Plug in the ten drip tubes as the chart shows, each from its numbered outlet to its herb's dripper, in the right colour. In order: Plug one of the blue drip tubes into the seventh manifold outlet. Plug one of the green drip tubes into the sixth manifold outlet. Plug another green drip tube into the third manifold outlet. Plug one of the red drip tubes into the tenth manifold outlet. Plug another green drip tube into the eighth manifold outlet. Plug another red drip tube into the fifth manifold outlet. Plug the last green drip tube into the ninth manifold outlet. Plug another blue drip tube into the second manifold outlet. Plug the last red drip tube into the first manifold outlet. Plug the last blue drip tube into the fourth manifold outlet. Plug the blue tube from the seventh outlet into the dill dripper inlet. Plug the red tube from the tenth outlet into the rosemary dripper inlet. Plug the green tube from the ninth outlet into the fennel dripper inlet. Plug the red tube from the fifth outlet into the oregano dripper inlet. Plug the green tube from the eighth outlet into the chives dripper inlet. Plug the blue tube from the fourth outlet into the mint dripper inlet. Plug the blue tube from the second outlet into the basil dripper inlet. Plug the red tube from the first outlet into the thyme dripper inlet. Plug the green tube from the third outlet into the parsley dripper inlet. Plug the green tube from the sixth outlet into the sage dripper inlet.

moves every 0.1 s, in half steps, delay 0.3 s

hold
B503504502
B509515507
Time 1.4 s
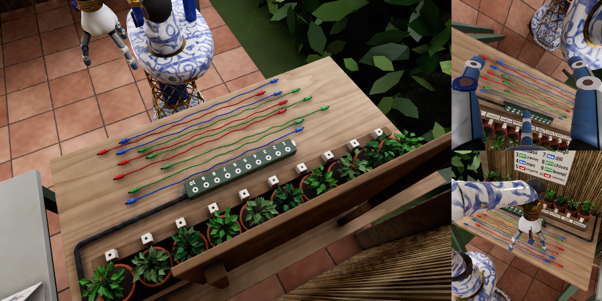C562 R417641404500600500592499540142t500418647i571541647m429541647e417567484

B516526512
B518529513
B514523510
hold
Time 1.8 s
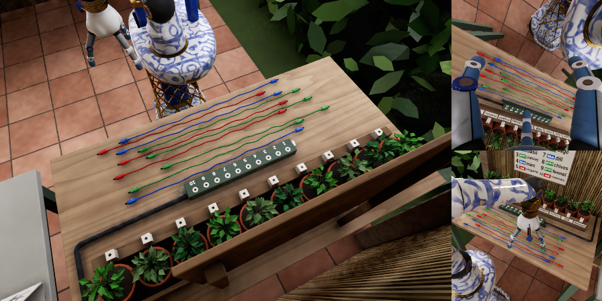C562 R423641403501600500591499541142t500418647i571541647m429541647e421567483

hold
hold
hold
hold
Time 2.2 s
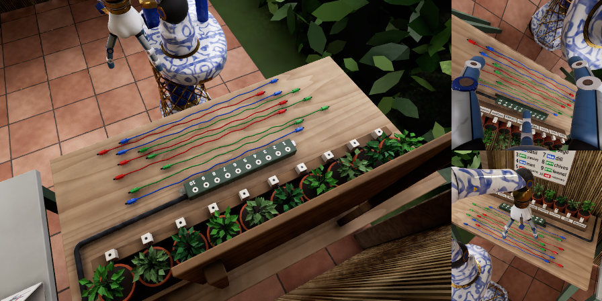C562 R434641402500600500590500544142t500418647i571541647m429541647e432567481

hold
R516504497500506500500t500503500i498499500m502499500
R536508494499514502500t500508500i493496500m507496500
R548510492497528505500t500512500i490494500m510494500
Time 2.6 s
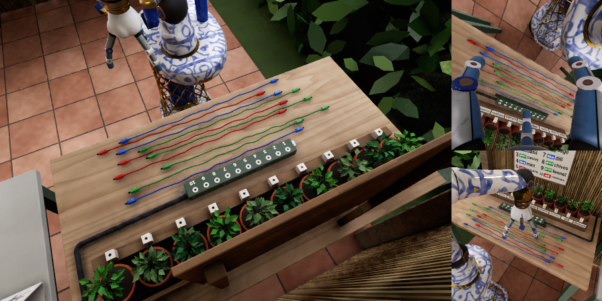C562 R434641401500600500590499544142t500418647i571541647m429541647e432567481

R552510493495542506500t500510500i491495500m509495500
R558512491494550508500t500508500i491495500m509495500
R564514490497554509500t500506500i491495500m509495500
R566516489497554509500t500505500i491495500m509495500
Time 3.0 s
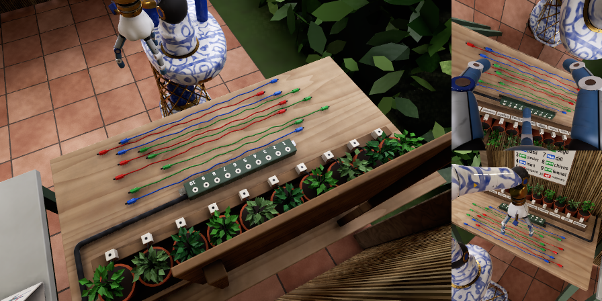C562 R442643400497600499596503528126t500429647i562536647m438536647e434567480

R566516489497554509500t500505500i491495500m509495500
R564516490498556509500t500507500i491495500m509494500
R563516488500556508500t500508500i491494500m509494500
R563516488500554508500t500508500i490494500m510494500
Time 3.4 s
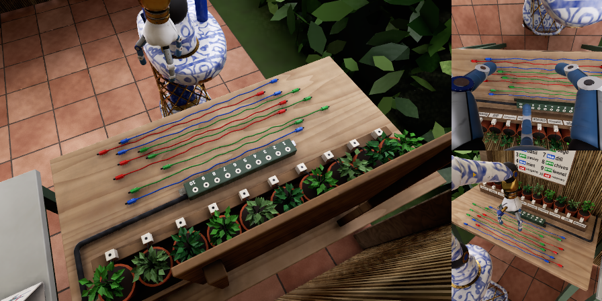C562 R455646398489599499599511488105t500437647i551530647m449530647e441566476

R564518490501554510500t500508500i490494500m510494500
R564518490503556510500t500508500i489494500m511494500
R565518487504556507500t500508500i489494500m511494500
R563518488504554507500t500511499i495497499m505497499
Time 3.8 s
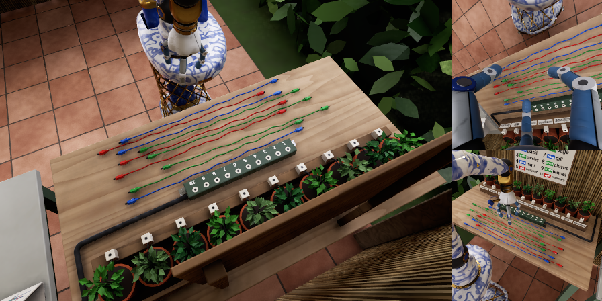C562 R469650396481598506584519448080t500447647i540523647m460523647e451565466

R561518488504554505500t500512499i495497499m505497499
R557518489499552502500t500512500
R555516490496550499500t500502500i494496499m506497499
R555516490505550503500t500511496i482490493m518490493
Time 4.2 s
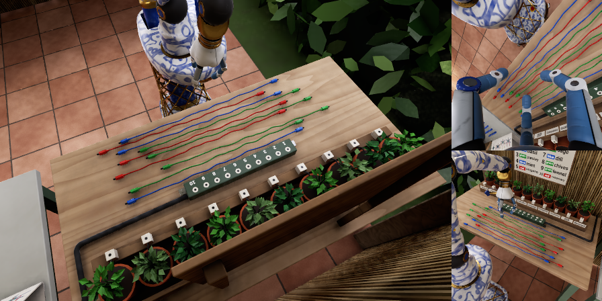C562 R483653394479596517553526420056t500459647i529517647m471517647e464568455

R553518489519550507500t500501500i499500500m501500500
R557520487518550505500t500511498i491495497m509495497
R557520489513552502500t500498502i509505503m491505503
R557522489511554501500e537536464
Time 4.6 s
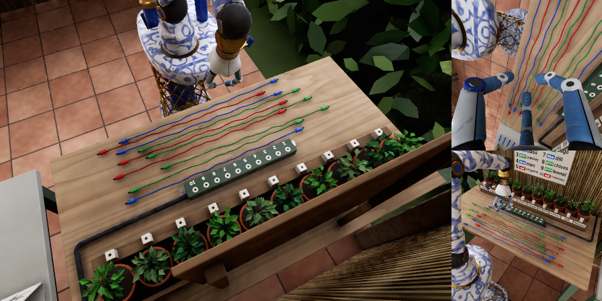C562 R496657392484595528517530406031t500470645i518510643m482510643e474573447

R559522487511556501500
R559522489510556499500i504502501m496502501
R557522489510556497500
R557524489511556495500
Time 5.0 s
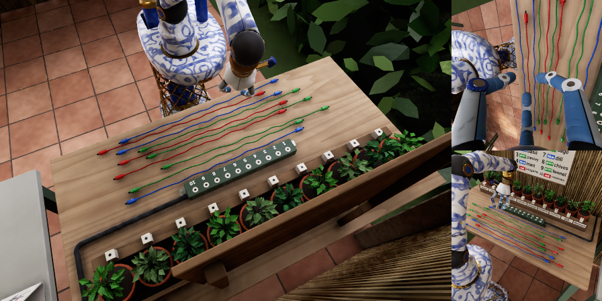C562 R509662389495591542479540411041t500470646i524514646m476514646e484581437

R557526489511556495500
R557526489509556495500
R557524489508556493500
R556526492508556491500
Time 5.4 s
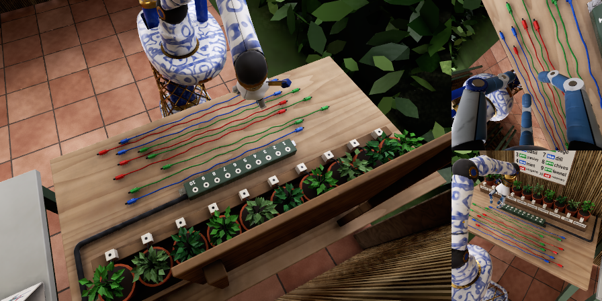C562 R523667387515586548445547432045t500469647i527515646m473515646e488587431

R553528490507556489500
R555530490507556489500
R554532492505558490500
R552534493503558489500e510490520
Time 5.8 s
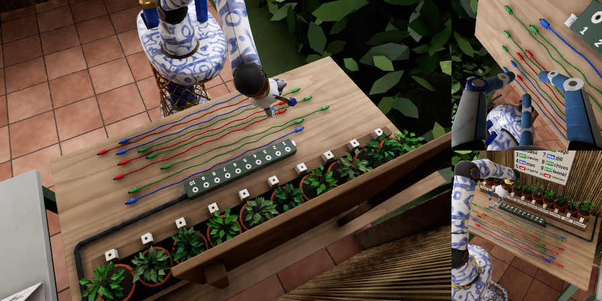C562 R537673385537582544424554464045t500469647i527515646m473515646e490590429

R550534494503556489500
R550540494503556489500
R546544495500556487500
R537544497499552488500
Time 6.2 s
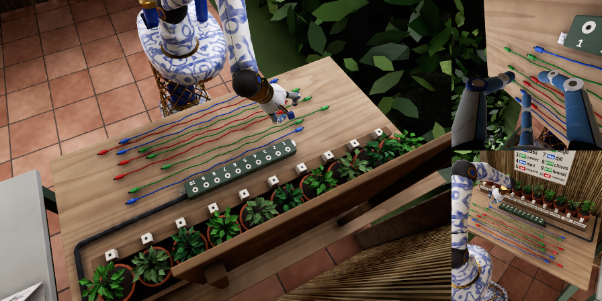C562 R549680383558577527420560501046t500469647i527515646m473515646e492589431

R527544498499546490500
R515542500498530494500
R506536500498516499500
R502520499
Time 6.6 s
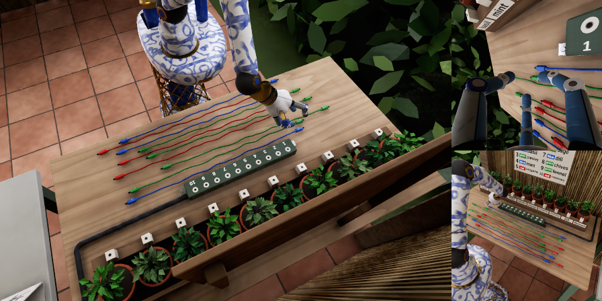C562 R560690382571571503432566532046t500469647i527515646m473515646e494589434

R500506500
hold
hold
R510508497
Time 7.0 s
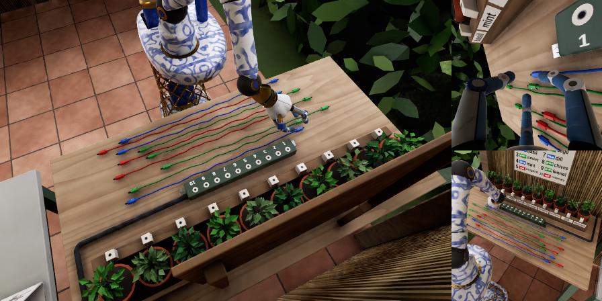C562 R561696381572569495437567539046t500469647i527515646m473515646e496591433

R519516494
R521524494
R517528495e521524494
R512524497
R504516501
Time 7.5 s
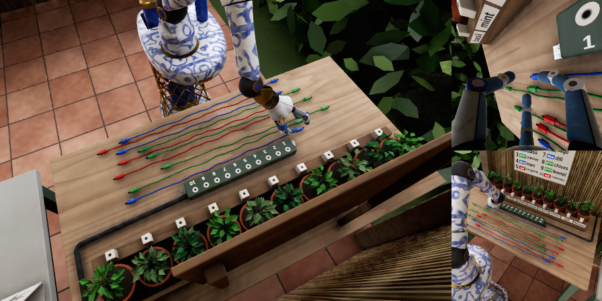C562 R564698380572570495437567539046t500469647i527515646m473515646e498593432

R497506505
R493502512
R489502520
R487500527
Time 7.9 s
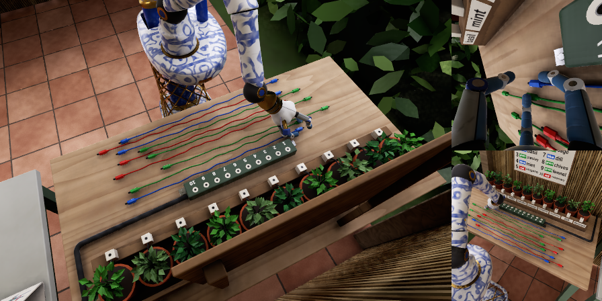C562 R566703380572570495437567539046t500469647i527515646m473515646e501597431

R484500532i500502501m500502501
R484500532
R487502527500500500500
R490498522
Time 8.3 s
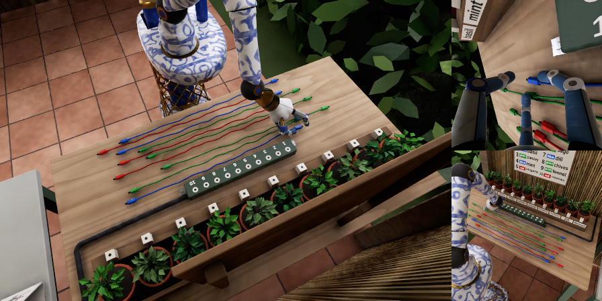C562 R564703384572569495437568539045t500469647i527514646m473514646e500595432

R494486514
R497472503498496501500i500502500
R495470497493480498500
R494472493488464495500i500500499
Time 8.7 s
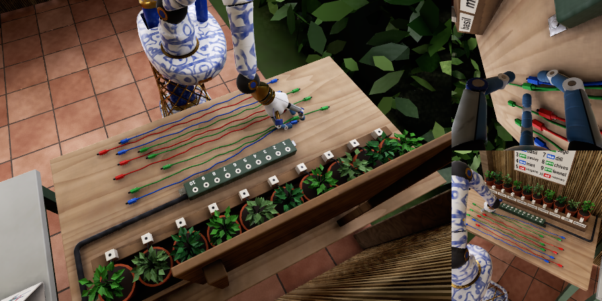C562 R561703390572569494438568539046t500469647i527514647m473516647e499592435

R489478491486454494500
R480484489483450492500e496516472
R475496485485450490500
R475508485486450487500
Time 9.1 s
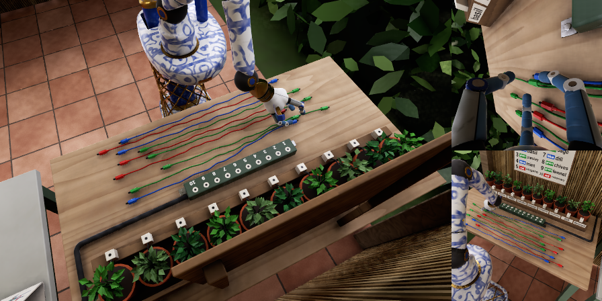C562 R560697390573568501434571526046t500469647i527516647m473516647e495590435

R477516486488454487500
R483520491492460488500
R490520495495472491500
R495518497496484495500
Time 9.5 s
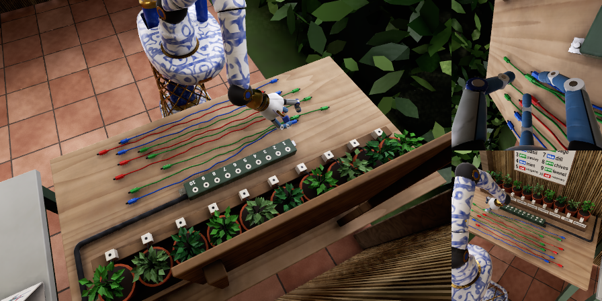C562 R555696388574564521436577491046t500469647i527516646m473516647e495595426

R498510501
hold
hold
hold
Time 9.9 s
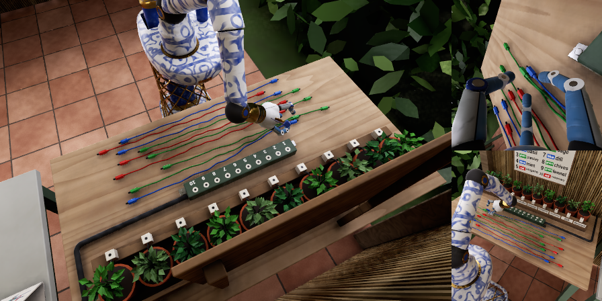C562 R553700387572561534445580474046t500469647i527516646m473516647e495603419

hold
hold
R502498499
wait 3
R511502503500502500500t500505500i497498501m505497500
R520506504500504500500
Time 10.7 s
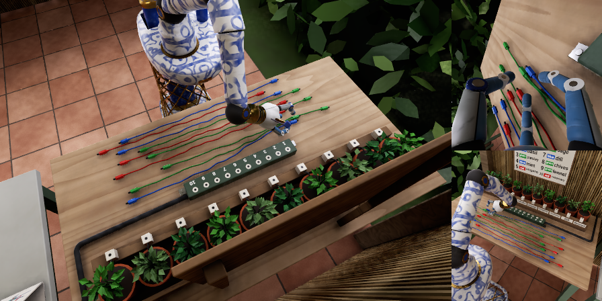C562 R553700387572560534446580474046t500469647i527516646m473516647e495603419

R525510507500506500500t500505500i496497500m505496499
R527514507502506499500t500505500i495497500m505496500
R520516504500506500500t500505500i495497500m505497500
R511518503t500505500i495497500m505498500
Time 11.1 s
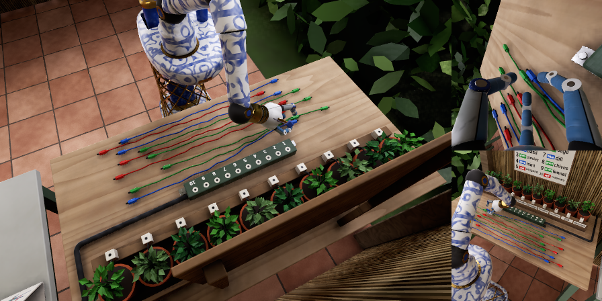C562 R556701387573560533445580475038t500473647i524514647m477514647e496603419

R505514503t500505500i495497500m505497500
R502510499t500505500i495497500m505497500
R502508499t500505500i495497500m505498500
Rt500505500i495497500m505499500
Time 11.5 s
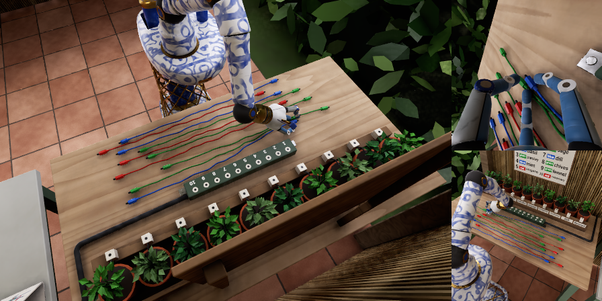C562 R560705388574560531444580477025t500479647i519511647m483509647e498605419

Rt500505500i495497500m505500500
Rt500505500i499500499m506500500
Rt500505500m501503500
Rt500505500
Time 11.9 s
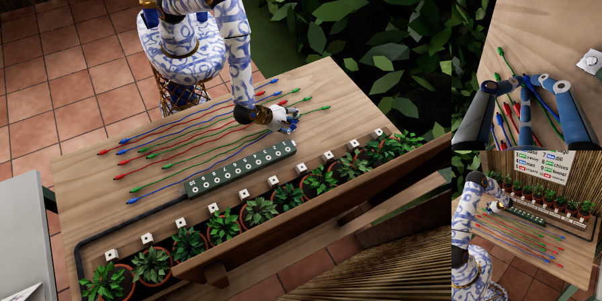C562 R560706388574560531444580477013t500486647i514507647m487504647e498606419

R500502500t500505500
Rt500505500
Rt500505497i492497497m508499497
Rt500506496i491496496m510497496
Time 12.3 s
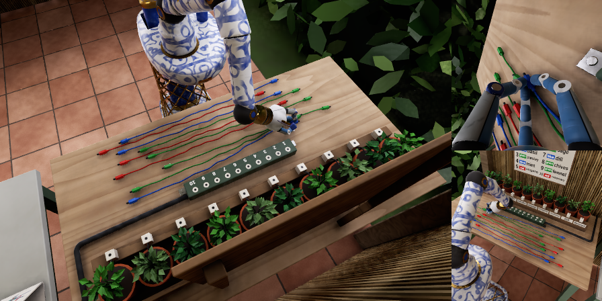C562 R560706388574560531444580477009t500492647i515507647m488504647e498606419

R498500501i491496496
R498494501e504498505
R500488500e504494507
R502480499t500504498i492498497m509497496e498490507
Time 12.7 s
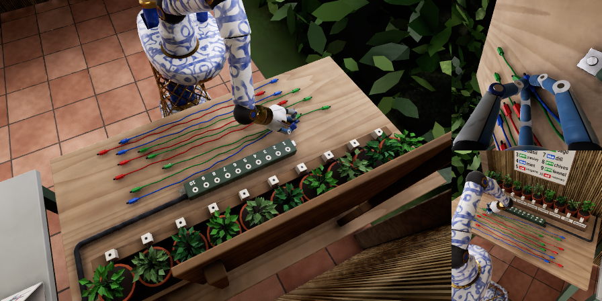C562 R560706388574560531444580477004t500495646i513505646m489504646e498606419

R500474500t500504498i492497496m510496495e494486508
R498472501t500505498i491497496m511496495e495484510
R500482500t500506497i490496495m512495494
Rt500507496i488495494m513495493
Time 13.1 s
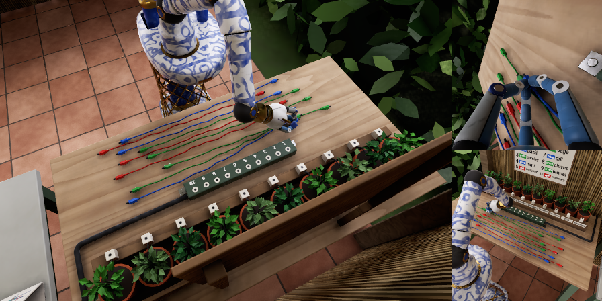C562 R560703388574560530444580477002t500496645i512505646m490504646e498605420

R500498500t500507496i487495493m514494492
Rt500508495i486494492m515493491
Rm516493491
Rt500509495i484493491m517492490
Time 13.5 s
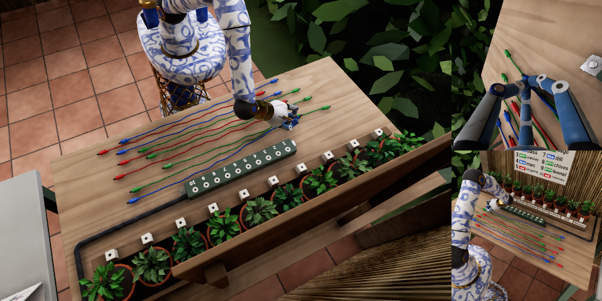C562 R560700388574560530444580477001t500497645i512505646m490504646e497602422

Rt500510494i483493490m518491489
Ri482492489m519491488
Rt500511493m520490487
Rt500512492i481491487m521490486
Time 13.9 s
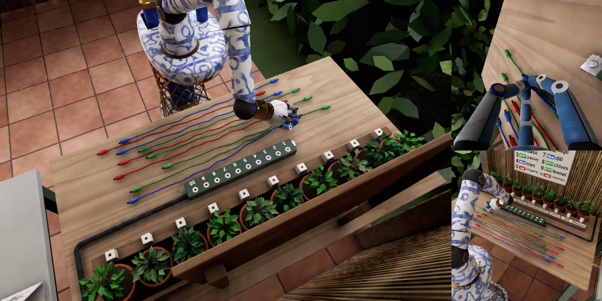C562 R560699388574560530444580477001t500498645i511504646m490504646e497602422

Ri480491487m522489485
R498490499t500511493i481492488m520490487
R490468495499500502500t500510494i483493489m519491488
R480446489495494512500t500509495i484493491m517492490
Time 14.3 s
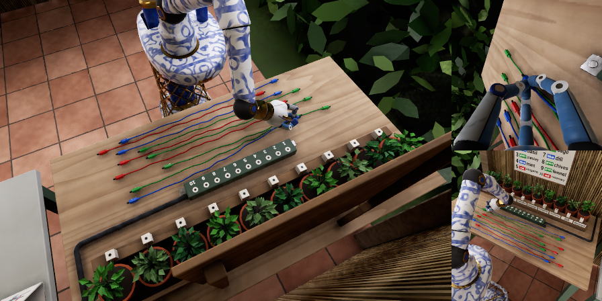C562 R560699388574560530444580477000t500498644i511504646m490504646e497602422

R470432484489486526500t500508495i485494491
R460428476484482536500t500509494i484493490m518492489
R445432468479478542500t500510494i482492489m519491488
R432442462476476545500t500511493i481491488m520490487
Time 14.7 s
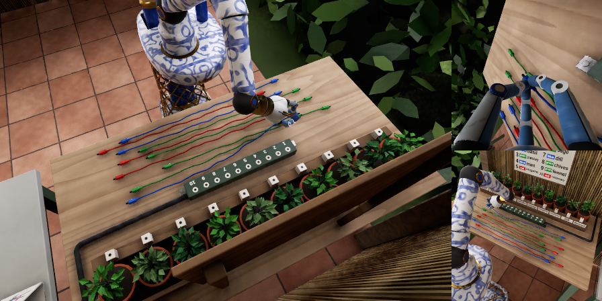C562 R557691386569566531440575473001t500498644i511504646m490504646e496598424

R427454457474478545500
R422466456471478544500i482492488e513494523
R421474457471476544500e517498522
R420480455469476543500i482492489
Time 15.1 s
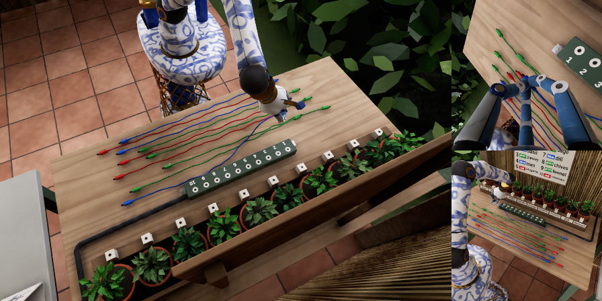C562 R543678379540588527427548452000t500498644i511504646m490504646e494591432

R421486450468478541500
R422488446466478541500
R426490440464478540500t500510494
R433492436463478538500m519491488
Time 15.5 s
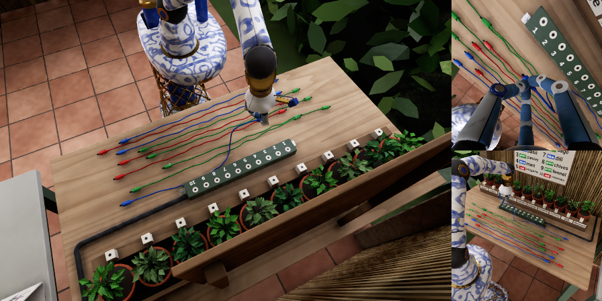C562 R525674369508599509427512432000t500498644i511504646m490504646e497589437

R445498427461478537500
R460512420458476535500
R474534420458478533500
R487554433459480531500
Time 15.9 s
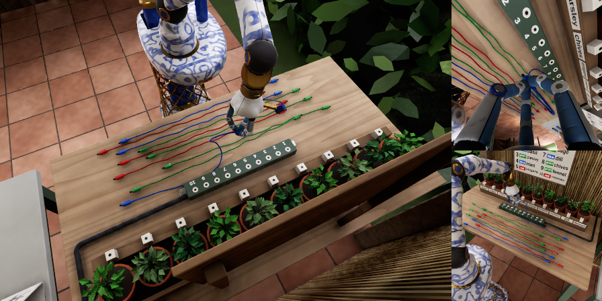C562 R508672354482597482441475423000t500498644i511504646m490504646e499589441

R497566453464482525500
R502564472472486517500
R502550485486492508500
R500534494
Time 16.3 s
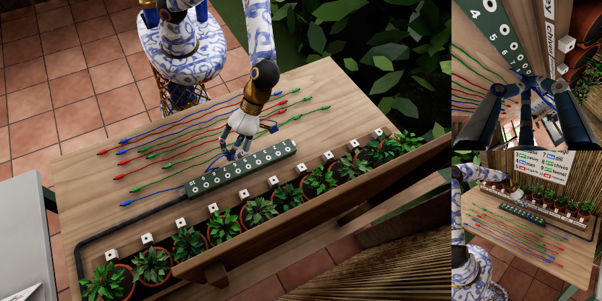C562 R503680338466581452462442428000t500498644i511504646m490504646e509598442

Rt500508495i485493491m517492490
R500504500t500506497i488495493m514494492
hold
hold
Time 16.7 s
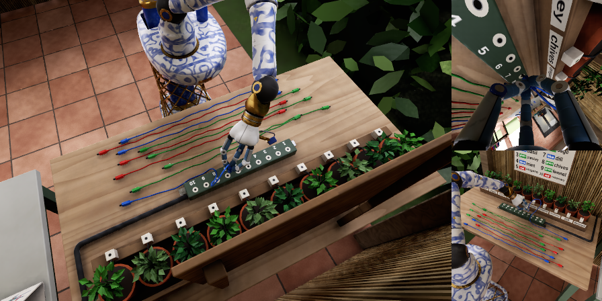C562 R503690334464575444469434432000t500498644i511504646m490504646e517608443

hold
hold
hold
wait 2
R498500501498500501500
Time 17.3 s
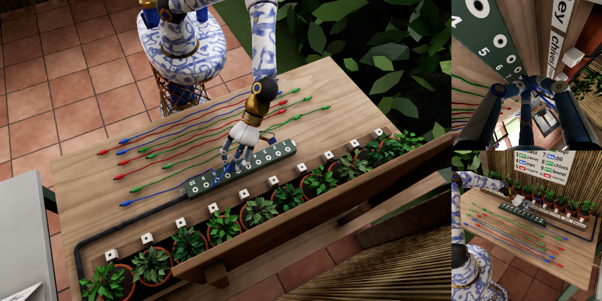C562 R503690334464574444469433432001t500498645i511504646m490504646e517608443

R496508501496500499500
R494516500491500498500
R492520500490500501500
R492520502492500500500
R494514502496500499500
R498508501
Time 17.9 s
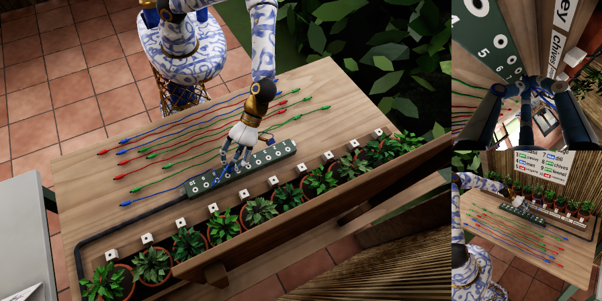C562 R502692334464572441468431435001t500498645i511504646m490504646e518610444

R500508500
R500508500
R500508500
R501508502t500508495i486494491m516492490
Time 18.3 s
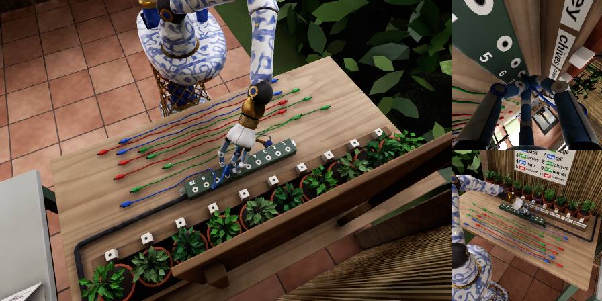C562 R501695334464570438468429437001t500498645i511504646m490504646e520613445

Rt500509494i484492490m517491489
R500504500500500500500t500510494i482491489m519490488
hold
hold
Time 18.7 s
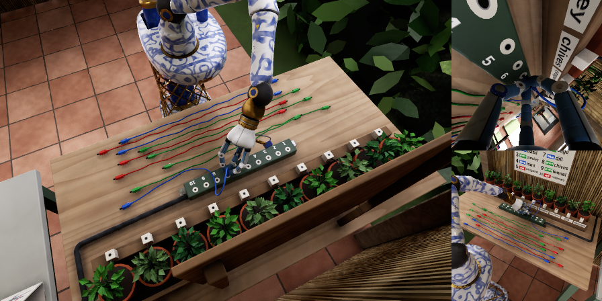C562 R501696335464570438469429437001t500499644i511505646m490505646e521613445

hold
hold
R500506500t500512492i479489486m522488484
R500508500t500517488i472485479m529484477
R500512500t500518487i472485478m530484476
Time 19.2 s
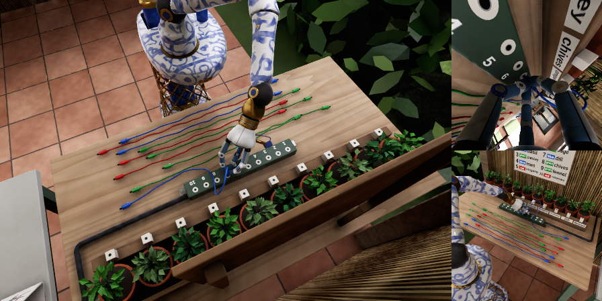C562 R501696335464570438469428438000t500499644i511505646m490505646e521614445

R500514500i471484477m530483475
R500516500502508499500
R502516499502518499500
R505516496502522499500
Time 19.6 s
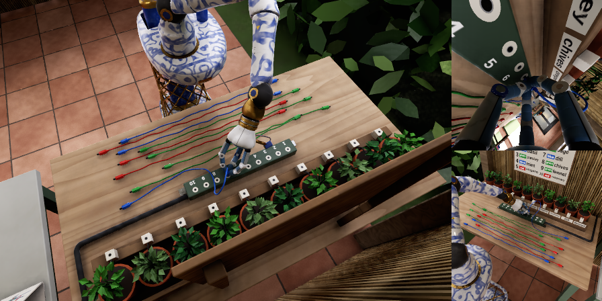C562 R501697335464569438469428438001t500501643i511506646m490506646e521614445

R505516496502522499500t500515489
R501512498502516499500
R500508500
hold
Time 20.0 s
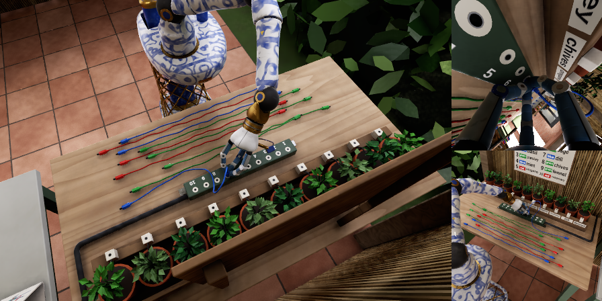C562 R502699335457570443461428442002t500502642i511507646m490506647e523619444

hold
R500502500t500510491i475485480m527484478
R500498500t500494499i490494491m511493490
R500498500t500476504i509505499m491505499
R501496502500500500500t500473505i516510502m483511501
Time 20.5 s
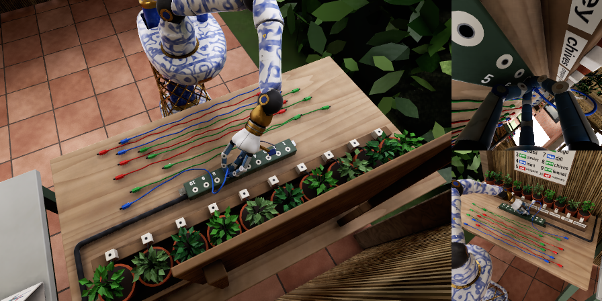C562 R502699334454570445458428444002t500502642i511507646m490506647e524622443

R504492505t500476504i517512503m481513502
R504492507t500477504i510506502m488507501
R510486514t500478504i503502500m496502500
R515474523t500479504
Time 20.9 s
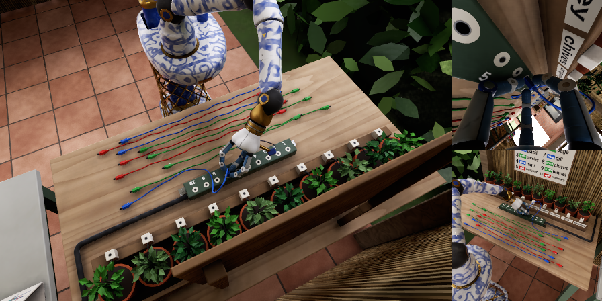C562 R502698334454570445458428444025t500485643i521512646m480511646e523621442

R515456531t500482503e503476537
R508440533502498499500t500489502m501500500
R489442526510482493500t500505500
R467452514519466488500t500510499
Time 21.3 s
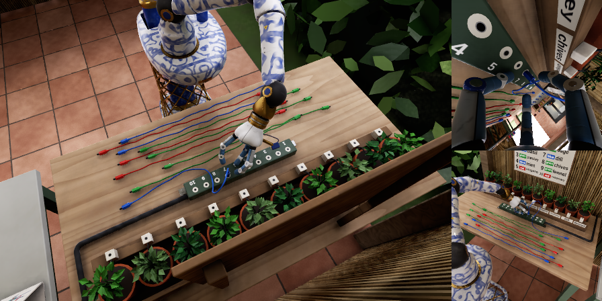C562 R505693338454570445458428444050t500463647i527516647m472516646e524618446

R451466504525458486500t500510499
R447474497528456488500
R447480491530454489500
R447484489531454491500
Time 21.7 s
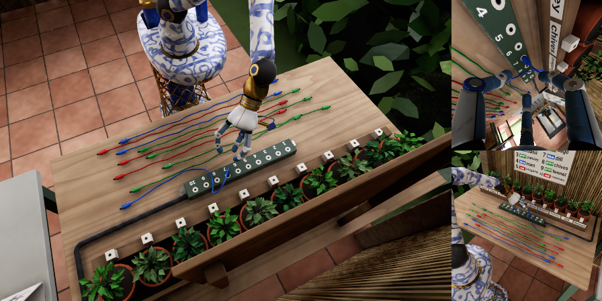C562 R501682343469578445466437430048t500466647i527516647m473516646e515601451

R444486487530454495500
R446488487530452497500
R447490484533452499500
R447494482534454501500
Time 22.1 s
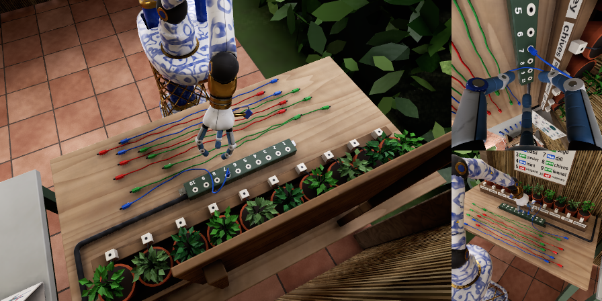C562 R490678342492590457490456411046t500469647i527516647m473516646e488582440

R447498482533454505500
R447500482531454507500
R449500484530454510500
R451500483527454513500
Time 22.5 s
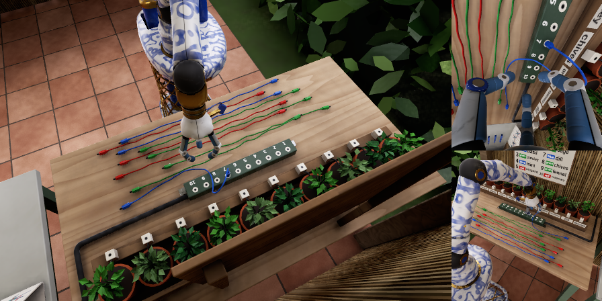C562 R479676339503597478524478406046t500469647i527516647m473516646e472582428

R451502483525454515500
R451504483525454520500
R451506483523454522500
R452508485521454523500
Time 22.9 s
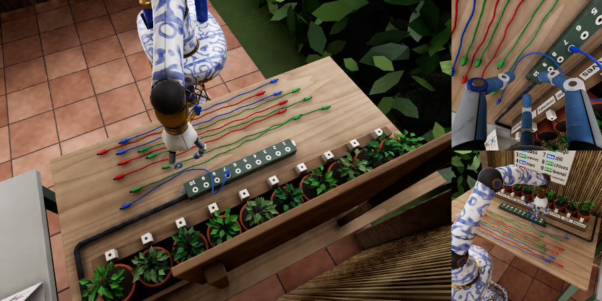C562 R468676336498600500557501418046t500469647i527516647m473516646e466590415

R454512484518454526500
R456514486516454527500
R456516486513454530500
R457518488511454530500
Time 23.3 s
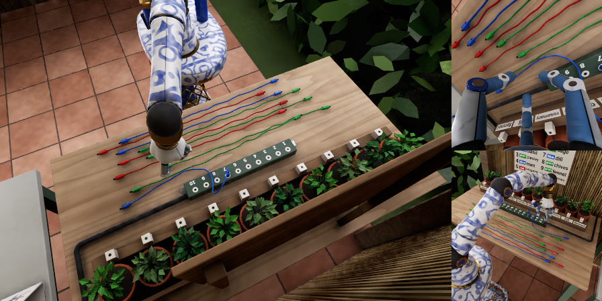C562 R457677332480597513580524445046t500469647i527516647m473516646e465602405

R459522489507454531500
R461528489505454532500
R466532489501454531500e541490517
R468536491499454532500
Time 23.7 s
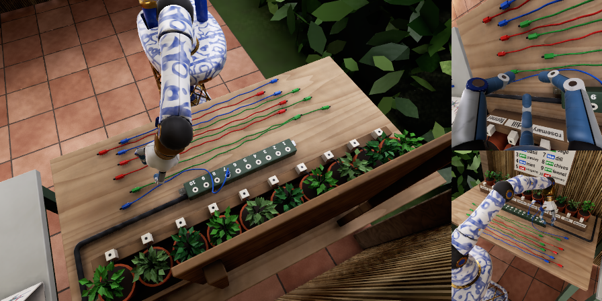C562 R446680329456589511586545479046t500469647i527516647m473516646e468608402

R474540495495452533500
R478546496493452531500
R485544498491456528500
R491542498492462521500
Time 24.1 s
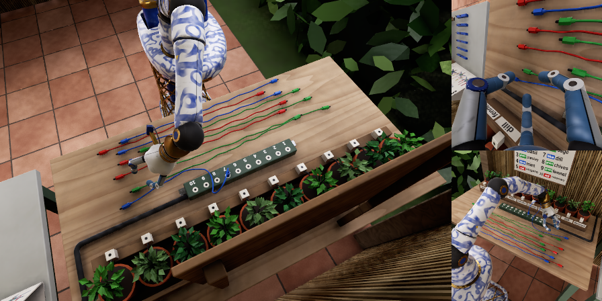C562 R437688326435576493575565509046t500469647i527516647m473516646e475607404

R496540501494476514500
R497536503494488508500
R498520501497494503500
hold
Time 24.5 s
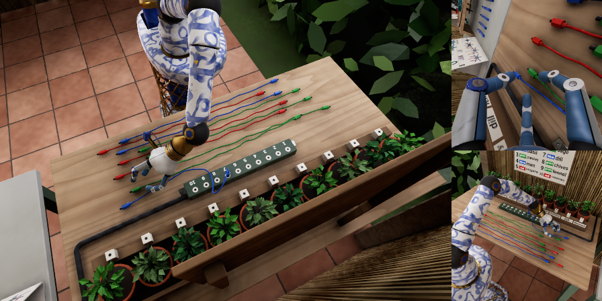C562 R434697325428562469557578525046t500469647i527516647m473516646e485608408

hold
R488506495t500503500i498499500m502499500
R479512492t500505500i496497500m504497500
R474516489t500505500
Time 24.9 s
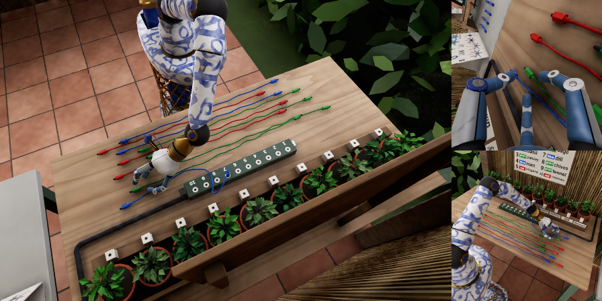C562 R433701325428560465554580526046t500469647i527516647m473516646e489611409

R476518488499498498500t500505500i496497500m504497500
R481520491t500505500i496498500m504498500
R488520495t500505500i496498500m504498500
R493516498t500505500i495498500m504498500
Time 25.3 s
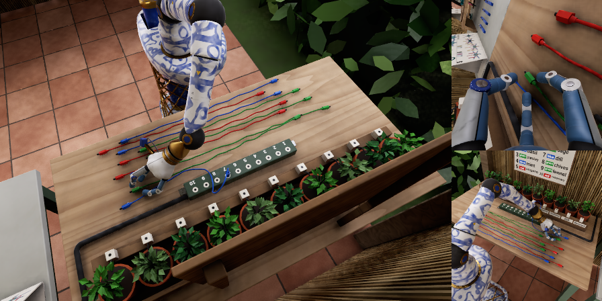C562 R429703323428560465554580526037t500474647i523513647m477513646e487613406

R496514499t500505500i495499500m504499500
R496512499t500505500i496500501m504501501
R498510501t500505500i496501501m504502501
Rt500505500i496502501m504502501
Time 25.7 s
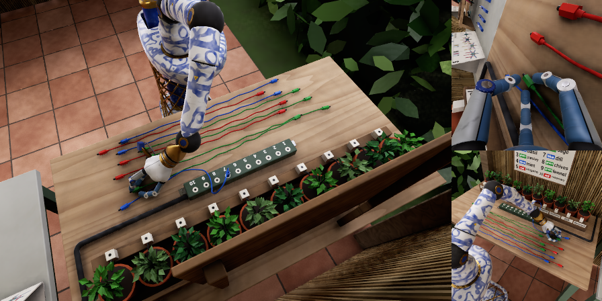C562 R427706322429560464554580526023t500481647i518507646m481508646e486616405

R496508501t500505500i495502501m505502501
Rt500505500i495502501m505502501
Rt500505500i499504501m501504501
Rt500505498i493500498m508501498
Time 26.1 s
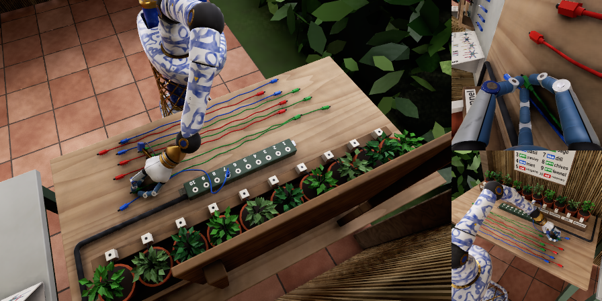C562 R427707322429560464554580526013t500487647i514504646m484504646e486617404

Rt500513493i482494491m519494491
Rt500508496i488497495m513498495
R498506501t500505497i492499497m508501497
R498504501
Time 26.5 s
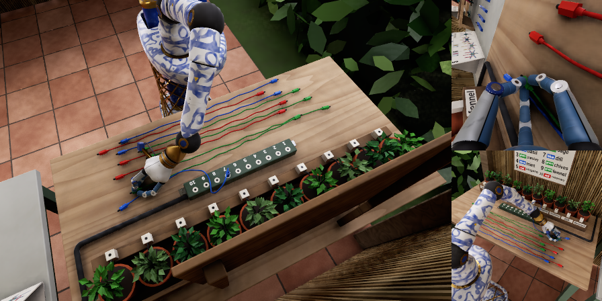C562 R427707322429560464554580526008t500491647i512503646m486503646e486617404

R498500501
R498492501t500505498i492499497m509500497
R499484502t500506498i491499496m510499497
R501476502t500505498i490498495m510498496
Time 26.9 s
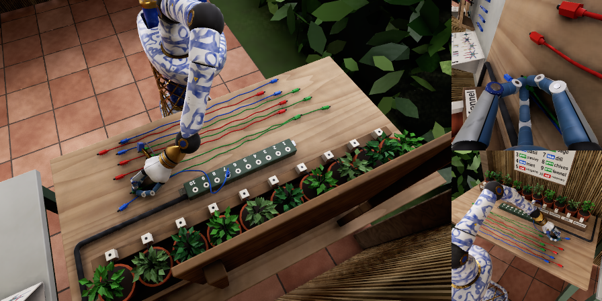C562 R427707322429560464554580526005t500492646i510502646m487502645e486617404

R500472500t500505497i489496494m511497494
R500482500t500506496i488495493m512496493
R500492500t500506496i487495492m513496493
Rt500507496i486495492m514496493
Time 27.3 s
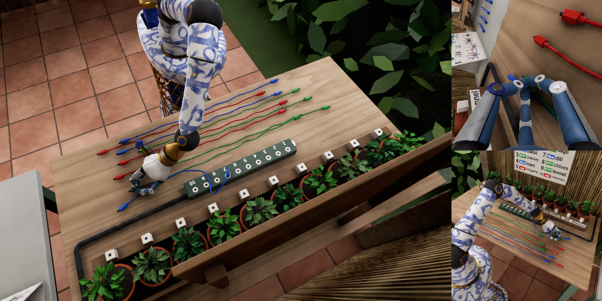C562 R427703322429560464554580526002t500495645i510503646m488503646e486614405

Ri485494491m515495492
R500496500t500508495i484493490m516494491
R505478503501502498500t500509495i483493490m517494490
R512456507503504495500t500510494i482492488m518493489
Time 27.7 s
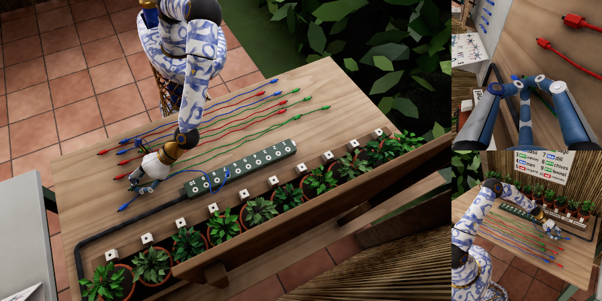C562 R427701322429560465554580526002t500495644i510503646m489503646e485612406

R524436512507510481500i481492488m519493488
R538428516515516466500t500511494i480491487m520492488
R549428523517520458500t500511493i479491486m521492487
R564434527517520453500i480491487m520493488
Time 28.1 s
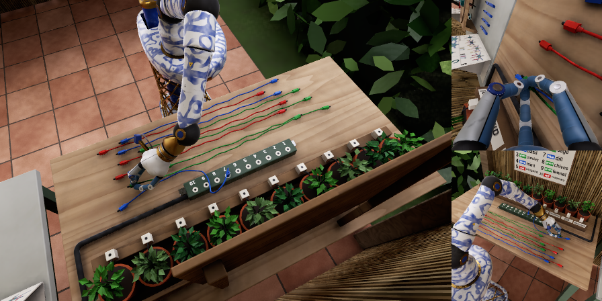C562 R429695323430564467558577526001t500496644i510503646m489502646e484608407

R576444532517520451500t500510494
R581458534514522450500m519493488
R584472538512522449500i481491488
R586480537511520447500t500509494
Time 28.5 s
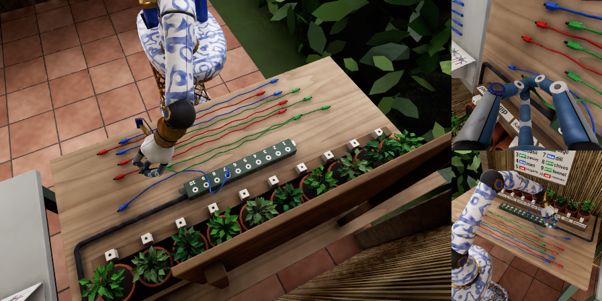C562 R442680329450585484582552524001t500497644i510503646m489502646e470595412

R588484537509520447500
R591486534506522448500
R592490529504522449500
R592492523503522447500m519493489
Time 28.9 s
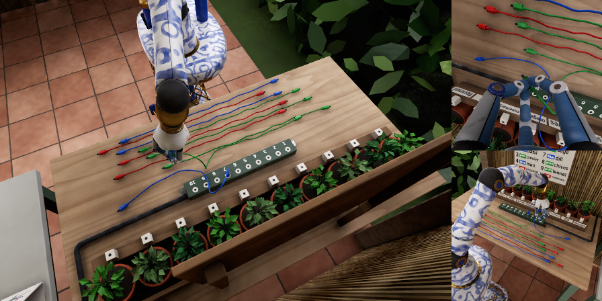C562 R461675337484599496598516513001t500496644i510503646m489502646e463589416

R595498510501522446500
R595506497497520447500
R587526485495520447500e479512485
R572546475494522450500
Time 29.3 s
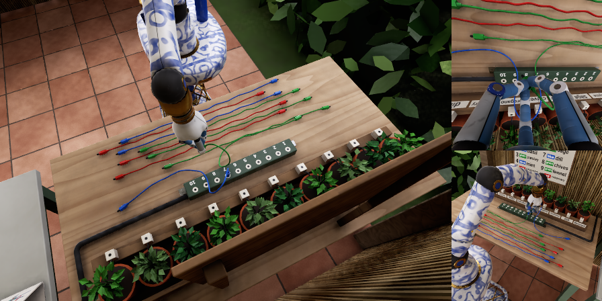C562 R483673343521598498598479497001t500496644i510503646m489502646e458585420

R548562473493520454500
R528570481491516463500
R511558488494510479500
R504540493
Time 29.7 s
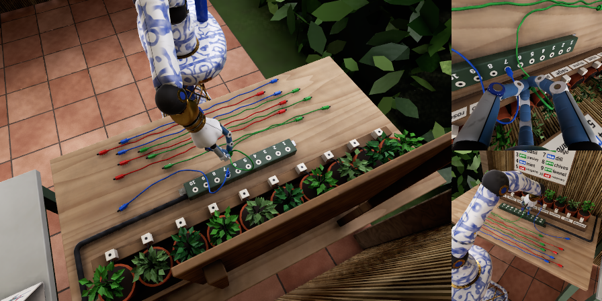C562 R501679339554584489582445484001t500496644i510503646m489502646e453587417

R501522498
hold
hold
hold
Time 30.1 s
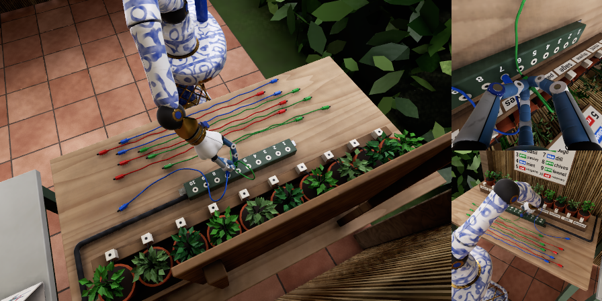C562 R504690337563576483573435482001t500496644i510503646m489502646e447594410

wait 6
R504496501500504500500
R507494502499510498500
R507496504497520497500
R506502505495530497500
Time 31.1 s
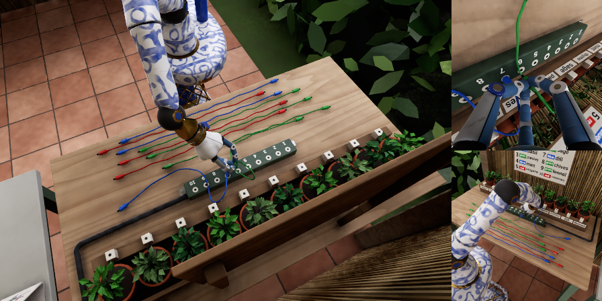C562 R504690337563576483573435482001t500496644i510503646m489502646e446594409

R508502506495536497500
R510504505495538497500
R507506504495536497500
R506510507496530499500
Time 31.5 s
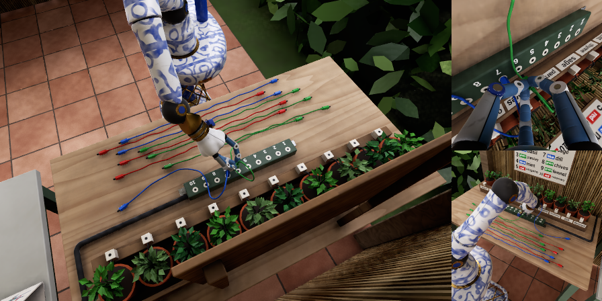C562 R506690337561574472569433473001t500496644i510503646m489502646e446591412

R505510509498528501500
R504502505496530499500
R504494499493530498500
R506496498493524498500e472542481
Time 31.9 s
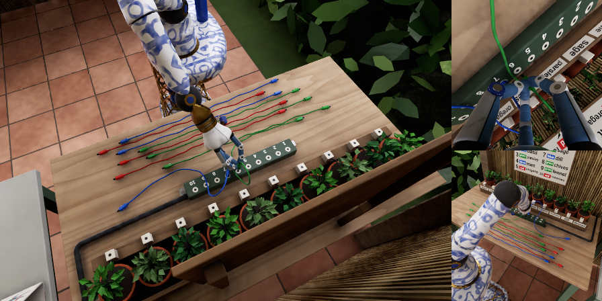C562 R508692338552572454559431458001t500496644i510503646m489502646e436592413

R506502500496516499500
R502500499
R501500502500502500500
R500500500
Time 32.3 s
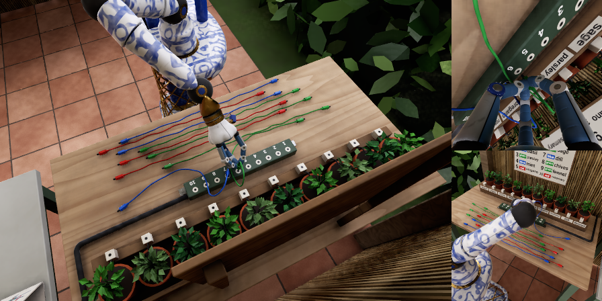C562 R508692338542570442549429449001t500496644i510503646m489502646e421605407

hold
R500500500
hold
hold
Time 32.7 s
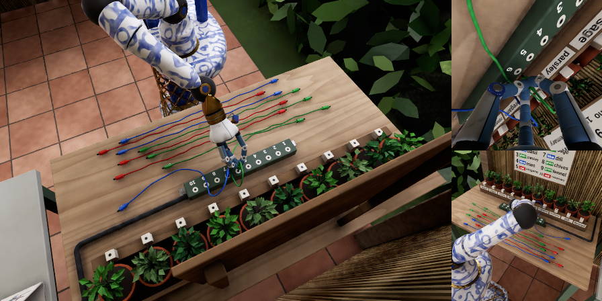C562 R508692338540570440547429448001t500496644i510503646m489502646e421606407

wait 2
R498508501498500499500
R496514501495500497500
R496512501
R498508501
R500508500
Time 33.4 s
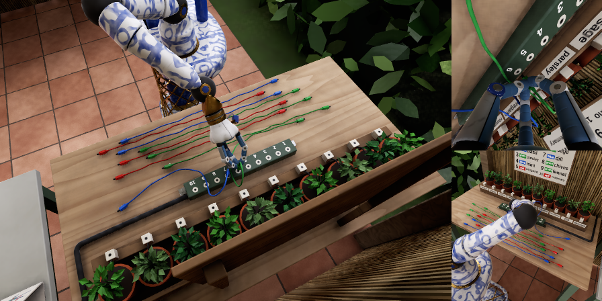C562 R508692338540569440547428448001t500496644i510503646m489502646e421607406

R500508500
R500508500
R498508501t500509495
hold
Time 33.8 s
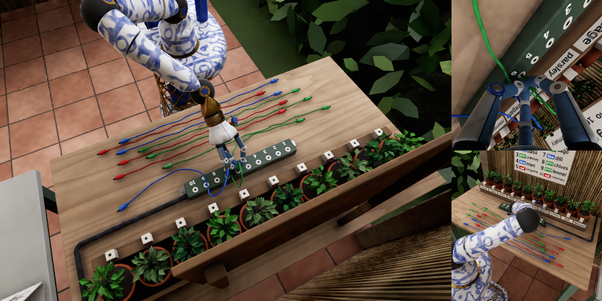C562 R508695338541568439546427449001t500496644i510503646m489502646e419610405

R500506500
Re497510497
hold
hold
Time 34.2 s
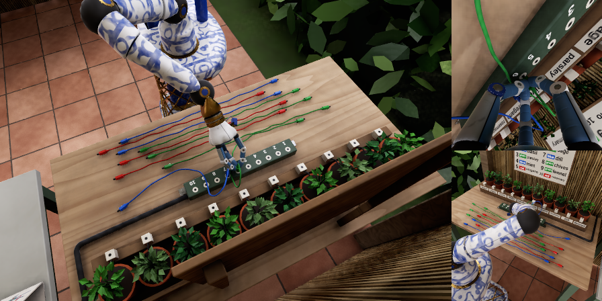C562 R507696338541568439546427450001t500497644i509504646m489503646e418611405

hold
R500504500501500502500t500511493i478488485m522491485
R502506501499500504500t500517488i472485477m529487478
R502510501i471484476m530487477
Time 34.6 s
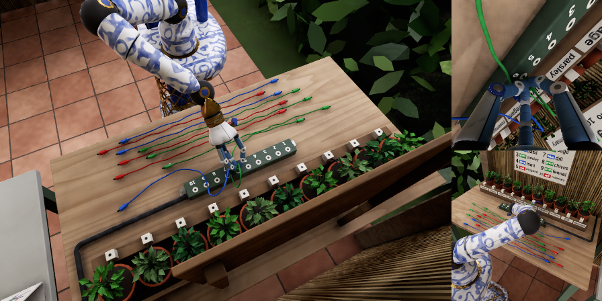C562 R508696338541568439546427450000t500497644i509504646m489503646e418612404

R500514500t500517488m530486476
R498514499502492499500
R498516499502482501500
R495514497501478502500
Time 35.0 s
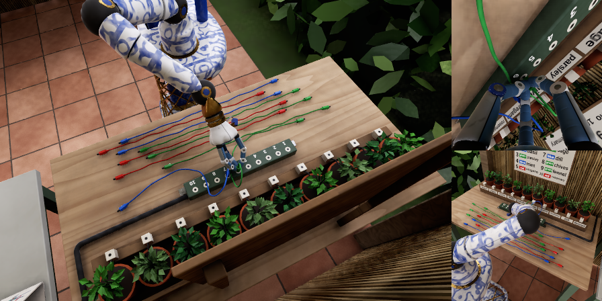C562 R508696338540568438547427450000t500498643i509505646m489503646e419612404

R495514497502478499500
R497508497502486499500
Ri471482475
R500506500501498502500
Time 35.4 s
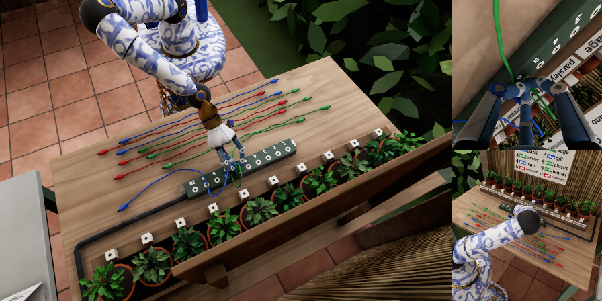C562 R507698338546568442552427456000t500500642i509506646m489503646e417612405

hold
Rt500514490i471482476m530486476
R500502500t500504496i481487485m521491485
R500498500t500485502i501499496m501503496
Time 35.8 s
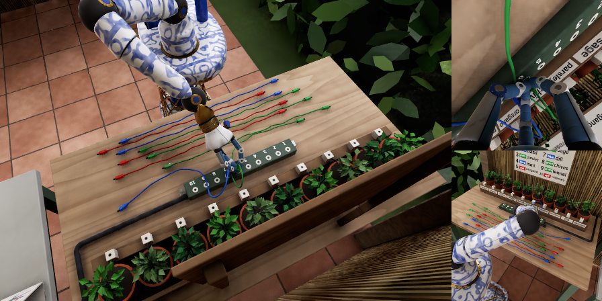C562 R507698338550568446555427459000t500500642i509506646m489503646e417611405

R500496500t500472504i516508500m487511500
Rt500474504i519511501m483514501
R497496503t500474504i516510502m482514502
R493496504t500475504i507505501m486510501e492494507
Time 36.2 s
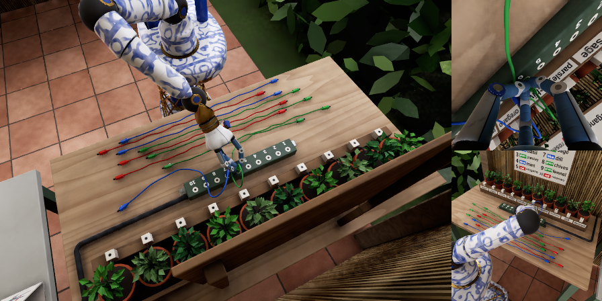C562 R507698338550568446555427459001t500496642i510505645m488502645e418610406

R484486511t500475505i502501501m490507501e487486514
R476476518t500476505e485472525
R468462524t500481504i499500500m497501500e483456542
R463454530502498501500t500492502i499500500m501499500e496438556
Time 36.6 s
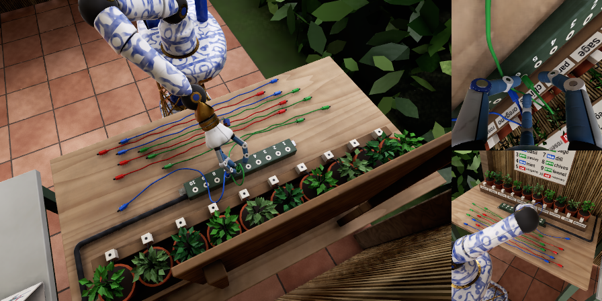C562 R507696339550568446555427459041t500478642i527516646m472517646e418608407

R468466526508494506500t500509500m505496500e547412555
R479486514512490511500t500513499m506496500
R485482505512488513500t500511499m505496500
R484468501510488512500
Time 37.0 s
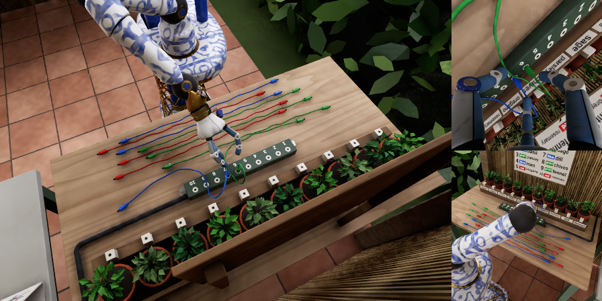C562 R500688344549569447556428459061t500455648i527516647m467520646e415598416

R480462504511486516500
R469472509521478527500
R461474509526474538500
R454476507525472543500
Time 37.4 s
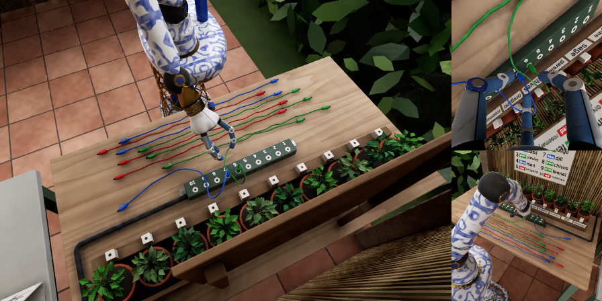C562 R496684346548576456565436458047t500468647i527516647m473516646e442580426

R451482502523472543500
R450488500522472546500
R451492498518472547500
R453496495516472547500
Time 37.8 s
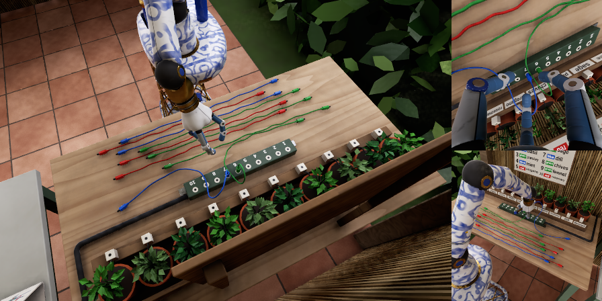C562 R488678349534591478584460464046t500469647i527516647m473515646e456577430

R452504493514470548500
R454514493510470547500
R457522494506472548500
R461532495502472549500
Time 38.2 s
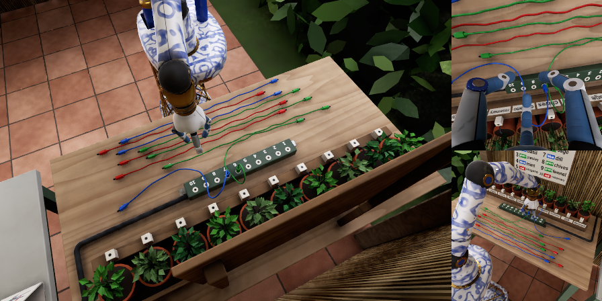C562 R476676349504600495598495480046t500469647i527516647m473515646e462581425

R467542495500472550500
R474548497498470549500
R482552497493470548500
R487556498491470548500
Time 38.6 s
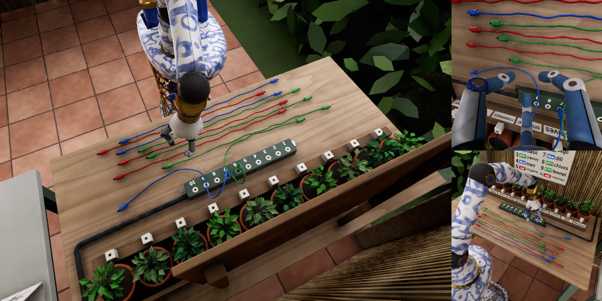C562 R465680348470595497595530502046t500469647i527516647m473515646e470586421

R492556500489472547500
R496552501487474541500
R498548501489478533500
R498544501493486519500
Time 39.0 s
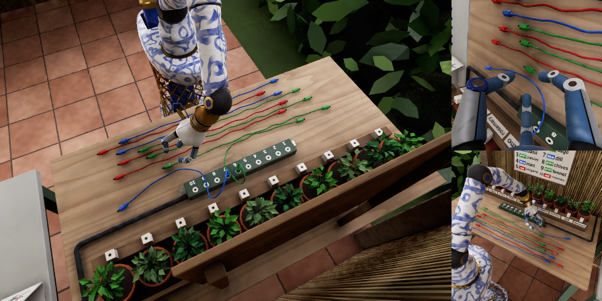C562 R459690347441579485577561519046t500469647i527516647m473515646e483592420

R500536500497492509500
hold
R501506502
hold
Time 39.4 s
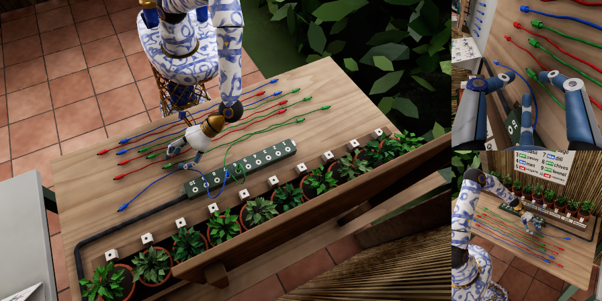C562 R457699346427562470557579523046t500469647i527516647m473515646e497602421

hold
hold
hold
R491504497t500505500i496497500m504498500
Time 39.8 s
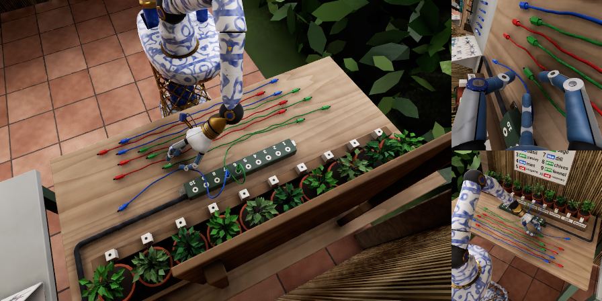C562 R457701346427560468555580524046t500469647i527516647m473515646e498604421

R479508492
R474510489t500505500i496497500m504498500
R474512491t500505500i495497500m504498500
R481518493t500505500i495498500m504498500
R488520495t500505500i495498500m504497500
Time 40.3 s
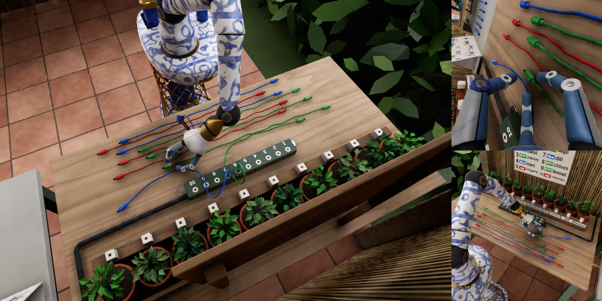C562 R454703345427560468555580524038t500473647i523513647m476514647e498605420

R493514498t500505500i495497500m504498500
R496512499t500505500i495498500m504500501
R498512499t500505500i495499500m504501501
Rt500505500i494499500m504502501
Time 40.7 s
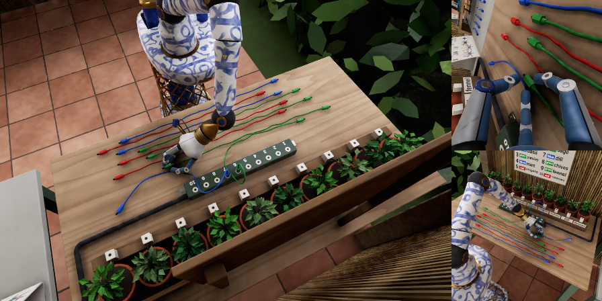C562 R451706344427560468555580524025t500480647i519510647m481508646e497607417

Rt500505500i494500500m505503501
Rt500505500i494500500m505503501
Rt500505500i494500500m505503501
Rt500505500i498503500m501505501
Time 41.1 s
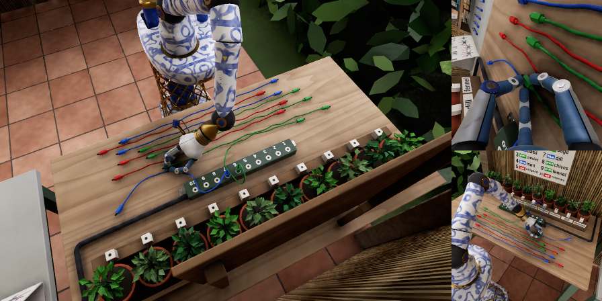C562 R451707343427560468555580524014t500486647i514504647m484503646e497608417

Rt500505500
Rt500506496i489497495m510500496
R498506501m510500497
R498506501t500505497
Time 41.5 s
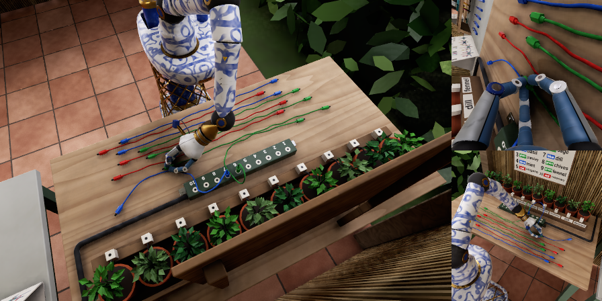C562 R451707343427560468555580524007t500492647i512504647m486502646e497608417

R498502501m509500497
R498498501t500506497i490498495m510500496
R498490501t500505497i491498496m509500497
R498482501t500506497i490497495m510499496
R500476500i489496495m511498496
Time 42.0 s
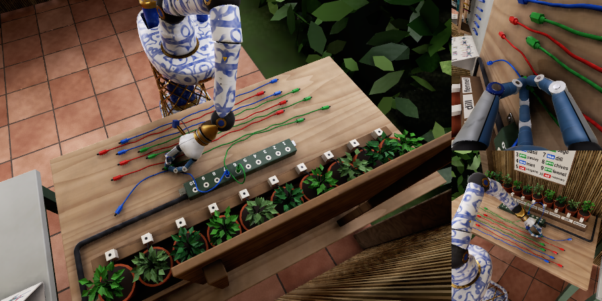C562 R451707343427560468555580524004t500492646i510502646m487502646e497608417

R500472500t500506497i488496494m512497495
R500482500t500506497i487495493m513496494
R500492500t500507496i485494492m514496493
Rt500508496i484494491m515495492
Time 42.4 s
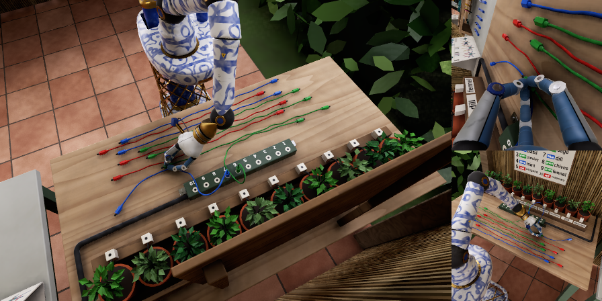C562 R451703343427560468555580524002t500495645i510503646m488503646e496605418

Rt500508495i483493490m516495491
R501496502t500509495i482492490m517494491
R507476504501500498500i481492489m518494490
R517452508502502493500t500510494i480491488m519493489
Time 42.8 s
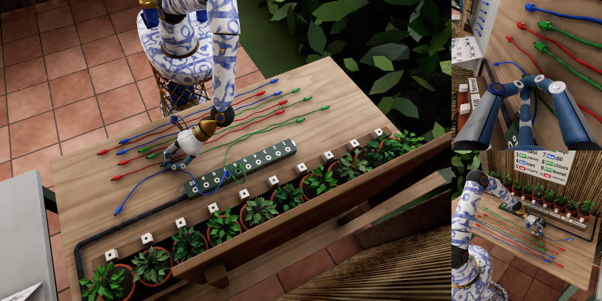C562 R451701343427560468555580524001t500495645i510503646m489503646e496604419

R533432511508508477500t500511493i479491487m520493488
R549422517516514462500t500512493i478490486m521492487
R565424523517516453500t500512492i478490485m522492486
R581436528516518449500t500512493m521492487
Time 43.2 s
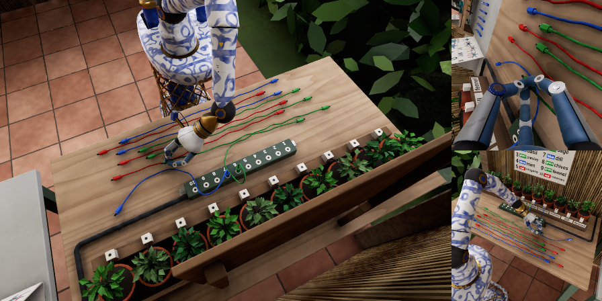C562 R452696344428562469557578524001t500496645i509503647m489502646e493599421

R593452531518518447500t500511493i479490486m521493487
R599464533515518445500m520493487
R603474532513518444500
R607482531513518444500m520493488
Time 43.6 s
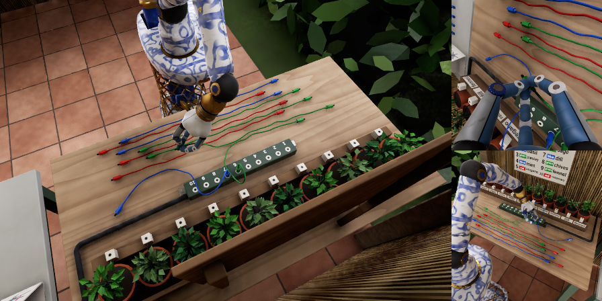C562 R467681350450585484582553524000t500496644i509503646m489502646e479585426

R609488524510518443500
R608490514508518441500
R608494499506518442500i480490487m520494488
R608502483504518443500
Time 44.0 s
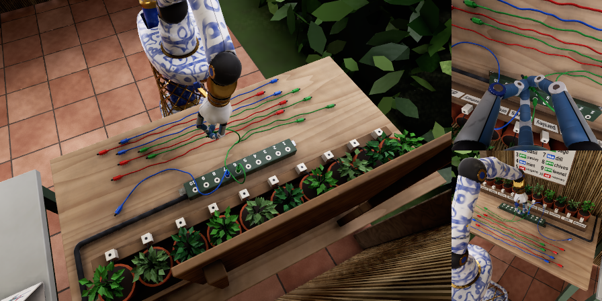C562 R491675358486599497598514515001t500496644i509503646m489502646e472581429

R598522465500518444500
R582542453498518444500t500510494e480536447
R558562456497516449500e470542442
R535572469496514457500e460546443
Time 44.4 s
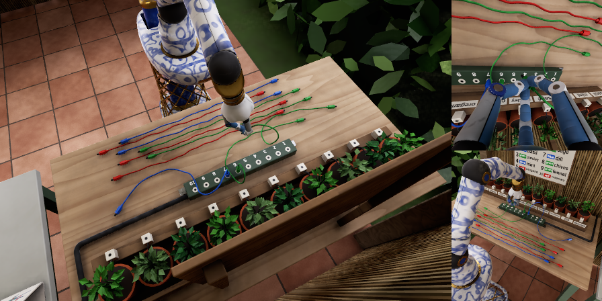C562 R516674358527596500596473502000t500496644i509503646m489502646e468582426

R516562483496510474500e469538457
R505544490
R503522495
R499508498
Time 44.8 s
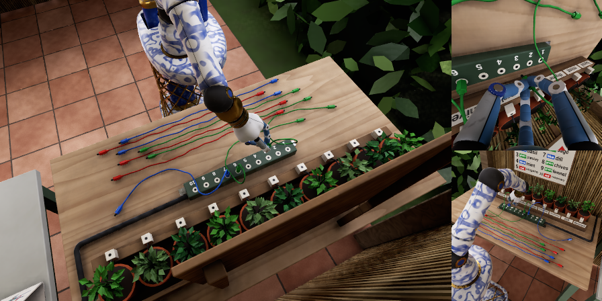C562 R531685349558581494581442492000t500496644i509503646m489503646e463591414

hold
hold
hold
hold
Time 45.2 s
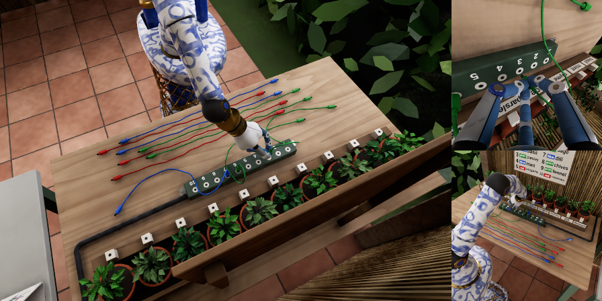C562 R532691348562579493578438491001t500496644i509503647m489503646e462594410

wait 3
R499512502497498484500
R499522502496498472500
R496518499496500478500i479491487
R500510500
R501506502
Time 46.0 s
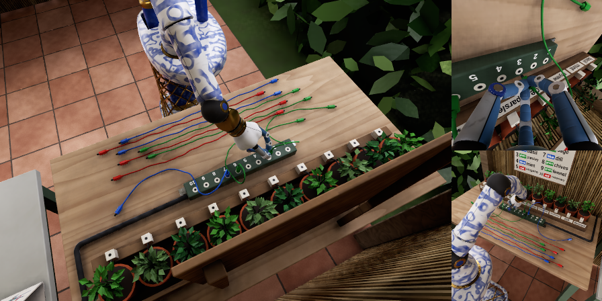C562 R532692348565576492575434492001t500496644i510503647m489503646e459596409

R498508501
R498508501m519493488
R498508501
hold
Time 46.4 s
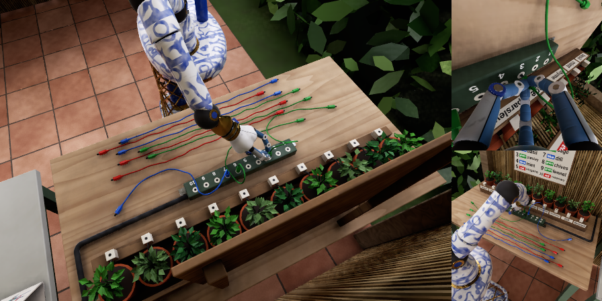C562 R532695348572569491569428493001t500496644i509503647m489503646e452599405

R500506500
hold
hold
R500506500501500504500
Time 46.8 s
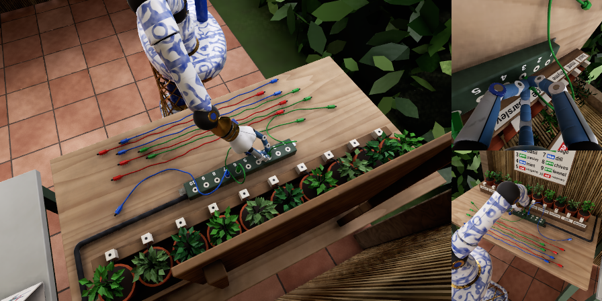C562 R532695348572569491568427494000t500497644i509503647m489503646e452600405

R502506499500498506500
R502508499500492506500
R499510498499486504500
R499510496501478502500
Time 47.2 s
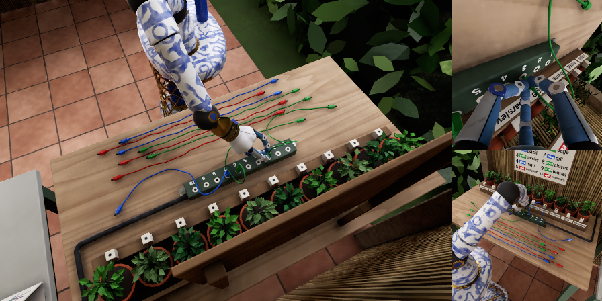C562 R532696348572569491569428493000t500497644i509504647m489503646e452600405

R501510496501476502500
R499510498501484502500
hold
hold
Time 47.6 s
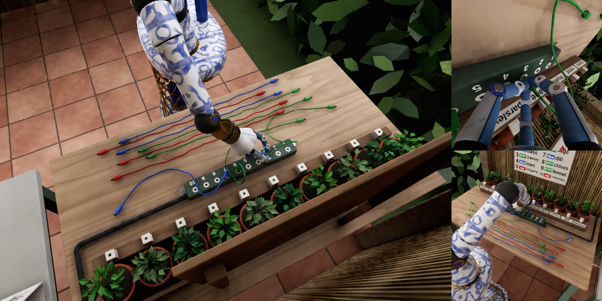C562 R532696348571571498571429501000t500497644i509504647m489504646e454602404

hold
R501510502498500499500t500515490i473485479m527487480
R499512502493500498500t500517487i470483474m530485476
R499514502t500517487i469483474m531485476
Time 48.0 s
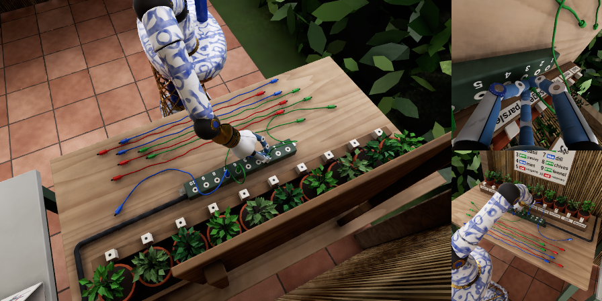C562 R532696348571571503570429506000t500498644i509505647m488504646e455604402

R501514502
R499516502501508502500
R499516504501518502500t500515489m531485475
R502512506501522502500
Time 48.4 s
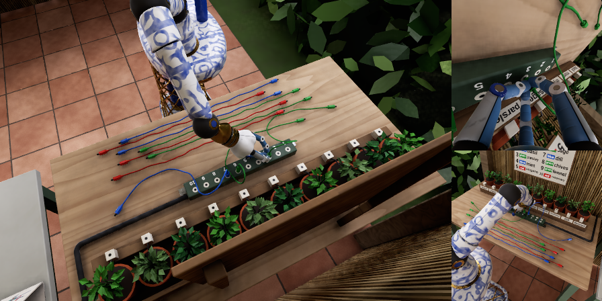C562 R532697348572569500569428509000t500500642i509505647m488504646e453604402

R500508506501522502500
R499510504501514502500
R501508502502506501500
R500508500
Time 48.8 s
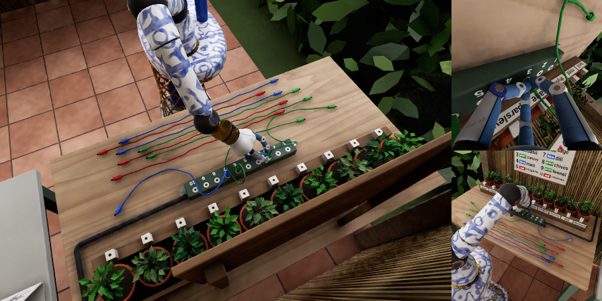C562 R532698348572569492570428502000t500501642i508506647m488503647e452602403

hold
Rt500514490i470482474
R500504500t500504496i480488484m521491484
R500498500t500484503i501500496m502502496
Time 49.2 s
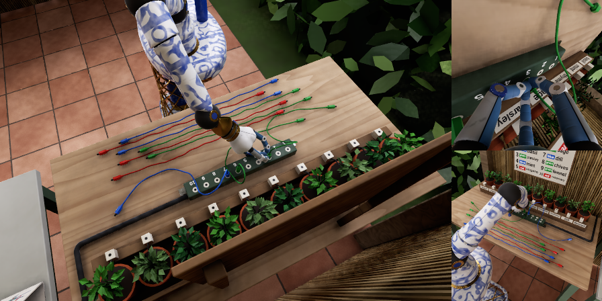C562 R532698349571569488569428497000t500501642i508506647m488503647e450601404

R501496502t500472505i516509500m487511500
R498496501i518511501m484513501
R494494502t500478504i517510502m483513502
R490494501t500478504i508504501m492506501
R482486501t500478504i502501500m499501500
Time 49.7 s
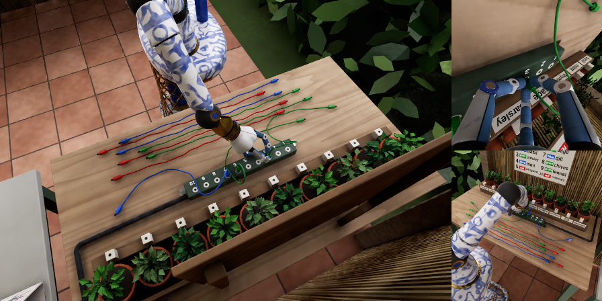C562 R532697349571570488570428497018t500487643i516509645m483508645e451600405

R471476502t500480504
R461458509t500483503
R457442517501504502500t500490502
R468444526504520513500t500504500
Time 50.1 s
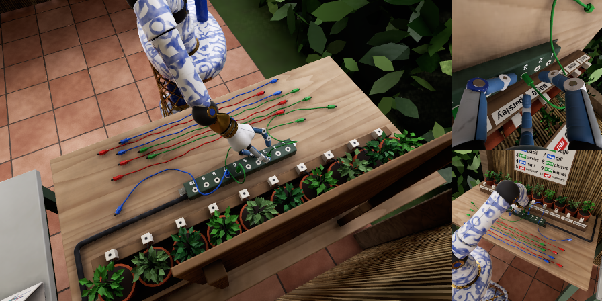C562 R529694349571570488570429496046t500470645i527515646m472516647e450598406

R484458530508536527500t500510499
R498468534511546530500t500510499
R504470536513550531500
R509474537515550531500t500503500
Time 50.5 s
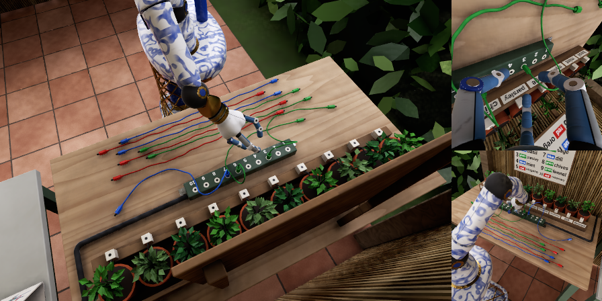C562 R521683353564575482574434487052t500461648i527515646m473516647e449587416

R516478539517550528500
R518482539521550527500
R519484536522550527500
R523488535524550524500
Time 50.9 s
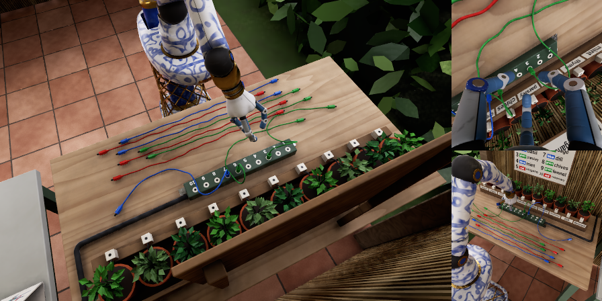C562 R521678361537589473576454454046t500469647i527515646m473516647e466576435

R523492535525550522500
R523496535528550519500
R525498534529550514500
R525500534531550512500
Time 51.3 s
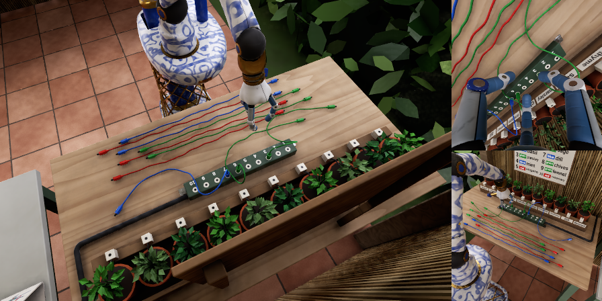C562 R525676369512597480558477422046t500469647i527515646m473516647e480577444

R523502535532550509500
R522506533533548505500
R522508531534548501500
R520512532533550499500
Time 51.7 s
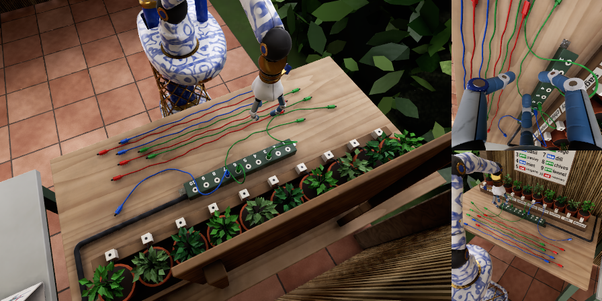C562 R529675377498600501526502403046t500469647i527515646m473516647e490582442

R517518530532550497500
R517522528533548492500e505518476
R516524527532548488500
R514528525531550485500
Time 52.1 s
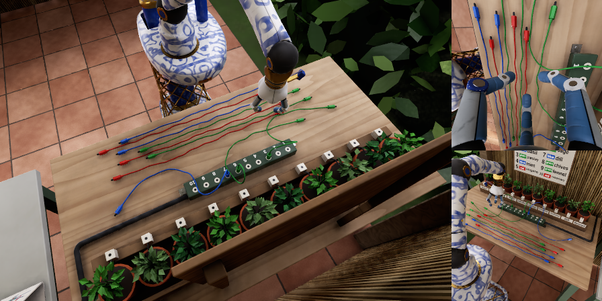C562 R534677385502597526489526404046t500469647i527515646m473516647e495588436

R511534522528550483500
R509536518528548481500
R507538517525550480500
R504540513522550477500
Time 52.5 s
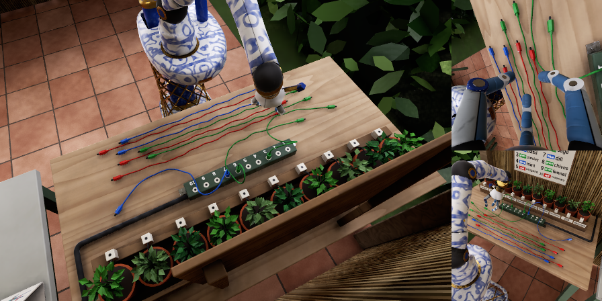C562 R538683392523587543459549423046t500469647i527515646m473516647e495591431

R501542510522550475500
R500540508517546474500
R500536506512540478500e485510477
R499536504508526485500
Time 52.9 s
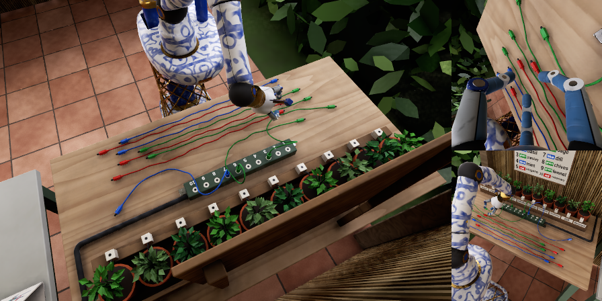C562 R541691395552573545445569452046t500469647i527515646m473516647e490592426

R501534504504514493500
R501520502
hold
hold
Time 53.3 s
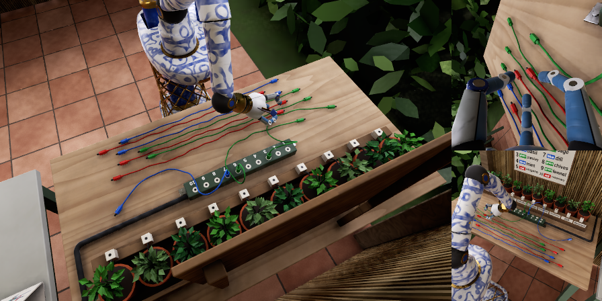C562 R542699396571561536446579473046t500469647i527515646m473516647e487594421

hold
R510502505t500506500i496498500m504498500
R520506511
R526512511499500498500t500506500i496498500m504498500
R526516511t500506500i496498500m504497500
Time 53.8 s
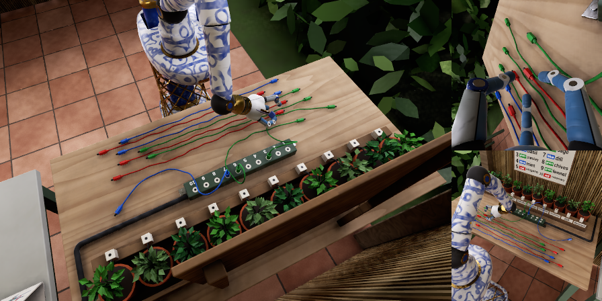C562 R542700396572560535446580474046t500469647i527515646m473516647e487596419

R519518509t500506500i496498500m504497500
R511518507t500506500i496498500m504497500
R503516503t500506500i496498500m504498500
R500510500t500506500i496498500m504498500
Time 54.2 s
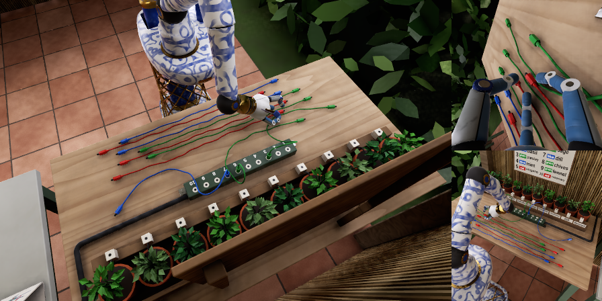C562 R547703399572560535446580474034t500477647i522513646m478513647e489597419

R502508499t500506500i496499501m504500501
R502508501t500506500i496499501m505500501
Rt500506499i496499500m505501500
Rt500506499i495499500m506501500
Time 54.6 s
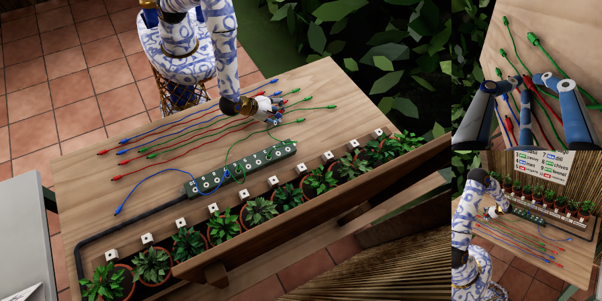C562 R548706399572560535446580474021t500485647i518509646m481507646e490599418

Rt500505500i494499500m502503500
Rt500499500
Ri493499499
Rt500499499i493498499
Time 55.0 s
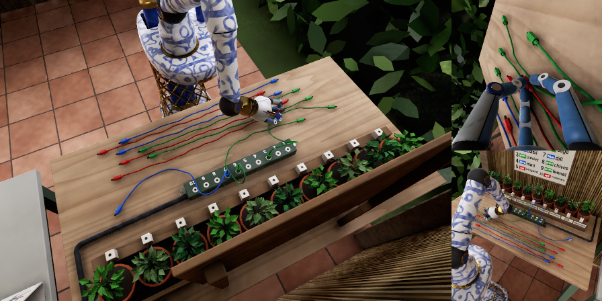C562 R548706399572560535446580474010t500492647i515506647m485505646e491600418

Ri493498499
Ri492498499
R501500502t500504498i491497495m507501498
R501496502t500514492i479490486m519494490
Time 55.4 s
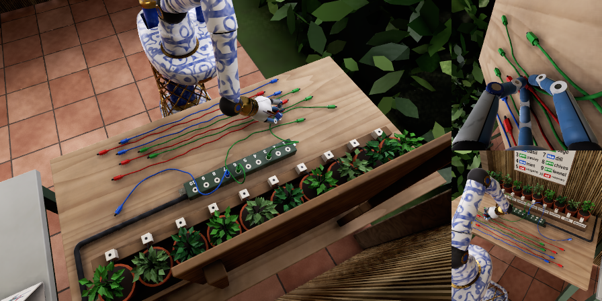C562 R548706399572560535446580474010t500491647i512505648m484504646e491600418

R500488500t500522486i469484475m529488480
R500482500t500521485i469484473m530487478
R500474500t500514491i475487481m523491485
R500472500t500511493i477488483m521492487
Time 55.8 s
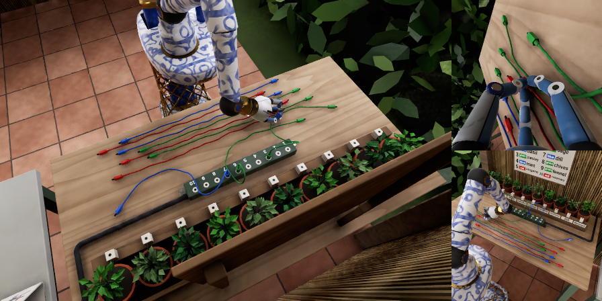C562 R548706400572560535446580474002t500495645i508503647m487504645e491599418

R500482500
hold
hold
hold
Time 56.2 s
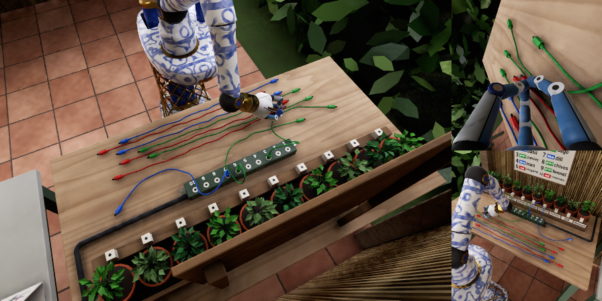C562 R548701400572560535446580474000t500497643i508503647m487503645e489596421

hold
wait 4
R503504491
R508510479
R515518464
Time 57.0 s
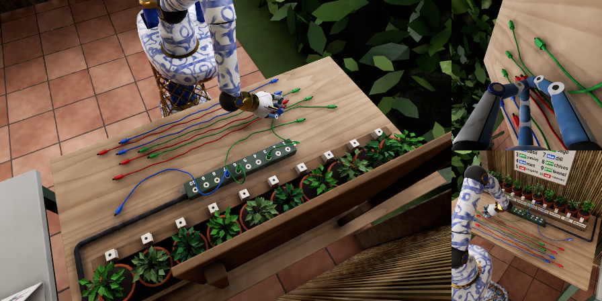C562 R548700399572560535446580474000t500497643i508503647m487503645e489596421

R517522458500502500500
R515518466t500513492i475487481m523491485
R508510479t500515490i473486478m525490482
R503504491t500514491i474487480m524491484
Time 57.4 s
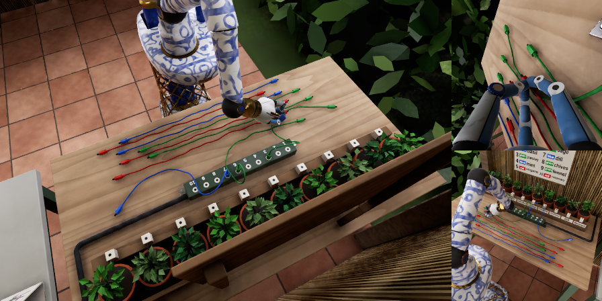C562 R551703394572560535446580474000t500497643i508503647m487503645e490599418

Rt500512493i477488483m521492487
R500500500
hold
Rt500511493
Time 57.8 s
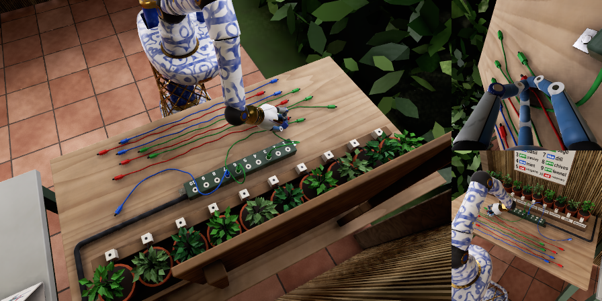C562 R553705390572560535446580474000t500497643i508503647m487503645e491604415

Rt500502497i486493490m513496492
Rt500485502i504504498m498505499
Rt500475503i517511500m487511501
Ri519513501m484513502
Rt500486501m487510502
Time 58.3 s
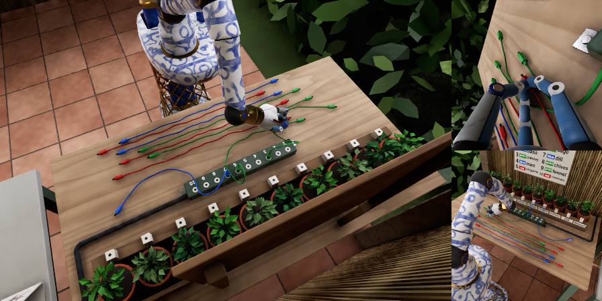C562 R553705390572560534446580474001t500497644i508503647m487503645e491604415

Ri511508501m492507501
Ri509508502m494506501
R499504498i508508502m494506501
Ri508509502m495506501
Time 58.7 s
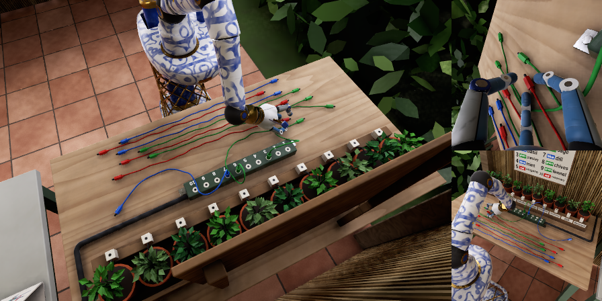C562 R553705390573560534446580474037t500472646i522511645m475513646e491604415

Rm495506501
Ri508510503m496507501
Ri508510503
R498502499i509511503m496507502
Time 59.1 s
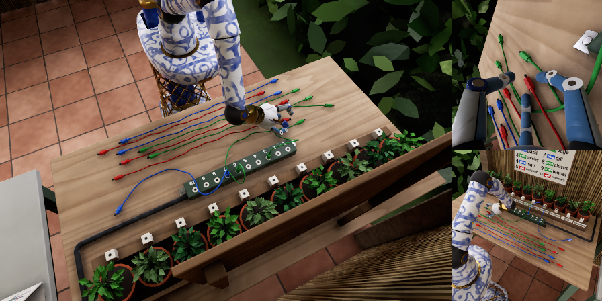C562 R553705390573560534446580474043t500469646i525512645m473514646e491604415

R494500495i509511503
R492496494i508511503m497506502e504498505
R488492493
R485486492m500504501
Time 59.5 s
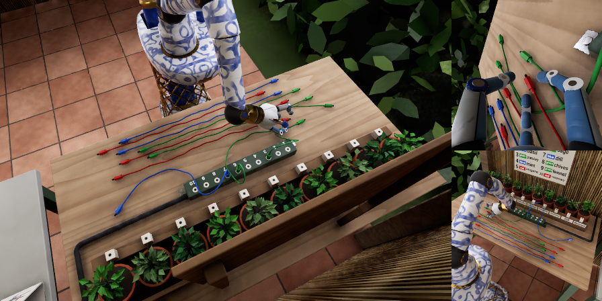C562 R553704390573560534446580474045t500469646i526513646m472515646e491603416

R481478491i502506501m501500500
R481474491i499500500m503496499
R481476493i495494499m503495499
R488484495i494493498
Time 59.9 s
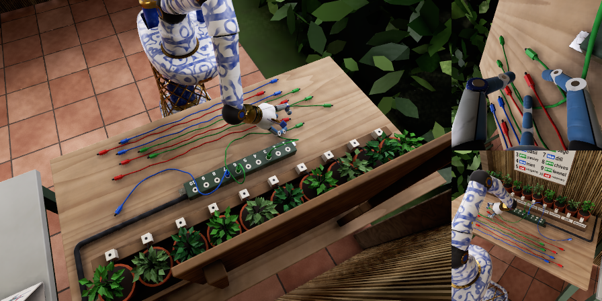C562 R550702388573560534446580474055t500469646i532521648m470521648e491602416

Ri495494498
hold
hold
R509508508500508500500t500502500i498499500m503498499
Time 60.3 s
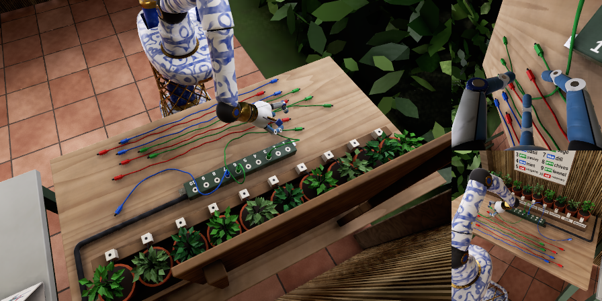C562 R546697387573560534446580474049t500469646i529518648m472517647e488599417

R519516515500516500500t500505500i496498500m505497499
R524520518498520501500i496498500m505497500
R523522516498522501500t500505500i496498500m504497500
R517524514501518502500t500504500i496498500m504497500
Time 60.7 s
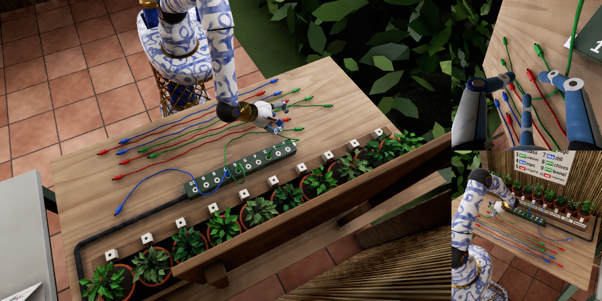C562 R547698387573560533446580476045t500470646i526515646m473516647e488599418

R509524510501512502500t500504500i496498500m504497500
R504518505t500504500i496497500m504498500
R501512502500502500500t500504500i496497500m504498500
R500508500t500504500i496499500m504498500
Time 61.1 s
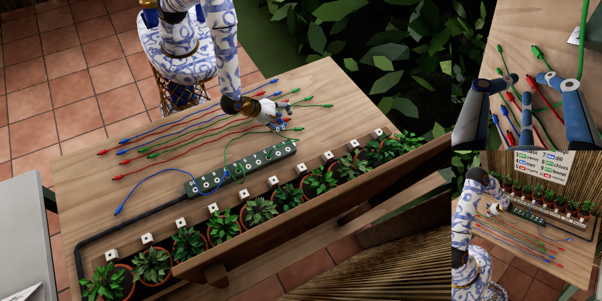C562 R552703391577560522442580484033t500476646i522513646m479512647e490598420

Rt500504500i496500500m504499500
R500504500t500504500i496500500m504500500
Rt500505500i496500501m504500501
Rt500505500i496500501m504500501
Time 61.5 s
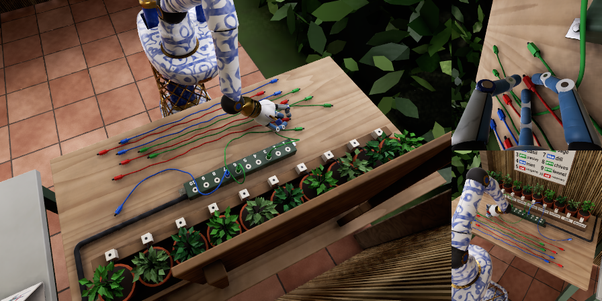C562 R553706391577560519441580485021t500481646i517508646m484507646e491599419

Rt500505500i501503500m500502500
Rt500505500i501503500
Rt500505500
Rt500505500
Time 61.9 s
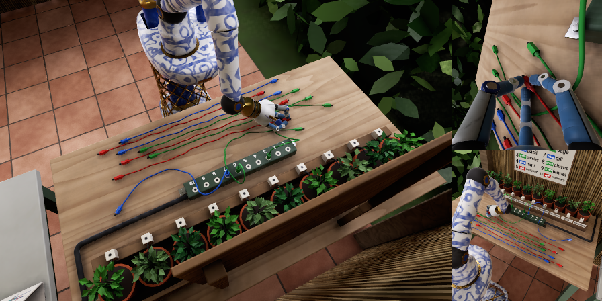C562 R553706391577560519441580485012t500487646i514506647m487505647e491599419

Rt500504498i494499498m506498498
R500500500t500508495i487495494m513494494
R500496500t500504497i492497497m508497497
R500488500i495499498m505500498
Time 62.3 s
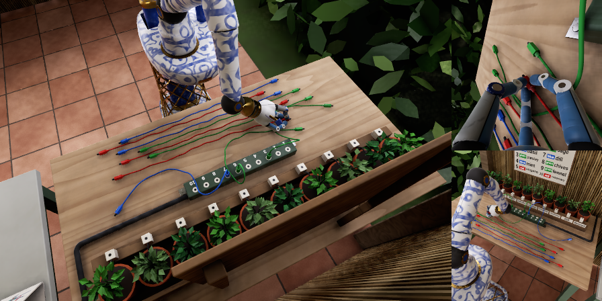C562 R553706391577560519441580485010t500492647i515506646m486506646e491599419

R500480500i495500498m505500498
R499474498t500503498i494499497m506498497
R499472498t500505498i492497497m508497496
R500482500t500505497i491497495m510496495
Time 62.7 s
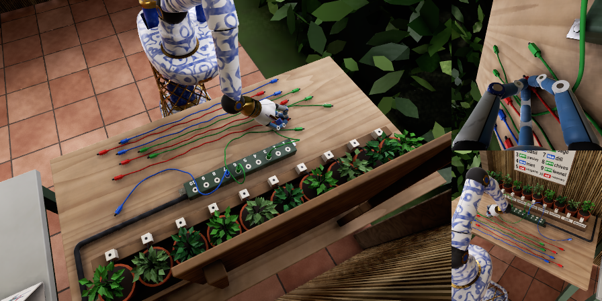C562 R553705391577560519441580485003t500495645i512505645m489504645e491598420

Rt500506497i490496495
Ri489496494m512495494
Rt500507496i488495493m513494493
R498494499i487494493m514494492
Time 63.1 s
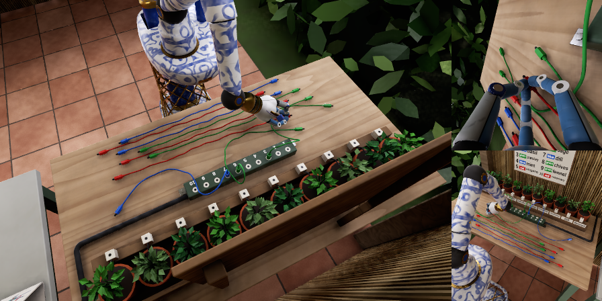C562 R553700391577561519441580485002t500496644i511505645m489504645e489595422

R490474495499498502500t500508495i486494492m515493491
R478452490498494507500i485493491
R460436478494486521500t500509494i484493490m517492489
R442430465489476534500t500510494i483492490
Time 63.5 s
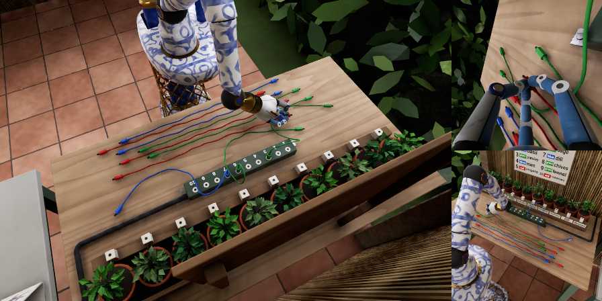C562 R553700391577561519441580485002t500497644i511504645m489504645e489595422

R424436454485470542500t500511493i482492489m518491488e499476532
R411448445480468546500
R406460442478468546500t500510494i483492489m518492489
R401470442476468545500
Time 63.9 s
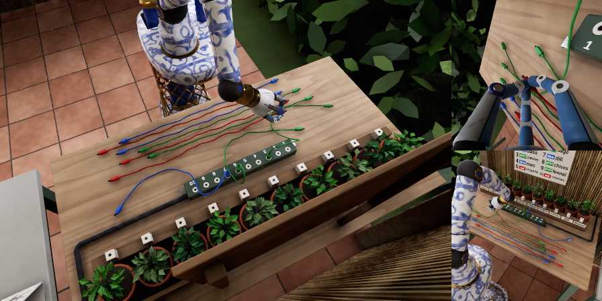C562 R544687386565572523433570475001t500497644i511504645m490504645e485587428

R399478440471468544500m517492489
R399482440469466543500t500509494
R401486440468466541500i484493490
R402488437465468537500
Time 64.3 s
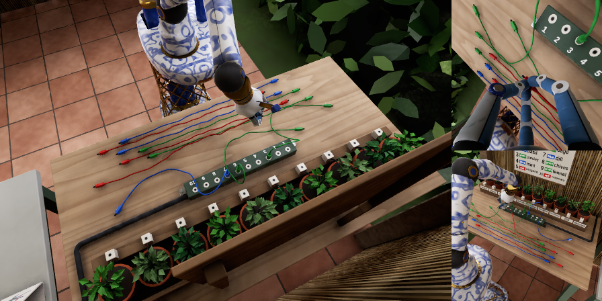C562 R522679374533592521424539449001t500498644i511504645m490504645e485585431

R405488432462468534500
R408490427460466533500
R416496419459466531500t500509495
R426502411456468528500
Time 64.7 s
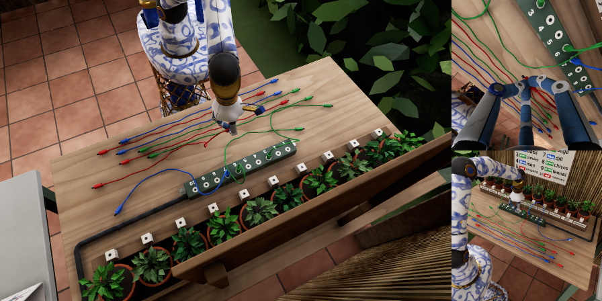C562 R500676360502600502433503426001t500498644i511504645m490504645e485584433

R443518404453468524500
R460538406454468522500
R478560425458470519500
R490574451464476513500
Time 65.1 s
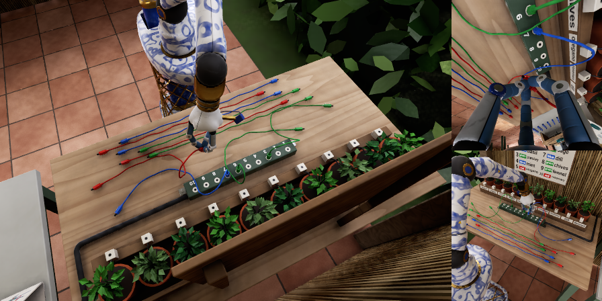C562 R481675341485594470456466417001t500498644i511504645m490504645e485583434

R496562474477486507500
R499544488
R501524498
hold
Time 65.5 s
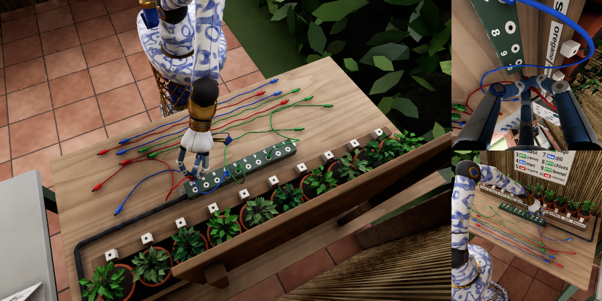C562 R475686324483579441479438424001t500498644i511504645m490504645e489590427

hold
R500500500
hold
hold
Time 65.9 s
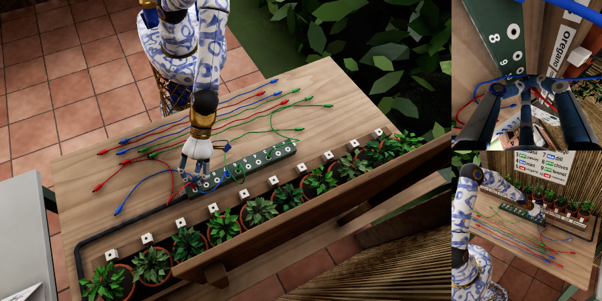C562 R475692322483576437481435426001t500498644i511504645m490504645e491594425

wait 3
R502508501494500500500
R504516501489498499500
R504516501
R500510500
R500508500
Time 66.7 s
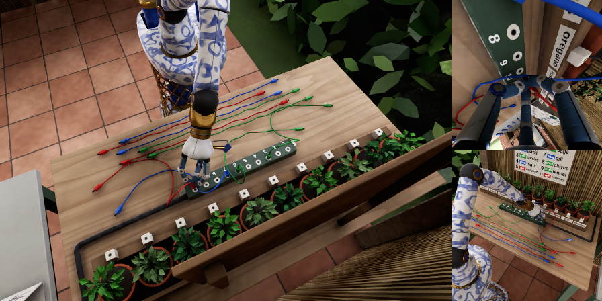C562 R475693322484575436481434428001t500498644i511504645m490504645e492594425

R501506502
R501508502
R501508502
R501506502500500500500
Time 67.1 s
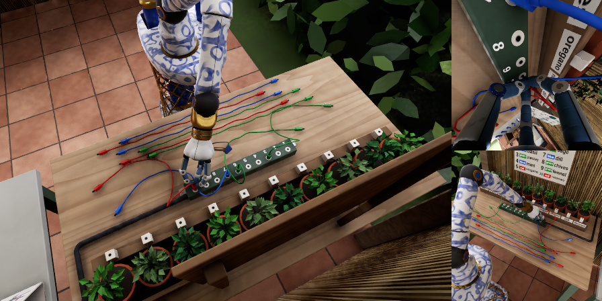C562 R475696322484573433481432429001t500498644i511504645m490504645e494596424

Ri483492490
hold
R500504500
Rt500511493i480490487m520489486
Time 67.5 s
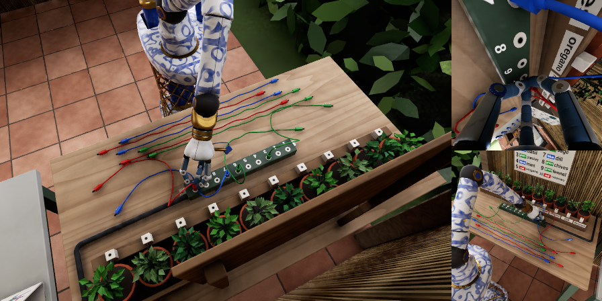C562 R475696322484573433481431430001t500498643i511505645m490505645e494597424

R498506501501500498500t500517488i473486480m527485479
R498508501503500495500i472486479m528484478
R498512501503500495500i472485478
R500514500501502498500t500517488m528484477
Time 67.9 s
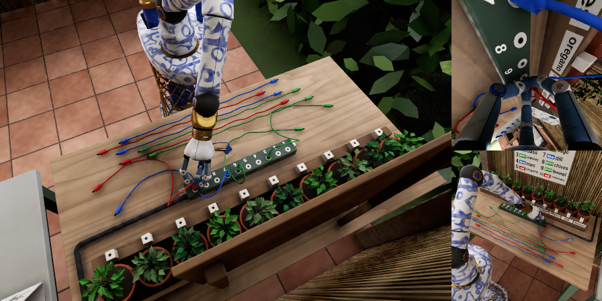C562 R475697322484572433481431430001t500499643i511505645m490505645e494597424

R502516501502510499500t500516488
R504518501502516499500
R506518498502522499500
R506516498504524501500t500514490
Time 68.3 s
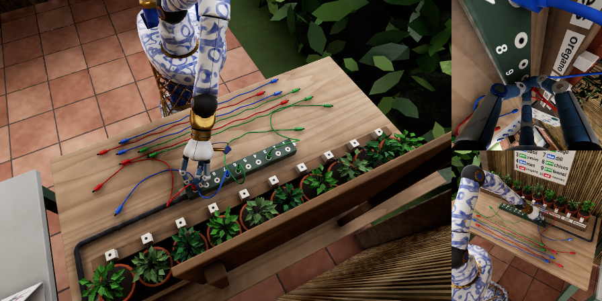C562 R475697323486573433479432430001t500501642i511506645m490506646e492596423

R504510499502514501500m528482477
hold
hold
hold
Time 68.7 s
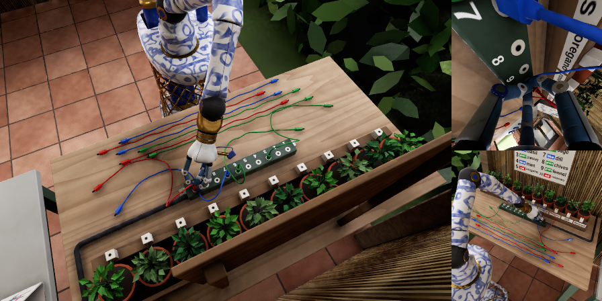C562 R476699323476574437469432433003t500503640i511506646m490507646e502603425

R500502500502502499500t500509493i475486480m525484480
R500498500t500492501i490495492m510493492
Rt500475505i508506499m490504499
R501496502t500471505i515511501m483509501
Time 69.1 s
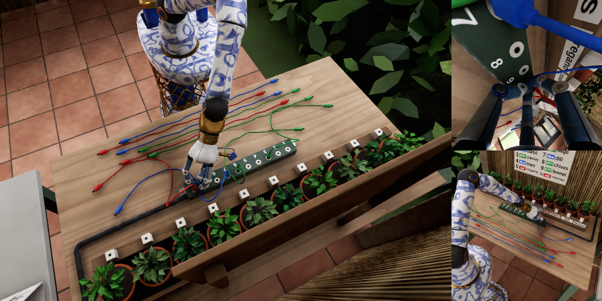C562 R476699323475573437468432434003t500503641i511506646m490507646e503604426

R504492505t500471506i517512502m482512502
R505494509t500471506i511507502m489507502
R509488516t500471506i504502501m497502501
R514478527t500472506
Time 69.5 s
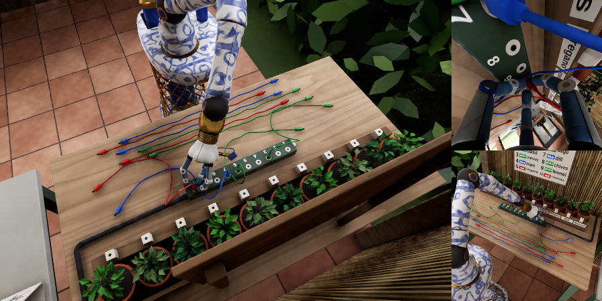C562 R476698322475573437467432434023t500488641i520512645m479511645e503604426

R523466541t500475505
R534454552502502499500t500481503
R550448564515508494500
R564450575531516487500t500510500
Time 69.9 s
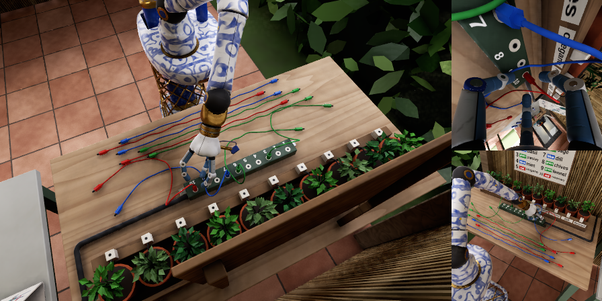C562 R478693327475574437467433434049t500466646i527516647m473516647e504600430

R573458578538520480500t500516499
R580464579539520478500t500514499
R584472580541520477500t500507499e487484514
R584478580541520475500
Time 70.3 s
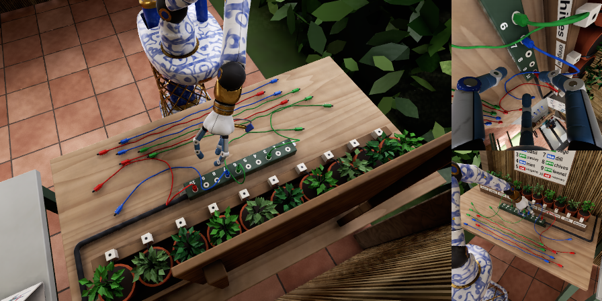C562 R490683342476584451458446428053t500458648i527516647m473515647e504592443

R588484578538520474500
R587486576538520472500
R587490576537518470500
R587492576536518466500
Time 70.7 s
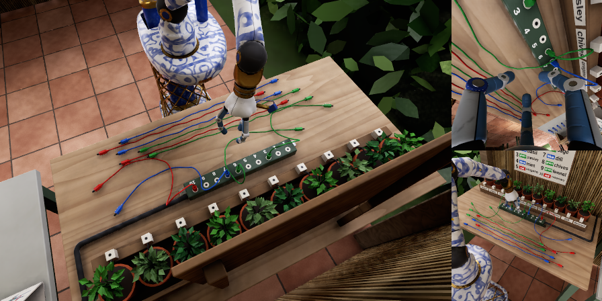C562 R508678360487597479440476424046t500468647i527516647m473515647e501588447

R590496578533520465500
R589500576533520465500
R589504576533518465500e498498499
R587510576531518464500e499498502
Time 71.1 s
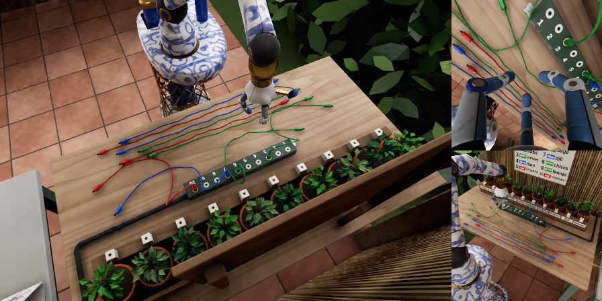C562 R528676378508600505428509431046t500469647i527516647m473515647e498586446

R588518578528518460500e496498501
R585528575526518461500
R582542572525520459500
R576556565524520460500
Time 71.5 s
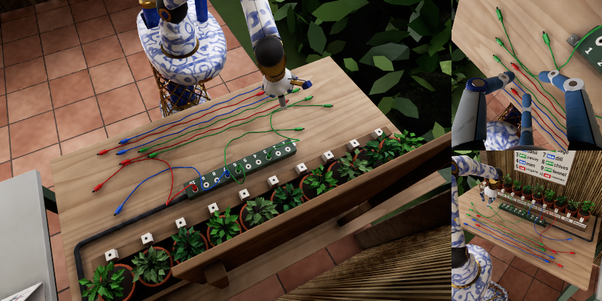C562 R548678395534591524426542448046t500469647i527516647m473515647e498585447

R558570550520518463500
R541576534515516466500e530546460
R523564520510510476500
R509546510504506486500
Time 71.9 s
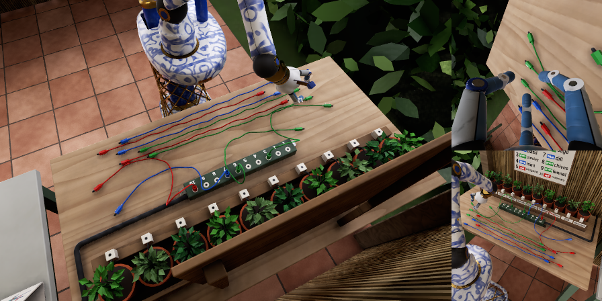C562 R566688410562572532436569468046t500469647i527516647m473515647e499587444

R503524503
R500508500
hold
hold
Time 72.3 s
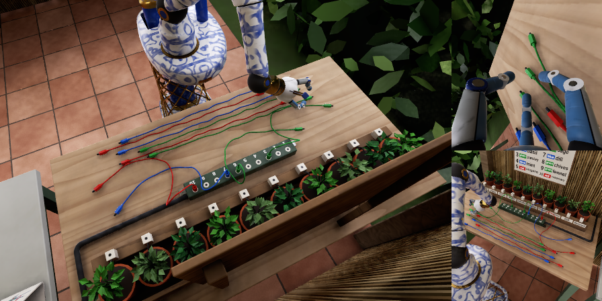C562 R571700414573560531444580476046t500469647i527516647m473515647e504596437

hold
R510504505t500505500i495497500m505497500
R522508510
R528512510t500505500i495497500m505497500
R526514509500498500500t500505500i495497500m505497500
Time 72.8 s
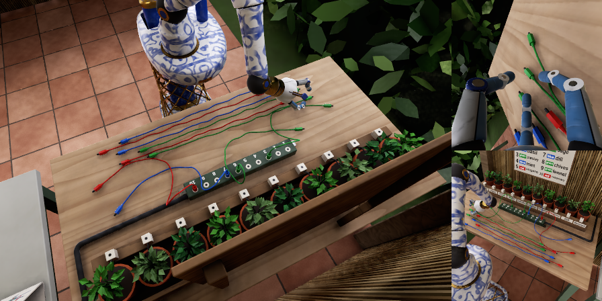C562 R571700414574560531445580476046t500469647i527516647m474515647e505596437

R519518507t500505500i495497500m505497500
R512518505t500505500i495497500m505497500
R505516503t500505500i495497500m505497500
R500510500t500505500i495497500m505497500
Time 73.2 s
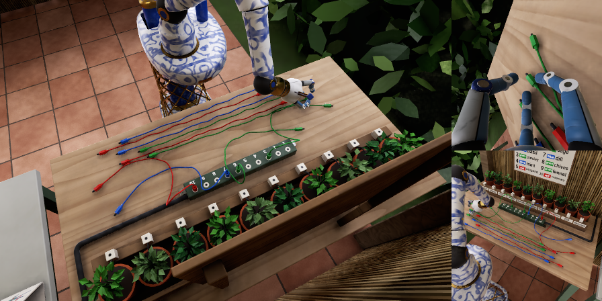C562 R577703416573560532445580476031t500476647i521512647m480511647e507599437

R498506501t500505500i495498500m505497500
R501506502t500505500i494499500m505498500
R501504502t500505500i496500500
Rt500505500i499502500m501502500
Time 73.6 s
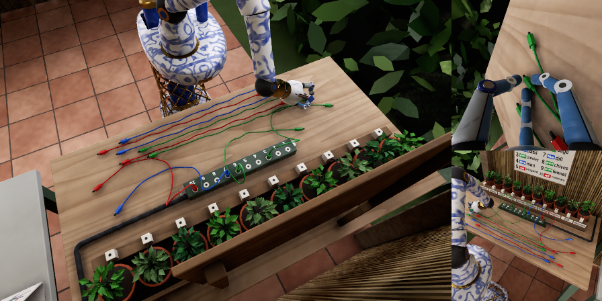C562 R578706417573560532445580476018t500482647i516507647m486507647e509601436

Rt500505500m501502499
Rt500505500
Rt500505500
Rt500502500i497501500m502501500
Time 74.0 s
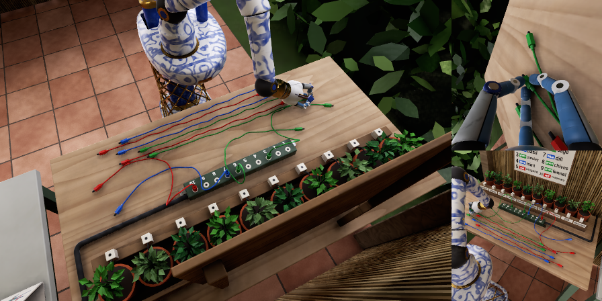C562 R578706417573560532445580476011t500489647i515505647m487505647e509602436

Rt500510494i485494492m514494493
Rt500506496i489497495m510496496
R500500500
R498496501i492499497
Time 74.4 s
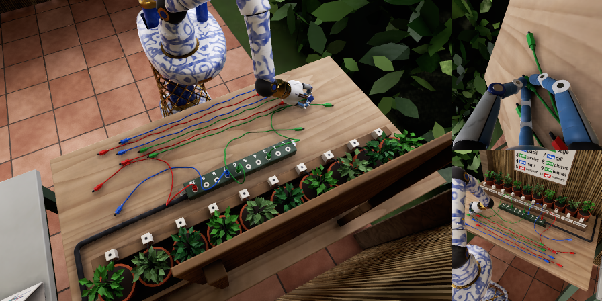C562 R578706417573560532445580476009t500492647i514505647m487506647e509602436

R498490501t500505498i491499497
R500482500t500505498i491498496m509497496
R499474498t500505497i490497495m510496495
R500470500t500506497i489496494m511496494
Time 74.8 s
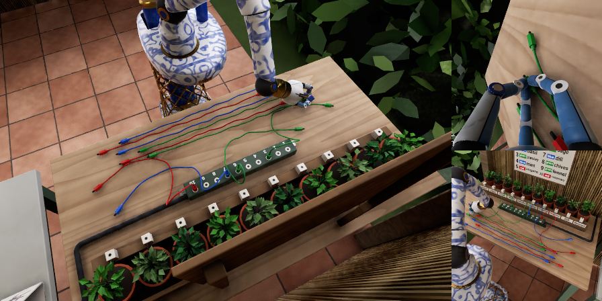C562 R578705417573560532445580476002t500495645i511504646m490504646e509601436

R500482500t500506496i488495493m512495493
R500494500t500507496i487495493m513494493
Rt500508496i485494492m514494492
Rt500508495m515493491
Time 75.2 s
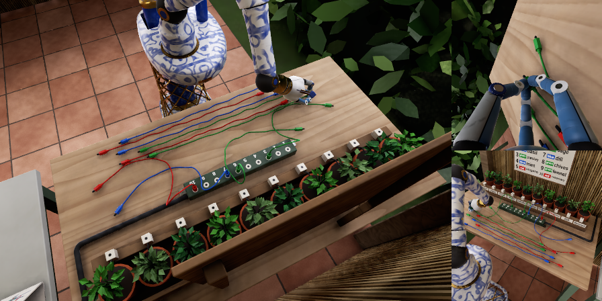C562 R578700417573560532445580476002t500496645i511504646m490504646e507598438

Rt500509495i483493491m516493491
R498494499t500510494i482493490m517492490
R490474495499500502500i482492489m518491489e493484512
R480454487498496507500t500511493i481492488m519491488
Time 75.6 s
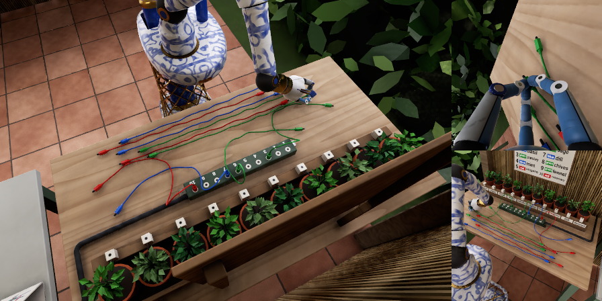C562 R578700417573560532445580476001t500497645i511504646m490504646e506597438

R462440476492486517500i480491487m520490487
R443434463487478527500t500512492i479491486m521490486
R428440453482474532500
R419450445479474535500t500511493i480491487m520490487
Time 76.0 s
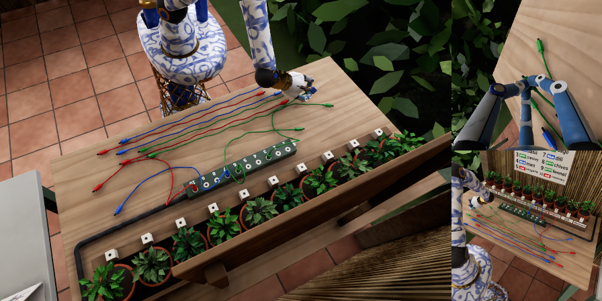C562 R574693415570563533443577473001t500497644i511503646m490504646e504594440

R413460440477472534500e491488513
R409470439474472533500m519491487
R409478439472472533500i481492488m519491488
R409482437472472531500
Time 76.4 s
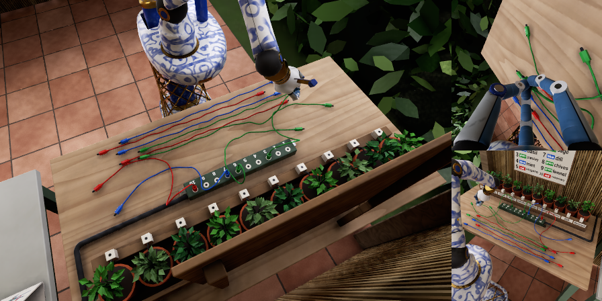C562 R557682404547582533434558452000t500498644i511503646m490504646e498587444

R409486437469472530500t500510494
R409488437469472528500
R409488437469472528500m518491488
R409490433466472527500
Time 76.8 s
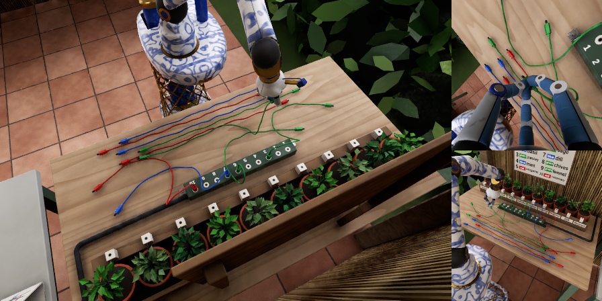C562 R537677390521595522436530429000t500498644i511503646m490504646e496585445

R413492430463472523500e496492516
R416492427463472521500
R421494423462472520500
R427498415461472516500
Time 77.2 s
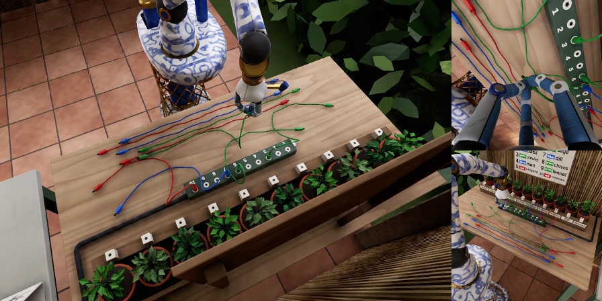C562 R516676375501600500450500413000t500498644i511503646m490504646e494582447

R437502408460472514500
R448508403458472512500
R463526403457472511500
R473544410459472508500
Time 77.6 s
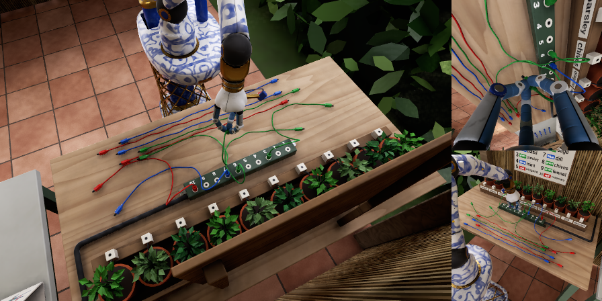C562 R499675357492596472470470409000t500498644i511503646m490504646e491581448

R483562430464476506500
R490568453471480502500
R497556476484488501500
R499538490
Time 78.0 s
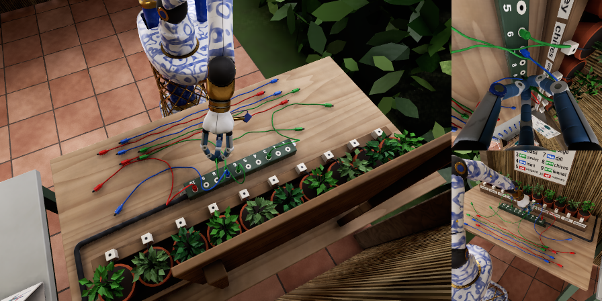C562 R492682336494583444490444418000t500498644i511503646m490504646e491584440

R501520498
hold
hold
hold
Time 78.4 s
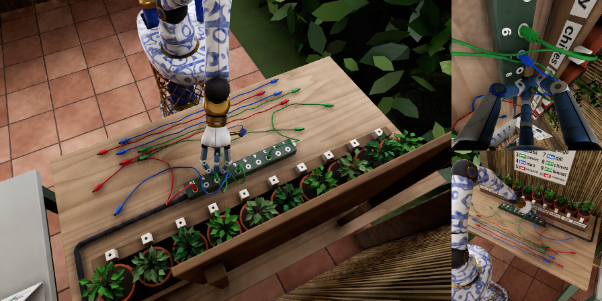C562 R492692331498577436497436423000t500498644i511503646m490504646e490589431

R500502500
hold
hold
hold
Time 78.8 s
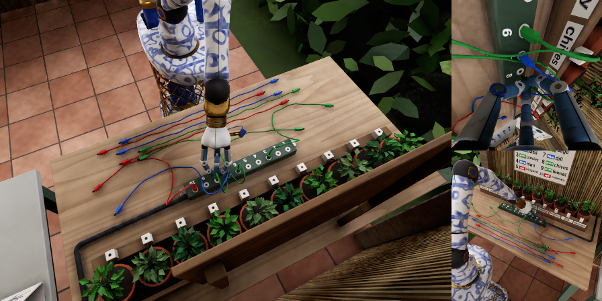C562 R491692331498577436497436424000t500498644i511503646m490504646e490589430

hold
hold
R500508500488500495500
R500516500478500490500
R500514500485500492500
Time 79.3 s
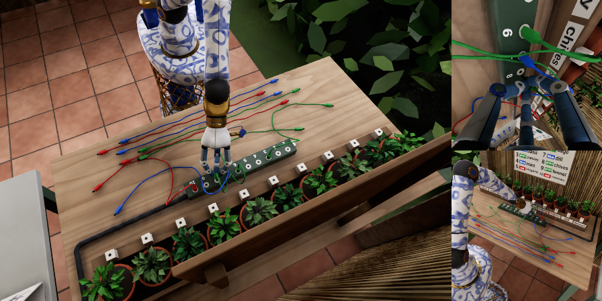C562 R491693331498577436497436424000t500498644i511503646m490504646e490589430

R498510501
R501508502
R500508500
R500508500
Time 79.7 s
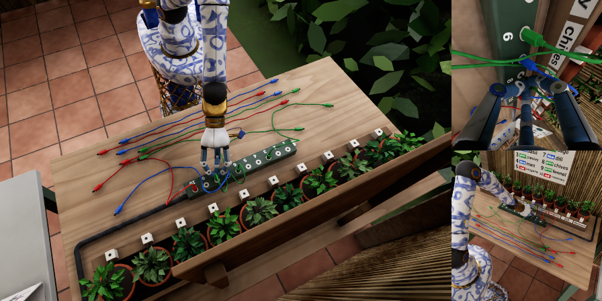C562 R492695330501570428493429430000t500498644i511503646m490504646e489590428

R500508500
R500508500
hold
hold
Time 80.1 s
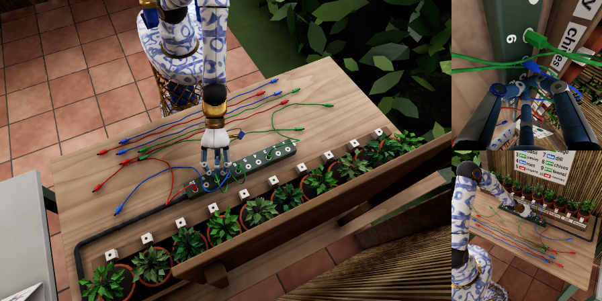C562 R492696331502569428493428431000t500498644i511504646m490505646e489590427

R500498500
R500492500
R500488500
R500486500
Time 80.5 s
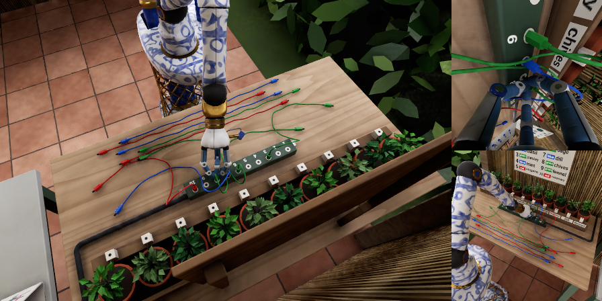C562 R492696331502569428493428431000t500498644i511504646m490505646e489590427

hold
hold
hold
hold
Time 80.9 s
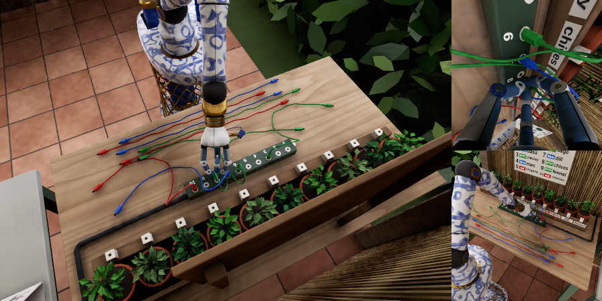C562 R492694331502570428493429430000t500498644i511504646m490504646e488589428

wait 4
R500500500501502502500
R500502500502502501500
R502506499
R499508498
R500508500
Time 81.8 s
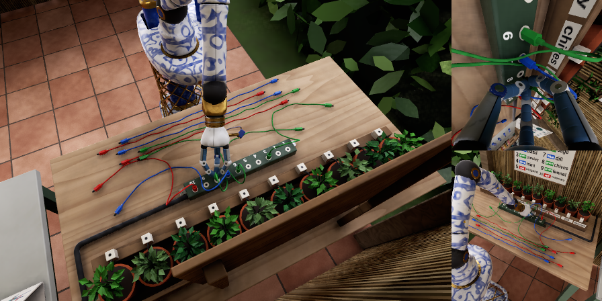C562 R491694331501570429493429430000t500498644i511504646m490504646e489589429

R500506500
R500508500
R501508502
R501508502m519490488
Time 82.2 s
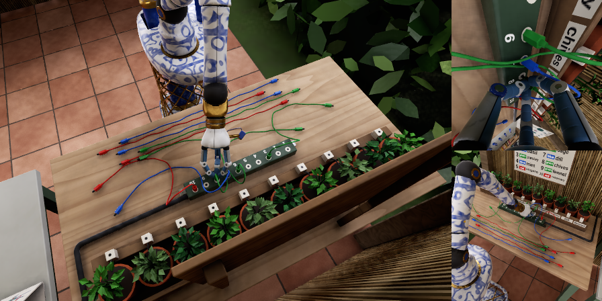C562 R492696331500571429493429430000t500498644i511504646m490505646e489590428

hold
hold
hold
R500506500t500512492i478489485m522488485
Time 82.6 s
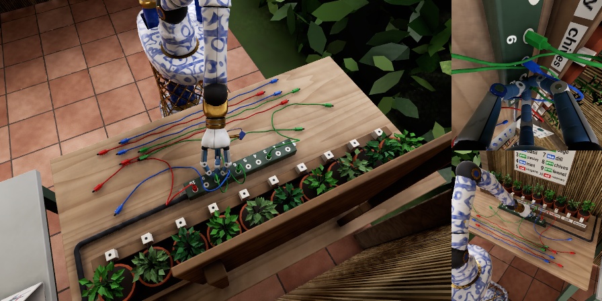C562 R492696331501570429493429430000t500498644i511504646m490505646e490591428

R500510500t500518487i471485477m529484477
R500514500i470485476m529484476
R501516502502502501500t500518487m530484476
R501516502502508501500
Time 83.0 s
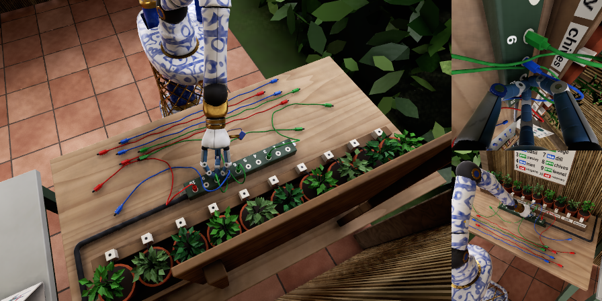C562 R492697331501570429493429430000t500499644i511504646m490505646e490591428

R502518501502516501500
R504518501502522501500
R506516500502524501500
R506512498
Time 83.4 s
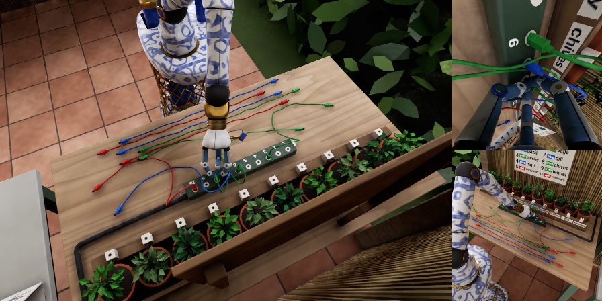C562 R492698331498570429490429431000t500501642i511506646m490506646e492592428

R504508499501506502500
Ri470483475m530482475
hold
Rt500514490
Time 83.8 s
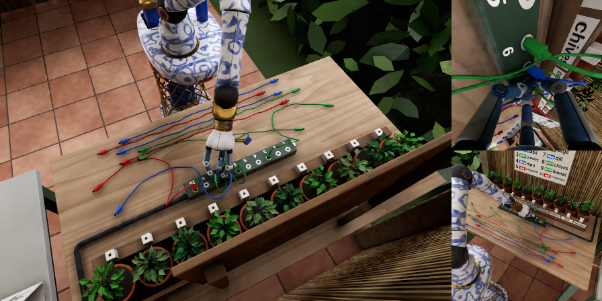C562 R492699331489570430481429432001t500502642i510506647m490506647e504598433

R500502500t500504495i480489484m520488484
R500498500t500483503i500500496m500499496
R500496500t500474504i514509500m485509500
R501496502i517512501m482512501
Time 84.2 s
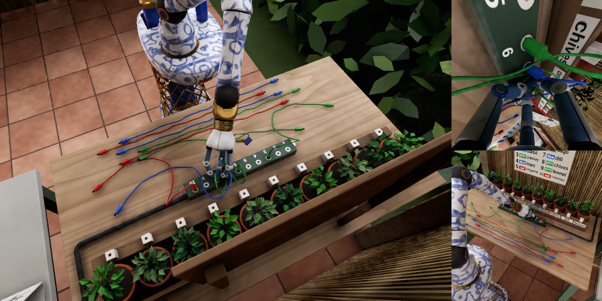C562 R492699331488570430481429433001t500502642i510506646m490506646e505599433

R501494504t500476504i519513502m484511502
R504494507t500477505i515509502m493504501
R507486517t500476505i511506501
R508476527t500478504m501499500
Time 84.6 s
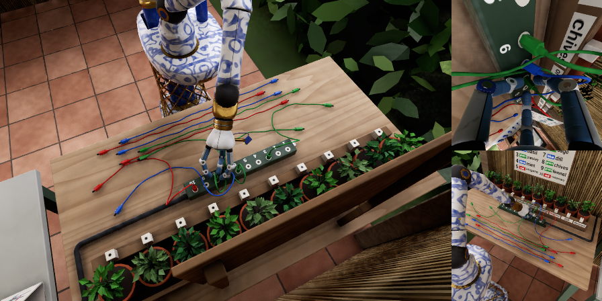C562 R492698331488570430481429432028t500485642i521513645m476514646e505598434

R512462542t500481503i504501500
R520452554504502499500i501499500
R531446564519510494500t500504500i498498500
R539448570537518491500t500511500i495497500
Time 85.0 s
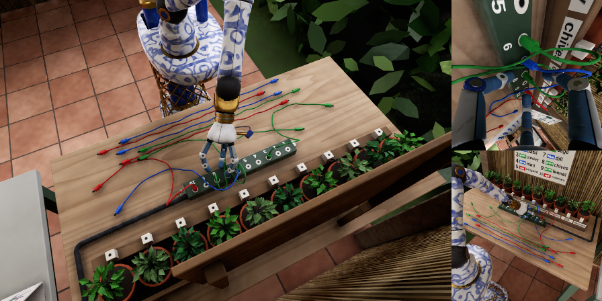C562 R493693335488571430481429432055t500463647i533520647m473516647e505596439

R548456571545524489500t500511499i494497500
R551464573548526486500
R553472574549526483500
R555478573548524480500t500501500
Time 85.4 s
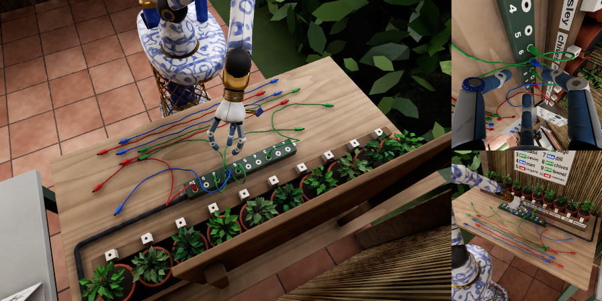C562 R500682350487583445471444422051t500465647i531518647m473515646e508591454

R559484572548524478500
R558488570547524476500
R561492572546524472500e486494475
R561496572545524468500e487496477
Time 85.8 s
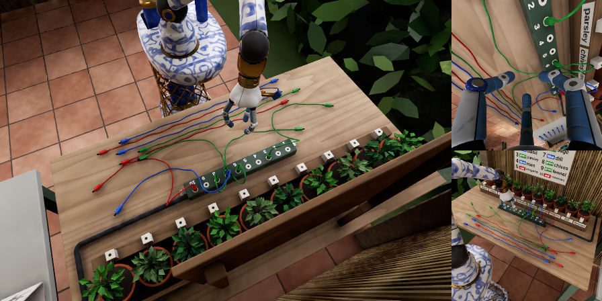C562 R513677367492597479451478416046t500469646i527516647m473515646e507589457

R561504572542524467500
R559512572542524465500
R558520570541524463500
R557532567539524461500
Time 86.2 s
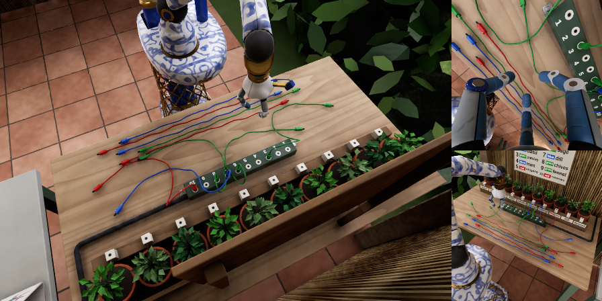C562 R527676384512599511436516425046t500469647i527516647m473515646e504588453

R552550562536524458500e500512471
R543564554531522457500e510524462
R532572538528522460500e514538448
R520572525523520464500e516548441
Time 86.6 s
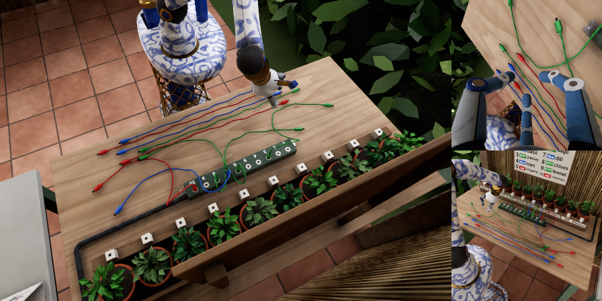C562 R540681400541585533434553446046t500469647i527516647m473515646e501587448

R510560514515514475500
R504544505507506488500
R501524502503502495500
hold
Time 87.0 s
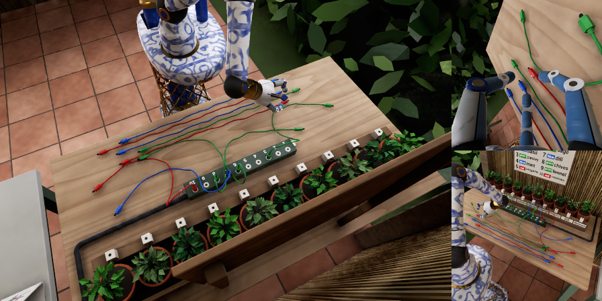C562 R547696407567563539445577468046t500469647i527516647m473515646e504595439

hold
hold
R510504505500502500500t500505500i496497500m504498500
R519510513
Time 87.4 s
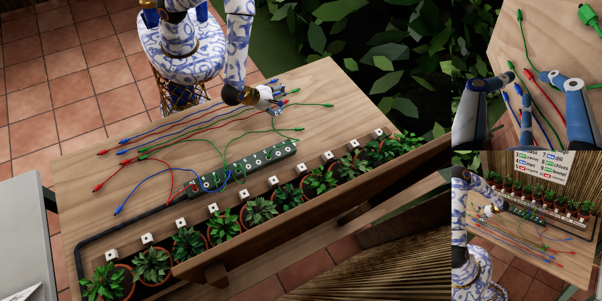C562 R548700408569560540448580470046t500469647i527516647m473515646e506599434

R522514517500502500500t500505500i496497500m504498500
R521516515t500505500i496498500m504498500
R516520512498502501500t500505500i496498500m504498500
R511520507t500505500i495498500m504498500
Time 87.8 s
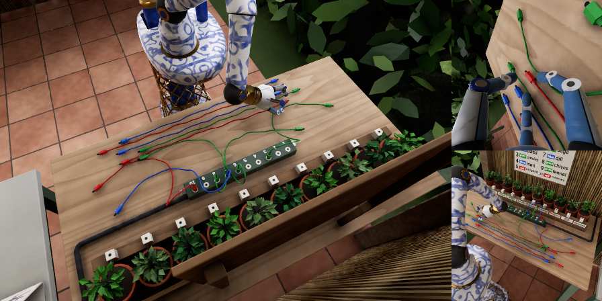C562 R550702410570560539447580471038t500473647i524514647m477514646e506600435

R505516503500502500500t500505500i496498500m504498500
R502512501t500505500i496500500m504498500
R502510501t500505500i496501501m504499500
Rt500505500i496502501m505500500
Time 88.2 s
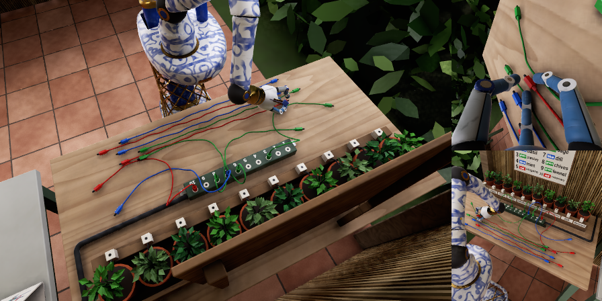C562 R553705411570560537447580471026t500479647i519508646m481510646e509602435

Rt500505500i496503501m505501500
R503506503t500505500i495502501m505501500
Rt500505500i495502501m505501500
Rt500505500i495502501m505501501
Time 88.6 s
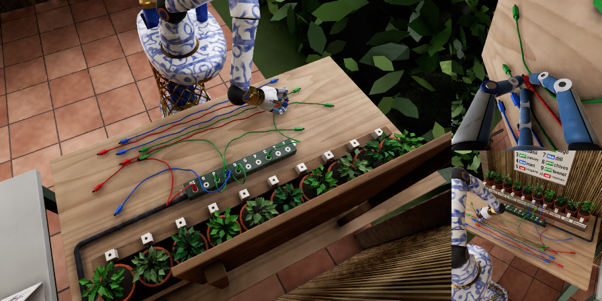C562 R553706411570560537447580472016t500486647i516504646m484505646e509602435

Rt500505500i499504501m505501501
Rt500506497i492500497m508499497
Rt500507496i490499496m510498495
hold
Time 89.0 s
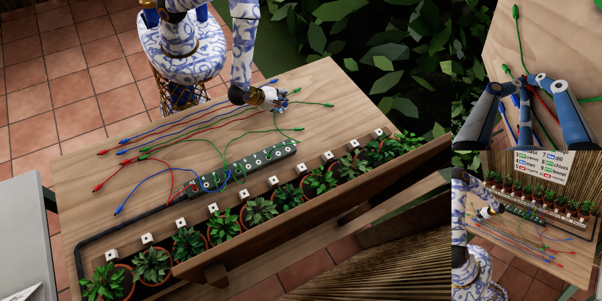C562 R553706411570560537447580472008t500491647i513502646m487504647e509602435

R500502500
R500498500i491499497m508499497
R500490500
R500482500e499490511
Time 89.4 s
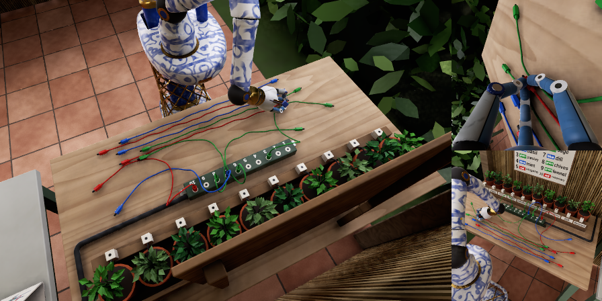C562 R554706412571560537447580472004t500493646i512502646m489503646e509602435

R500474500t500505498i490498496m509498496
R500472500t500506497i489497495m510497495
R500482500t500507497i488496494m511496494
R500494500t500507496i487495493m512496493
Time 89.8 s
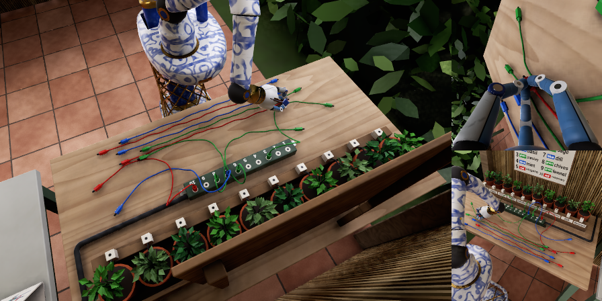C562 R554703412570560537447580472002t500495645i511503646m489504646e509601436

Rt500507496i486494493m513495493
Rt500508495i485494492m514494492
Rt500509495i484493491m515494491
R498494499i483493490m516493491
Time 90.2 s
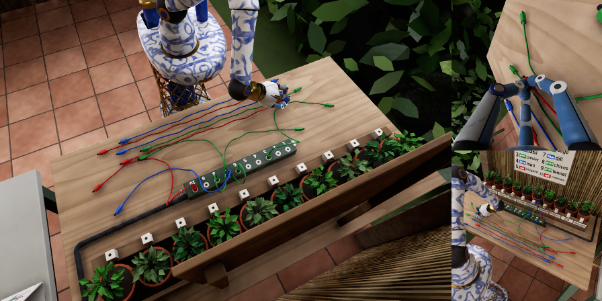C562 R554700411570560537447580472001t500496645i511503646m489504646e507598438

R493474496499498502500t500510494i482492489m517493490
R485452490496496507500t500511493i481492488m518492489
R473436481489488520500i480491487m519492488
R467430472480480531500t500512492i479491486m520491487e479456548
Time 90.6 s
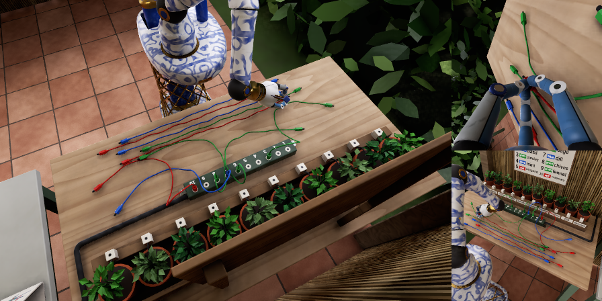C562 R553699411570561537447580471001t500497645i510503646m489504646e507598438

R457434461474478539500t500513492i478490485m521490486e484466546
R448442451472476540500t500512493i479490486m521491487e490478536
R439454441470474540500m520491487e499488525
R436464438468474539500t500511493i479491487e506496519
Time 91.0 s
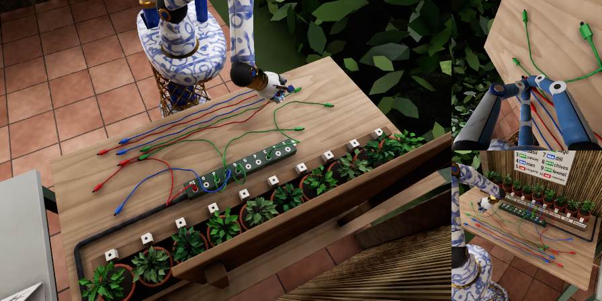C562 R547686406555575536438566457000t500497644i510503646m489504646e502589445

R437474435465476537500i480491487
R438482433463476536500m519491488
R443486427462474534500
R450488423460474533500
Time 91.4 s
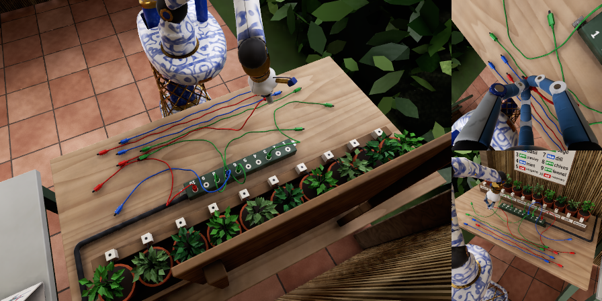C562 R532677393525594524434534434000t500497645i510503646m490504646e501586451

R461492418457474531500
R470496413457474529500
R485502408455476526500
R498512409455474524500e545542510
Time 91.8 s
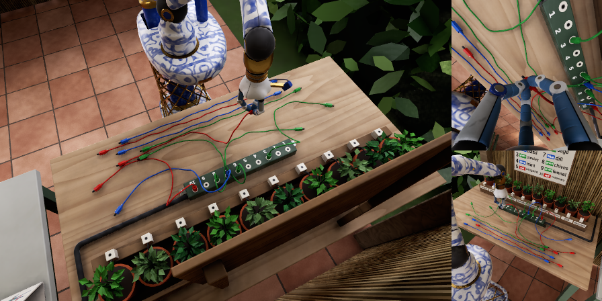C562 R520675376499600497444497417000t500497644i510503646m489504646e503587453

R504530415452474522500
R507548425451474519500
R506560444456478515500
R506562465465482510500
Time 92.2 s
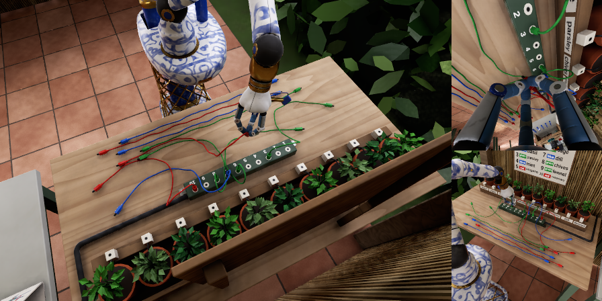C562 R517677355485592464464461415000t500497644i510503646m489504646e510594454

R507554481480490504500
R503538491492496500500
R499520496
hold
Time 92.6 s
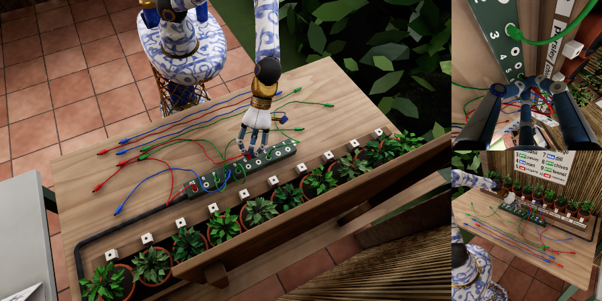C562 R518689344484577439480437425000t500497644i510503646m489504646e519604455

R500502500
hold
R500500500
hold
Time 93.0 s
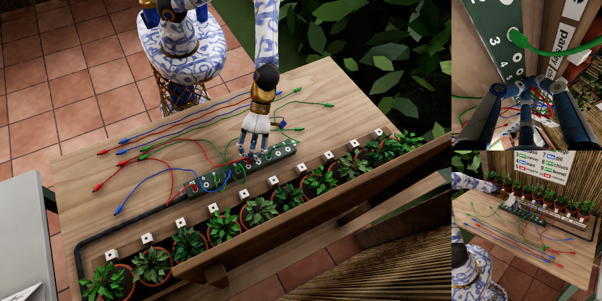C562 R518692343484576437480435426000t500497644i510503646m489504646e521607454

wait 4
R500510500490500501500
R498520501480500504500
R498516501486500502500
R500510500
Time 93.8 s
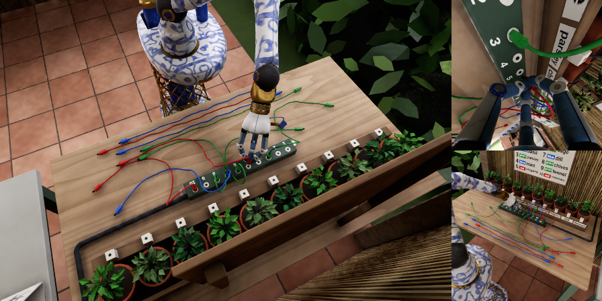C562 R518693343484575436480434427000t500497644i510503646m489504646e521607454

R498508501
R501508502
R501508502
R501508502
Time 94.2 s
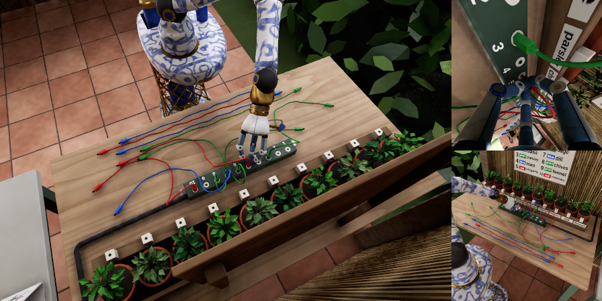C562 R518696343483570430481429433000t500498644i510503646m489504646e524612457

R501508502500500500500
Rt500510494
hold
hold
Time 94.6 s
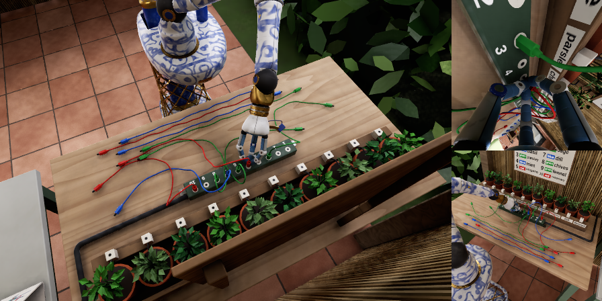C562 R518697343483570430481428433000t500498644i510504646m489504646e525613457

R498504499504500499500t500513492i477489484m522489485
R498506499507500496500t500518487i471485476m529485477
R498510499t500519486i470484475m530485476
R500514500504502499500m530484476
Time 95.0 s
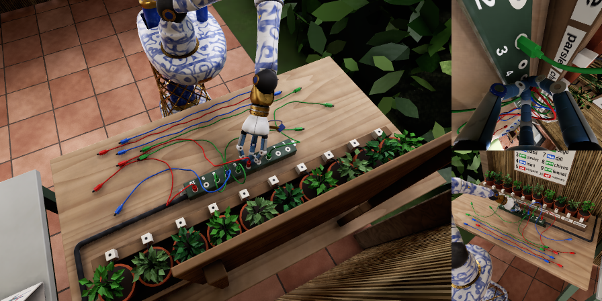C562 R518697343483569430481428433000t500498644i510504646m490504646e525614458

R502516501502508499500i469484475
R504518501502516499500
R506516498502522499500t500516488
R506516498502522501500m530483475
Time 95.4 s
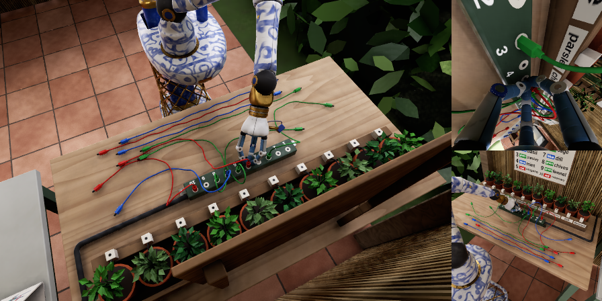C562 R518698343484571432479430432000t500500643i510505646m490505646e524612455

R504510499502514501500
R502508499502506499500
hold
hold
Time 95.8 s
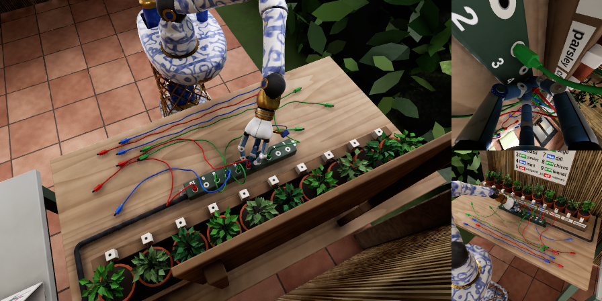C562 R518700343474571435469430435001t500502642i510506647m490506647e528622458

R500506500
R500502500t500509493i474485479m525485480
R500498500t500492501i491495492m509495492
R500496500t500476504i511507499m490506499
R501496502t500472505i516511501m484511501
R502492506t500476504i518513502m481513502
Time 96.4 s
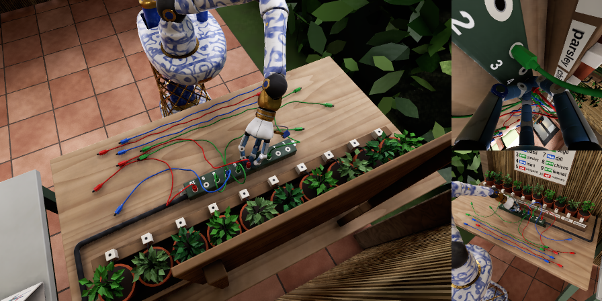C562 R518699343473572436468430436000t500502642i510505647m490505647e529623458

R505494509t500476504i510507501m489507501
R509486516t500476505i504502500m497502500
R512476526t500476505
R518462541t500480504i500499500
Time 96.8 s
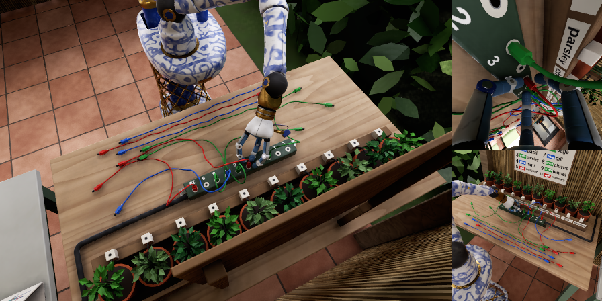C562 R518698343473572436468430436030t500484642i524513647m476513646e529622458

R527450555504502499500
R534444567520508490500t500502500i499500500
R539446574539516482500t500510499
R540454580549520475500t500511499
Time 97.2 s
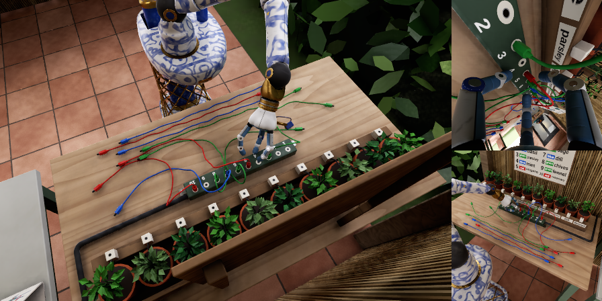C562 R521692349474572436468431435052t500460647i528516647m473516646e528619465

R543462583550520473500t500507499e462442478
R546470586550520471500e466452477
R549478588551520468500e465456475
R546482586549520467500e464460475
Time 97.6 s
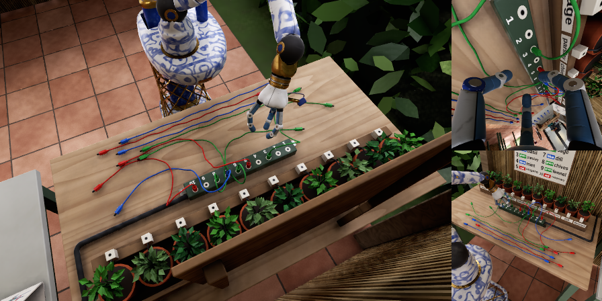C562 R529682365478588457454452425048t500465647i527515647m473516646e522605468

R547488588548520465500e465462479
R547496590547518461500e466466485
R547504590544518460500
R547514588542518458500
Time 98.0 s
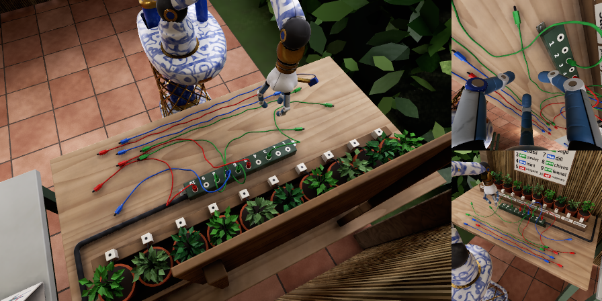C562 R540677385496600493437492423046t500469646i527516647m473516646e514596464

R546528584541520457500
R542546577541518455500
R537564568537518456500e506514465
R525574551531518457500e522534456
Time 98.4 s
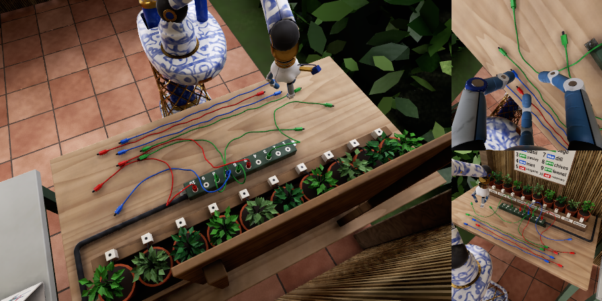C562 R552678406526594523431534436046t500469646i527516647m473515646e508589462

R515576531526516461500e529548443
R508564514517510474500e527548450
R504546505508506485500e520538469
R501524504
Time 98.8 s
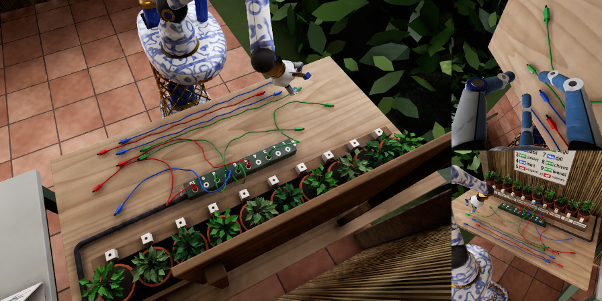C562 R561690421557572540441569459046t500469646i527516647m473515646e508591455

R498508501
hold
hold
hold
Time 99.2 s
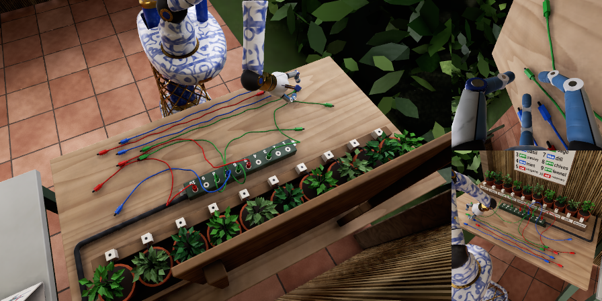C562 R562700423568561542448580468046t500469646i527516647m473515646e513599448

R510502505t500504500i496497500m504498500
R520506511502498499500
R523512514t500504500i496497500m504498500
R522516512t500504500i496498500m504498500
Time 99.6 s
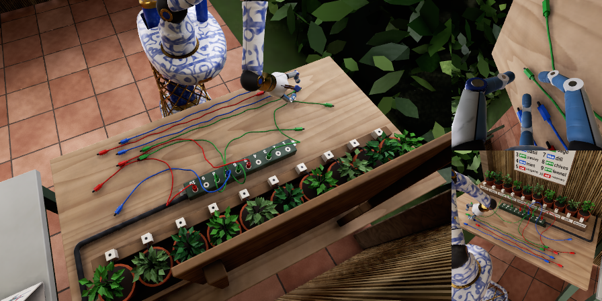C562 R562700423568560541448580468046t500469646i526515647m473515646e513599448

R515518510t500504500i496498500m504498500
R511518507t500504500i496498500m504498500
R505514503t500504500i496498500m504497500
R500510500t500504500i496498500m504497500
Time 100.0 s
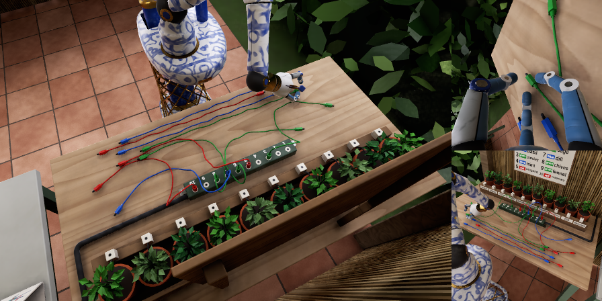C562 R567703426568560543449580469034t500474646i521512647m479513646e515601448

R498508501t500504500i496498500m504498500
Rt500504500i495499500m504499500
Rt500504500i495500500m504500500
Rt500504500i495500500m504500500
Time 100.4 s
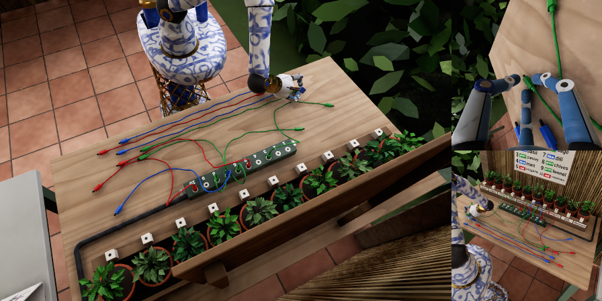C562 R568706427568560543449580469022t500480646i517508646m483508646e516603448

Rt500504500i500502500m500502500
Rt500504500m500503500
Rt500504500
Rt500504501
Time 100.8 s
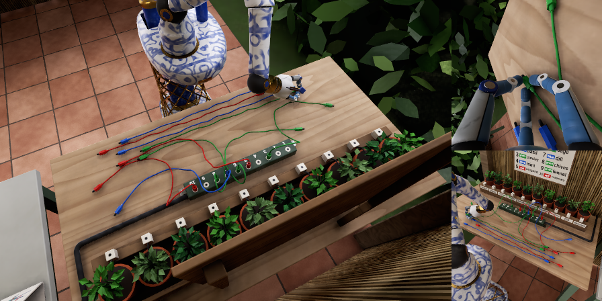C562 R568706427568560542449580469014t500485646i513505647m486506646e516604448

Rt500504500
Rt500505500m499502501
R500498500t500506500
R500494500t500509495i489496495m511496495
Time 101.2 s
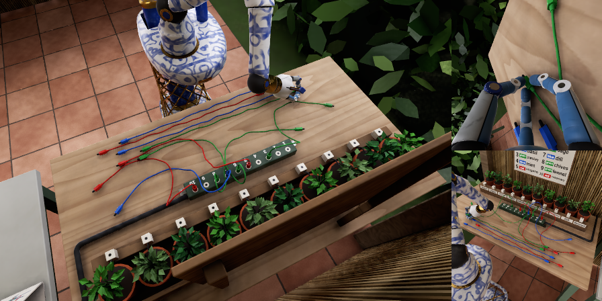C562 R568706427568560543449580469011t500490647i514506646m486506646e516604448

R500488500t500511492i484492491m517492491
R500482500t500505496i490495495m511495495
R500474500t500505497i489495495m510496495
R500472500t500506497i488495494m511495494
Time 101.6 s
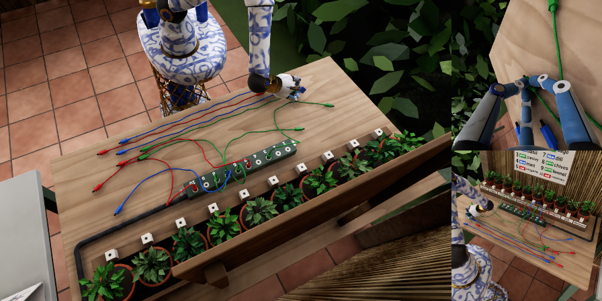C562 R568705427568560543449580469003t500497645i511505645m489505645e516603448

R500482500t500507496i487494493m512495493
Rt500508496i486494493m513494493
Rt500509495i485493492m514494492
Ri484493491m515493492
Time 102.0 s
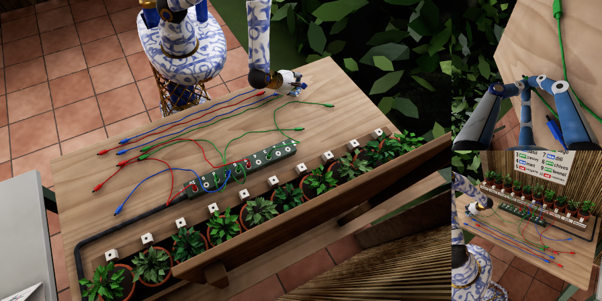C562 R568700427568560542449580469002t500497644i511505645m489505645e514600449

Rt500510494i483492489m516492490
Rm517492490
Rt500511493i482491488m518491489
R498498501t500512492i481490487m519491487
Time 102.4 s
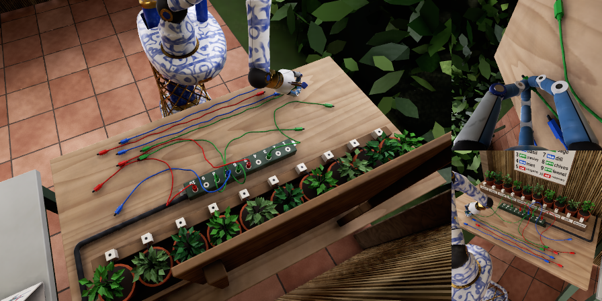C562 R568700427568560543449580469001t500498644i511505645m489504645e513599450

R493482496498498501500i480490486m520490487e496490507
R484460488497498503500t500513491i479489485m521490485e485476513
R466442477493492512500t500513492i479490486m520490486e472462517
R447432461486484523500t500512493i480490487m519491488
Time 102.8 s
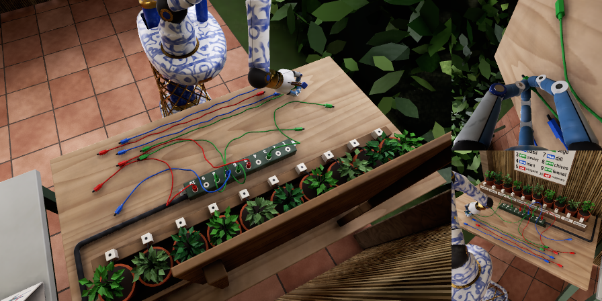C562 R568699427568560543449580468001t500498644i511504645m489504645e513599450

R430436448479478529500t500511493i481491488
R417446439474476533500t500510493i482491488m518492488
R409458433472476533500t500510494m518492489e484482509
R408468429472476531500i482491489m517492489e493492506
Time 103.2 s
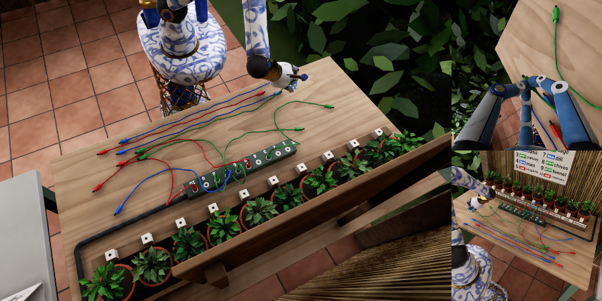C562 R559687420557571542443571458001t500499644i511505645m489504645e508591453

R408476427470474532500i483491489
R406480428469474530500t500509494
R406484428469476528500
R406488428466476527500i483492489e500498506
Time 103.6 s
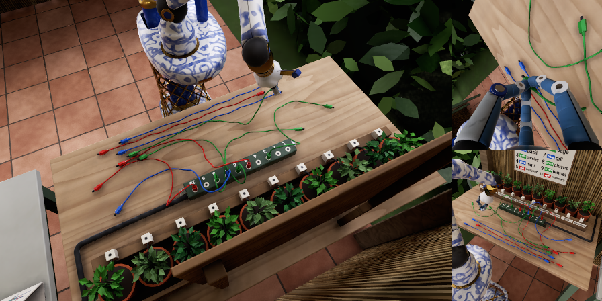C562 R538679405532589533440546435001t500499644i511505645m489505645e503586455

R407490425464476525500e502500508
R408492423464476525500
R411492418463476523500
R416492414460474520500
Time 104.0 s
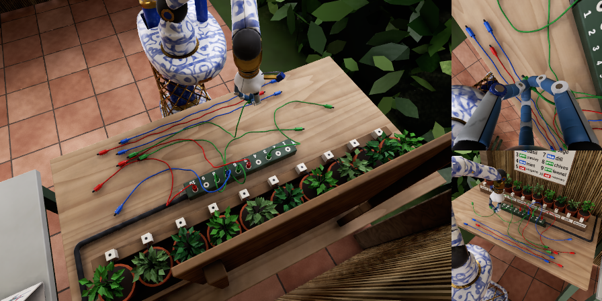C562 R517676389509599514447517417001t500498644i511505645m489505645e501585455

R421494411459474518500
R426496405459476516500e498504486
R440502397458476514500
R454506393458476512500
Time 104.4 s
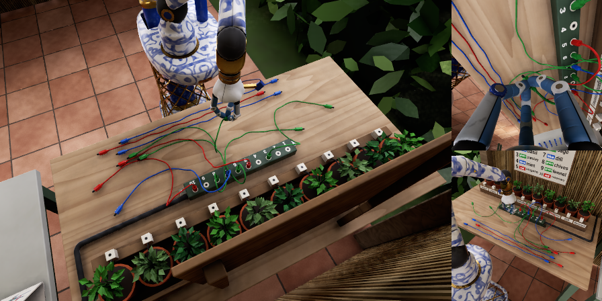C562 R498675370495599486463485408001t500498644i511505645m489505645e500584455

R465518389457476511500
R476536390457476509500
R484554411460478506500
R488568437468482503500
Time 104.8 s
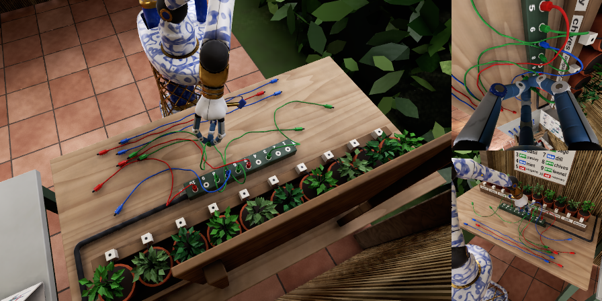C562 R486676346491590457482456412001t500498644i511505645m489505645e498585448

R495560462475488501500
R503544480
R505526494
R502512499
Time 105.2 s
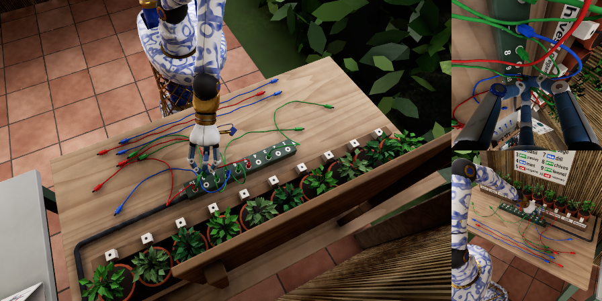C562 R483688328495575434496434425001t500499644i510505645m489504645e489587432

hold
hold
hold
hold
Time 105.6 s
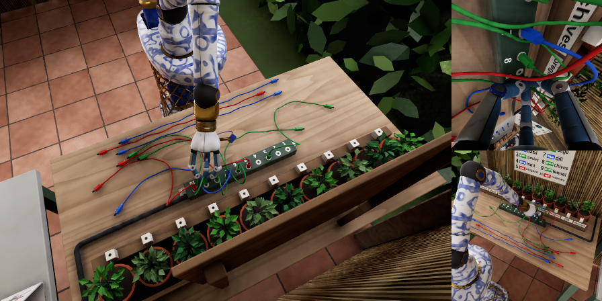C562 R483693326496573432497432427001t500498644i511505645m489504645e483588425

hold
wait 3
R500506500497498503500
R500512500495498504500
R500514500497500503500
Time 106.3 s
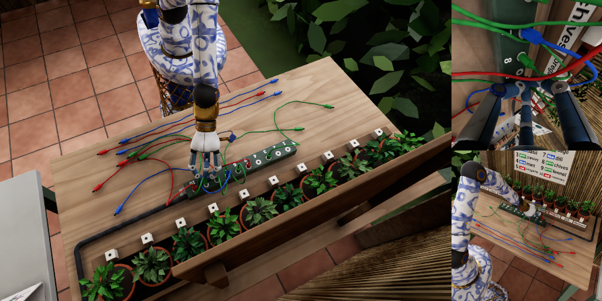C562 R483693326497573432497432427001t500498644i511505645m489504645e482588425

R500510500
R502508501
R501510502
R501510502
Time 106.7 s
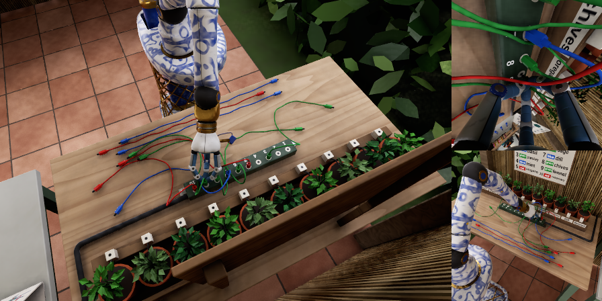C562 R483695326495571430499430429001t500498644i511505645m489504645e482589424

R500510500500500500500
hold
R498506501m517492490
hold
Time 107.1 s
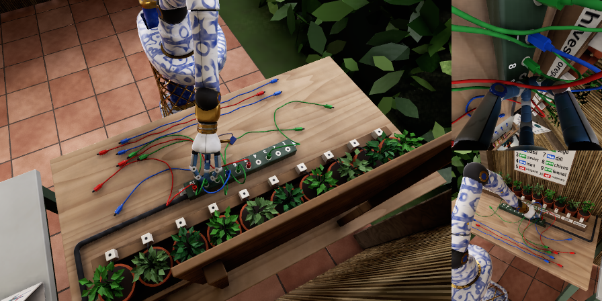C562 R484696327495571430499429429001t500499643i510505645m489505645e482590423

hold
hold
R500508500t500511493i480489486m520490486
R500510500t500517488i473485479m527486479
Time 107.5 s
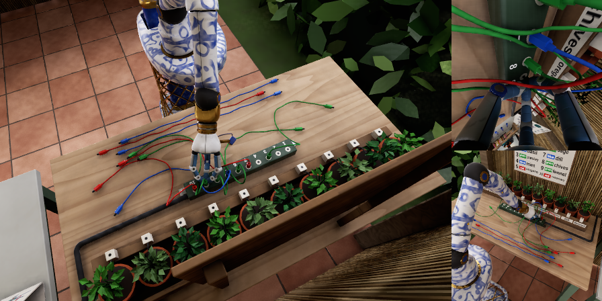C562 R483696327496571429499429429000t500499643i510506645m489505645e482590423

R500512500t500517488i472484478m528485478
R500514500
R502516501502508499500i472483477
R504518501502518501500
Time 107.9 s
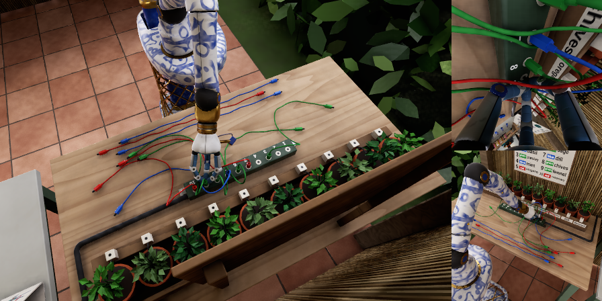C562 R483697327496571429499429429000t500500643i510506646m489506645e481590422

R506516500502522501500t500515489
R508514498501522502500
R506510498500514500500
hold
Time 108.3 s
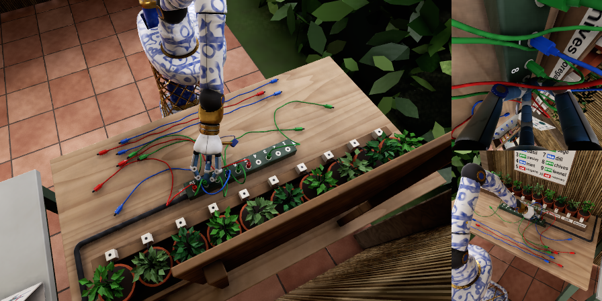C562 R483698327490571430493429430003t500503641i510508646m489506646e487592424

R501508498502502501500
hold
hold
hold
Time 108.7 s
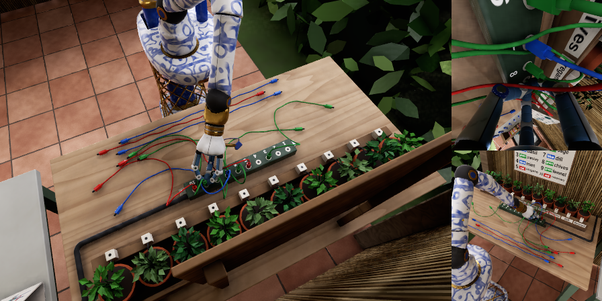C562 R484698327484570431487429431004t500504641i510509646m489506646e499598428

R504510499
R504512499501500502500
R504514499
R502518499502498501500
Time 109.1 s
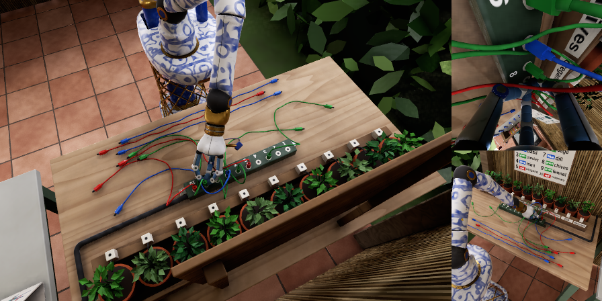C562 R484698327483570431487429431004t500504640i510509646m489506646e501599429

R498520501504490501500
R496520501504484501500
R496518499504478501500
R496518499504476501500
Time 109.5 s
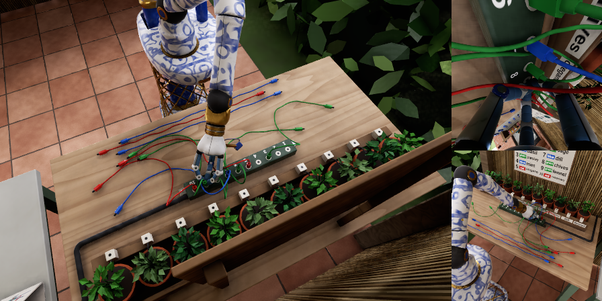C562 R484699327483570430488428431005t500506640i509510646m488506646e501599428

R498516499504484499500t500509493m530484476
R499514498
Rt500510493m528487478
Ri473477476
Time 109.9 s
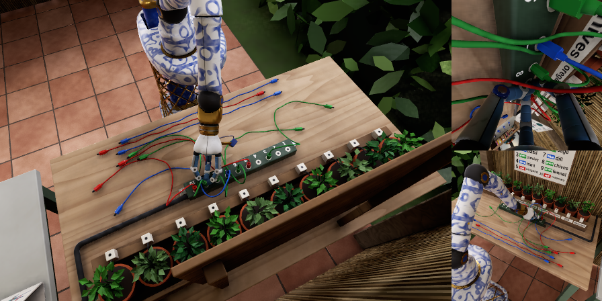C562 R484700327494570429499428430005t500507638i508512646m490503645e484592421

R499512496t500510494i472479477
R499506498t500501498i479484484m521491485
R500500500t500485505i496491495m505500496
R500498500t500477506i508498500m494507501
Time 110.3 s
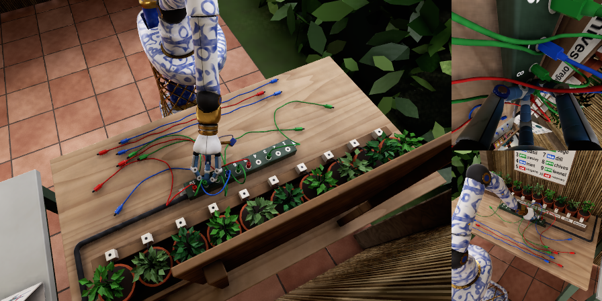C562 R484700327495570429499429430005t500507639i508512646m490503645e482592421

R499498498502500501500t500477507i510501501m493508501
R498494494510500499500t500481506i511501502m494507502
R499492490518500499500t500483505i510503502m497503501
R498488486522500498500t500483505i509502502
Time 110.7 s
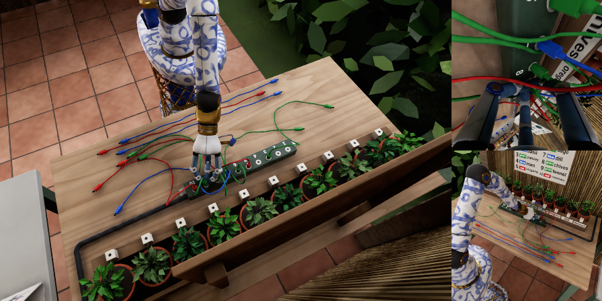C562 R483699327495571429499429429006t500495641i510509645m487505645e482591421

R500488485524500497500t500485505i506502502
R498488486524500497500t500488504
R499488488520500498500i501501501
R498492492512502499500t500494502i498500499
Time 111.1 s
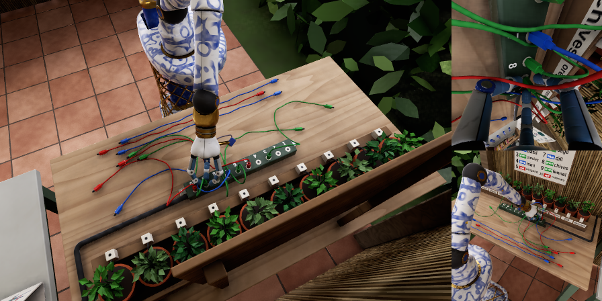C562 R483697325497580440498440420025t500481645i521510647m483510646e486592423

Rt500499501i496499499
Rt500504500i496499499m499501501
Rt500506499
Rt500506499
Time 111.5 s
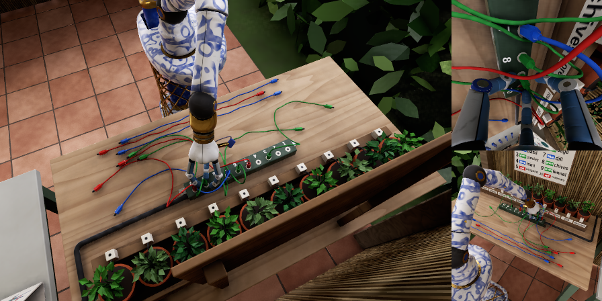C562 R483695324498587450497450414032t500472648i521511647m483510646e490595422

Rt500507499i497498500m503499500
R498502501t500508499i496498500m505498500
Rt500507499i496498500m505497500
R498502499t500501500i495498500m505497500
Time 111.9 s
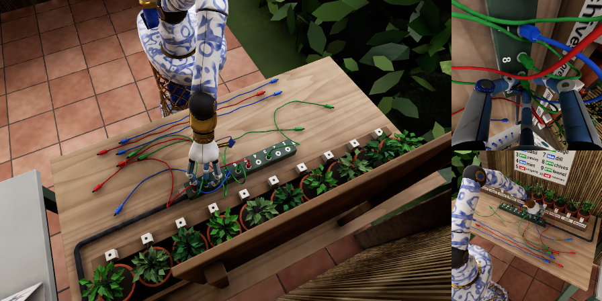C562 R483695324498587450497450414025t500478648i518510647m483510647e490596422

R498502499i495497500m505497500
Ri495497500m505497500
R500502500i500500499m505497499
R500504500t500510496i489493494m511494494
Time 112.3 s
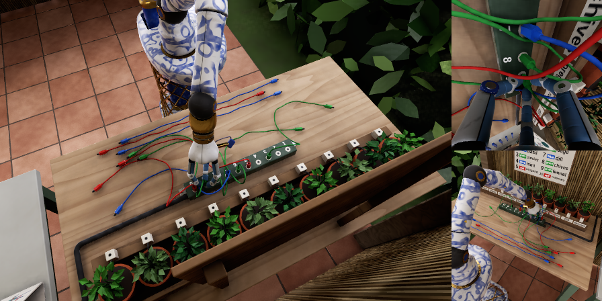C562 R483695324498586450497450414014t500484647i514508647m488507647e490596422

Rt500521489i475486483m524486482
Rt500524486i471483478m527484477
Rt500526484i469482475m529483474
Rt500528482i467481471m532482470
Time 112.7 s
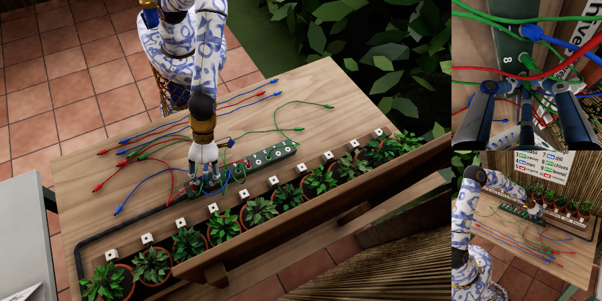C562 R482696324498586450497450414010t500485647i512507647m491505647e490596422

Rt500529481i465480469m533481468
R499500498500500500500
R501502496503500503500
R501504496506500507500
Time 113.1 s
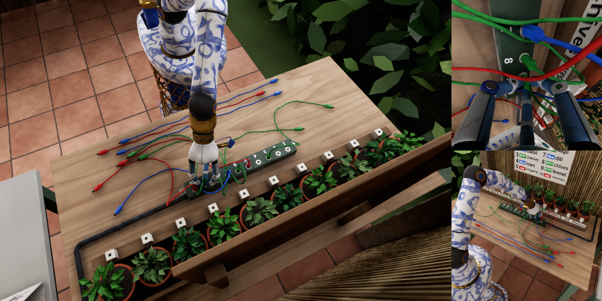C562 R483696324498587450497450413007t500486646i511506646m492505646e490596422

R501508498
R499510498501502502500
R499512498500510500500
R501514498500518500500
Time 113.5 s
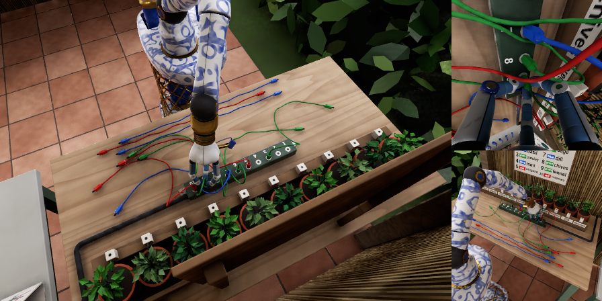C562 R483696324496588453498453412007t500487645i511506646m493505646e492597422

R502514499500522500500
R504512499498522501500
hold
R501510498501504502500
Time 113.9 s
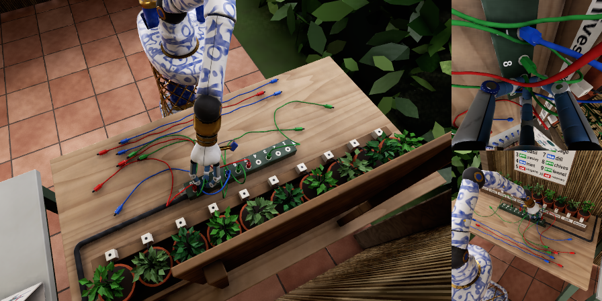C562 R483697324491588453490453412007t500488645i511507646m493506646e495600422

hold
hold
R499504498t500525484i466480471m531480471
R500500500t500513492i479488484m518487484
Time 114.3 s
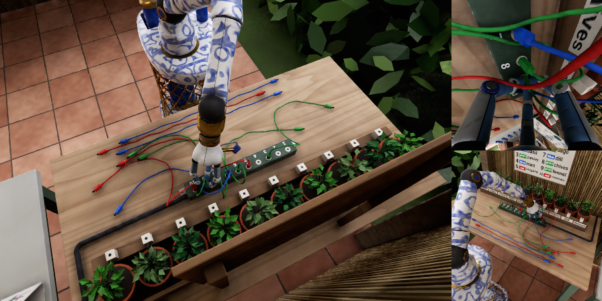C562 R483697324487588454483452414007t500488645i511507646m493506646e500603423

R500498500t500494499i501501497m495501497
R500498500t500483501i514509500m481509500
R501494504t500482502i517510501m480511502
R502488508i515509502m483509503
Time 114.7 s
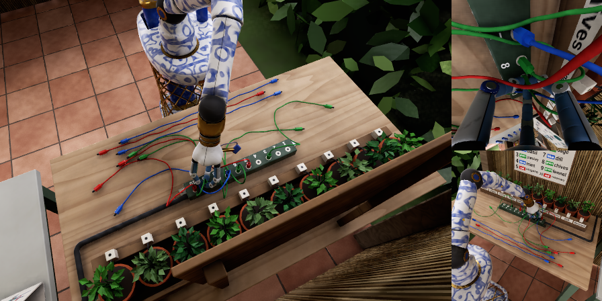C562 R483697324487588454483452414008t500486645i512506646m492506646e500603423

R503480516t500490502i506503501m490506502
R504470526i501500500m493504501
R501454539t500499500
R494444550502498499500t500503500m501499500
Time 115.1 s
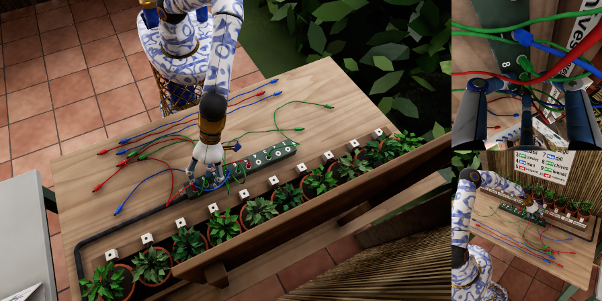C562 R483695325487588454483452414045t500469646i527516646m474515646e500602424

R479448550514482498500m503498499
R465458544527464498500m504498500
R453466537531456499500e426456490
R447472532534452501500e436474481
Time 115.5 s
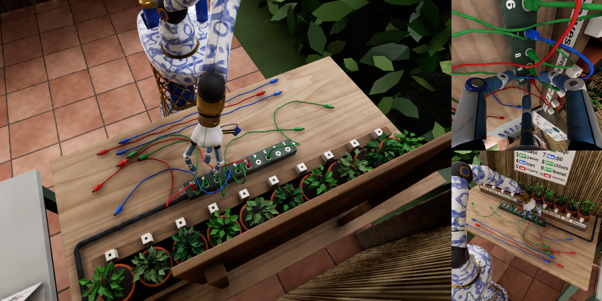C562 R483685334489589455486454413049t500468647i527516646m470517647e499593433

R444478529534452502500
R440484524533452507500
R440488522532452509500
R439492520531450512500
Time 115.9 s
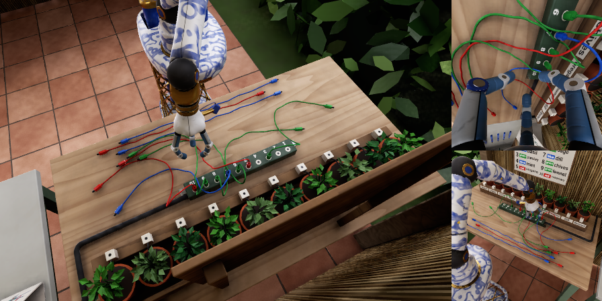C562 R473678343501597474517474405046t500469647i527515646m473516647e484583433

R437494519529450514500
R437496519528452519500
R439498518527452521500
R438500516525452522500
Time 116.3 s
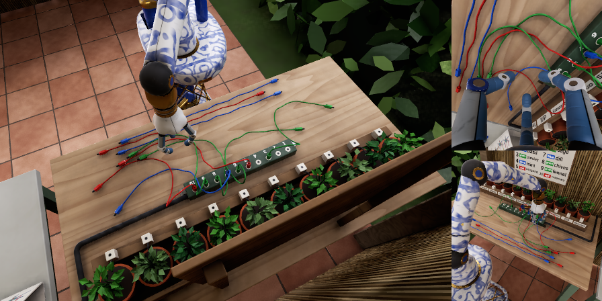C562 R460676348499600497553498415046t500469647i527515646m473516647e475584426

R438504516522452525500
R438506516519452528500
R442510515515452529500e521508502
R442514515513452531500
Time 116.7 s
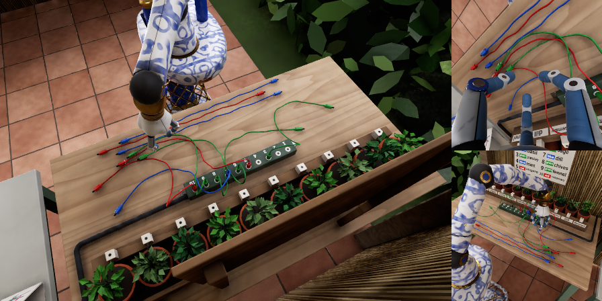C562 R445675353482598512578522441046t500469647i527515646m473516647e473588420

R442520517510452533500
R444526516508452533500
R448534515503452532500
R454542514501450533500
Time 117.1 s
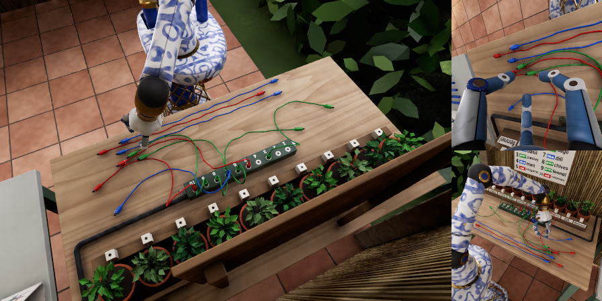C562 R432678356457590512586544476046t500469647i527515646m473516647e476589421

R460548512498450534500
R467554510493452533500
R479556508492456529500
R487552506492460523500
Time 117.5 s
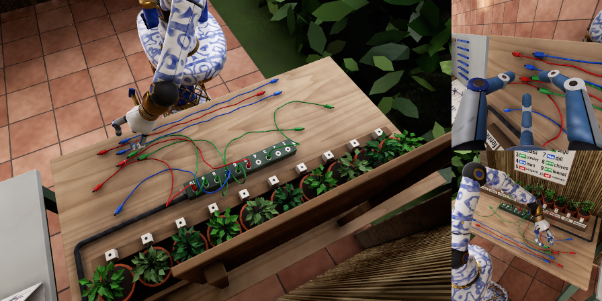C562 R419686359436577494576564508046t500469647i527515646m473516647e482589424

R493546504494472514500
R497538503494486508500
R498522501
hold
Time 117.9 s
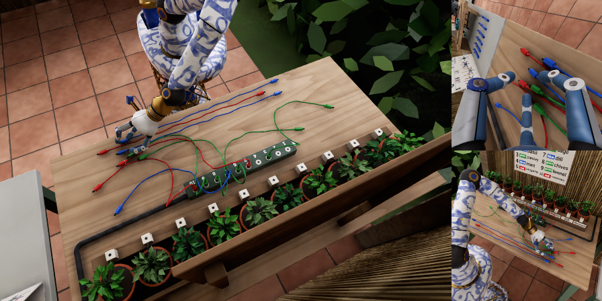C562 R414697360428562469557578526046t500469647i527515646m473516647e501604424

hold
R491506497t500504500i498499501m503498500
R481512491t500506500i496498501m505497500
R474516489t500506500i496498500m505497500
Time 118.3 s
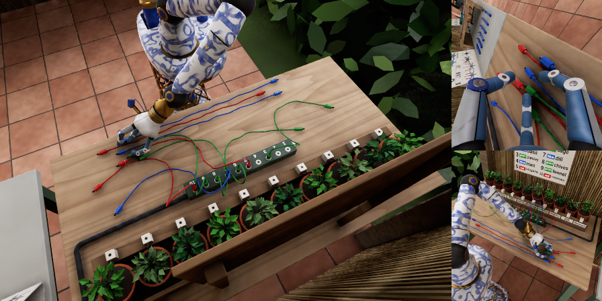C562 R414701360428560466554580526046t500469647i527515646m473516647e508614423

R474518491t500506500i494497500m505498500
R479522494t500506500i494497500m505500501
R486524496t500506500i495497500m505502501
R493522498t500506500i495497500m505505502
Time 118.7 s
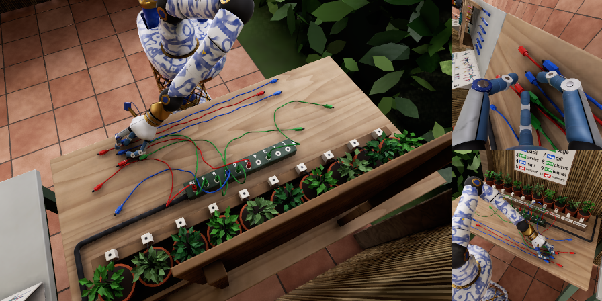C562 R410703358428560465554580525034t500475647i524514647m479508646e507617420

R496520499t500506500i495497500m505508503
Rt500506500i494499500m505509503
R494516500502500501500t500506500i493500500m506510503
R494514500t500506500i493500500m507510503
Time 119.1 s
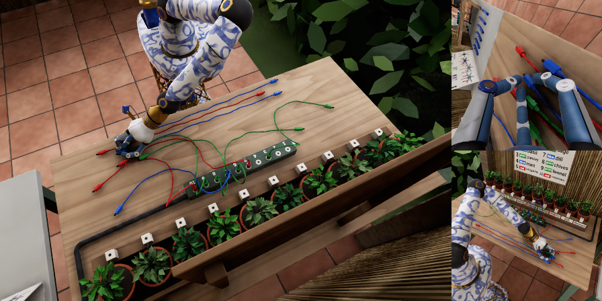C562 R408706357428560465555580525019t500483647i518507647m484496644e506620417

Rt500506500i493500500m507511503
Rt500507499i493500500m508511502
Rt500502499i498502500m509510502
Rm510510501
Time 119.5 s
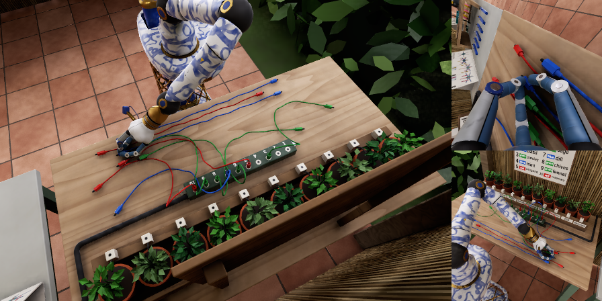C562 R408707357428560465555580525010t500490648i513503647m487492644e506621417

Rm511509501
Rm511509501
Rt500509495i491498496m514508496
R498508499t500510495i491498496m514508495
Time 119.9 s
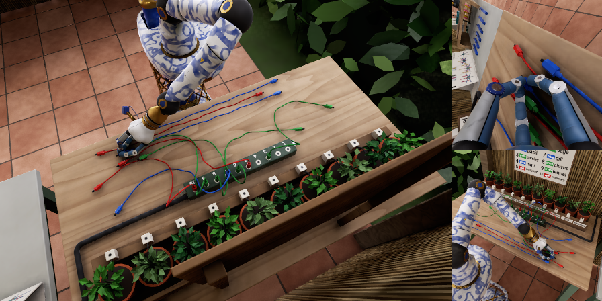C562 R408707357428560465555580525008t500489648i511503647m489491646e506621417

R498504499
R498496499t500509496
R498488499
R498478501i495497497
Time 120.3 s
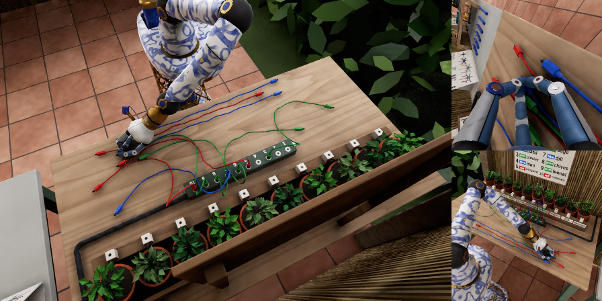C562 R408707357428560465555580525004t500490647i507502645m489491646e506621417

R500472500t500507497i494496497m515502495
R500480500t500508496i493495496m516500494
Rt500509495i492494495m517500493
Rt500509495i491494495m518499492
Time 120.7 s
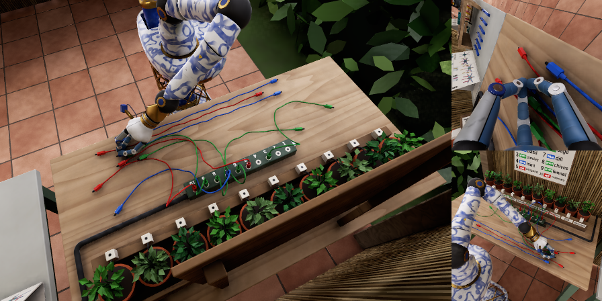C562 R407703357428560465554580526000t500493647i505504645m490496647e505618418

Rt500510494i491493494m519498491
R502500501m518497491
R514500506t500501497i499498497m510502495
R527500513t500486500i513506501m494511499
R529500514t500476500i522512502m482518500
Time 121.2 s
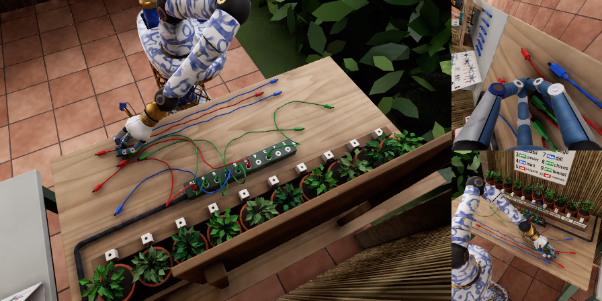C562 R408702357428560466554580526000t500494647i504504645m490496647e505616418

R526500511i521511503m482517502
R514500506t500487500i513507501m487511501
hold
Rt500499500
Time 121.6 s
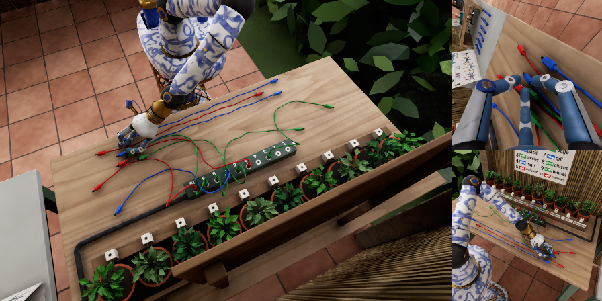C562 R413702360428560465554580526028t500476646i518512646m481508646e508615422

R500500500m500501500
hold
Ri500499500m501500500
hold
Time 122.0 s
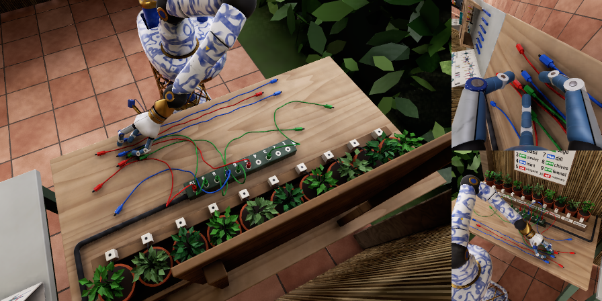C562 R414702360428560466554580526047t500468646i527516646m472515647e509615423

R497502497t500504500i497498500m504498500
R489504491500498500500i496498500m504498500
R481508487500496500500t500504500i496498500m504498500
R477512484500496500500t500504500i496498500m504498500
R478516483500496500500t500504500i496498500m504500500
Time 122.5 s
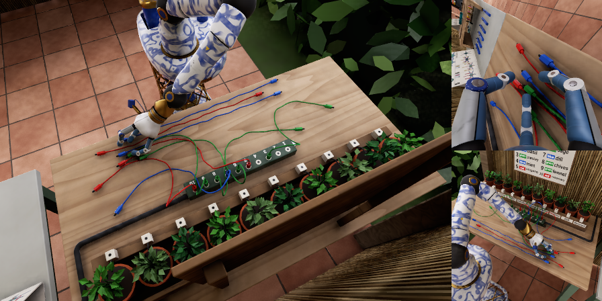C562 R414702360428560466554580526044t500470646i526515646m474515646e508615423

R484522488t500504500i496498500m503501501
R490522495502498499500t500504500i496498500m503504502
R496518499t500504500i496498500m503506503
R498516499t500504500i496499500m503508503
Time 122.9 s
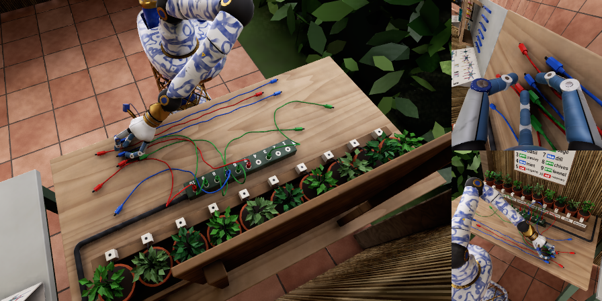C562 R410704357429560463554580527031t500475646i522513646m480506645e507618419

R498516499t500504500i496500500m505509503
Rt500504500i496500500m505510503
Rt500504500i496501501m505510503
Rt500504500i496502501m506510503
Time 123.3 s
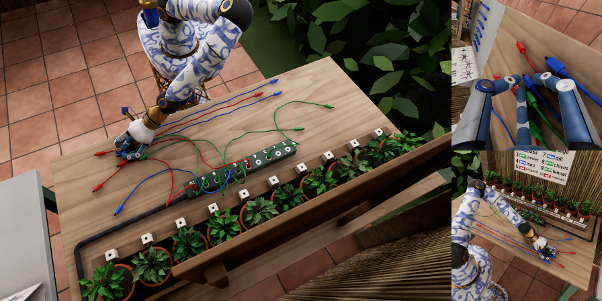C562 R409706356429560463554580528021t500480646i518507646m484497643e506621417

Rt500504500i495501501m507510503
Rt500504500i495501500m508510502
Rt500505500i494501500m509509502
Rt500505500i496502500m509509502
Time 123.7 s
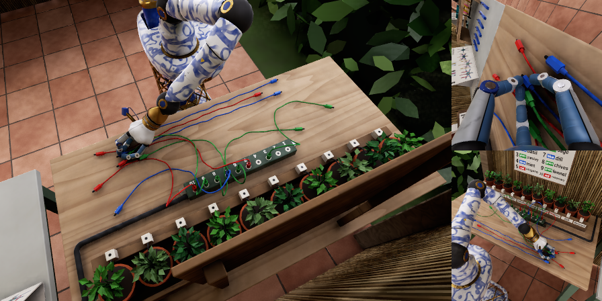C562 R409707356430561463554580528014t500485646i515504646m485495644e507621417

Rt500505500i499503500m509509502
Rt500507499m510508501
R498504501t500504499m511507500
R500500500t500509495i491498496m515505495
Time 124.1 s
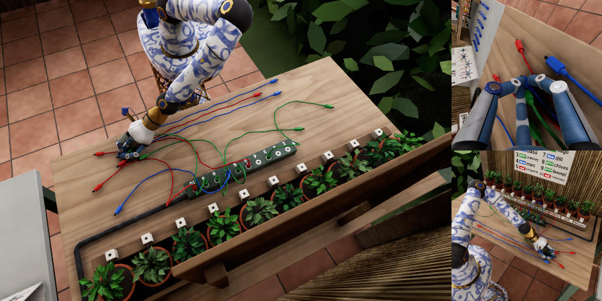C562 R409707356429560463554580528008t500489647i511503647m488493646e506621417

R500492500t500510495i490497496m515504494
R500484500t500510495i489496496m516503494
R500474500i490497496m517501493
R500474500t500509495i490495494m518498491
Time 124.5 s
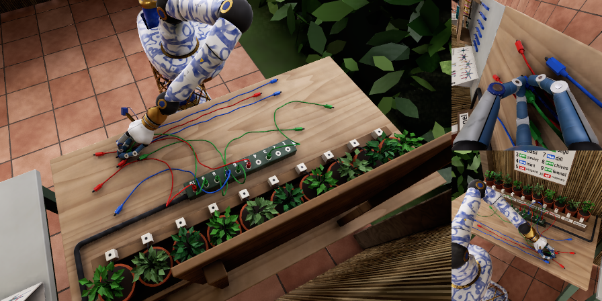C562 R408707356429560463554580528006t500491648i511504646m490494648e506621417

R500486500t500509495i489494494m519497491
R500496500t500510495i488493493m520497490
Rt500511494i488493492m521496489
Rt500511493i487492491m522496488
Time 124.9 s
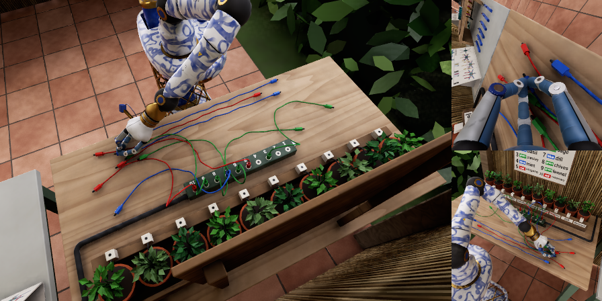C562 R408702356429561463554580528001t500494647i508504646m490497648e505616419

Rt500510494i488493492m521497489
Rt500502498i497498498m512502496
Ri498498498m511503496
Rt500502498m510503496
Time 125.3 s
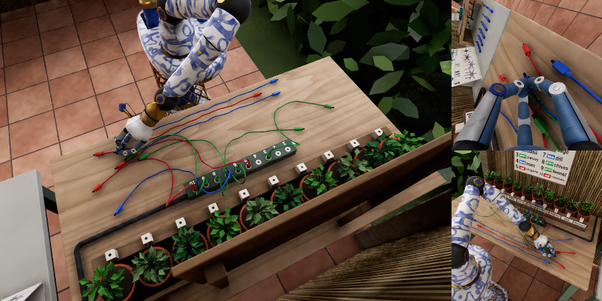C562 R408701356429561463554580528000t500495646i507505646m490497648e505615419

hold
Ri497498499
Rt500502499m510502497
hold
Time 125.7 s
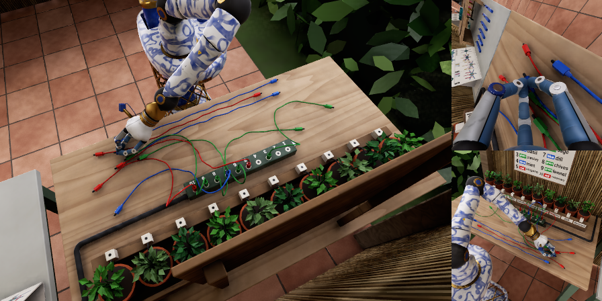C562 R408701356429561463554580528001t500494646i508505646m490499648e505615419

Ri496498498m509502497
Rm509502497
Rt500501498
R495488497
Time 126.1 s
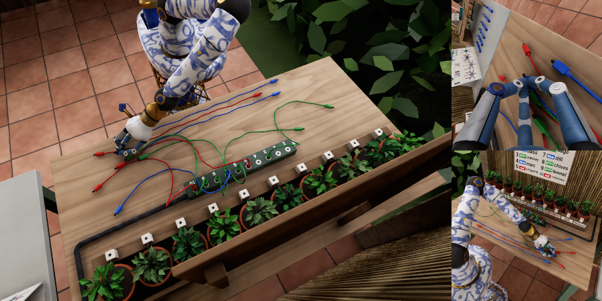C562 R408702356429561463554580528001t500493646i508505646m490499648e505615419

R487470491
R467468474500502500500m509502497
R445480454500504500500
R437510450500504500500
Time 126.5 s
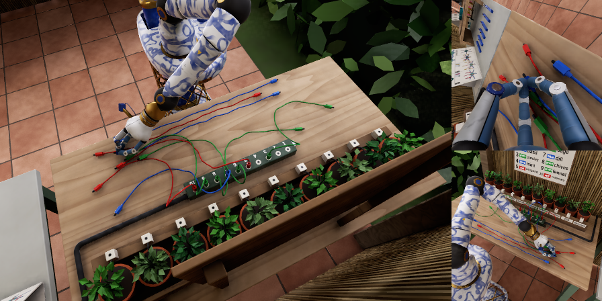C562 R408701356429561463554580528002t500493645i508505646m490499648e504615419

R446542460498504501500
R467554474
R486548487500500500500
R497530497
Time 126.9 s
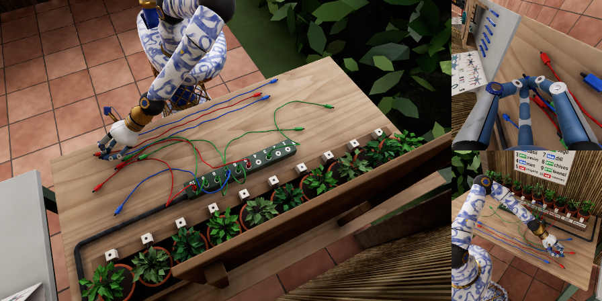C562 R398697347429561465554579527002t500493645i509505646m490500648e493611411

hold
R500510500m508504498
Rm508505498
Rt500502499
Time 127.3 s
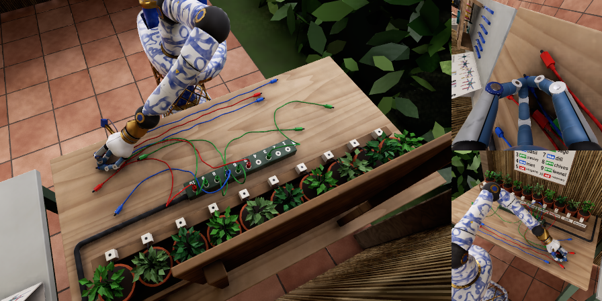C562 R393706344428560466554580526002t500492645i509503646m490498647e491620405

R499500498500500500500m508506498
hold
hold
R500504500
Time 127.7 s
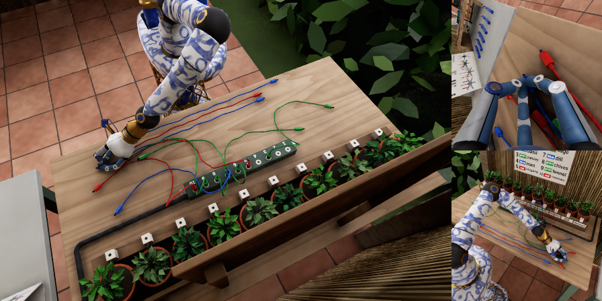C562 R394706344428560466554580526003t500491645i509502645m489497647e491621405

hold
R500500500
hold
hold
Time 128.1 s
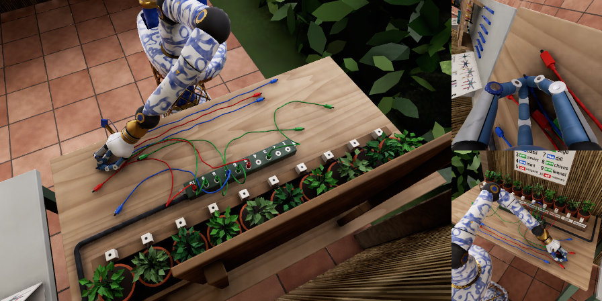C562 R393706344428560466554580526003t500492645i509503646m489499647e491621405

Rt500501499
R500500500
hold
hold
hold
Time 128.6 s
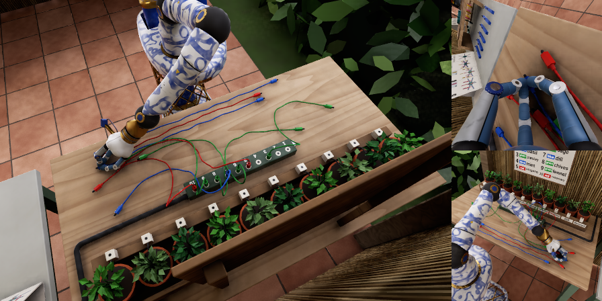C562 R393706344428560466554580526002t500492645i509503646m489499647e491620405

Rm506502498
Rt500493501i502502500m499506500
Rt500481502i511508501m487513501
Rt500475501i517511501m480517501
Rt500482500i515510500m483515500
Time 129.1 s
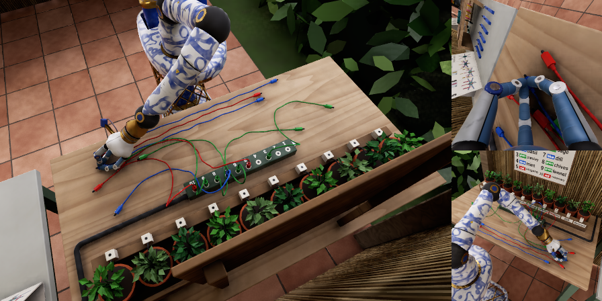C562 R393706344428560466554580526002t500492645i509504646m489500647e491620405

Rt500492500i509506500m491508499
Ri505504500m495506500
Rt500501501i504503501
Rt500501500i504504501m497505501
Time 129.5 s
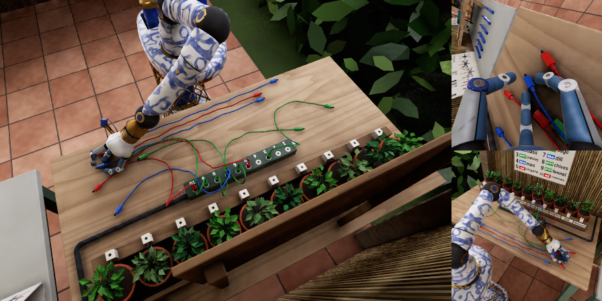C562 R393706344428560466554580526040t500469646i522512646m475512647e491620405

Rt500501500i504504501m498505501
Ri504504501
Ri505504501m498505501
Rt500501500i505505501m498506501
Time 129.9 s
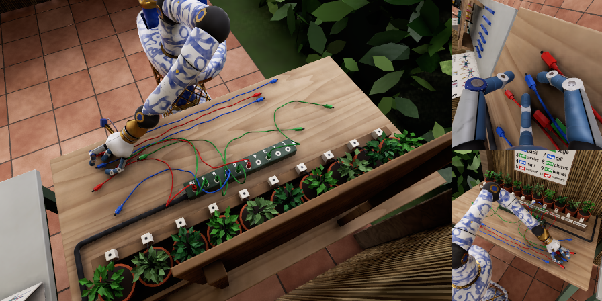C562 R393705344428560466554580526045t500468647i525514646m473514646e491620405

R502506501i504505502m499505501
R507508504m499506501
R510504505i504506502
R512496505
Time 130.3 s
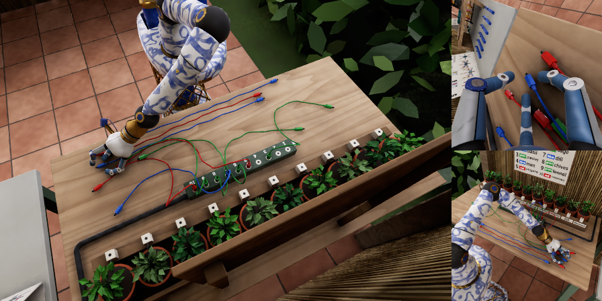C562 R393705344428560466554580526045t500468646i527514646m473514646e491620405

R515486508i503508501m499508501
R519478509i501506501m499506501
R519474509i499501500m499501501
R517476509i497497499m500496500
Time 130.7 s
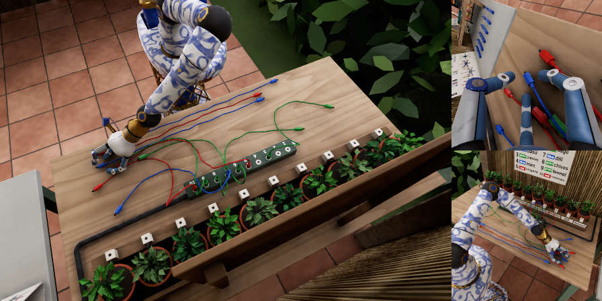C562 R395705344428560465554580526047t500469646i529515647m473515646e492620406

R510486505i497496499
Rm501496499
hold
hold
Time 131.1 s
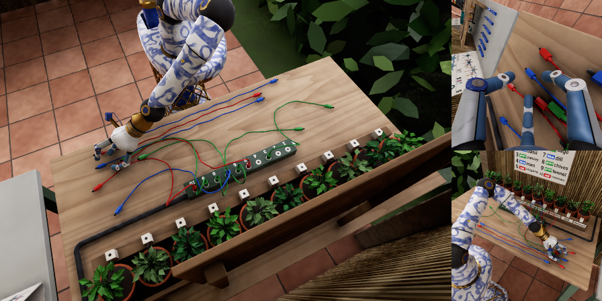C562 R399700346428560465554580526050t500469646i529519647m472519647e494614411

R491506497500498500500t500503500i497498500m503498500
R479512492t500505500i496497500m504498500
R472518490500496500500i496497500m504498500
R472520491t500504500i495497500m504498500
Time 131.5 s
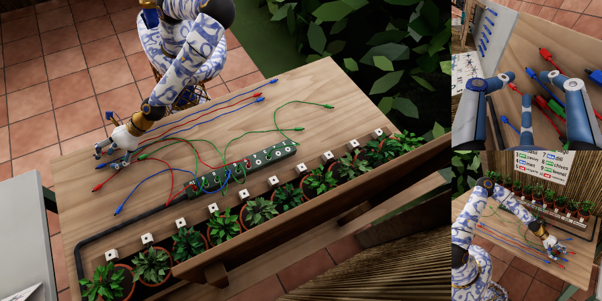C562 R399700347428560466554580526047t500469646i527516647m473515647e494614411

R479522494500496500500t500504500i495497500m504498500
R488522495t500504500i495497500m504498500
R493516498t500504500i495497500m504498500
R498510501t500504500i495497500m504498500
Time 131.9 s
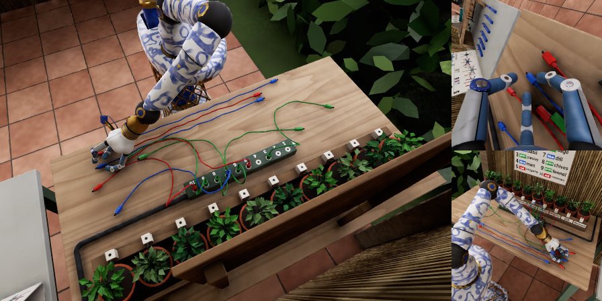C562 R394703345429560464554580527036t500474646i522513647m477513647e492618407

R498510501t500504500i495499500m504499500
Rt500504500i495499500m504500501
Rt500504500i495500500m504501501
Rt500504500i495500500m504501501
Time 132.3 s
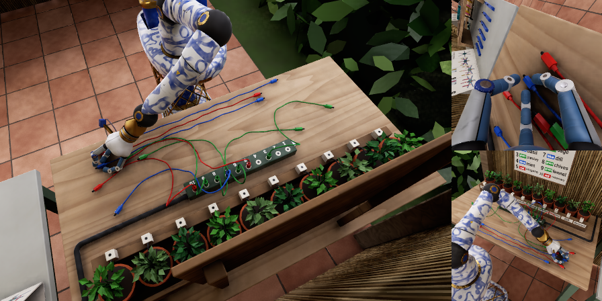C562 R393707344429560463553580528023t500479646i517507646m482508646e492623405

Rt500504500i500503500m500504500
Rt500505500i500503500m500504500
Rt500505500
Rt500505500
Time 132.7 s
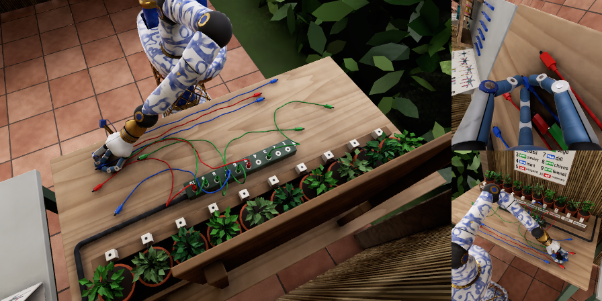C562 R393707344429560463553580528013t500484646i513504647m485505646e492623405

Rt500505500
Rt500504498i494499498m506501498
R500500500t500512492i483492490m518494491
R500496500t500520486i473487480m528488481
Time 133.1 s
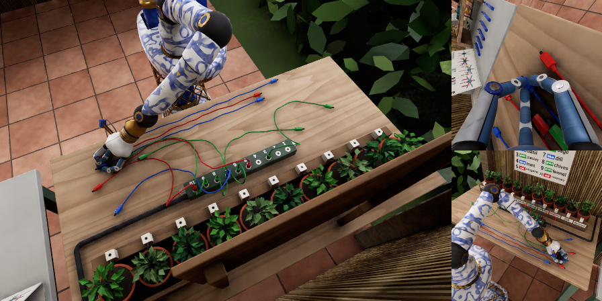C562 R392707344429560463553580528010t500490647i513505646m485505646e492623405

R501488502t500521485i472487478m528487479
R501482502t500518488m526488481
R500474500
R500472500t500517488
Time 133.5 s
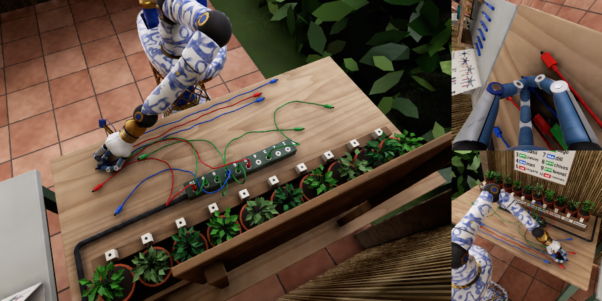C562 R392706344429560463553580528001t500496643i510503644m488503644e492623405

R498482501
hold
R500498500
hold
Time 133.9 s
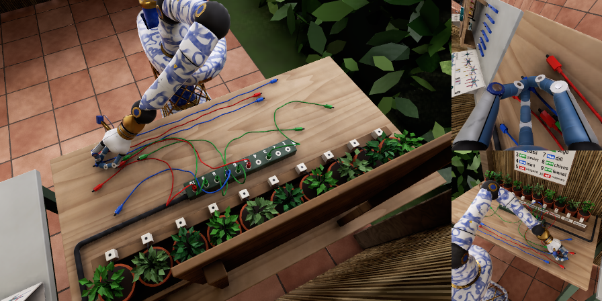C562 R392701344429560463553580528001t500497643i510503645m488504644e491617406

R502496499t500516490i474488481m525489482
R509478503501500498500t500513491i477489483m522490484
R521456508503502495500t500512492i479490485m520491486
R540442515506508486500t500511493i480491487m519492488
R562436519510512478500t500510494i481492488m518493489
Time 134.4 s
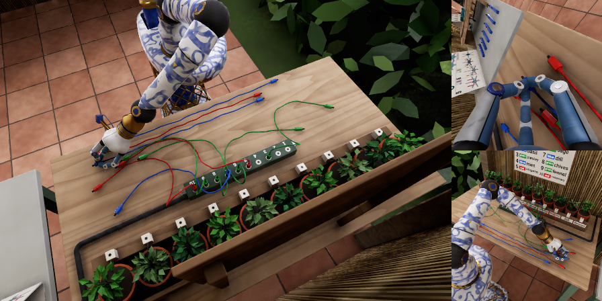C562 R393701344429560463553580528001t500497643i510503645m488504644e490616407

R580436522512514471500t500509494i482492488
R595446526514516469500t500509495i482492489m517493490e429416565
R604458526515518466500i483493489e455446551
R608468527515516466500t500508495m516494490
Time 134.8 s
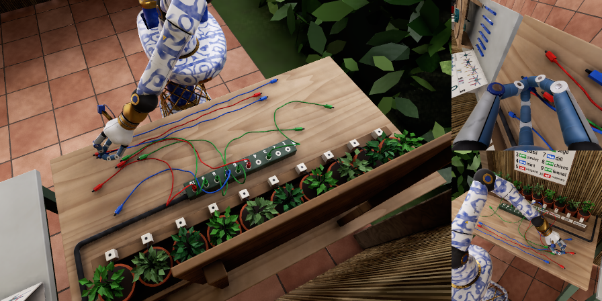C562 R401689347434568469562573529001t500497643i510503645m488504644e480594417

R608476528513516465500m516494491
R609482530511516466500
R611486530511516466500i484493490
R610488528510516464500
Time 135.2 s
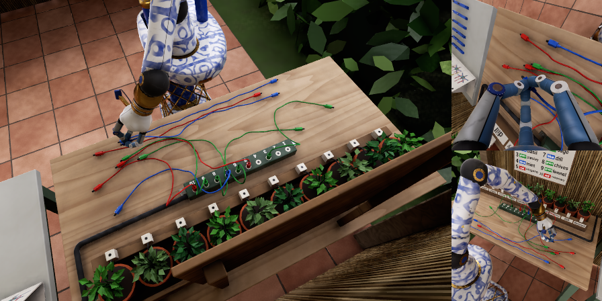C562 R424680353449584483580554526001t500497643i510503645m488504644e469580429

R612490525508516464500
R612492525508516464500
R612494525508516462500
R611494523506516463500m515494491
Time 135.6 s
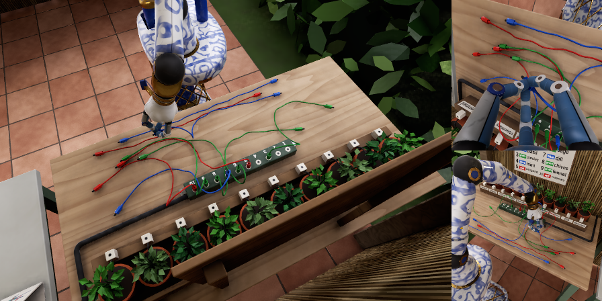C562 R448677360470595494593531519001t500497643i510503645m488504645e466577434

R612494519504516463500
R615494516504516463500
R615496510502516464500
R614498504501516462500e512504499
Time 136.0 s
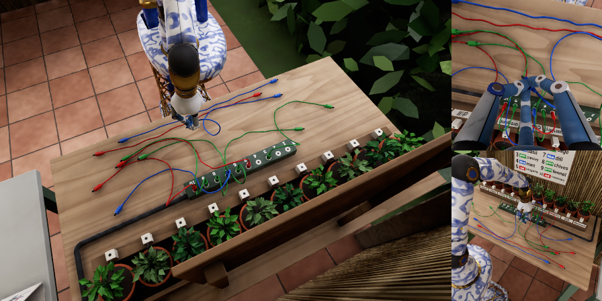C562 R473675366495600500600505508001t500497643i510503645m488504645e466575437

R613498496499516463500e514506492
R615500487497516463500
R609506474497516463500
R605512461497516463500
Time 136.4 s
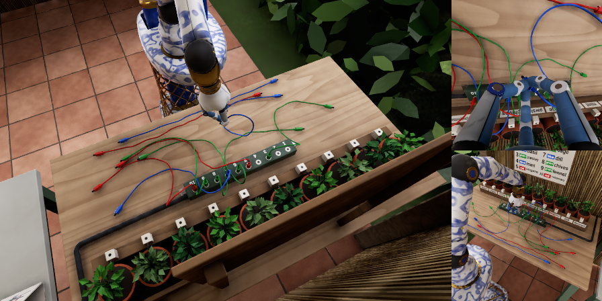C562 R499674368520598501598480496001t500497643i510503645m488504645e468575437

R600526452496516464500
R590542453494516464500
R568558461492514467500
R545568470494512473500
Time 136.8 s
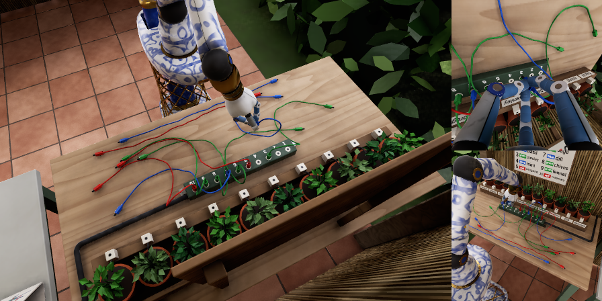C562 R524675363544590496589456486001t500497643i510503645m488504645e471579432

R523558481495508485500
R512540490i483492490m516494491
R503522497
hold
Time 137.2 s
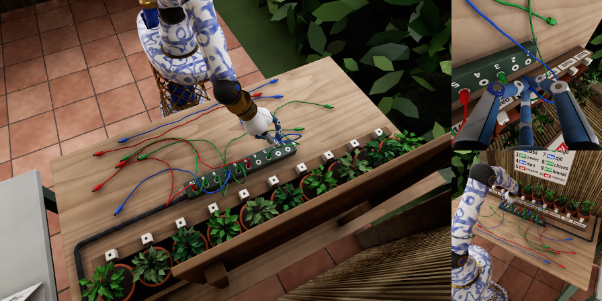C562 R540686354562577488575437480001t500497643i510503645m488504645e471588419

Rt500509495
hold
hold
hold
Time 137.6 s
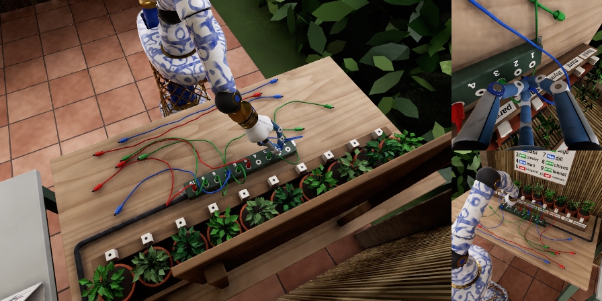C562 R541691353564576486573435480001t500497643i510503645m488504645e471591415

hold
R498502501
hold
R500500500
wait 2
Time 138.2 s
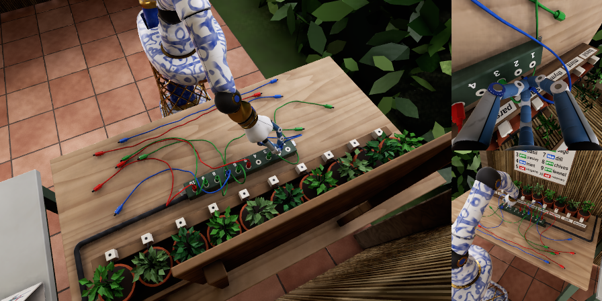C562 R541692353564576486573435480001t500497643i510503645m488504645e471591415

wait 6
R498510499502500493500
R498518499502502491500e489514483
R498516499500502494500e495510489
R501510502
R500508500
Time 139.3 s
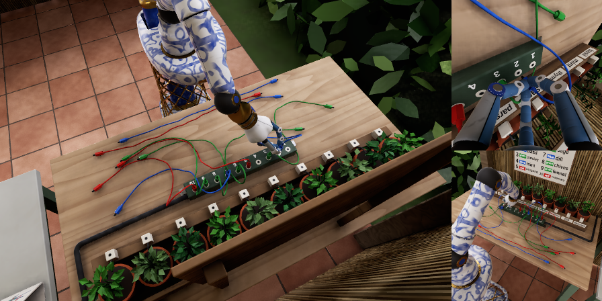C562 R541692353565575486572434479001t500497643i510503645m488504645e470592414

R498508501m516493490
R498508501
R498510501i482492489
Rm516492490
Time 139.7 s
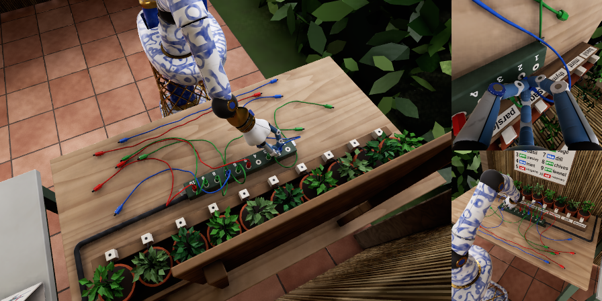C562 R541695352567573486570432479001t500497643i510504645m489505645e469594412

hold
hold
R498508499501500496500t500514491i475487481m524487483
R496510499502500491500t500516488i472485477m527485479
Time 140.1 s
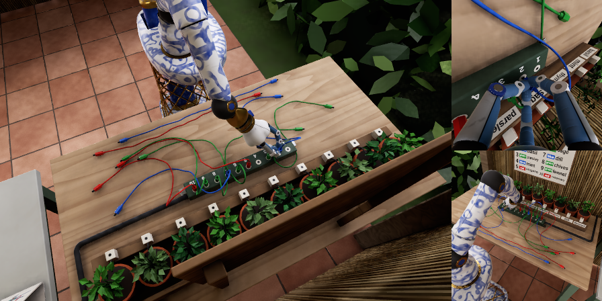C562 R541696353567573486570431479001t500498643i510504646m489506645e469594412

R496514499t500517488i471485477
R498516499499498498500
R498516499500492500500t500515489
R497518497501484502500i471484476
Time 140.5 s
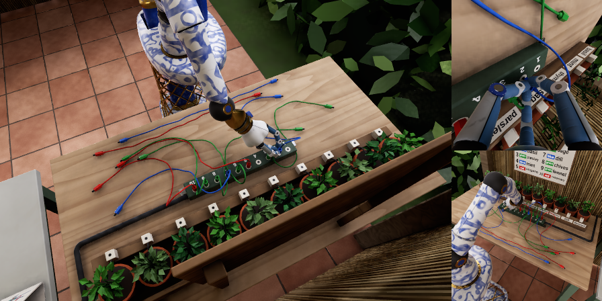C562 R540696353570570486567429479000t500499642i510504646m489506645e467595411

R498518494501478502500m527483478
R498516492502478501500t500513491
R498514494502486501500
R499514496501496502500
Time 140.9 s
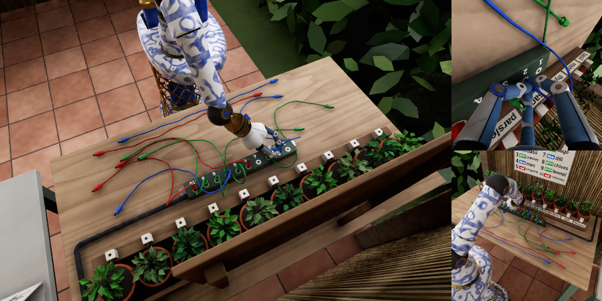C562 R540698353572569492568428486002t500502640i510505646m490508645e466598408

R499508498
hold
R499506498t500511492m526482479
R500502500t500501498i480489485m517487487
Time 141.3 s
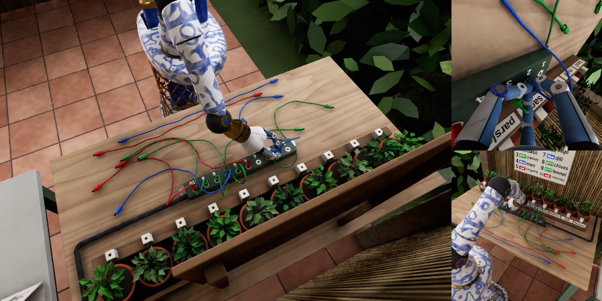C562 R540699352572569499569428491002t500503640i511505646m490509645e467601406

R500498500t500482504i500501496m499498497
R500498500t500469506i514510500m485506501
R498498501i517513501m483510502
R494498500t500474505i516511503m484509503
R489496499t500474505i507504501m493504501
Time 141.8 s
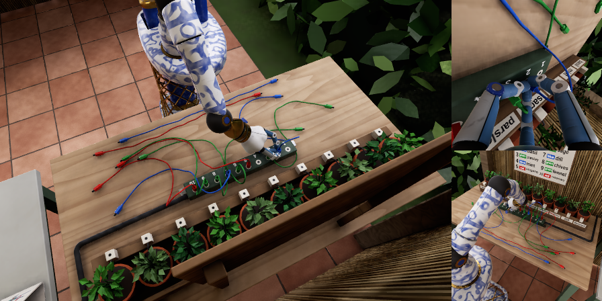C562 R540698352572569498569428491004t500494642i512504644m489507644e467601406

R481488499t500473506m498501501
R471478500t500474505
R453466503t500477505
R437456504501498502500t500483503m501499500
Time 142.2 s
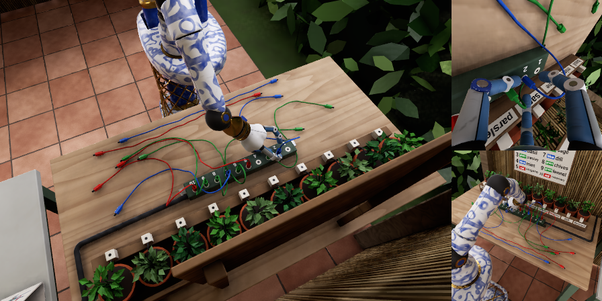C562 R539696353572570498569428491041t500478643i527516647m473516646e467599407

R416450504501494516500t500492502m502498499
R401452504501490531500t500510500
R393460506501488539500t500515499
R389466506500488544500t500513498
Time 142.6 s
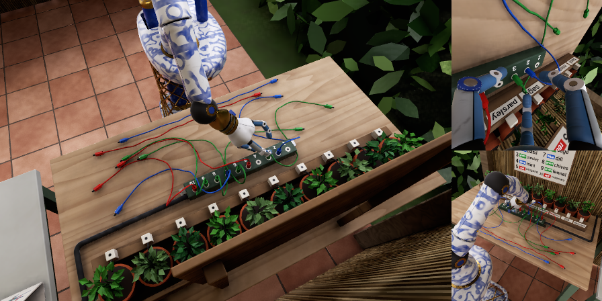C562 R527688353570571499571430491058t500453648i527516647m472516647e462593412

R389472506498486544500
R387478506498486544500t500503499m500501500
R388484508498486544500
R388488508497486545500
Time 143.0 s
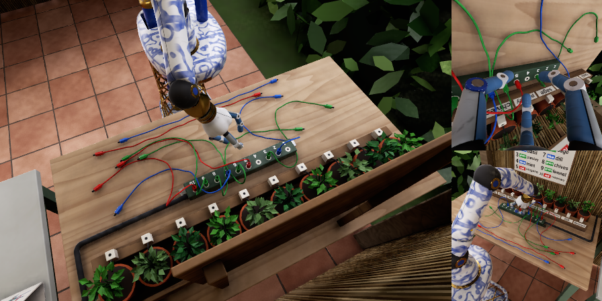C562 R503680355547588503588453499047t500467647i527516647m473515647e461585420

R387490506497486545500
R385492507494486543500
R385494507492486544500e511488522
R388496508492488544500
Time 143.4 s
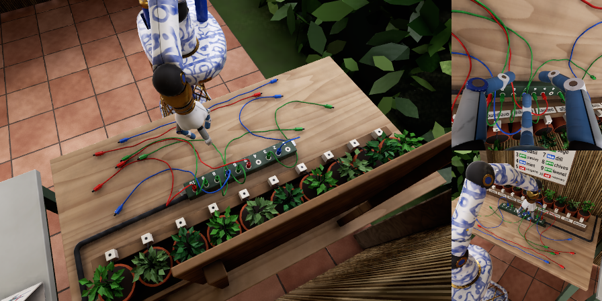C562 R478677356517598504598483509046t500469646i527516647m473516647e461580426

R388500508492488544500
R385504507490486545500
R385508507488486543500
R386512509488486543500
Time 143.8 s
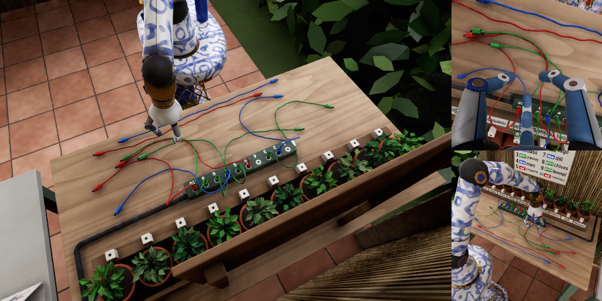C562 R452677358486599499597514519046t500469646i527516647m473516647e462578430

R388520508488486543500
R391530505486486544500
R397544505483486542500e565538464
R406558505485484540500e604574442
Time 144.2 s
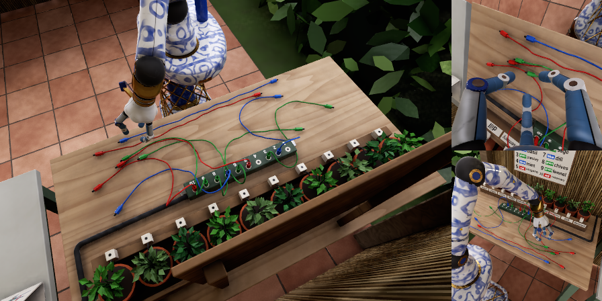C562 R426679359457590488586544526046t500469646i527516647m473516647e463577433

R430566504485486536500
R454566501486488531500
R475554499490490522500
R487542498493494512500
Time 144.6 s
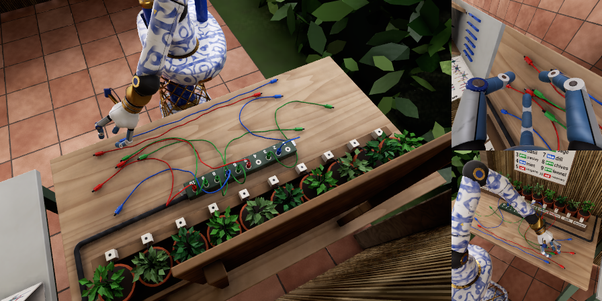C562 R403690360436572474567569528046t500469646i527516647m473516647e475585425

R494528500
hold
R500502500499500502500
hold
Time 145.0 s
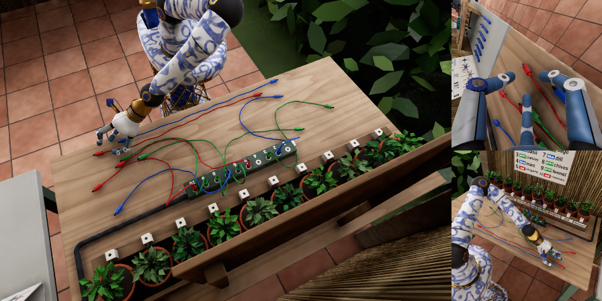C562 R397701360429561467555579526046t500469646i527516647m473516647e500615414

hold
hold
R488502493500504500500t500503500i497498500m503498500
R473506487500510500500t500504500i496498500m504497500
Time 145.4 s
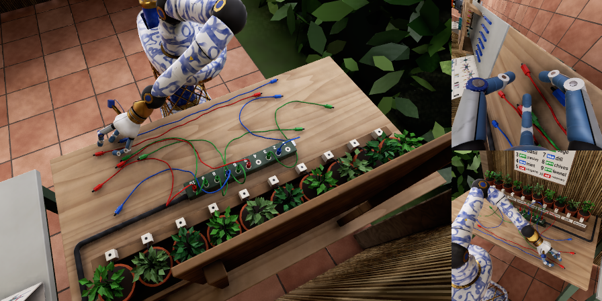C562 R397702360428560466554580526046t500469646i527516647m473516647e502619414

R466510483500514500500t500504500i496498500m504497500
R466510483500516500500t500504500i496498500m504497500
R473516485499512498500t500504500i496497500m504497500
R481520491499508498500t500504500i496497500m504498500
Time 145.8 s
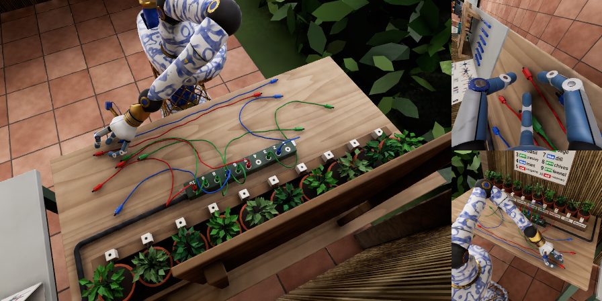C562 R393703358426560470556580523040t500472646i525514647m476514647e498618411

R491516497t500504500i496497500m504498500
R498510499t500504500i496498500m504498500
R500508500t500504500i495500500m504499500
R500506500t500504500i495500500m504500500
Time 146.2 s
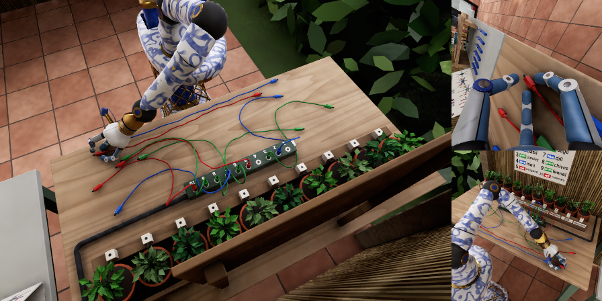C562 R388706356424561476558580518028t500477646i520510646m481510646e489617406

Rt500504500i496501501m504500501
R498504501t500504500i496501501m504501501
Rt500504500i496501501m504500501
Rt500504500i500503500m500503500
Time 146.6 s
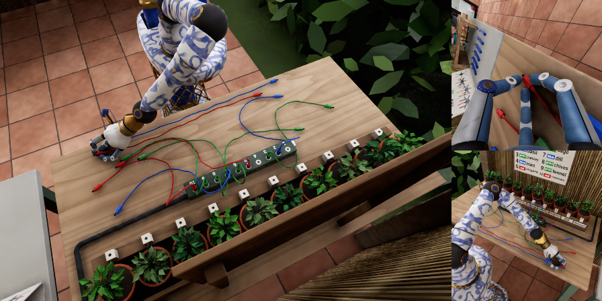C562 R388707356424561476558580518017t500482646i515505646m485506646e489618405

Rt500504500
Rt500504500
R500502500t500505500
Rt500505500
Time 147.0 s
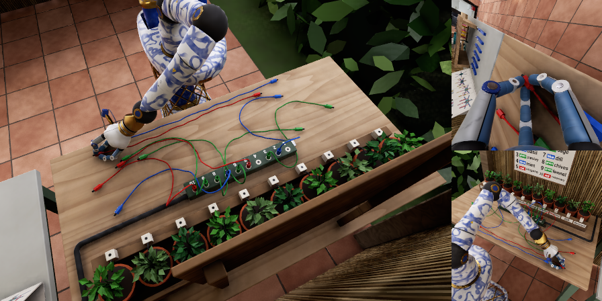C562 R388707356424561476558580518011t500488646i514504646m486504646e489618405

R500500500t500504498i493499498m507499498
R500496500t500513492i482492490m519492490
R500490500t500512492m518492490
R501482502t500510494i483493491m517493491
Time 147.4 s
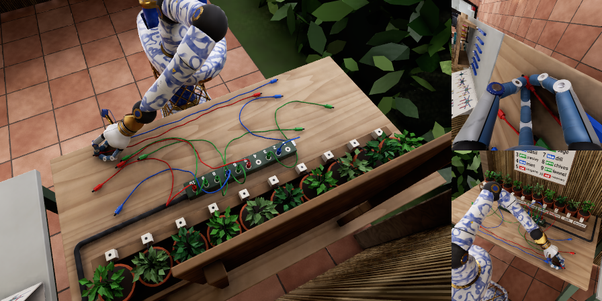C562 R388707356424560476558580518010t500491647i514505646m486505646e489619405

R501474502t500509495i482493490m517493490
R500472500i481492488m519492488
R500482500t500511493
Rt500512492i480492487m520491487
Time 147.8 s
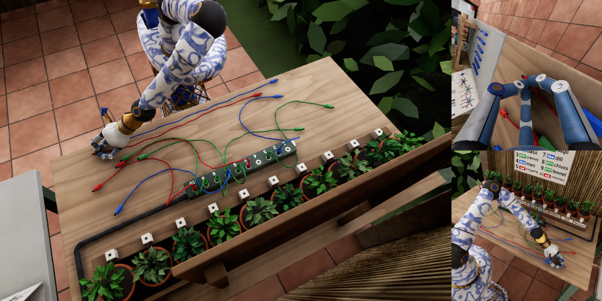C562 R388704356424561476558580518001t500496644i511503645m490503645e488616406

Rt500513492i479491486m521491486
Rt500513492i478490485m522490485
R500496500t500514491i477490484m523489484
R509476503i476489483m524489483
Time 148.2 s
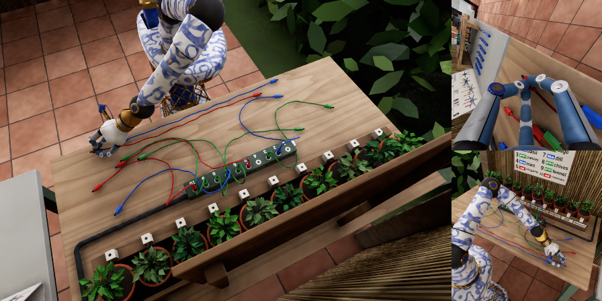C562 R388701356424561476558579518001t500497644i511503645m490503645e487612407

R521454508501502496500t500513492i478490485m522490485
R543442512504506486500t500512492i479491486m521491486
R563438517506510477500t500511493i480492487m520491487
R582440522509510472500t500510494i481492488m519492488
R595448524510510470500m518492488
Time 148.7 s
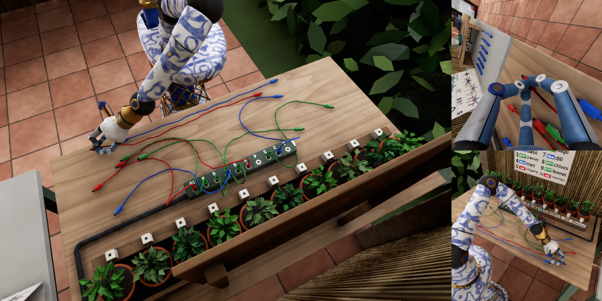C562 R390696356425562476559579518001t500497644i511503645m490503645e486605411

R603458524509512468500i482492489m518492489
R607468525509512466500t500509494i482493489
R609476524507512467500i483493489m517492489
R609480524507512467500
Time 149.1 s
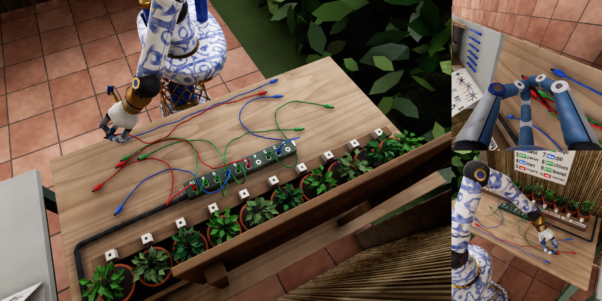C562 R408684361437576484574565517001t500497644i511503645m490504645e472582427

R612484525506512465500
R612488525506510465500
R611490523504510465500
R613492523504512465500
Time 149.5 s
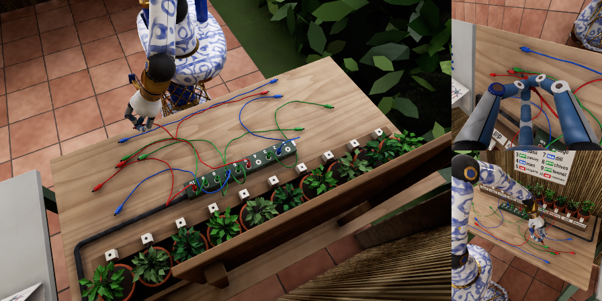C562 R432678367455589493588546513001t500497644i511504645m490504645e466575437

R613492523504512465500e505496515
R612492519502510466500
R613494515502510466500
R612494513502512464500
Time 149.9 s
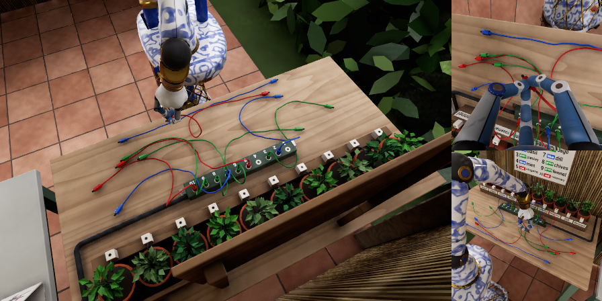C562 R457676372478597498597522506001t500497644i511504645m490504645e464572442

R614496510500512465500
R614496506500510465500
R614496498498510465500
R612498492498512465500
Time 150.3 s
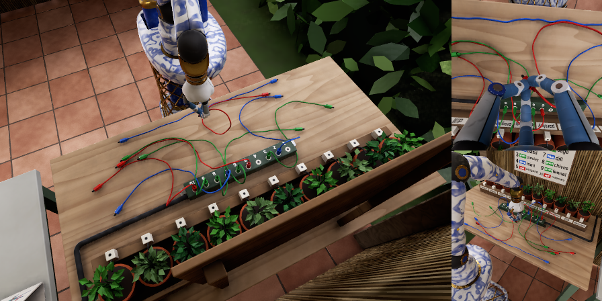C562 R482674376502600500600498498001t500497644i511504645m490504645e465572445

R612500484498512465500
R610502472496510466500
R607508458494510464500
R600514450494510464500
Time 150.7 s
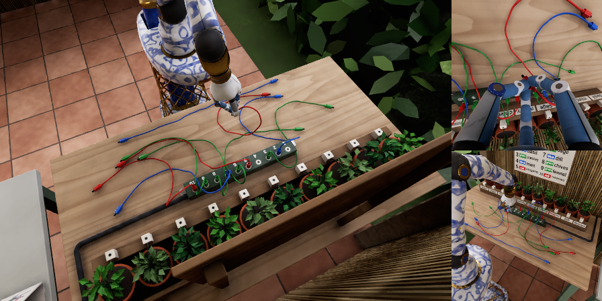C562 R508674376526597498596474491001t500497644i511504645m490504645e467573443

R595526447494512466500
R589542449494512466500e517544439
R568558455493510469500e507548433
R544564466493508475500
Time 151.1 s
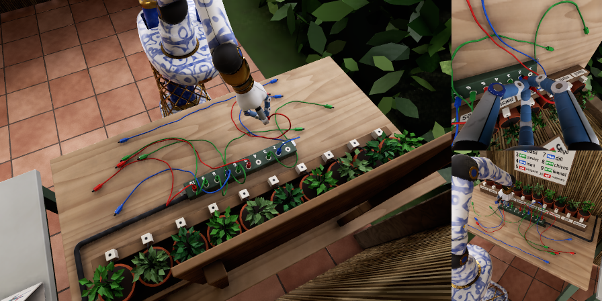C562 R532675368548587492586451485001t500497644i511504645m490504645e472578435

R523554479495506485500
R509540489
R503522495
hold
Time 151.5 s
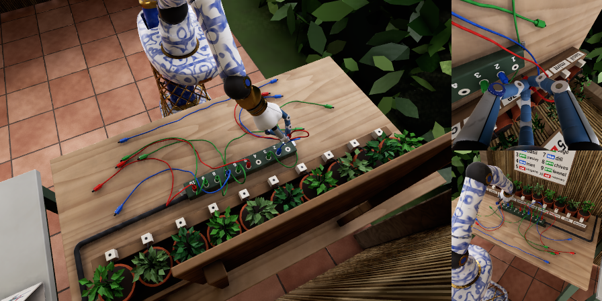C562 R548686358564575486573434481001t500497644i511504645m490504645e474588421

hold
hold
hold
hold
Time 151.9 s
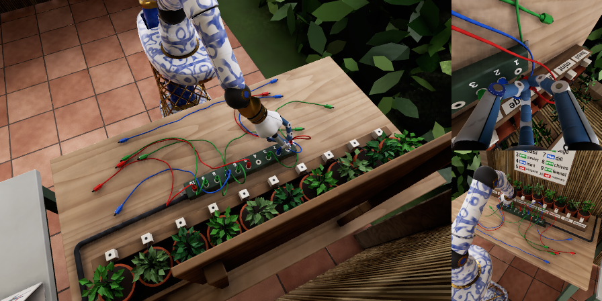C562 R549691357566574484571432481001t500497644i511504645m490504645e474591417

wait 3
R502512499497500497500
R502520499496500495500
R499518498
R498510501
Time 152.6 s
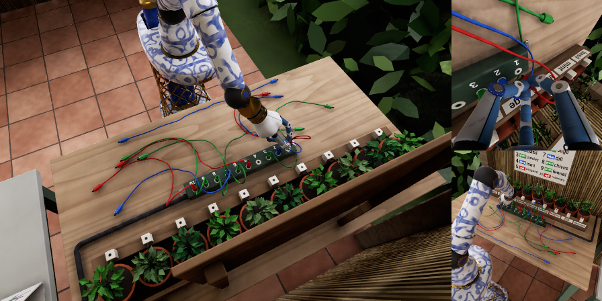C562 R549691357566573484571432482001t500497644i511504645m490504645e474591417

R498508501
R500510500
R500510500
R498510501t500509495
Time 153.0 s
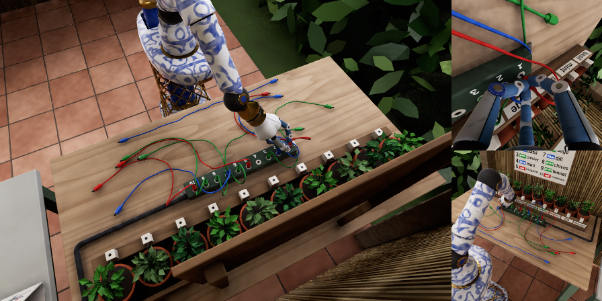C562 R549695357568572483569430482001t500497643i511504645m490504645e472593414

hold
hold
hold
hold
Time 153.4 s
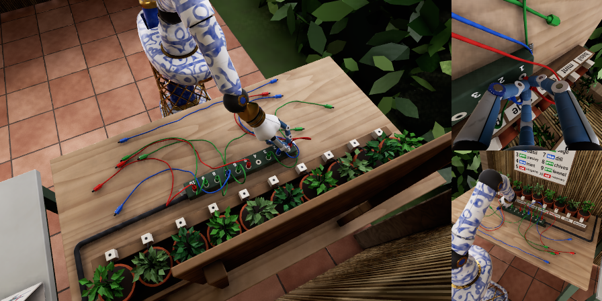C562 R549696357568571483569430483001t500498643i511504645m490505645e471594413

hold
hold
hold
hold
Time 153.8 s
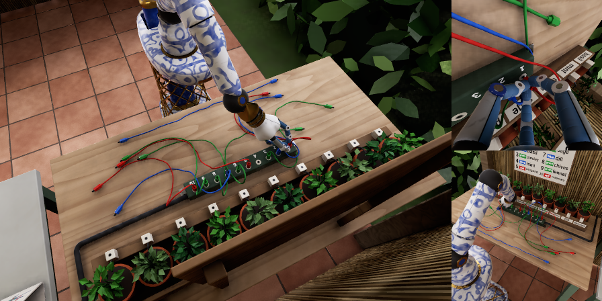C562 R549696357568571483569430483001t500498643i511505645m490505645e471594413

hold
R499508498503500497500t500511493i479490486m520489486
R497510497505500494500t500516489i473486479m527485479
R497514497t500517488i472485478m528484478
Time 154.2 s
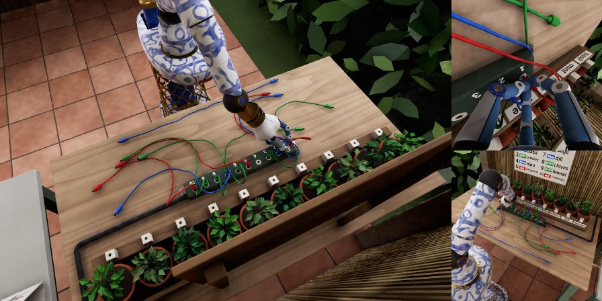C562 R549696357568571483569430483001t500498643i511505645m490505645e471594413

R500516500502500499500
R499516498502492501500i471485477m528484477
R499518496502484501500i471484477
R498516494501478502500
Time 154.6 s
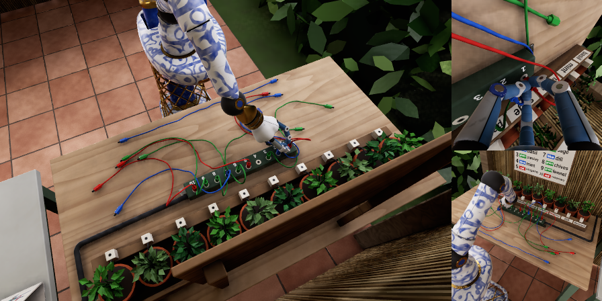C562 R549697357570570484567428482000t500500642i511505645m490506645e470595411

R498516494501478502500
R499514496501486502500
hold
R499508498
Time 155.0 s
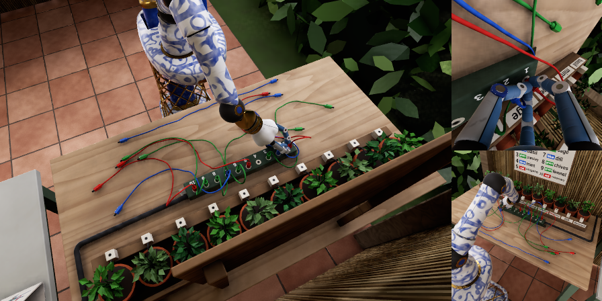C562 R549698356571570493569428490002t500503640i511506646m490508646e471598409

hold
Rt500511492
R500502500t500501497i481489485m519487485
R502498499t500482504i500500496m499499496
R500498500t500473506i514509501m485508501
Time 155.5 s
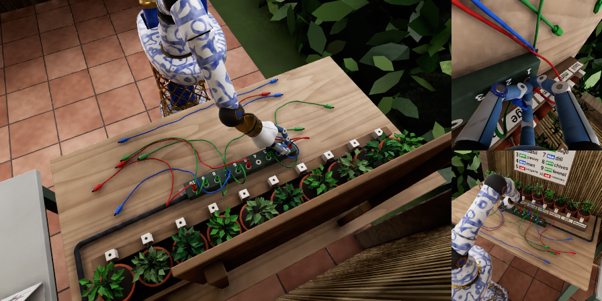C562 R549699356572570496569428493003t500503640i511506646m490508646e471600408

R498498501i516512502m482511502
R494496500t500475505i516511503m482511503
R491494498t500474505i507505501m490505501
R482486501t500473505i502501500m498501500
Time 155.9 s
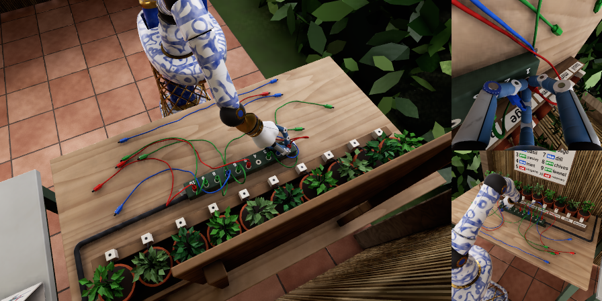C562 R549698356571570496570429492010t500491642i514506644m487507644e472600409

R471476502t500475504m501499500
R453464503t500478504m502498500
R435454505501498502500i499500500
R415448508501492518500t500498501
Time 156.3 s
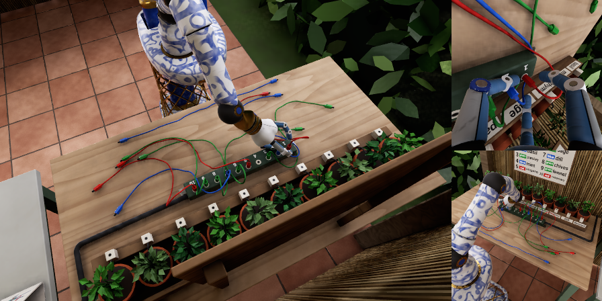C562 R547695356571570496570429493044t500475644i528516647m471517646e470597410

R399448511502488535500t500511499
R389456514502486543500t500514499
R385466513502486548500
R383474514500486550500
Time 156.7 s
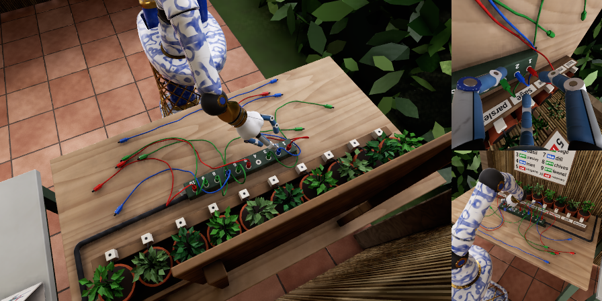C562 R533686357567574498574433494056t500455648i527516647m473515646e465589417

R382478516498484549500t500502500
R380482517496484549500
R382486516496486549500e510482535
R382490516496486549500
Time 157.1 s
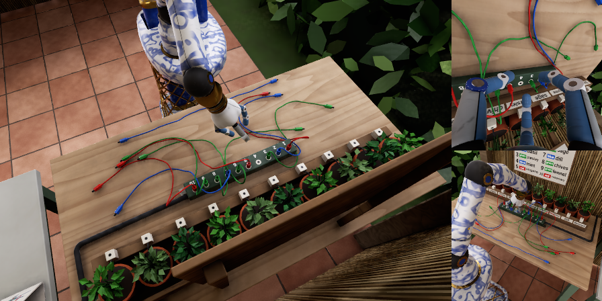C562 R508679361540592503592460502047t500468647i527516647m473515646e465581427

R382494518493486548500
R380496519491486548500
R380498519489484549500
R382504516489484549500
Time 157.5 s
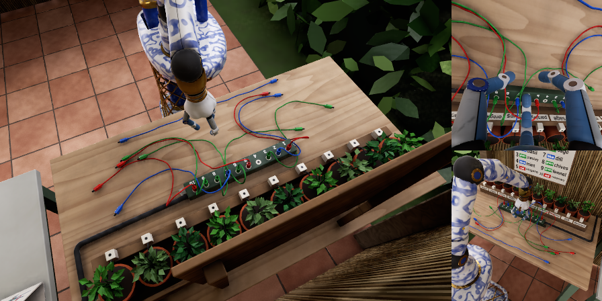C562 R481676364506600502599494514046t500469647i527516647m473515646e466576434

R382510516487486548500
R382518518486486546500
R384528517484486546500
R389544514483484547500
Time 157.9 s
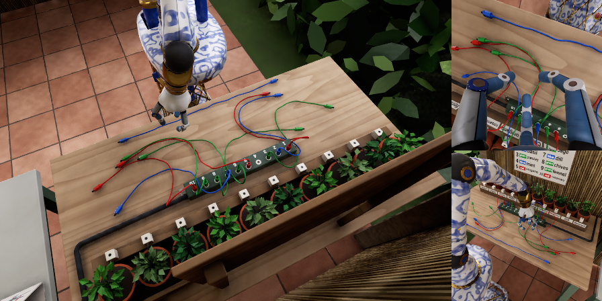C562 R454677368473596493593528524046t500469647i527516647m473515646e465573441

R401558512482484545500e593546460
R430560510484486538500
R456556505486488531500e647604453
R470554503488492524500e638624457
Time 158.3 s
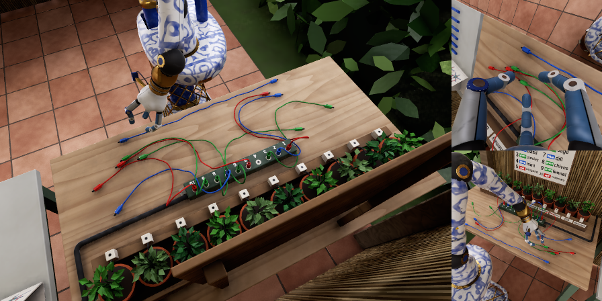C562 R427683371445580479575559529046t500469647i527516647m473515646e469574440

R482550503492496515500e588600466
R490538503496498507500e529552473
R496522501499498502500e501518483
hold
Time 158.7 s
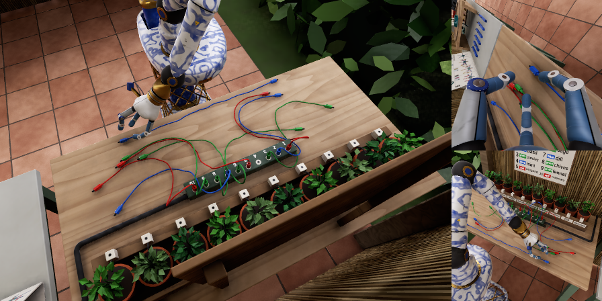C562 R415696372430563466557577527046t500469647i527516647m473515646e497595429

hold
hold
R489502497t500502500i499499500m501500500
R479506492t500506500i496497500m504498500
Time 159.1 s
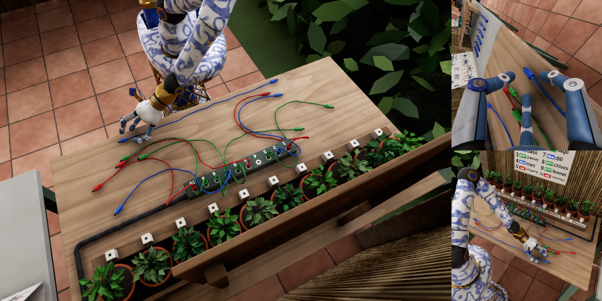C562 R413701373429560465554580527046t500469647i527516647m473515646e501602426

R476510488
R476512490t500506500i496497500m504498500
R481516493t500506500i496498500m504498500
R490518495500500500500t500506500i496498500m504498500
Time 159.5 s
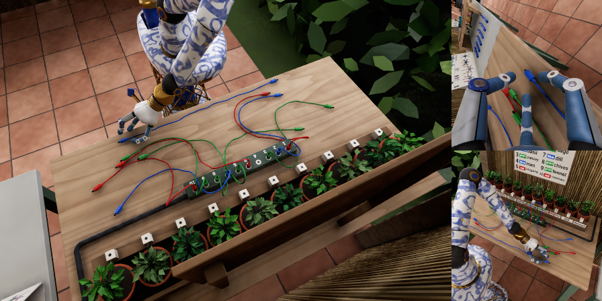C562 R411702372428560465554580527042t500472647i525515647m474515646e498602423

R497514497t500506500i496498500m504498500
R498510501t500506500i496497500m504498500
Rt500506499i496499500m504499500
R500506500t500506500i496500501m504500501
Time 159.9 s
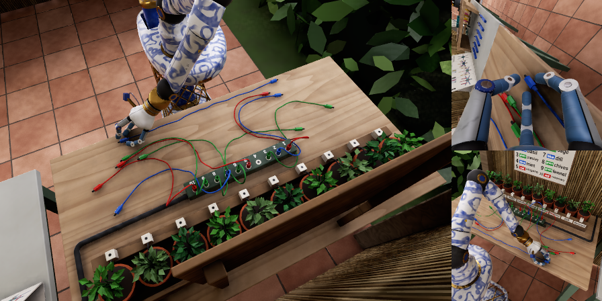C562 R407706370428560465554580527029t500480647i520512647m479512646e494603418

Rt500505500i496500501m504500501
Rt500505500i495500501m504500501
Rt500506500i495500500m505500500
Rt500505500i499502500m501502500
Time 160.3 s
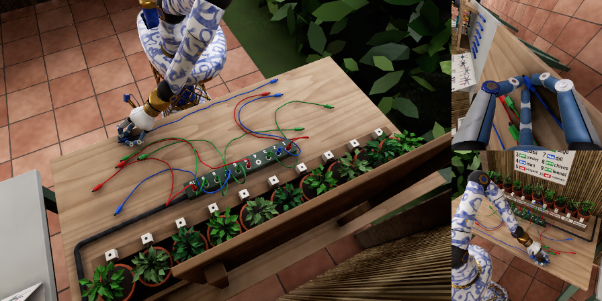C562 R407707370428560464554580527016t500487647i516506646m483507646e493603417

Rt500505497i492498496m507499497
Rt500513491i480491488m519492489
Rt500521485i471485479m529486480
Rt500522484i472487478m529487478
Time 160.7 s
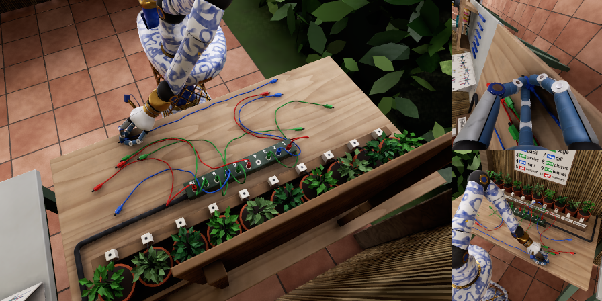C562 R407707370428560464554580527009t500492648i513505647m486505647e493604417

R501500502t500520486m528488480
R501496502i472488478m528488479
R500488500
R500480500i472486478
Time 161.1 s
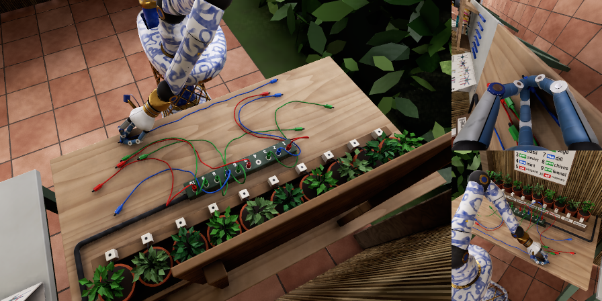C562 R407707370428560464554580527001t500495644i510502645m489503645e493604417

R502474499
R500472500e521496521
R500482500e517500514
Re506500505
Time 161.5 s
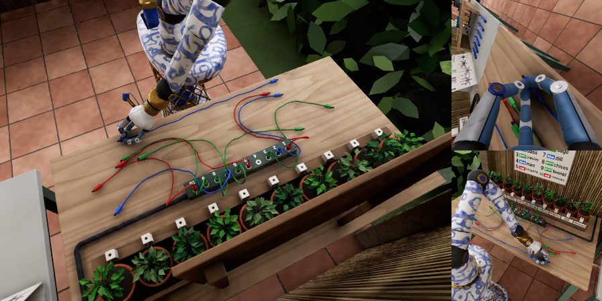C562 R407704370429560465554580527001t500497644i510503645m489503645e493602419

hold
hold
hold
R507476504502502499500t500517488i473487479m526488480
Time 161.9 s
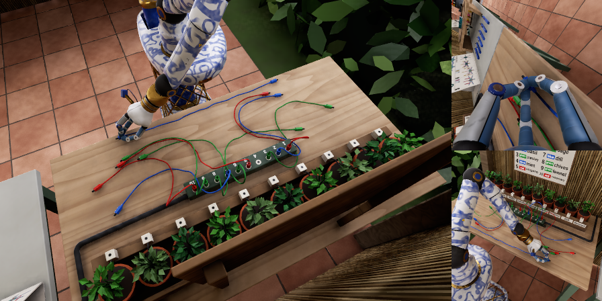C562 R407701370429560465554580527001t500497644i510503645m489503645e496601421

R518454505501502498500t500515490i476489482m524489483e538492545
R526452503502504493500t500513491i477490484m522490485e492452544
R524464503505506488500t500512492i479490486m521491486e429414534
R526470505508508485500t500512493i480491487m520492487e397402532
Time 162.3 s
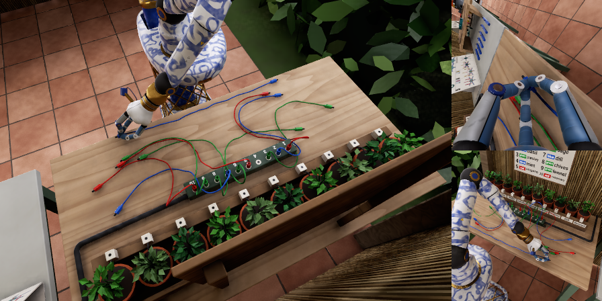C562 R408697370428561466555579527001t500497644i510503645m489503645e499602424

R526466505508508485500t500511493m519492488e399420534
R543462506509510481500t500510494i481492488m518493489
R571454506510514472500
R595452510512516463500i482492489
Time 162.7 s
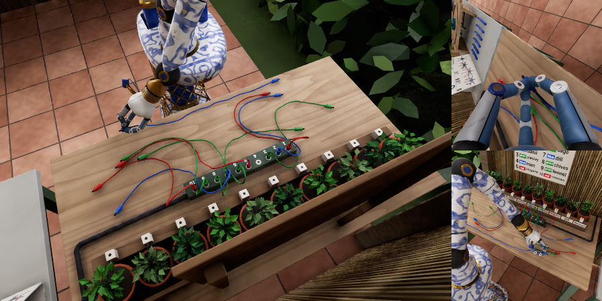C562 R414689371433568471563573527001t500497644i510503645m489503645e488586432

R607462508513516461500m517493489
R608472506513518459500
R610480505513518459500
R610486505511516459500
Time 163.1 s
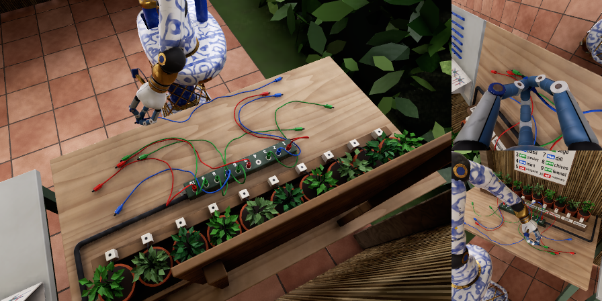C562 R432680374448583482580555525001t500497644i510503645m489503645e469573443

R611488501508518458500
R610490497506518457500
R608492491504518457500
R608494485504518457500
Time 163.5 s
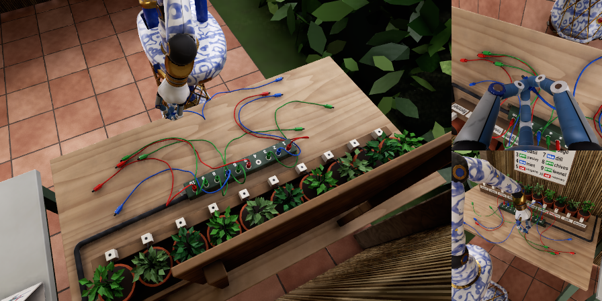C562 R457676375473596495595527517001t500497644i510503645m489503645e465571446

R608496477502516458500
R602498466500516458500
R600500456500518458500
R594506445498518457500e512522455
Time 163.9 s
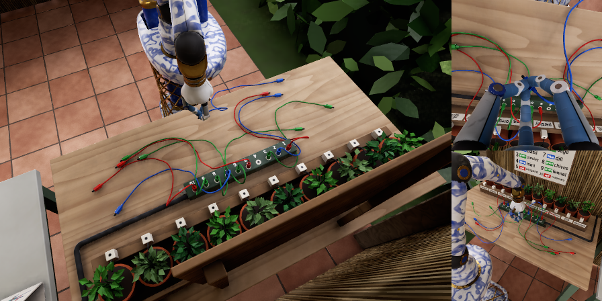C562 R482674373504600499600496504001t500497644i510504645m489503645e465572443

R587512435496518457500e510528449
R580522431494518458500e503534441
R575538430492518459500e496540437
R563554438493518461500e489544434
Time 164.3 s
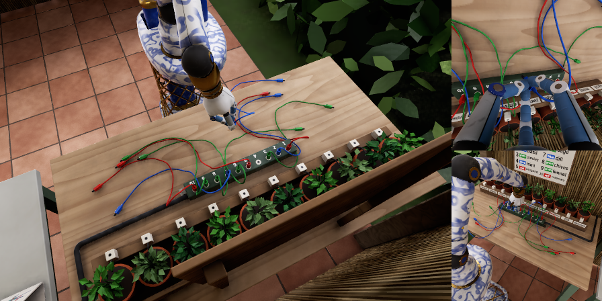C562 R505674362533594496594466492001t500497644i510504645m489503645e467576436

R544566452492516465500e481546437
R526564467493510475500
R510550485
R503532495
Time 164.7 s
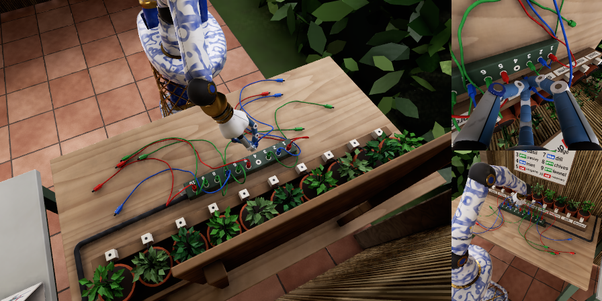C562 R521683348558581487579441484001t500497644i510503645m489503645e468585422

hold
R500504500500502500500
hold
hold
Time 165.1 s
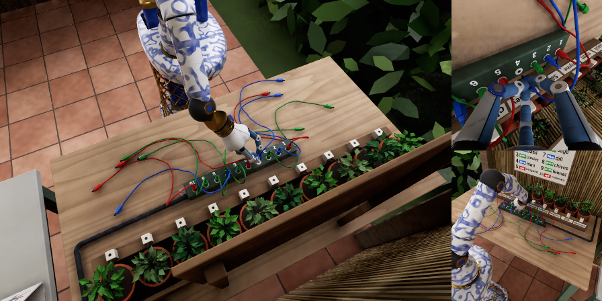C562 R524692345563576483574435483001t500497644i510503645m489503645e466591414

hold
hold
hold
hold
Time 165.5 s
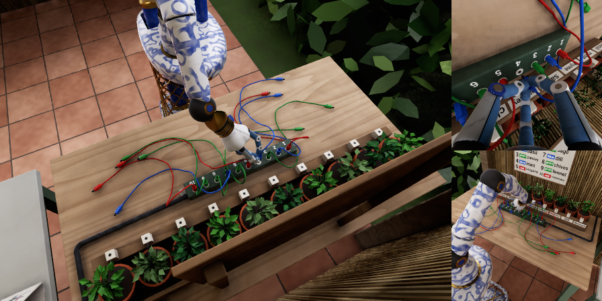C562 R524692344563576483574435482001t500497644i510503645m489503645e466592414

hold
R500502500499500498500
R500508500502500493500
R498516501503500489500
R498514499
R500508500
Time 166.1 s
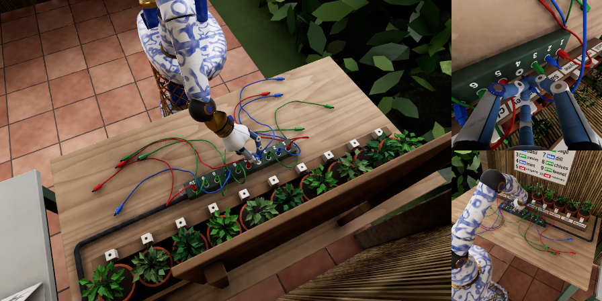C562 R524692345564575483573434482001t500497644i510503645m489503645e465592414

R500508500
R498508501
R498508501m517493490
R500508500
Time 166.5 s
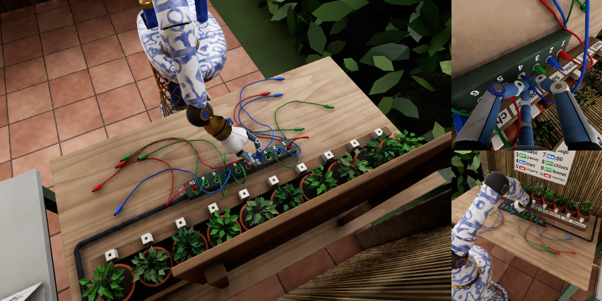C562 R524695344567572483570431482001t500497644i510504645m489504645e463594411

R500508500
R500506500500500500500t500509495
hold
hold
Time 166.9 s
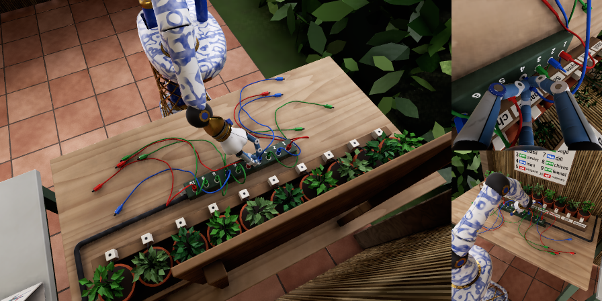C562 R524696344567572483570431482001t500498643i510504645m489504645e463595410

hold
R499506502498500499500t500515490i475487481m525488482
R499508502495500497500t500517487i472485477m528486478
R498512501497500497500t500518487i471484477
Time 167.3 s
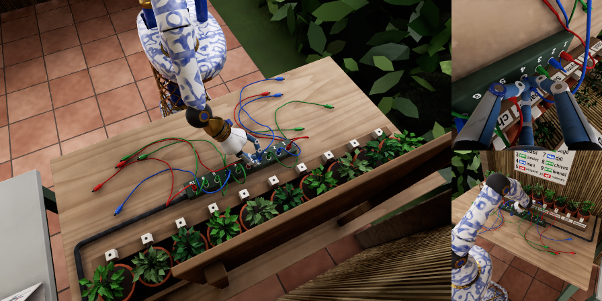C562 R523696344568572483569430482001t500498644i510505646m489504645e462595410

R500514500499498498500m529485478
R499516498500490500500
R499518498501482502500
R499516496501478502500t500515489i471483476m529484477
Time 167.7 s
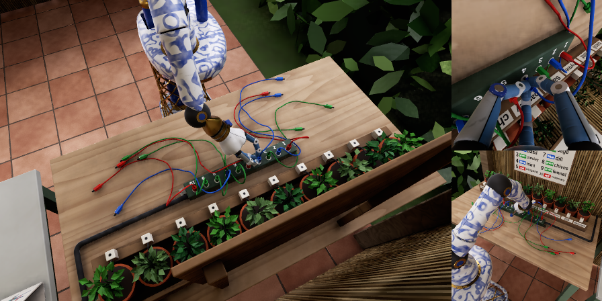C562 R523697345569570481568428484000t500500643i510505646m489505645e461595409

R499514496501478502500
R499512496501486502500t500512491
hold
R500508500
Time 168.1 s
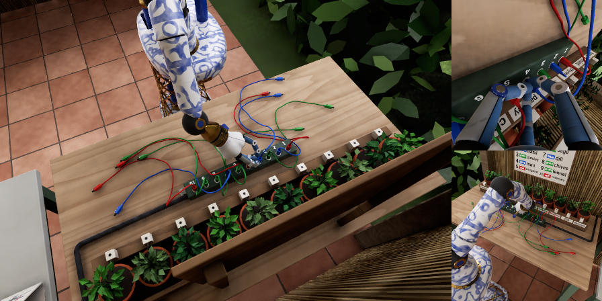C562 R523698344571569490569428493002t500503640i510507646m489506646e460599407

hold
hold
R500502500t500501497i481488485m519489485
R500498500t500482504i500499496m500500496
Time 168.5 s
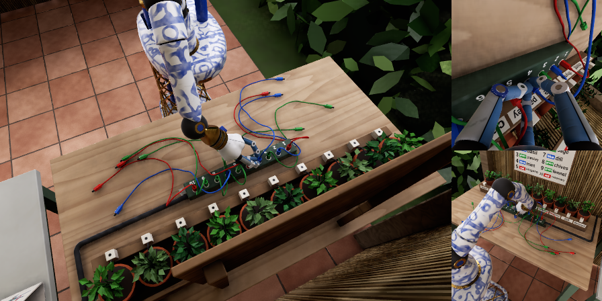C562 R523699344572569493569428496002t500503640i510507646m489506646e461601405

R500498500t500473505i515508500m486509500
R498496501i518512502m483512502
R496498501t500473505i516511503
R492496500t500473505i507505501m493504501
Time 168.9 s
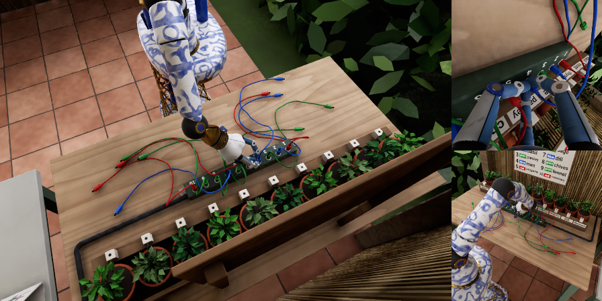C562 R523698344571570493570428496004t500495641i511504644m488505644e461600405

R482486501t500472505i501501500m499501500
R469478501t500473505
R454464501t500477505
R444452502501496504500
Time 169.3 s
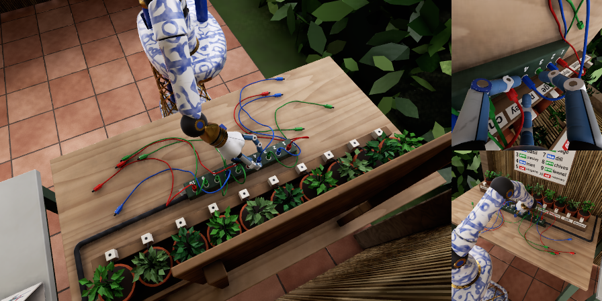C562 R522696344571570493570428496041t500478643i527516647m473516646e461599406

R452454500502486520500t500497501
R463464496501474537500t500512499
R470472496499468546500t500515499
R470474496496466549500t500511499
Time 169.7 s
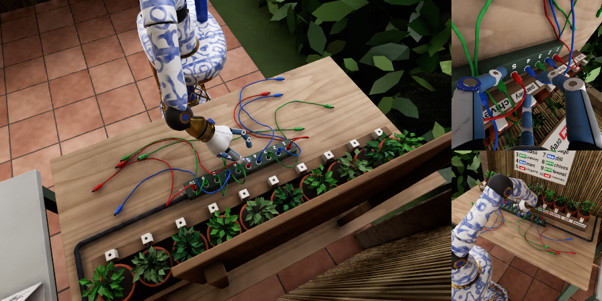C562 R512687344569572495572431497057t500453648i527516647m473516646e457594410

R470476496494466550500
R470478496490466551500
R470480496486466550500t500501500
R470480496483466547500e549494525
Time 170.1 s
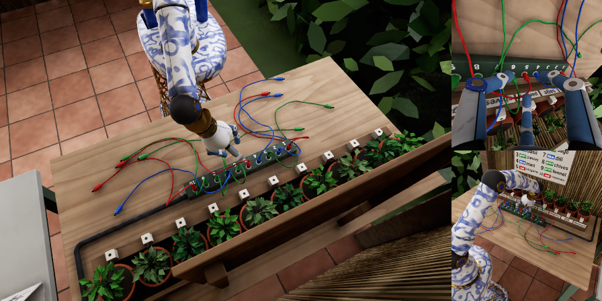C562 R504682344541591506589458518047t500467647i527516647m473516646e465592413

R470482496480466546500
R470482498478468546500
R468482497476468545500
R466484498473466541500
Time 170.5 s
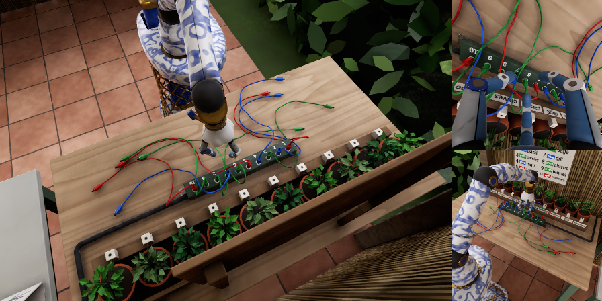C562 R496678343507600501590494544046t500469647i527516647m473516646e474592417

R466486498468466541500
R466488499466468539500
R466488498463468536500
R464490498462466534500
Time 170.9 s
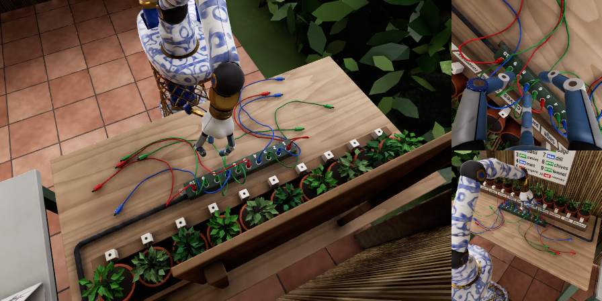C562 R488675342478596480573529562046t500469647i527516647m473516646e481587426

R464490498461468530500
R468492499464470525500
R477494499470474519500
R484496501475482514500
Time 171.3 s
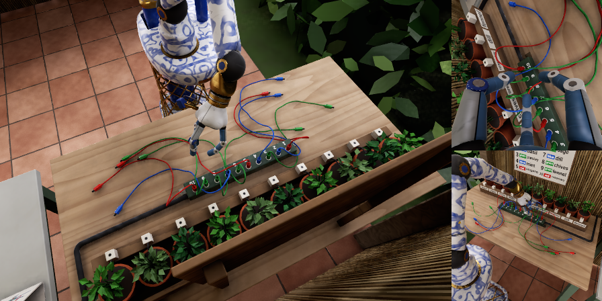C562 R479673340464578449545562564046t500469647i527516647m473516646e486582438

R492496500485490506500
hold
hold
hold
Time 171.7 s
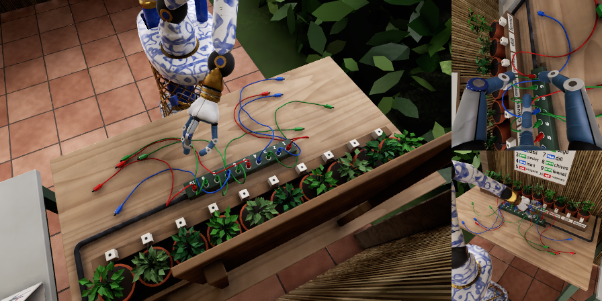C562 R474671340466562429527579555046t500469647i527516647m473516646e498585449

hold
B500494500
B500484500
R496500499 B500474500
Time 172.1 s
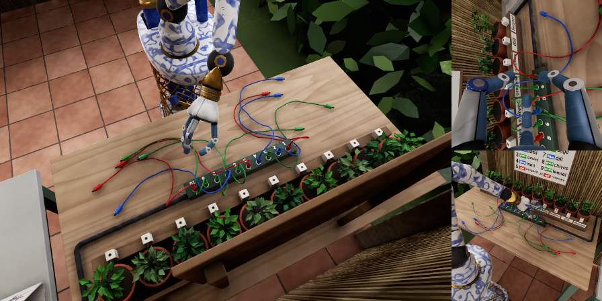C562 R474671340466561428526579555046t500469647i527516647m473516646e501586451

B500464500
B500456500
B500450500
B500445500
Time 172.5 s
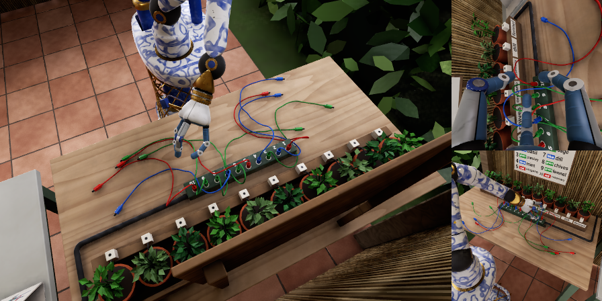C562 R467671336466561428526579555046t500469647i527516647m473516646e495586448

B500443500
B500444500
B500447501
B500452501
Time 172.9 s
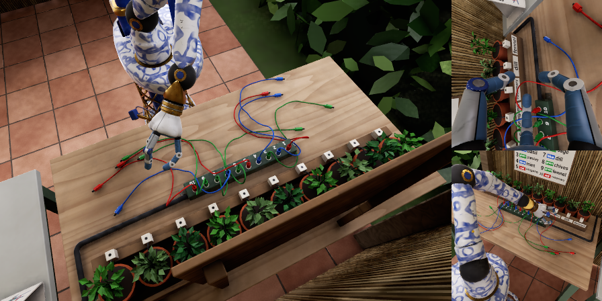C562 R446671326466561428526579555046t500469647i527516647m473516646e476586439

B500459500
B500468500
B500478500
B500489500
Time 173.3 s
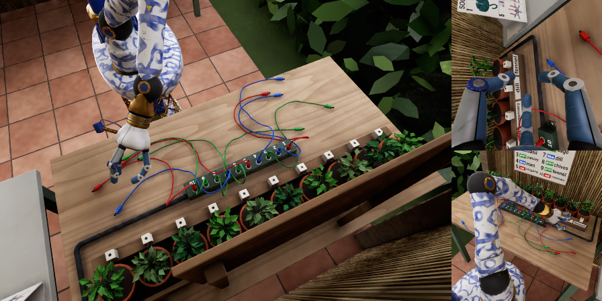C562 R426671317466561428526579555046t500469647i527516647m473516646e455586429

hold
hold
hold
hold
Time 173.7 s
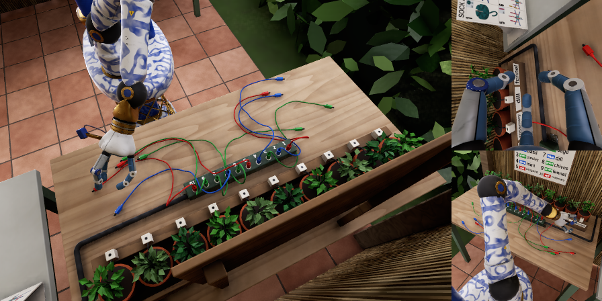C562 R419671313466561428526579555046t500469647i527516647m473516646e445586424

hold
R500520500
R498546499
R499570498
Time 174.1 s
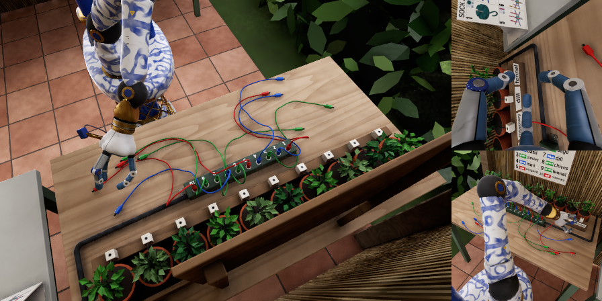C562 R419671313466561428526579555046t500469647i527516647m473516646e445586424

R498586499
R498590499
R500586500
R498566501
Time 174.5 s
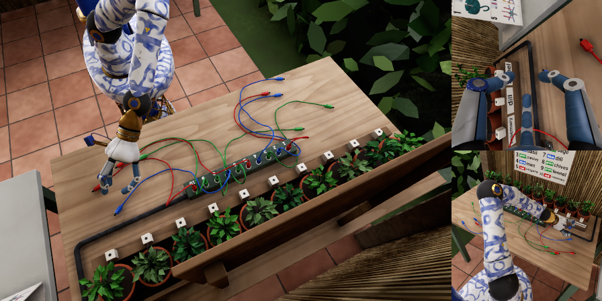C562 R419683313466561428526579555046t500469647i527516647m473516646e454595423

R498544501
R498524501500500500500
hold
hold
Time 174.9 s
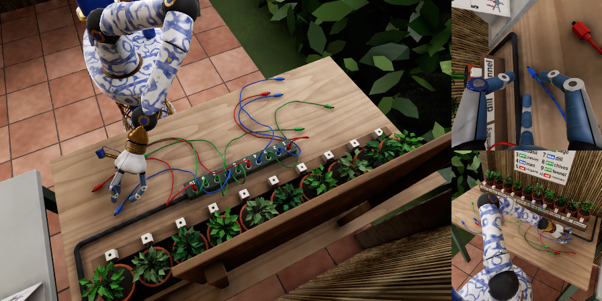C562 R418699313466560428526580554046t500469647i527516647m473516646e468617421

hold
hold
R495502489500502500500t500504500i498498500m502499500
R487506479500504500500t500506500i496497500m504497500
R484510475501504502500t500506500i496497500
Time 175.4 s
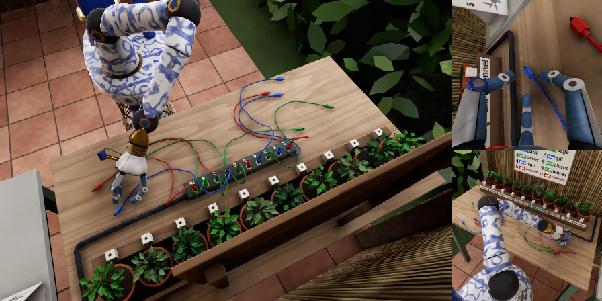C562 R418701313466560428526580554046t500469647i527516647m473516646e470621420

R487514477501504502500t500506500i495498500m504497500
R490518480498504501500t500506500i495498500m504498500
R492518488t500506500i495498500m504498500
R496514495500502500500t500506500i496497500m504498500
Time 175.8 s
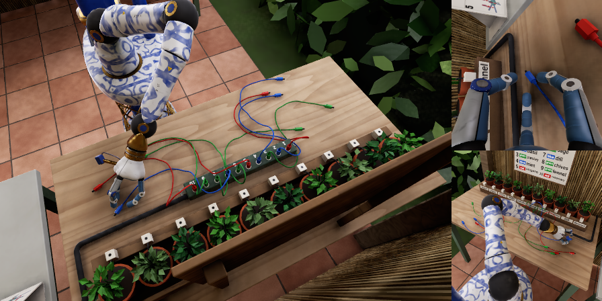C562 R416703309464560429527580554037t500474647i524513647m476514646e468621416

R498510501t500506500i496497500m504498500
R500508500t500506499i496498500m504499500
Rt500506500i496499501m504500501
Rt500505500i495500500m504500501
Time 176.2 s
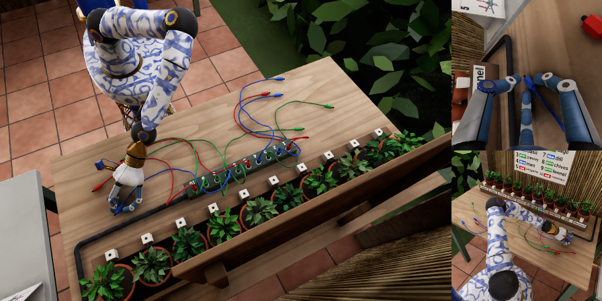C562 R414706306462560430528580553024t500482647i518510646m481510646e468625412

Rt500505500i495499500m504500501
Rt500505500i499501500m501502500
Rt500505500
Rt500509495i487495493m513495494
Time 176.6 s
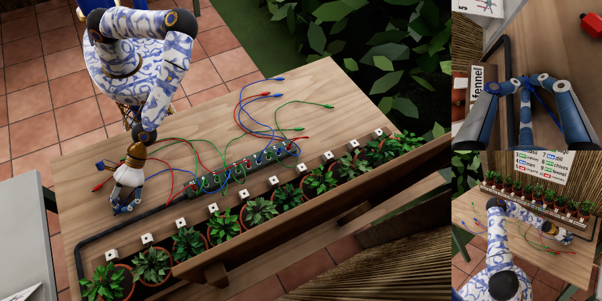C562 R414707306461560430528580553012t500489647i514506647m485506646e468625412

Rt500515489i477489485m523489486
Rt500512491i482491489m519491489
Rt500510493i484494491m516495491
R500500500i483494490m517495490
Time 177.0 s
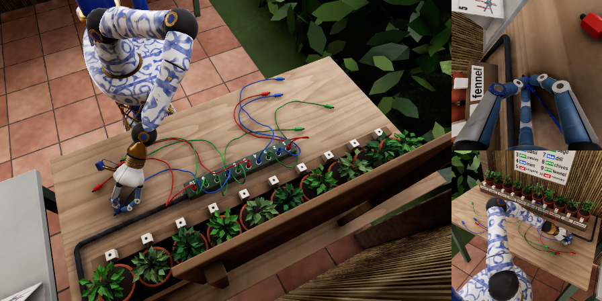C562 R414707306461560430528580553007t500493647i512505646m486506646e468626412

R500496500t500512493i482493489m518495489
R502488499i481492489m519494489
R500480500t500512493i480492488m520493488
R498474501t500512493i479491486m521492487
R500472500t500514491i478490485m522491485
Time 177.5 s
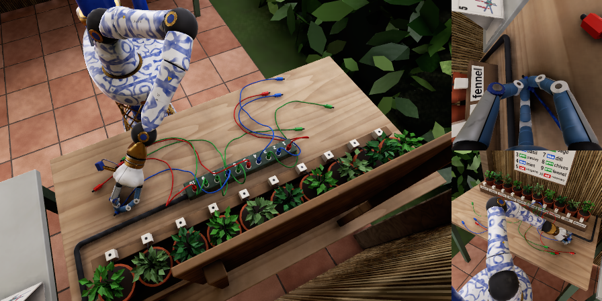C562 R414706306462560430528580553002t500496644i510503645m489503645e467625412

R501482502i477489484m523490485
Rt500515490i476488483m524490484
Ri476488482m525489483
Rt500516489i475488481m525489482
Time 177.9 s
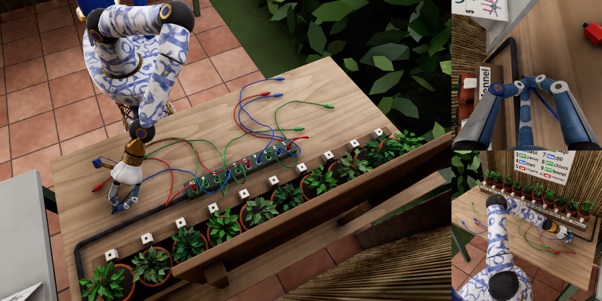C562 R414701306462560430528580553001t500497644i510504645m489503645e465619412

R500496500t500517488i474487480m526488480
R502478499502502499500t500515490i476488483m524489483
R504460501505508496500t500513491i478489484m522490485
R504454499516520489500t500512492i479490486m521491486e378368453
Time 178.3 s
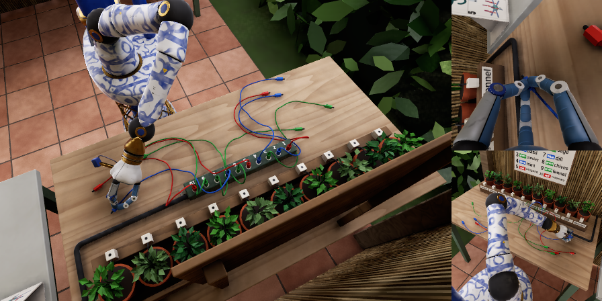C562 R414701306462560430528580553001t500497644i510504645m489503645e465618413

R505448496524532482500t500511493i480491487m520492487e341374436
R507438494529540477500i481491488m519492488e354414443
R511438495531542472500t500510494m519493488e390458453
R512442492530542466500i482491488m518493489
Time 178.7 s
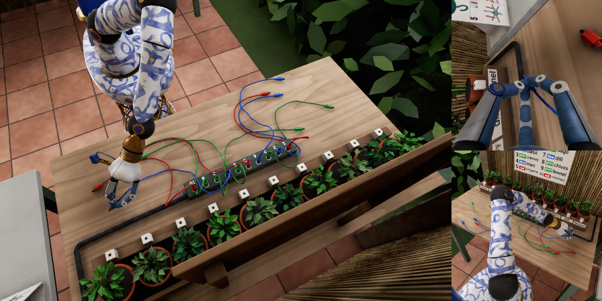C562 R415694307459565436535576555001t500497644i510504645m489503645e452601408

R512444492527542465500
R514446492525542464500i482492489
R515450487522542462500
R516452483520542461500t500509494i483492489m517493489
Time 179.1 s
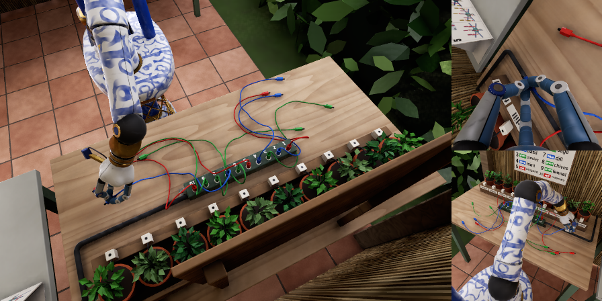C562 R417681306458584464565555553001t500497644i510504645m489503645e427590397

R520456482515542458500
R523460479510544457500
R526464474508544458500
R527472471504542457500
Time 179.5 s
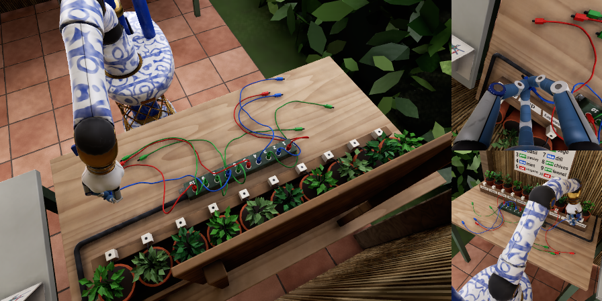C562 R421670304476596490590526535001t500497644i510504645m489503645e419594388

R531482470500542456500
R533492465498542457500
R535500456494542458500
R534508454489542457500
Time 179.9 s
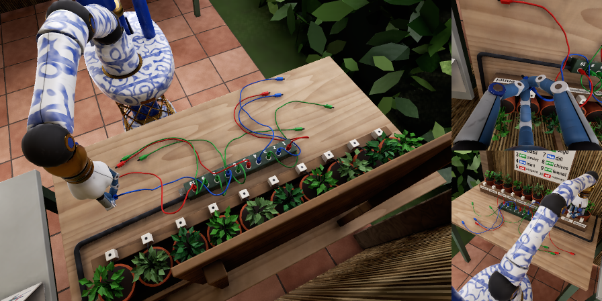C562 R428661299505600498600495504001t500497644i510504645m489503645e411600380

R532516459486544458500
R530524466482544459500
R527534471480542462500
R518542476480538468500
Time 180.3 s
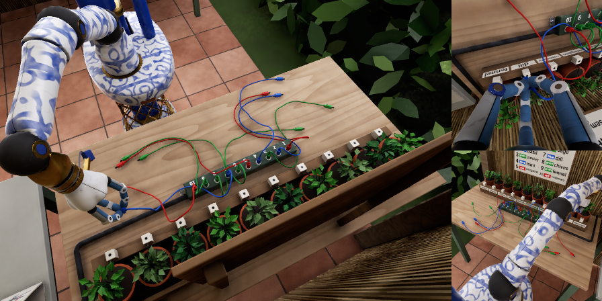C562 R436660290533594488590465475001t500497644i510504645m489503645e406601378

R511546482482532474500
R507542489490520486500
R502538493
R503526495
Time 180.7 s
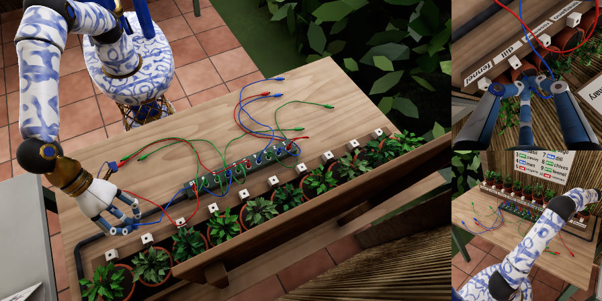C562 R443667283550579464566439457001t500497644i510504645m489503645e401595383

hold
hold
hold
hold
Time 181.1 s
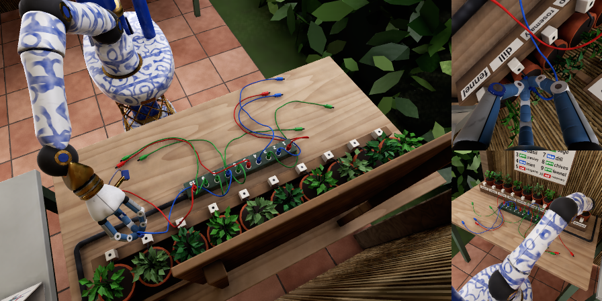C562 R444674281551574456559433454001t500497644i510504645m489503645e400595382

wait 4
R502512499494502495500e495502497
R503524497491502492500
R503522497494500493500
R499512498
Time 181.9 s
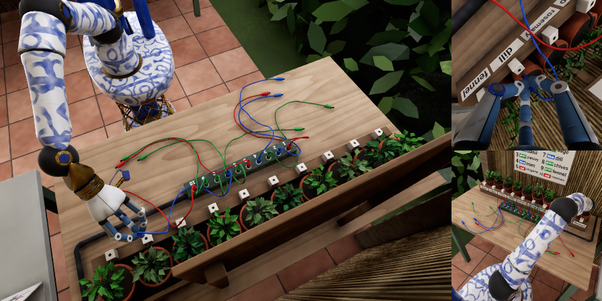C562 R444674281551574456559433454001t500497644i510504645m489503645e400596382

R500506500
R501506502
R499508502
R498508501
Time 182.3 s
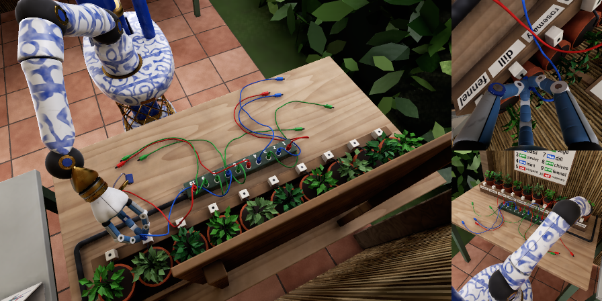C562 R444678280553570453556429457001t500497644i510504645m489503645e397597381

R500508500
R500506500
hold
hold
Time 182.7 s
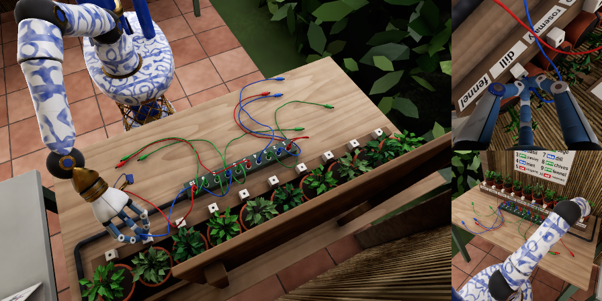C562 R444679281554570453555429457001t500497644i510504645m489503645e397597380

R501506502499500502500
R501508502497500505500t500515490i476487482m525489482
R501512502t500517488i473485478m528487479
R500516500t500517488i472485478m528487478
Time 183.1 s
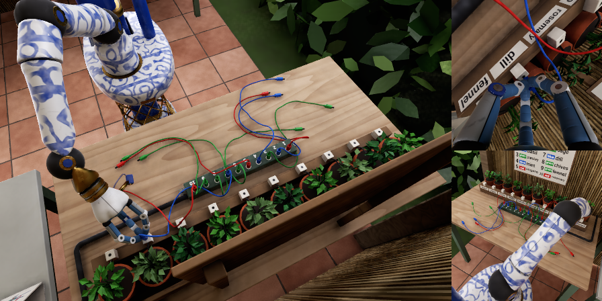C562 R444679281554570453555429457001t500497643i510504645m489503645e396597380

R498520501501492502500
R498520499501482502500
R497520497502478501500i473483477
R497520497502478501500
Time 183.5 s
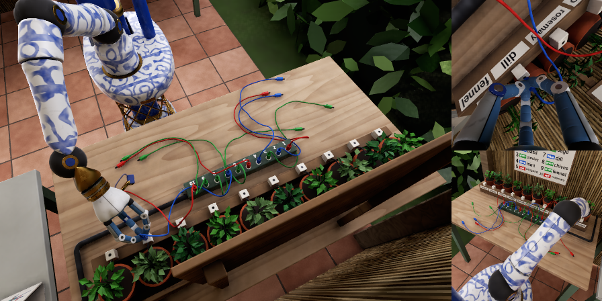C562 R444680281552570451557429459000t500499643i509505645m489504645e396597380

R498514499502484499500
hold
hold
Rt500513491m529486477
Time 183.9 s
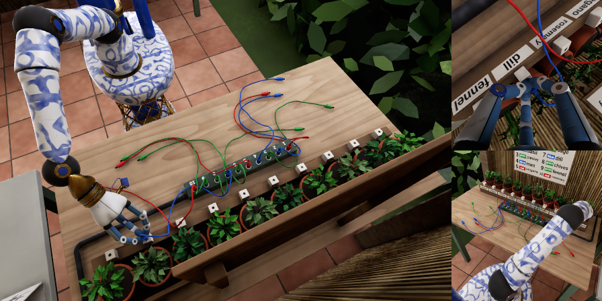C562 R444682281559570459562429468001t500501641i509507646m488504646e394602377

R500510500t500512491m528486478
R500504500t500502497i482487486m519491486
R500498500t500483504i502499497m501502497
R500496500501500502500t500475505i516507501m487510501
R496496501t500472505i518510502m484513502
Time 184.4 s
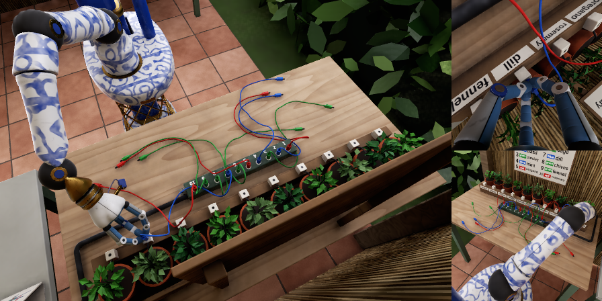C562 R444682281560569461563428469001t500502641i509508646m488504646e393603376

R495496504t500476504i516509502m484512502
R492494502t500483503i507504501m493505501
R486478508t500496500i502501500m499501500
R477468515t500501500
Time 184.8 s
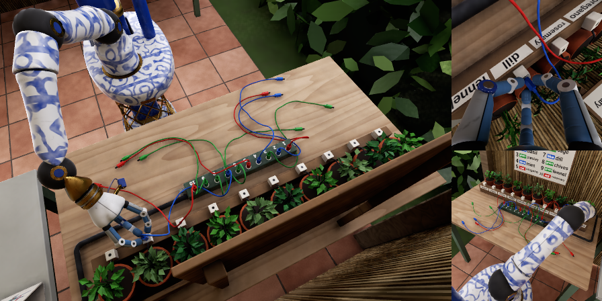C562 R444681281560570461563429469027t500482644i521512646m479511646e393602377

R465456523m501499500
R455450530503500503500
R449452538512496519500t500501500
R450460544523490537500
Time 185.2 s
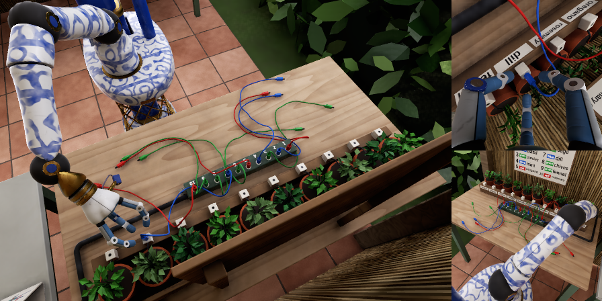C562 R440677283560570461563429469047t500468646i527515646m473516647e392599379

R452472548529490548500
R448484551528490552500
R451496554528490554500
R454504555527492555500
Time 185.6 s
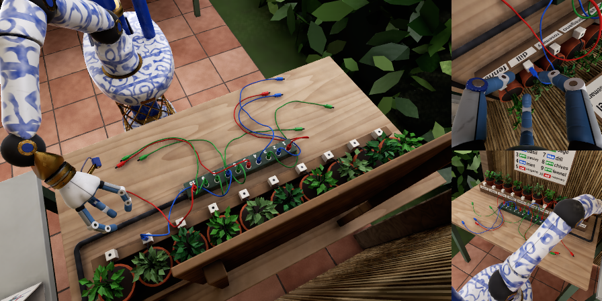C562 R430668291551580469573441466046t500469646i527515646m473515647e393590387

R458516556525492555500
R460524556525492555500
R465536552525492555500
R466546548523492556500
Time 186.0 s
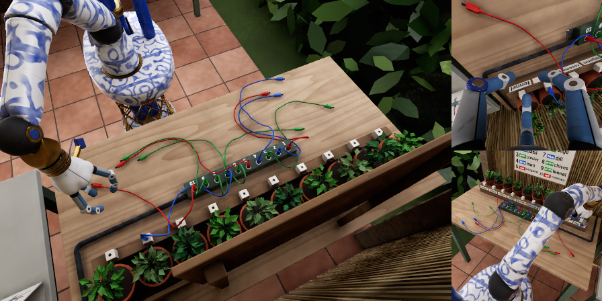C562 R418667303517598489591480464046t500469646i527515646m473515647e403588389

R471554542521492556500
R475562536519492557500
R481572528518490559500e581564478
R485574521515490558500e582580476
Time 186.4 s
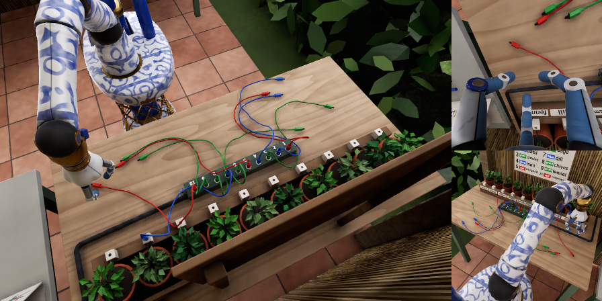C562 R408675315478597506593523470046t500469646i527515646m473515647e413591389

R492572515513492552500e574590476
R495568510509494545500e560590478
R495556506505494532500
R497540503503496516500
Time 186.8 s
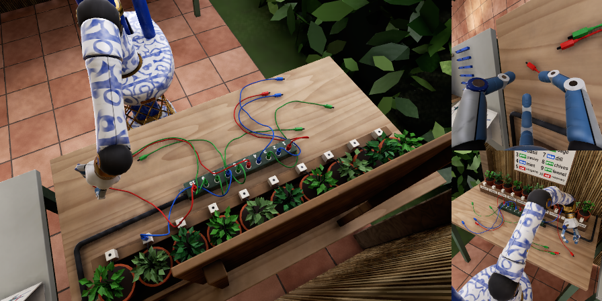C562 R402689322440578515576562481046t500469646i527515646m473515647e428604385

R498520501502500506500
R500508500501500502500
hold
hold
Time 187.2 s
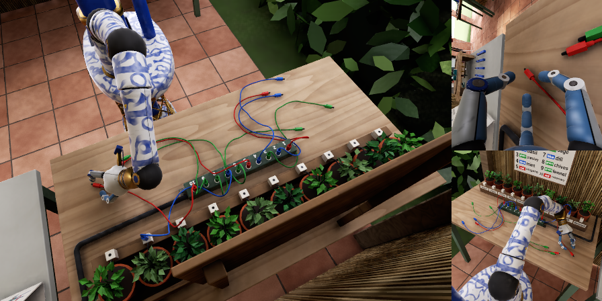C562 R400700323423561516560579487046t500469646i527515646m473515647e437618381

hold
R496498501497500488500t500505500i496498500m504497500
R490498501496500478500
R478502502496500478500t500505500i496498500m505497500
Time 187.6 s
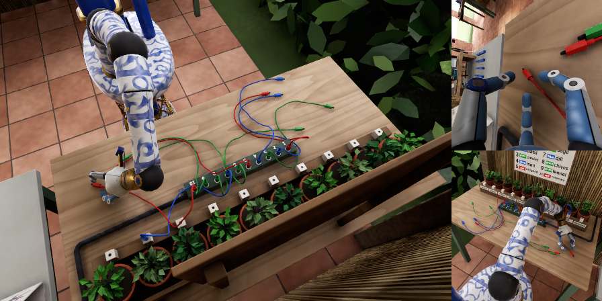C562 R400701323422560516559580487046t500469646i527515646m473515647e438620381

R472508504498498486500t500505500i496498500m505498500
R476510505501498502500t500505500i496498500m505498500
R482512503503500516500t500505500i496498500m505498500
R490516501504500520500t500505500i496498500m505497500
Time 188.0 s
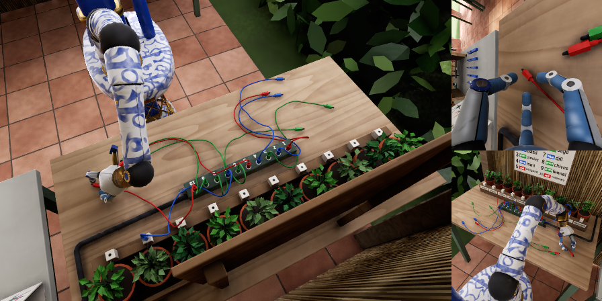C562 R398702324430569515568572485037t500474646i524514646m477513647e434613381

R494516502503500518500t500505500i496498500m505497500
R498512501503500510500t500505500i496498500m505497500
R500510500t500505500i496498500m505497500
Rt500505500i496498500m505497499
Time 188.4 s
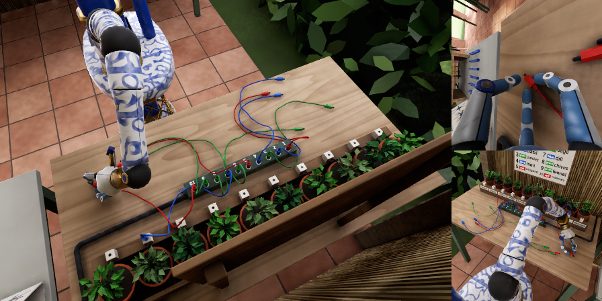C562 R394705324425564515563577487025t500481646i519511646m483510647e435617380

R500506500t500505500i500502501m501500500
Rt500505500
Rt500505500
Rt500505500
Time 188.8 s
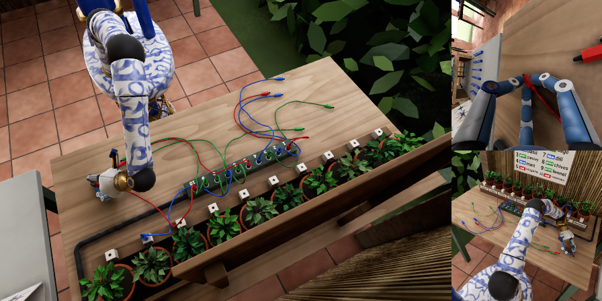C562 R393706324422560516559580488013t500487647i516507646m488506647e436620379

Rt500504498i494500498m507498497
Rt500512492i482492490m519491489
Rt500521486i472487481m528485479
R500500500t500522484i471487479m528486478
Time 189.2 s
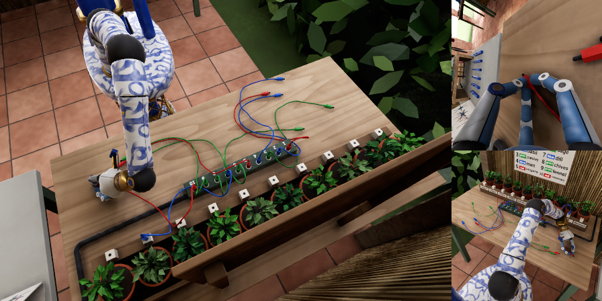C562 R393706324422560516559580488009t500492647i515506646m488506647e436621379

R500496500i473489481
R500490500t500519486m528487478
R500482500t500519487i473488480
R500474500
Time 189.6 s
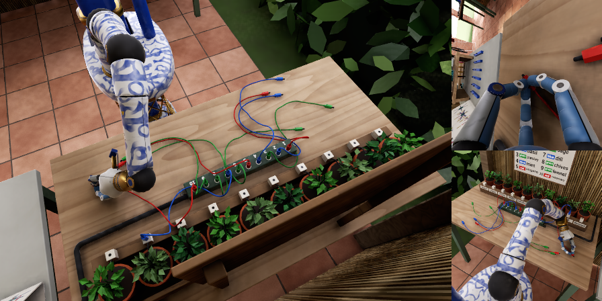C562 R393706324422560516559580488001t500496644i512503644m491503645e436620379

R500470500
R500480500
hold
hold
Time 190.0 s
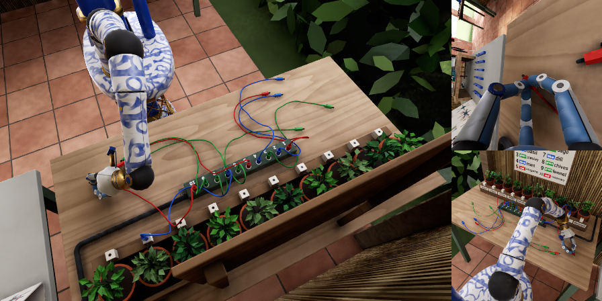C562 R393702324422561516559580488001t500497643i512504645m491504645e436618380

hold
R503474503499500498500t500515490i476489483m525487481
R507446504498502492500t500513491i478490485m523488483
R512422507496506478500t500512492i479491487m521489485
R519406507492512465500t500511493i481492488m520490486
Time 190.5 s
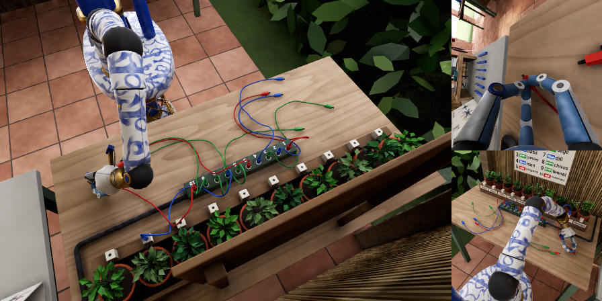C562 R393700324422560516559580488001t500497643i512504645m491504645e435616381

R528394510490514459500m519491487
R539388511489516455500t500510494i482493489m518491488
R558396514486516452500
R573412516484516453500i483494490
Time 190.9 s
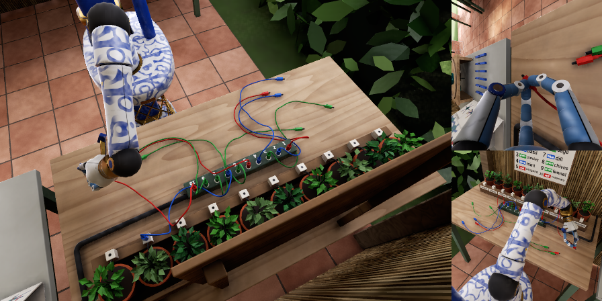C562 R397685326433572516570569482001t500497644i512504645m491504645e429602386

R592438515484516453500
R605460509484516453500t500509494m517492489
R610476491482516453500
R610486470480516454500
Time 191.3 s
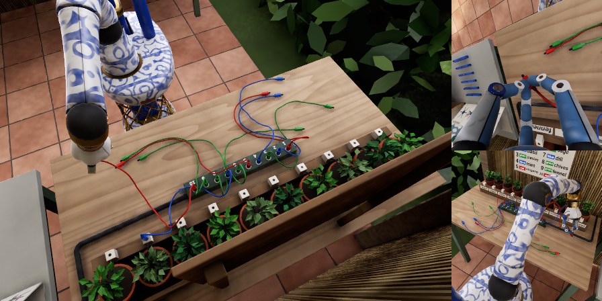C562 R410663329463592513586539468001t500497644i512504645m491504645e419585398

R601494445478514452500i484494490
R592500429476514453500e501512483
R581506416474516454500
R575512409472516456500
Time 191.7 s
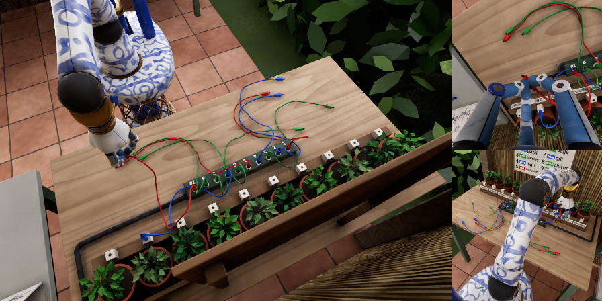C562 R434657326497600502589503454001t500497644i512504645m491504645e416581403

R567526409471514457500
R562542413471514457500t500509495
R550558429472514460500
R533566449476512469500
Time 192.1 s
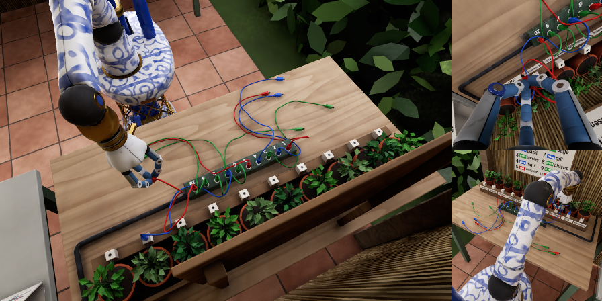C562 R453658309528594482579467448001t500497644i512503645m491504645e416585397

R516556470484508482500
R506542486
R503524495
hold
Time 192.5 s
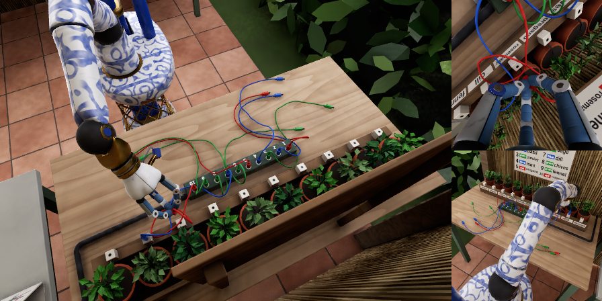C562 R465669293549579463561438450001t500497644i512503645m491504645e413591389

hold
hold
hold
hold
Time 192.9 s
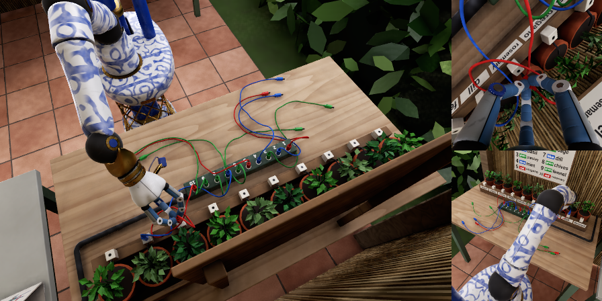C562 R466675291551576459558435451001t500497644i512503645m491504645e412593386

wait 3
R498510499501500496500
R498518499503500491500
R498516499
R498510501
R500508500
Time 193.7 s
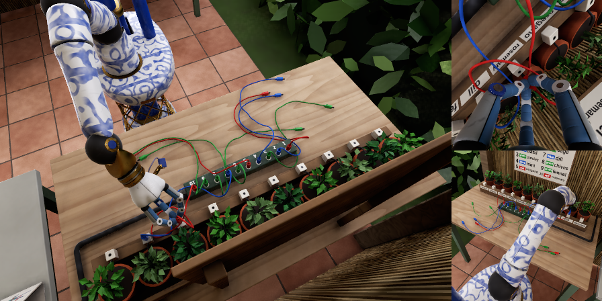C562 R466676291553575460557434451001t500497644i512503645m491504645e411594386

R500508500
R498508501
R498508501
hold
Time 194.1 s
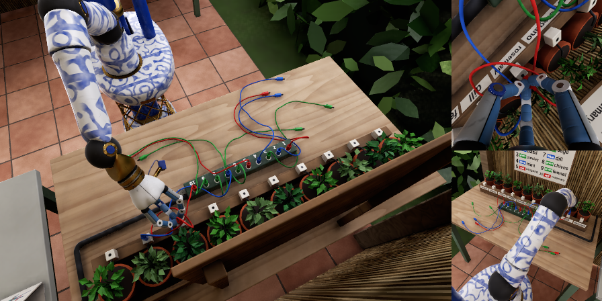C562 R466678291554574461555433450001t500497644i512504645m491504645e409595384

hold
hold
R500506500501500504500t500514490i476489484m524486482
R502508499504500505500t500517488i473487480m527485478
R502514499m527485477
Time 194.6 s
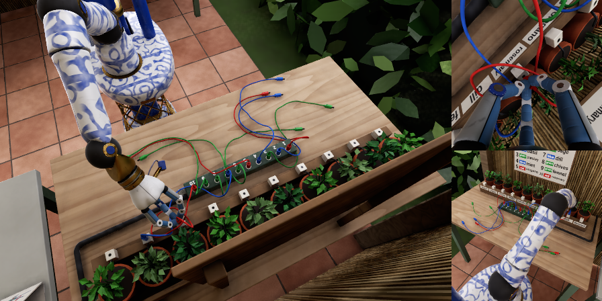C562 R466679291554574460555433450001t500497644i512504645m491505645e409595384

R498518501501498502500t500517488i473487479
R496520499501490502500
R497522497502484501500t500515489i472487479m527483477
R496520495502478501500
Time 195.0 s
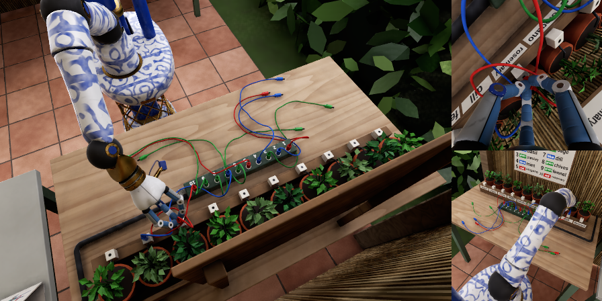C562 R466680291553575461556435450000t500499643i512504645m491505645e410596384

R496520495501478502500
R497512497500486500500m528482477
hold
hold
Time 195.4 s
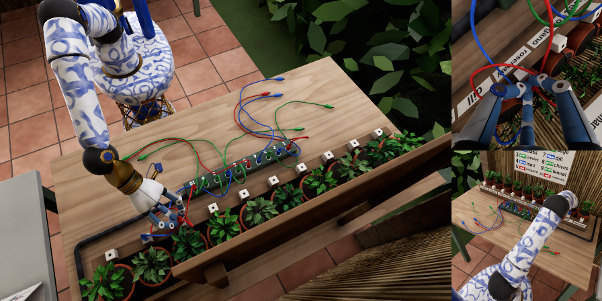C562 R466682291557576467562435456001t500501641i513505645m491507645e408599380

R500506500m527483478
R500500500t500503496i481491487m518488486
R500498500t500484503i499502497m498499497
R500496500t500475504i513510501m484508501
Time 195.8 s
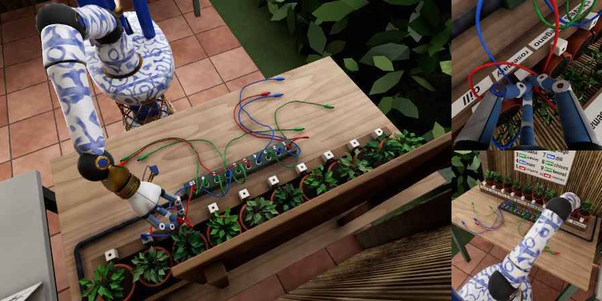C562 R466682291559575470564434460001t500501641i512505645m491507645e407601379

R494492502t500473505i515513502m481511502
R493488504t500479504i516512503
R486482508t500489502i507505501m493504501
R477470515t500497500i502501500m499501500
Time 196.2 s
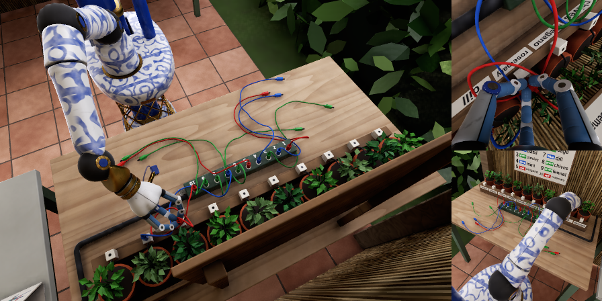C562 R466681290559575471564434460012t500488643i515506644m487507644e407601379

R465458523i499499500
R451450533501496502500t500501500
R437450548502486506500e476454540
R424454562505474511500
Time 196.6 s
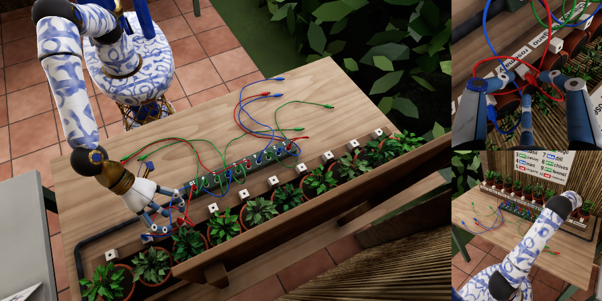C562 R462677292559575471564434460048t500468647i528517647m473515646e405597382

R419468572506468513500
R418482576505466515500
R422494581505466515500
R423502585505466515500
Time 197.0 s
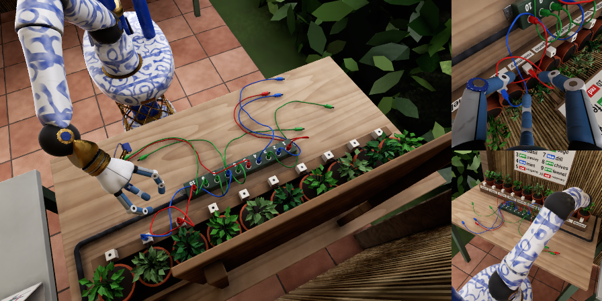C562 R449667303558578477570438466046t500469647i527516647m473515646e399587391

R423512585503464516500
R425522585502464514500
R431536583502464514500
R434548580501464516500
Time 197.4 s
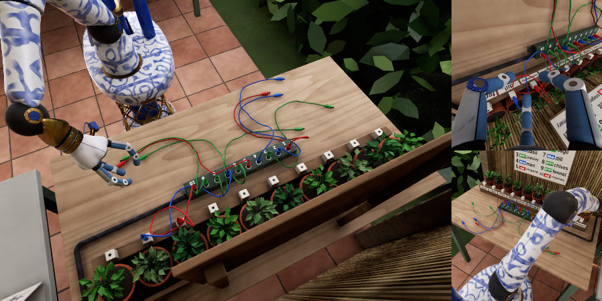C562 R432665321553584492583446484046t500469647i527516647m473515646e393579400

R443566569501464516500
R452582558498466515500
R468590541498468513500
R483586526497472511500
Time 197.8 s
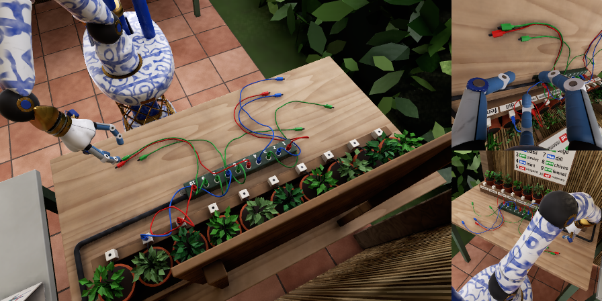C562 R416672339545589504589455508046t500469647i527516647m473515646e390576407

R493568512498482509500
R498546507499492504500
R499522502499498502500
hold
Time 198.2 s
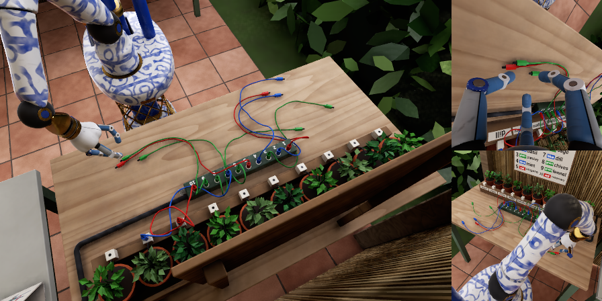C562 R408691349535593512588463530046t500469647i527516647m473515646e388579402

R500500500
hold
hold
hold
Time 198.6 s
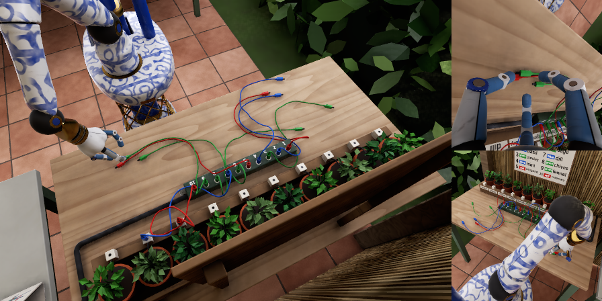C562 R408697350532594512588465533046t500469647i527516647m473515646e388581398

R506514498
R512528497
R510530497
R504524499
R503516497
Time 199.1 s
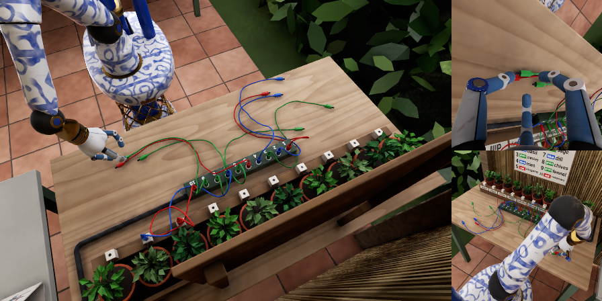C562 R408699349532594512588466533046t500469647i527516647m473515646e388581398

R508508491
R516502483
R521502479t500499500
R522502483
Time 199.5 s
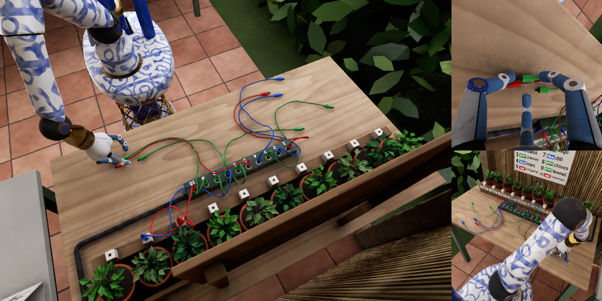C562 R410704349532594512588466533046t500469647i527516647m473515646e388584394

R522502491
R524502503
R529500512t500498501
R526500517e517492508
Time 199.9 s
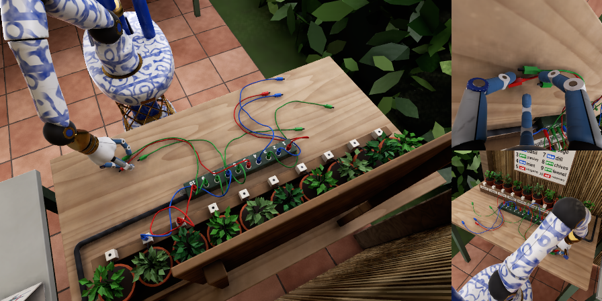C562 R414704345532594512588466533045t500470646i527516647m473515646e389586392

R518502520t500498501
R507502523
R496502528
R486502529
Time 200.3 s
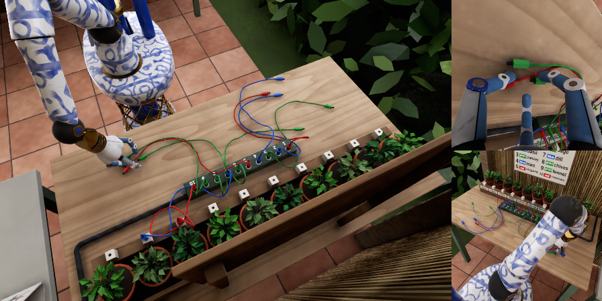C562 R419704347532594512588466533046t500469646i527516647m473515646e392585393

R481502528
R481502527t500497501
R484500523
R489490514t500496501
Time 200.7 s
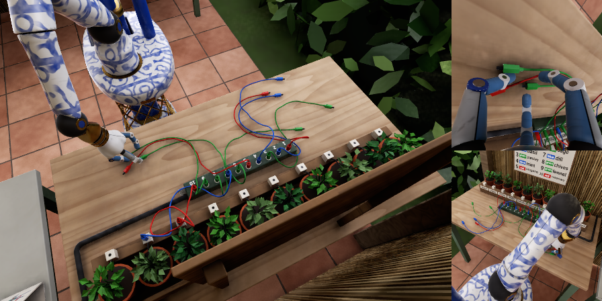C562 R419704352532594512588466533045t500470646i527516647m473515646e392583395

R495478504
R499474498497500505500t500500499
R502476499495500512500t500502499
R503480503491498526500
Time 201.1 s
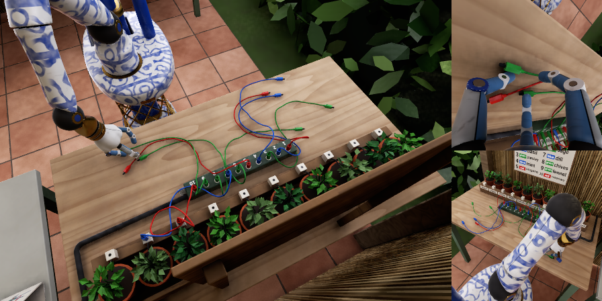C562 R415704357532594512588466533047t500468647i527516647m473515646e390580398

R504484505487498539500t500501500
R506484505483498547500
R506484507482498551500
R505486509480498552500
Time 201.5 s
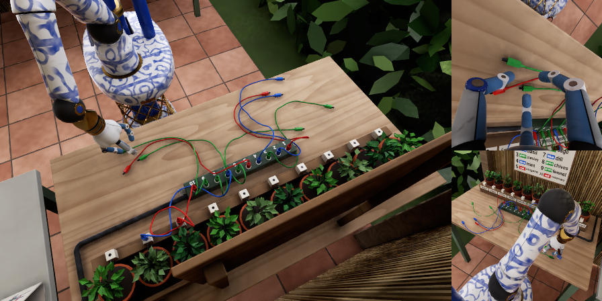C562 R415699357522597508591476535046t500469646i527516647m473515646e395577404

R506492513480498552500
R505500515480498552500
R504508513478498554500
R505514511478498554500
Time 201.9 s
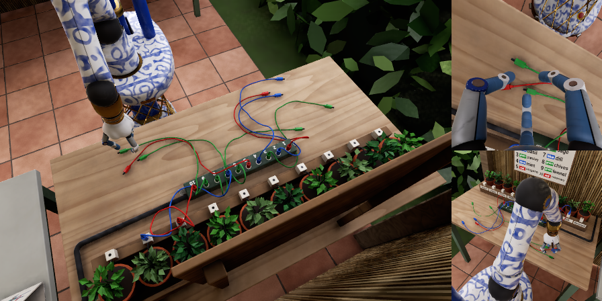C562 R415696358487599495592514537046t500469646i527516647m473515646e409573413

R505518509478496552500
R504518507479496548500
R504516505481498541500
R502516501486498529500
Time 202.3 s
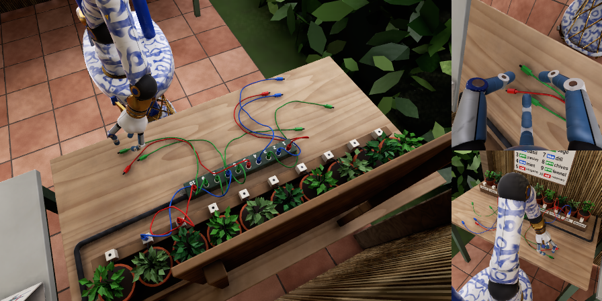C562 R414697360451585480578553533046t500469646i527516647m473515646e427578416

R501516502492498517500
R499508502497500509500
R500502500499500502500
hold
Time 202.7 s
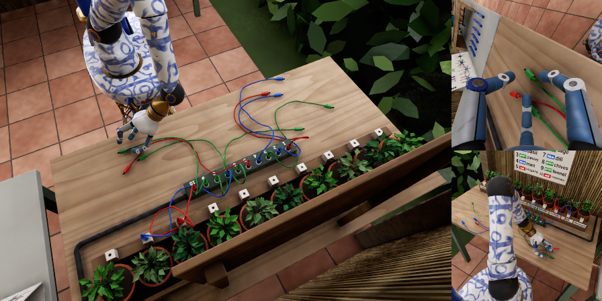C562 R414700361429563469558577525046t500469646i527516647m473515646e445589417

hold
hold
R491504497t500502500i498498500m502499500
R481508491t500505500i496497500m504498500
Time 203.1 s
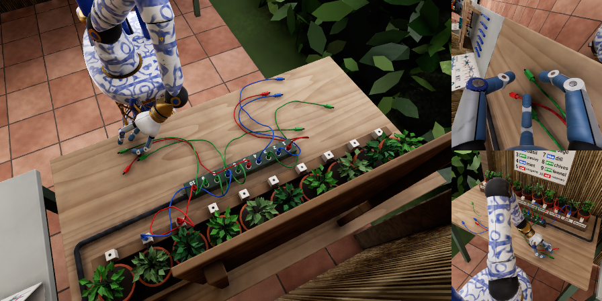C562 R414701361427560468555580524046t500469646i527516647m473515646e448591417

R478512488i496498500
R478514490t500505500i496498500m504498500
R485518492t500505500i496498500m504498500
R491518497t500505500i496498500m504498500
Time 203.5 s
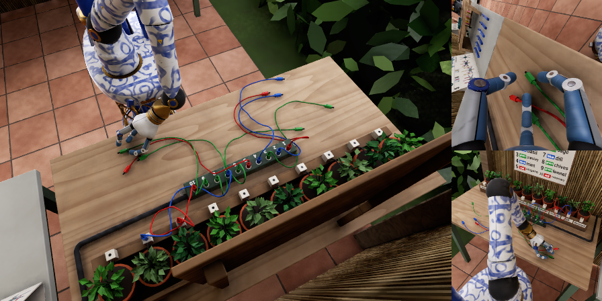C562 R412702360427560468555580524040t500472646i525514647m476514646e448592416

R496514499t500505500i496498500m504498500
R498510501t500505500i496498500m504498500
R499508498t500505500i496499500
R499506498t500505500i496500501m504500501
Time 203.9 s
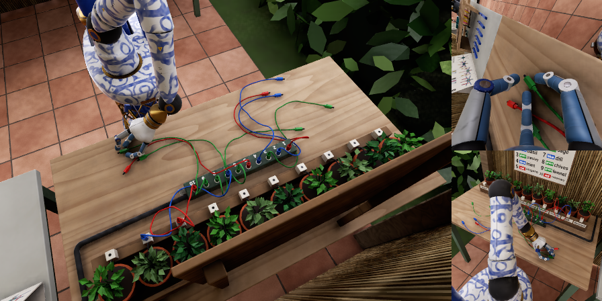C562 R409706358427560468555580524028t500479646i520510646m480511646e449595413

Rt500505500i496501501m503501501
Rt500505500i496501501m504501501
Rt500505500i495501501m504501501
Rt500505500i497502500m505500500
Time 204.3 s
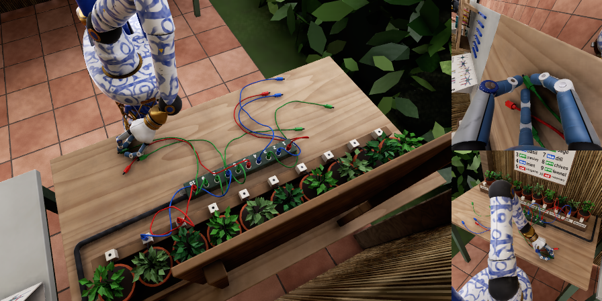C562 R409707358427560468555580524016t500485646i516506646m484506646e450596413

Rt500505500i499503500m500503500
Rt500501500i497502500m502502500
Rt500508495i485495493m514495493
Rt500517488i475488483m525488484
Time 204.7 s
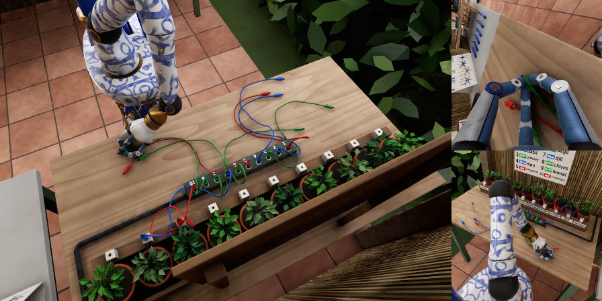C562 R409707358427560468555580524009t500491647i514504647m486505647e450596413

R498498501t500523484i468485475m532485476
R500496500i471488478m529488479
R500488500t500519487
R500482500i471487477m529487478
R500474500
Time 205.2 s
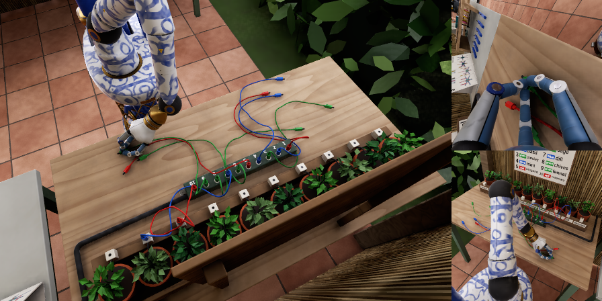C562 R409706358427560468555580524001t500495644i510502645m489502645e450596413

R500472500
R500482500
hold
R500498500
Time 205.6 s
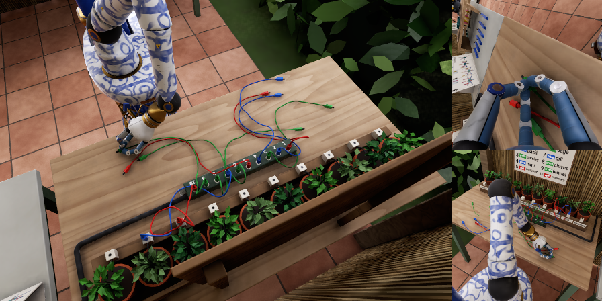C562 R409703358427560468555580524001t500497643i510502645m489503645e448593414

hold
hold
hold
R497476497501502498500t500515490i474488481m526488481
R494450493503506495500t500513491i476490483m524490483
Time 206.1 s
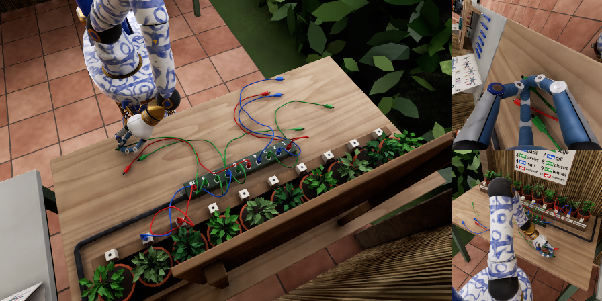C562 R409700358427560468555580524001t500497643i510502645m489503645e446591415

R491430484507514481500t500512492i477490484m522491485
R490418474512522469500t500511493i479491486m521491486
R489412462511528461500m520492487
R494414450511530459500t500510494i480492487m519492488
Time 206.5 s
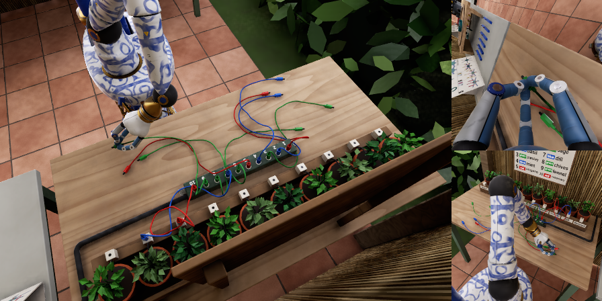C562 R408693357428564471559577524001t500496643i510502645m489503645e442586416

R499422434510530457500i481492488
R500434423508530456500t500509494
R504446415503530455500
R506458408500530456500m518493489
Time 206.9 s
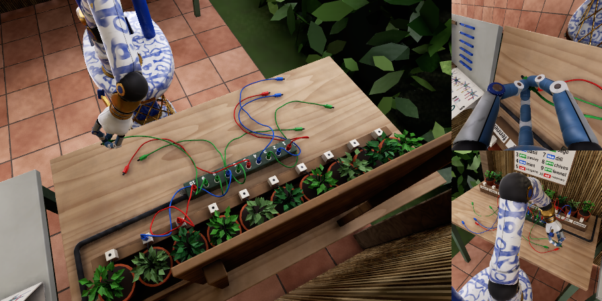C562 R407675348447584491583554514001t500496644i510503645m489503645e421575417

R509470403497530455500t500509495
R511480403497530453500i482493489
R513488402493530454500
R515496402489530455500
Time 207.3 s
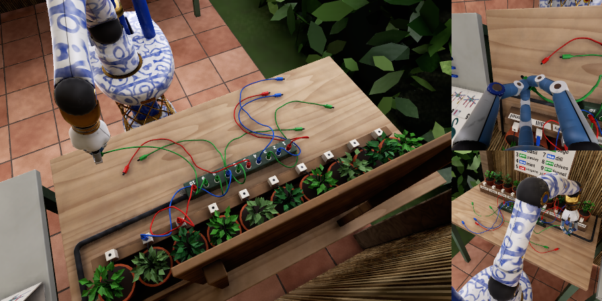C562 R410664330477597502597524494001t500496644i510502645m489503645e414578407

R515502402487530456500
R515506404485530456500e467548445
R515510404483532455500e467546453
R518516405481532456500
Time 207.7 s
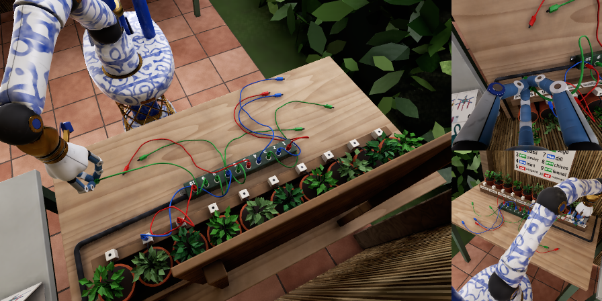C562 R414661308510599498595490472001t500496644i510503645m489503645e407587391

R516524406477530459500
R515534410476530461500
R515546425477528465500
R513556444479522473500
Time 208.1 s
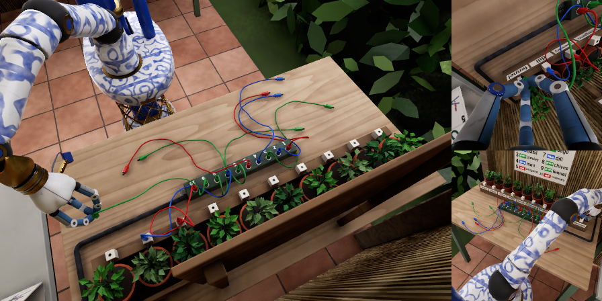C562 R418663287538590481578457455001t500496644i510503645m489503645e400598380

R509550466487514485500
R506540484
R505524494
hold
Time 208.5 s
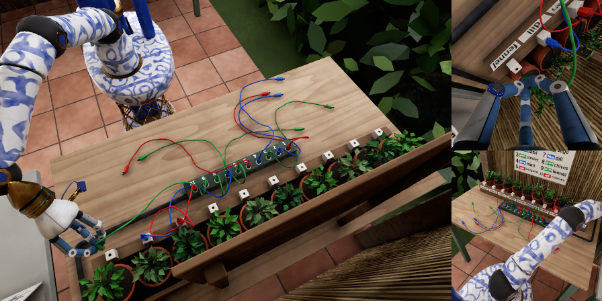C562 R421671271552576461558435451001t500496644i510503645m489503645e394605375

R500502500499500498500
hold
R501502502
hold
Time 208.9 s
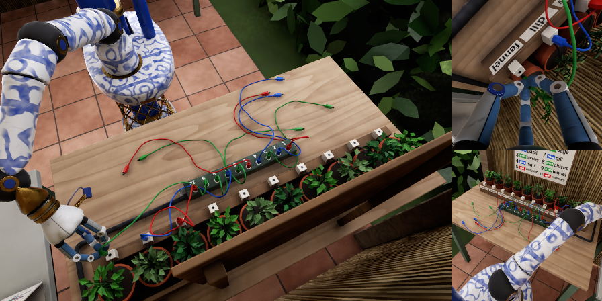C562 R422675270552575459557434451001t500496644i510503646m489503645e394607373

R500500500
hold
hold
hold
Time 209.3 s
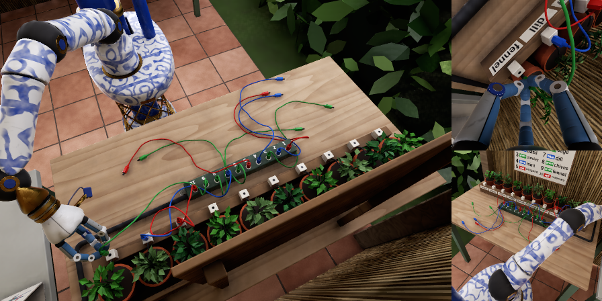C562 R422675270553574459556433451001t500496644i510503646m489503645e393607374

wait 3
R500506500499500496500
R502512499498502492500
R502512499498502492500
R501508502
R500508500
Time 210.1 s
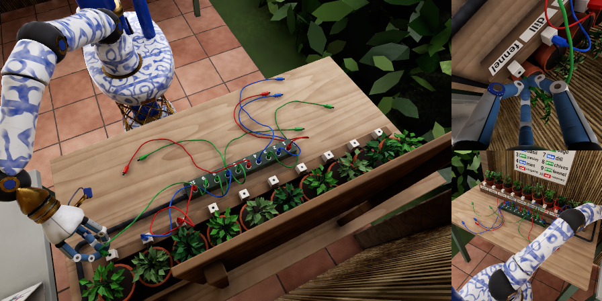C562 R422676270554574459556433451001t500496644i510503646m489503645e393608373

R500508500
R498508501
R498508501
hold
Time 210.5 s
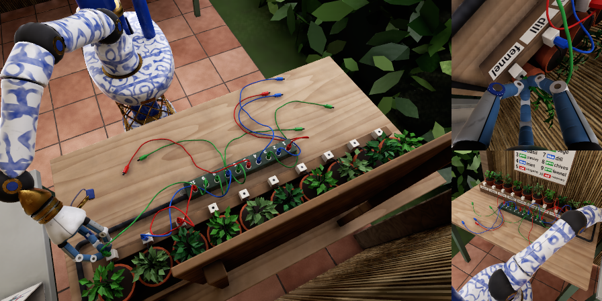C562 R422678270556572458553430452001t500496644i510503646m489503645e391608373

hold
hold
R500506500501500502500t500514490i474488481m525488482
R500510500t500517488i471486477m528486478
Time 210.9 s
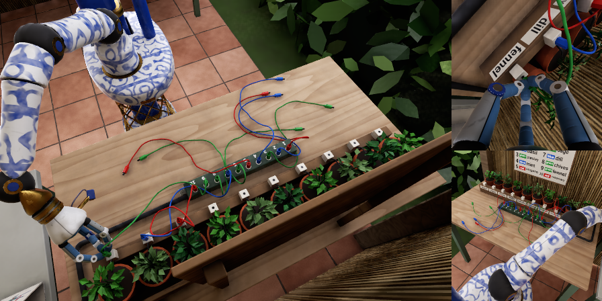C562 R422679270556571458553430452001t500497644i510503646m489504645e391608373

R498514501t500517488
R498518501502498501500m528486477
R498520501502490501500
R498522499501482502500
R497522497501478502500i471485476
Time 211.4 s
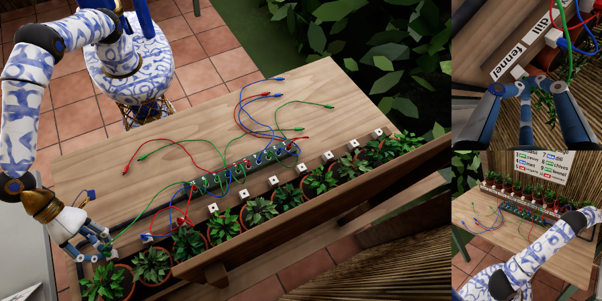C562 R422680270556571458553430452000t500498643i510504646m489504646e391609373

R497520497502478501500
R498514499502486501500
Rm529485477
hold
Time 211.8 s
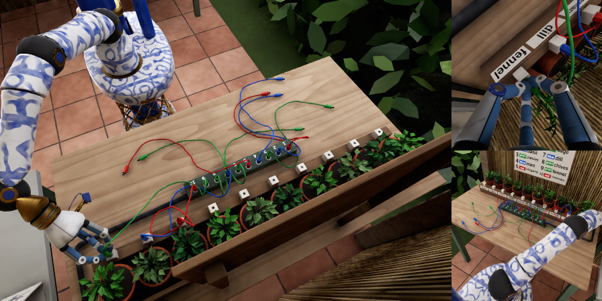C562 R422682270561571465559430460000t500500642i510505646m489505646e389614370

hold
R500506500t500510492i474486479m525487480
R500498500t500494500i490495492m510495492
R500498500t500481503i509506499m491506499
R498496501t500476504i517512501m484512501
R497492503t500477504i519514502m482513502
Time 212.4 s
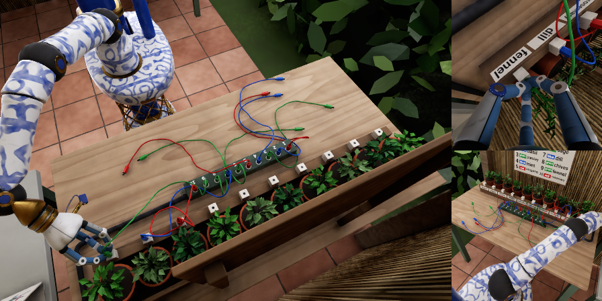C562 R422682270562571467561430462000t500500642i510505646m489505646e389618369

R493492504t500479504i512508502m489507502
R485480506t500491502i504502501m497502501
R477468515t500498500
R469456528i499499500
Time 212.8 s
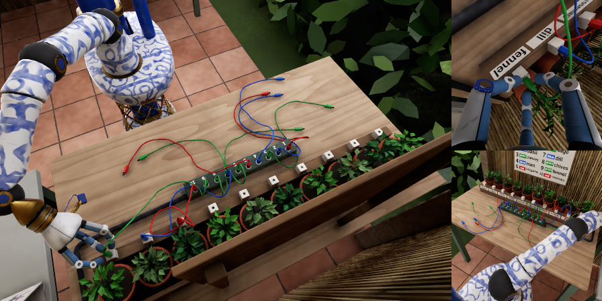C562 R421681270562572468561431462036t500477645i524514646m476514646e389618369

R463448538501496502500t500501500
R467452551508484514500
R478462559515470529500
R488474564515462537500
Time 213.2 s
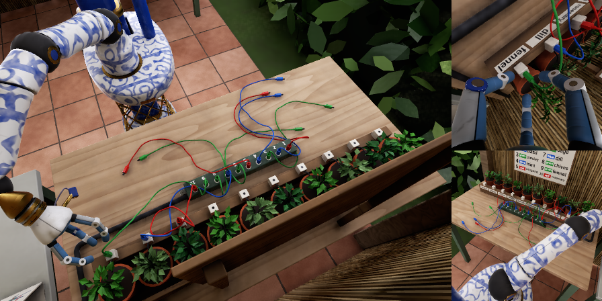C562 R417674273561572468561431462047t500468646i528516647m473516647e386611372

R493484569514462540500
R501492573511460543500
R507496573509460543500
R511502572507460544500e560458534
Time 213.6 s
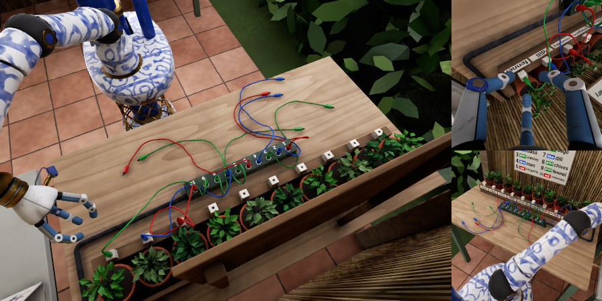C562 R411666286552584484579446471046t500469647i527516647m473515647e388604376

R513506573502460543500e561454545
R516508575500460544500e558450554
R515510573496460543500e554452561
R517514570493460542500e547454567
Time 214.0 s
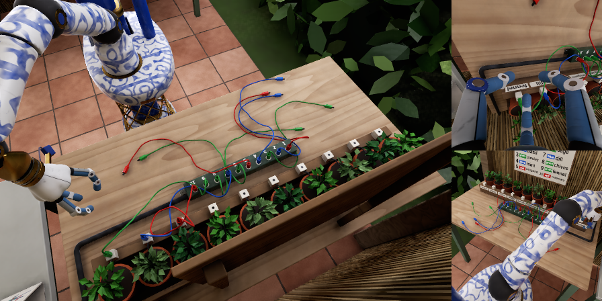C562 R411666302526597500596474495046t500469647i527516647m473515647e398595383

R519516572490462543500
R519520572487462541500
R518526570485460540500
R516532568482460539500
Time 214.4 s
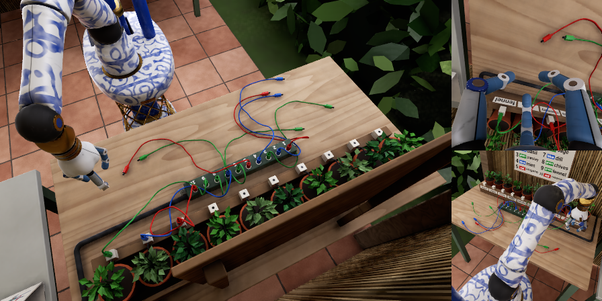C562 R413669318495600499597505524046t500469647i527516647m473516647e409583396

R515538566479460535500
R514546561475460535500
R511552553472462533500
R511560545471462529500
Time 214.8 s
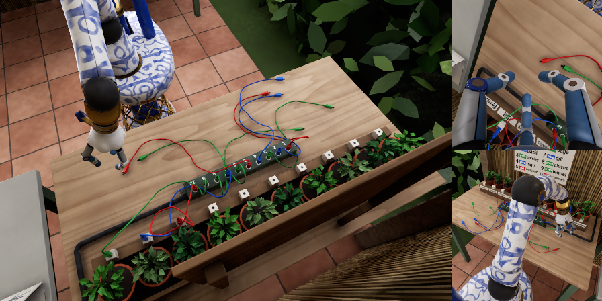C562 R415674333469593482580536548046t500469647i527516647m473516647e416576412

R509566537471462527500
R506566527471464523500
R503560518472468519500e603558511
R501552510483478511500e579554498
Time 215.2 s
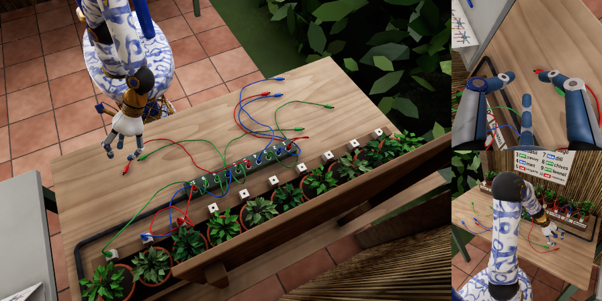C562 R417685344458578453552563558046t500469647i527516647m473516647e425575422

R503542503491488505500
R500524500
hold
R500500500
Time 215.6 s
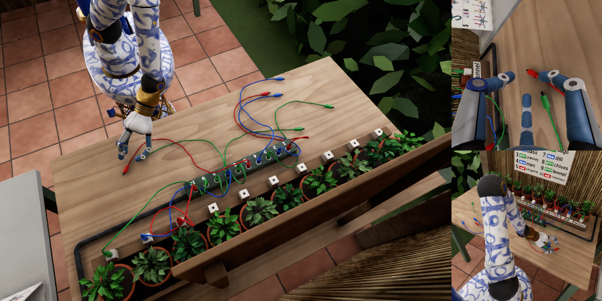C562 R418698348461562432530579554046t500469647i527516647m473516647e445585425

hold
hold
hold
hold
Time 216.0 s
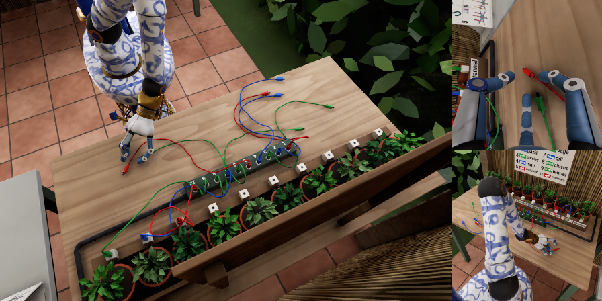C562 R418701348462560430528580553046t500469647i527516647m473516647e448589423

hold
R499498498
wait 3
R491502490500490500500t500505500i496498500m504497500
R482506480498480501500
R476510476500476500500t500505500i496498500m505497500
R479514477500476500500t500505500i496497500m505498500
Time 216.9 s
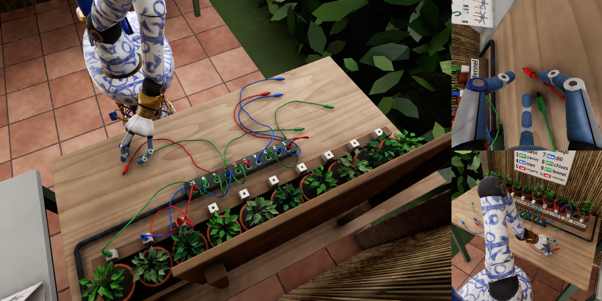C562 R418701347463560429528580553046t500469647i527515647m473515647e448588423

R485518484500480500500t500505500i496497500m505498500
R493520490500486500500t500505500i496498500m505497500
R496516495t500505500i495498500m505497500
R498510499t500505500i495498500m505497500
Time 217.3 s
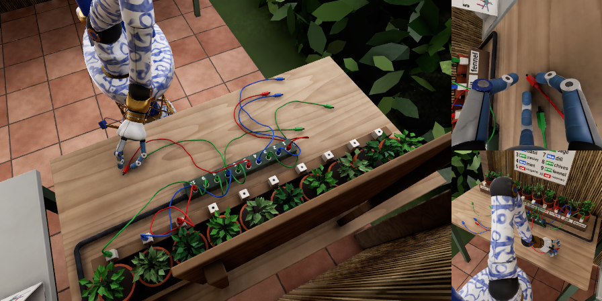C562 R413703342475560424518580557033t500476647i522512647m479512647e444589414

R500506500t500505500i496498500m505498500
R500504500t500505500i496499500m505498500
Rt500505500i495499500m505499500
R500502500t500505500i500502500m501501500
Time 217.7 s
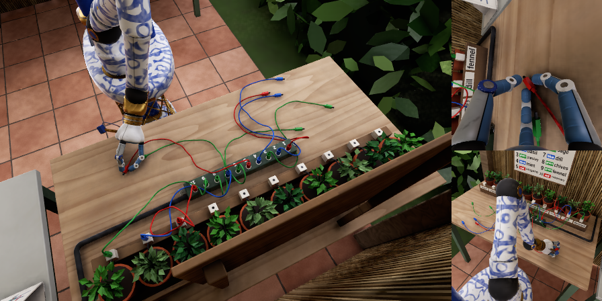C562 R413706341478560423516580558019t500483647i517508646m485507647e443592409

Rt500505500
Rt500505500
Rt500505500m500502500
Rt500504498i495500499m506498498
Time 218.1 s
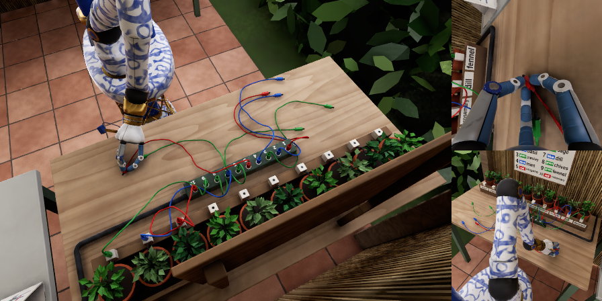C562 R413707341478560423516580558011t500489647i515506646m487505647e443592409

Rt500513492i483493491m518491490
Rt500521486i473487482m528486480
R500498500t500522484i472486479m528487478
R500494500t500520486i474489481
R500488500
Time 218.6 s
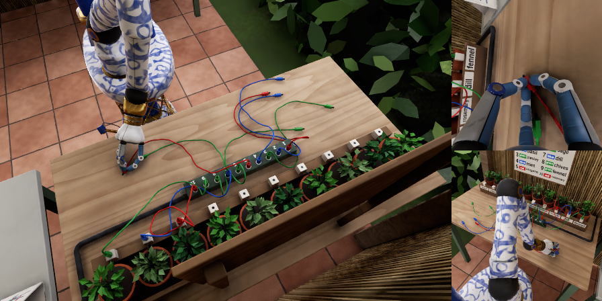C562 R413707341478560423516580558005t500494646i513505645m490503645e443592409

R500482500i474488480
R501474502
R500472500
R498482501
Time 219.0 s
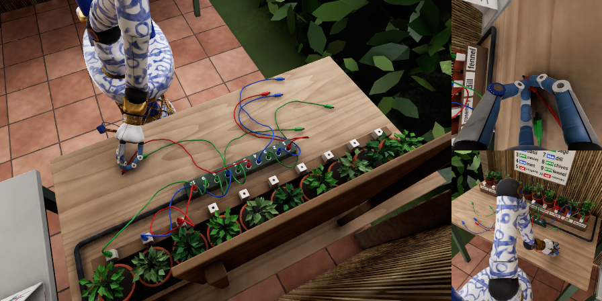C562 R413705341478560423516580558001t500497644i512504644m491503645e442591410

R500494500
hold
hold
hold
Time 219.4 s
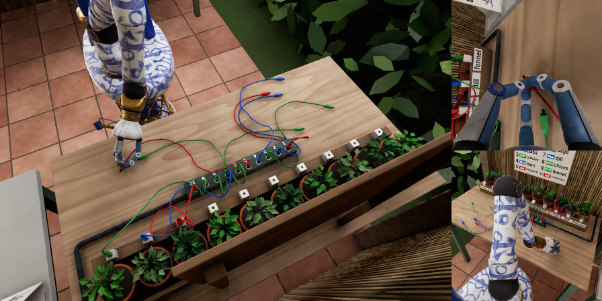C562 R413700341478560423516580558001t500497644i512504644m491504645e439586413

Rm527486478
R502490499t500515489i476489483m525488481
R504466501502502499500t500514491i479490486m522489484e485474536
R505450503506508498500t500512492i480491487m521490485
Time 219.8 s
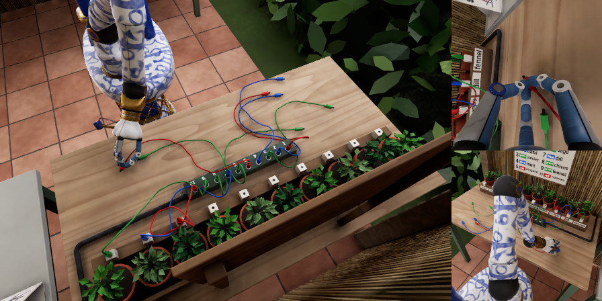C562 R413700341478560423516580558001t500497644i512504644m491504645e439586413

R507454502510514497500t500511493i481492488m520490486
R507462502513518496500i482492489m519491487e500480558
R507462502513520496500t500510494i483493490m518491488e514492561
R511460501513518494500e511494551
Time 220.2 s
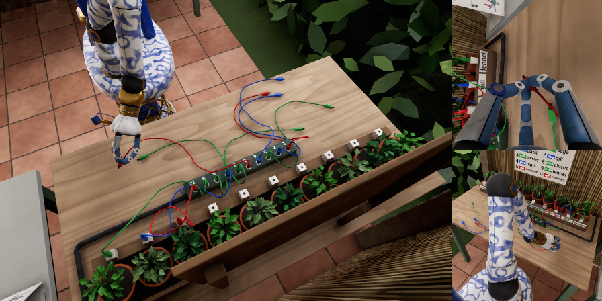C562 R414693342476562426519578559001t500497644i512504645m491504645e436581420

R516460497512518492500t500509494i484493490m517492488e474482524
R518460497514520492500e431468493
R513460502516522491500m517492489
R513456502518524491500
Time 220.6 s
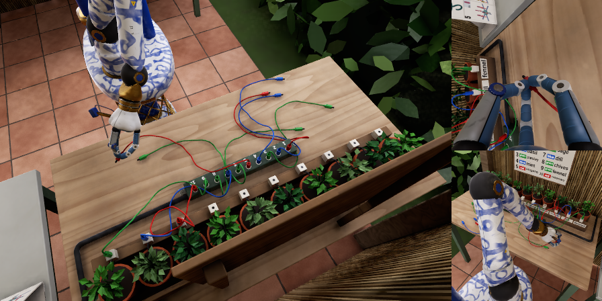C562 R416685342470571436531571564001t500497644i512504645m491504645e436578432

R526446503521530487500i484494491
R538434503525540480500t500509495
R554434505528544475500
R568442505528544473500
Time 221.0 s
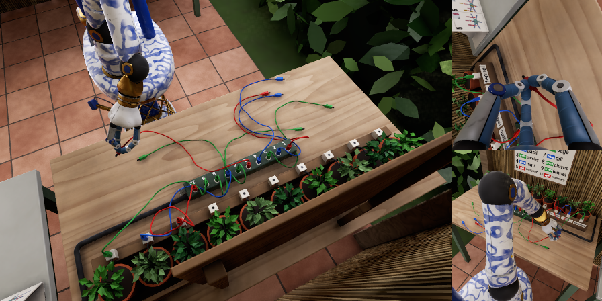C562 R419675343465580451547560565001t500497644i512504645m490504645e422571431

R578458504524544470500
R584474500522544468500
R583484490519546467500
R583490478515546466500
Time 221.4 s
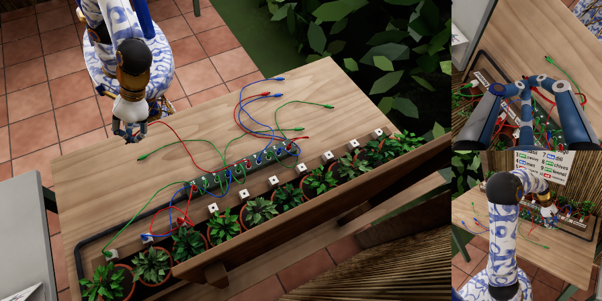C562 R433662345471593478576537554001t500497644i512504645m490504645e419572427

R577494465513544465500
R572496456510544462500
R567500445505546461500
R561504438503546462500e512530455
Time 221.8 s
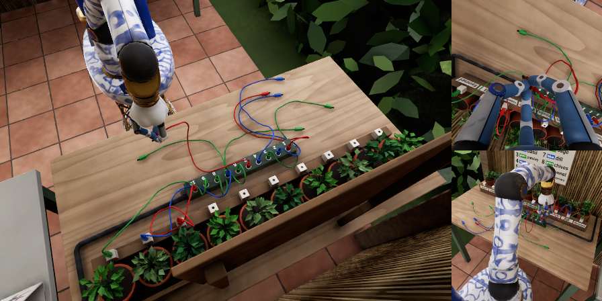C562 R452658342491600497595510528001t500497644i512504645m490504645e426577418

R555506434499546463500
R551508431495546462500
R548514430493546461500
R546520428491544463500
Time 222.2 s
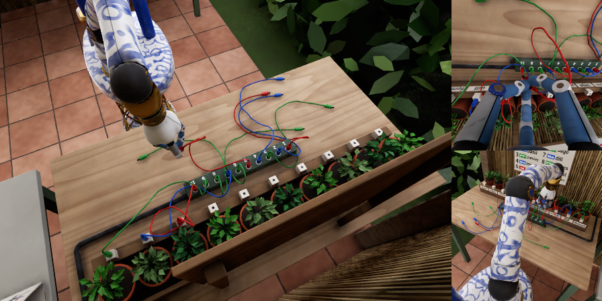C562 R468658330519598499598481495001t500497644i512504645m490504645e430584407

R547530432487544464500
R544542437483546463500
R533554449483542470500
R524560460482536476500
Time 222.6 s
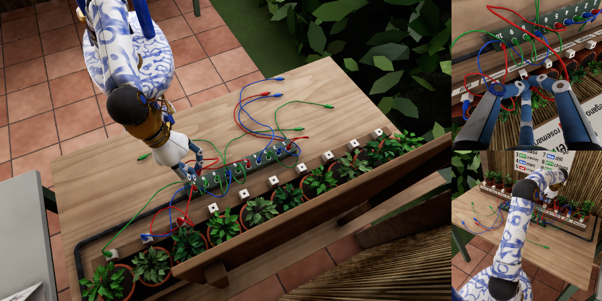C562 R480660314542589484583455466001t500497644i512504645m490504645e430589400

R514556475489524484500e508512491
R503546489
R501528496
R499510498
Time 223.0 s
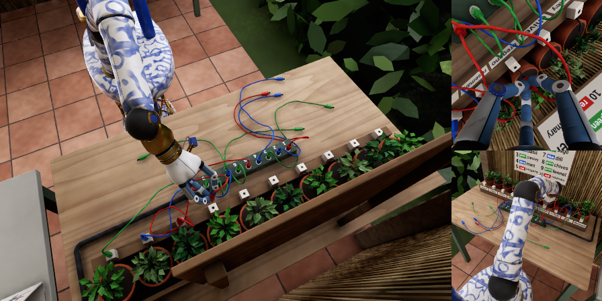C562 R488671303552576461560435453001t500497644i512504645m490504645e431591398

hold
hold
hold
hold
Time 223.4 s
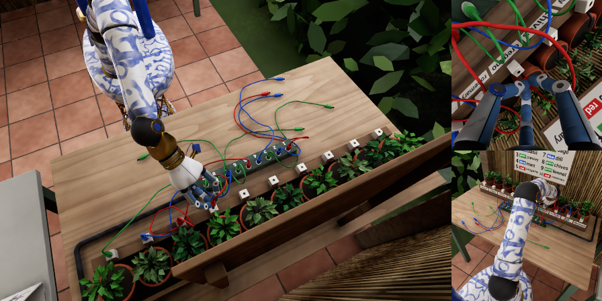C562 R488675302552575459558434452001t500497644i512504645m490504645e432593396

R499502502
hold
hold
hold
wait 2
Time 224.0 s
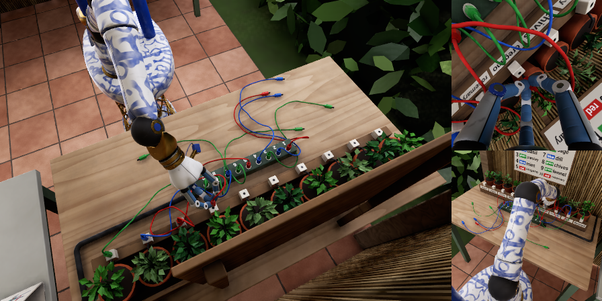C562 R488676302552575459558434452001t500497644i512504645m490504645e432593396

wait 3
R499508496498502494500
R496516495499502490500
R495514497
R498508501
R500506500
R500508500
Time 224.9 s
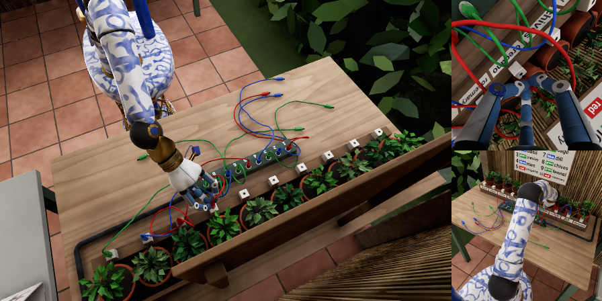C562 R488678301554573459555432451001t500497644i512504645m490504645e430593395

R500508500
R498508501
hold
hold
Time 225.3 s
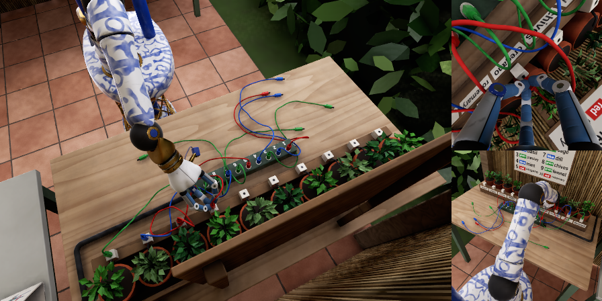C562 R488679301555573459555432452001t500498644i512504645m490504645e430594394

R500504500
hold
Rt500511493i481491488m520489486
R500506500503500503500t500516488i475487481m526486479
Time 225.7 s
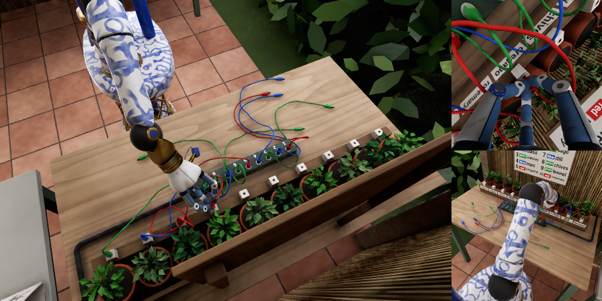C562 R488680301555573458555431452001t500498644i512505645m490505645e429594393

R502506499506500505500t500517488i474487480m527485478
R502512499504500505500
R500518500t500516488i473487479
R498520499501492502500
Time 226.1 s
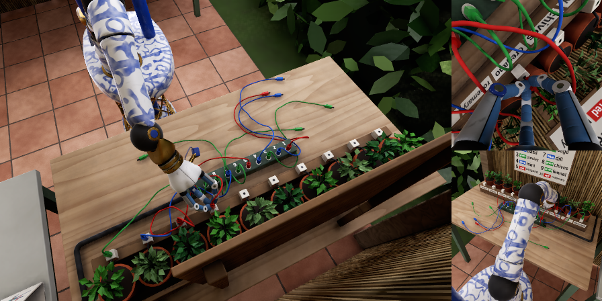C562 R488680301554574459555433451000t500499643i512505645m491505645e430594393

R497520497502482501500m528484477
R497520497502478501500t500514490
R497520497501478502500
R497514497501484502500
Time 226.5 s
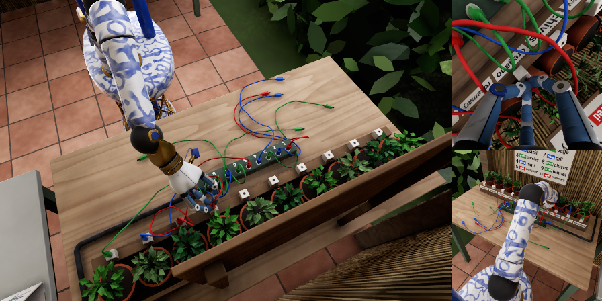C562 R488681301555575462558433453001t500501641i512506645m490506645e430595393

hold
hold
R500504500i474485479
R500498500t500503497i482490487m518489486
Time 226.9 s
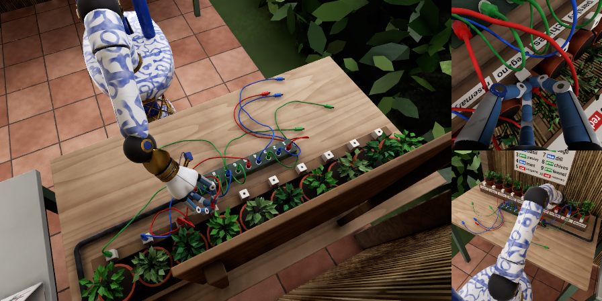C562 R487682301559575469564433461001t500502641i512506645m490506645e428598388

R500496500t500483503i500501497m499500497
R500496500t500475505i514509501m485509501
R494492502t500472505i516512502m482512502
R491490505t500475504i515510503
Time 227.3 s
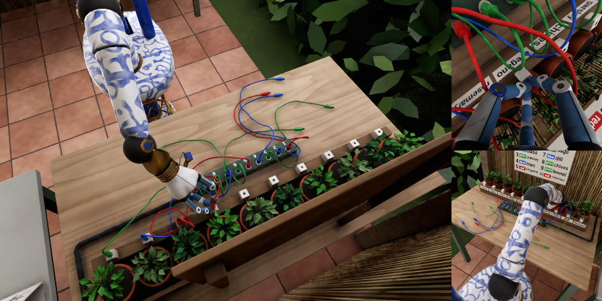C562 R488682301559575470564434461000t500500641i512505645m490505645e428598388

R486482508t500481503i506504502m493504501
R477468513t500489501i501501501
R463456523t500495500
R452450535503498503500t500504500
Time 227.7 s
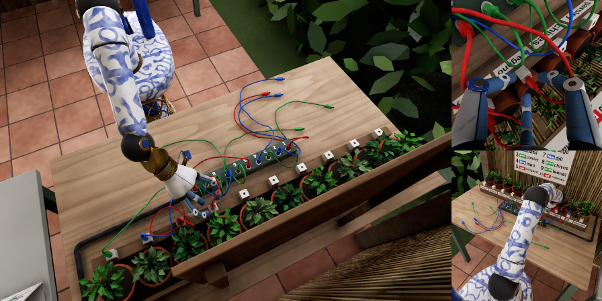C562 R486680302559575470564434461046t500468646i527516646m473515646e427597389

R447452545509486518500t500507500m501500500
R446460549517472535500t500506500
R446472551517468545500
R444484556517468549500
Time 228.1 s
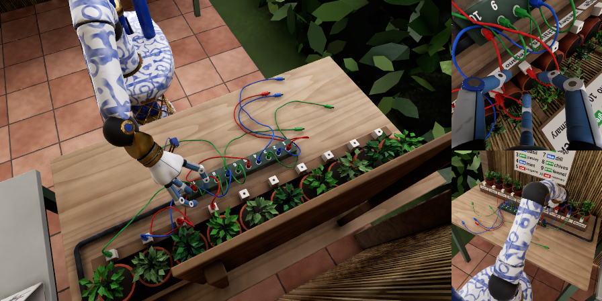C562 R477671308557577472566436461049t500464647i527516647m473516647e422589395

R445492560515466550500e527500519
R450500563511466551500
R452506564507466552500
R452512564505466553500
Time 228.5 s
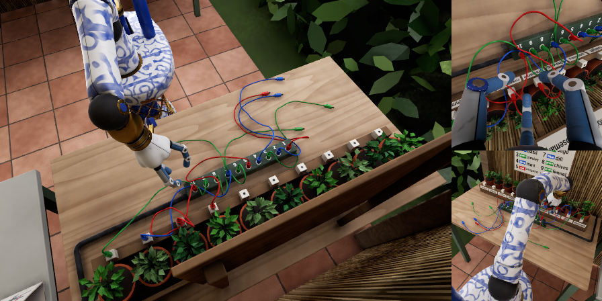C562 R465666321534594492590465474046t500469647i527516647m474516647e424585400

R455518565503466551500
R457522565499466552500
R457530565494466552500
R459538560492466550500
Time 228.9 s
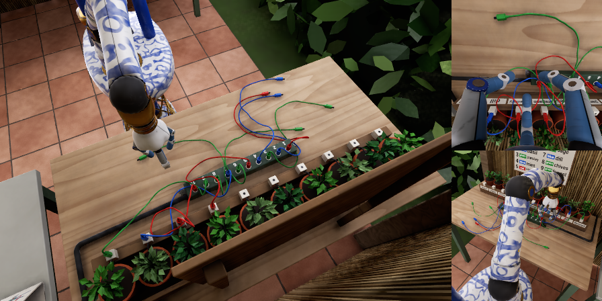C562 R453668335498600500600502498046t500469647i527516647m474516647e429583407

R460548556490466551500
R465556552486466550500
R471566544483466547500e567528551
R477574534480466546500
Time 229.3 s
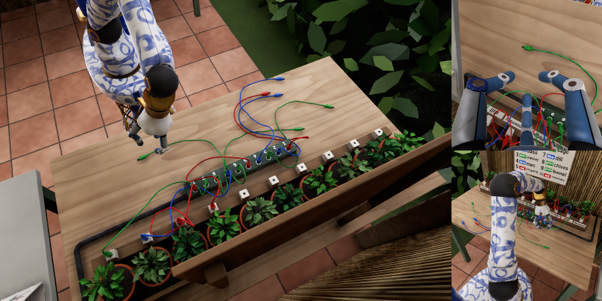C562 R442676348463593490590538522046t500469647i527516647m474516647e434581418

R484574523479468542500
R490568515479472535500
R492556509486482523500
R497542503493490511500
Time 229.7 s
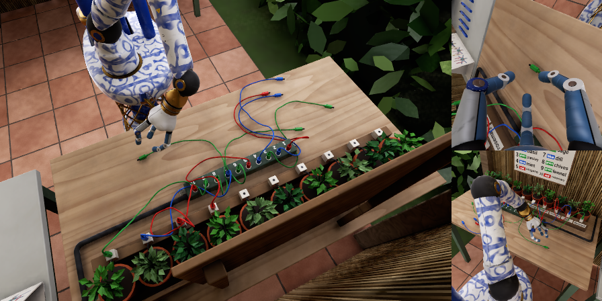C562 R435690356440573467564569535046t500469647i527516647m474516647e447586429

R498524501
hold
hold
hold
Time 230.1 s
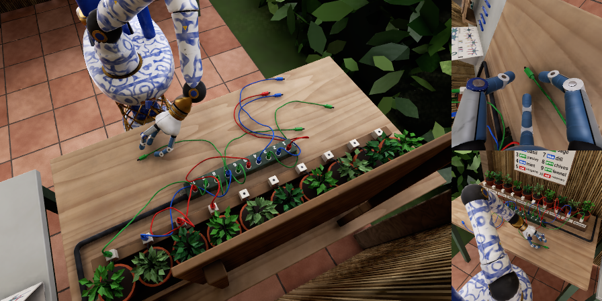C562 R433701357435560454549580535046t500469647i527516647m474516647e461599435

R489504493500502500500t500506500i495497500m504497500
R481508485
R476512482500504500500t500506500i495497500m504497500
R474514483500506500500t500506500i495497500m504497500
R481518487t500506500i495497500m504498500
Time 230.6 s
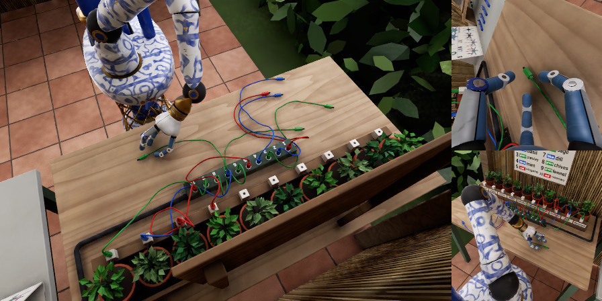C562 R432701356435560454550580534044t500470647i526515647m474515647e462600435

R489520491500502500500t500506500i495497500m505498500
R494516495t500506500i495497500m505498500
R498510499t500506500i495497500m504498500
R500508500t500506499i495499500m504499500
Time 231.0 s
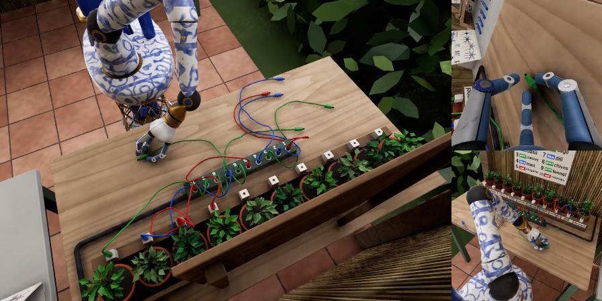C562 R427705353433560456551580533029t500479647i519512647m480511647e463603430

R500506500t500506499i495499500m504500500
Rt500505500i495500500m505501501
Rt500504500i499503500m500504501
hold
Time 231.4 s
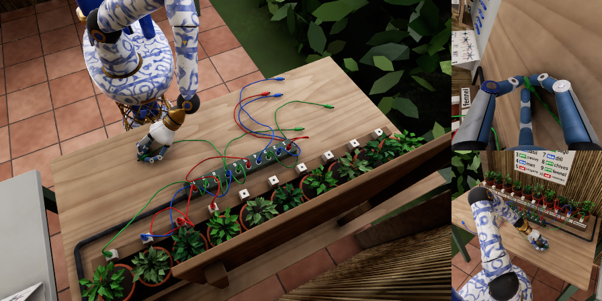C562 R427707352433560457551580532014t500486647i514505646m484506646e464605429

Rt500508495i486495493m513496494
Rt500516489i475489484m524490485
Rt500522484i468485475m532485476
Rt500520486i472488478m528489479
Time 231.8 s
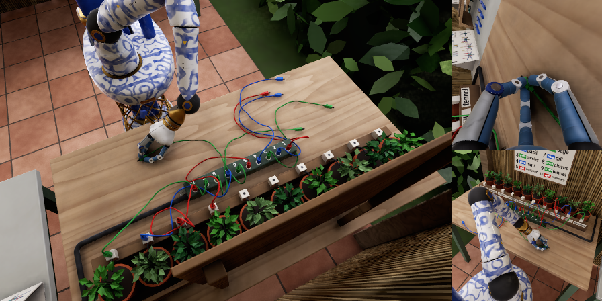C562 R427707352433560456551580532009t500491647i513504646m485505646e464605429

hold
R500500500t500518488m529489479
R500496500i471489478
R500490500
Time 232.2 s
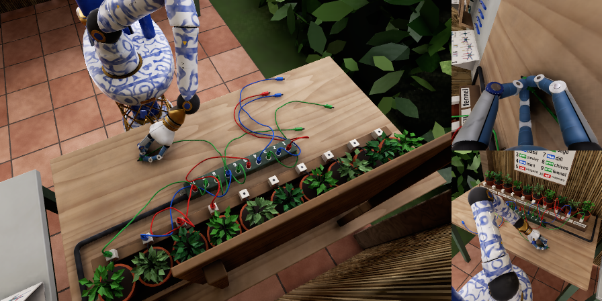C562 R427707352433560456551580532002t500494644i509501645m488502644e464605429

R500482500
R500474500t500518488i471487477
R500472500
R500482500t500517488m528488478
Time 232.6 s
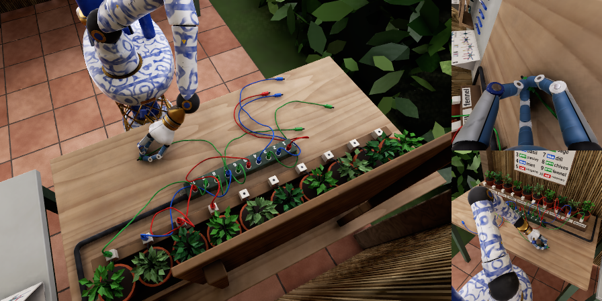C562 R427705352433560457551580532001t500496643i509502645m488502645e464604429

R500492500
R500498500
hold
R500496500t500516489i473487479m527489480
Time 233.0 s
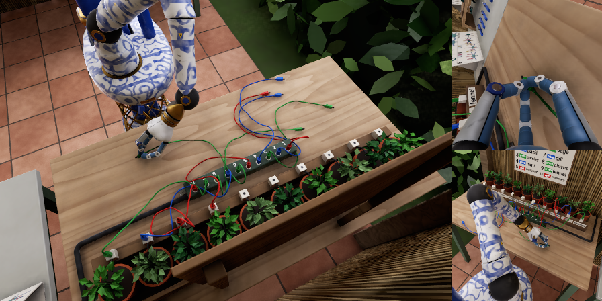C562 R427701352433560457551580533001t500496643i509502645m488503645e461600430

R504474501502502499500t500514491i475489482m524490483
R507448504505506494500t500512492i477490484m522491485
R514422504509516483500t500511493i479491485m521492486
R521404502514526471500t500510494i480491487m520493488e415422488
R532396503516532464500m519493488
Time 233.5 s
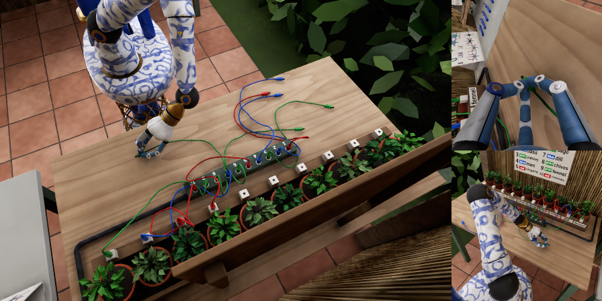C562 R427698352433561457551580533001t500496643i509502645m488503645e460598430

R545394505518534461500t500509495i481492488m519493489
R562402505515534458500m518494489
R577418506512536457500
R594440508512536455500i482492488
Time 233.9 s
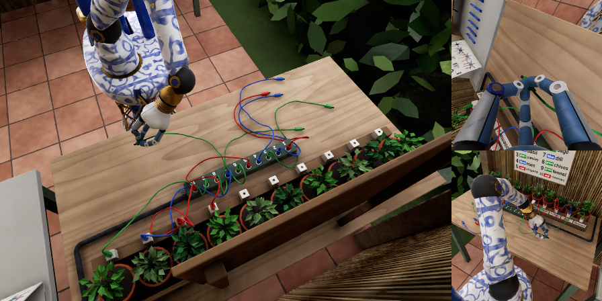C562 R433679354441576474571565529001t500496643i509503645m488503645e442582429

R606462504507534454500
R610476492503534455500t500508495
R610484478501534454500m517494490
R607492458498534452500i482492489e518522470
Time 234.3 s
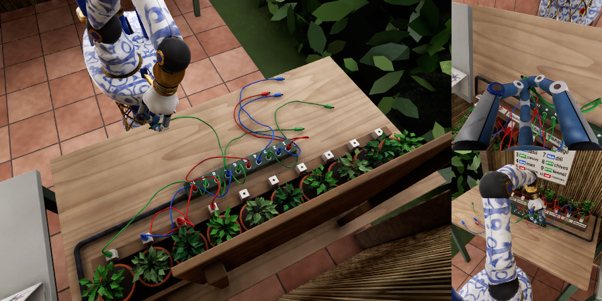C562 R450662356465593495593536513001t500496644i509503645m488503645e433577426

R598496444497534453500
R590500430492534452500
R583504419488534453500
R576508413485534455500
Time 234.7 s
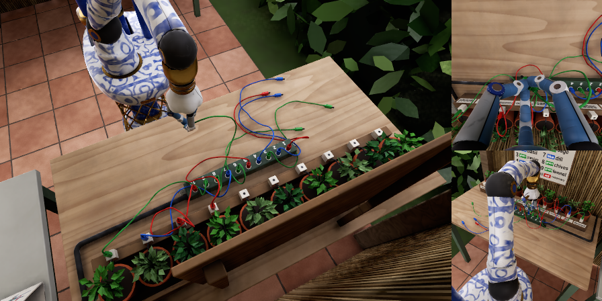C562 R474658352497600500599503488001t500496644i509503645m488503645e436581420

R571514410483534455500
R565528410478534454500
R562542415475534457500e515524479
R551556431477532463500e516524483
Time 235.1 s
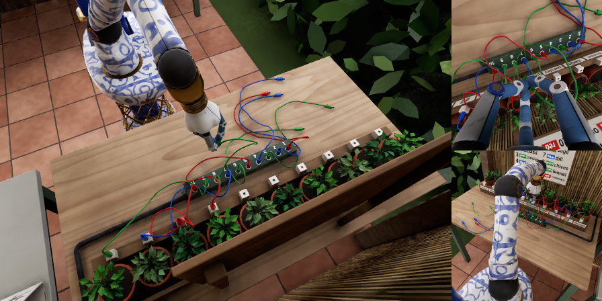C562 R494658335528596490589470464001t500496644i509503645m488503645e438586412

R535564450481526470500e509522481
R516556470487516483500
R506542486
R503524495
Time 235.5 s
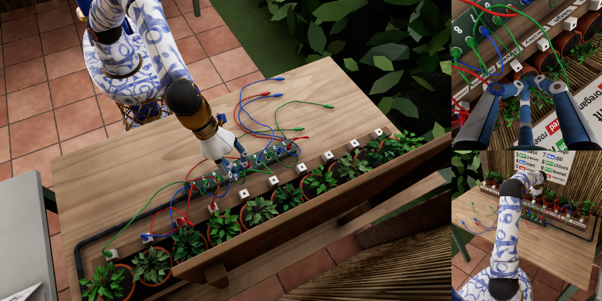C562 R508666317549581467565441452001t500496644i509503645m488503645e441592406

hold
hold
hold
hold
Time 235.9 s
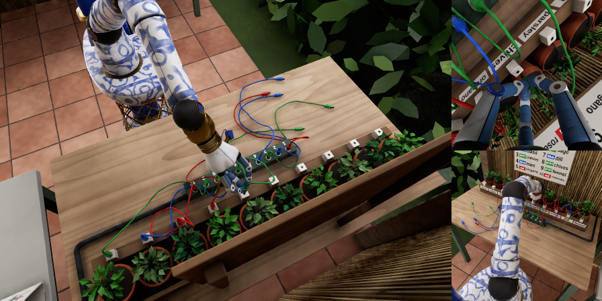C562 R511675312552575459557434451001t500496644i509503645m488503645e442596403

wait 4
R499508498496500495500
R498516499493500492500
R494514500
R496508501
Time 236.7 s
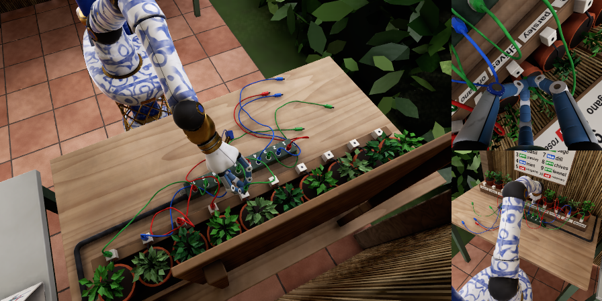C562 R511675312552575459557434452001t500496644i509503645m488503645e442596403

R500506500
R500508500
R498508501
R498508501
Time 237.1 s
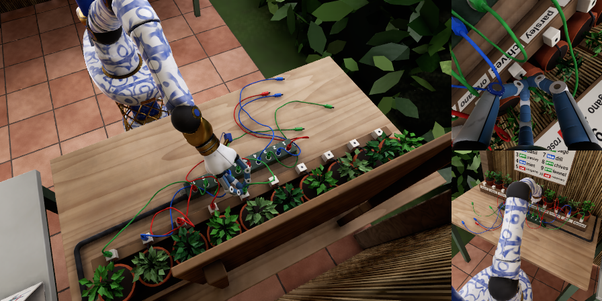C562 R510678312555572457555430454001t500496644i509503645m488503645e439595401

Rt500509495m518494490
R500506500
hold
Ri481491488m518493489
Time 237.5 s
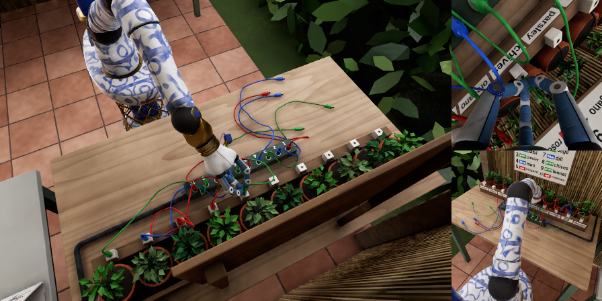C562 R510679312555571457555430454001t500496643i509503645m488503645e439595400

R500504500501500502500t500511493i478489485m521491486
R502506499501500504500t500517488i472486477m528487479
R502508501502500506500i471485476m529487478
R501512502502500506500t500517488
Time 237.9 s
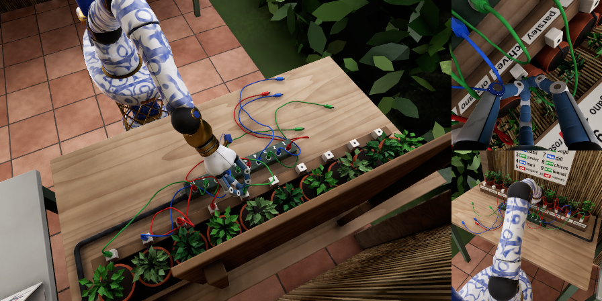C562 R510679312555571457554430454001t500497643i509503646m488503645e439595400

R500518500501498504500i470485476
R498520499501492502500
R498520499501484502500
R497520497502478501500
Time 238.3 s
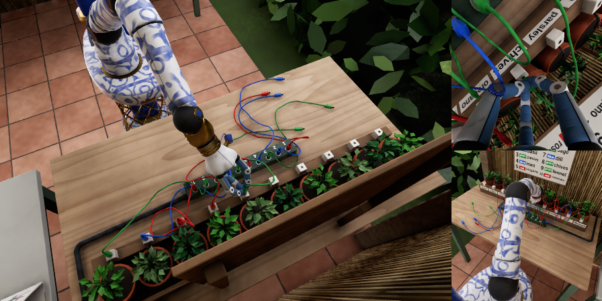C562 R510680312553573457556432454000t500498643i509504646m489504645e441596401

R497520497502476501500m530485477
R498518499502484501500
hold
R500512500
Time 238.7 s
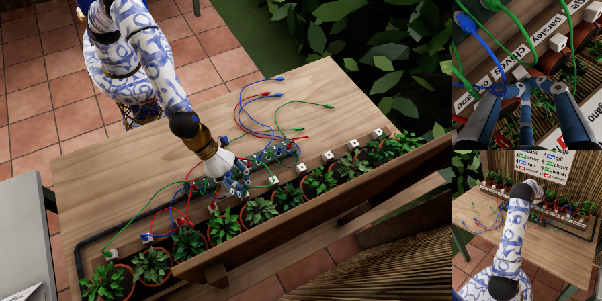C562 R510681312557573462561432460000t500500641i508506646m488504646e438597397

hold
Rt500513491i471482476m529486477
R500506500t500503496i481488485m520491485
R500498500t500484503i501499497m501502497
R500498500t500471505i516509500m487511500
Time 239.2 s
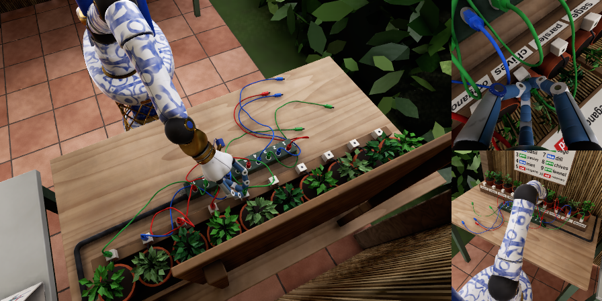C562 R510682312560573466564431465000t500500641i508506646m488504646e436598394

R498496501i519512502m484513502
R497494503t500479503i517511502m484512502
R495492504t500486502i507504501m493505501
R486480508t500491501m499501500
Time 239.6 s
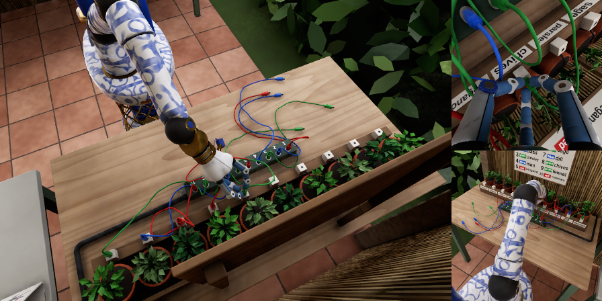C562 R510681312559573467564432464020t500485643i516509645m483509645e436598395

R475470514
R461462524t500501500
R449458532501502502500t500504500
R444464537507518510500t500505500
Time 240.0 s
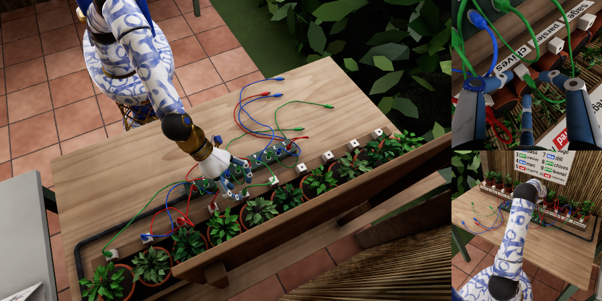C562 R507678313559574467564432464050t500464647i527516647m473516646e435596396

R445474539514536521500
R447482539519546523500
R446484537521550523500
R446486535523550522500e547500561
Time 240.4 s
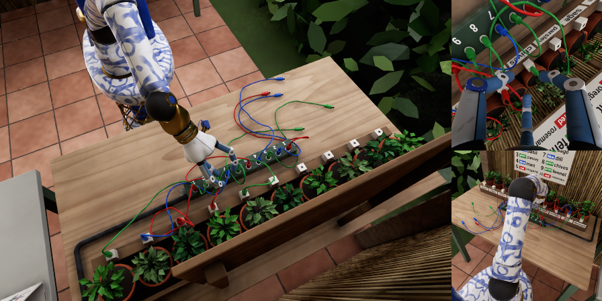C562 R496670320552577464563437456047t500468647i527516647m473516646e429586404

R446488537525550522500e543508548
R446492537527548519500e532510532
R446494535528548517500
R446494535529550512500
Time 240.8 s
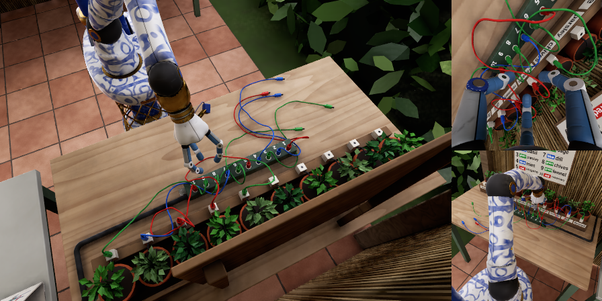C562 R483668329526590464550456426046t500469647i527516647m473516646e437582420

R444496535530550510500
R444498535531550507500
R441500534533548505500
R441500534534548501500
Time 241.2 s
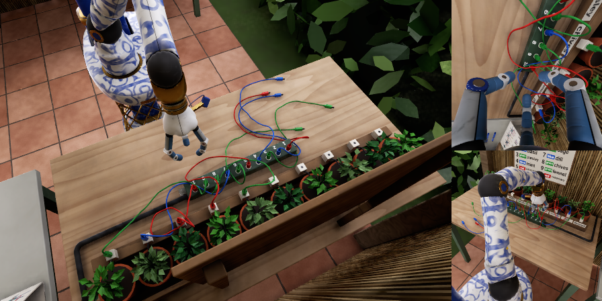C562 R471667337506597478522478405046t500469647i527516647m473516646e442583425

R442500536532550497500
R440502537532548495500
R439502535531548493500e484496482
R439502535530548489500e480494483
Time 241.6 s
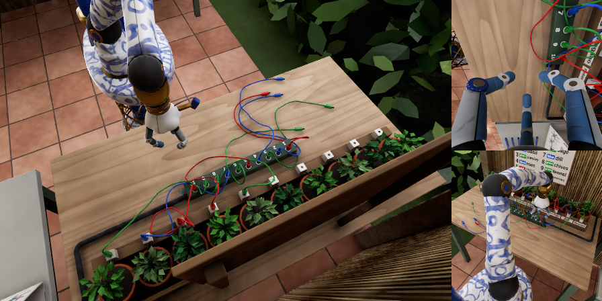C562 R458667345501600501487501401046t500469647i527516647m473516646e441584422

R440504537528548488500
R438504537527548486500
R438504537526548482500
R438504537523548479500
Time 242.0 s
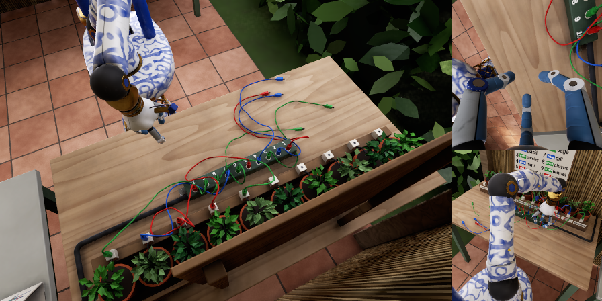C562 R446667354513597521454524415046t500469647i527516647m473516646e436582419

R439504539520548477500
R437506540520546475500
R439506539517546474500e462490490
R439506541514546475500
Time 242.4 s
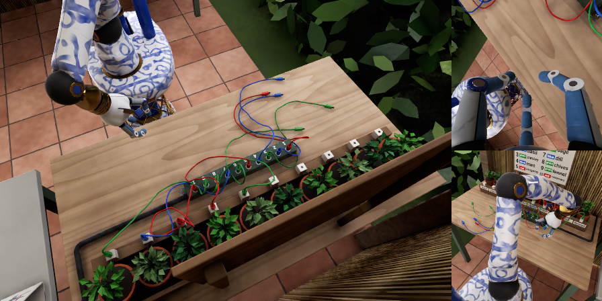C562 R433668363536589529432546443046t500469647i527516647m473516646e427578416

R439508541511546474500
R443508540509544472500
R448508536507540475500
R457506531504532480500
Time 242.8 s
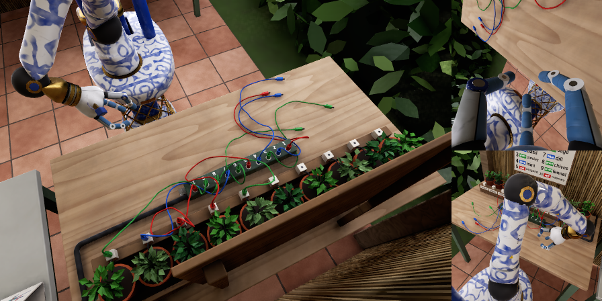C562 R420669371562575520429566475046t500469647i527516647m473516646e418575415

R469504522502524485500
R483502511500514492500
hold
hold
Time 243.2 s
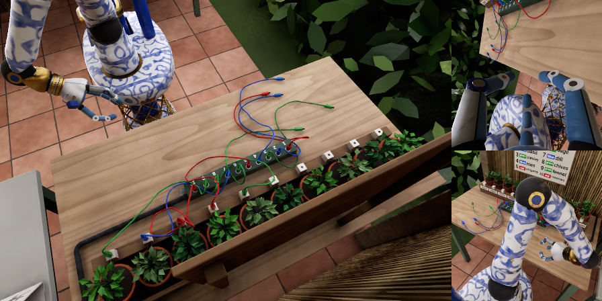C562 R410670378579562503438579498046t500469647i527516647m473516646e408574411

hold
hold
B500504500
B500509500
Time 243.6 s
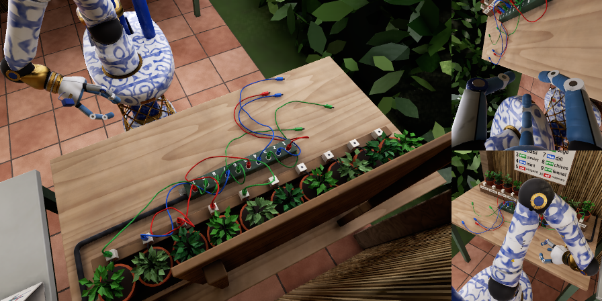C562 R409670379580560499440580500046t500469647i527516647m473516646e406574410

B500514500
B500519500
B500523500
B500527500
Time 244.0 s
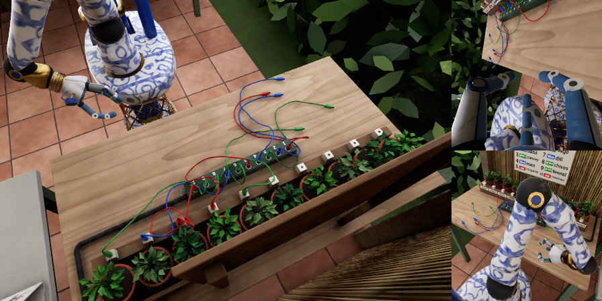C562 R411670380580560499440580500046t500469647i527516647m473516646e408574411

B500532500
B500536501
B500540501
B500543500
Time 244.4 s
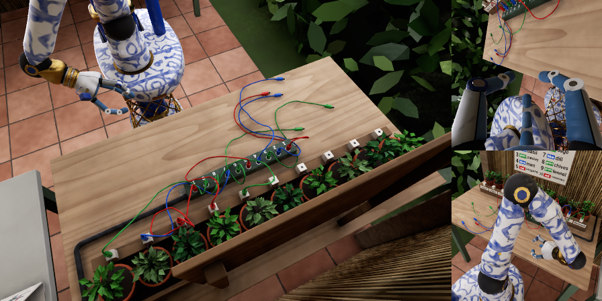C562 R421670384580560499440580500046t500469647i527516647m473516646e417574415

B500546500
B500548501
B500551501
B500553500
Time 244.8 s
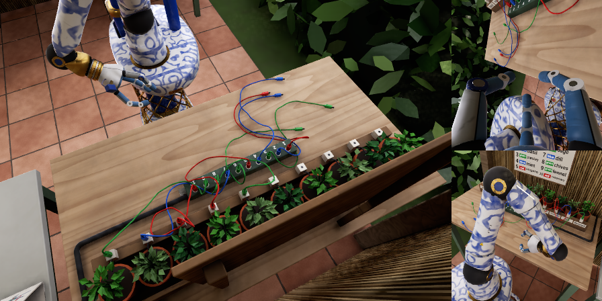C562 R438670392580560500440580500046t500469647i527516647m473516646e433574423

B500555500
B500556501
B500558501
B500558500
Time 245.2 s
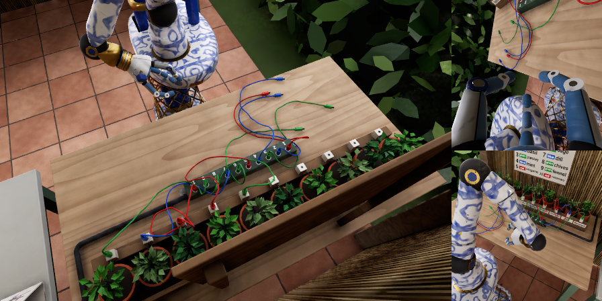C562 R458670402580560500440580500046t500469647i527516647m473516646e453574433

B500557500
B500558500
B500557501
B500555501
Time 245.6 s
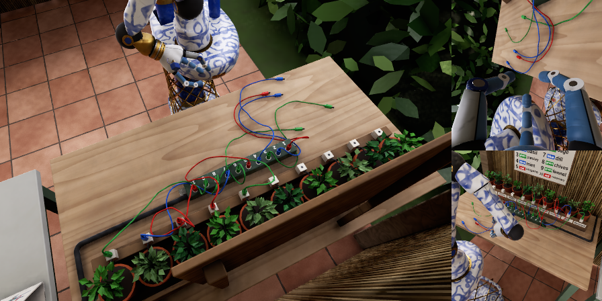C562 R481670413580560500440580499046t500469647i527516647m473516646e476574444

B500554500
B500553500
B500550501
B500547501
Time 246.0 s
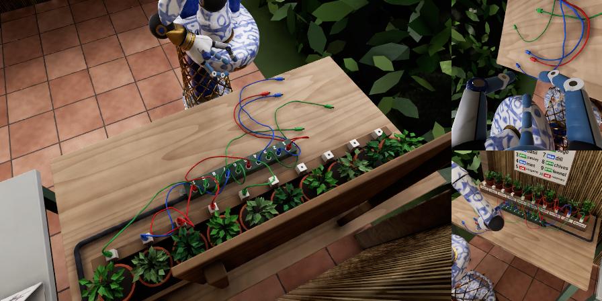C562 R504670424580560500440580499046t500469647i527516647m473516646e498574455

B500544500
B500541500
B500537500
B500533500
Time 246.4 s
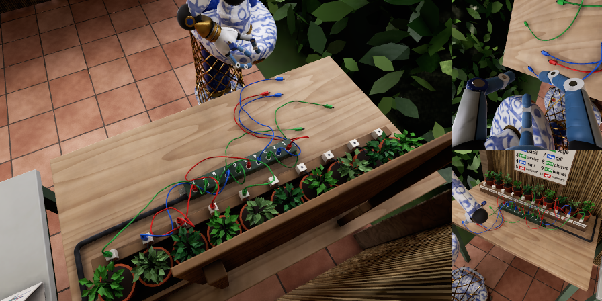C562 R523670434580560500440580499046t500469647i527516647m473516646e519574465

B500529500
B501525500
B501521500
B500516501
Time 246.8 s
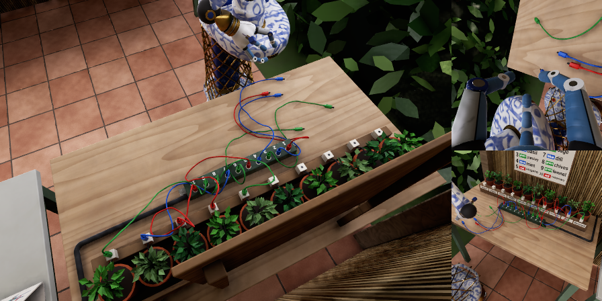C562 R538670441580560500440580499046t500469647i527516647m473516646e533574472

B499511501
B500506500
hold
hold
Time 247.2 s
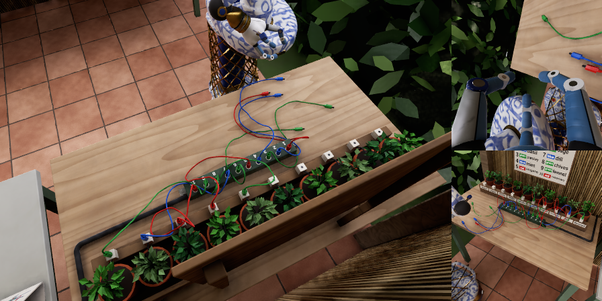C562 R546670445580560500440580499046t500469647i527516647m473516646e542574476

hold
hold
hold
hold
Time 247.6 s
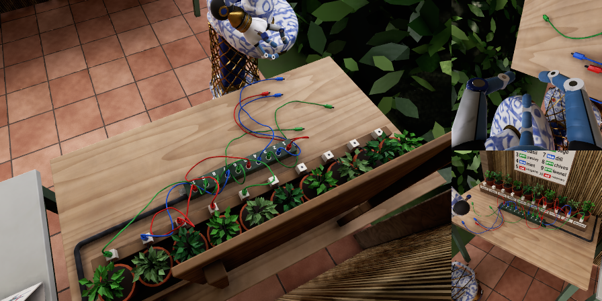C562 R546670445580560500440580499046t500469647i527516647m473516646e543574477

R498522499
R495546497
R493570496
R491586497
R490592495e499572411
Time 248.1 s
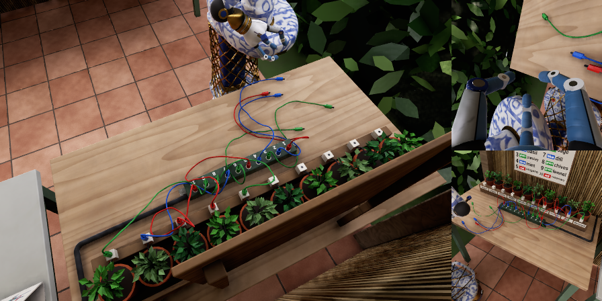C562 R546673445580560500440580499046t500469647i527516647m473516646e544576474

R493586496501502502500e496572422
R495566497e494556445
R496544499
R496522499
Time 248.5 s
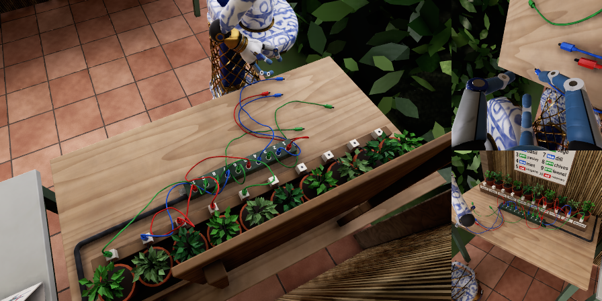C562 R544692443580560500440580500046t500469647i527516647m473516646e544589455

hold
R500500500500500500500
hold
hold
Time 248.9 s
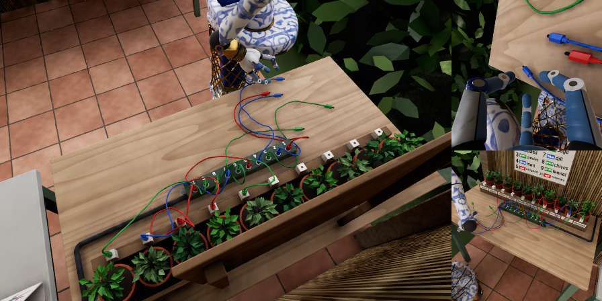C562 R543700443580560500440580500046t500469647i527516647m473516646e542598447

hold
hold
hold
R502498499
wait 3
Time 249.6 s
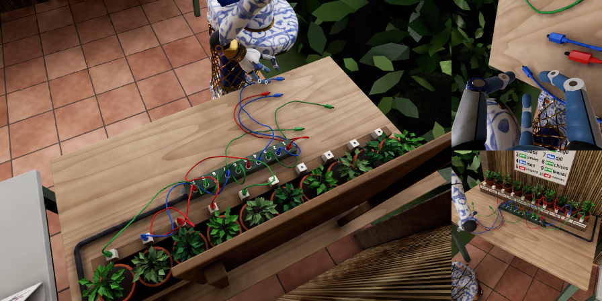C562 R543700443580560500440580500046t500469647i527516647m473516646e542598447

R513502500t500505500i496497500m503498500
R527506498
R533510499t500505500i496498500m504498500
R534514501t500505500i495498500m504498500
R525518501t500505500i495498500m504498500
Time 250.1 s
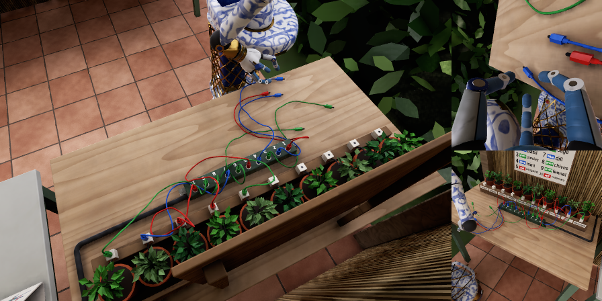C562 R545700443580560500440580500044t500470647i526515647m474515646e543598447

R516520499t500505500i496497500m503498500
R508516500t500505500i496497500m503498500
R502510499t500505500i496497500m503498500
R500506500t500505500i495498500m504499501
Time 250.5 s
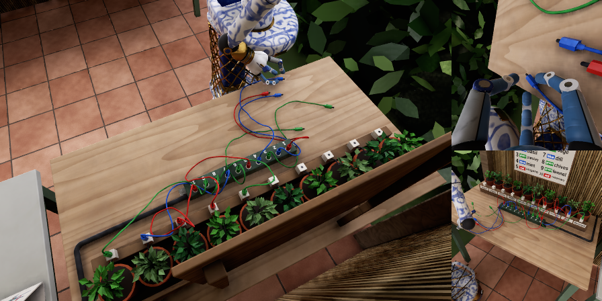C562 R551703443580560500440580500032t500477647i521512647m479513646e547599447

R500506500t500505500i495499500m504500501
Rt500505500i495499500m504500501
Rt500505499i495499500m505500500
Rt500505500i495499500m505500500
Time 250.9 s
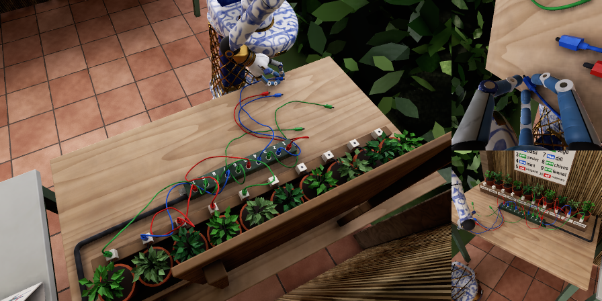C562 R552706443580560500440580500020t500484647i516507646m482508646e547600446

Rt500505500i500502500m501503500
Rt500504500
Rt500504498i492497497m508499497
Rt500513492i479490488m520491489
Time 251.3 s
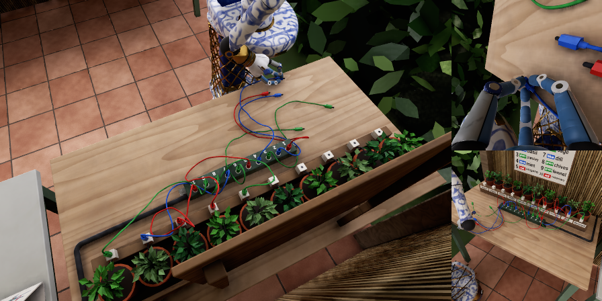C562 R552706443580560500440580500010t500490646i512505647m485505647e547601445

R499500498t500521485i470485478m530486479
R499498498t500522484i471487477m530486478
R500494500t500520486m529488479
R500488500i471487477
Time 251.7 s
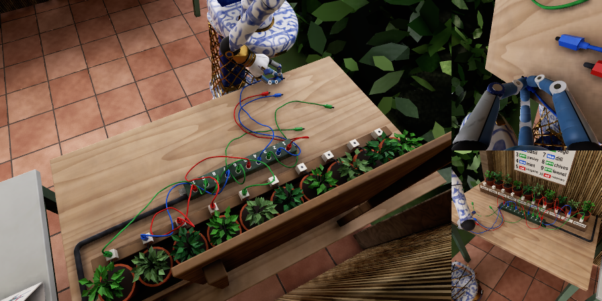C562 R552706443580560500440580500002t500494645i509502645m488503645e547601445

R500480500i471486477m529487478
R500474500
R500472500e506480519
R500482500
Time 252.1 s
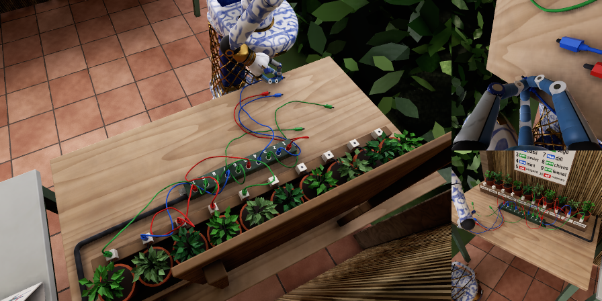C562 R552704443580560500440580500001t500496644i509503645m488503645e547599447

R500494500
hold
hold
R504476501501498502500t500517489i473487479m527488480
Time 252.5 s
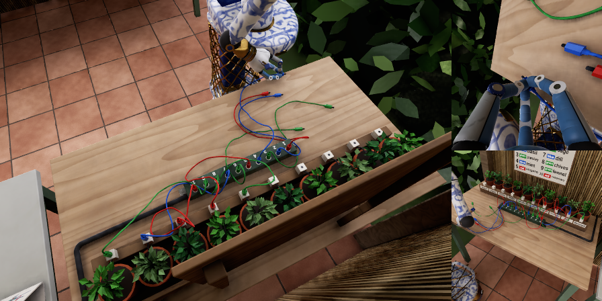C562 R552700443580560500440580500001t500496644i509503645m488503645e548595450

R508448498500494506500t500515490i475488481m525490482
R515428494497482518500t500513492i477489484m523491485
R523416485496472530500t500512492i478490485m521491486
R529412473496466537500t500511493i479491486m520492487e529432625
R536412458492462538500i480491487m520492488e522456604
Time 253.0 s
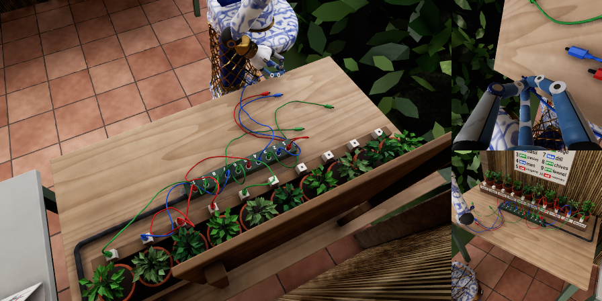C562 R553694443578562501438578499001t500496644i509503645m489503645e549589456

R542420444489460539500m519493488
R548432436486462537500t500510494i481491488
R552444428484462536500m518493489
R553456424481462535500i481492488
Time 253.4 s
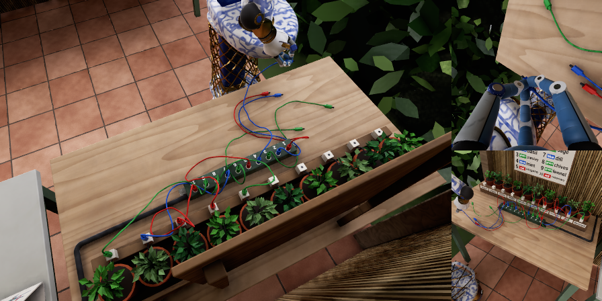C562 R558676437558580516423560479001t500496644i509503646m488503645e555575482

R553466420479462533500
R552476416476460532500i482492488
R552484414473460529500t500509494e559540481
R552490414471460527500
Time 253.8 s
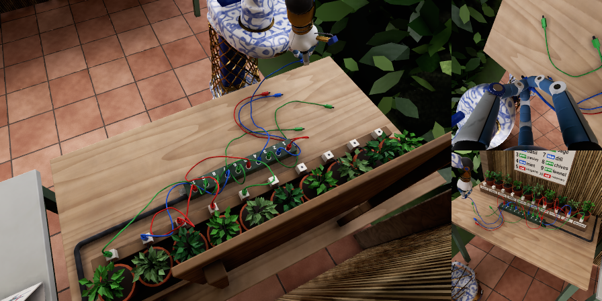C562 R568664422528595517420533450001t500496644i509503646m488503645e563576486

R550496414468462526500m518494489
R548500415465462523500
R548502415464460521500
R548506415464460519500
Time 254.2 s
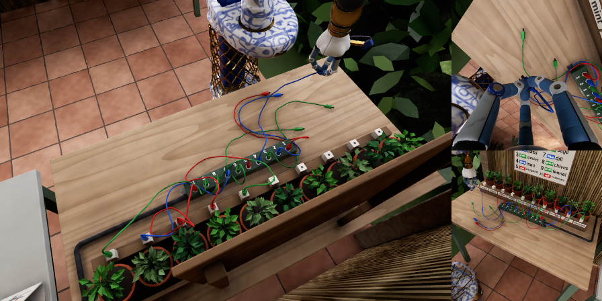C562 R578659403502600503435503424001t500496644i509503646m488503645e575584482

R547512413461460516500
R546516416460460512500e529528500
R545524418459460510500
R541532419459460508500
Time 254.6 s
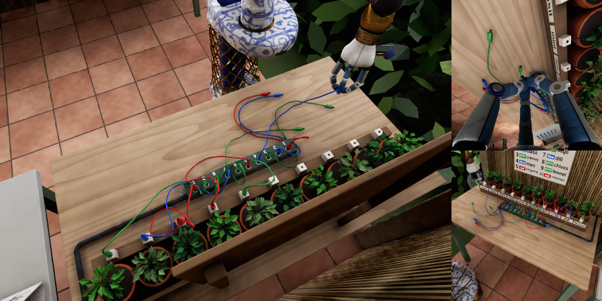C562 R588659384489596476461473412001t500496644i509503646m488503645e582592479

R532544430463466503500
R522552448469472501500
R513548467482484501500
R506540484494494500500
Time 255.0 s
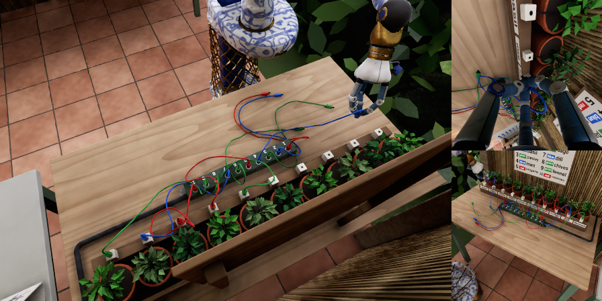C562 R599663364493584446490445417001t500496644i509503646m488503645e587598477

R500524494
hold
hold
hold
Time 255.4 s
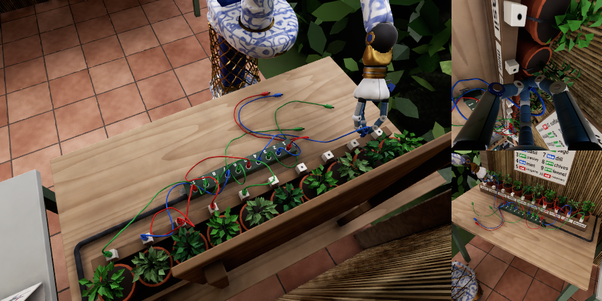C562 R603672356500575434501434425001t500496644i509503646m488503645e588601474

hold
hold
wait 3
R500500500
hold
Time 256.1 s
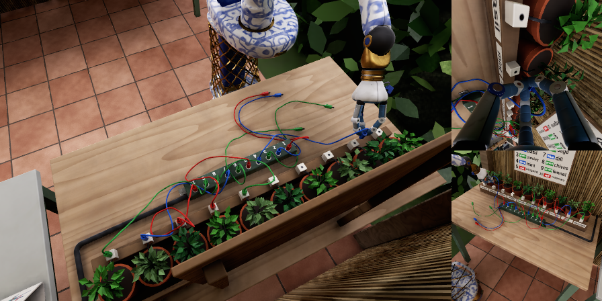C562 R603673356501575434500434425001t500496644i509503646m488503645e588602473

R498504501498500501500
R496512499497500503500
R494518500495500504500
R492520500495500504500
R494518500494498502500
R498512499
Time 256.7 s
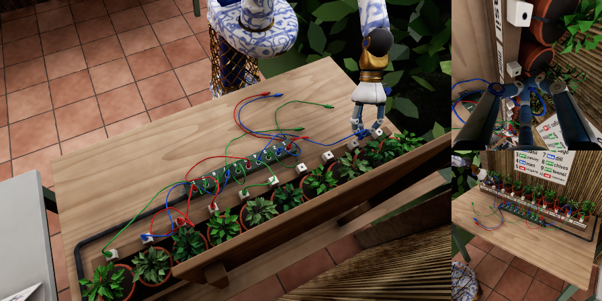C562 R602675355500574433501433426001t500496644i509503646m488503645e589602473

R498508501500500500500
R500506500
R500506500
R501508502
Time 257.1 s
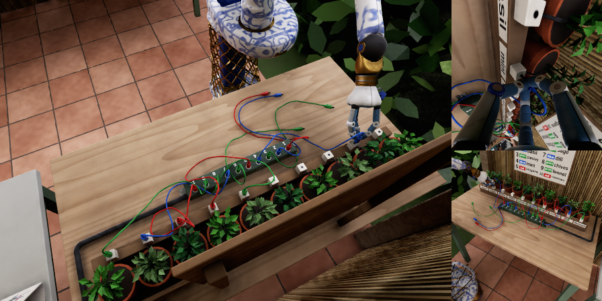C562 R601679355499572430503431428001t500496644i509503646m488503645e590603473

R501508502
hold
Rt500509495
hold
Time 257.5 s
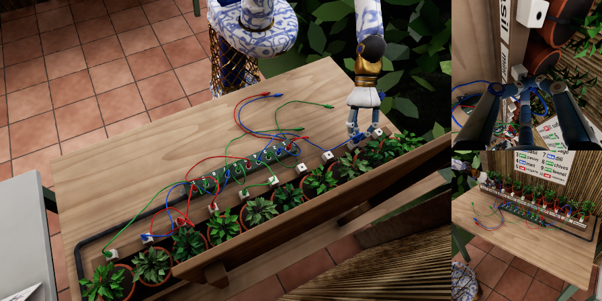C562 R601680355499572430503431428001t500496644i509503646m488503645e590604473

R500504500
Rt500514491i475487482m524489483
R500506500t500517488i471485477m528487479
R500510500m529487478
R501516502t500517488
R501520502502504499500i471485476
R502522501502512499500
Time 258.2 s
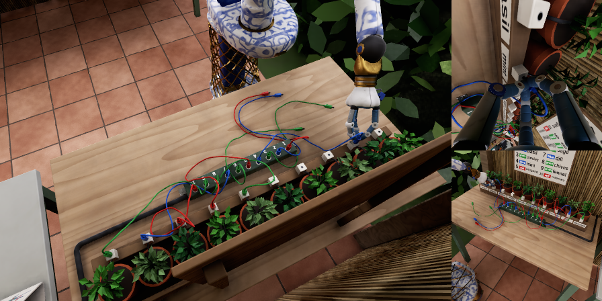C562 R601680356499572430503430428000t500497643i509504646m489504645e590604473

R506522500502520501500
R508520500502524501500m529485477
R506514500502520499500
R504512501502510499500
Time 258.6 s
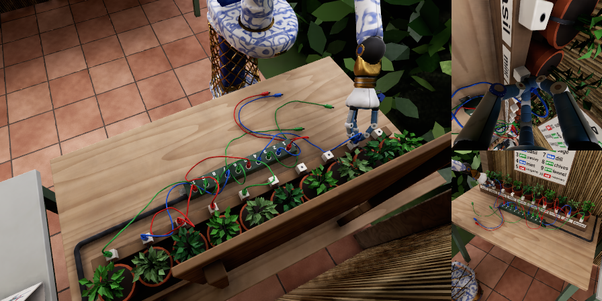C562 R601682356497571430499430429000t500500642i509506646m489505646e592606474

R502512499
hold
hold
R502506499t500511492i474485479m526486480
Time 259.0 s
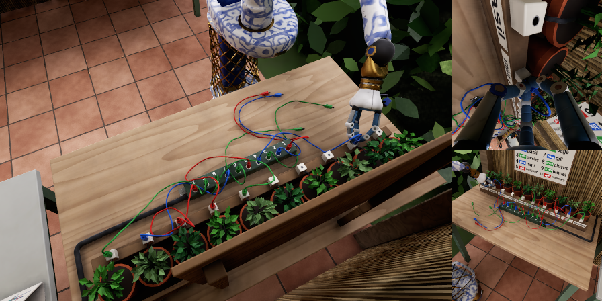C562 R601683356487571431490430429000t500501642i509506646m489505646e598614476

R500498500t500496499i488493490m512494490
R500498500t500478504i508505499m493505499
R501496502t500473504i517511501m485511501
R501492504t500476504i519513502m483513502
R500492508t500478504i512508502m488508502
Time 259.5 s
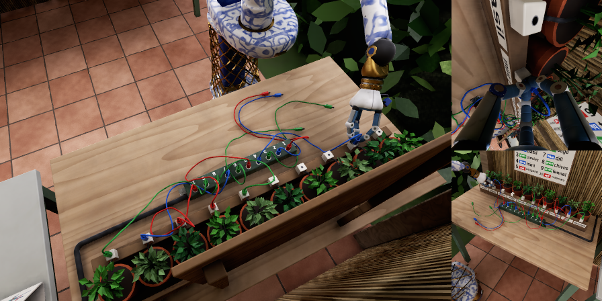C562 R601682355487572432490430429000t500499642i510505646m489504645e598614476

R503480516t500492502i504502501m496503501
R504468526t500499500
R498458542t500502500m501499500
R492448557502504499500
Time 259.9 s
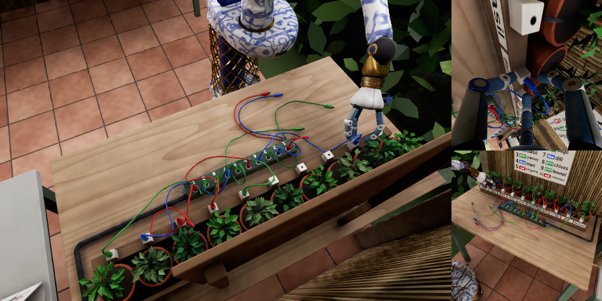C562 R601681356487572432490431428045t500470646i527516646m473516646e598613476

R479450564518516497500e495466541
R465460565535528492500
R454474562542536488500
R443482561544538485500
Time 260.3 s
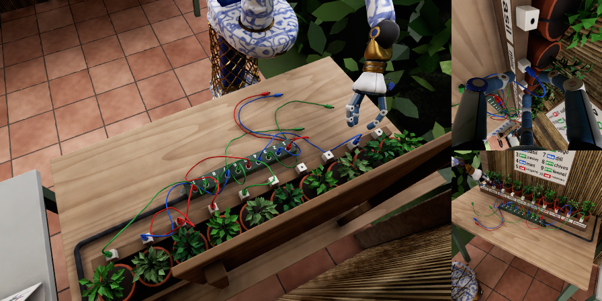C562 R601672365487572432489431428046t500469647i527515647m473516647e597605485

R436490559543538483500
R433496555542538479500
R430502552541538475500
R427506551538538472500
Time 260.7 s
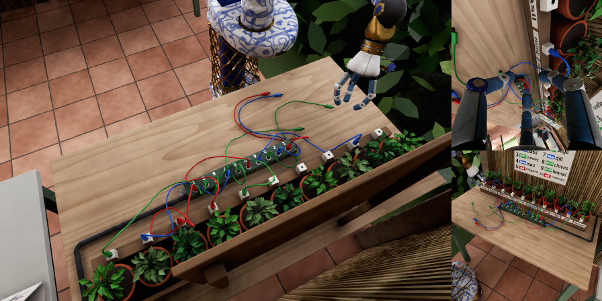C562 R591666380482589459466455418046t500469647i527515647m473515647e592598486

R425510549535538471500e452480466
R425514549535538469500e452484464
R425518549533538465500e445482462
R423522550531538464500e441482463
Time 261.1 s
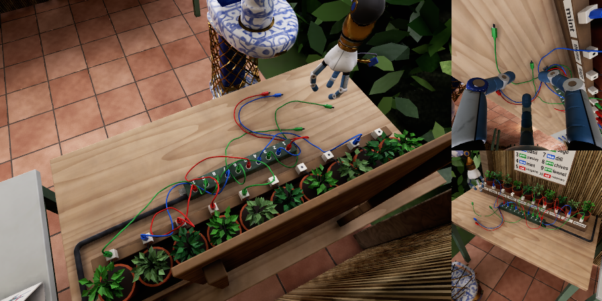C562 R577667393492599490438487423046t500469647i527515647m473515647e582591480

R425528549527538463500e441488461
R428534546524536460500e442496459
R432544545519536459500
R436552544517536458500
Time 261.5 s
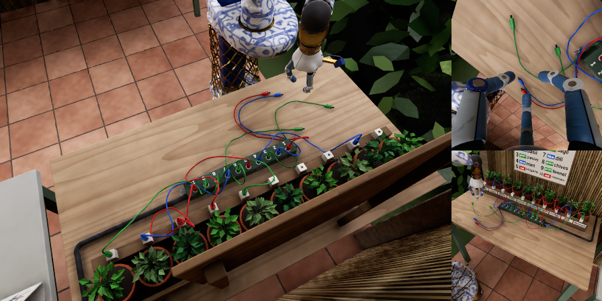C562 R562671405518598512420522444046t500469647i527515647m473515647e571587472

R445562539515536458500
R456572534513536459500
R470574526507534460500e442554430
R480568518504528465500e448558436
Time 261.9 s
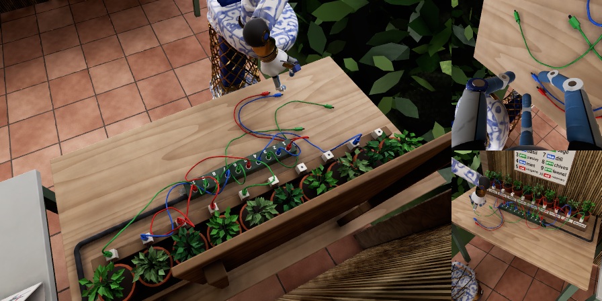C562 R548680415551584516420554472046t500469647i527515647m473515647e557587462

R490556509502518479500e463550453
R497544505501510489500
R501524502
hold
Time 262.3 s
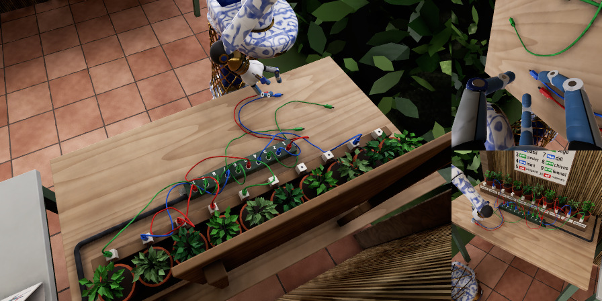C562 R542694420577564505436577495046t500469647i527515647m473515647e544598447

hold
hold
R511504501t500505500i495497500m505498500
R521508502500502500500
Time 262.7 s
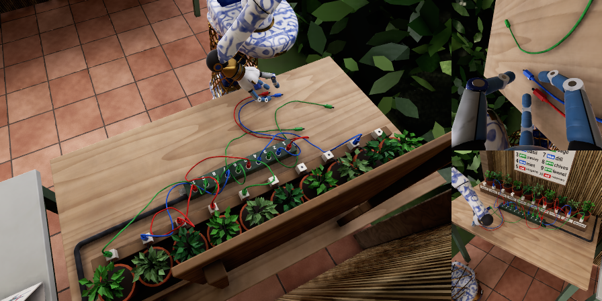C562 R542700420580560502440580498046t500469647i527515647m473515647e541603443

R528512502t500505500i495497500m505497500
R528516502t500505500i495497500m504497500
R521518500t500505500i495497500m504497500
R513518500t500505500i495497500m505497500
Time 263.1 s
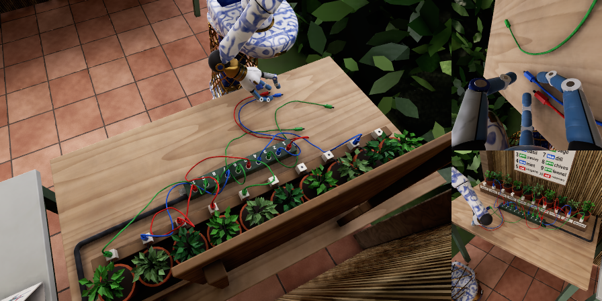C562 R544701421580560502440580499038t500473647i524513647m476514647e543603443

R504514501t500505500i495497500m505497500
R502510499t500505500i495497500m505497500
R500508500t500505500i494498500m505498500
Rt500505500i494499500m505499500
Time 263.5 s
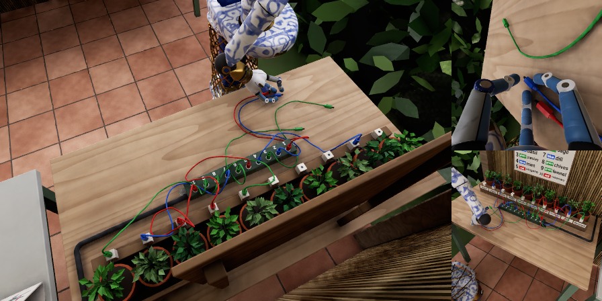C562 R548705421580560502440580499026t500479647i518510647m481511647e545605443

Rt500505500i499502500m501502500
Rt500505500
Rt500505500
Rt500505500
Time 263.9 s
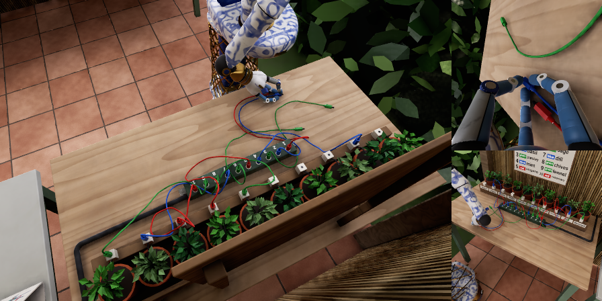C562 R548706421580560502440580499013t500485647i513505647m486505647e545606442

Rt500501499i498502499m501502500
Rt500509494i486495493m513496494
Rt500518488i475489484m524489485
Rt500523485i469485477m531485477
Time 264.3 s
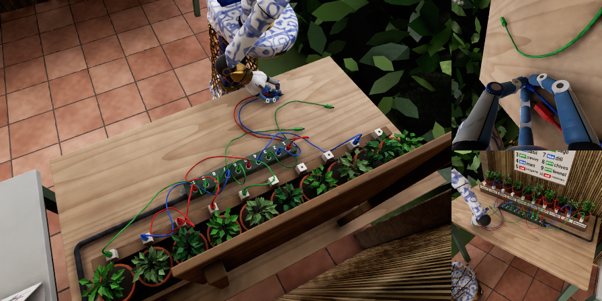C562 R549706421580560502440580499010t500491647i514505646m486505646e545606442

R500500500t500520487i473489480m528488480
R500496500m528488479
R500488500t500518488i472489479
R500482500t500518487i472487478
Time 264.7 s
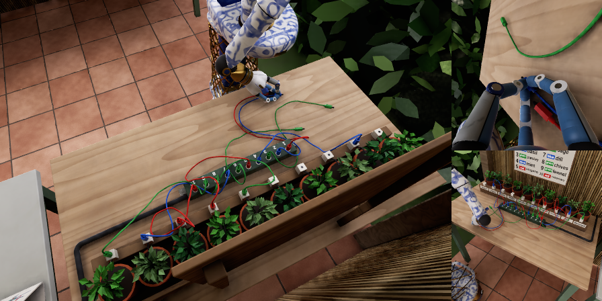C562 R549706421580560502440580499002t500495644i510502644m489503644e545606442

R500474500
R500472500
R500482500e506490507
Re506500500
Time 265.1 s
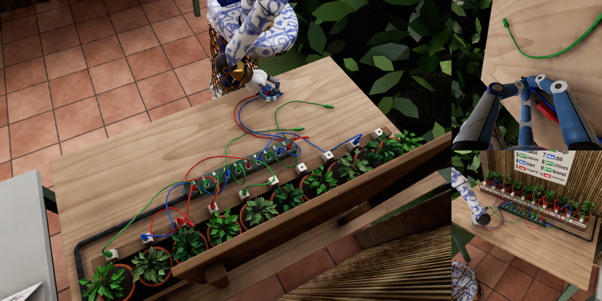C562 R549704421580560502440580499001t500497643i510503645m489504645e545604443

hold
hold
R502476501t500516489i474488480m526488480
R508450500500496506500t500514491i476489483m523489483
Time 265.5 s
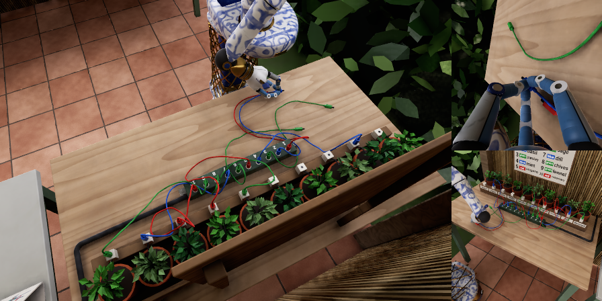C562 R549700421580560502440580499001t500497643i510503645m489504645e546601445

R518432497497484520500t500512492i478490485m521490485
R527422492496472530500t500511493i479491486m520491486
R537418485494466537500t500510494i481492488m519492488e553444582
R545418476490464538500m518492488e552458578
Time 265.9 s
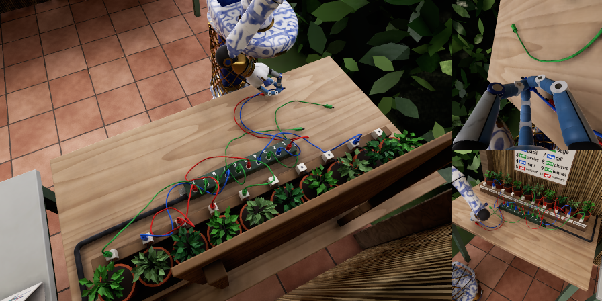C562 R549695421578562502438579498001t500497643i510503645m489504645e547597449

R556426469489464539500t500509494i482492488
R564436462486464537500i482493489m517493489
R571446456482464537500
R574456453479464533500t500509495
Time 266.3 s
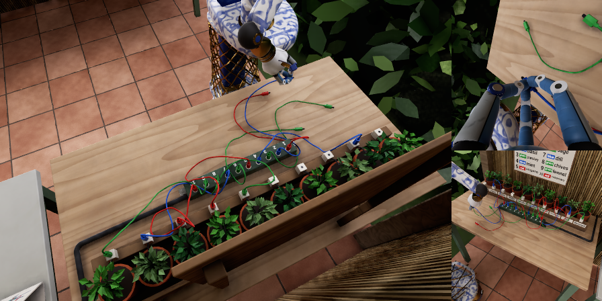C562 R556678418558580515423559478001t500497643i510503645m489504645e557584466

R575466451476464532500m517493490
R575474449474464531500i483493490
R576482448471464527500
R576488446470464526500e553532511
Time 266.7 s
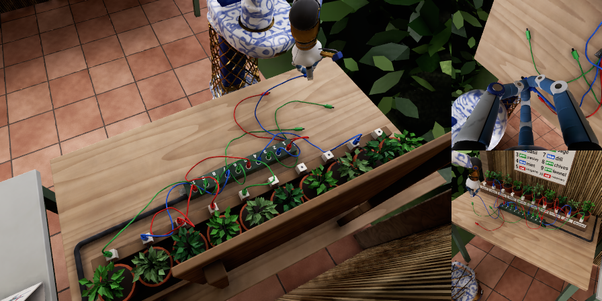C562 R570666409528595515420532449001t500497643i510503645m489504645e567583476

R576494446467464522500
R576498446464464521500
R572500446463464517500
R572504446463464515500
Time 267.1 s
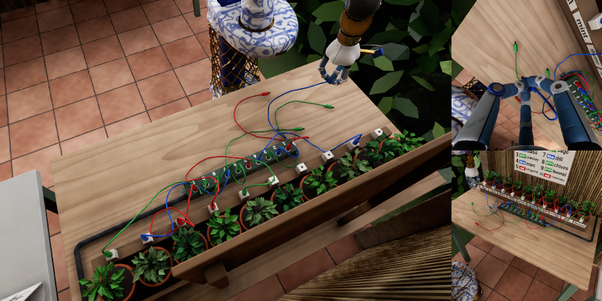C562 R586662397504600499433502425001t500497644i510503645m489504645e578589478

R570508446460462512500
R568514449459462510500
R564522448458462506500
R560532449459464504500t500508495
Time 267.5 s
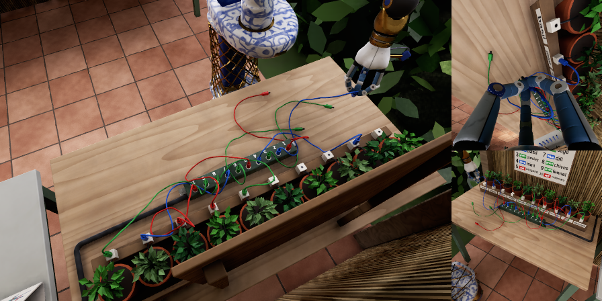C562 R602662384494596472458472414001t500497644i510503645m489504645e587595480

R548540457465468502500
R536548466471474500500
R518544478482486497500m517494490
R507536488493494498500
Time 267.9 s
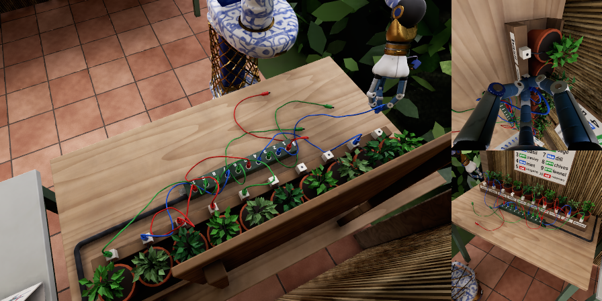C562 R617666372500583444484445418001t500497644i510503645m489504645e593600483

R498522494
hold
hold
Ri483492489
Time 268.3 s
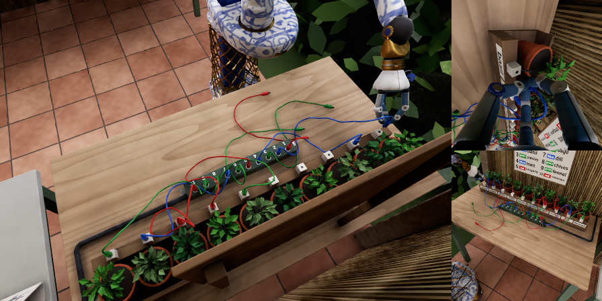C562 R623675366508575434494434425001t500497644i510503645m489504645e595603481

hold
hold
hold
hold
hold
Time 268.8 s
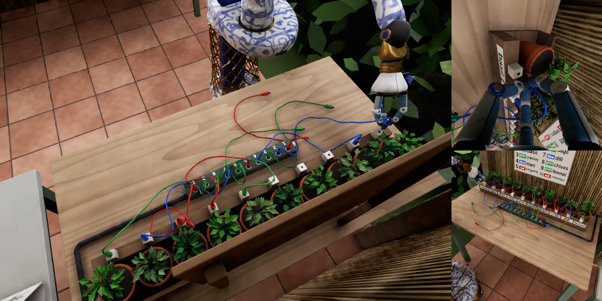C562 R623676366508575434494434425001t500497644i510503645m489504645e595604481

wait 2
R499508498497502503500
R499516498494502508500
R500514500495500506500
R500508500
R500508500498500501500
R500508500
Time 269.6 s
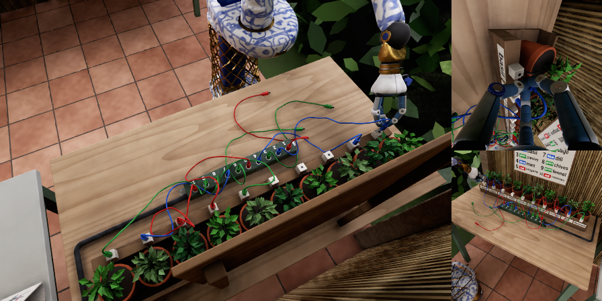C562 R623678366506573432496432426001t500497644i510503645m489504645e597606482

R501506502i483493490m516493490
R501508502
hold
hold
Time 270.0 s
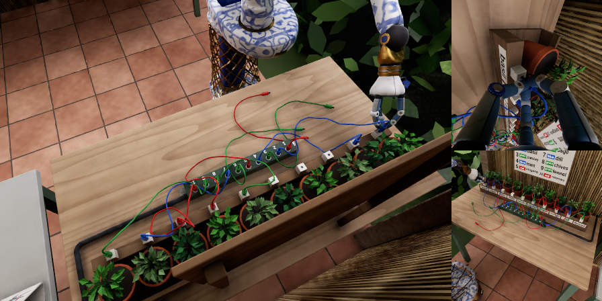C562 R623679366505572431496431427001t500497644i510503645m489504645e597607482

hold
hold
R500506500t500514490i476488482m524489482
R500508500t500517488i473487478m527487479
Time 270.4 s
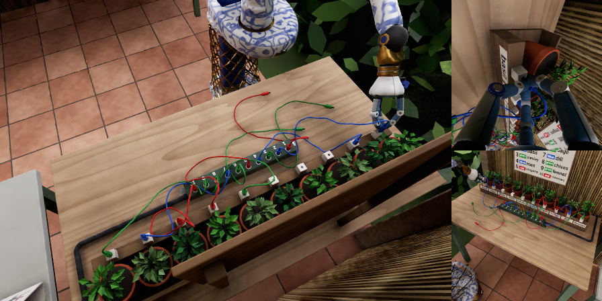C562 R623680366505572431496431428001t500497643i510504645m489504645e598607482

R498512501i472486478
R500516500502502499500
R502518501502508499500e518526505
R502520501502516501500m527485478
R504520501502522501500m527485478
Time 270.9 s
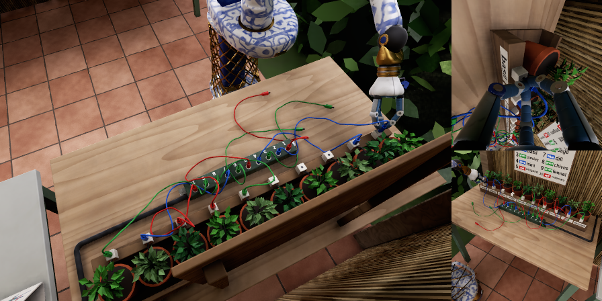C562 R623680366505572431496431428000t500498643i510504645m489505645e598608482

R506518500502524499500i472485477
R504512501502516499500
hold
hold
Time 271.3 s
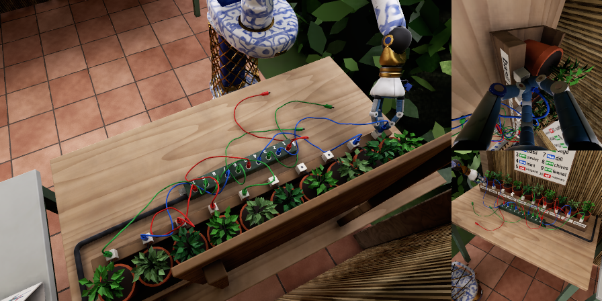C562 R623682366498572431488431429000t500500641i510504646m490506645e603615484

R500504500t500512491m526484479
R499498498t500503497i481491486m518489487
R500496500t500484503i500502497m499500497
R500496500t500471505i515511501m485509501
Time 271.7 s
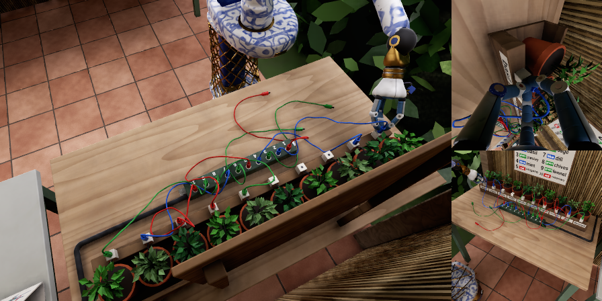C562 R623683366493572431483431430000t500501641i510504646m490507645e605618485

R501492504i517513502m483512502
R501490510t500478504i516511503m485510503
R503482516t500489502i507504501m494504501
R502468527t500497500i501501500
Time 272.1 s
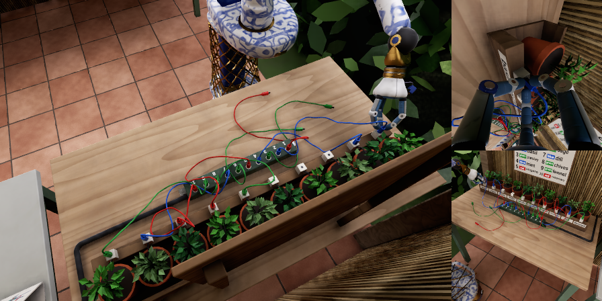C562 R623681366493572431483431429021t500484643i517509645m482510645e604618485

R495456541t500501500
R482446553502502501500
R456448563520514496500
R428458567538528493500
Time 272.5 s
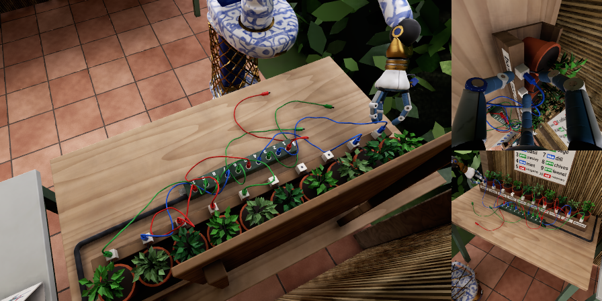C562 R623676371494573432483432429047t500468647i527516647m473516647e604614488

R410472562547534490500
R399484555550534485500e452450472
R391494549549534481500
R388500545548534480500
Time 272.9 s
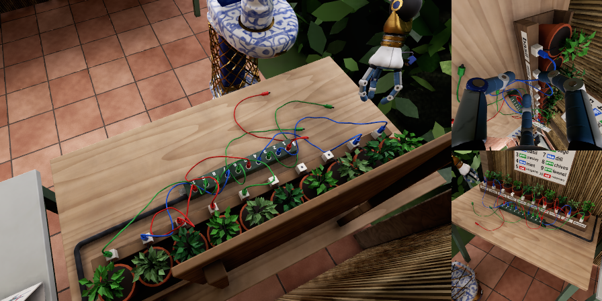C562 R612667385489584447471446421046t500469647i527516647m473516647e599602496

R385504542548534478500
R384508538545534474500
R384514538543534471500
R382518539541534469500e438490437
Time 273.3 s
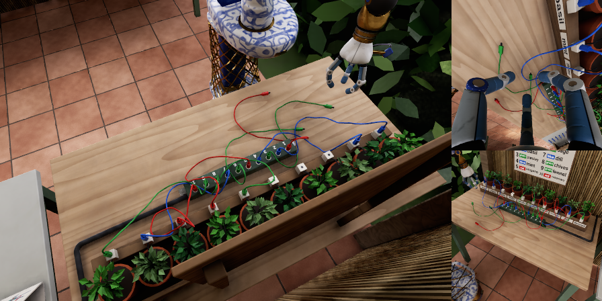C562 R589666397494598482446481418046t500469647i527516647m473516647e587591489

R382524539538532466500e437498433
R384530538535532463500e432506426
R386538538532532461500e428516419
R390546539530532460500e422530412
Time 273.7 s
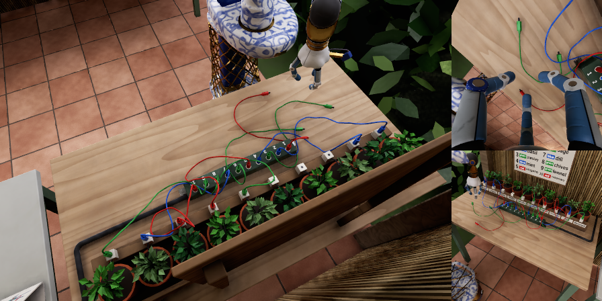C562 R565670406515598511427518434046t500469647i527516647m473516647e573585478

R399560538527532457500e414546407
R408574535522532456500e407564404
R433584526517530459500e410576414
R456586521514524463500e420580428
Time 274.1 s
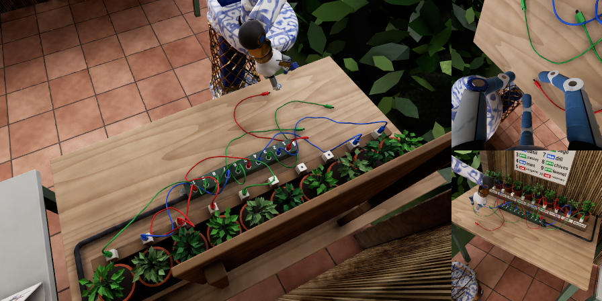C562 R542678415548584525426554461046t500469647i527516647m473516647e557588461

R479570513508516477500
R491550505503508489500
R499524502
R501506502500502500500
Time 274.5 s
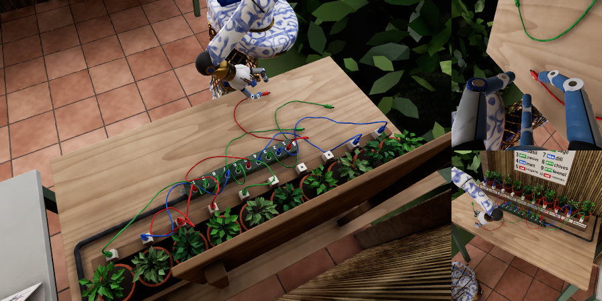C562 R530696420575562522440578483046t500469647i527516647m473516647e538604442

hold
R500500500
hold
hold
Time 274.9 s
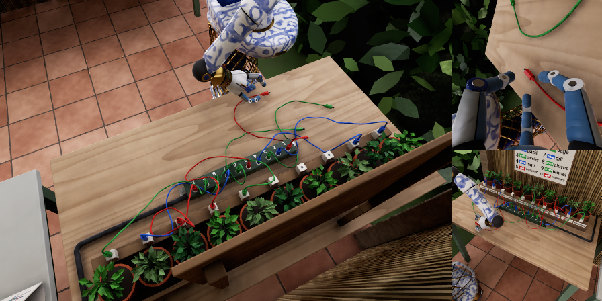C562 R529700421578560520442580485046t500469647i527516647m473516647e534610438

R511502503t500503500i498498500m502498500
R520506504501498502500t500505500i496497500m504497500
R524512505t500505500i496497500
R524514505500498500500t500505500i495498500m504498500
R520518504t500505500i495498500m504498500
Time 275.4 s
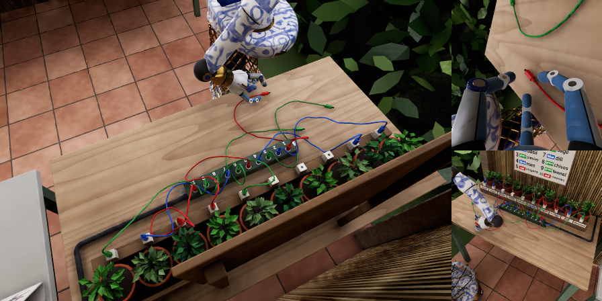C562 R531701421577560520442580485043t500471647i526515647m474515647e535609438

R511518503t500505500i495498500m504498500
R504514501t500505500i496497500m504498500
R500510500t500505500i496497500m504497500
R500508500t500505500i496498500m504498500
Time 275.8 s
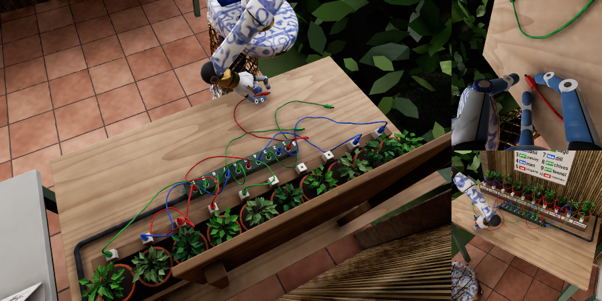C562 R536704422577560521442580485031t500477647i520512647m479512647e538610438

Rt500505500i495499500m505499500
Rt500505500i495500500m505500500
Rt500505500i495500500m505500500
Rt500505500i500502500m500502500
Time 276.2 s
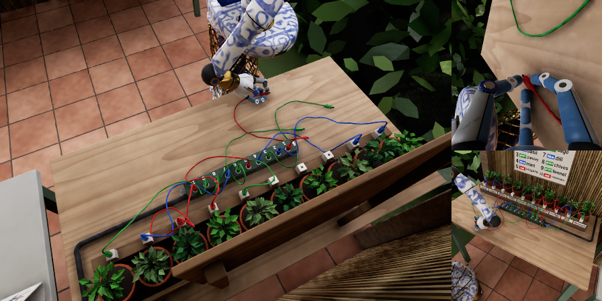C562 R536706422577560521442580484018t500484647i515506646m483507646e537611438

Rt500505500i500502500
Rt500505500
Rt500502499m500502500
Rt500509495i488495494m512495495
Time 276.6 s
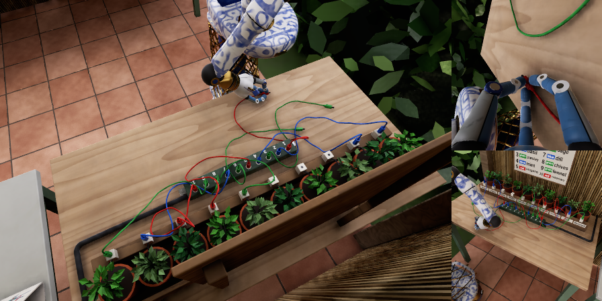C562 R536706422577560521442580484011t500490647i513506646m485506646e538611438

Rt500517489i477488485m523489486
R500498500t500523484i470484477m530485478
R500496500i473488479m527488480
R500488500t500519486i473487479
R500480500t500518487
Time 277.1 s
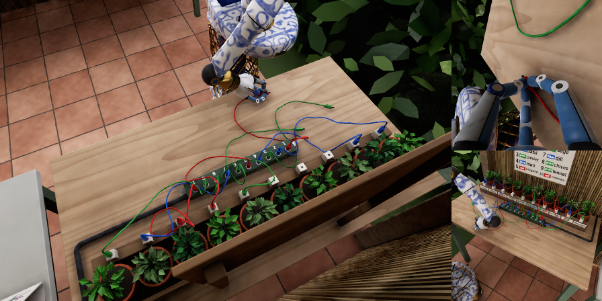C562 R536706422577560521442580484002t500495645i510503644m488503644e538611438

R500474500e509486510
R500472500500498500500
R500482500
R500494500
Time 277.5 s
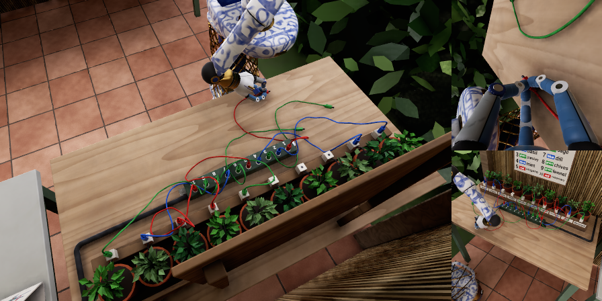C562 R536704422577560521442580484001t500498643i510504645m489504645e538609439

hold
hold
R504474501499498502500t500515490i476488482m524489483
R508446500498494507500t500513491i478489484m522490485
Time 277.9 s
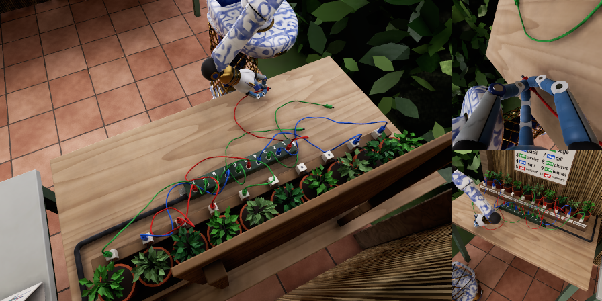C562 R536700422577560522442580484001t500498643i510504645m489504645e539607440

R515428494493482519500t500512492i480490486m520491487
R522418483488470531500t500511493i481491487m519492488e562436561
R531412472484464538500t500510494i482491488m518492489
R537414462480460539500m517492489
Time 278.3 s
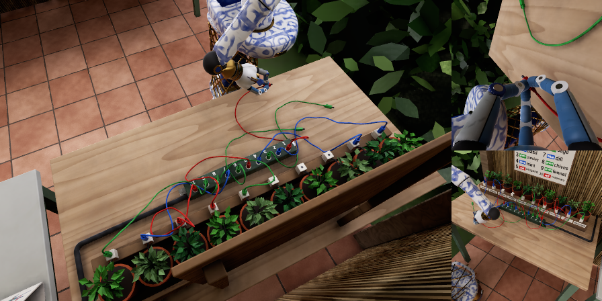C562 R537692422573564523439577480001t500498643i510504645m489504645e541603443

R541424448477460536500t500509494i483492489m517493490
R544434437475460535500
R548448430472460533500m516493490
R549460425469460530500t500509495i484492490e545508518
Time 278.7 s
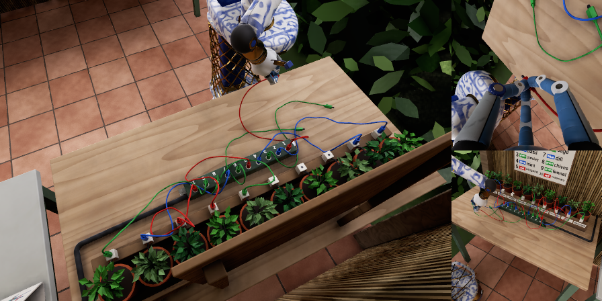C562 R543674416544585529430553453001t500497644i510504645m488504645e554589458

R547470419466460527500
R548480417464460525500
R547488417461462522500
R546494416460462520500
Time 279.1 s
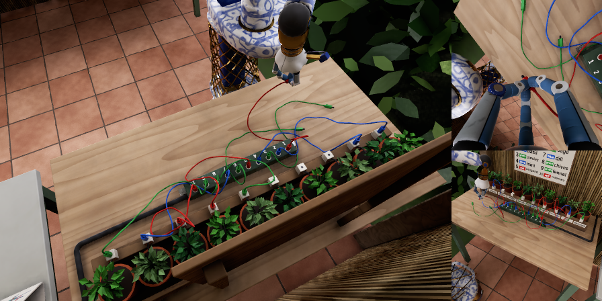C562 R552664399514597518440523424001t500497644i510504645m488504645e563588465

R544498416459460516500
R544502416458460512500e528512510
R542506417455460511500
R540512417454460507500
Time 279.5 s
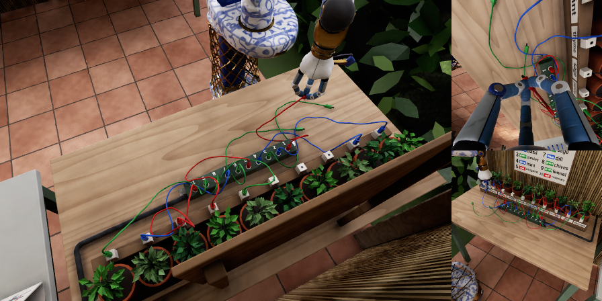C562 R562661380496600491464490407001t500497644i510504645m488504645e570591466

R536522418455460503500
R535532421454460499500
R528544431460464497500
R518550449465470496500
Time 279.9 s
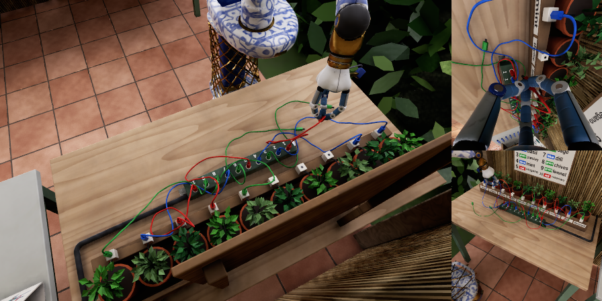C562 R571663361497591459494459409001t500497644i510504645m488504645e575594467

R509548468478484496500
R502538485
R501524496
hold
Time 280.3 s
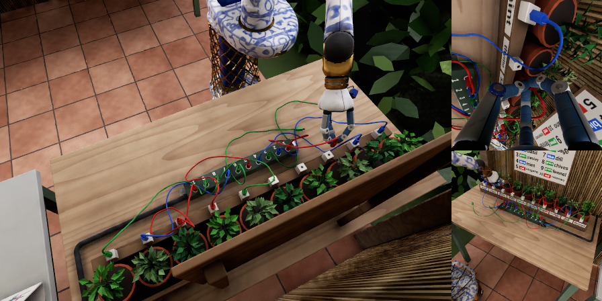C562 R578672346511577437513436425001t500497644i510504645m488504645e570594462

hold
R498502501
hold
hold
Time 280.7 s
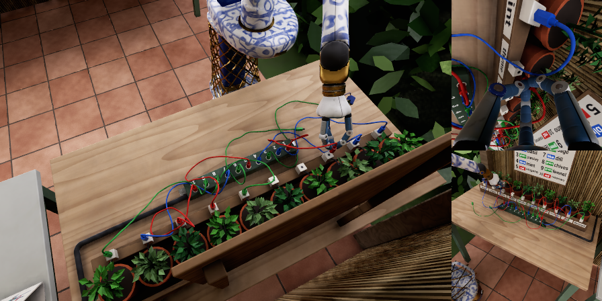C562 R579675345512575435514434426001t500497644i510504645m488504645e568595460

hold
R498500501
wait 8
R500506500497498503500
R502514499495498504500
R502512499496500501500
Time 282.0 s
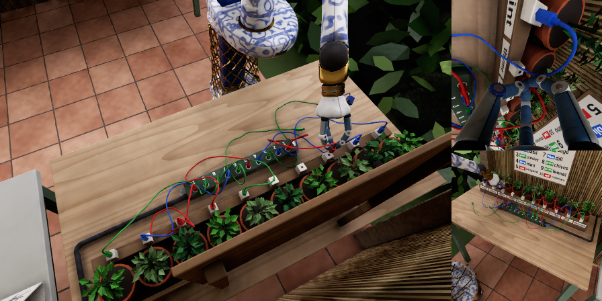C562 R578676345512575436514434426001t500497644i510504645m488504645e568595460

R500508500
R501508502
R501508502
R501508502
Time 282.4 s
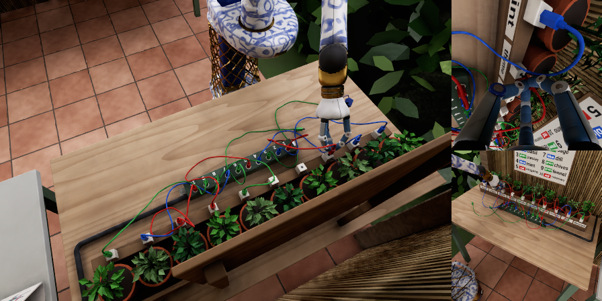C562 R579678345511574434515433428001t500497644i510504645m488504645e568596459

R501508502
hold
hold
R500504500
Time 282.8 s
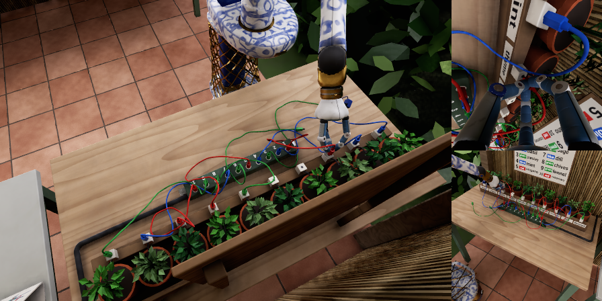C562 R579679345511574433515432428001t500498644i510505645m488504645e567596459

hold
R500504500501500502500t500511493i480489487m520491488
R500506500502500501500t500517488i474486479m526487480
R500508500502500501500t500518487i473485478m527486479
R500512500502500501500m528486479
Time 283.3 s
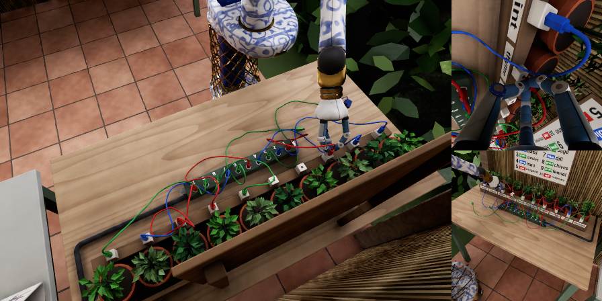C562 R579679345511574433515432428001t500498644i510505645m488504645e567596459

R500518500
R502520501502508501500
R504520501502516501500t500515489i473483478
R509518502502522501500
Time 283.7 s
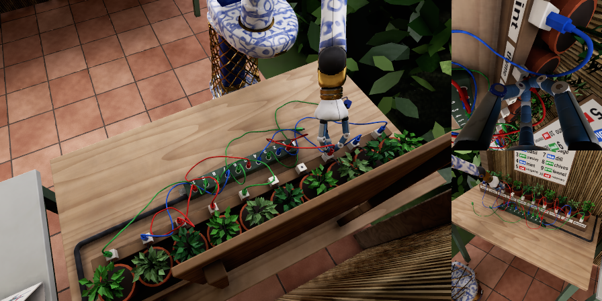C562 R578680345511574434515433428000t500499643i510506645m488505645e568596459

R509518502502524499500
R508514500m528485478
R506512498502504501500i473481477
Rt500511492
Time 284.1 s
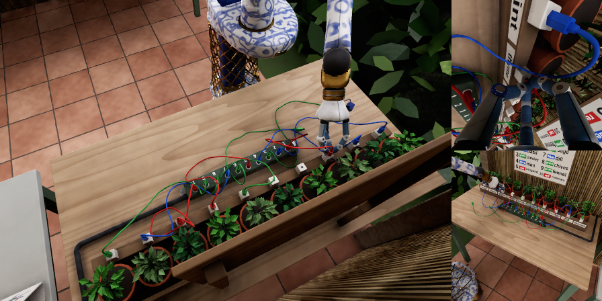C562 R578682345503574433508433426003t500503640i509508645m488505645e576600461

hold
R502512501
R504516501497500505500
R504516501495500510500
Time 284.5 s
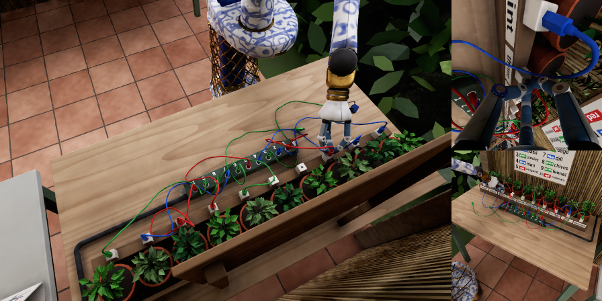C562 R579682345499574433503433426004t500504640i509508645m488505646e580604462

R502516501496492507500
R498516501501484502500
R496518499502478499500
R494518500504476501500
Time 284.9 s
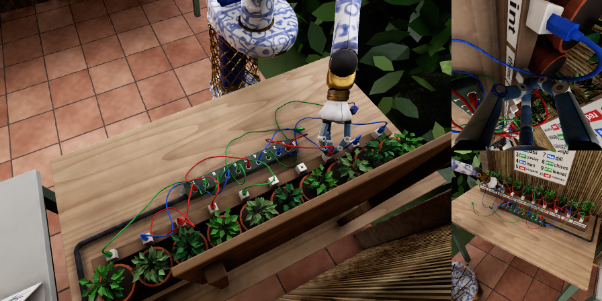C562 R579683346496572431506431428003t500504640i509508645m488505646e583605463

R496514499504484501500
hold
hold
R500506500t500509494i473480478
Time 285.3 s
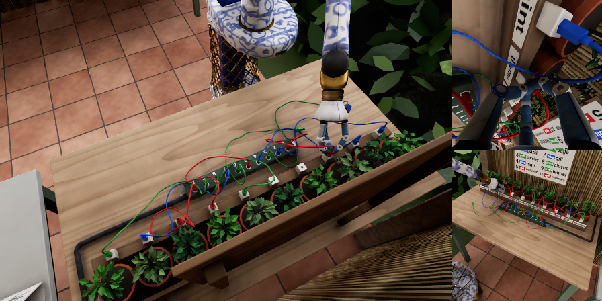C562 R579684346505571429517430431005t500505639i509510645m488505646e571598459

R500500500t500499499i482486486m520491486
R500498500t500480506i501497497m501502497
R500498500t500472507i516505501m487510501
R499494504t500470507i519508502m485513502
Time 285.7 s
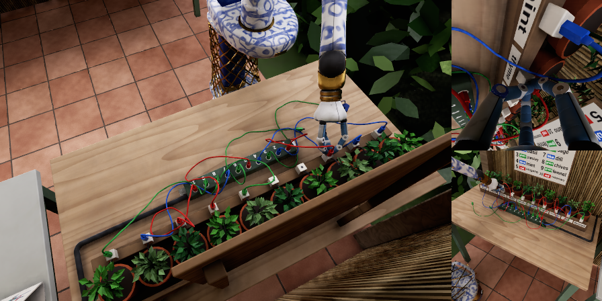C562 R579684346507571430518430431005t500505639i509510646m488505646e569597459

R498492509t500472505i517508502m486510502
R496480516t500488502i507504501m494504501
R495468526t500497500m498501500
R496454543
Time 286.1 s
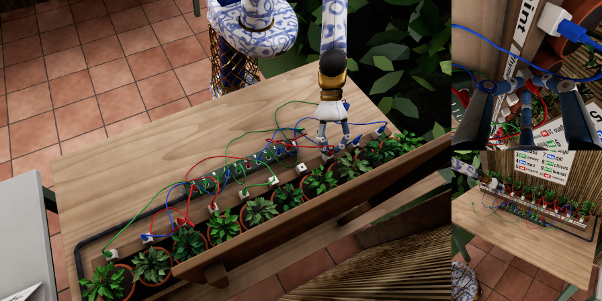C562 R579683346507572431519431430029t500480645i520512646m479512646e569596459

R495448554502502499500t500501500
R499456554515516500500t500501500
R502468549530534502500
R510472547536542502500
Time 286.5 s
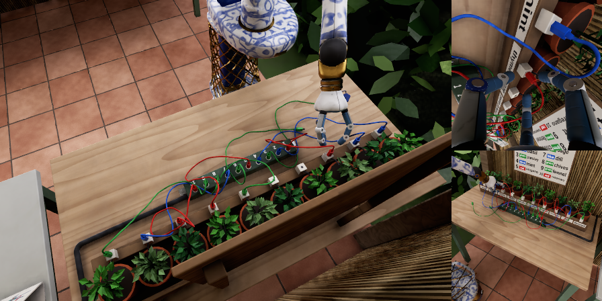C562 R578676352507572431519431430047t500468647i527516647m473516647e568590466

R508476548537546499500
R506486548538548495500
R508492550538548493500
R508496550536546489500
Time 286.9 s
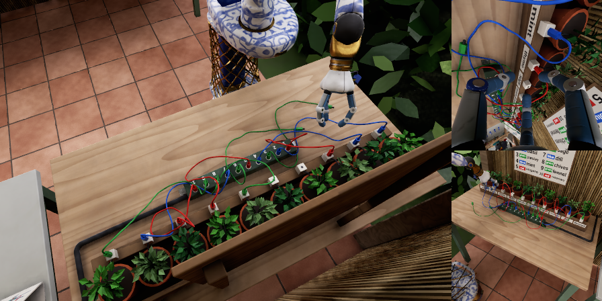C562 R578669364495583444503444417046t500469647i527516647m473516647e581592476

R506502550535546485500
R508506550535546483500
R510510549534546480500
R510512549532546476500
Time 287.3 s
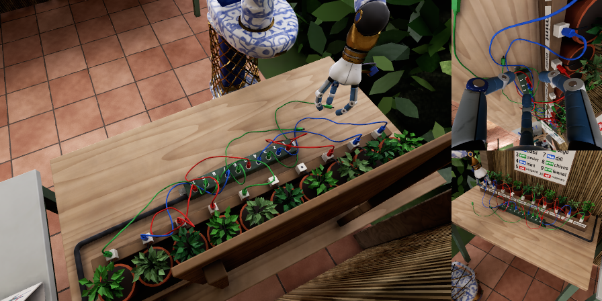C562 R579666376486595472469469410046t500469647i527516647m473516647e585598474

R510514549529546473500
R510520547527546471500
R507524546524546470500
R509528543521544467500e485486500
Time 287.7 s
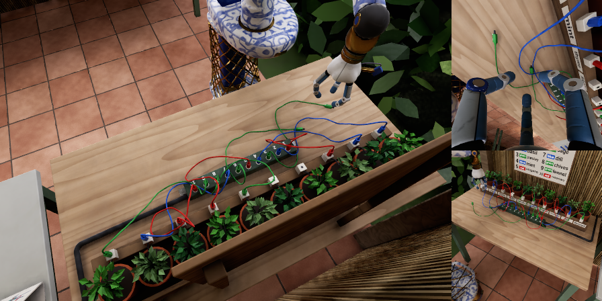C562 R581668387496600499437497422046t500469647i527516647m473516647e582599469

R508532541519544465500
R507536538517546466500
R504540534513546465500
R505546530508544464500
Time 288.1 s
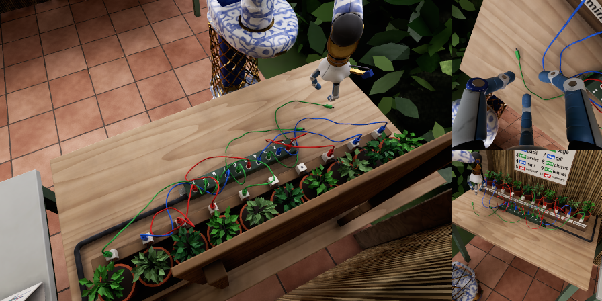C562 R584673398521597514418526449046t500469647i527516647m473516647e579596468

R504550526506544463500
R504550522503544462500e484498488
R503552518501544462500e489508483
R503552512499542467500e491514476
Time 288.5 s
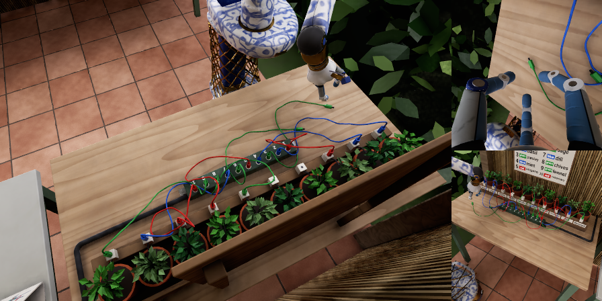C562 R587682406551585511416552483046t500469647i527516647m473516647e574592469

R500546508496536472500e494518473
R500540506494524481500
R501536504497512490500
R502522501499504496500
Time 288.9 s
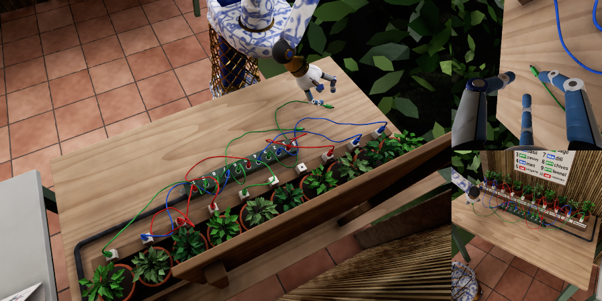C562 R589693409573568491433573509046t500469647i527516647m473516647e571593465

hold
hold
hold
hold
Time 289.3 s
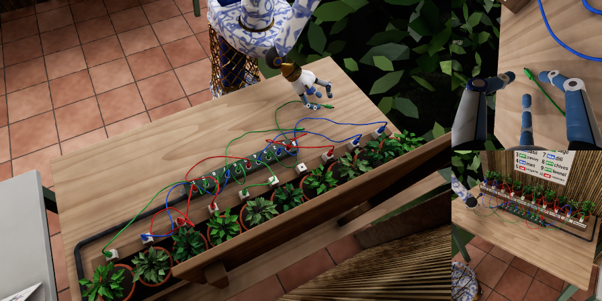C562 R589700409577561480441580515046t500469647i527516647m473516647e571597460

hold
hold
R502498499
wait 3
R510502497t500505500i495497500m504497500
R522506496500502500500
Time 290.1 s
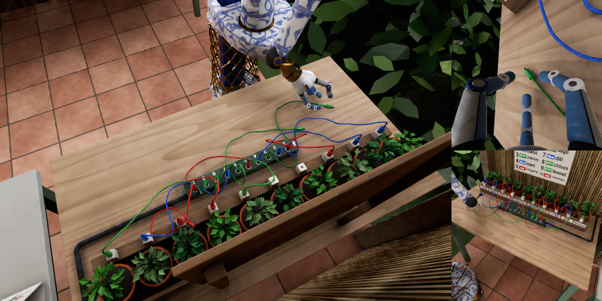C562 R589700409577561480441580515046t500469647i527516647m473516647e571597460

R527512494t500505500i495497500m504497500
R527516492499502498500t500505500i495497500m505498500
R519518494t500505500i495497500m505498500
R512520499t500505500i495497500m505498500
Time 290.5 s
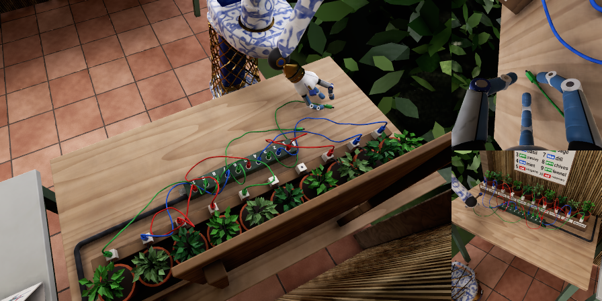C562 R592701409577561480441580515038t500474647i523514647m476513647e572598460

R504516499t500505500i495497500m505497500
R502510499t500505500i495497500m505497500
R500506500t500505500i495497500m505498500
Rt500505500i495498500m505498500
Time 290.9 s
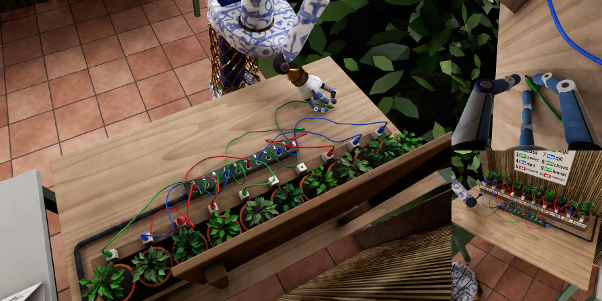C562 R596705408577560479442580516025t500480647i518510647m481511647e574601459

Rt500505500i494498500m505499500
Rt500505500i499501499m500502500
Rt500505500
Rt500505500
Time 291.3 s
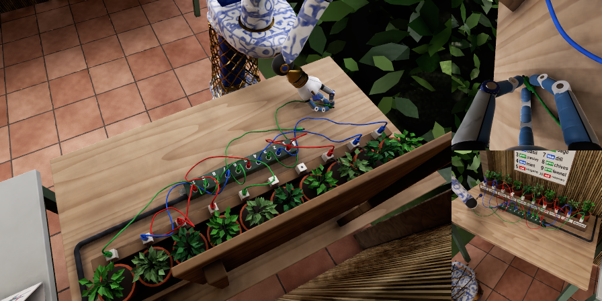C562 R596706408577560479442580516013t500486647i513506647m486506647e575602458

Rt500505500
Rt500504497i493498497m507498497
Rt500512492i481490489m519491490
Rt500520486i472485480m528485480
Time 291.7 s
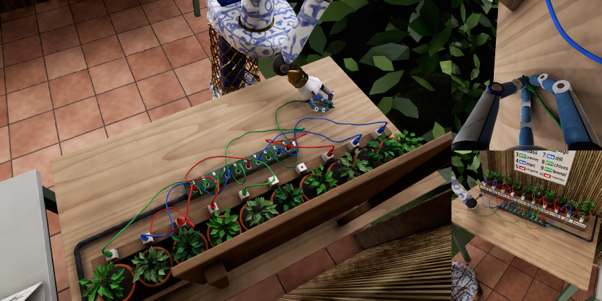C562 R596706407577560479442580516010t500492647i514506647m485506646e575602458

R500498500t500520486i472487479m528487479
R500494500
R500488500i472487478
R500480500i472486478m527487479e501488512
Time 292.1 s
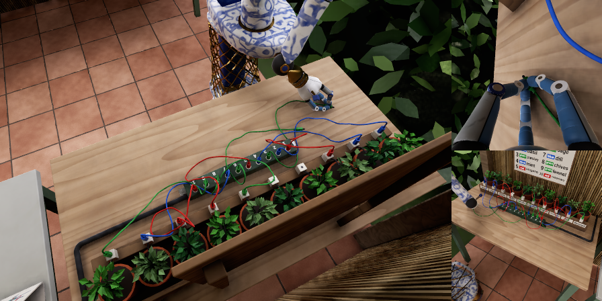C562 R596706408577560479442580516001t500496644i510503645m489503645e575602458

R500474500
R500472500
R500482500
R500494500
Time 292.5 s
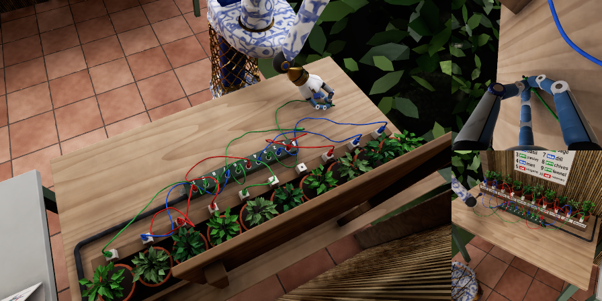C562 R596703408577560479442580516001t500498643i510504645m489504645e575600460

hold
hold
R496476499501498502500t500516489i474487480m526488481
R493452496501494504500t500514491i476488483m523489484
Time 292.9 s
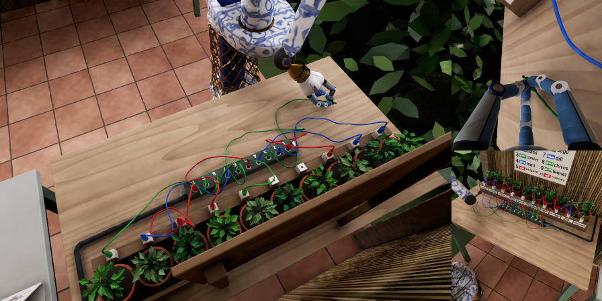C562 R596700407577560479442580516001t500498643i510504645m489504645e574597462

R487434491503482516500t500512492i478489485m521490485
R483424486504468528500t500511493i479490486m520491487e490464536
R476416482504462534500i480491487m519492488e494476529
R468414476503460537500t500510494i481491488m518492488e496486516
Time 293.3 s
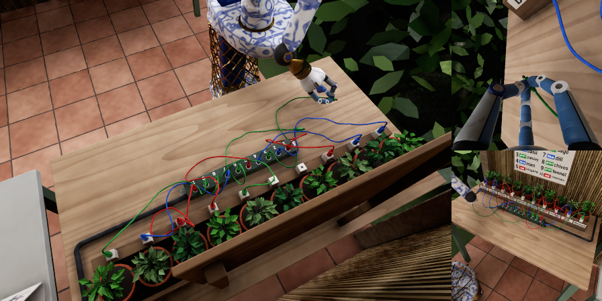C562 R595693407576562483439578514001t500498643i510504645m489504645e572594464

R458418471499458538500t500509494i482491488m518492489e498498501
R451428467497458538500m517493489
R443440463495458539500i482492489
R435452457492458538500t500509495m517493490
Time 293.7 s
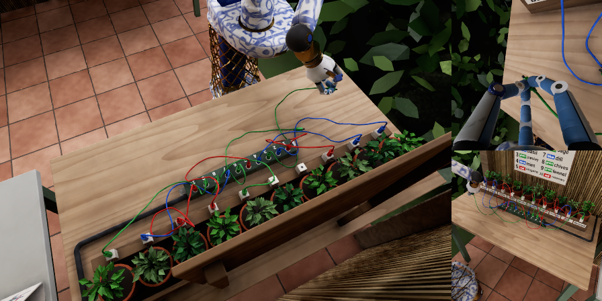C562 R588675403560580503420560494001t500498643i510504645m489504645e570587471

R430466454487458535500i483492489
R429476450485456534500
R432482445483456534500
R436488438481458533500e502526472
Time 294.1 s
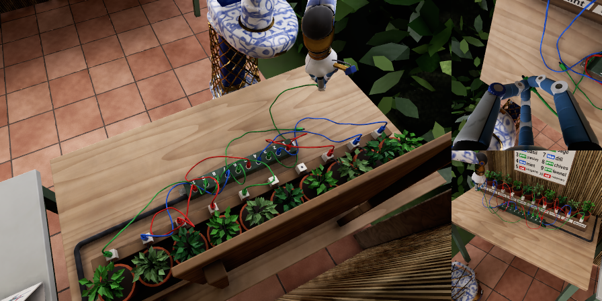C562 R574663395532594513413535465001t500497644i510504645m489504645e569590466

R440492432477458530500e503526476
R447494428475458528500
R456496421471458527500
R467500416469458524500
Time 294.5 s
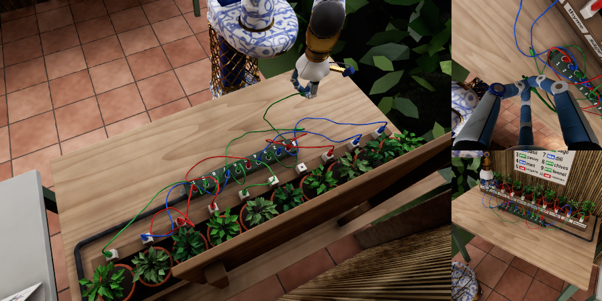C562 R559660382506600505424508435001t500498644i510504645m489504645e568595460

R474504412467458522500
R480508410464456521500
R486510410463456517500
R488512410462458513500
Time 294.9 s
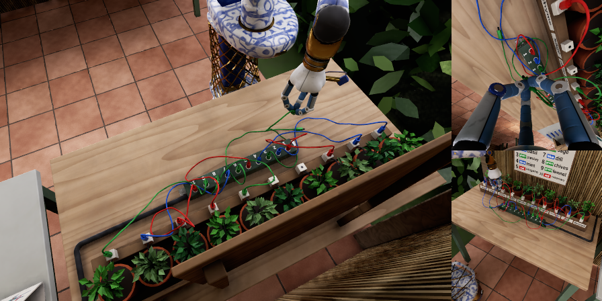C562 R549659364489598483449480417001t500498644i510504645m489504645e567599455

R489520412461458509500
R490532415462458507500
R490554430466464504500e473510479
R485570448473472502500
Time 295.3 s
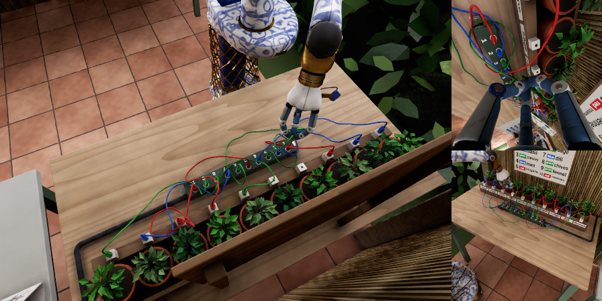C562 R546661343488588454480453414001t500498644i510504645m489504645e566602452

R468560462484484501500
R453540468
R455522476
R468508484
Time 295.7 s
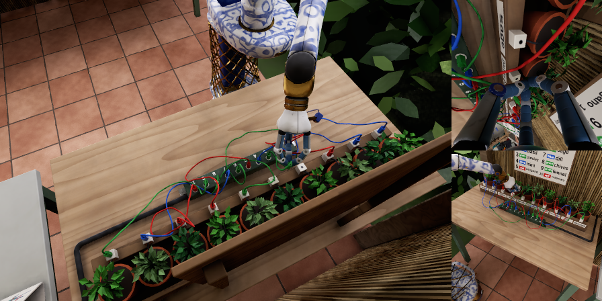C562 R543673329499576436501436424001t500498644i510504645m489504645e559604447

R484502494
hold
R500500500
hold
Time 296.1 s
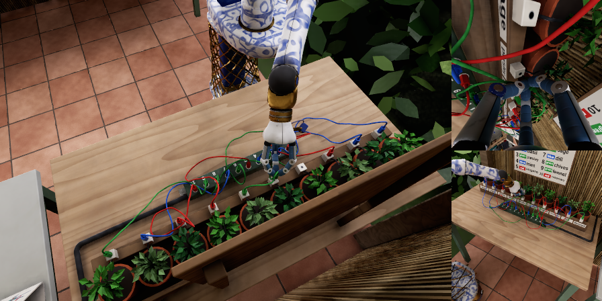C562 R535677324499575434502434425001t500498644i510504645m489504645e552608442

hold
hold
hold
hold
hold
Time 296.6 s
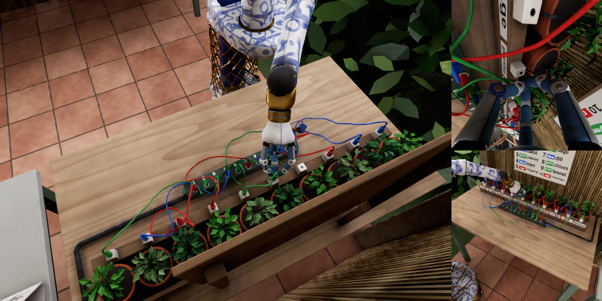C562 R535677324500575434502434425001t500498644i510504645m489504645e551608442

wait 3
R500504500496500501500
R500508500492500502500
R500508500
R501508502498500501500
R500508500
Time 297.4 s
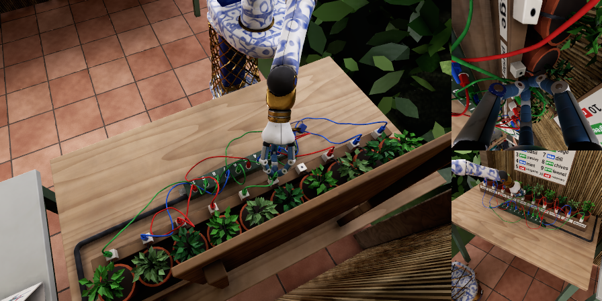C562 R535677324499574433502433426001t500498644i510504645m489504645e551608442

R500506500
R499506502
R499508502
hold
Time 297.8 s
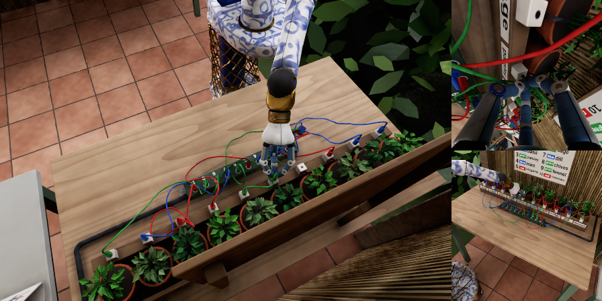C562 R535679324499573431502431427001t500498644i510504645m489504645e551607442

hold
hold
R500506500t500515490i475487482m525488482
R500510500t500517488i472485478m528486479
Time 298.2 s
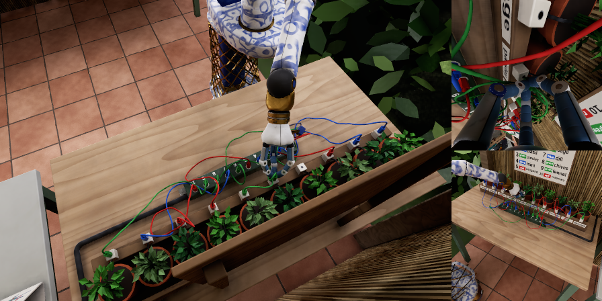C562 R535680324499572431503431428001t500498643i510505645m489504645e551607442

R501514502t500517487m528486478
R501520502502502499500t500517488i471484477
R502522501502508499500
R504522501502516501500
R506522500502522501500
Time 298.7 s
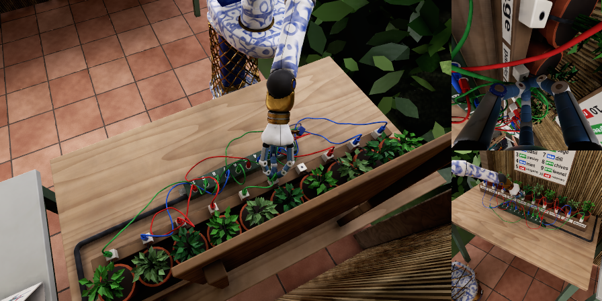C562 R535680324499572431503431428000t500499643i510505645m489505645e551607442

R508520500502524499500m529484477
R506516498502516499500
hold
hold
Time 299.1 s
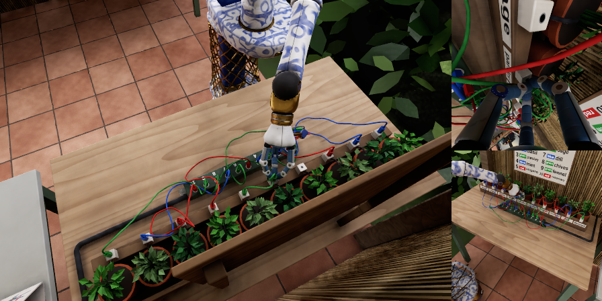C562 R535682324491572431495431428003t500503641i510507646m489506646e557611442

R500504500t500512491m528484477
R500498500t500502497i481488485m519489485
R500496500t500482504i500499496m500500496
R500496500t500473505i515508500m486509500
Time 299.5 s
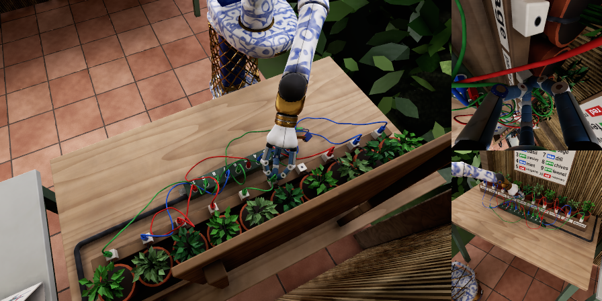C562 R535683324486572432490431429003t500503640i510507646m489506646e561614442

R499492504i517511502m484512502
R501490510t500475505i516510503m483512503
R503482516t500479503i507504501m488508502
R504468526t500487501i502501500m492506501
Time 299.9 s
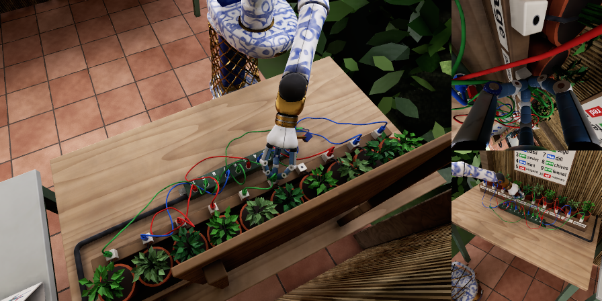C562 R535682324486572432490431428010t500491642i513507644m487506644e561614442

R504456541t500499500m499500500
R503446553502502499500t500505500m504498500
R497440574508514498500m504497500
R487444591515526495500t500503500m503498500e551466560
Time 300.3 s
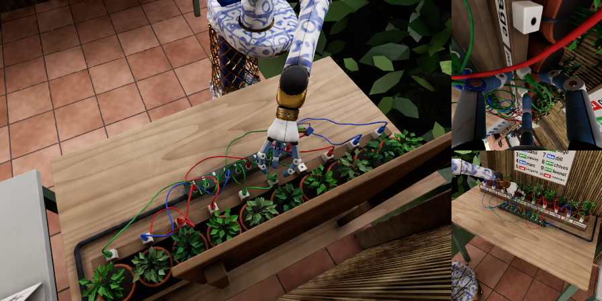C562 R536678328487572432490431428053t500463647i527516647m469518647e562608446

R474462602519534494500
R460484604521536494500
R450508600521538492500
R448532592520538490500
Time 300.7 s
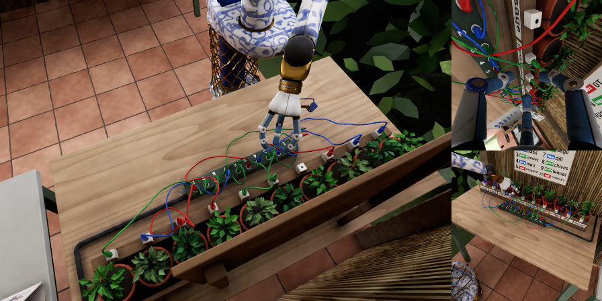C562 R535666344482576438482435426047t500468647i527515647m472516647e568597458

R458562571519536488500
R471588544519536488500
R489606512519536486500e513570440
R501612489516534485500
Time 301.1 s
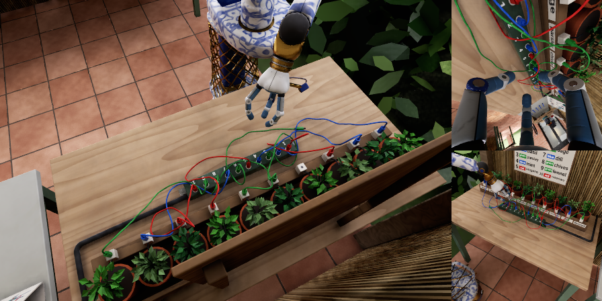C562 R525668366473585455458448426046t500469647i527515647m473516647e573593466

R506604484512524490500
R505588488505512494500
R503562495
R501536498
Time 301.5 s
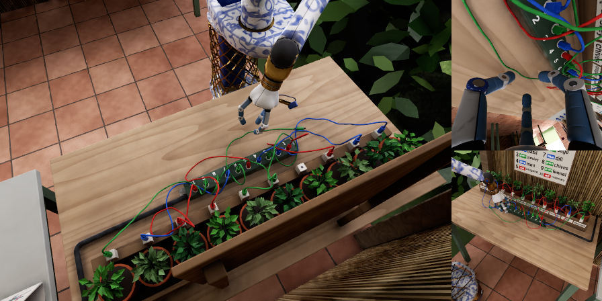C562 R522690371473593474434463434046t500469647i527515647m473516647e575606455

R502516499500500500500
hold
hold
R492500509
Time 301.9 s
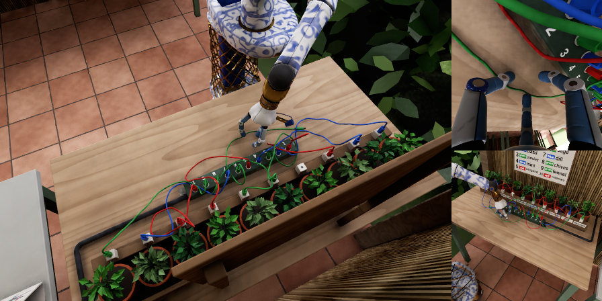C562 R522704369474594478430466437046t500469647i527515647m473516647e574614449

R485500521t500498500
R480500531
R476500538t500497501
R473500541e496476514
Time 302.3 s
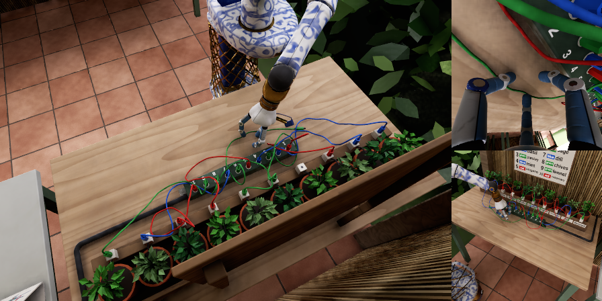C562 R522705370474594478430466438045t500471646i527515647m473516647e574614449

R469500544e496476514
R470500546e491474513
R470500546e487472512
R469500544e484474511
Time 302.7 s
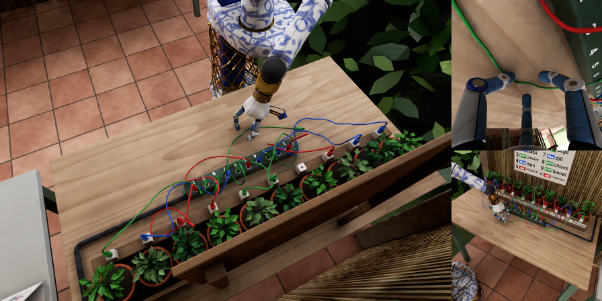C562 R517705378474594477430466438046t500470646i527515647m473516647e573608452

R472500540e486478508
R478502532t500498501
R484502523
R489500514
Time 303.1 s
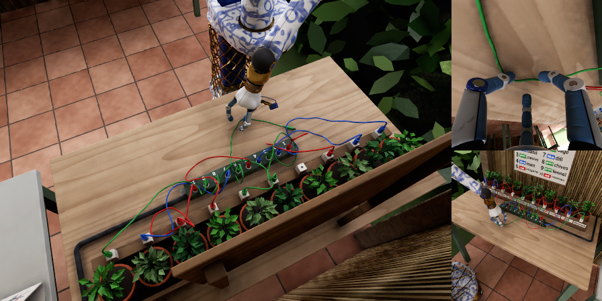C562 R510705388474594477430466437046t500469647i527515647m473516647e570602455

hold
R500502500t500497500
hold
hold
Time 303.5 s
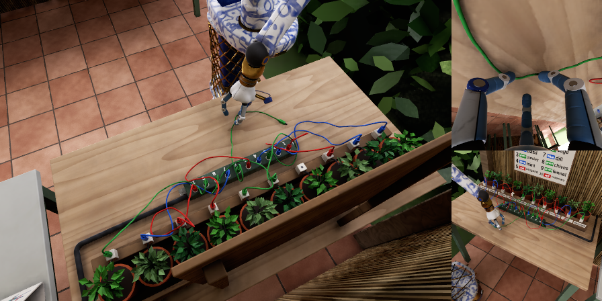C562 R507705393474594478430466437046t500469647i527515647m473516647e567598456

R502482499503506495500
R502462499505512490500
R503448497512522484500t500501500
R507440496518532476500t500502500
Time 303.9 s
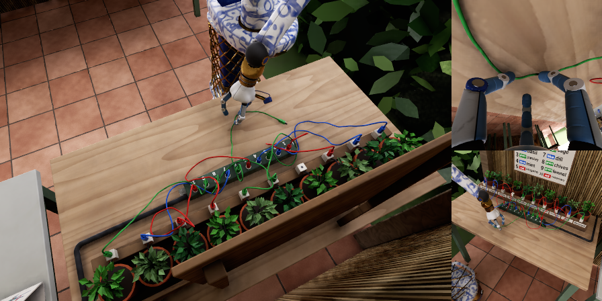C562 R507704394475594478429467438047t500468647i527515647m473516647e567598456

R514436498520538469500
R521434502518542463500
R534438502515542460500
R544448502513542459500e463494488
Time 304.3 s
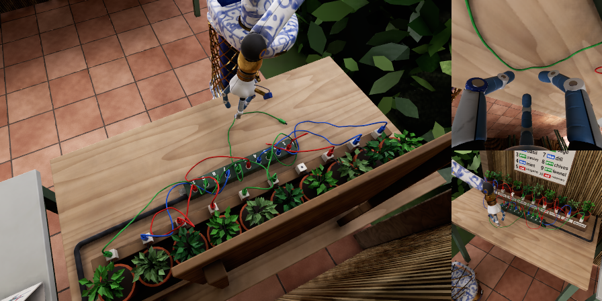C562 R509693393486599492415484450047t500468647i527515647m473516647e566598456

R553460503510542457500
R561472503508542458500
R566486504504542457500
R568502505500544456500
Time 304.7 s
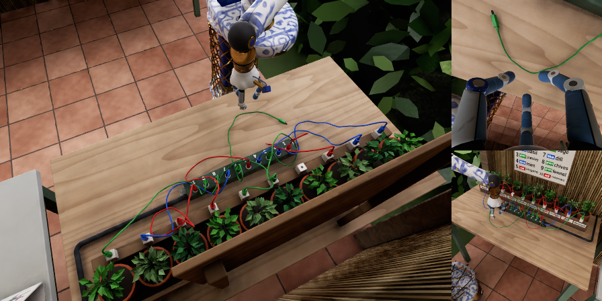C562 R518680394514599502403515480046t500469647i527515647m473516647e558596454

R564520506495544456500
R556538504491542457500e490494501
R544556502488542458500e486506489
R532566503486542458500e479514479
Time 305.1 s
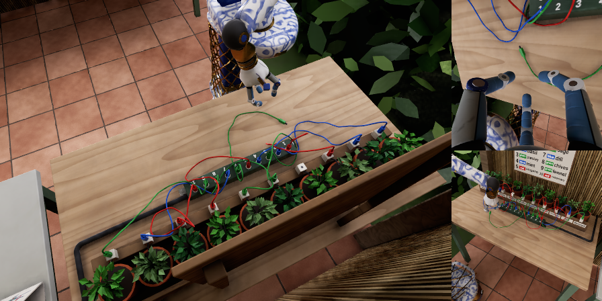C562 R533678395544590495411544511046t500469647i527515647m473516647e554592456

R520566503485540463500e477522471
R511562503485534471500e478530467
R507554502489522483500e485532469
R502540501493512492500e493528475
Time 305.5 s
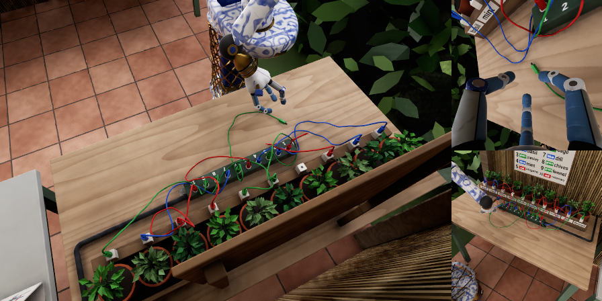C562 R543690395564571471436571530046t500469647i527515647m473516647e551593454

R500522500497506497500
hold
hold
hold
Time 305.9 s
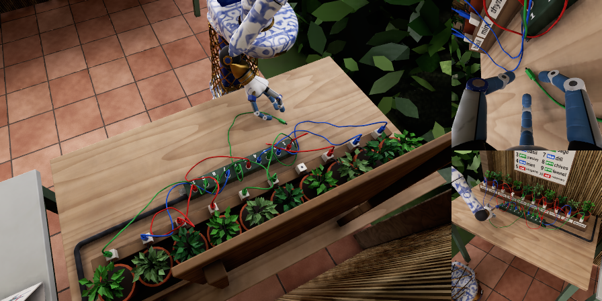C562 R544699394567561457449579533046t500469647i527515647m473516647e548599447

R509504495500502500500t500503500i498499500m503498500
R519510488500504500500t500505500i496498500m505497500
R525514486500504500500t500505500i496498500
R523516487499504498500t500505500i496498500m505497500
R517518489499504498500t500505500i496498500m505497500
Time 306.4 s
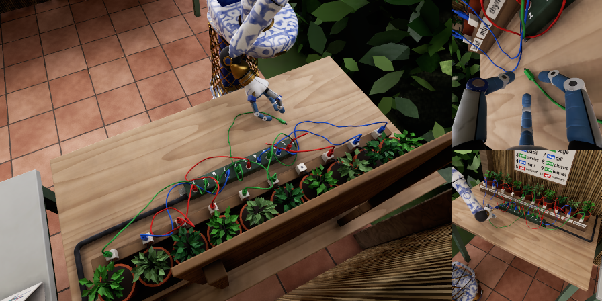C562 R545700394566560456450580533045t500470647i527515646m474515647e549600447

R510520493500504500500t500505500i496498500m505497500
R504516499t500505500i496498500m505497500
R502510501t500505500i496498500m505497500
R500508500t500505500i496499500m505498500
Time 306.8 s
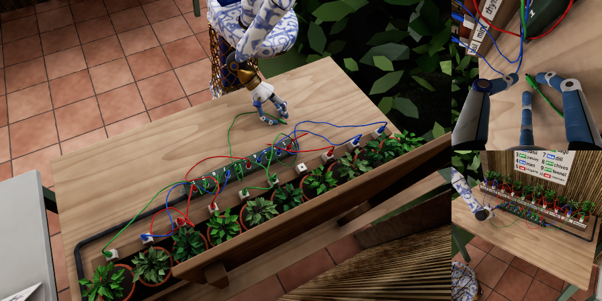C562 R550704391565560454451580535032t500476647i522513647m480512647e551602446

Rt500505500i496500501m505499500
Rt500505500i496501501m505499500
Rt500505500i496501501m505499500
Rt500505500i499503500m501502500
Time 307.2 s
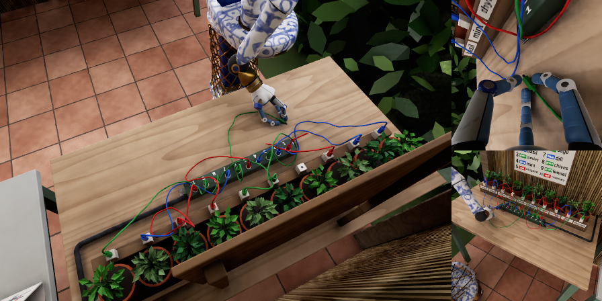C562 R550706391565560453451580535019t500483647i518507646m485506647e551604445

Rt500505500
Rt500505500
Rt500501499i498502500m502501499
Rt500509495i486495494m514494493
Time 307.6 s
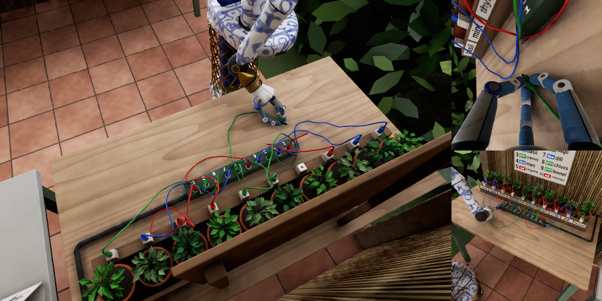C562 R550706391565560453451580535011t500489647i516505647m488505647e551604445

Rt500518488i475489485m525487483
R500498500t500523484i469485477m530484476
R500496500i473489480m528487478
R501488502t500519487i472489480
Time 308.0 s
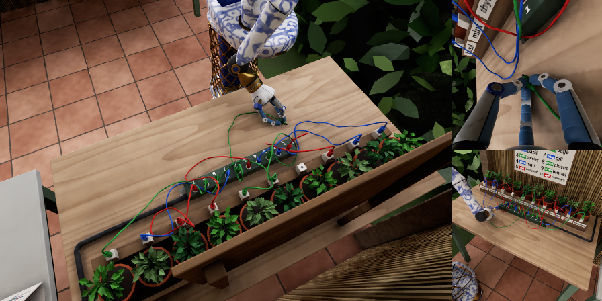C562 R550706390565560453451580535004t500493646i514504645m490503645e551604445

R501480502t500519487
R500474500
R499472498m528485477
R500482500
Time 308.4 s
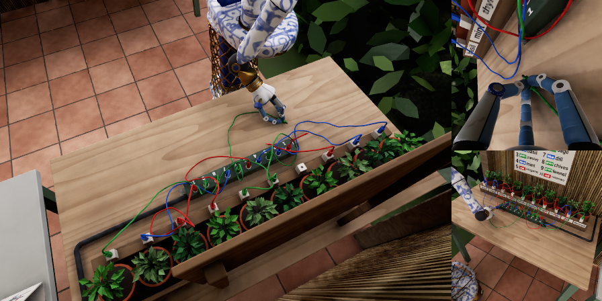C562 R550704391565560453451580535001t500497644i512503645m491504645e551603446

hold
hold
hold
R493478498501498502500t500515490i475490483m525487481e503490510
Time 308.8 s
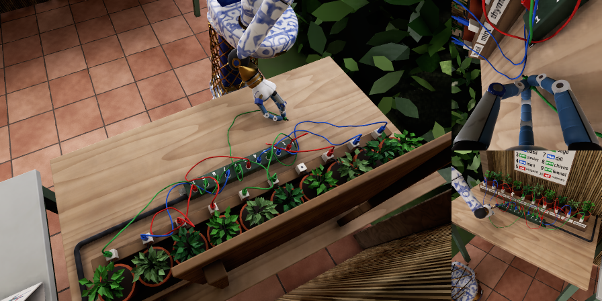C562 R550700391565560453451580535001t500497644i512503645m491504645e551599448

R488456495503492503500t500514491i477491485m523488483
R489448493508480512500t500512492i479492486m521489485
R489448491513466521500t500511493i480492488m520490486
R490446488514458525500i481493488m519490487
R489444484512456528500t500510494i482493489
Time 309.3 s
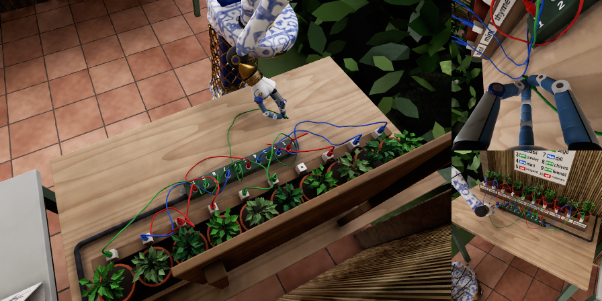C562 R549695390565561456449579535001t500497644i512503645m491504645e551596450

R491444482509456531500i482494489m518491488e516506499
R492446481505454532500
R496448478503454532500i483494490
R496448474501454531500t500509494
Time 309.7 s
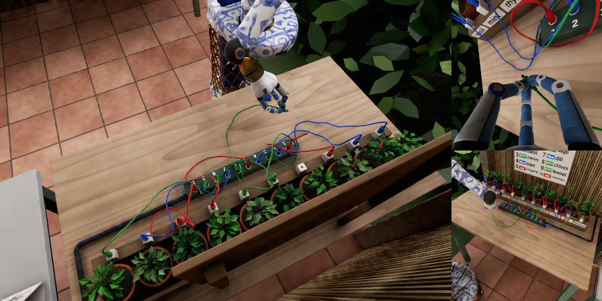C562 R547684388562576480428565523001t500497644i512503645m491504645e552593454

R499450469499454532500m517491489
R501454466496456530500
R504458463492456529500
R507462458488454529500
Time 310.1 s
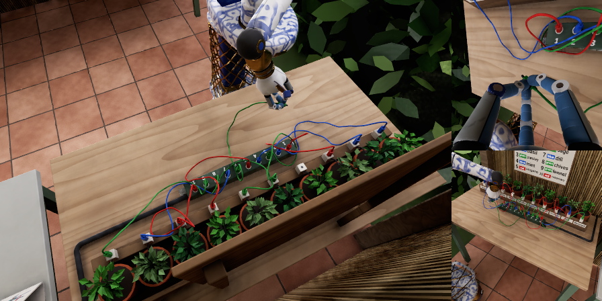C562 R544672384544590501410544496001t500497644i512503645m491504645e554595452

R507468454486454529500
R509474453485456527500
R512480450482456524500
R514486448480454523500e519522494
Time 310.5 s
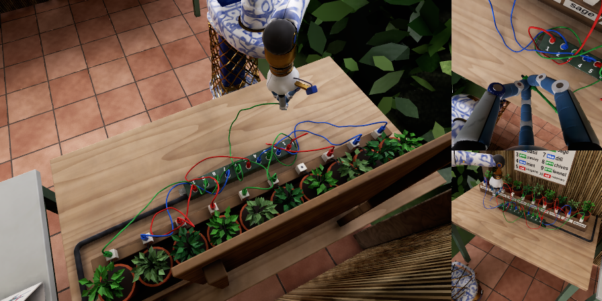C562 R544663376520598507410522462001t500497644i512503645m491504645e556600449

R514492450477454521500
R516494449475456520500
R514498448472456517500
R514502448471454515500
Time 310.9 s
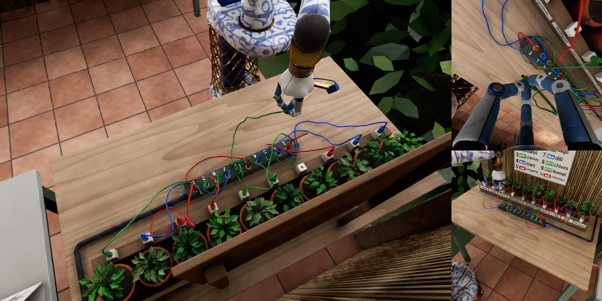C562 R546659365500600498427498432001t500496644i512503645m491504645e558605446

R514504450470454513500
R512508450467456510500
R513514452467456508500
R512520455468456505500
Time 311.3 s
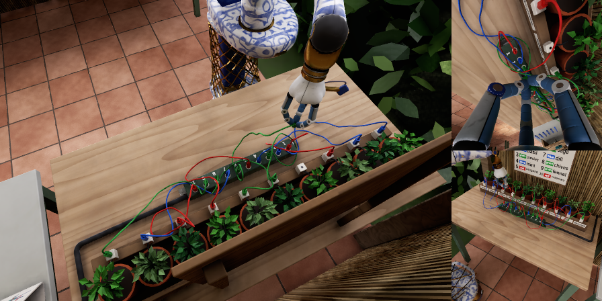C562 R549658353491597476456475414001t500496644i512503645m491504645e563605448

R511528459467454501500
R508536464468456499500
R509546474474464497500
R509554483480474496500e467496489
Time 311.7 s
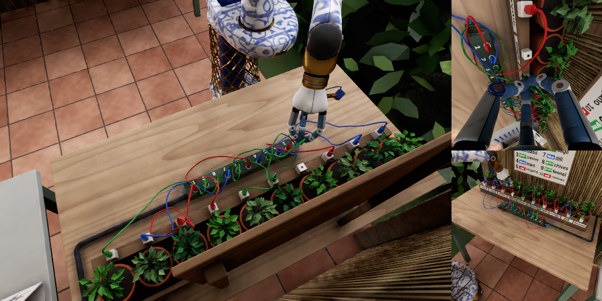C562 R552661341498588453488453413001t500497644i512503645m491504645e564602452

R506548492e480504489
R504538499495496497500e489506493
R501520502e494502495
R501506502e499500498
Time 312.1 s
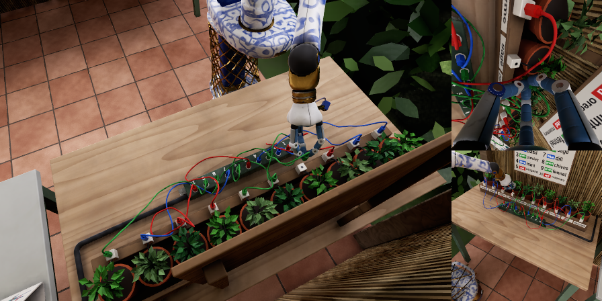C562 R555670334514577438511437423001t500497644i512503645m491504645e557599450

hold
hold
hold
hold
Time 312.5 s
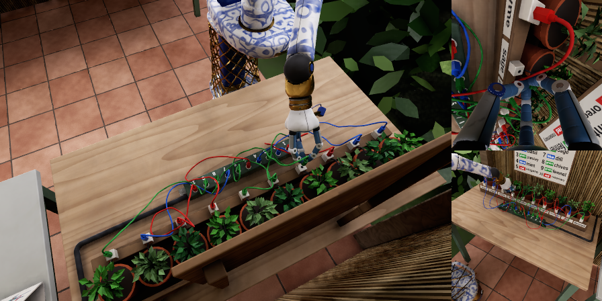C562 R556675334516576436511435425001t500497644i512503645m491504645e556600449

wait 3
R500508500498502499500
R500514500494502495500
R500512500
R498508501498500499500
R501508502
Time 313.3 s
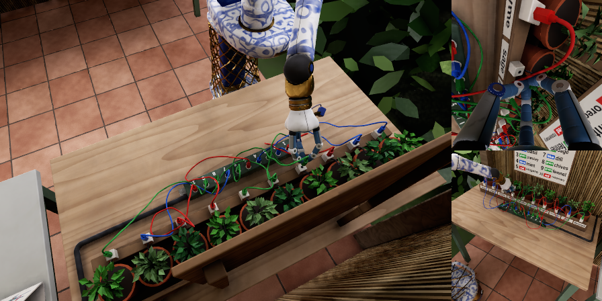C562 R556676334516575436511434425001t500497644i512503645m491504645e556600449

R501508502
R500508500
R498508501
hold
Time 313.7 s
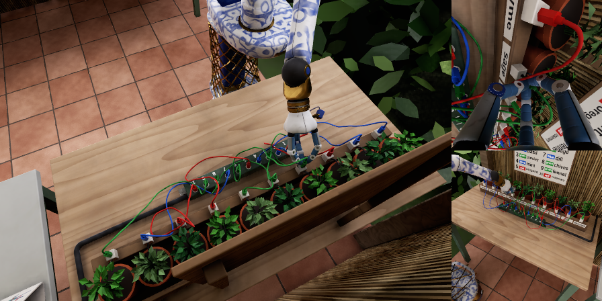C562 R556679334517573434509432427001t500497644i512503645m491504645e554599449

R500506500
hold
Rt500509495
Rt500512493i480492487m521489486
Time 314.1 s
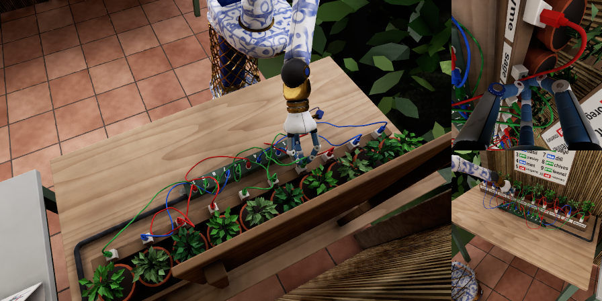C562 R556679334517573434509432427001t500497644i512503645m491504645e554599449

R498506501t500517488i473488480m527485478
R498508501t500518487i472488479m528485477
R498514501m528484477
R501518502
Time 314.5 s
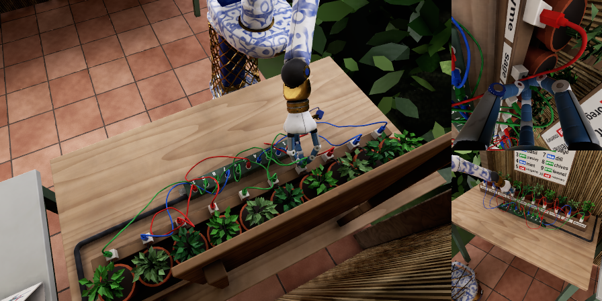C562 R556679334517573434509432427001t500497644i512503645m491504645e554599449

R501520502502508501500
R502522501502518501500
R504520501502522501500
R504518501502522501500
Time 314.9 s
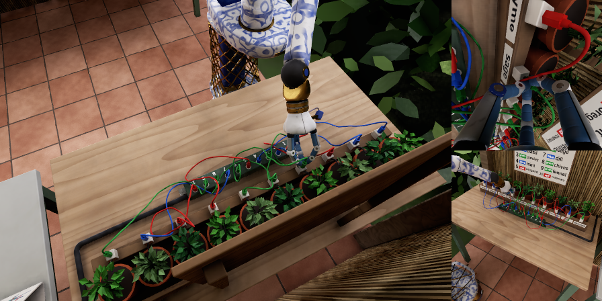C562 R556680335516573433509432428000t500499642i512504645m491505645e553599449

R504512501502516499500t500515490
Rm528482476
hold
Ri471486478
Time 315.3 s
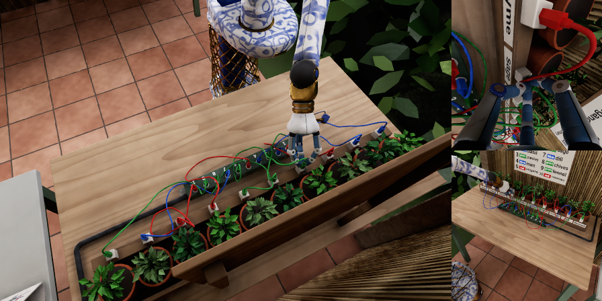C562 R556682335506573432498432427000t500501641i512504645m492507646e561602450

Rt500513490i472486478
R500504500t500500497i483493488m516489487
R500498500t500475505i507506499m491503499
Rt500463505i524517501m472515501
R501496502t500462504i528520502m468518502
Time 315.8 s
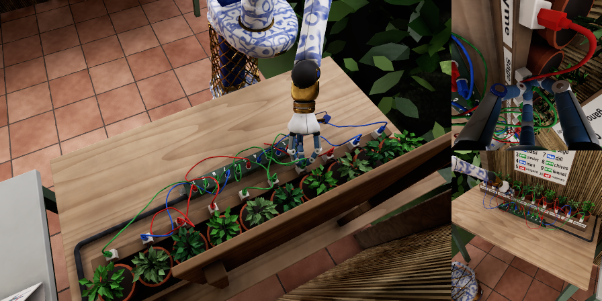C562 R556682335505573432496432427001t500501642i512505646m492507646e563602450

R499496504t500470502m477513501
R500488506t500487500i509506500m491505500
R499478517t500496500i502501500
R499470525
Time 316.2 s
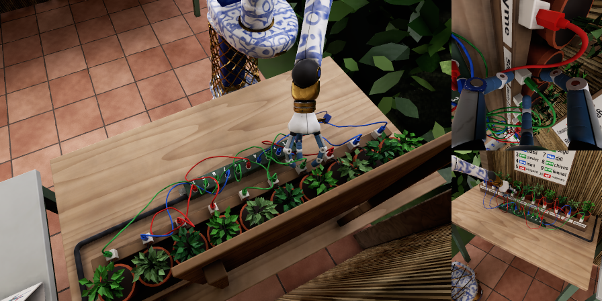C562 R556682335505574432496433426062t500462647i534520647m466520647e563602451

R497458538t500501500
R494450552
R486444567
R481442578
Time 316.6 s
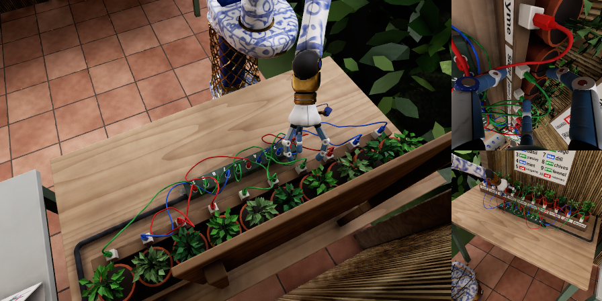C562 R556676339505573432496432426074t500454647i539523646m461522647e563598454

R475444586501500502500
R468450589
R464456590
R462462590
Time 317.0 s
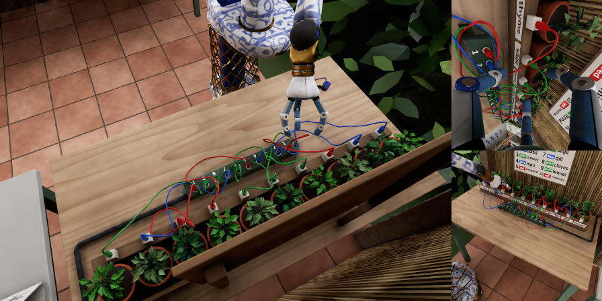C562 R553664355505573432497432427074t500455647i539523646m461522647e560584468

R462468584
R465474573
R473484556
R482490537
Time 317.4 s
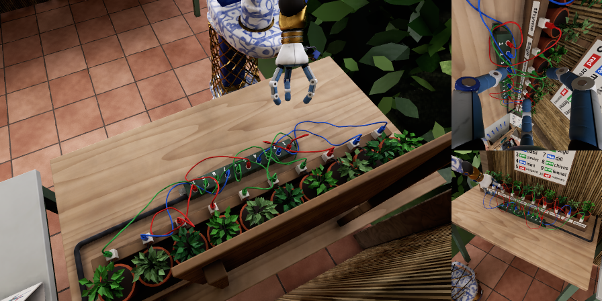C562 R546655375505573431497432427074t500455647i539523646m461522647e551572487

R491496517
hold
hold
hold
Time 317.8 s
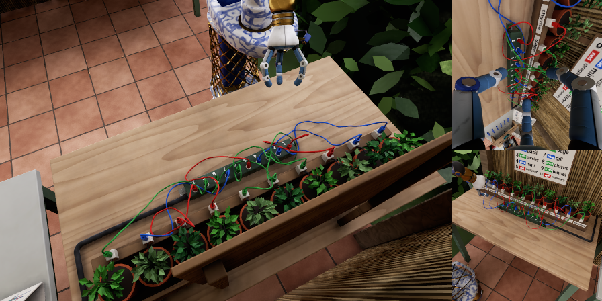C562 R541651386505573432497432427074t500455647i539523646m461522647e541567499

hold
hold
hold
hold
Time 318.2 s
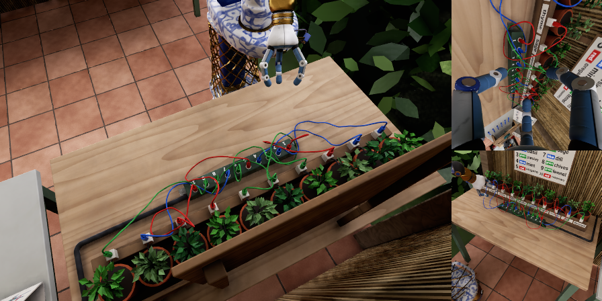C562 R540652386505573432497432426074t500455647i539523646m461522647e541567500

hold
hold
hold
hold
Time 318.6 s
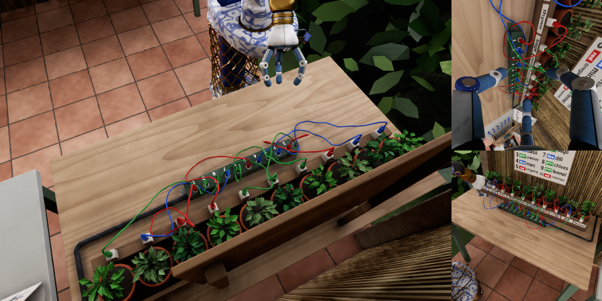C562 R540652386505573432497432426074t500455647i539523646m461522647e541567500

hold
hold
hold
hold
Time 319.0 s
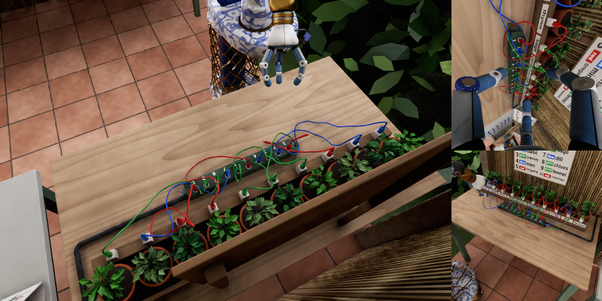C562 R540652386505573432497432426074t500455647i539523646m461522647e541567500

done
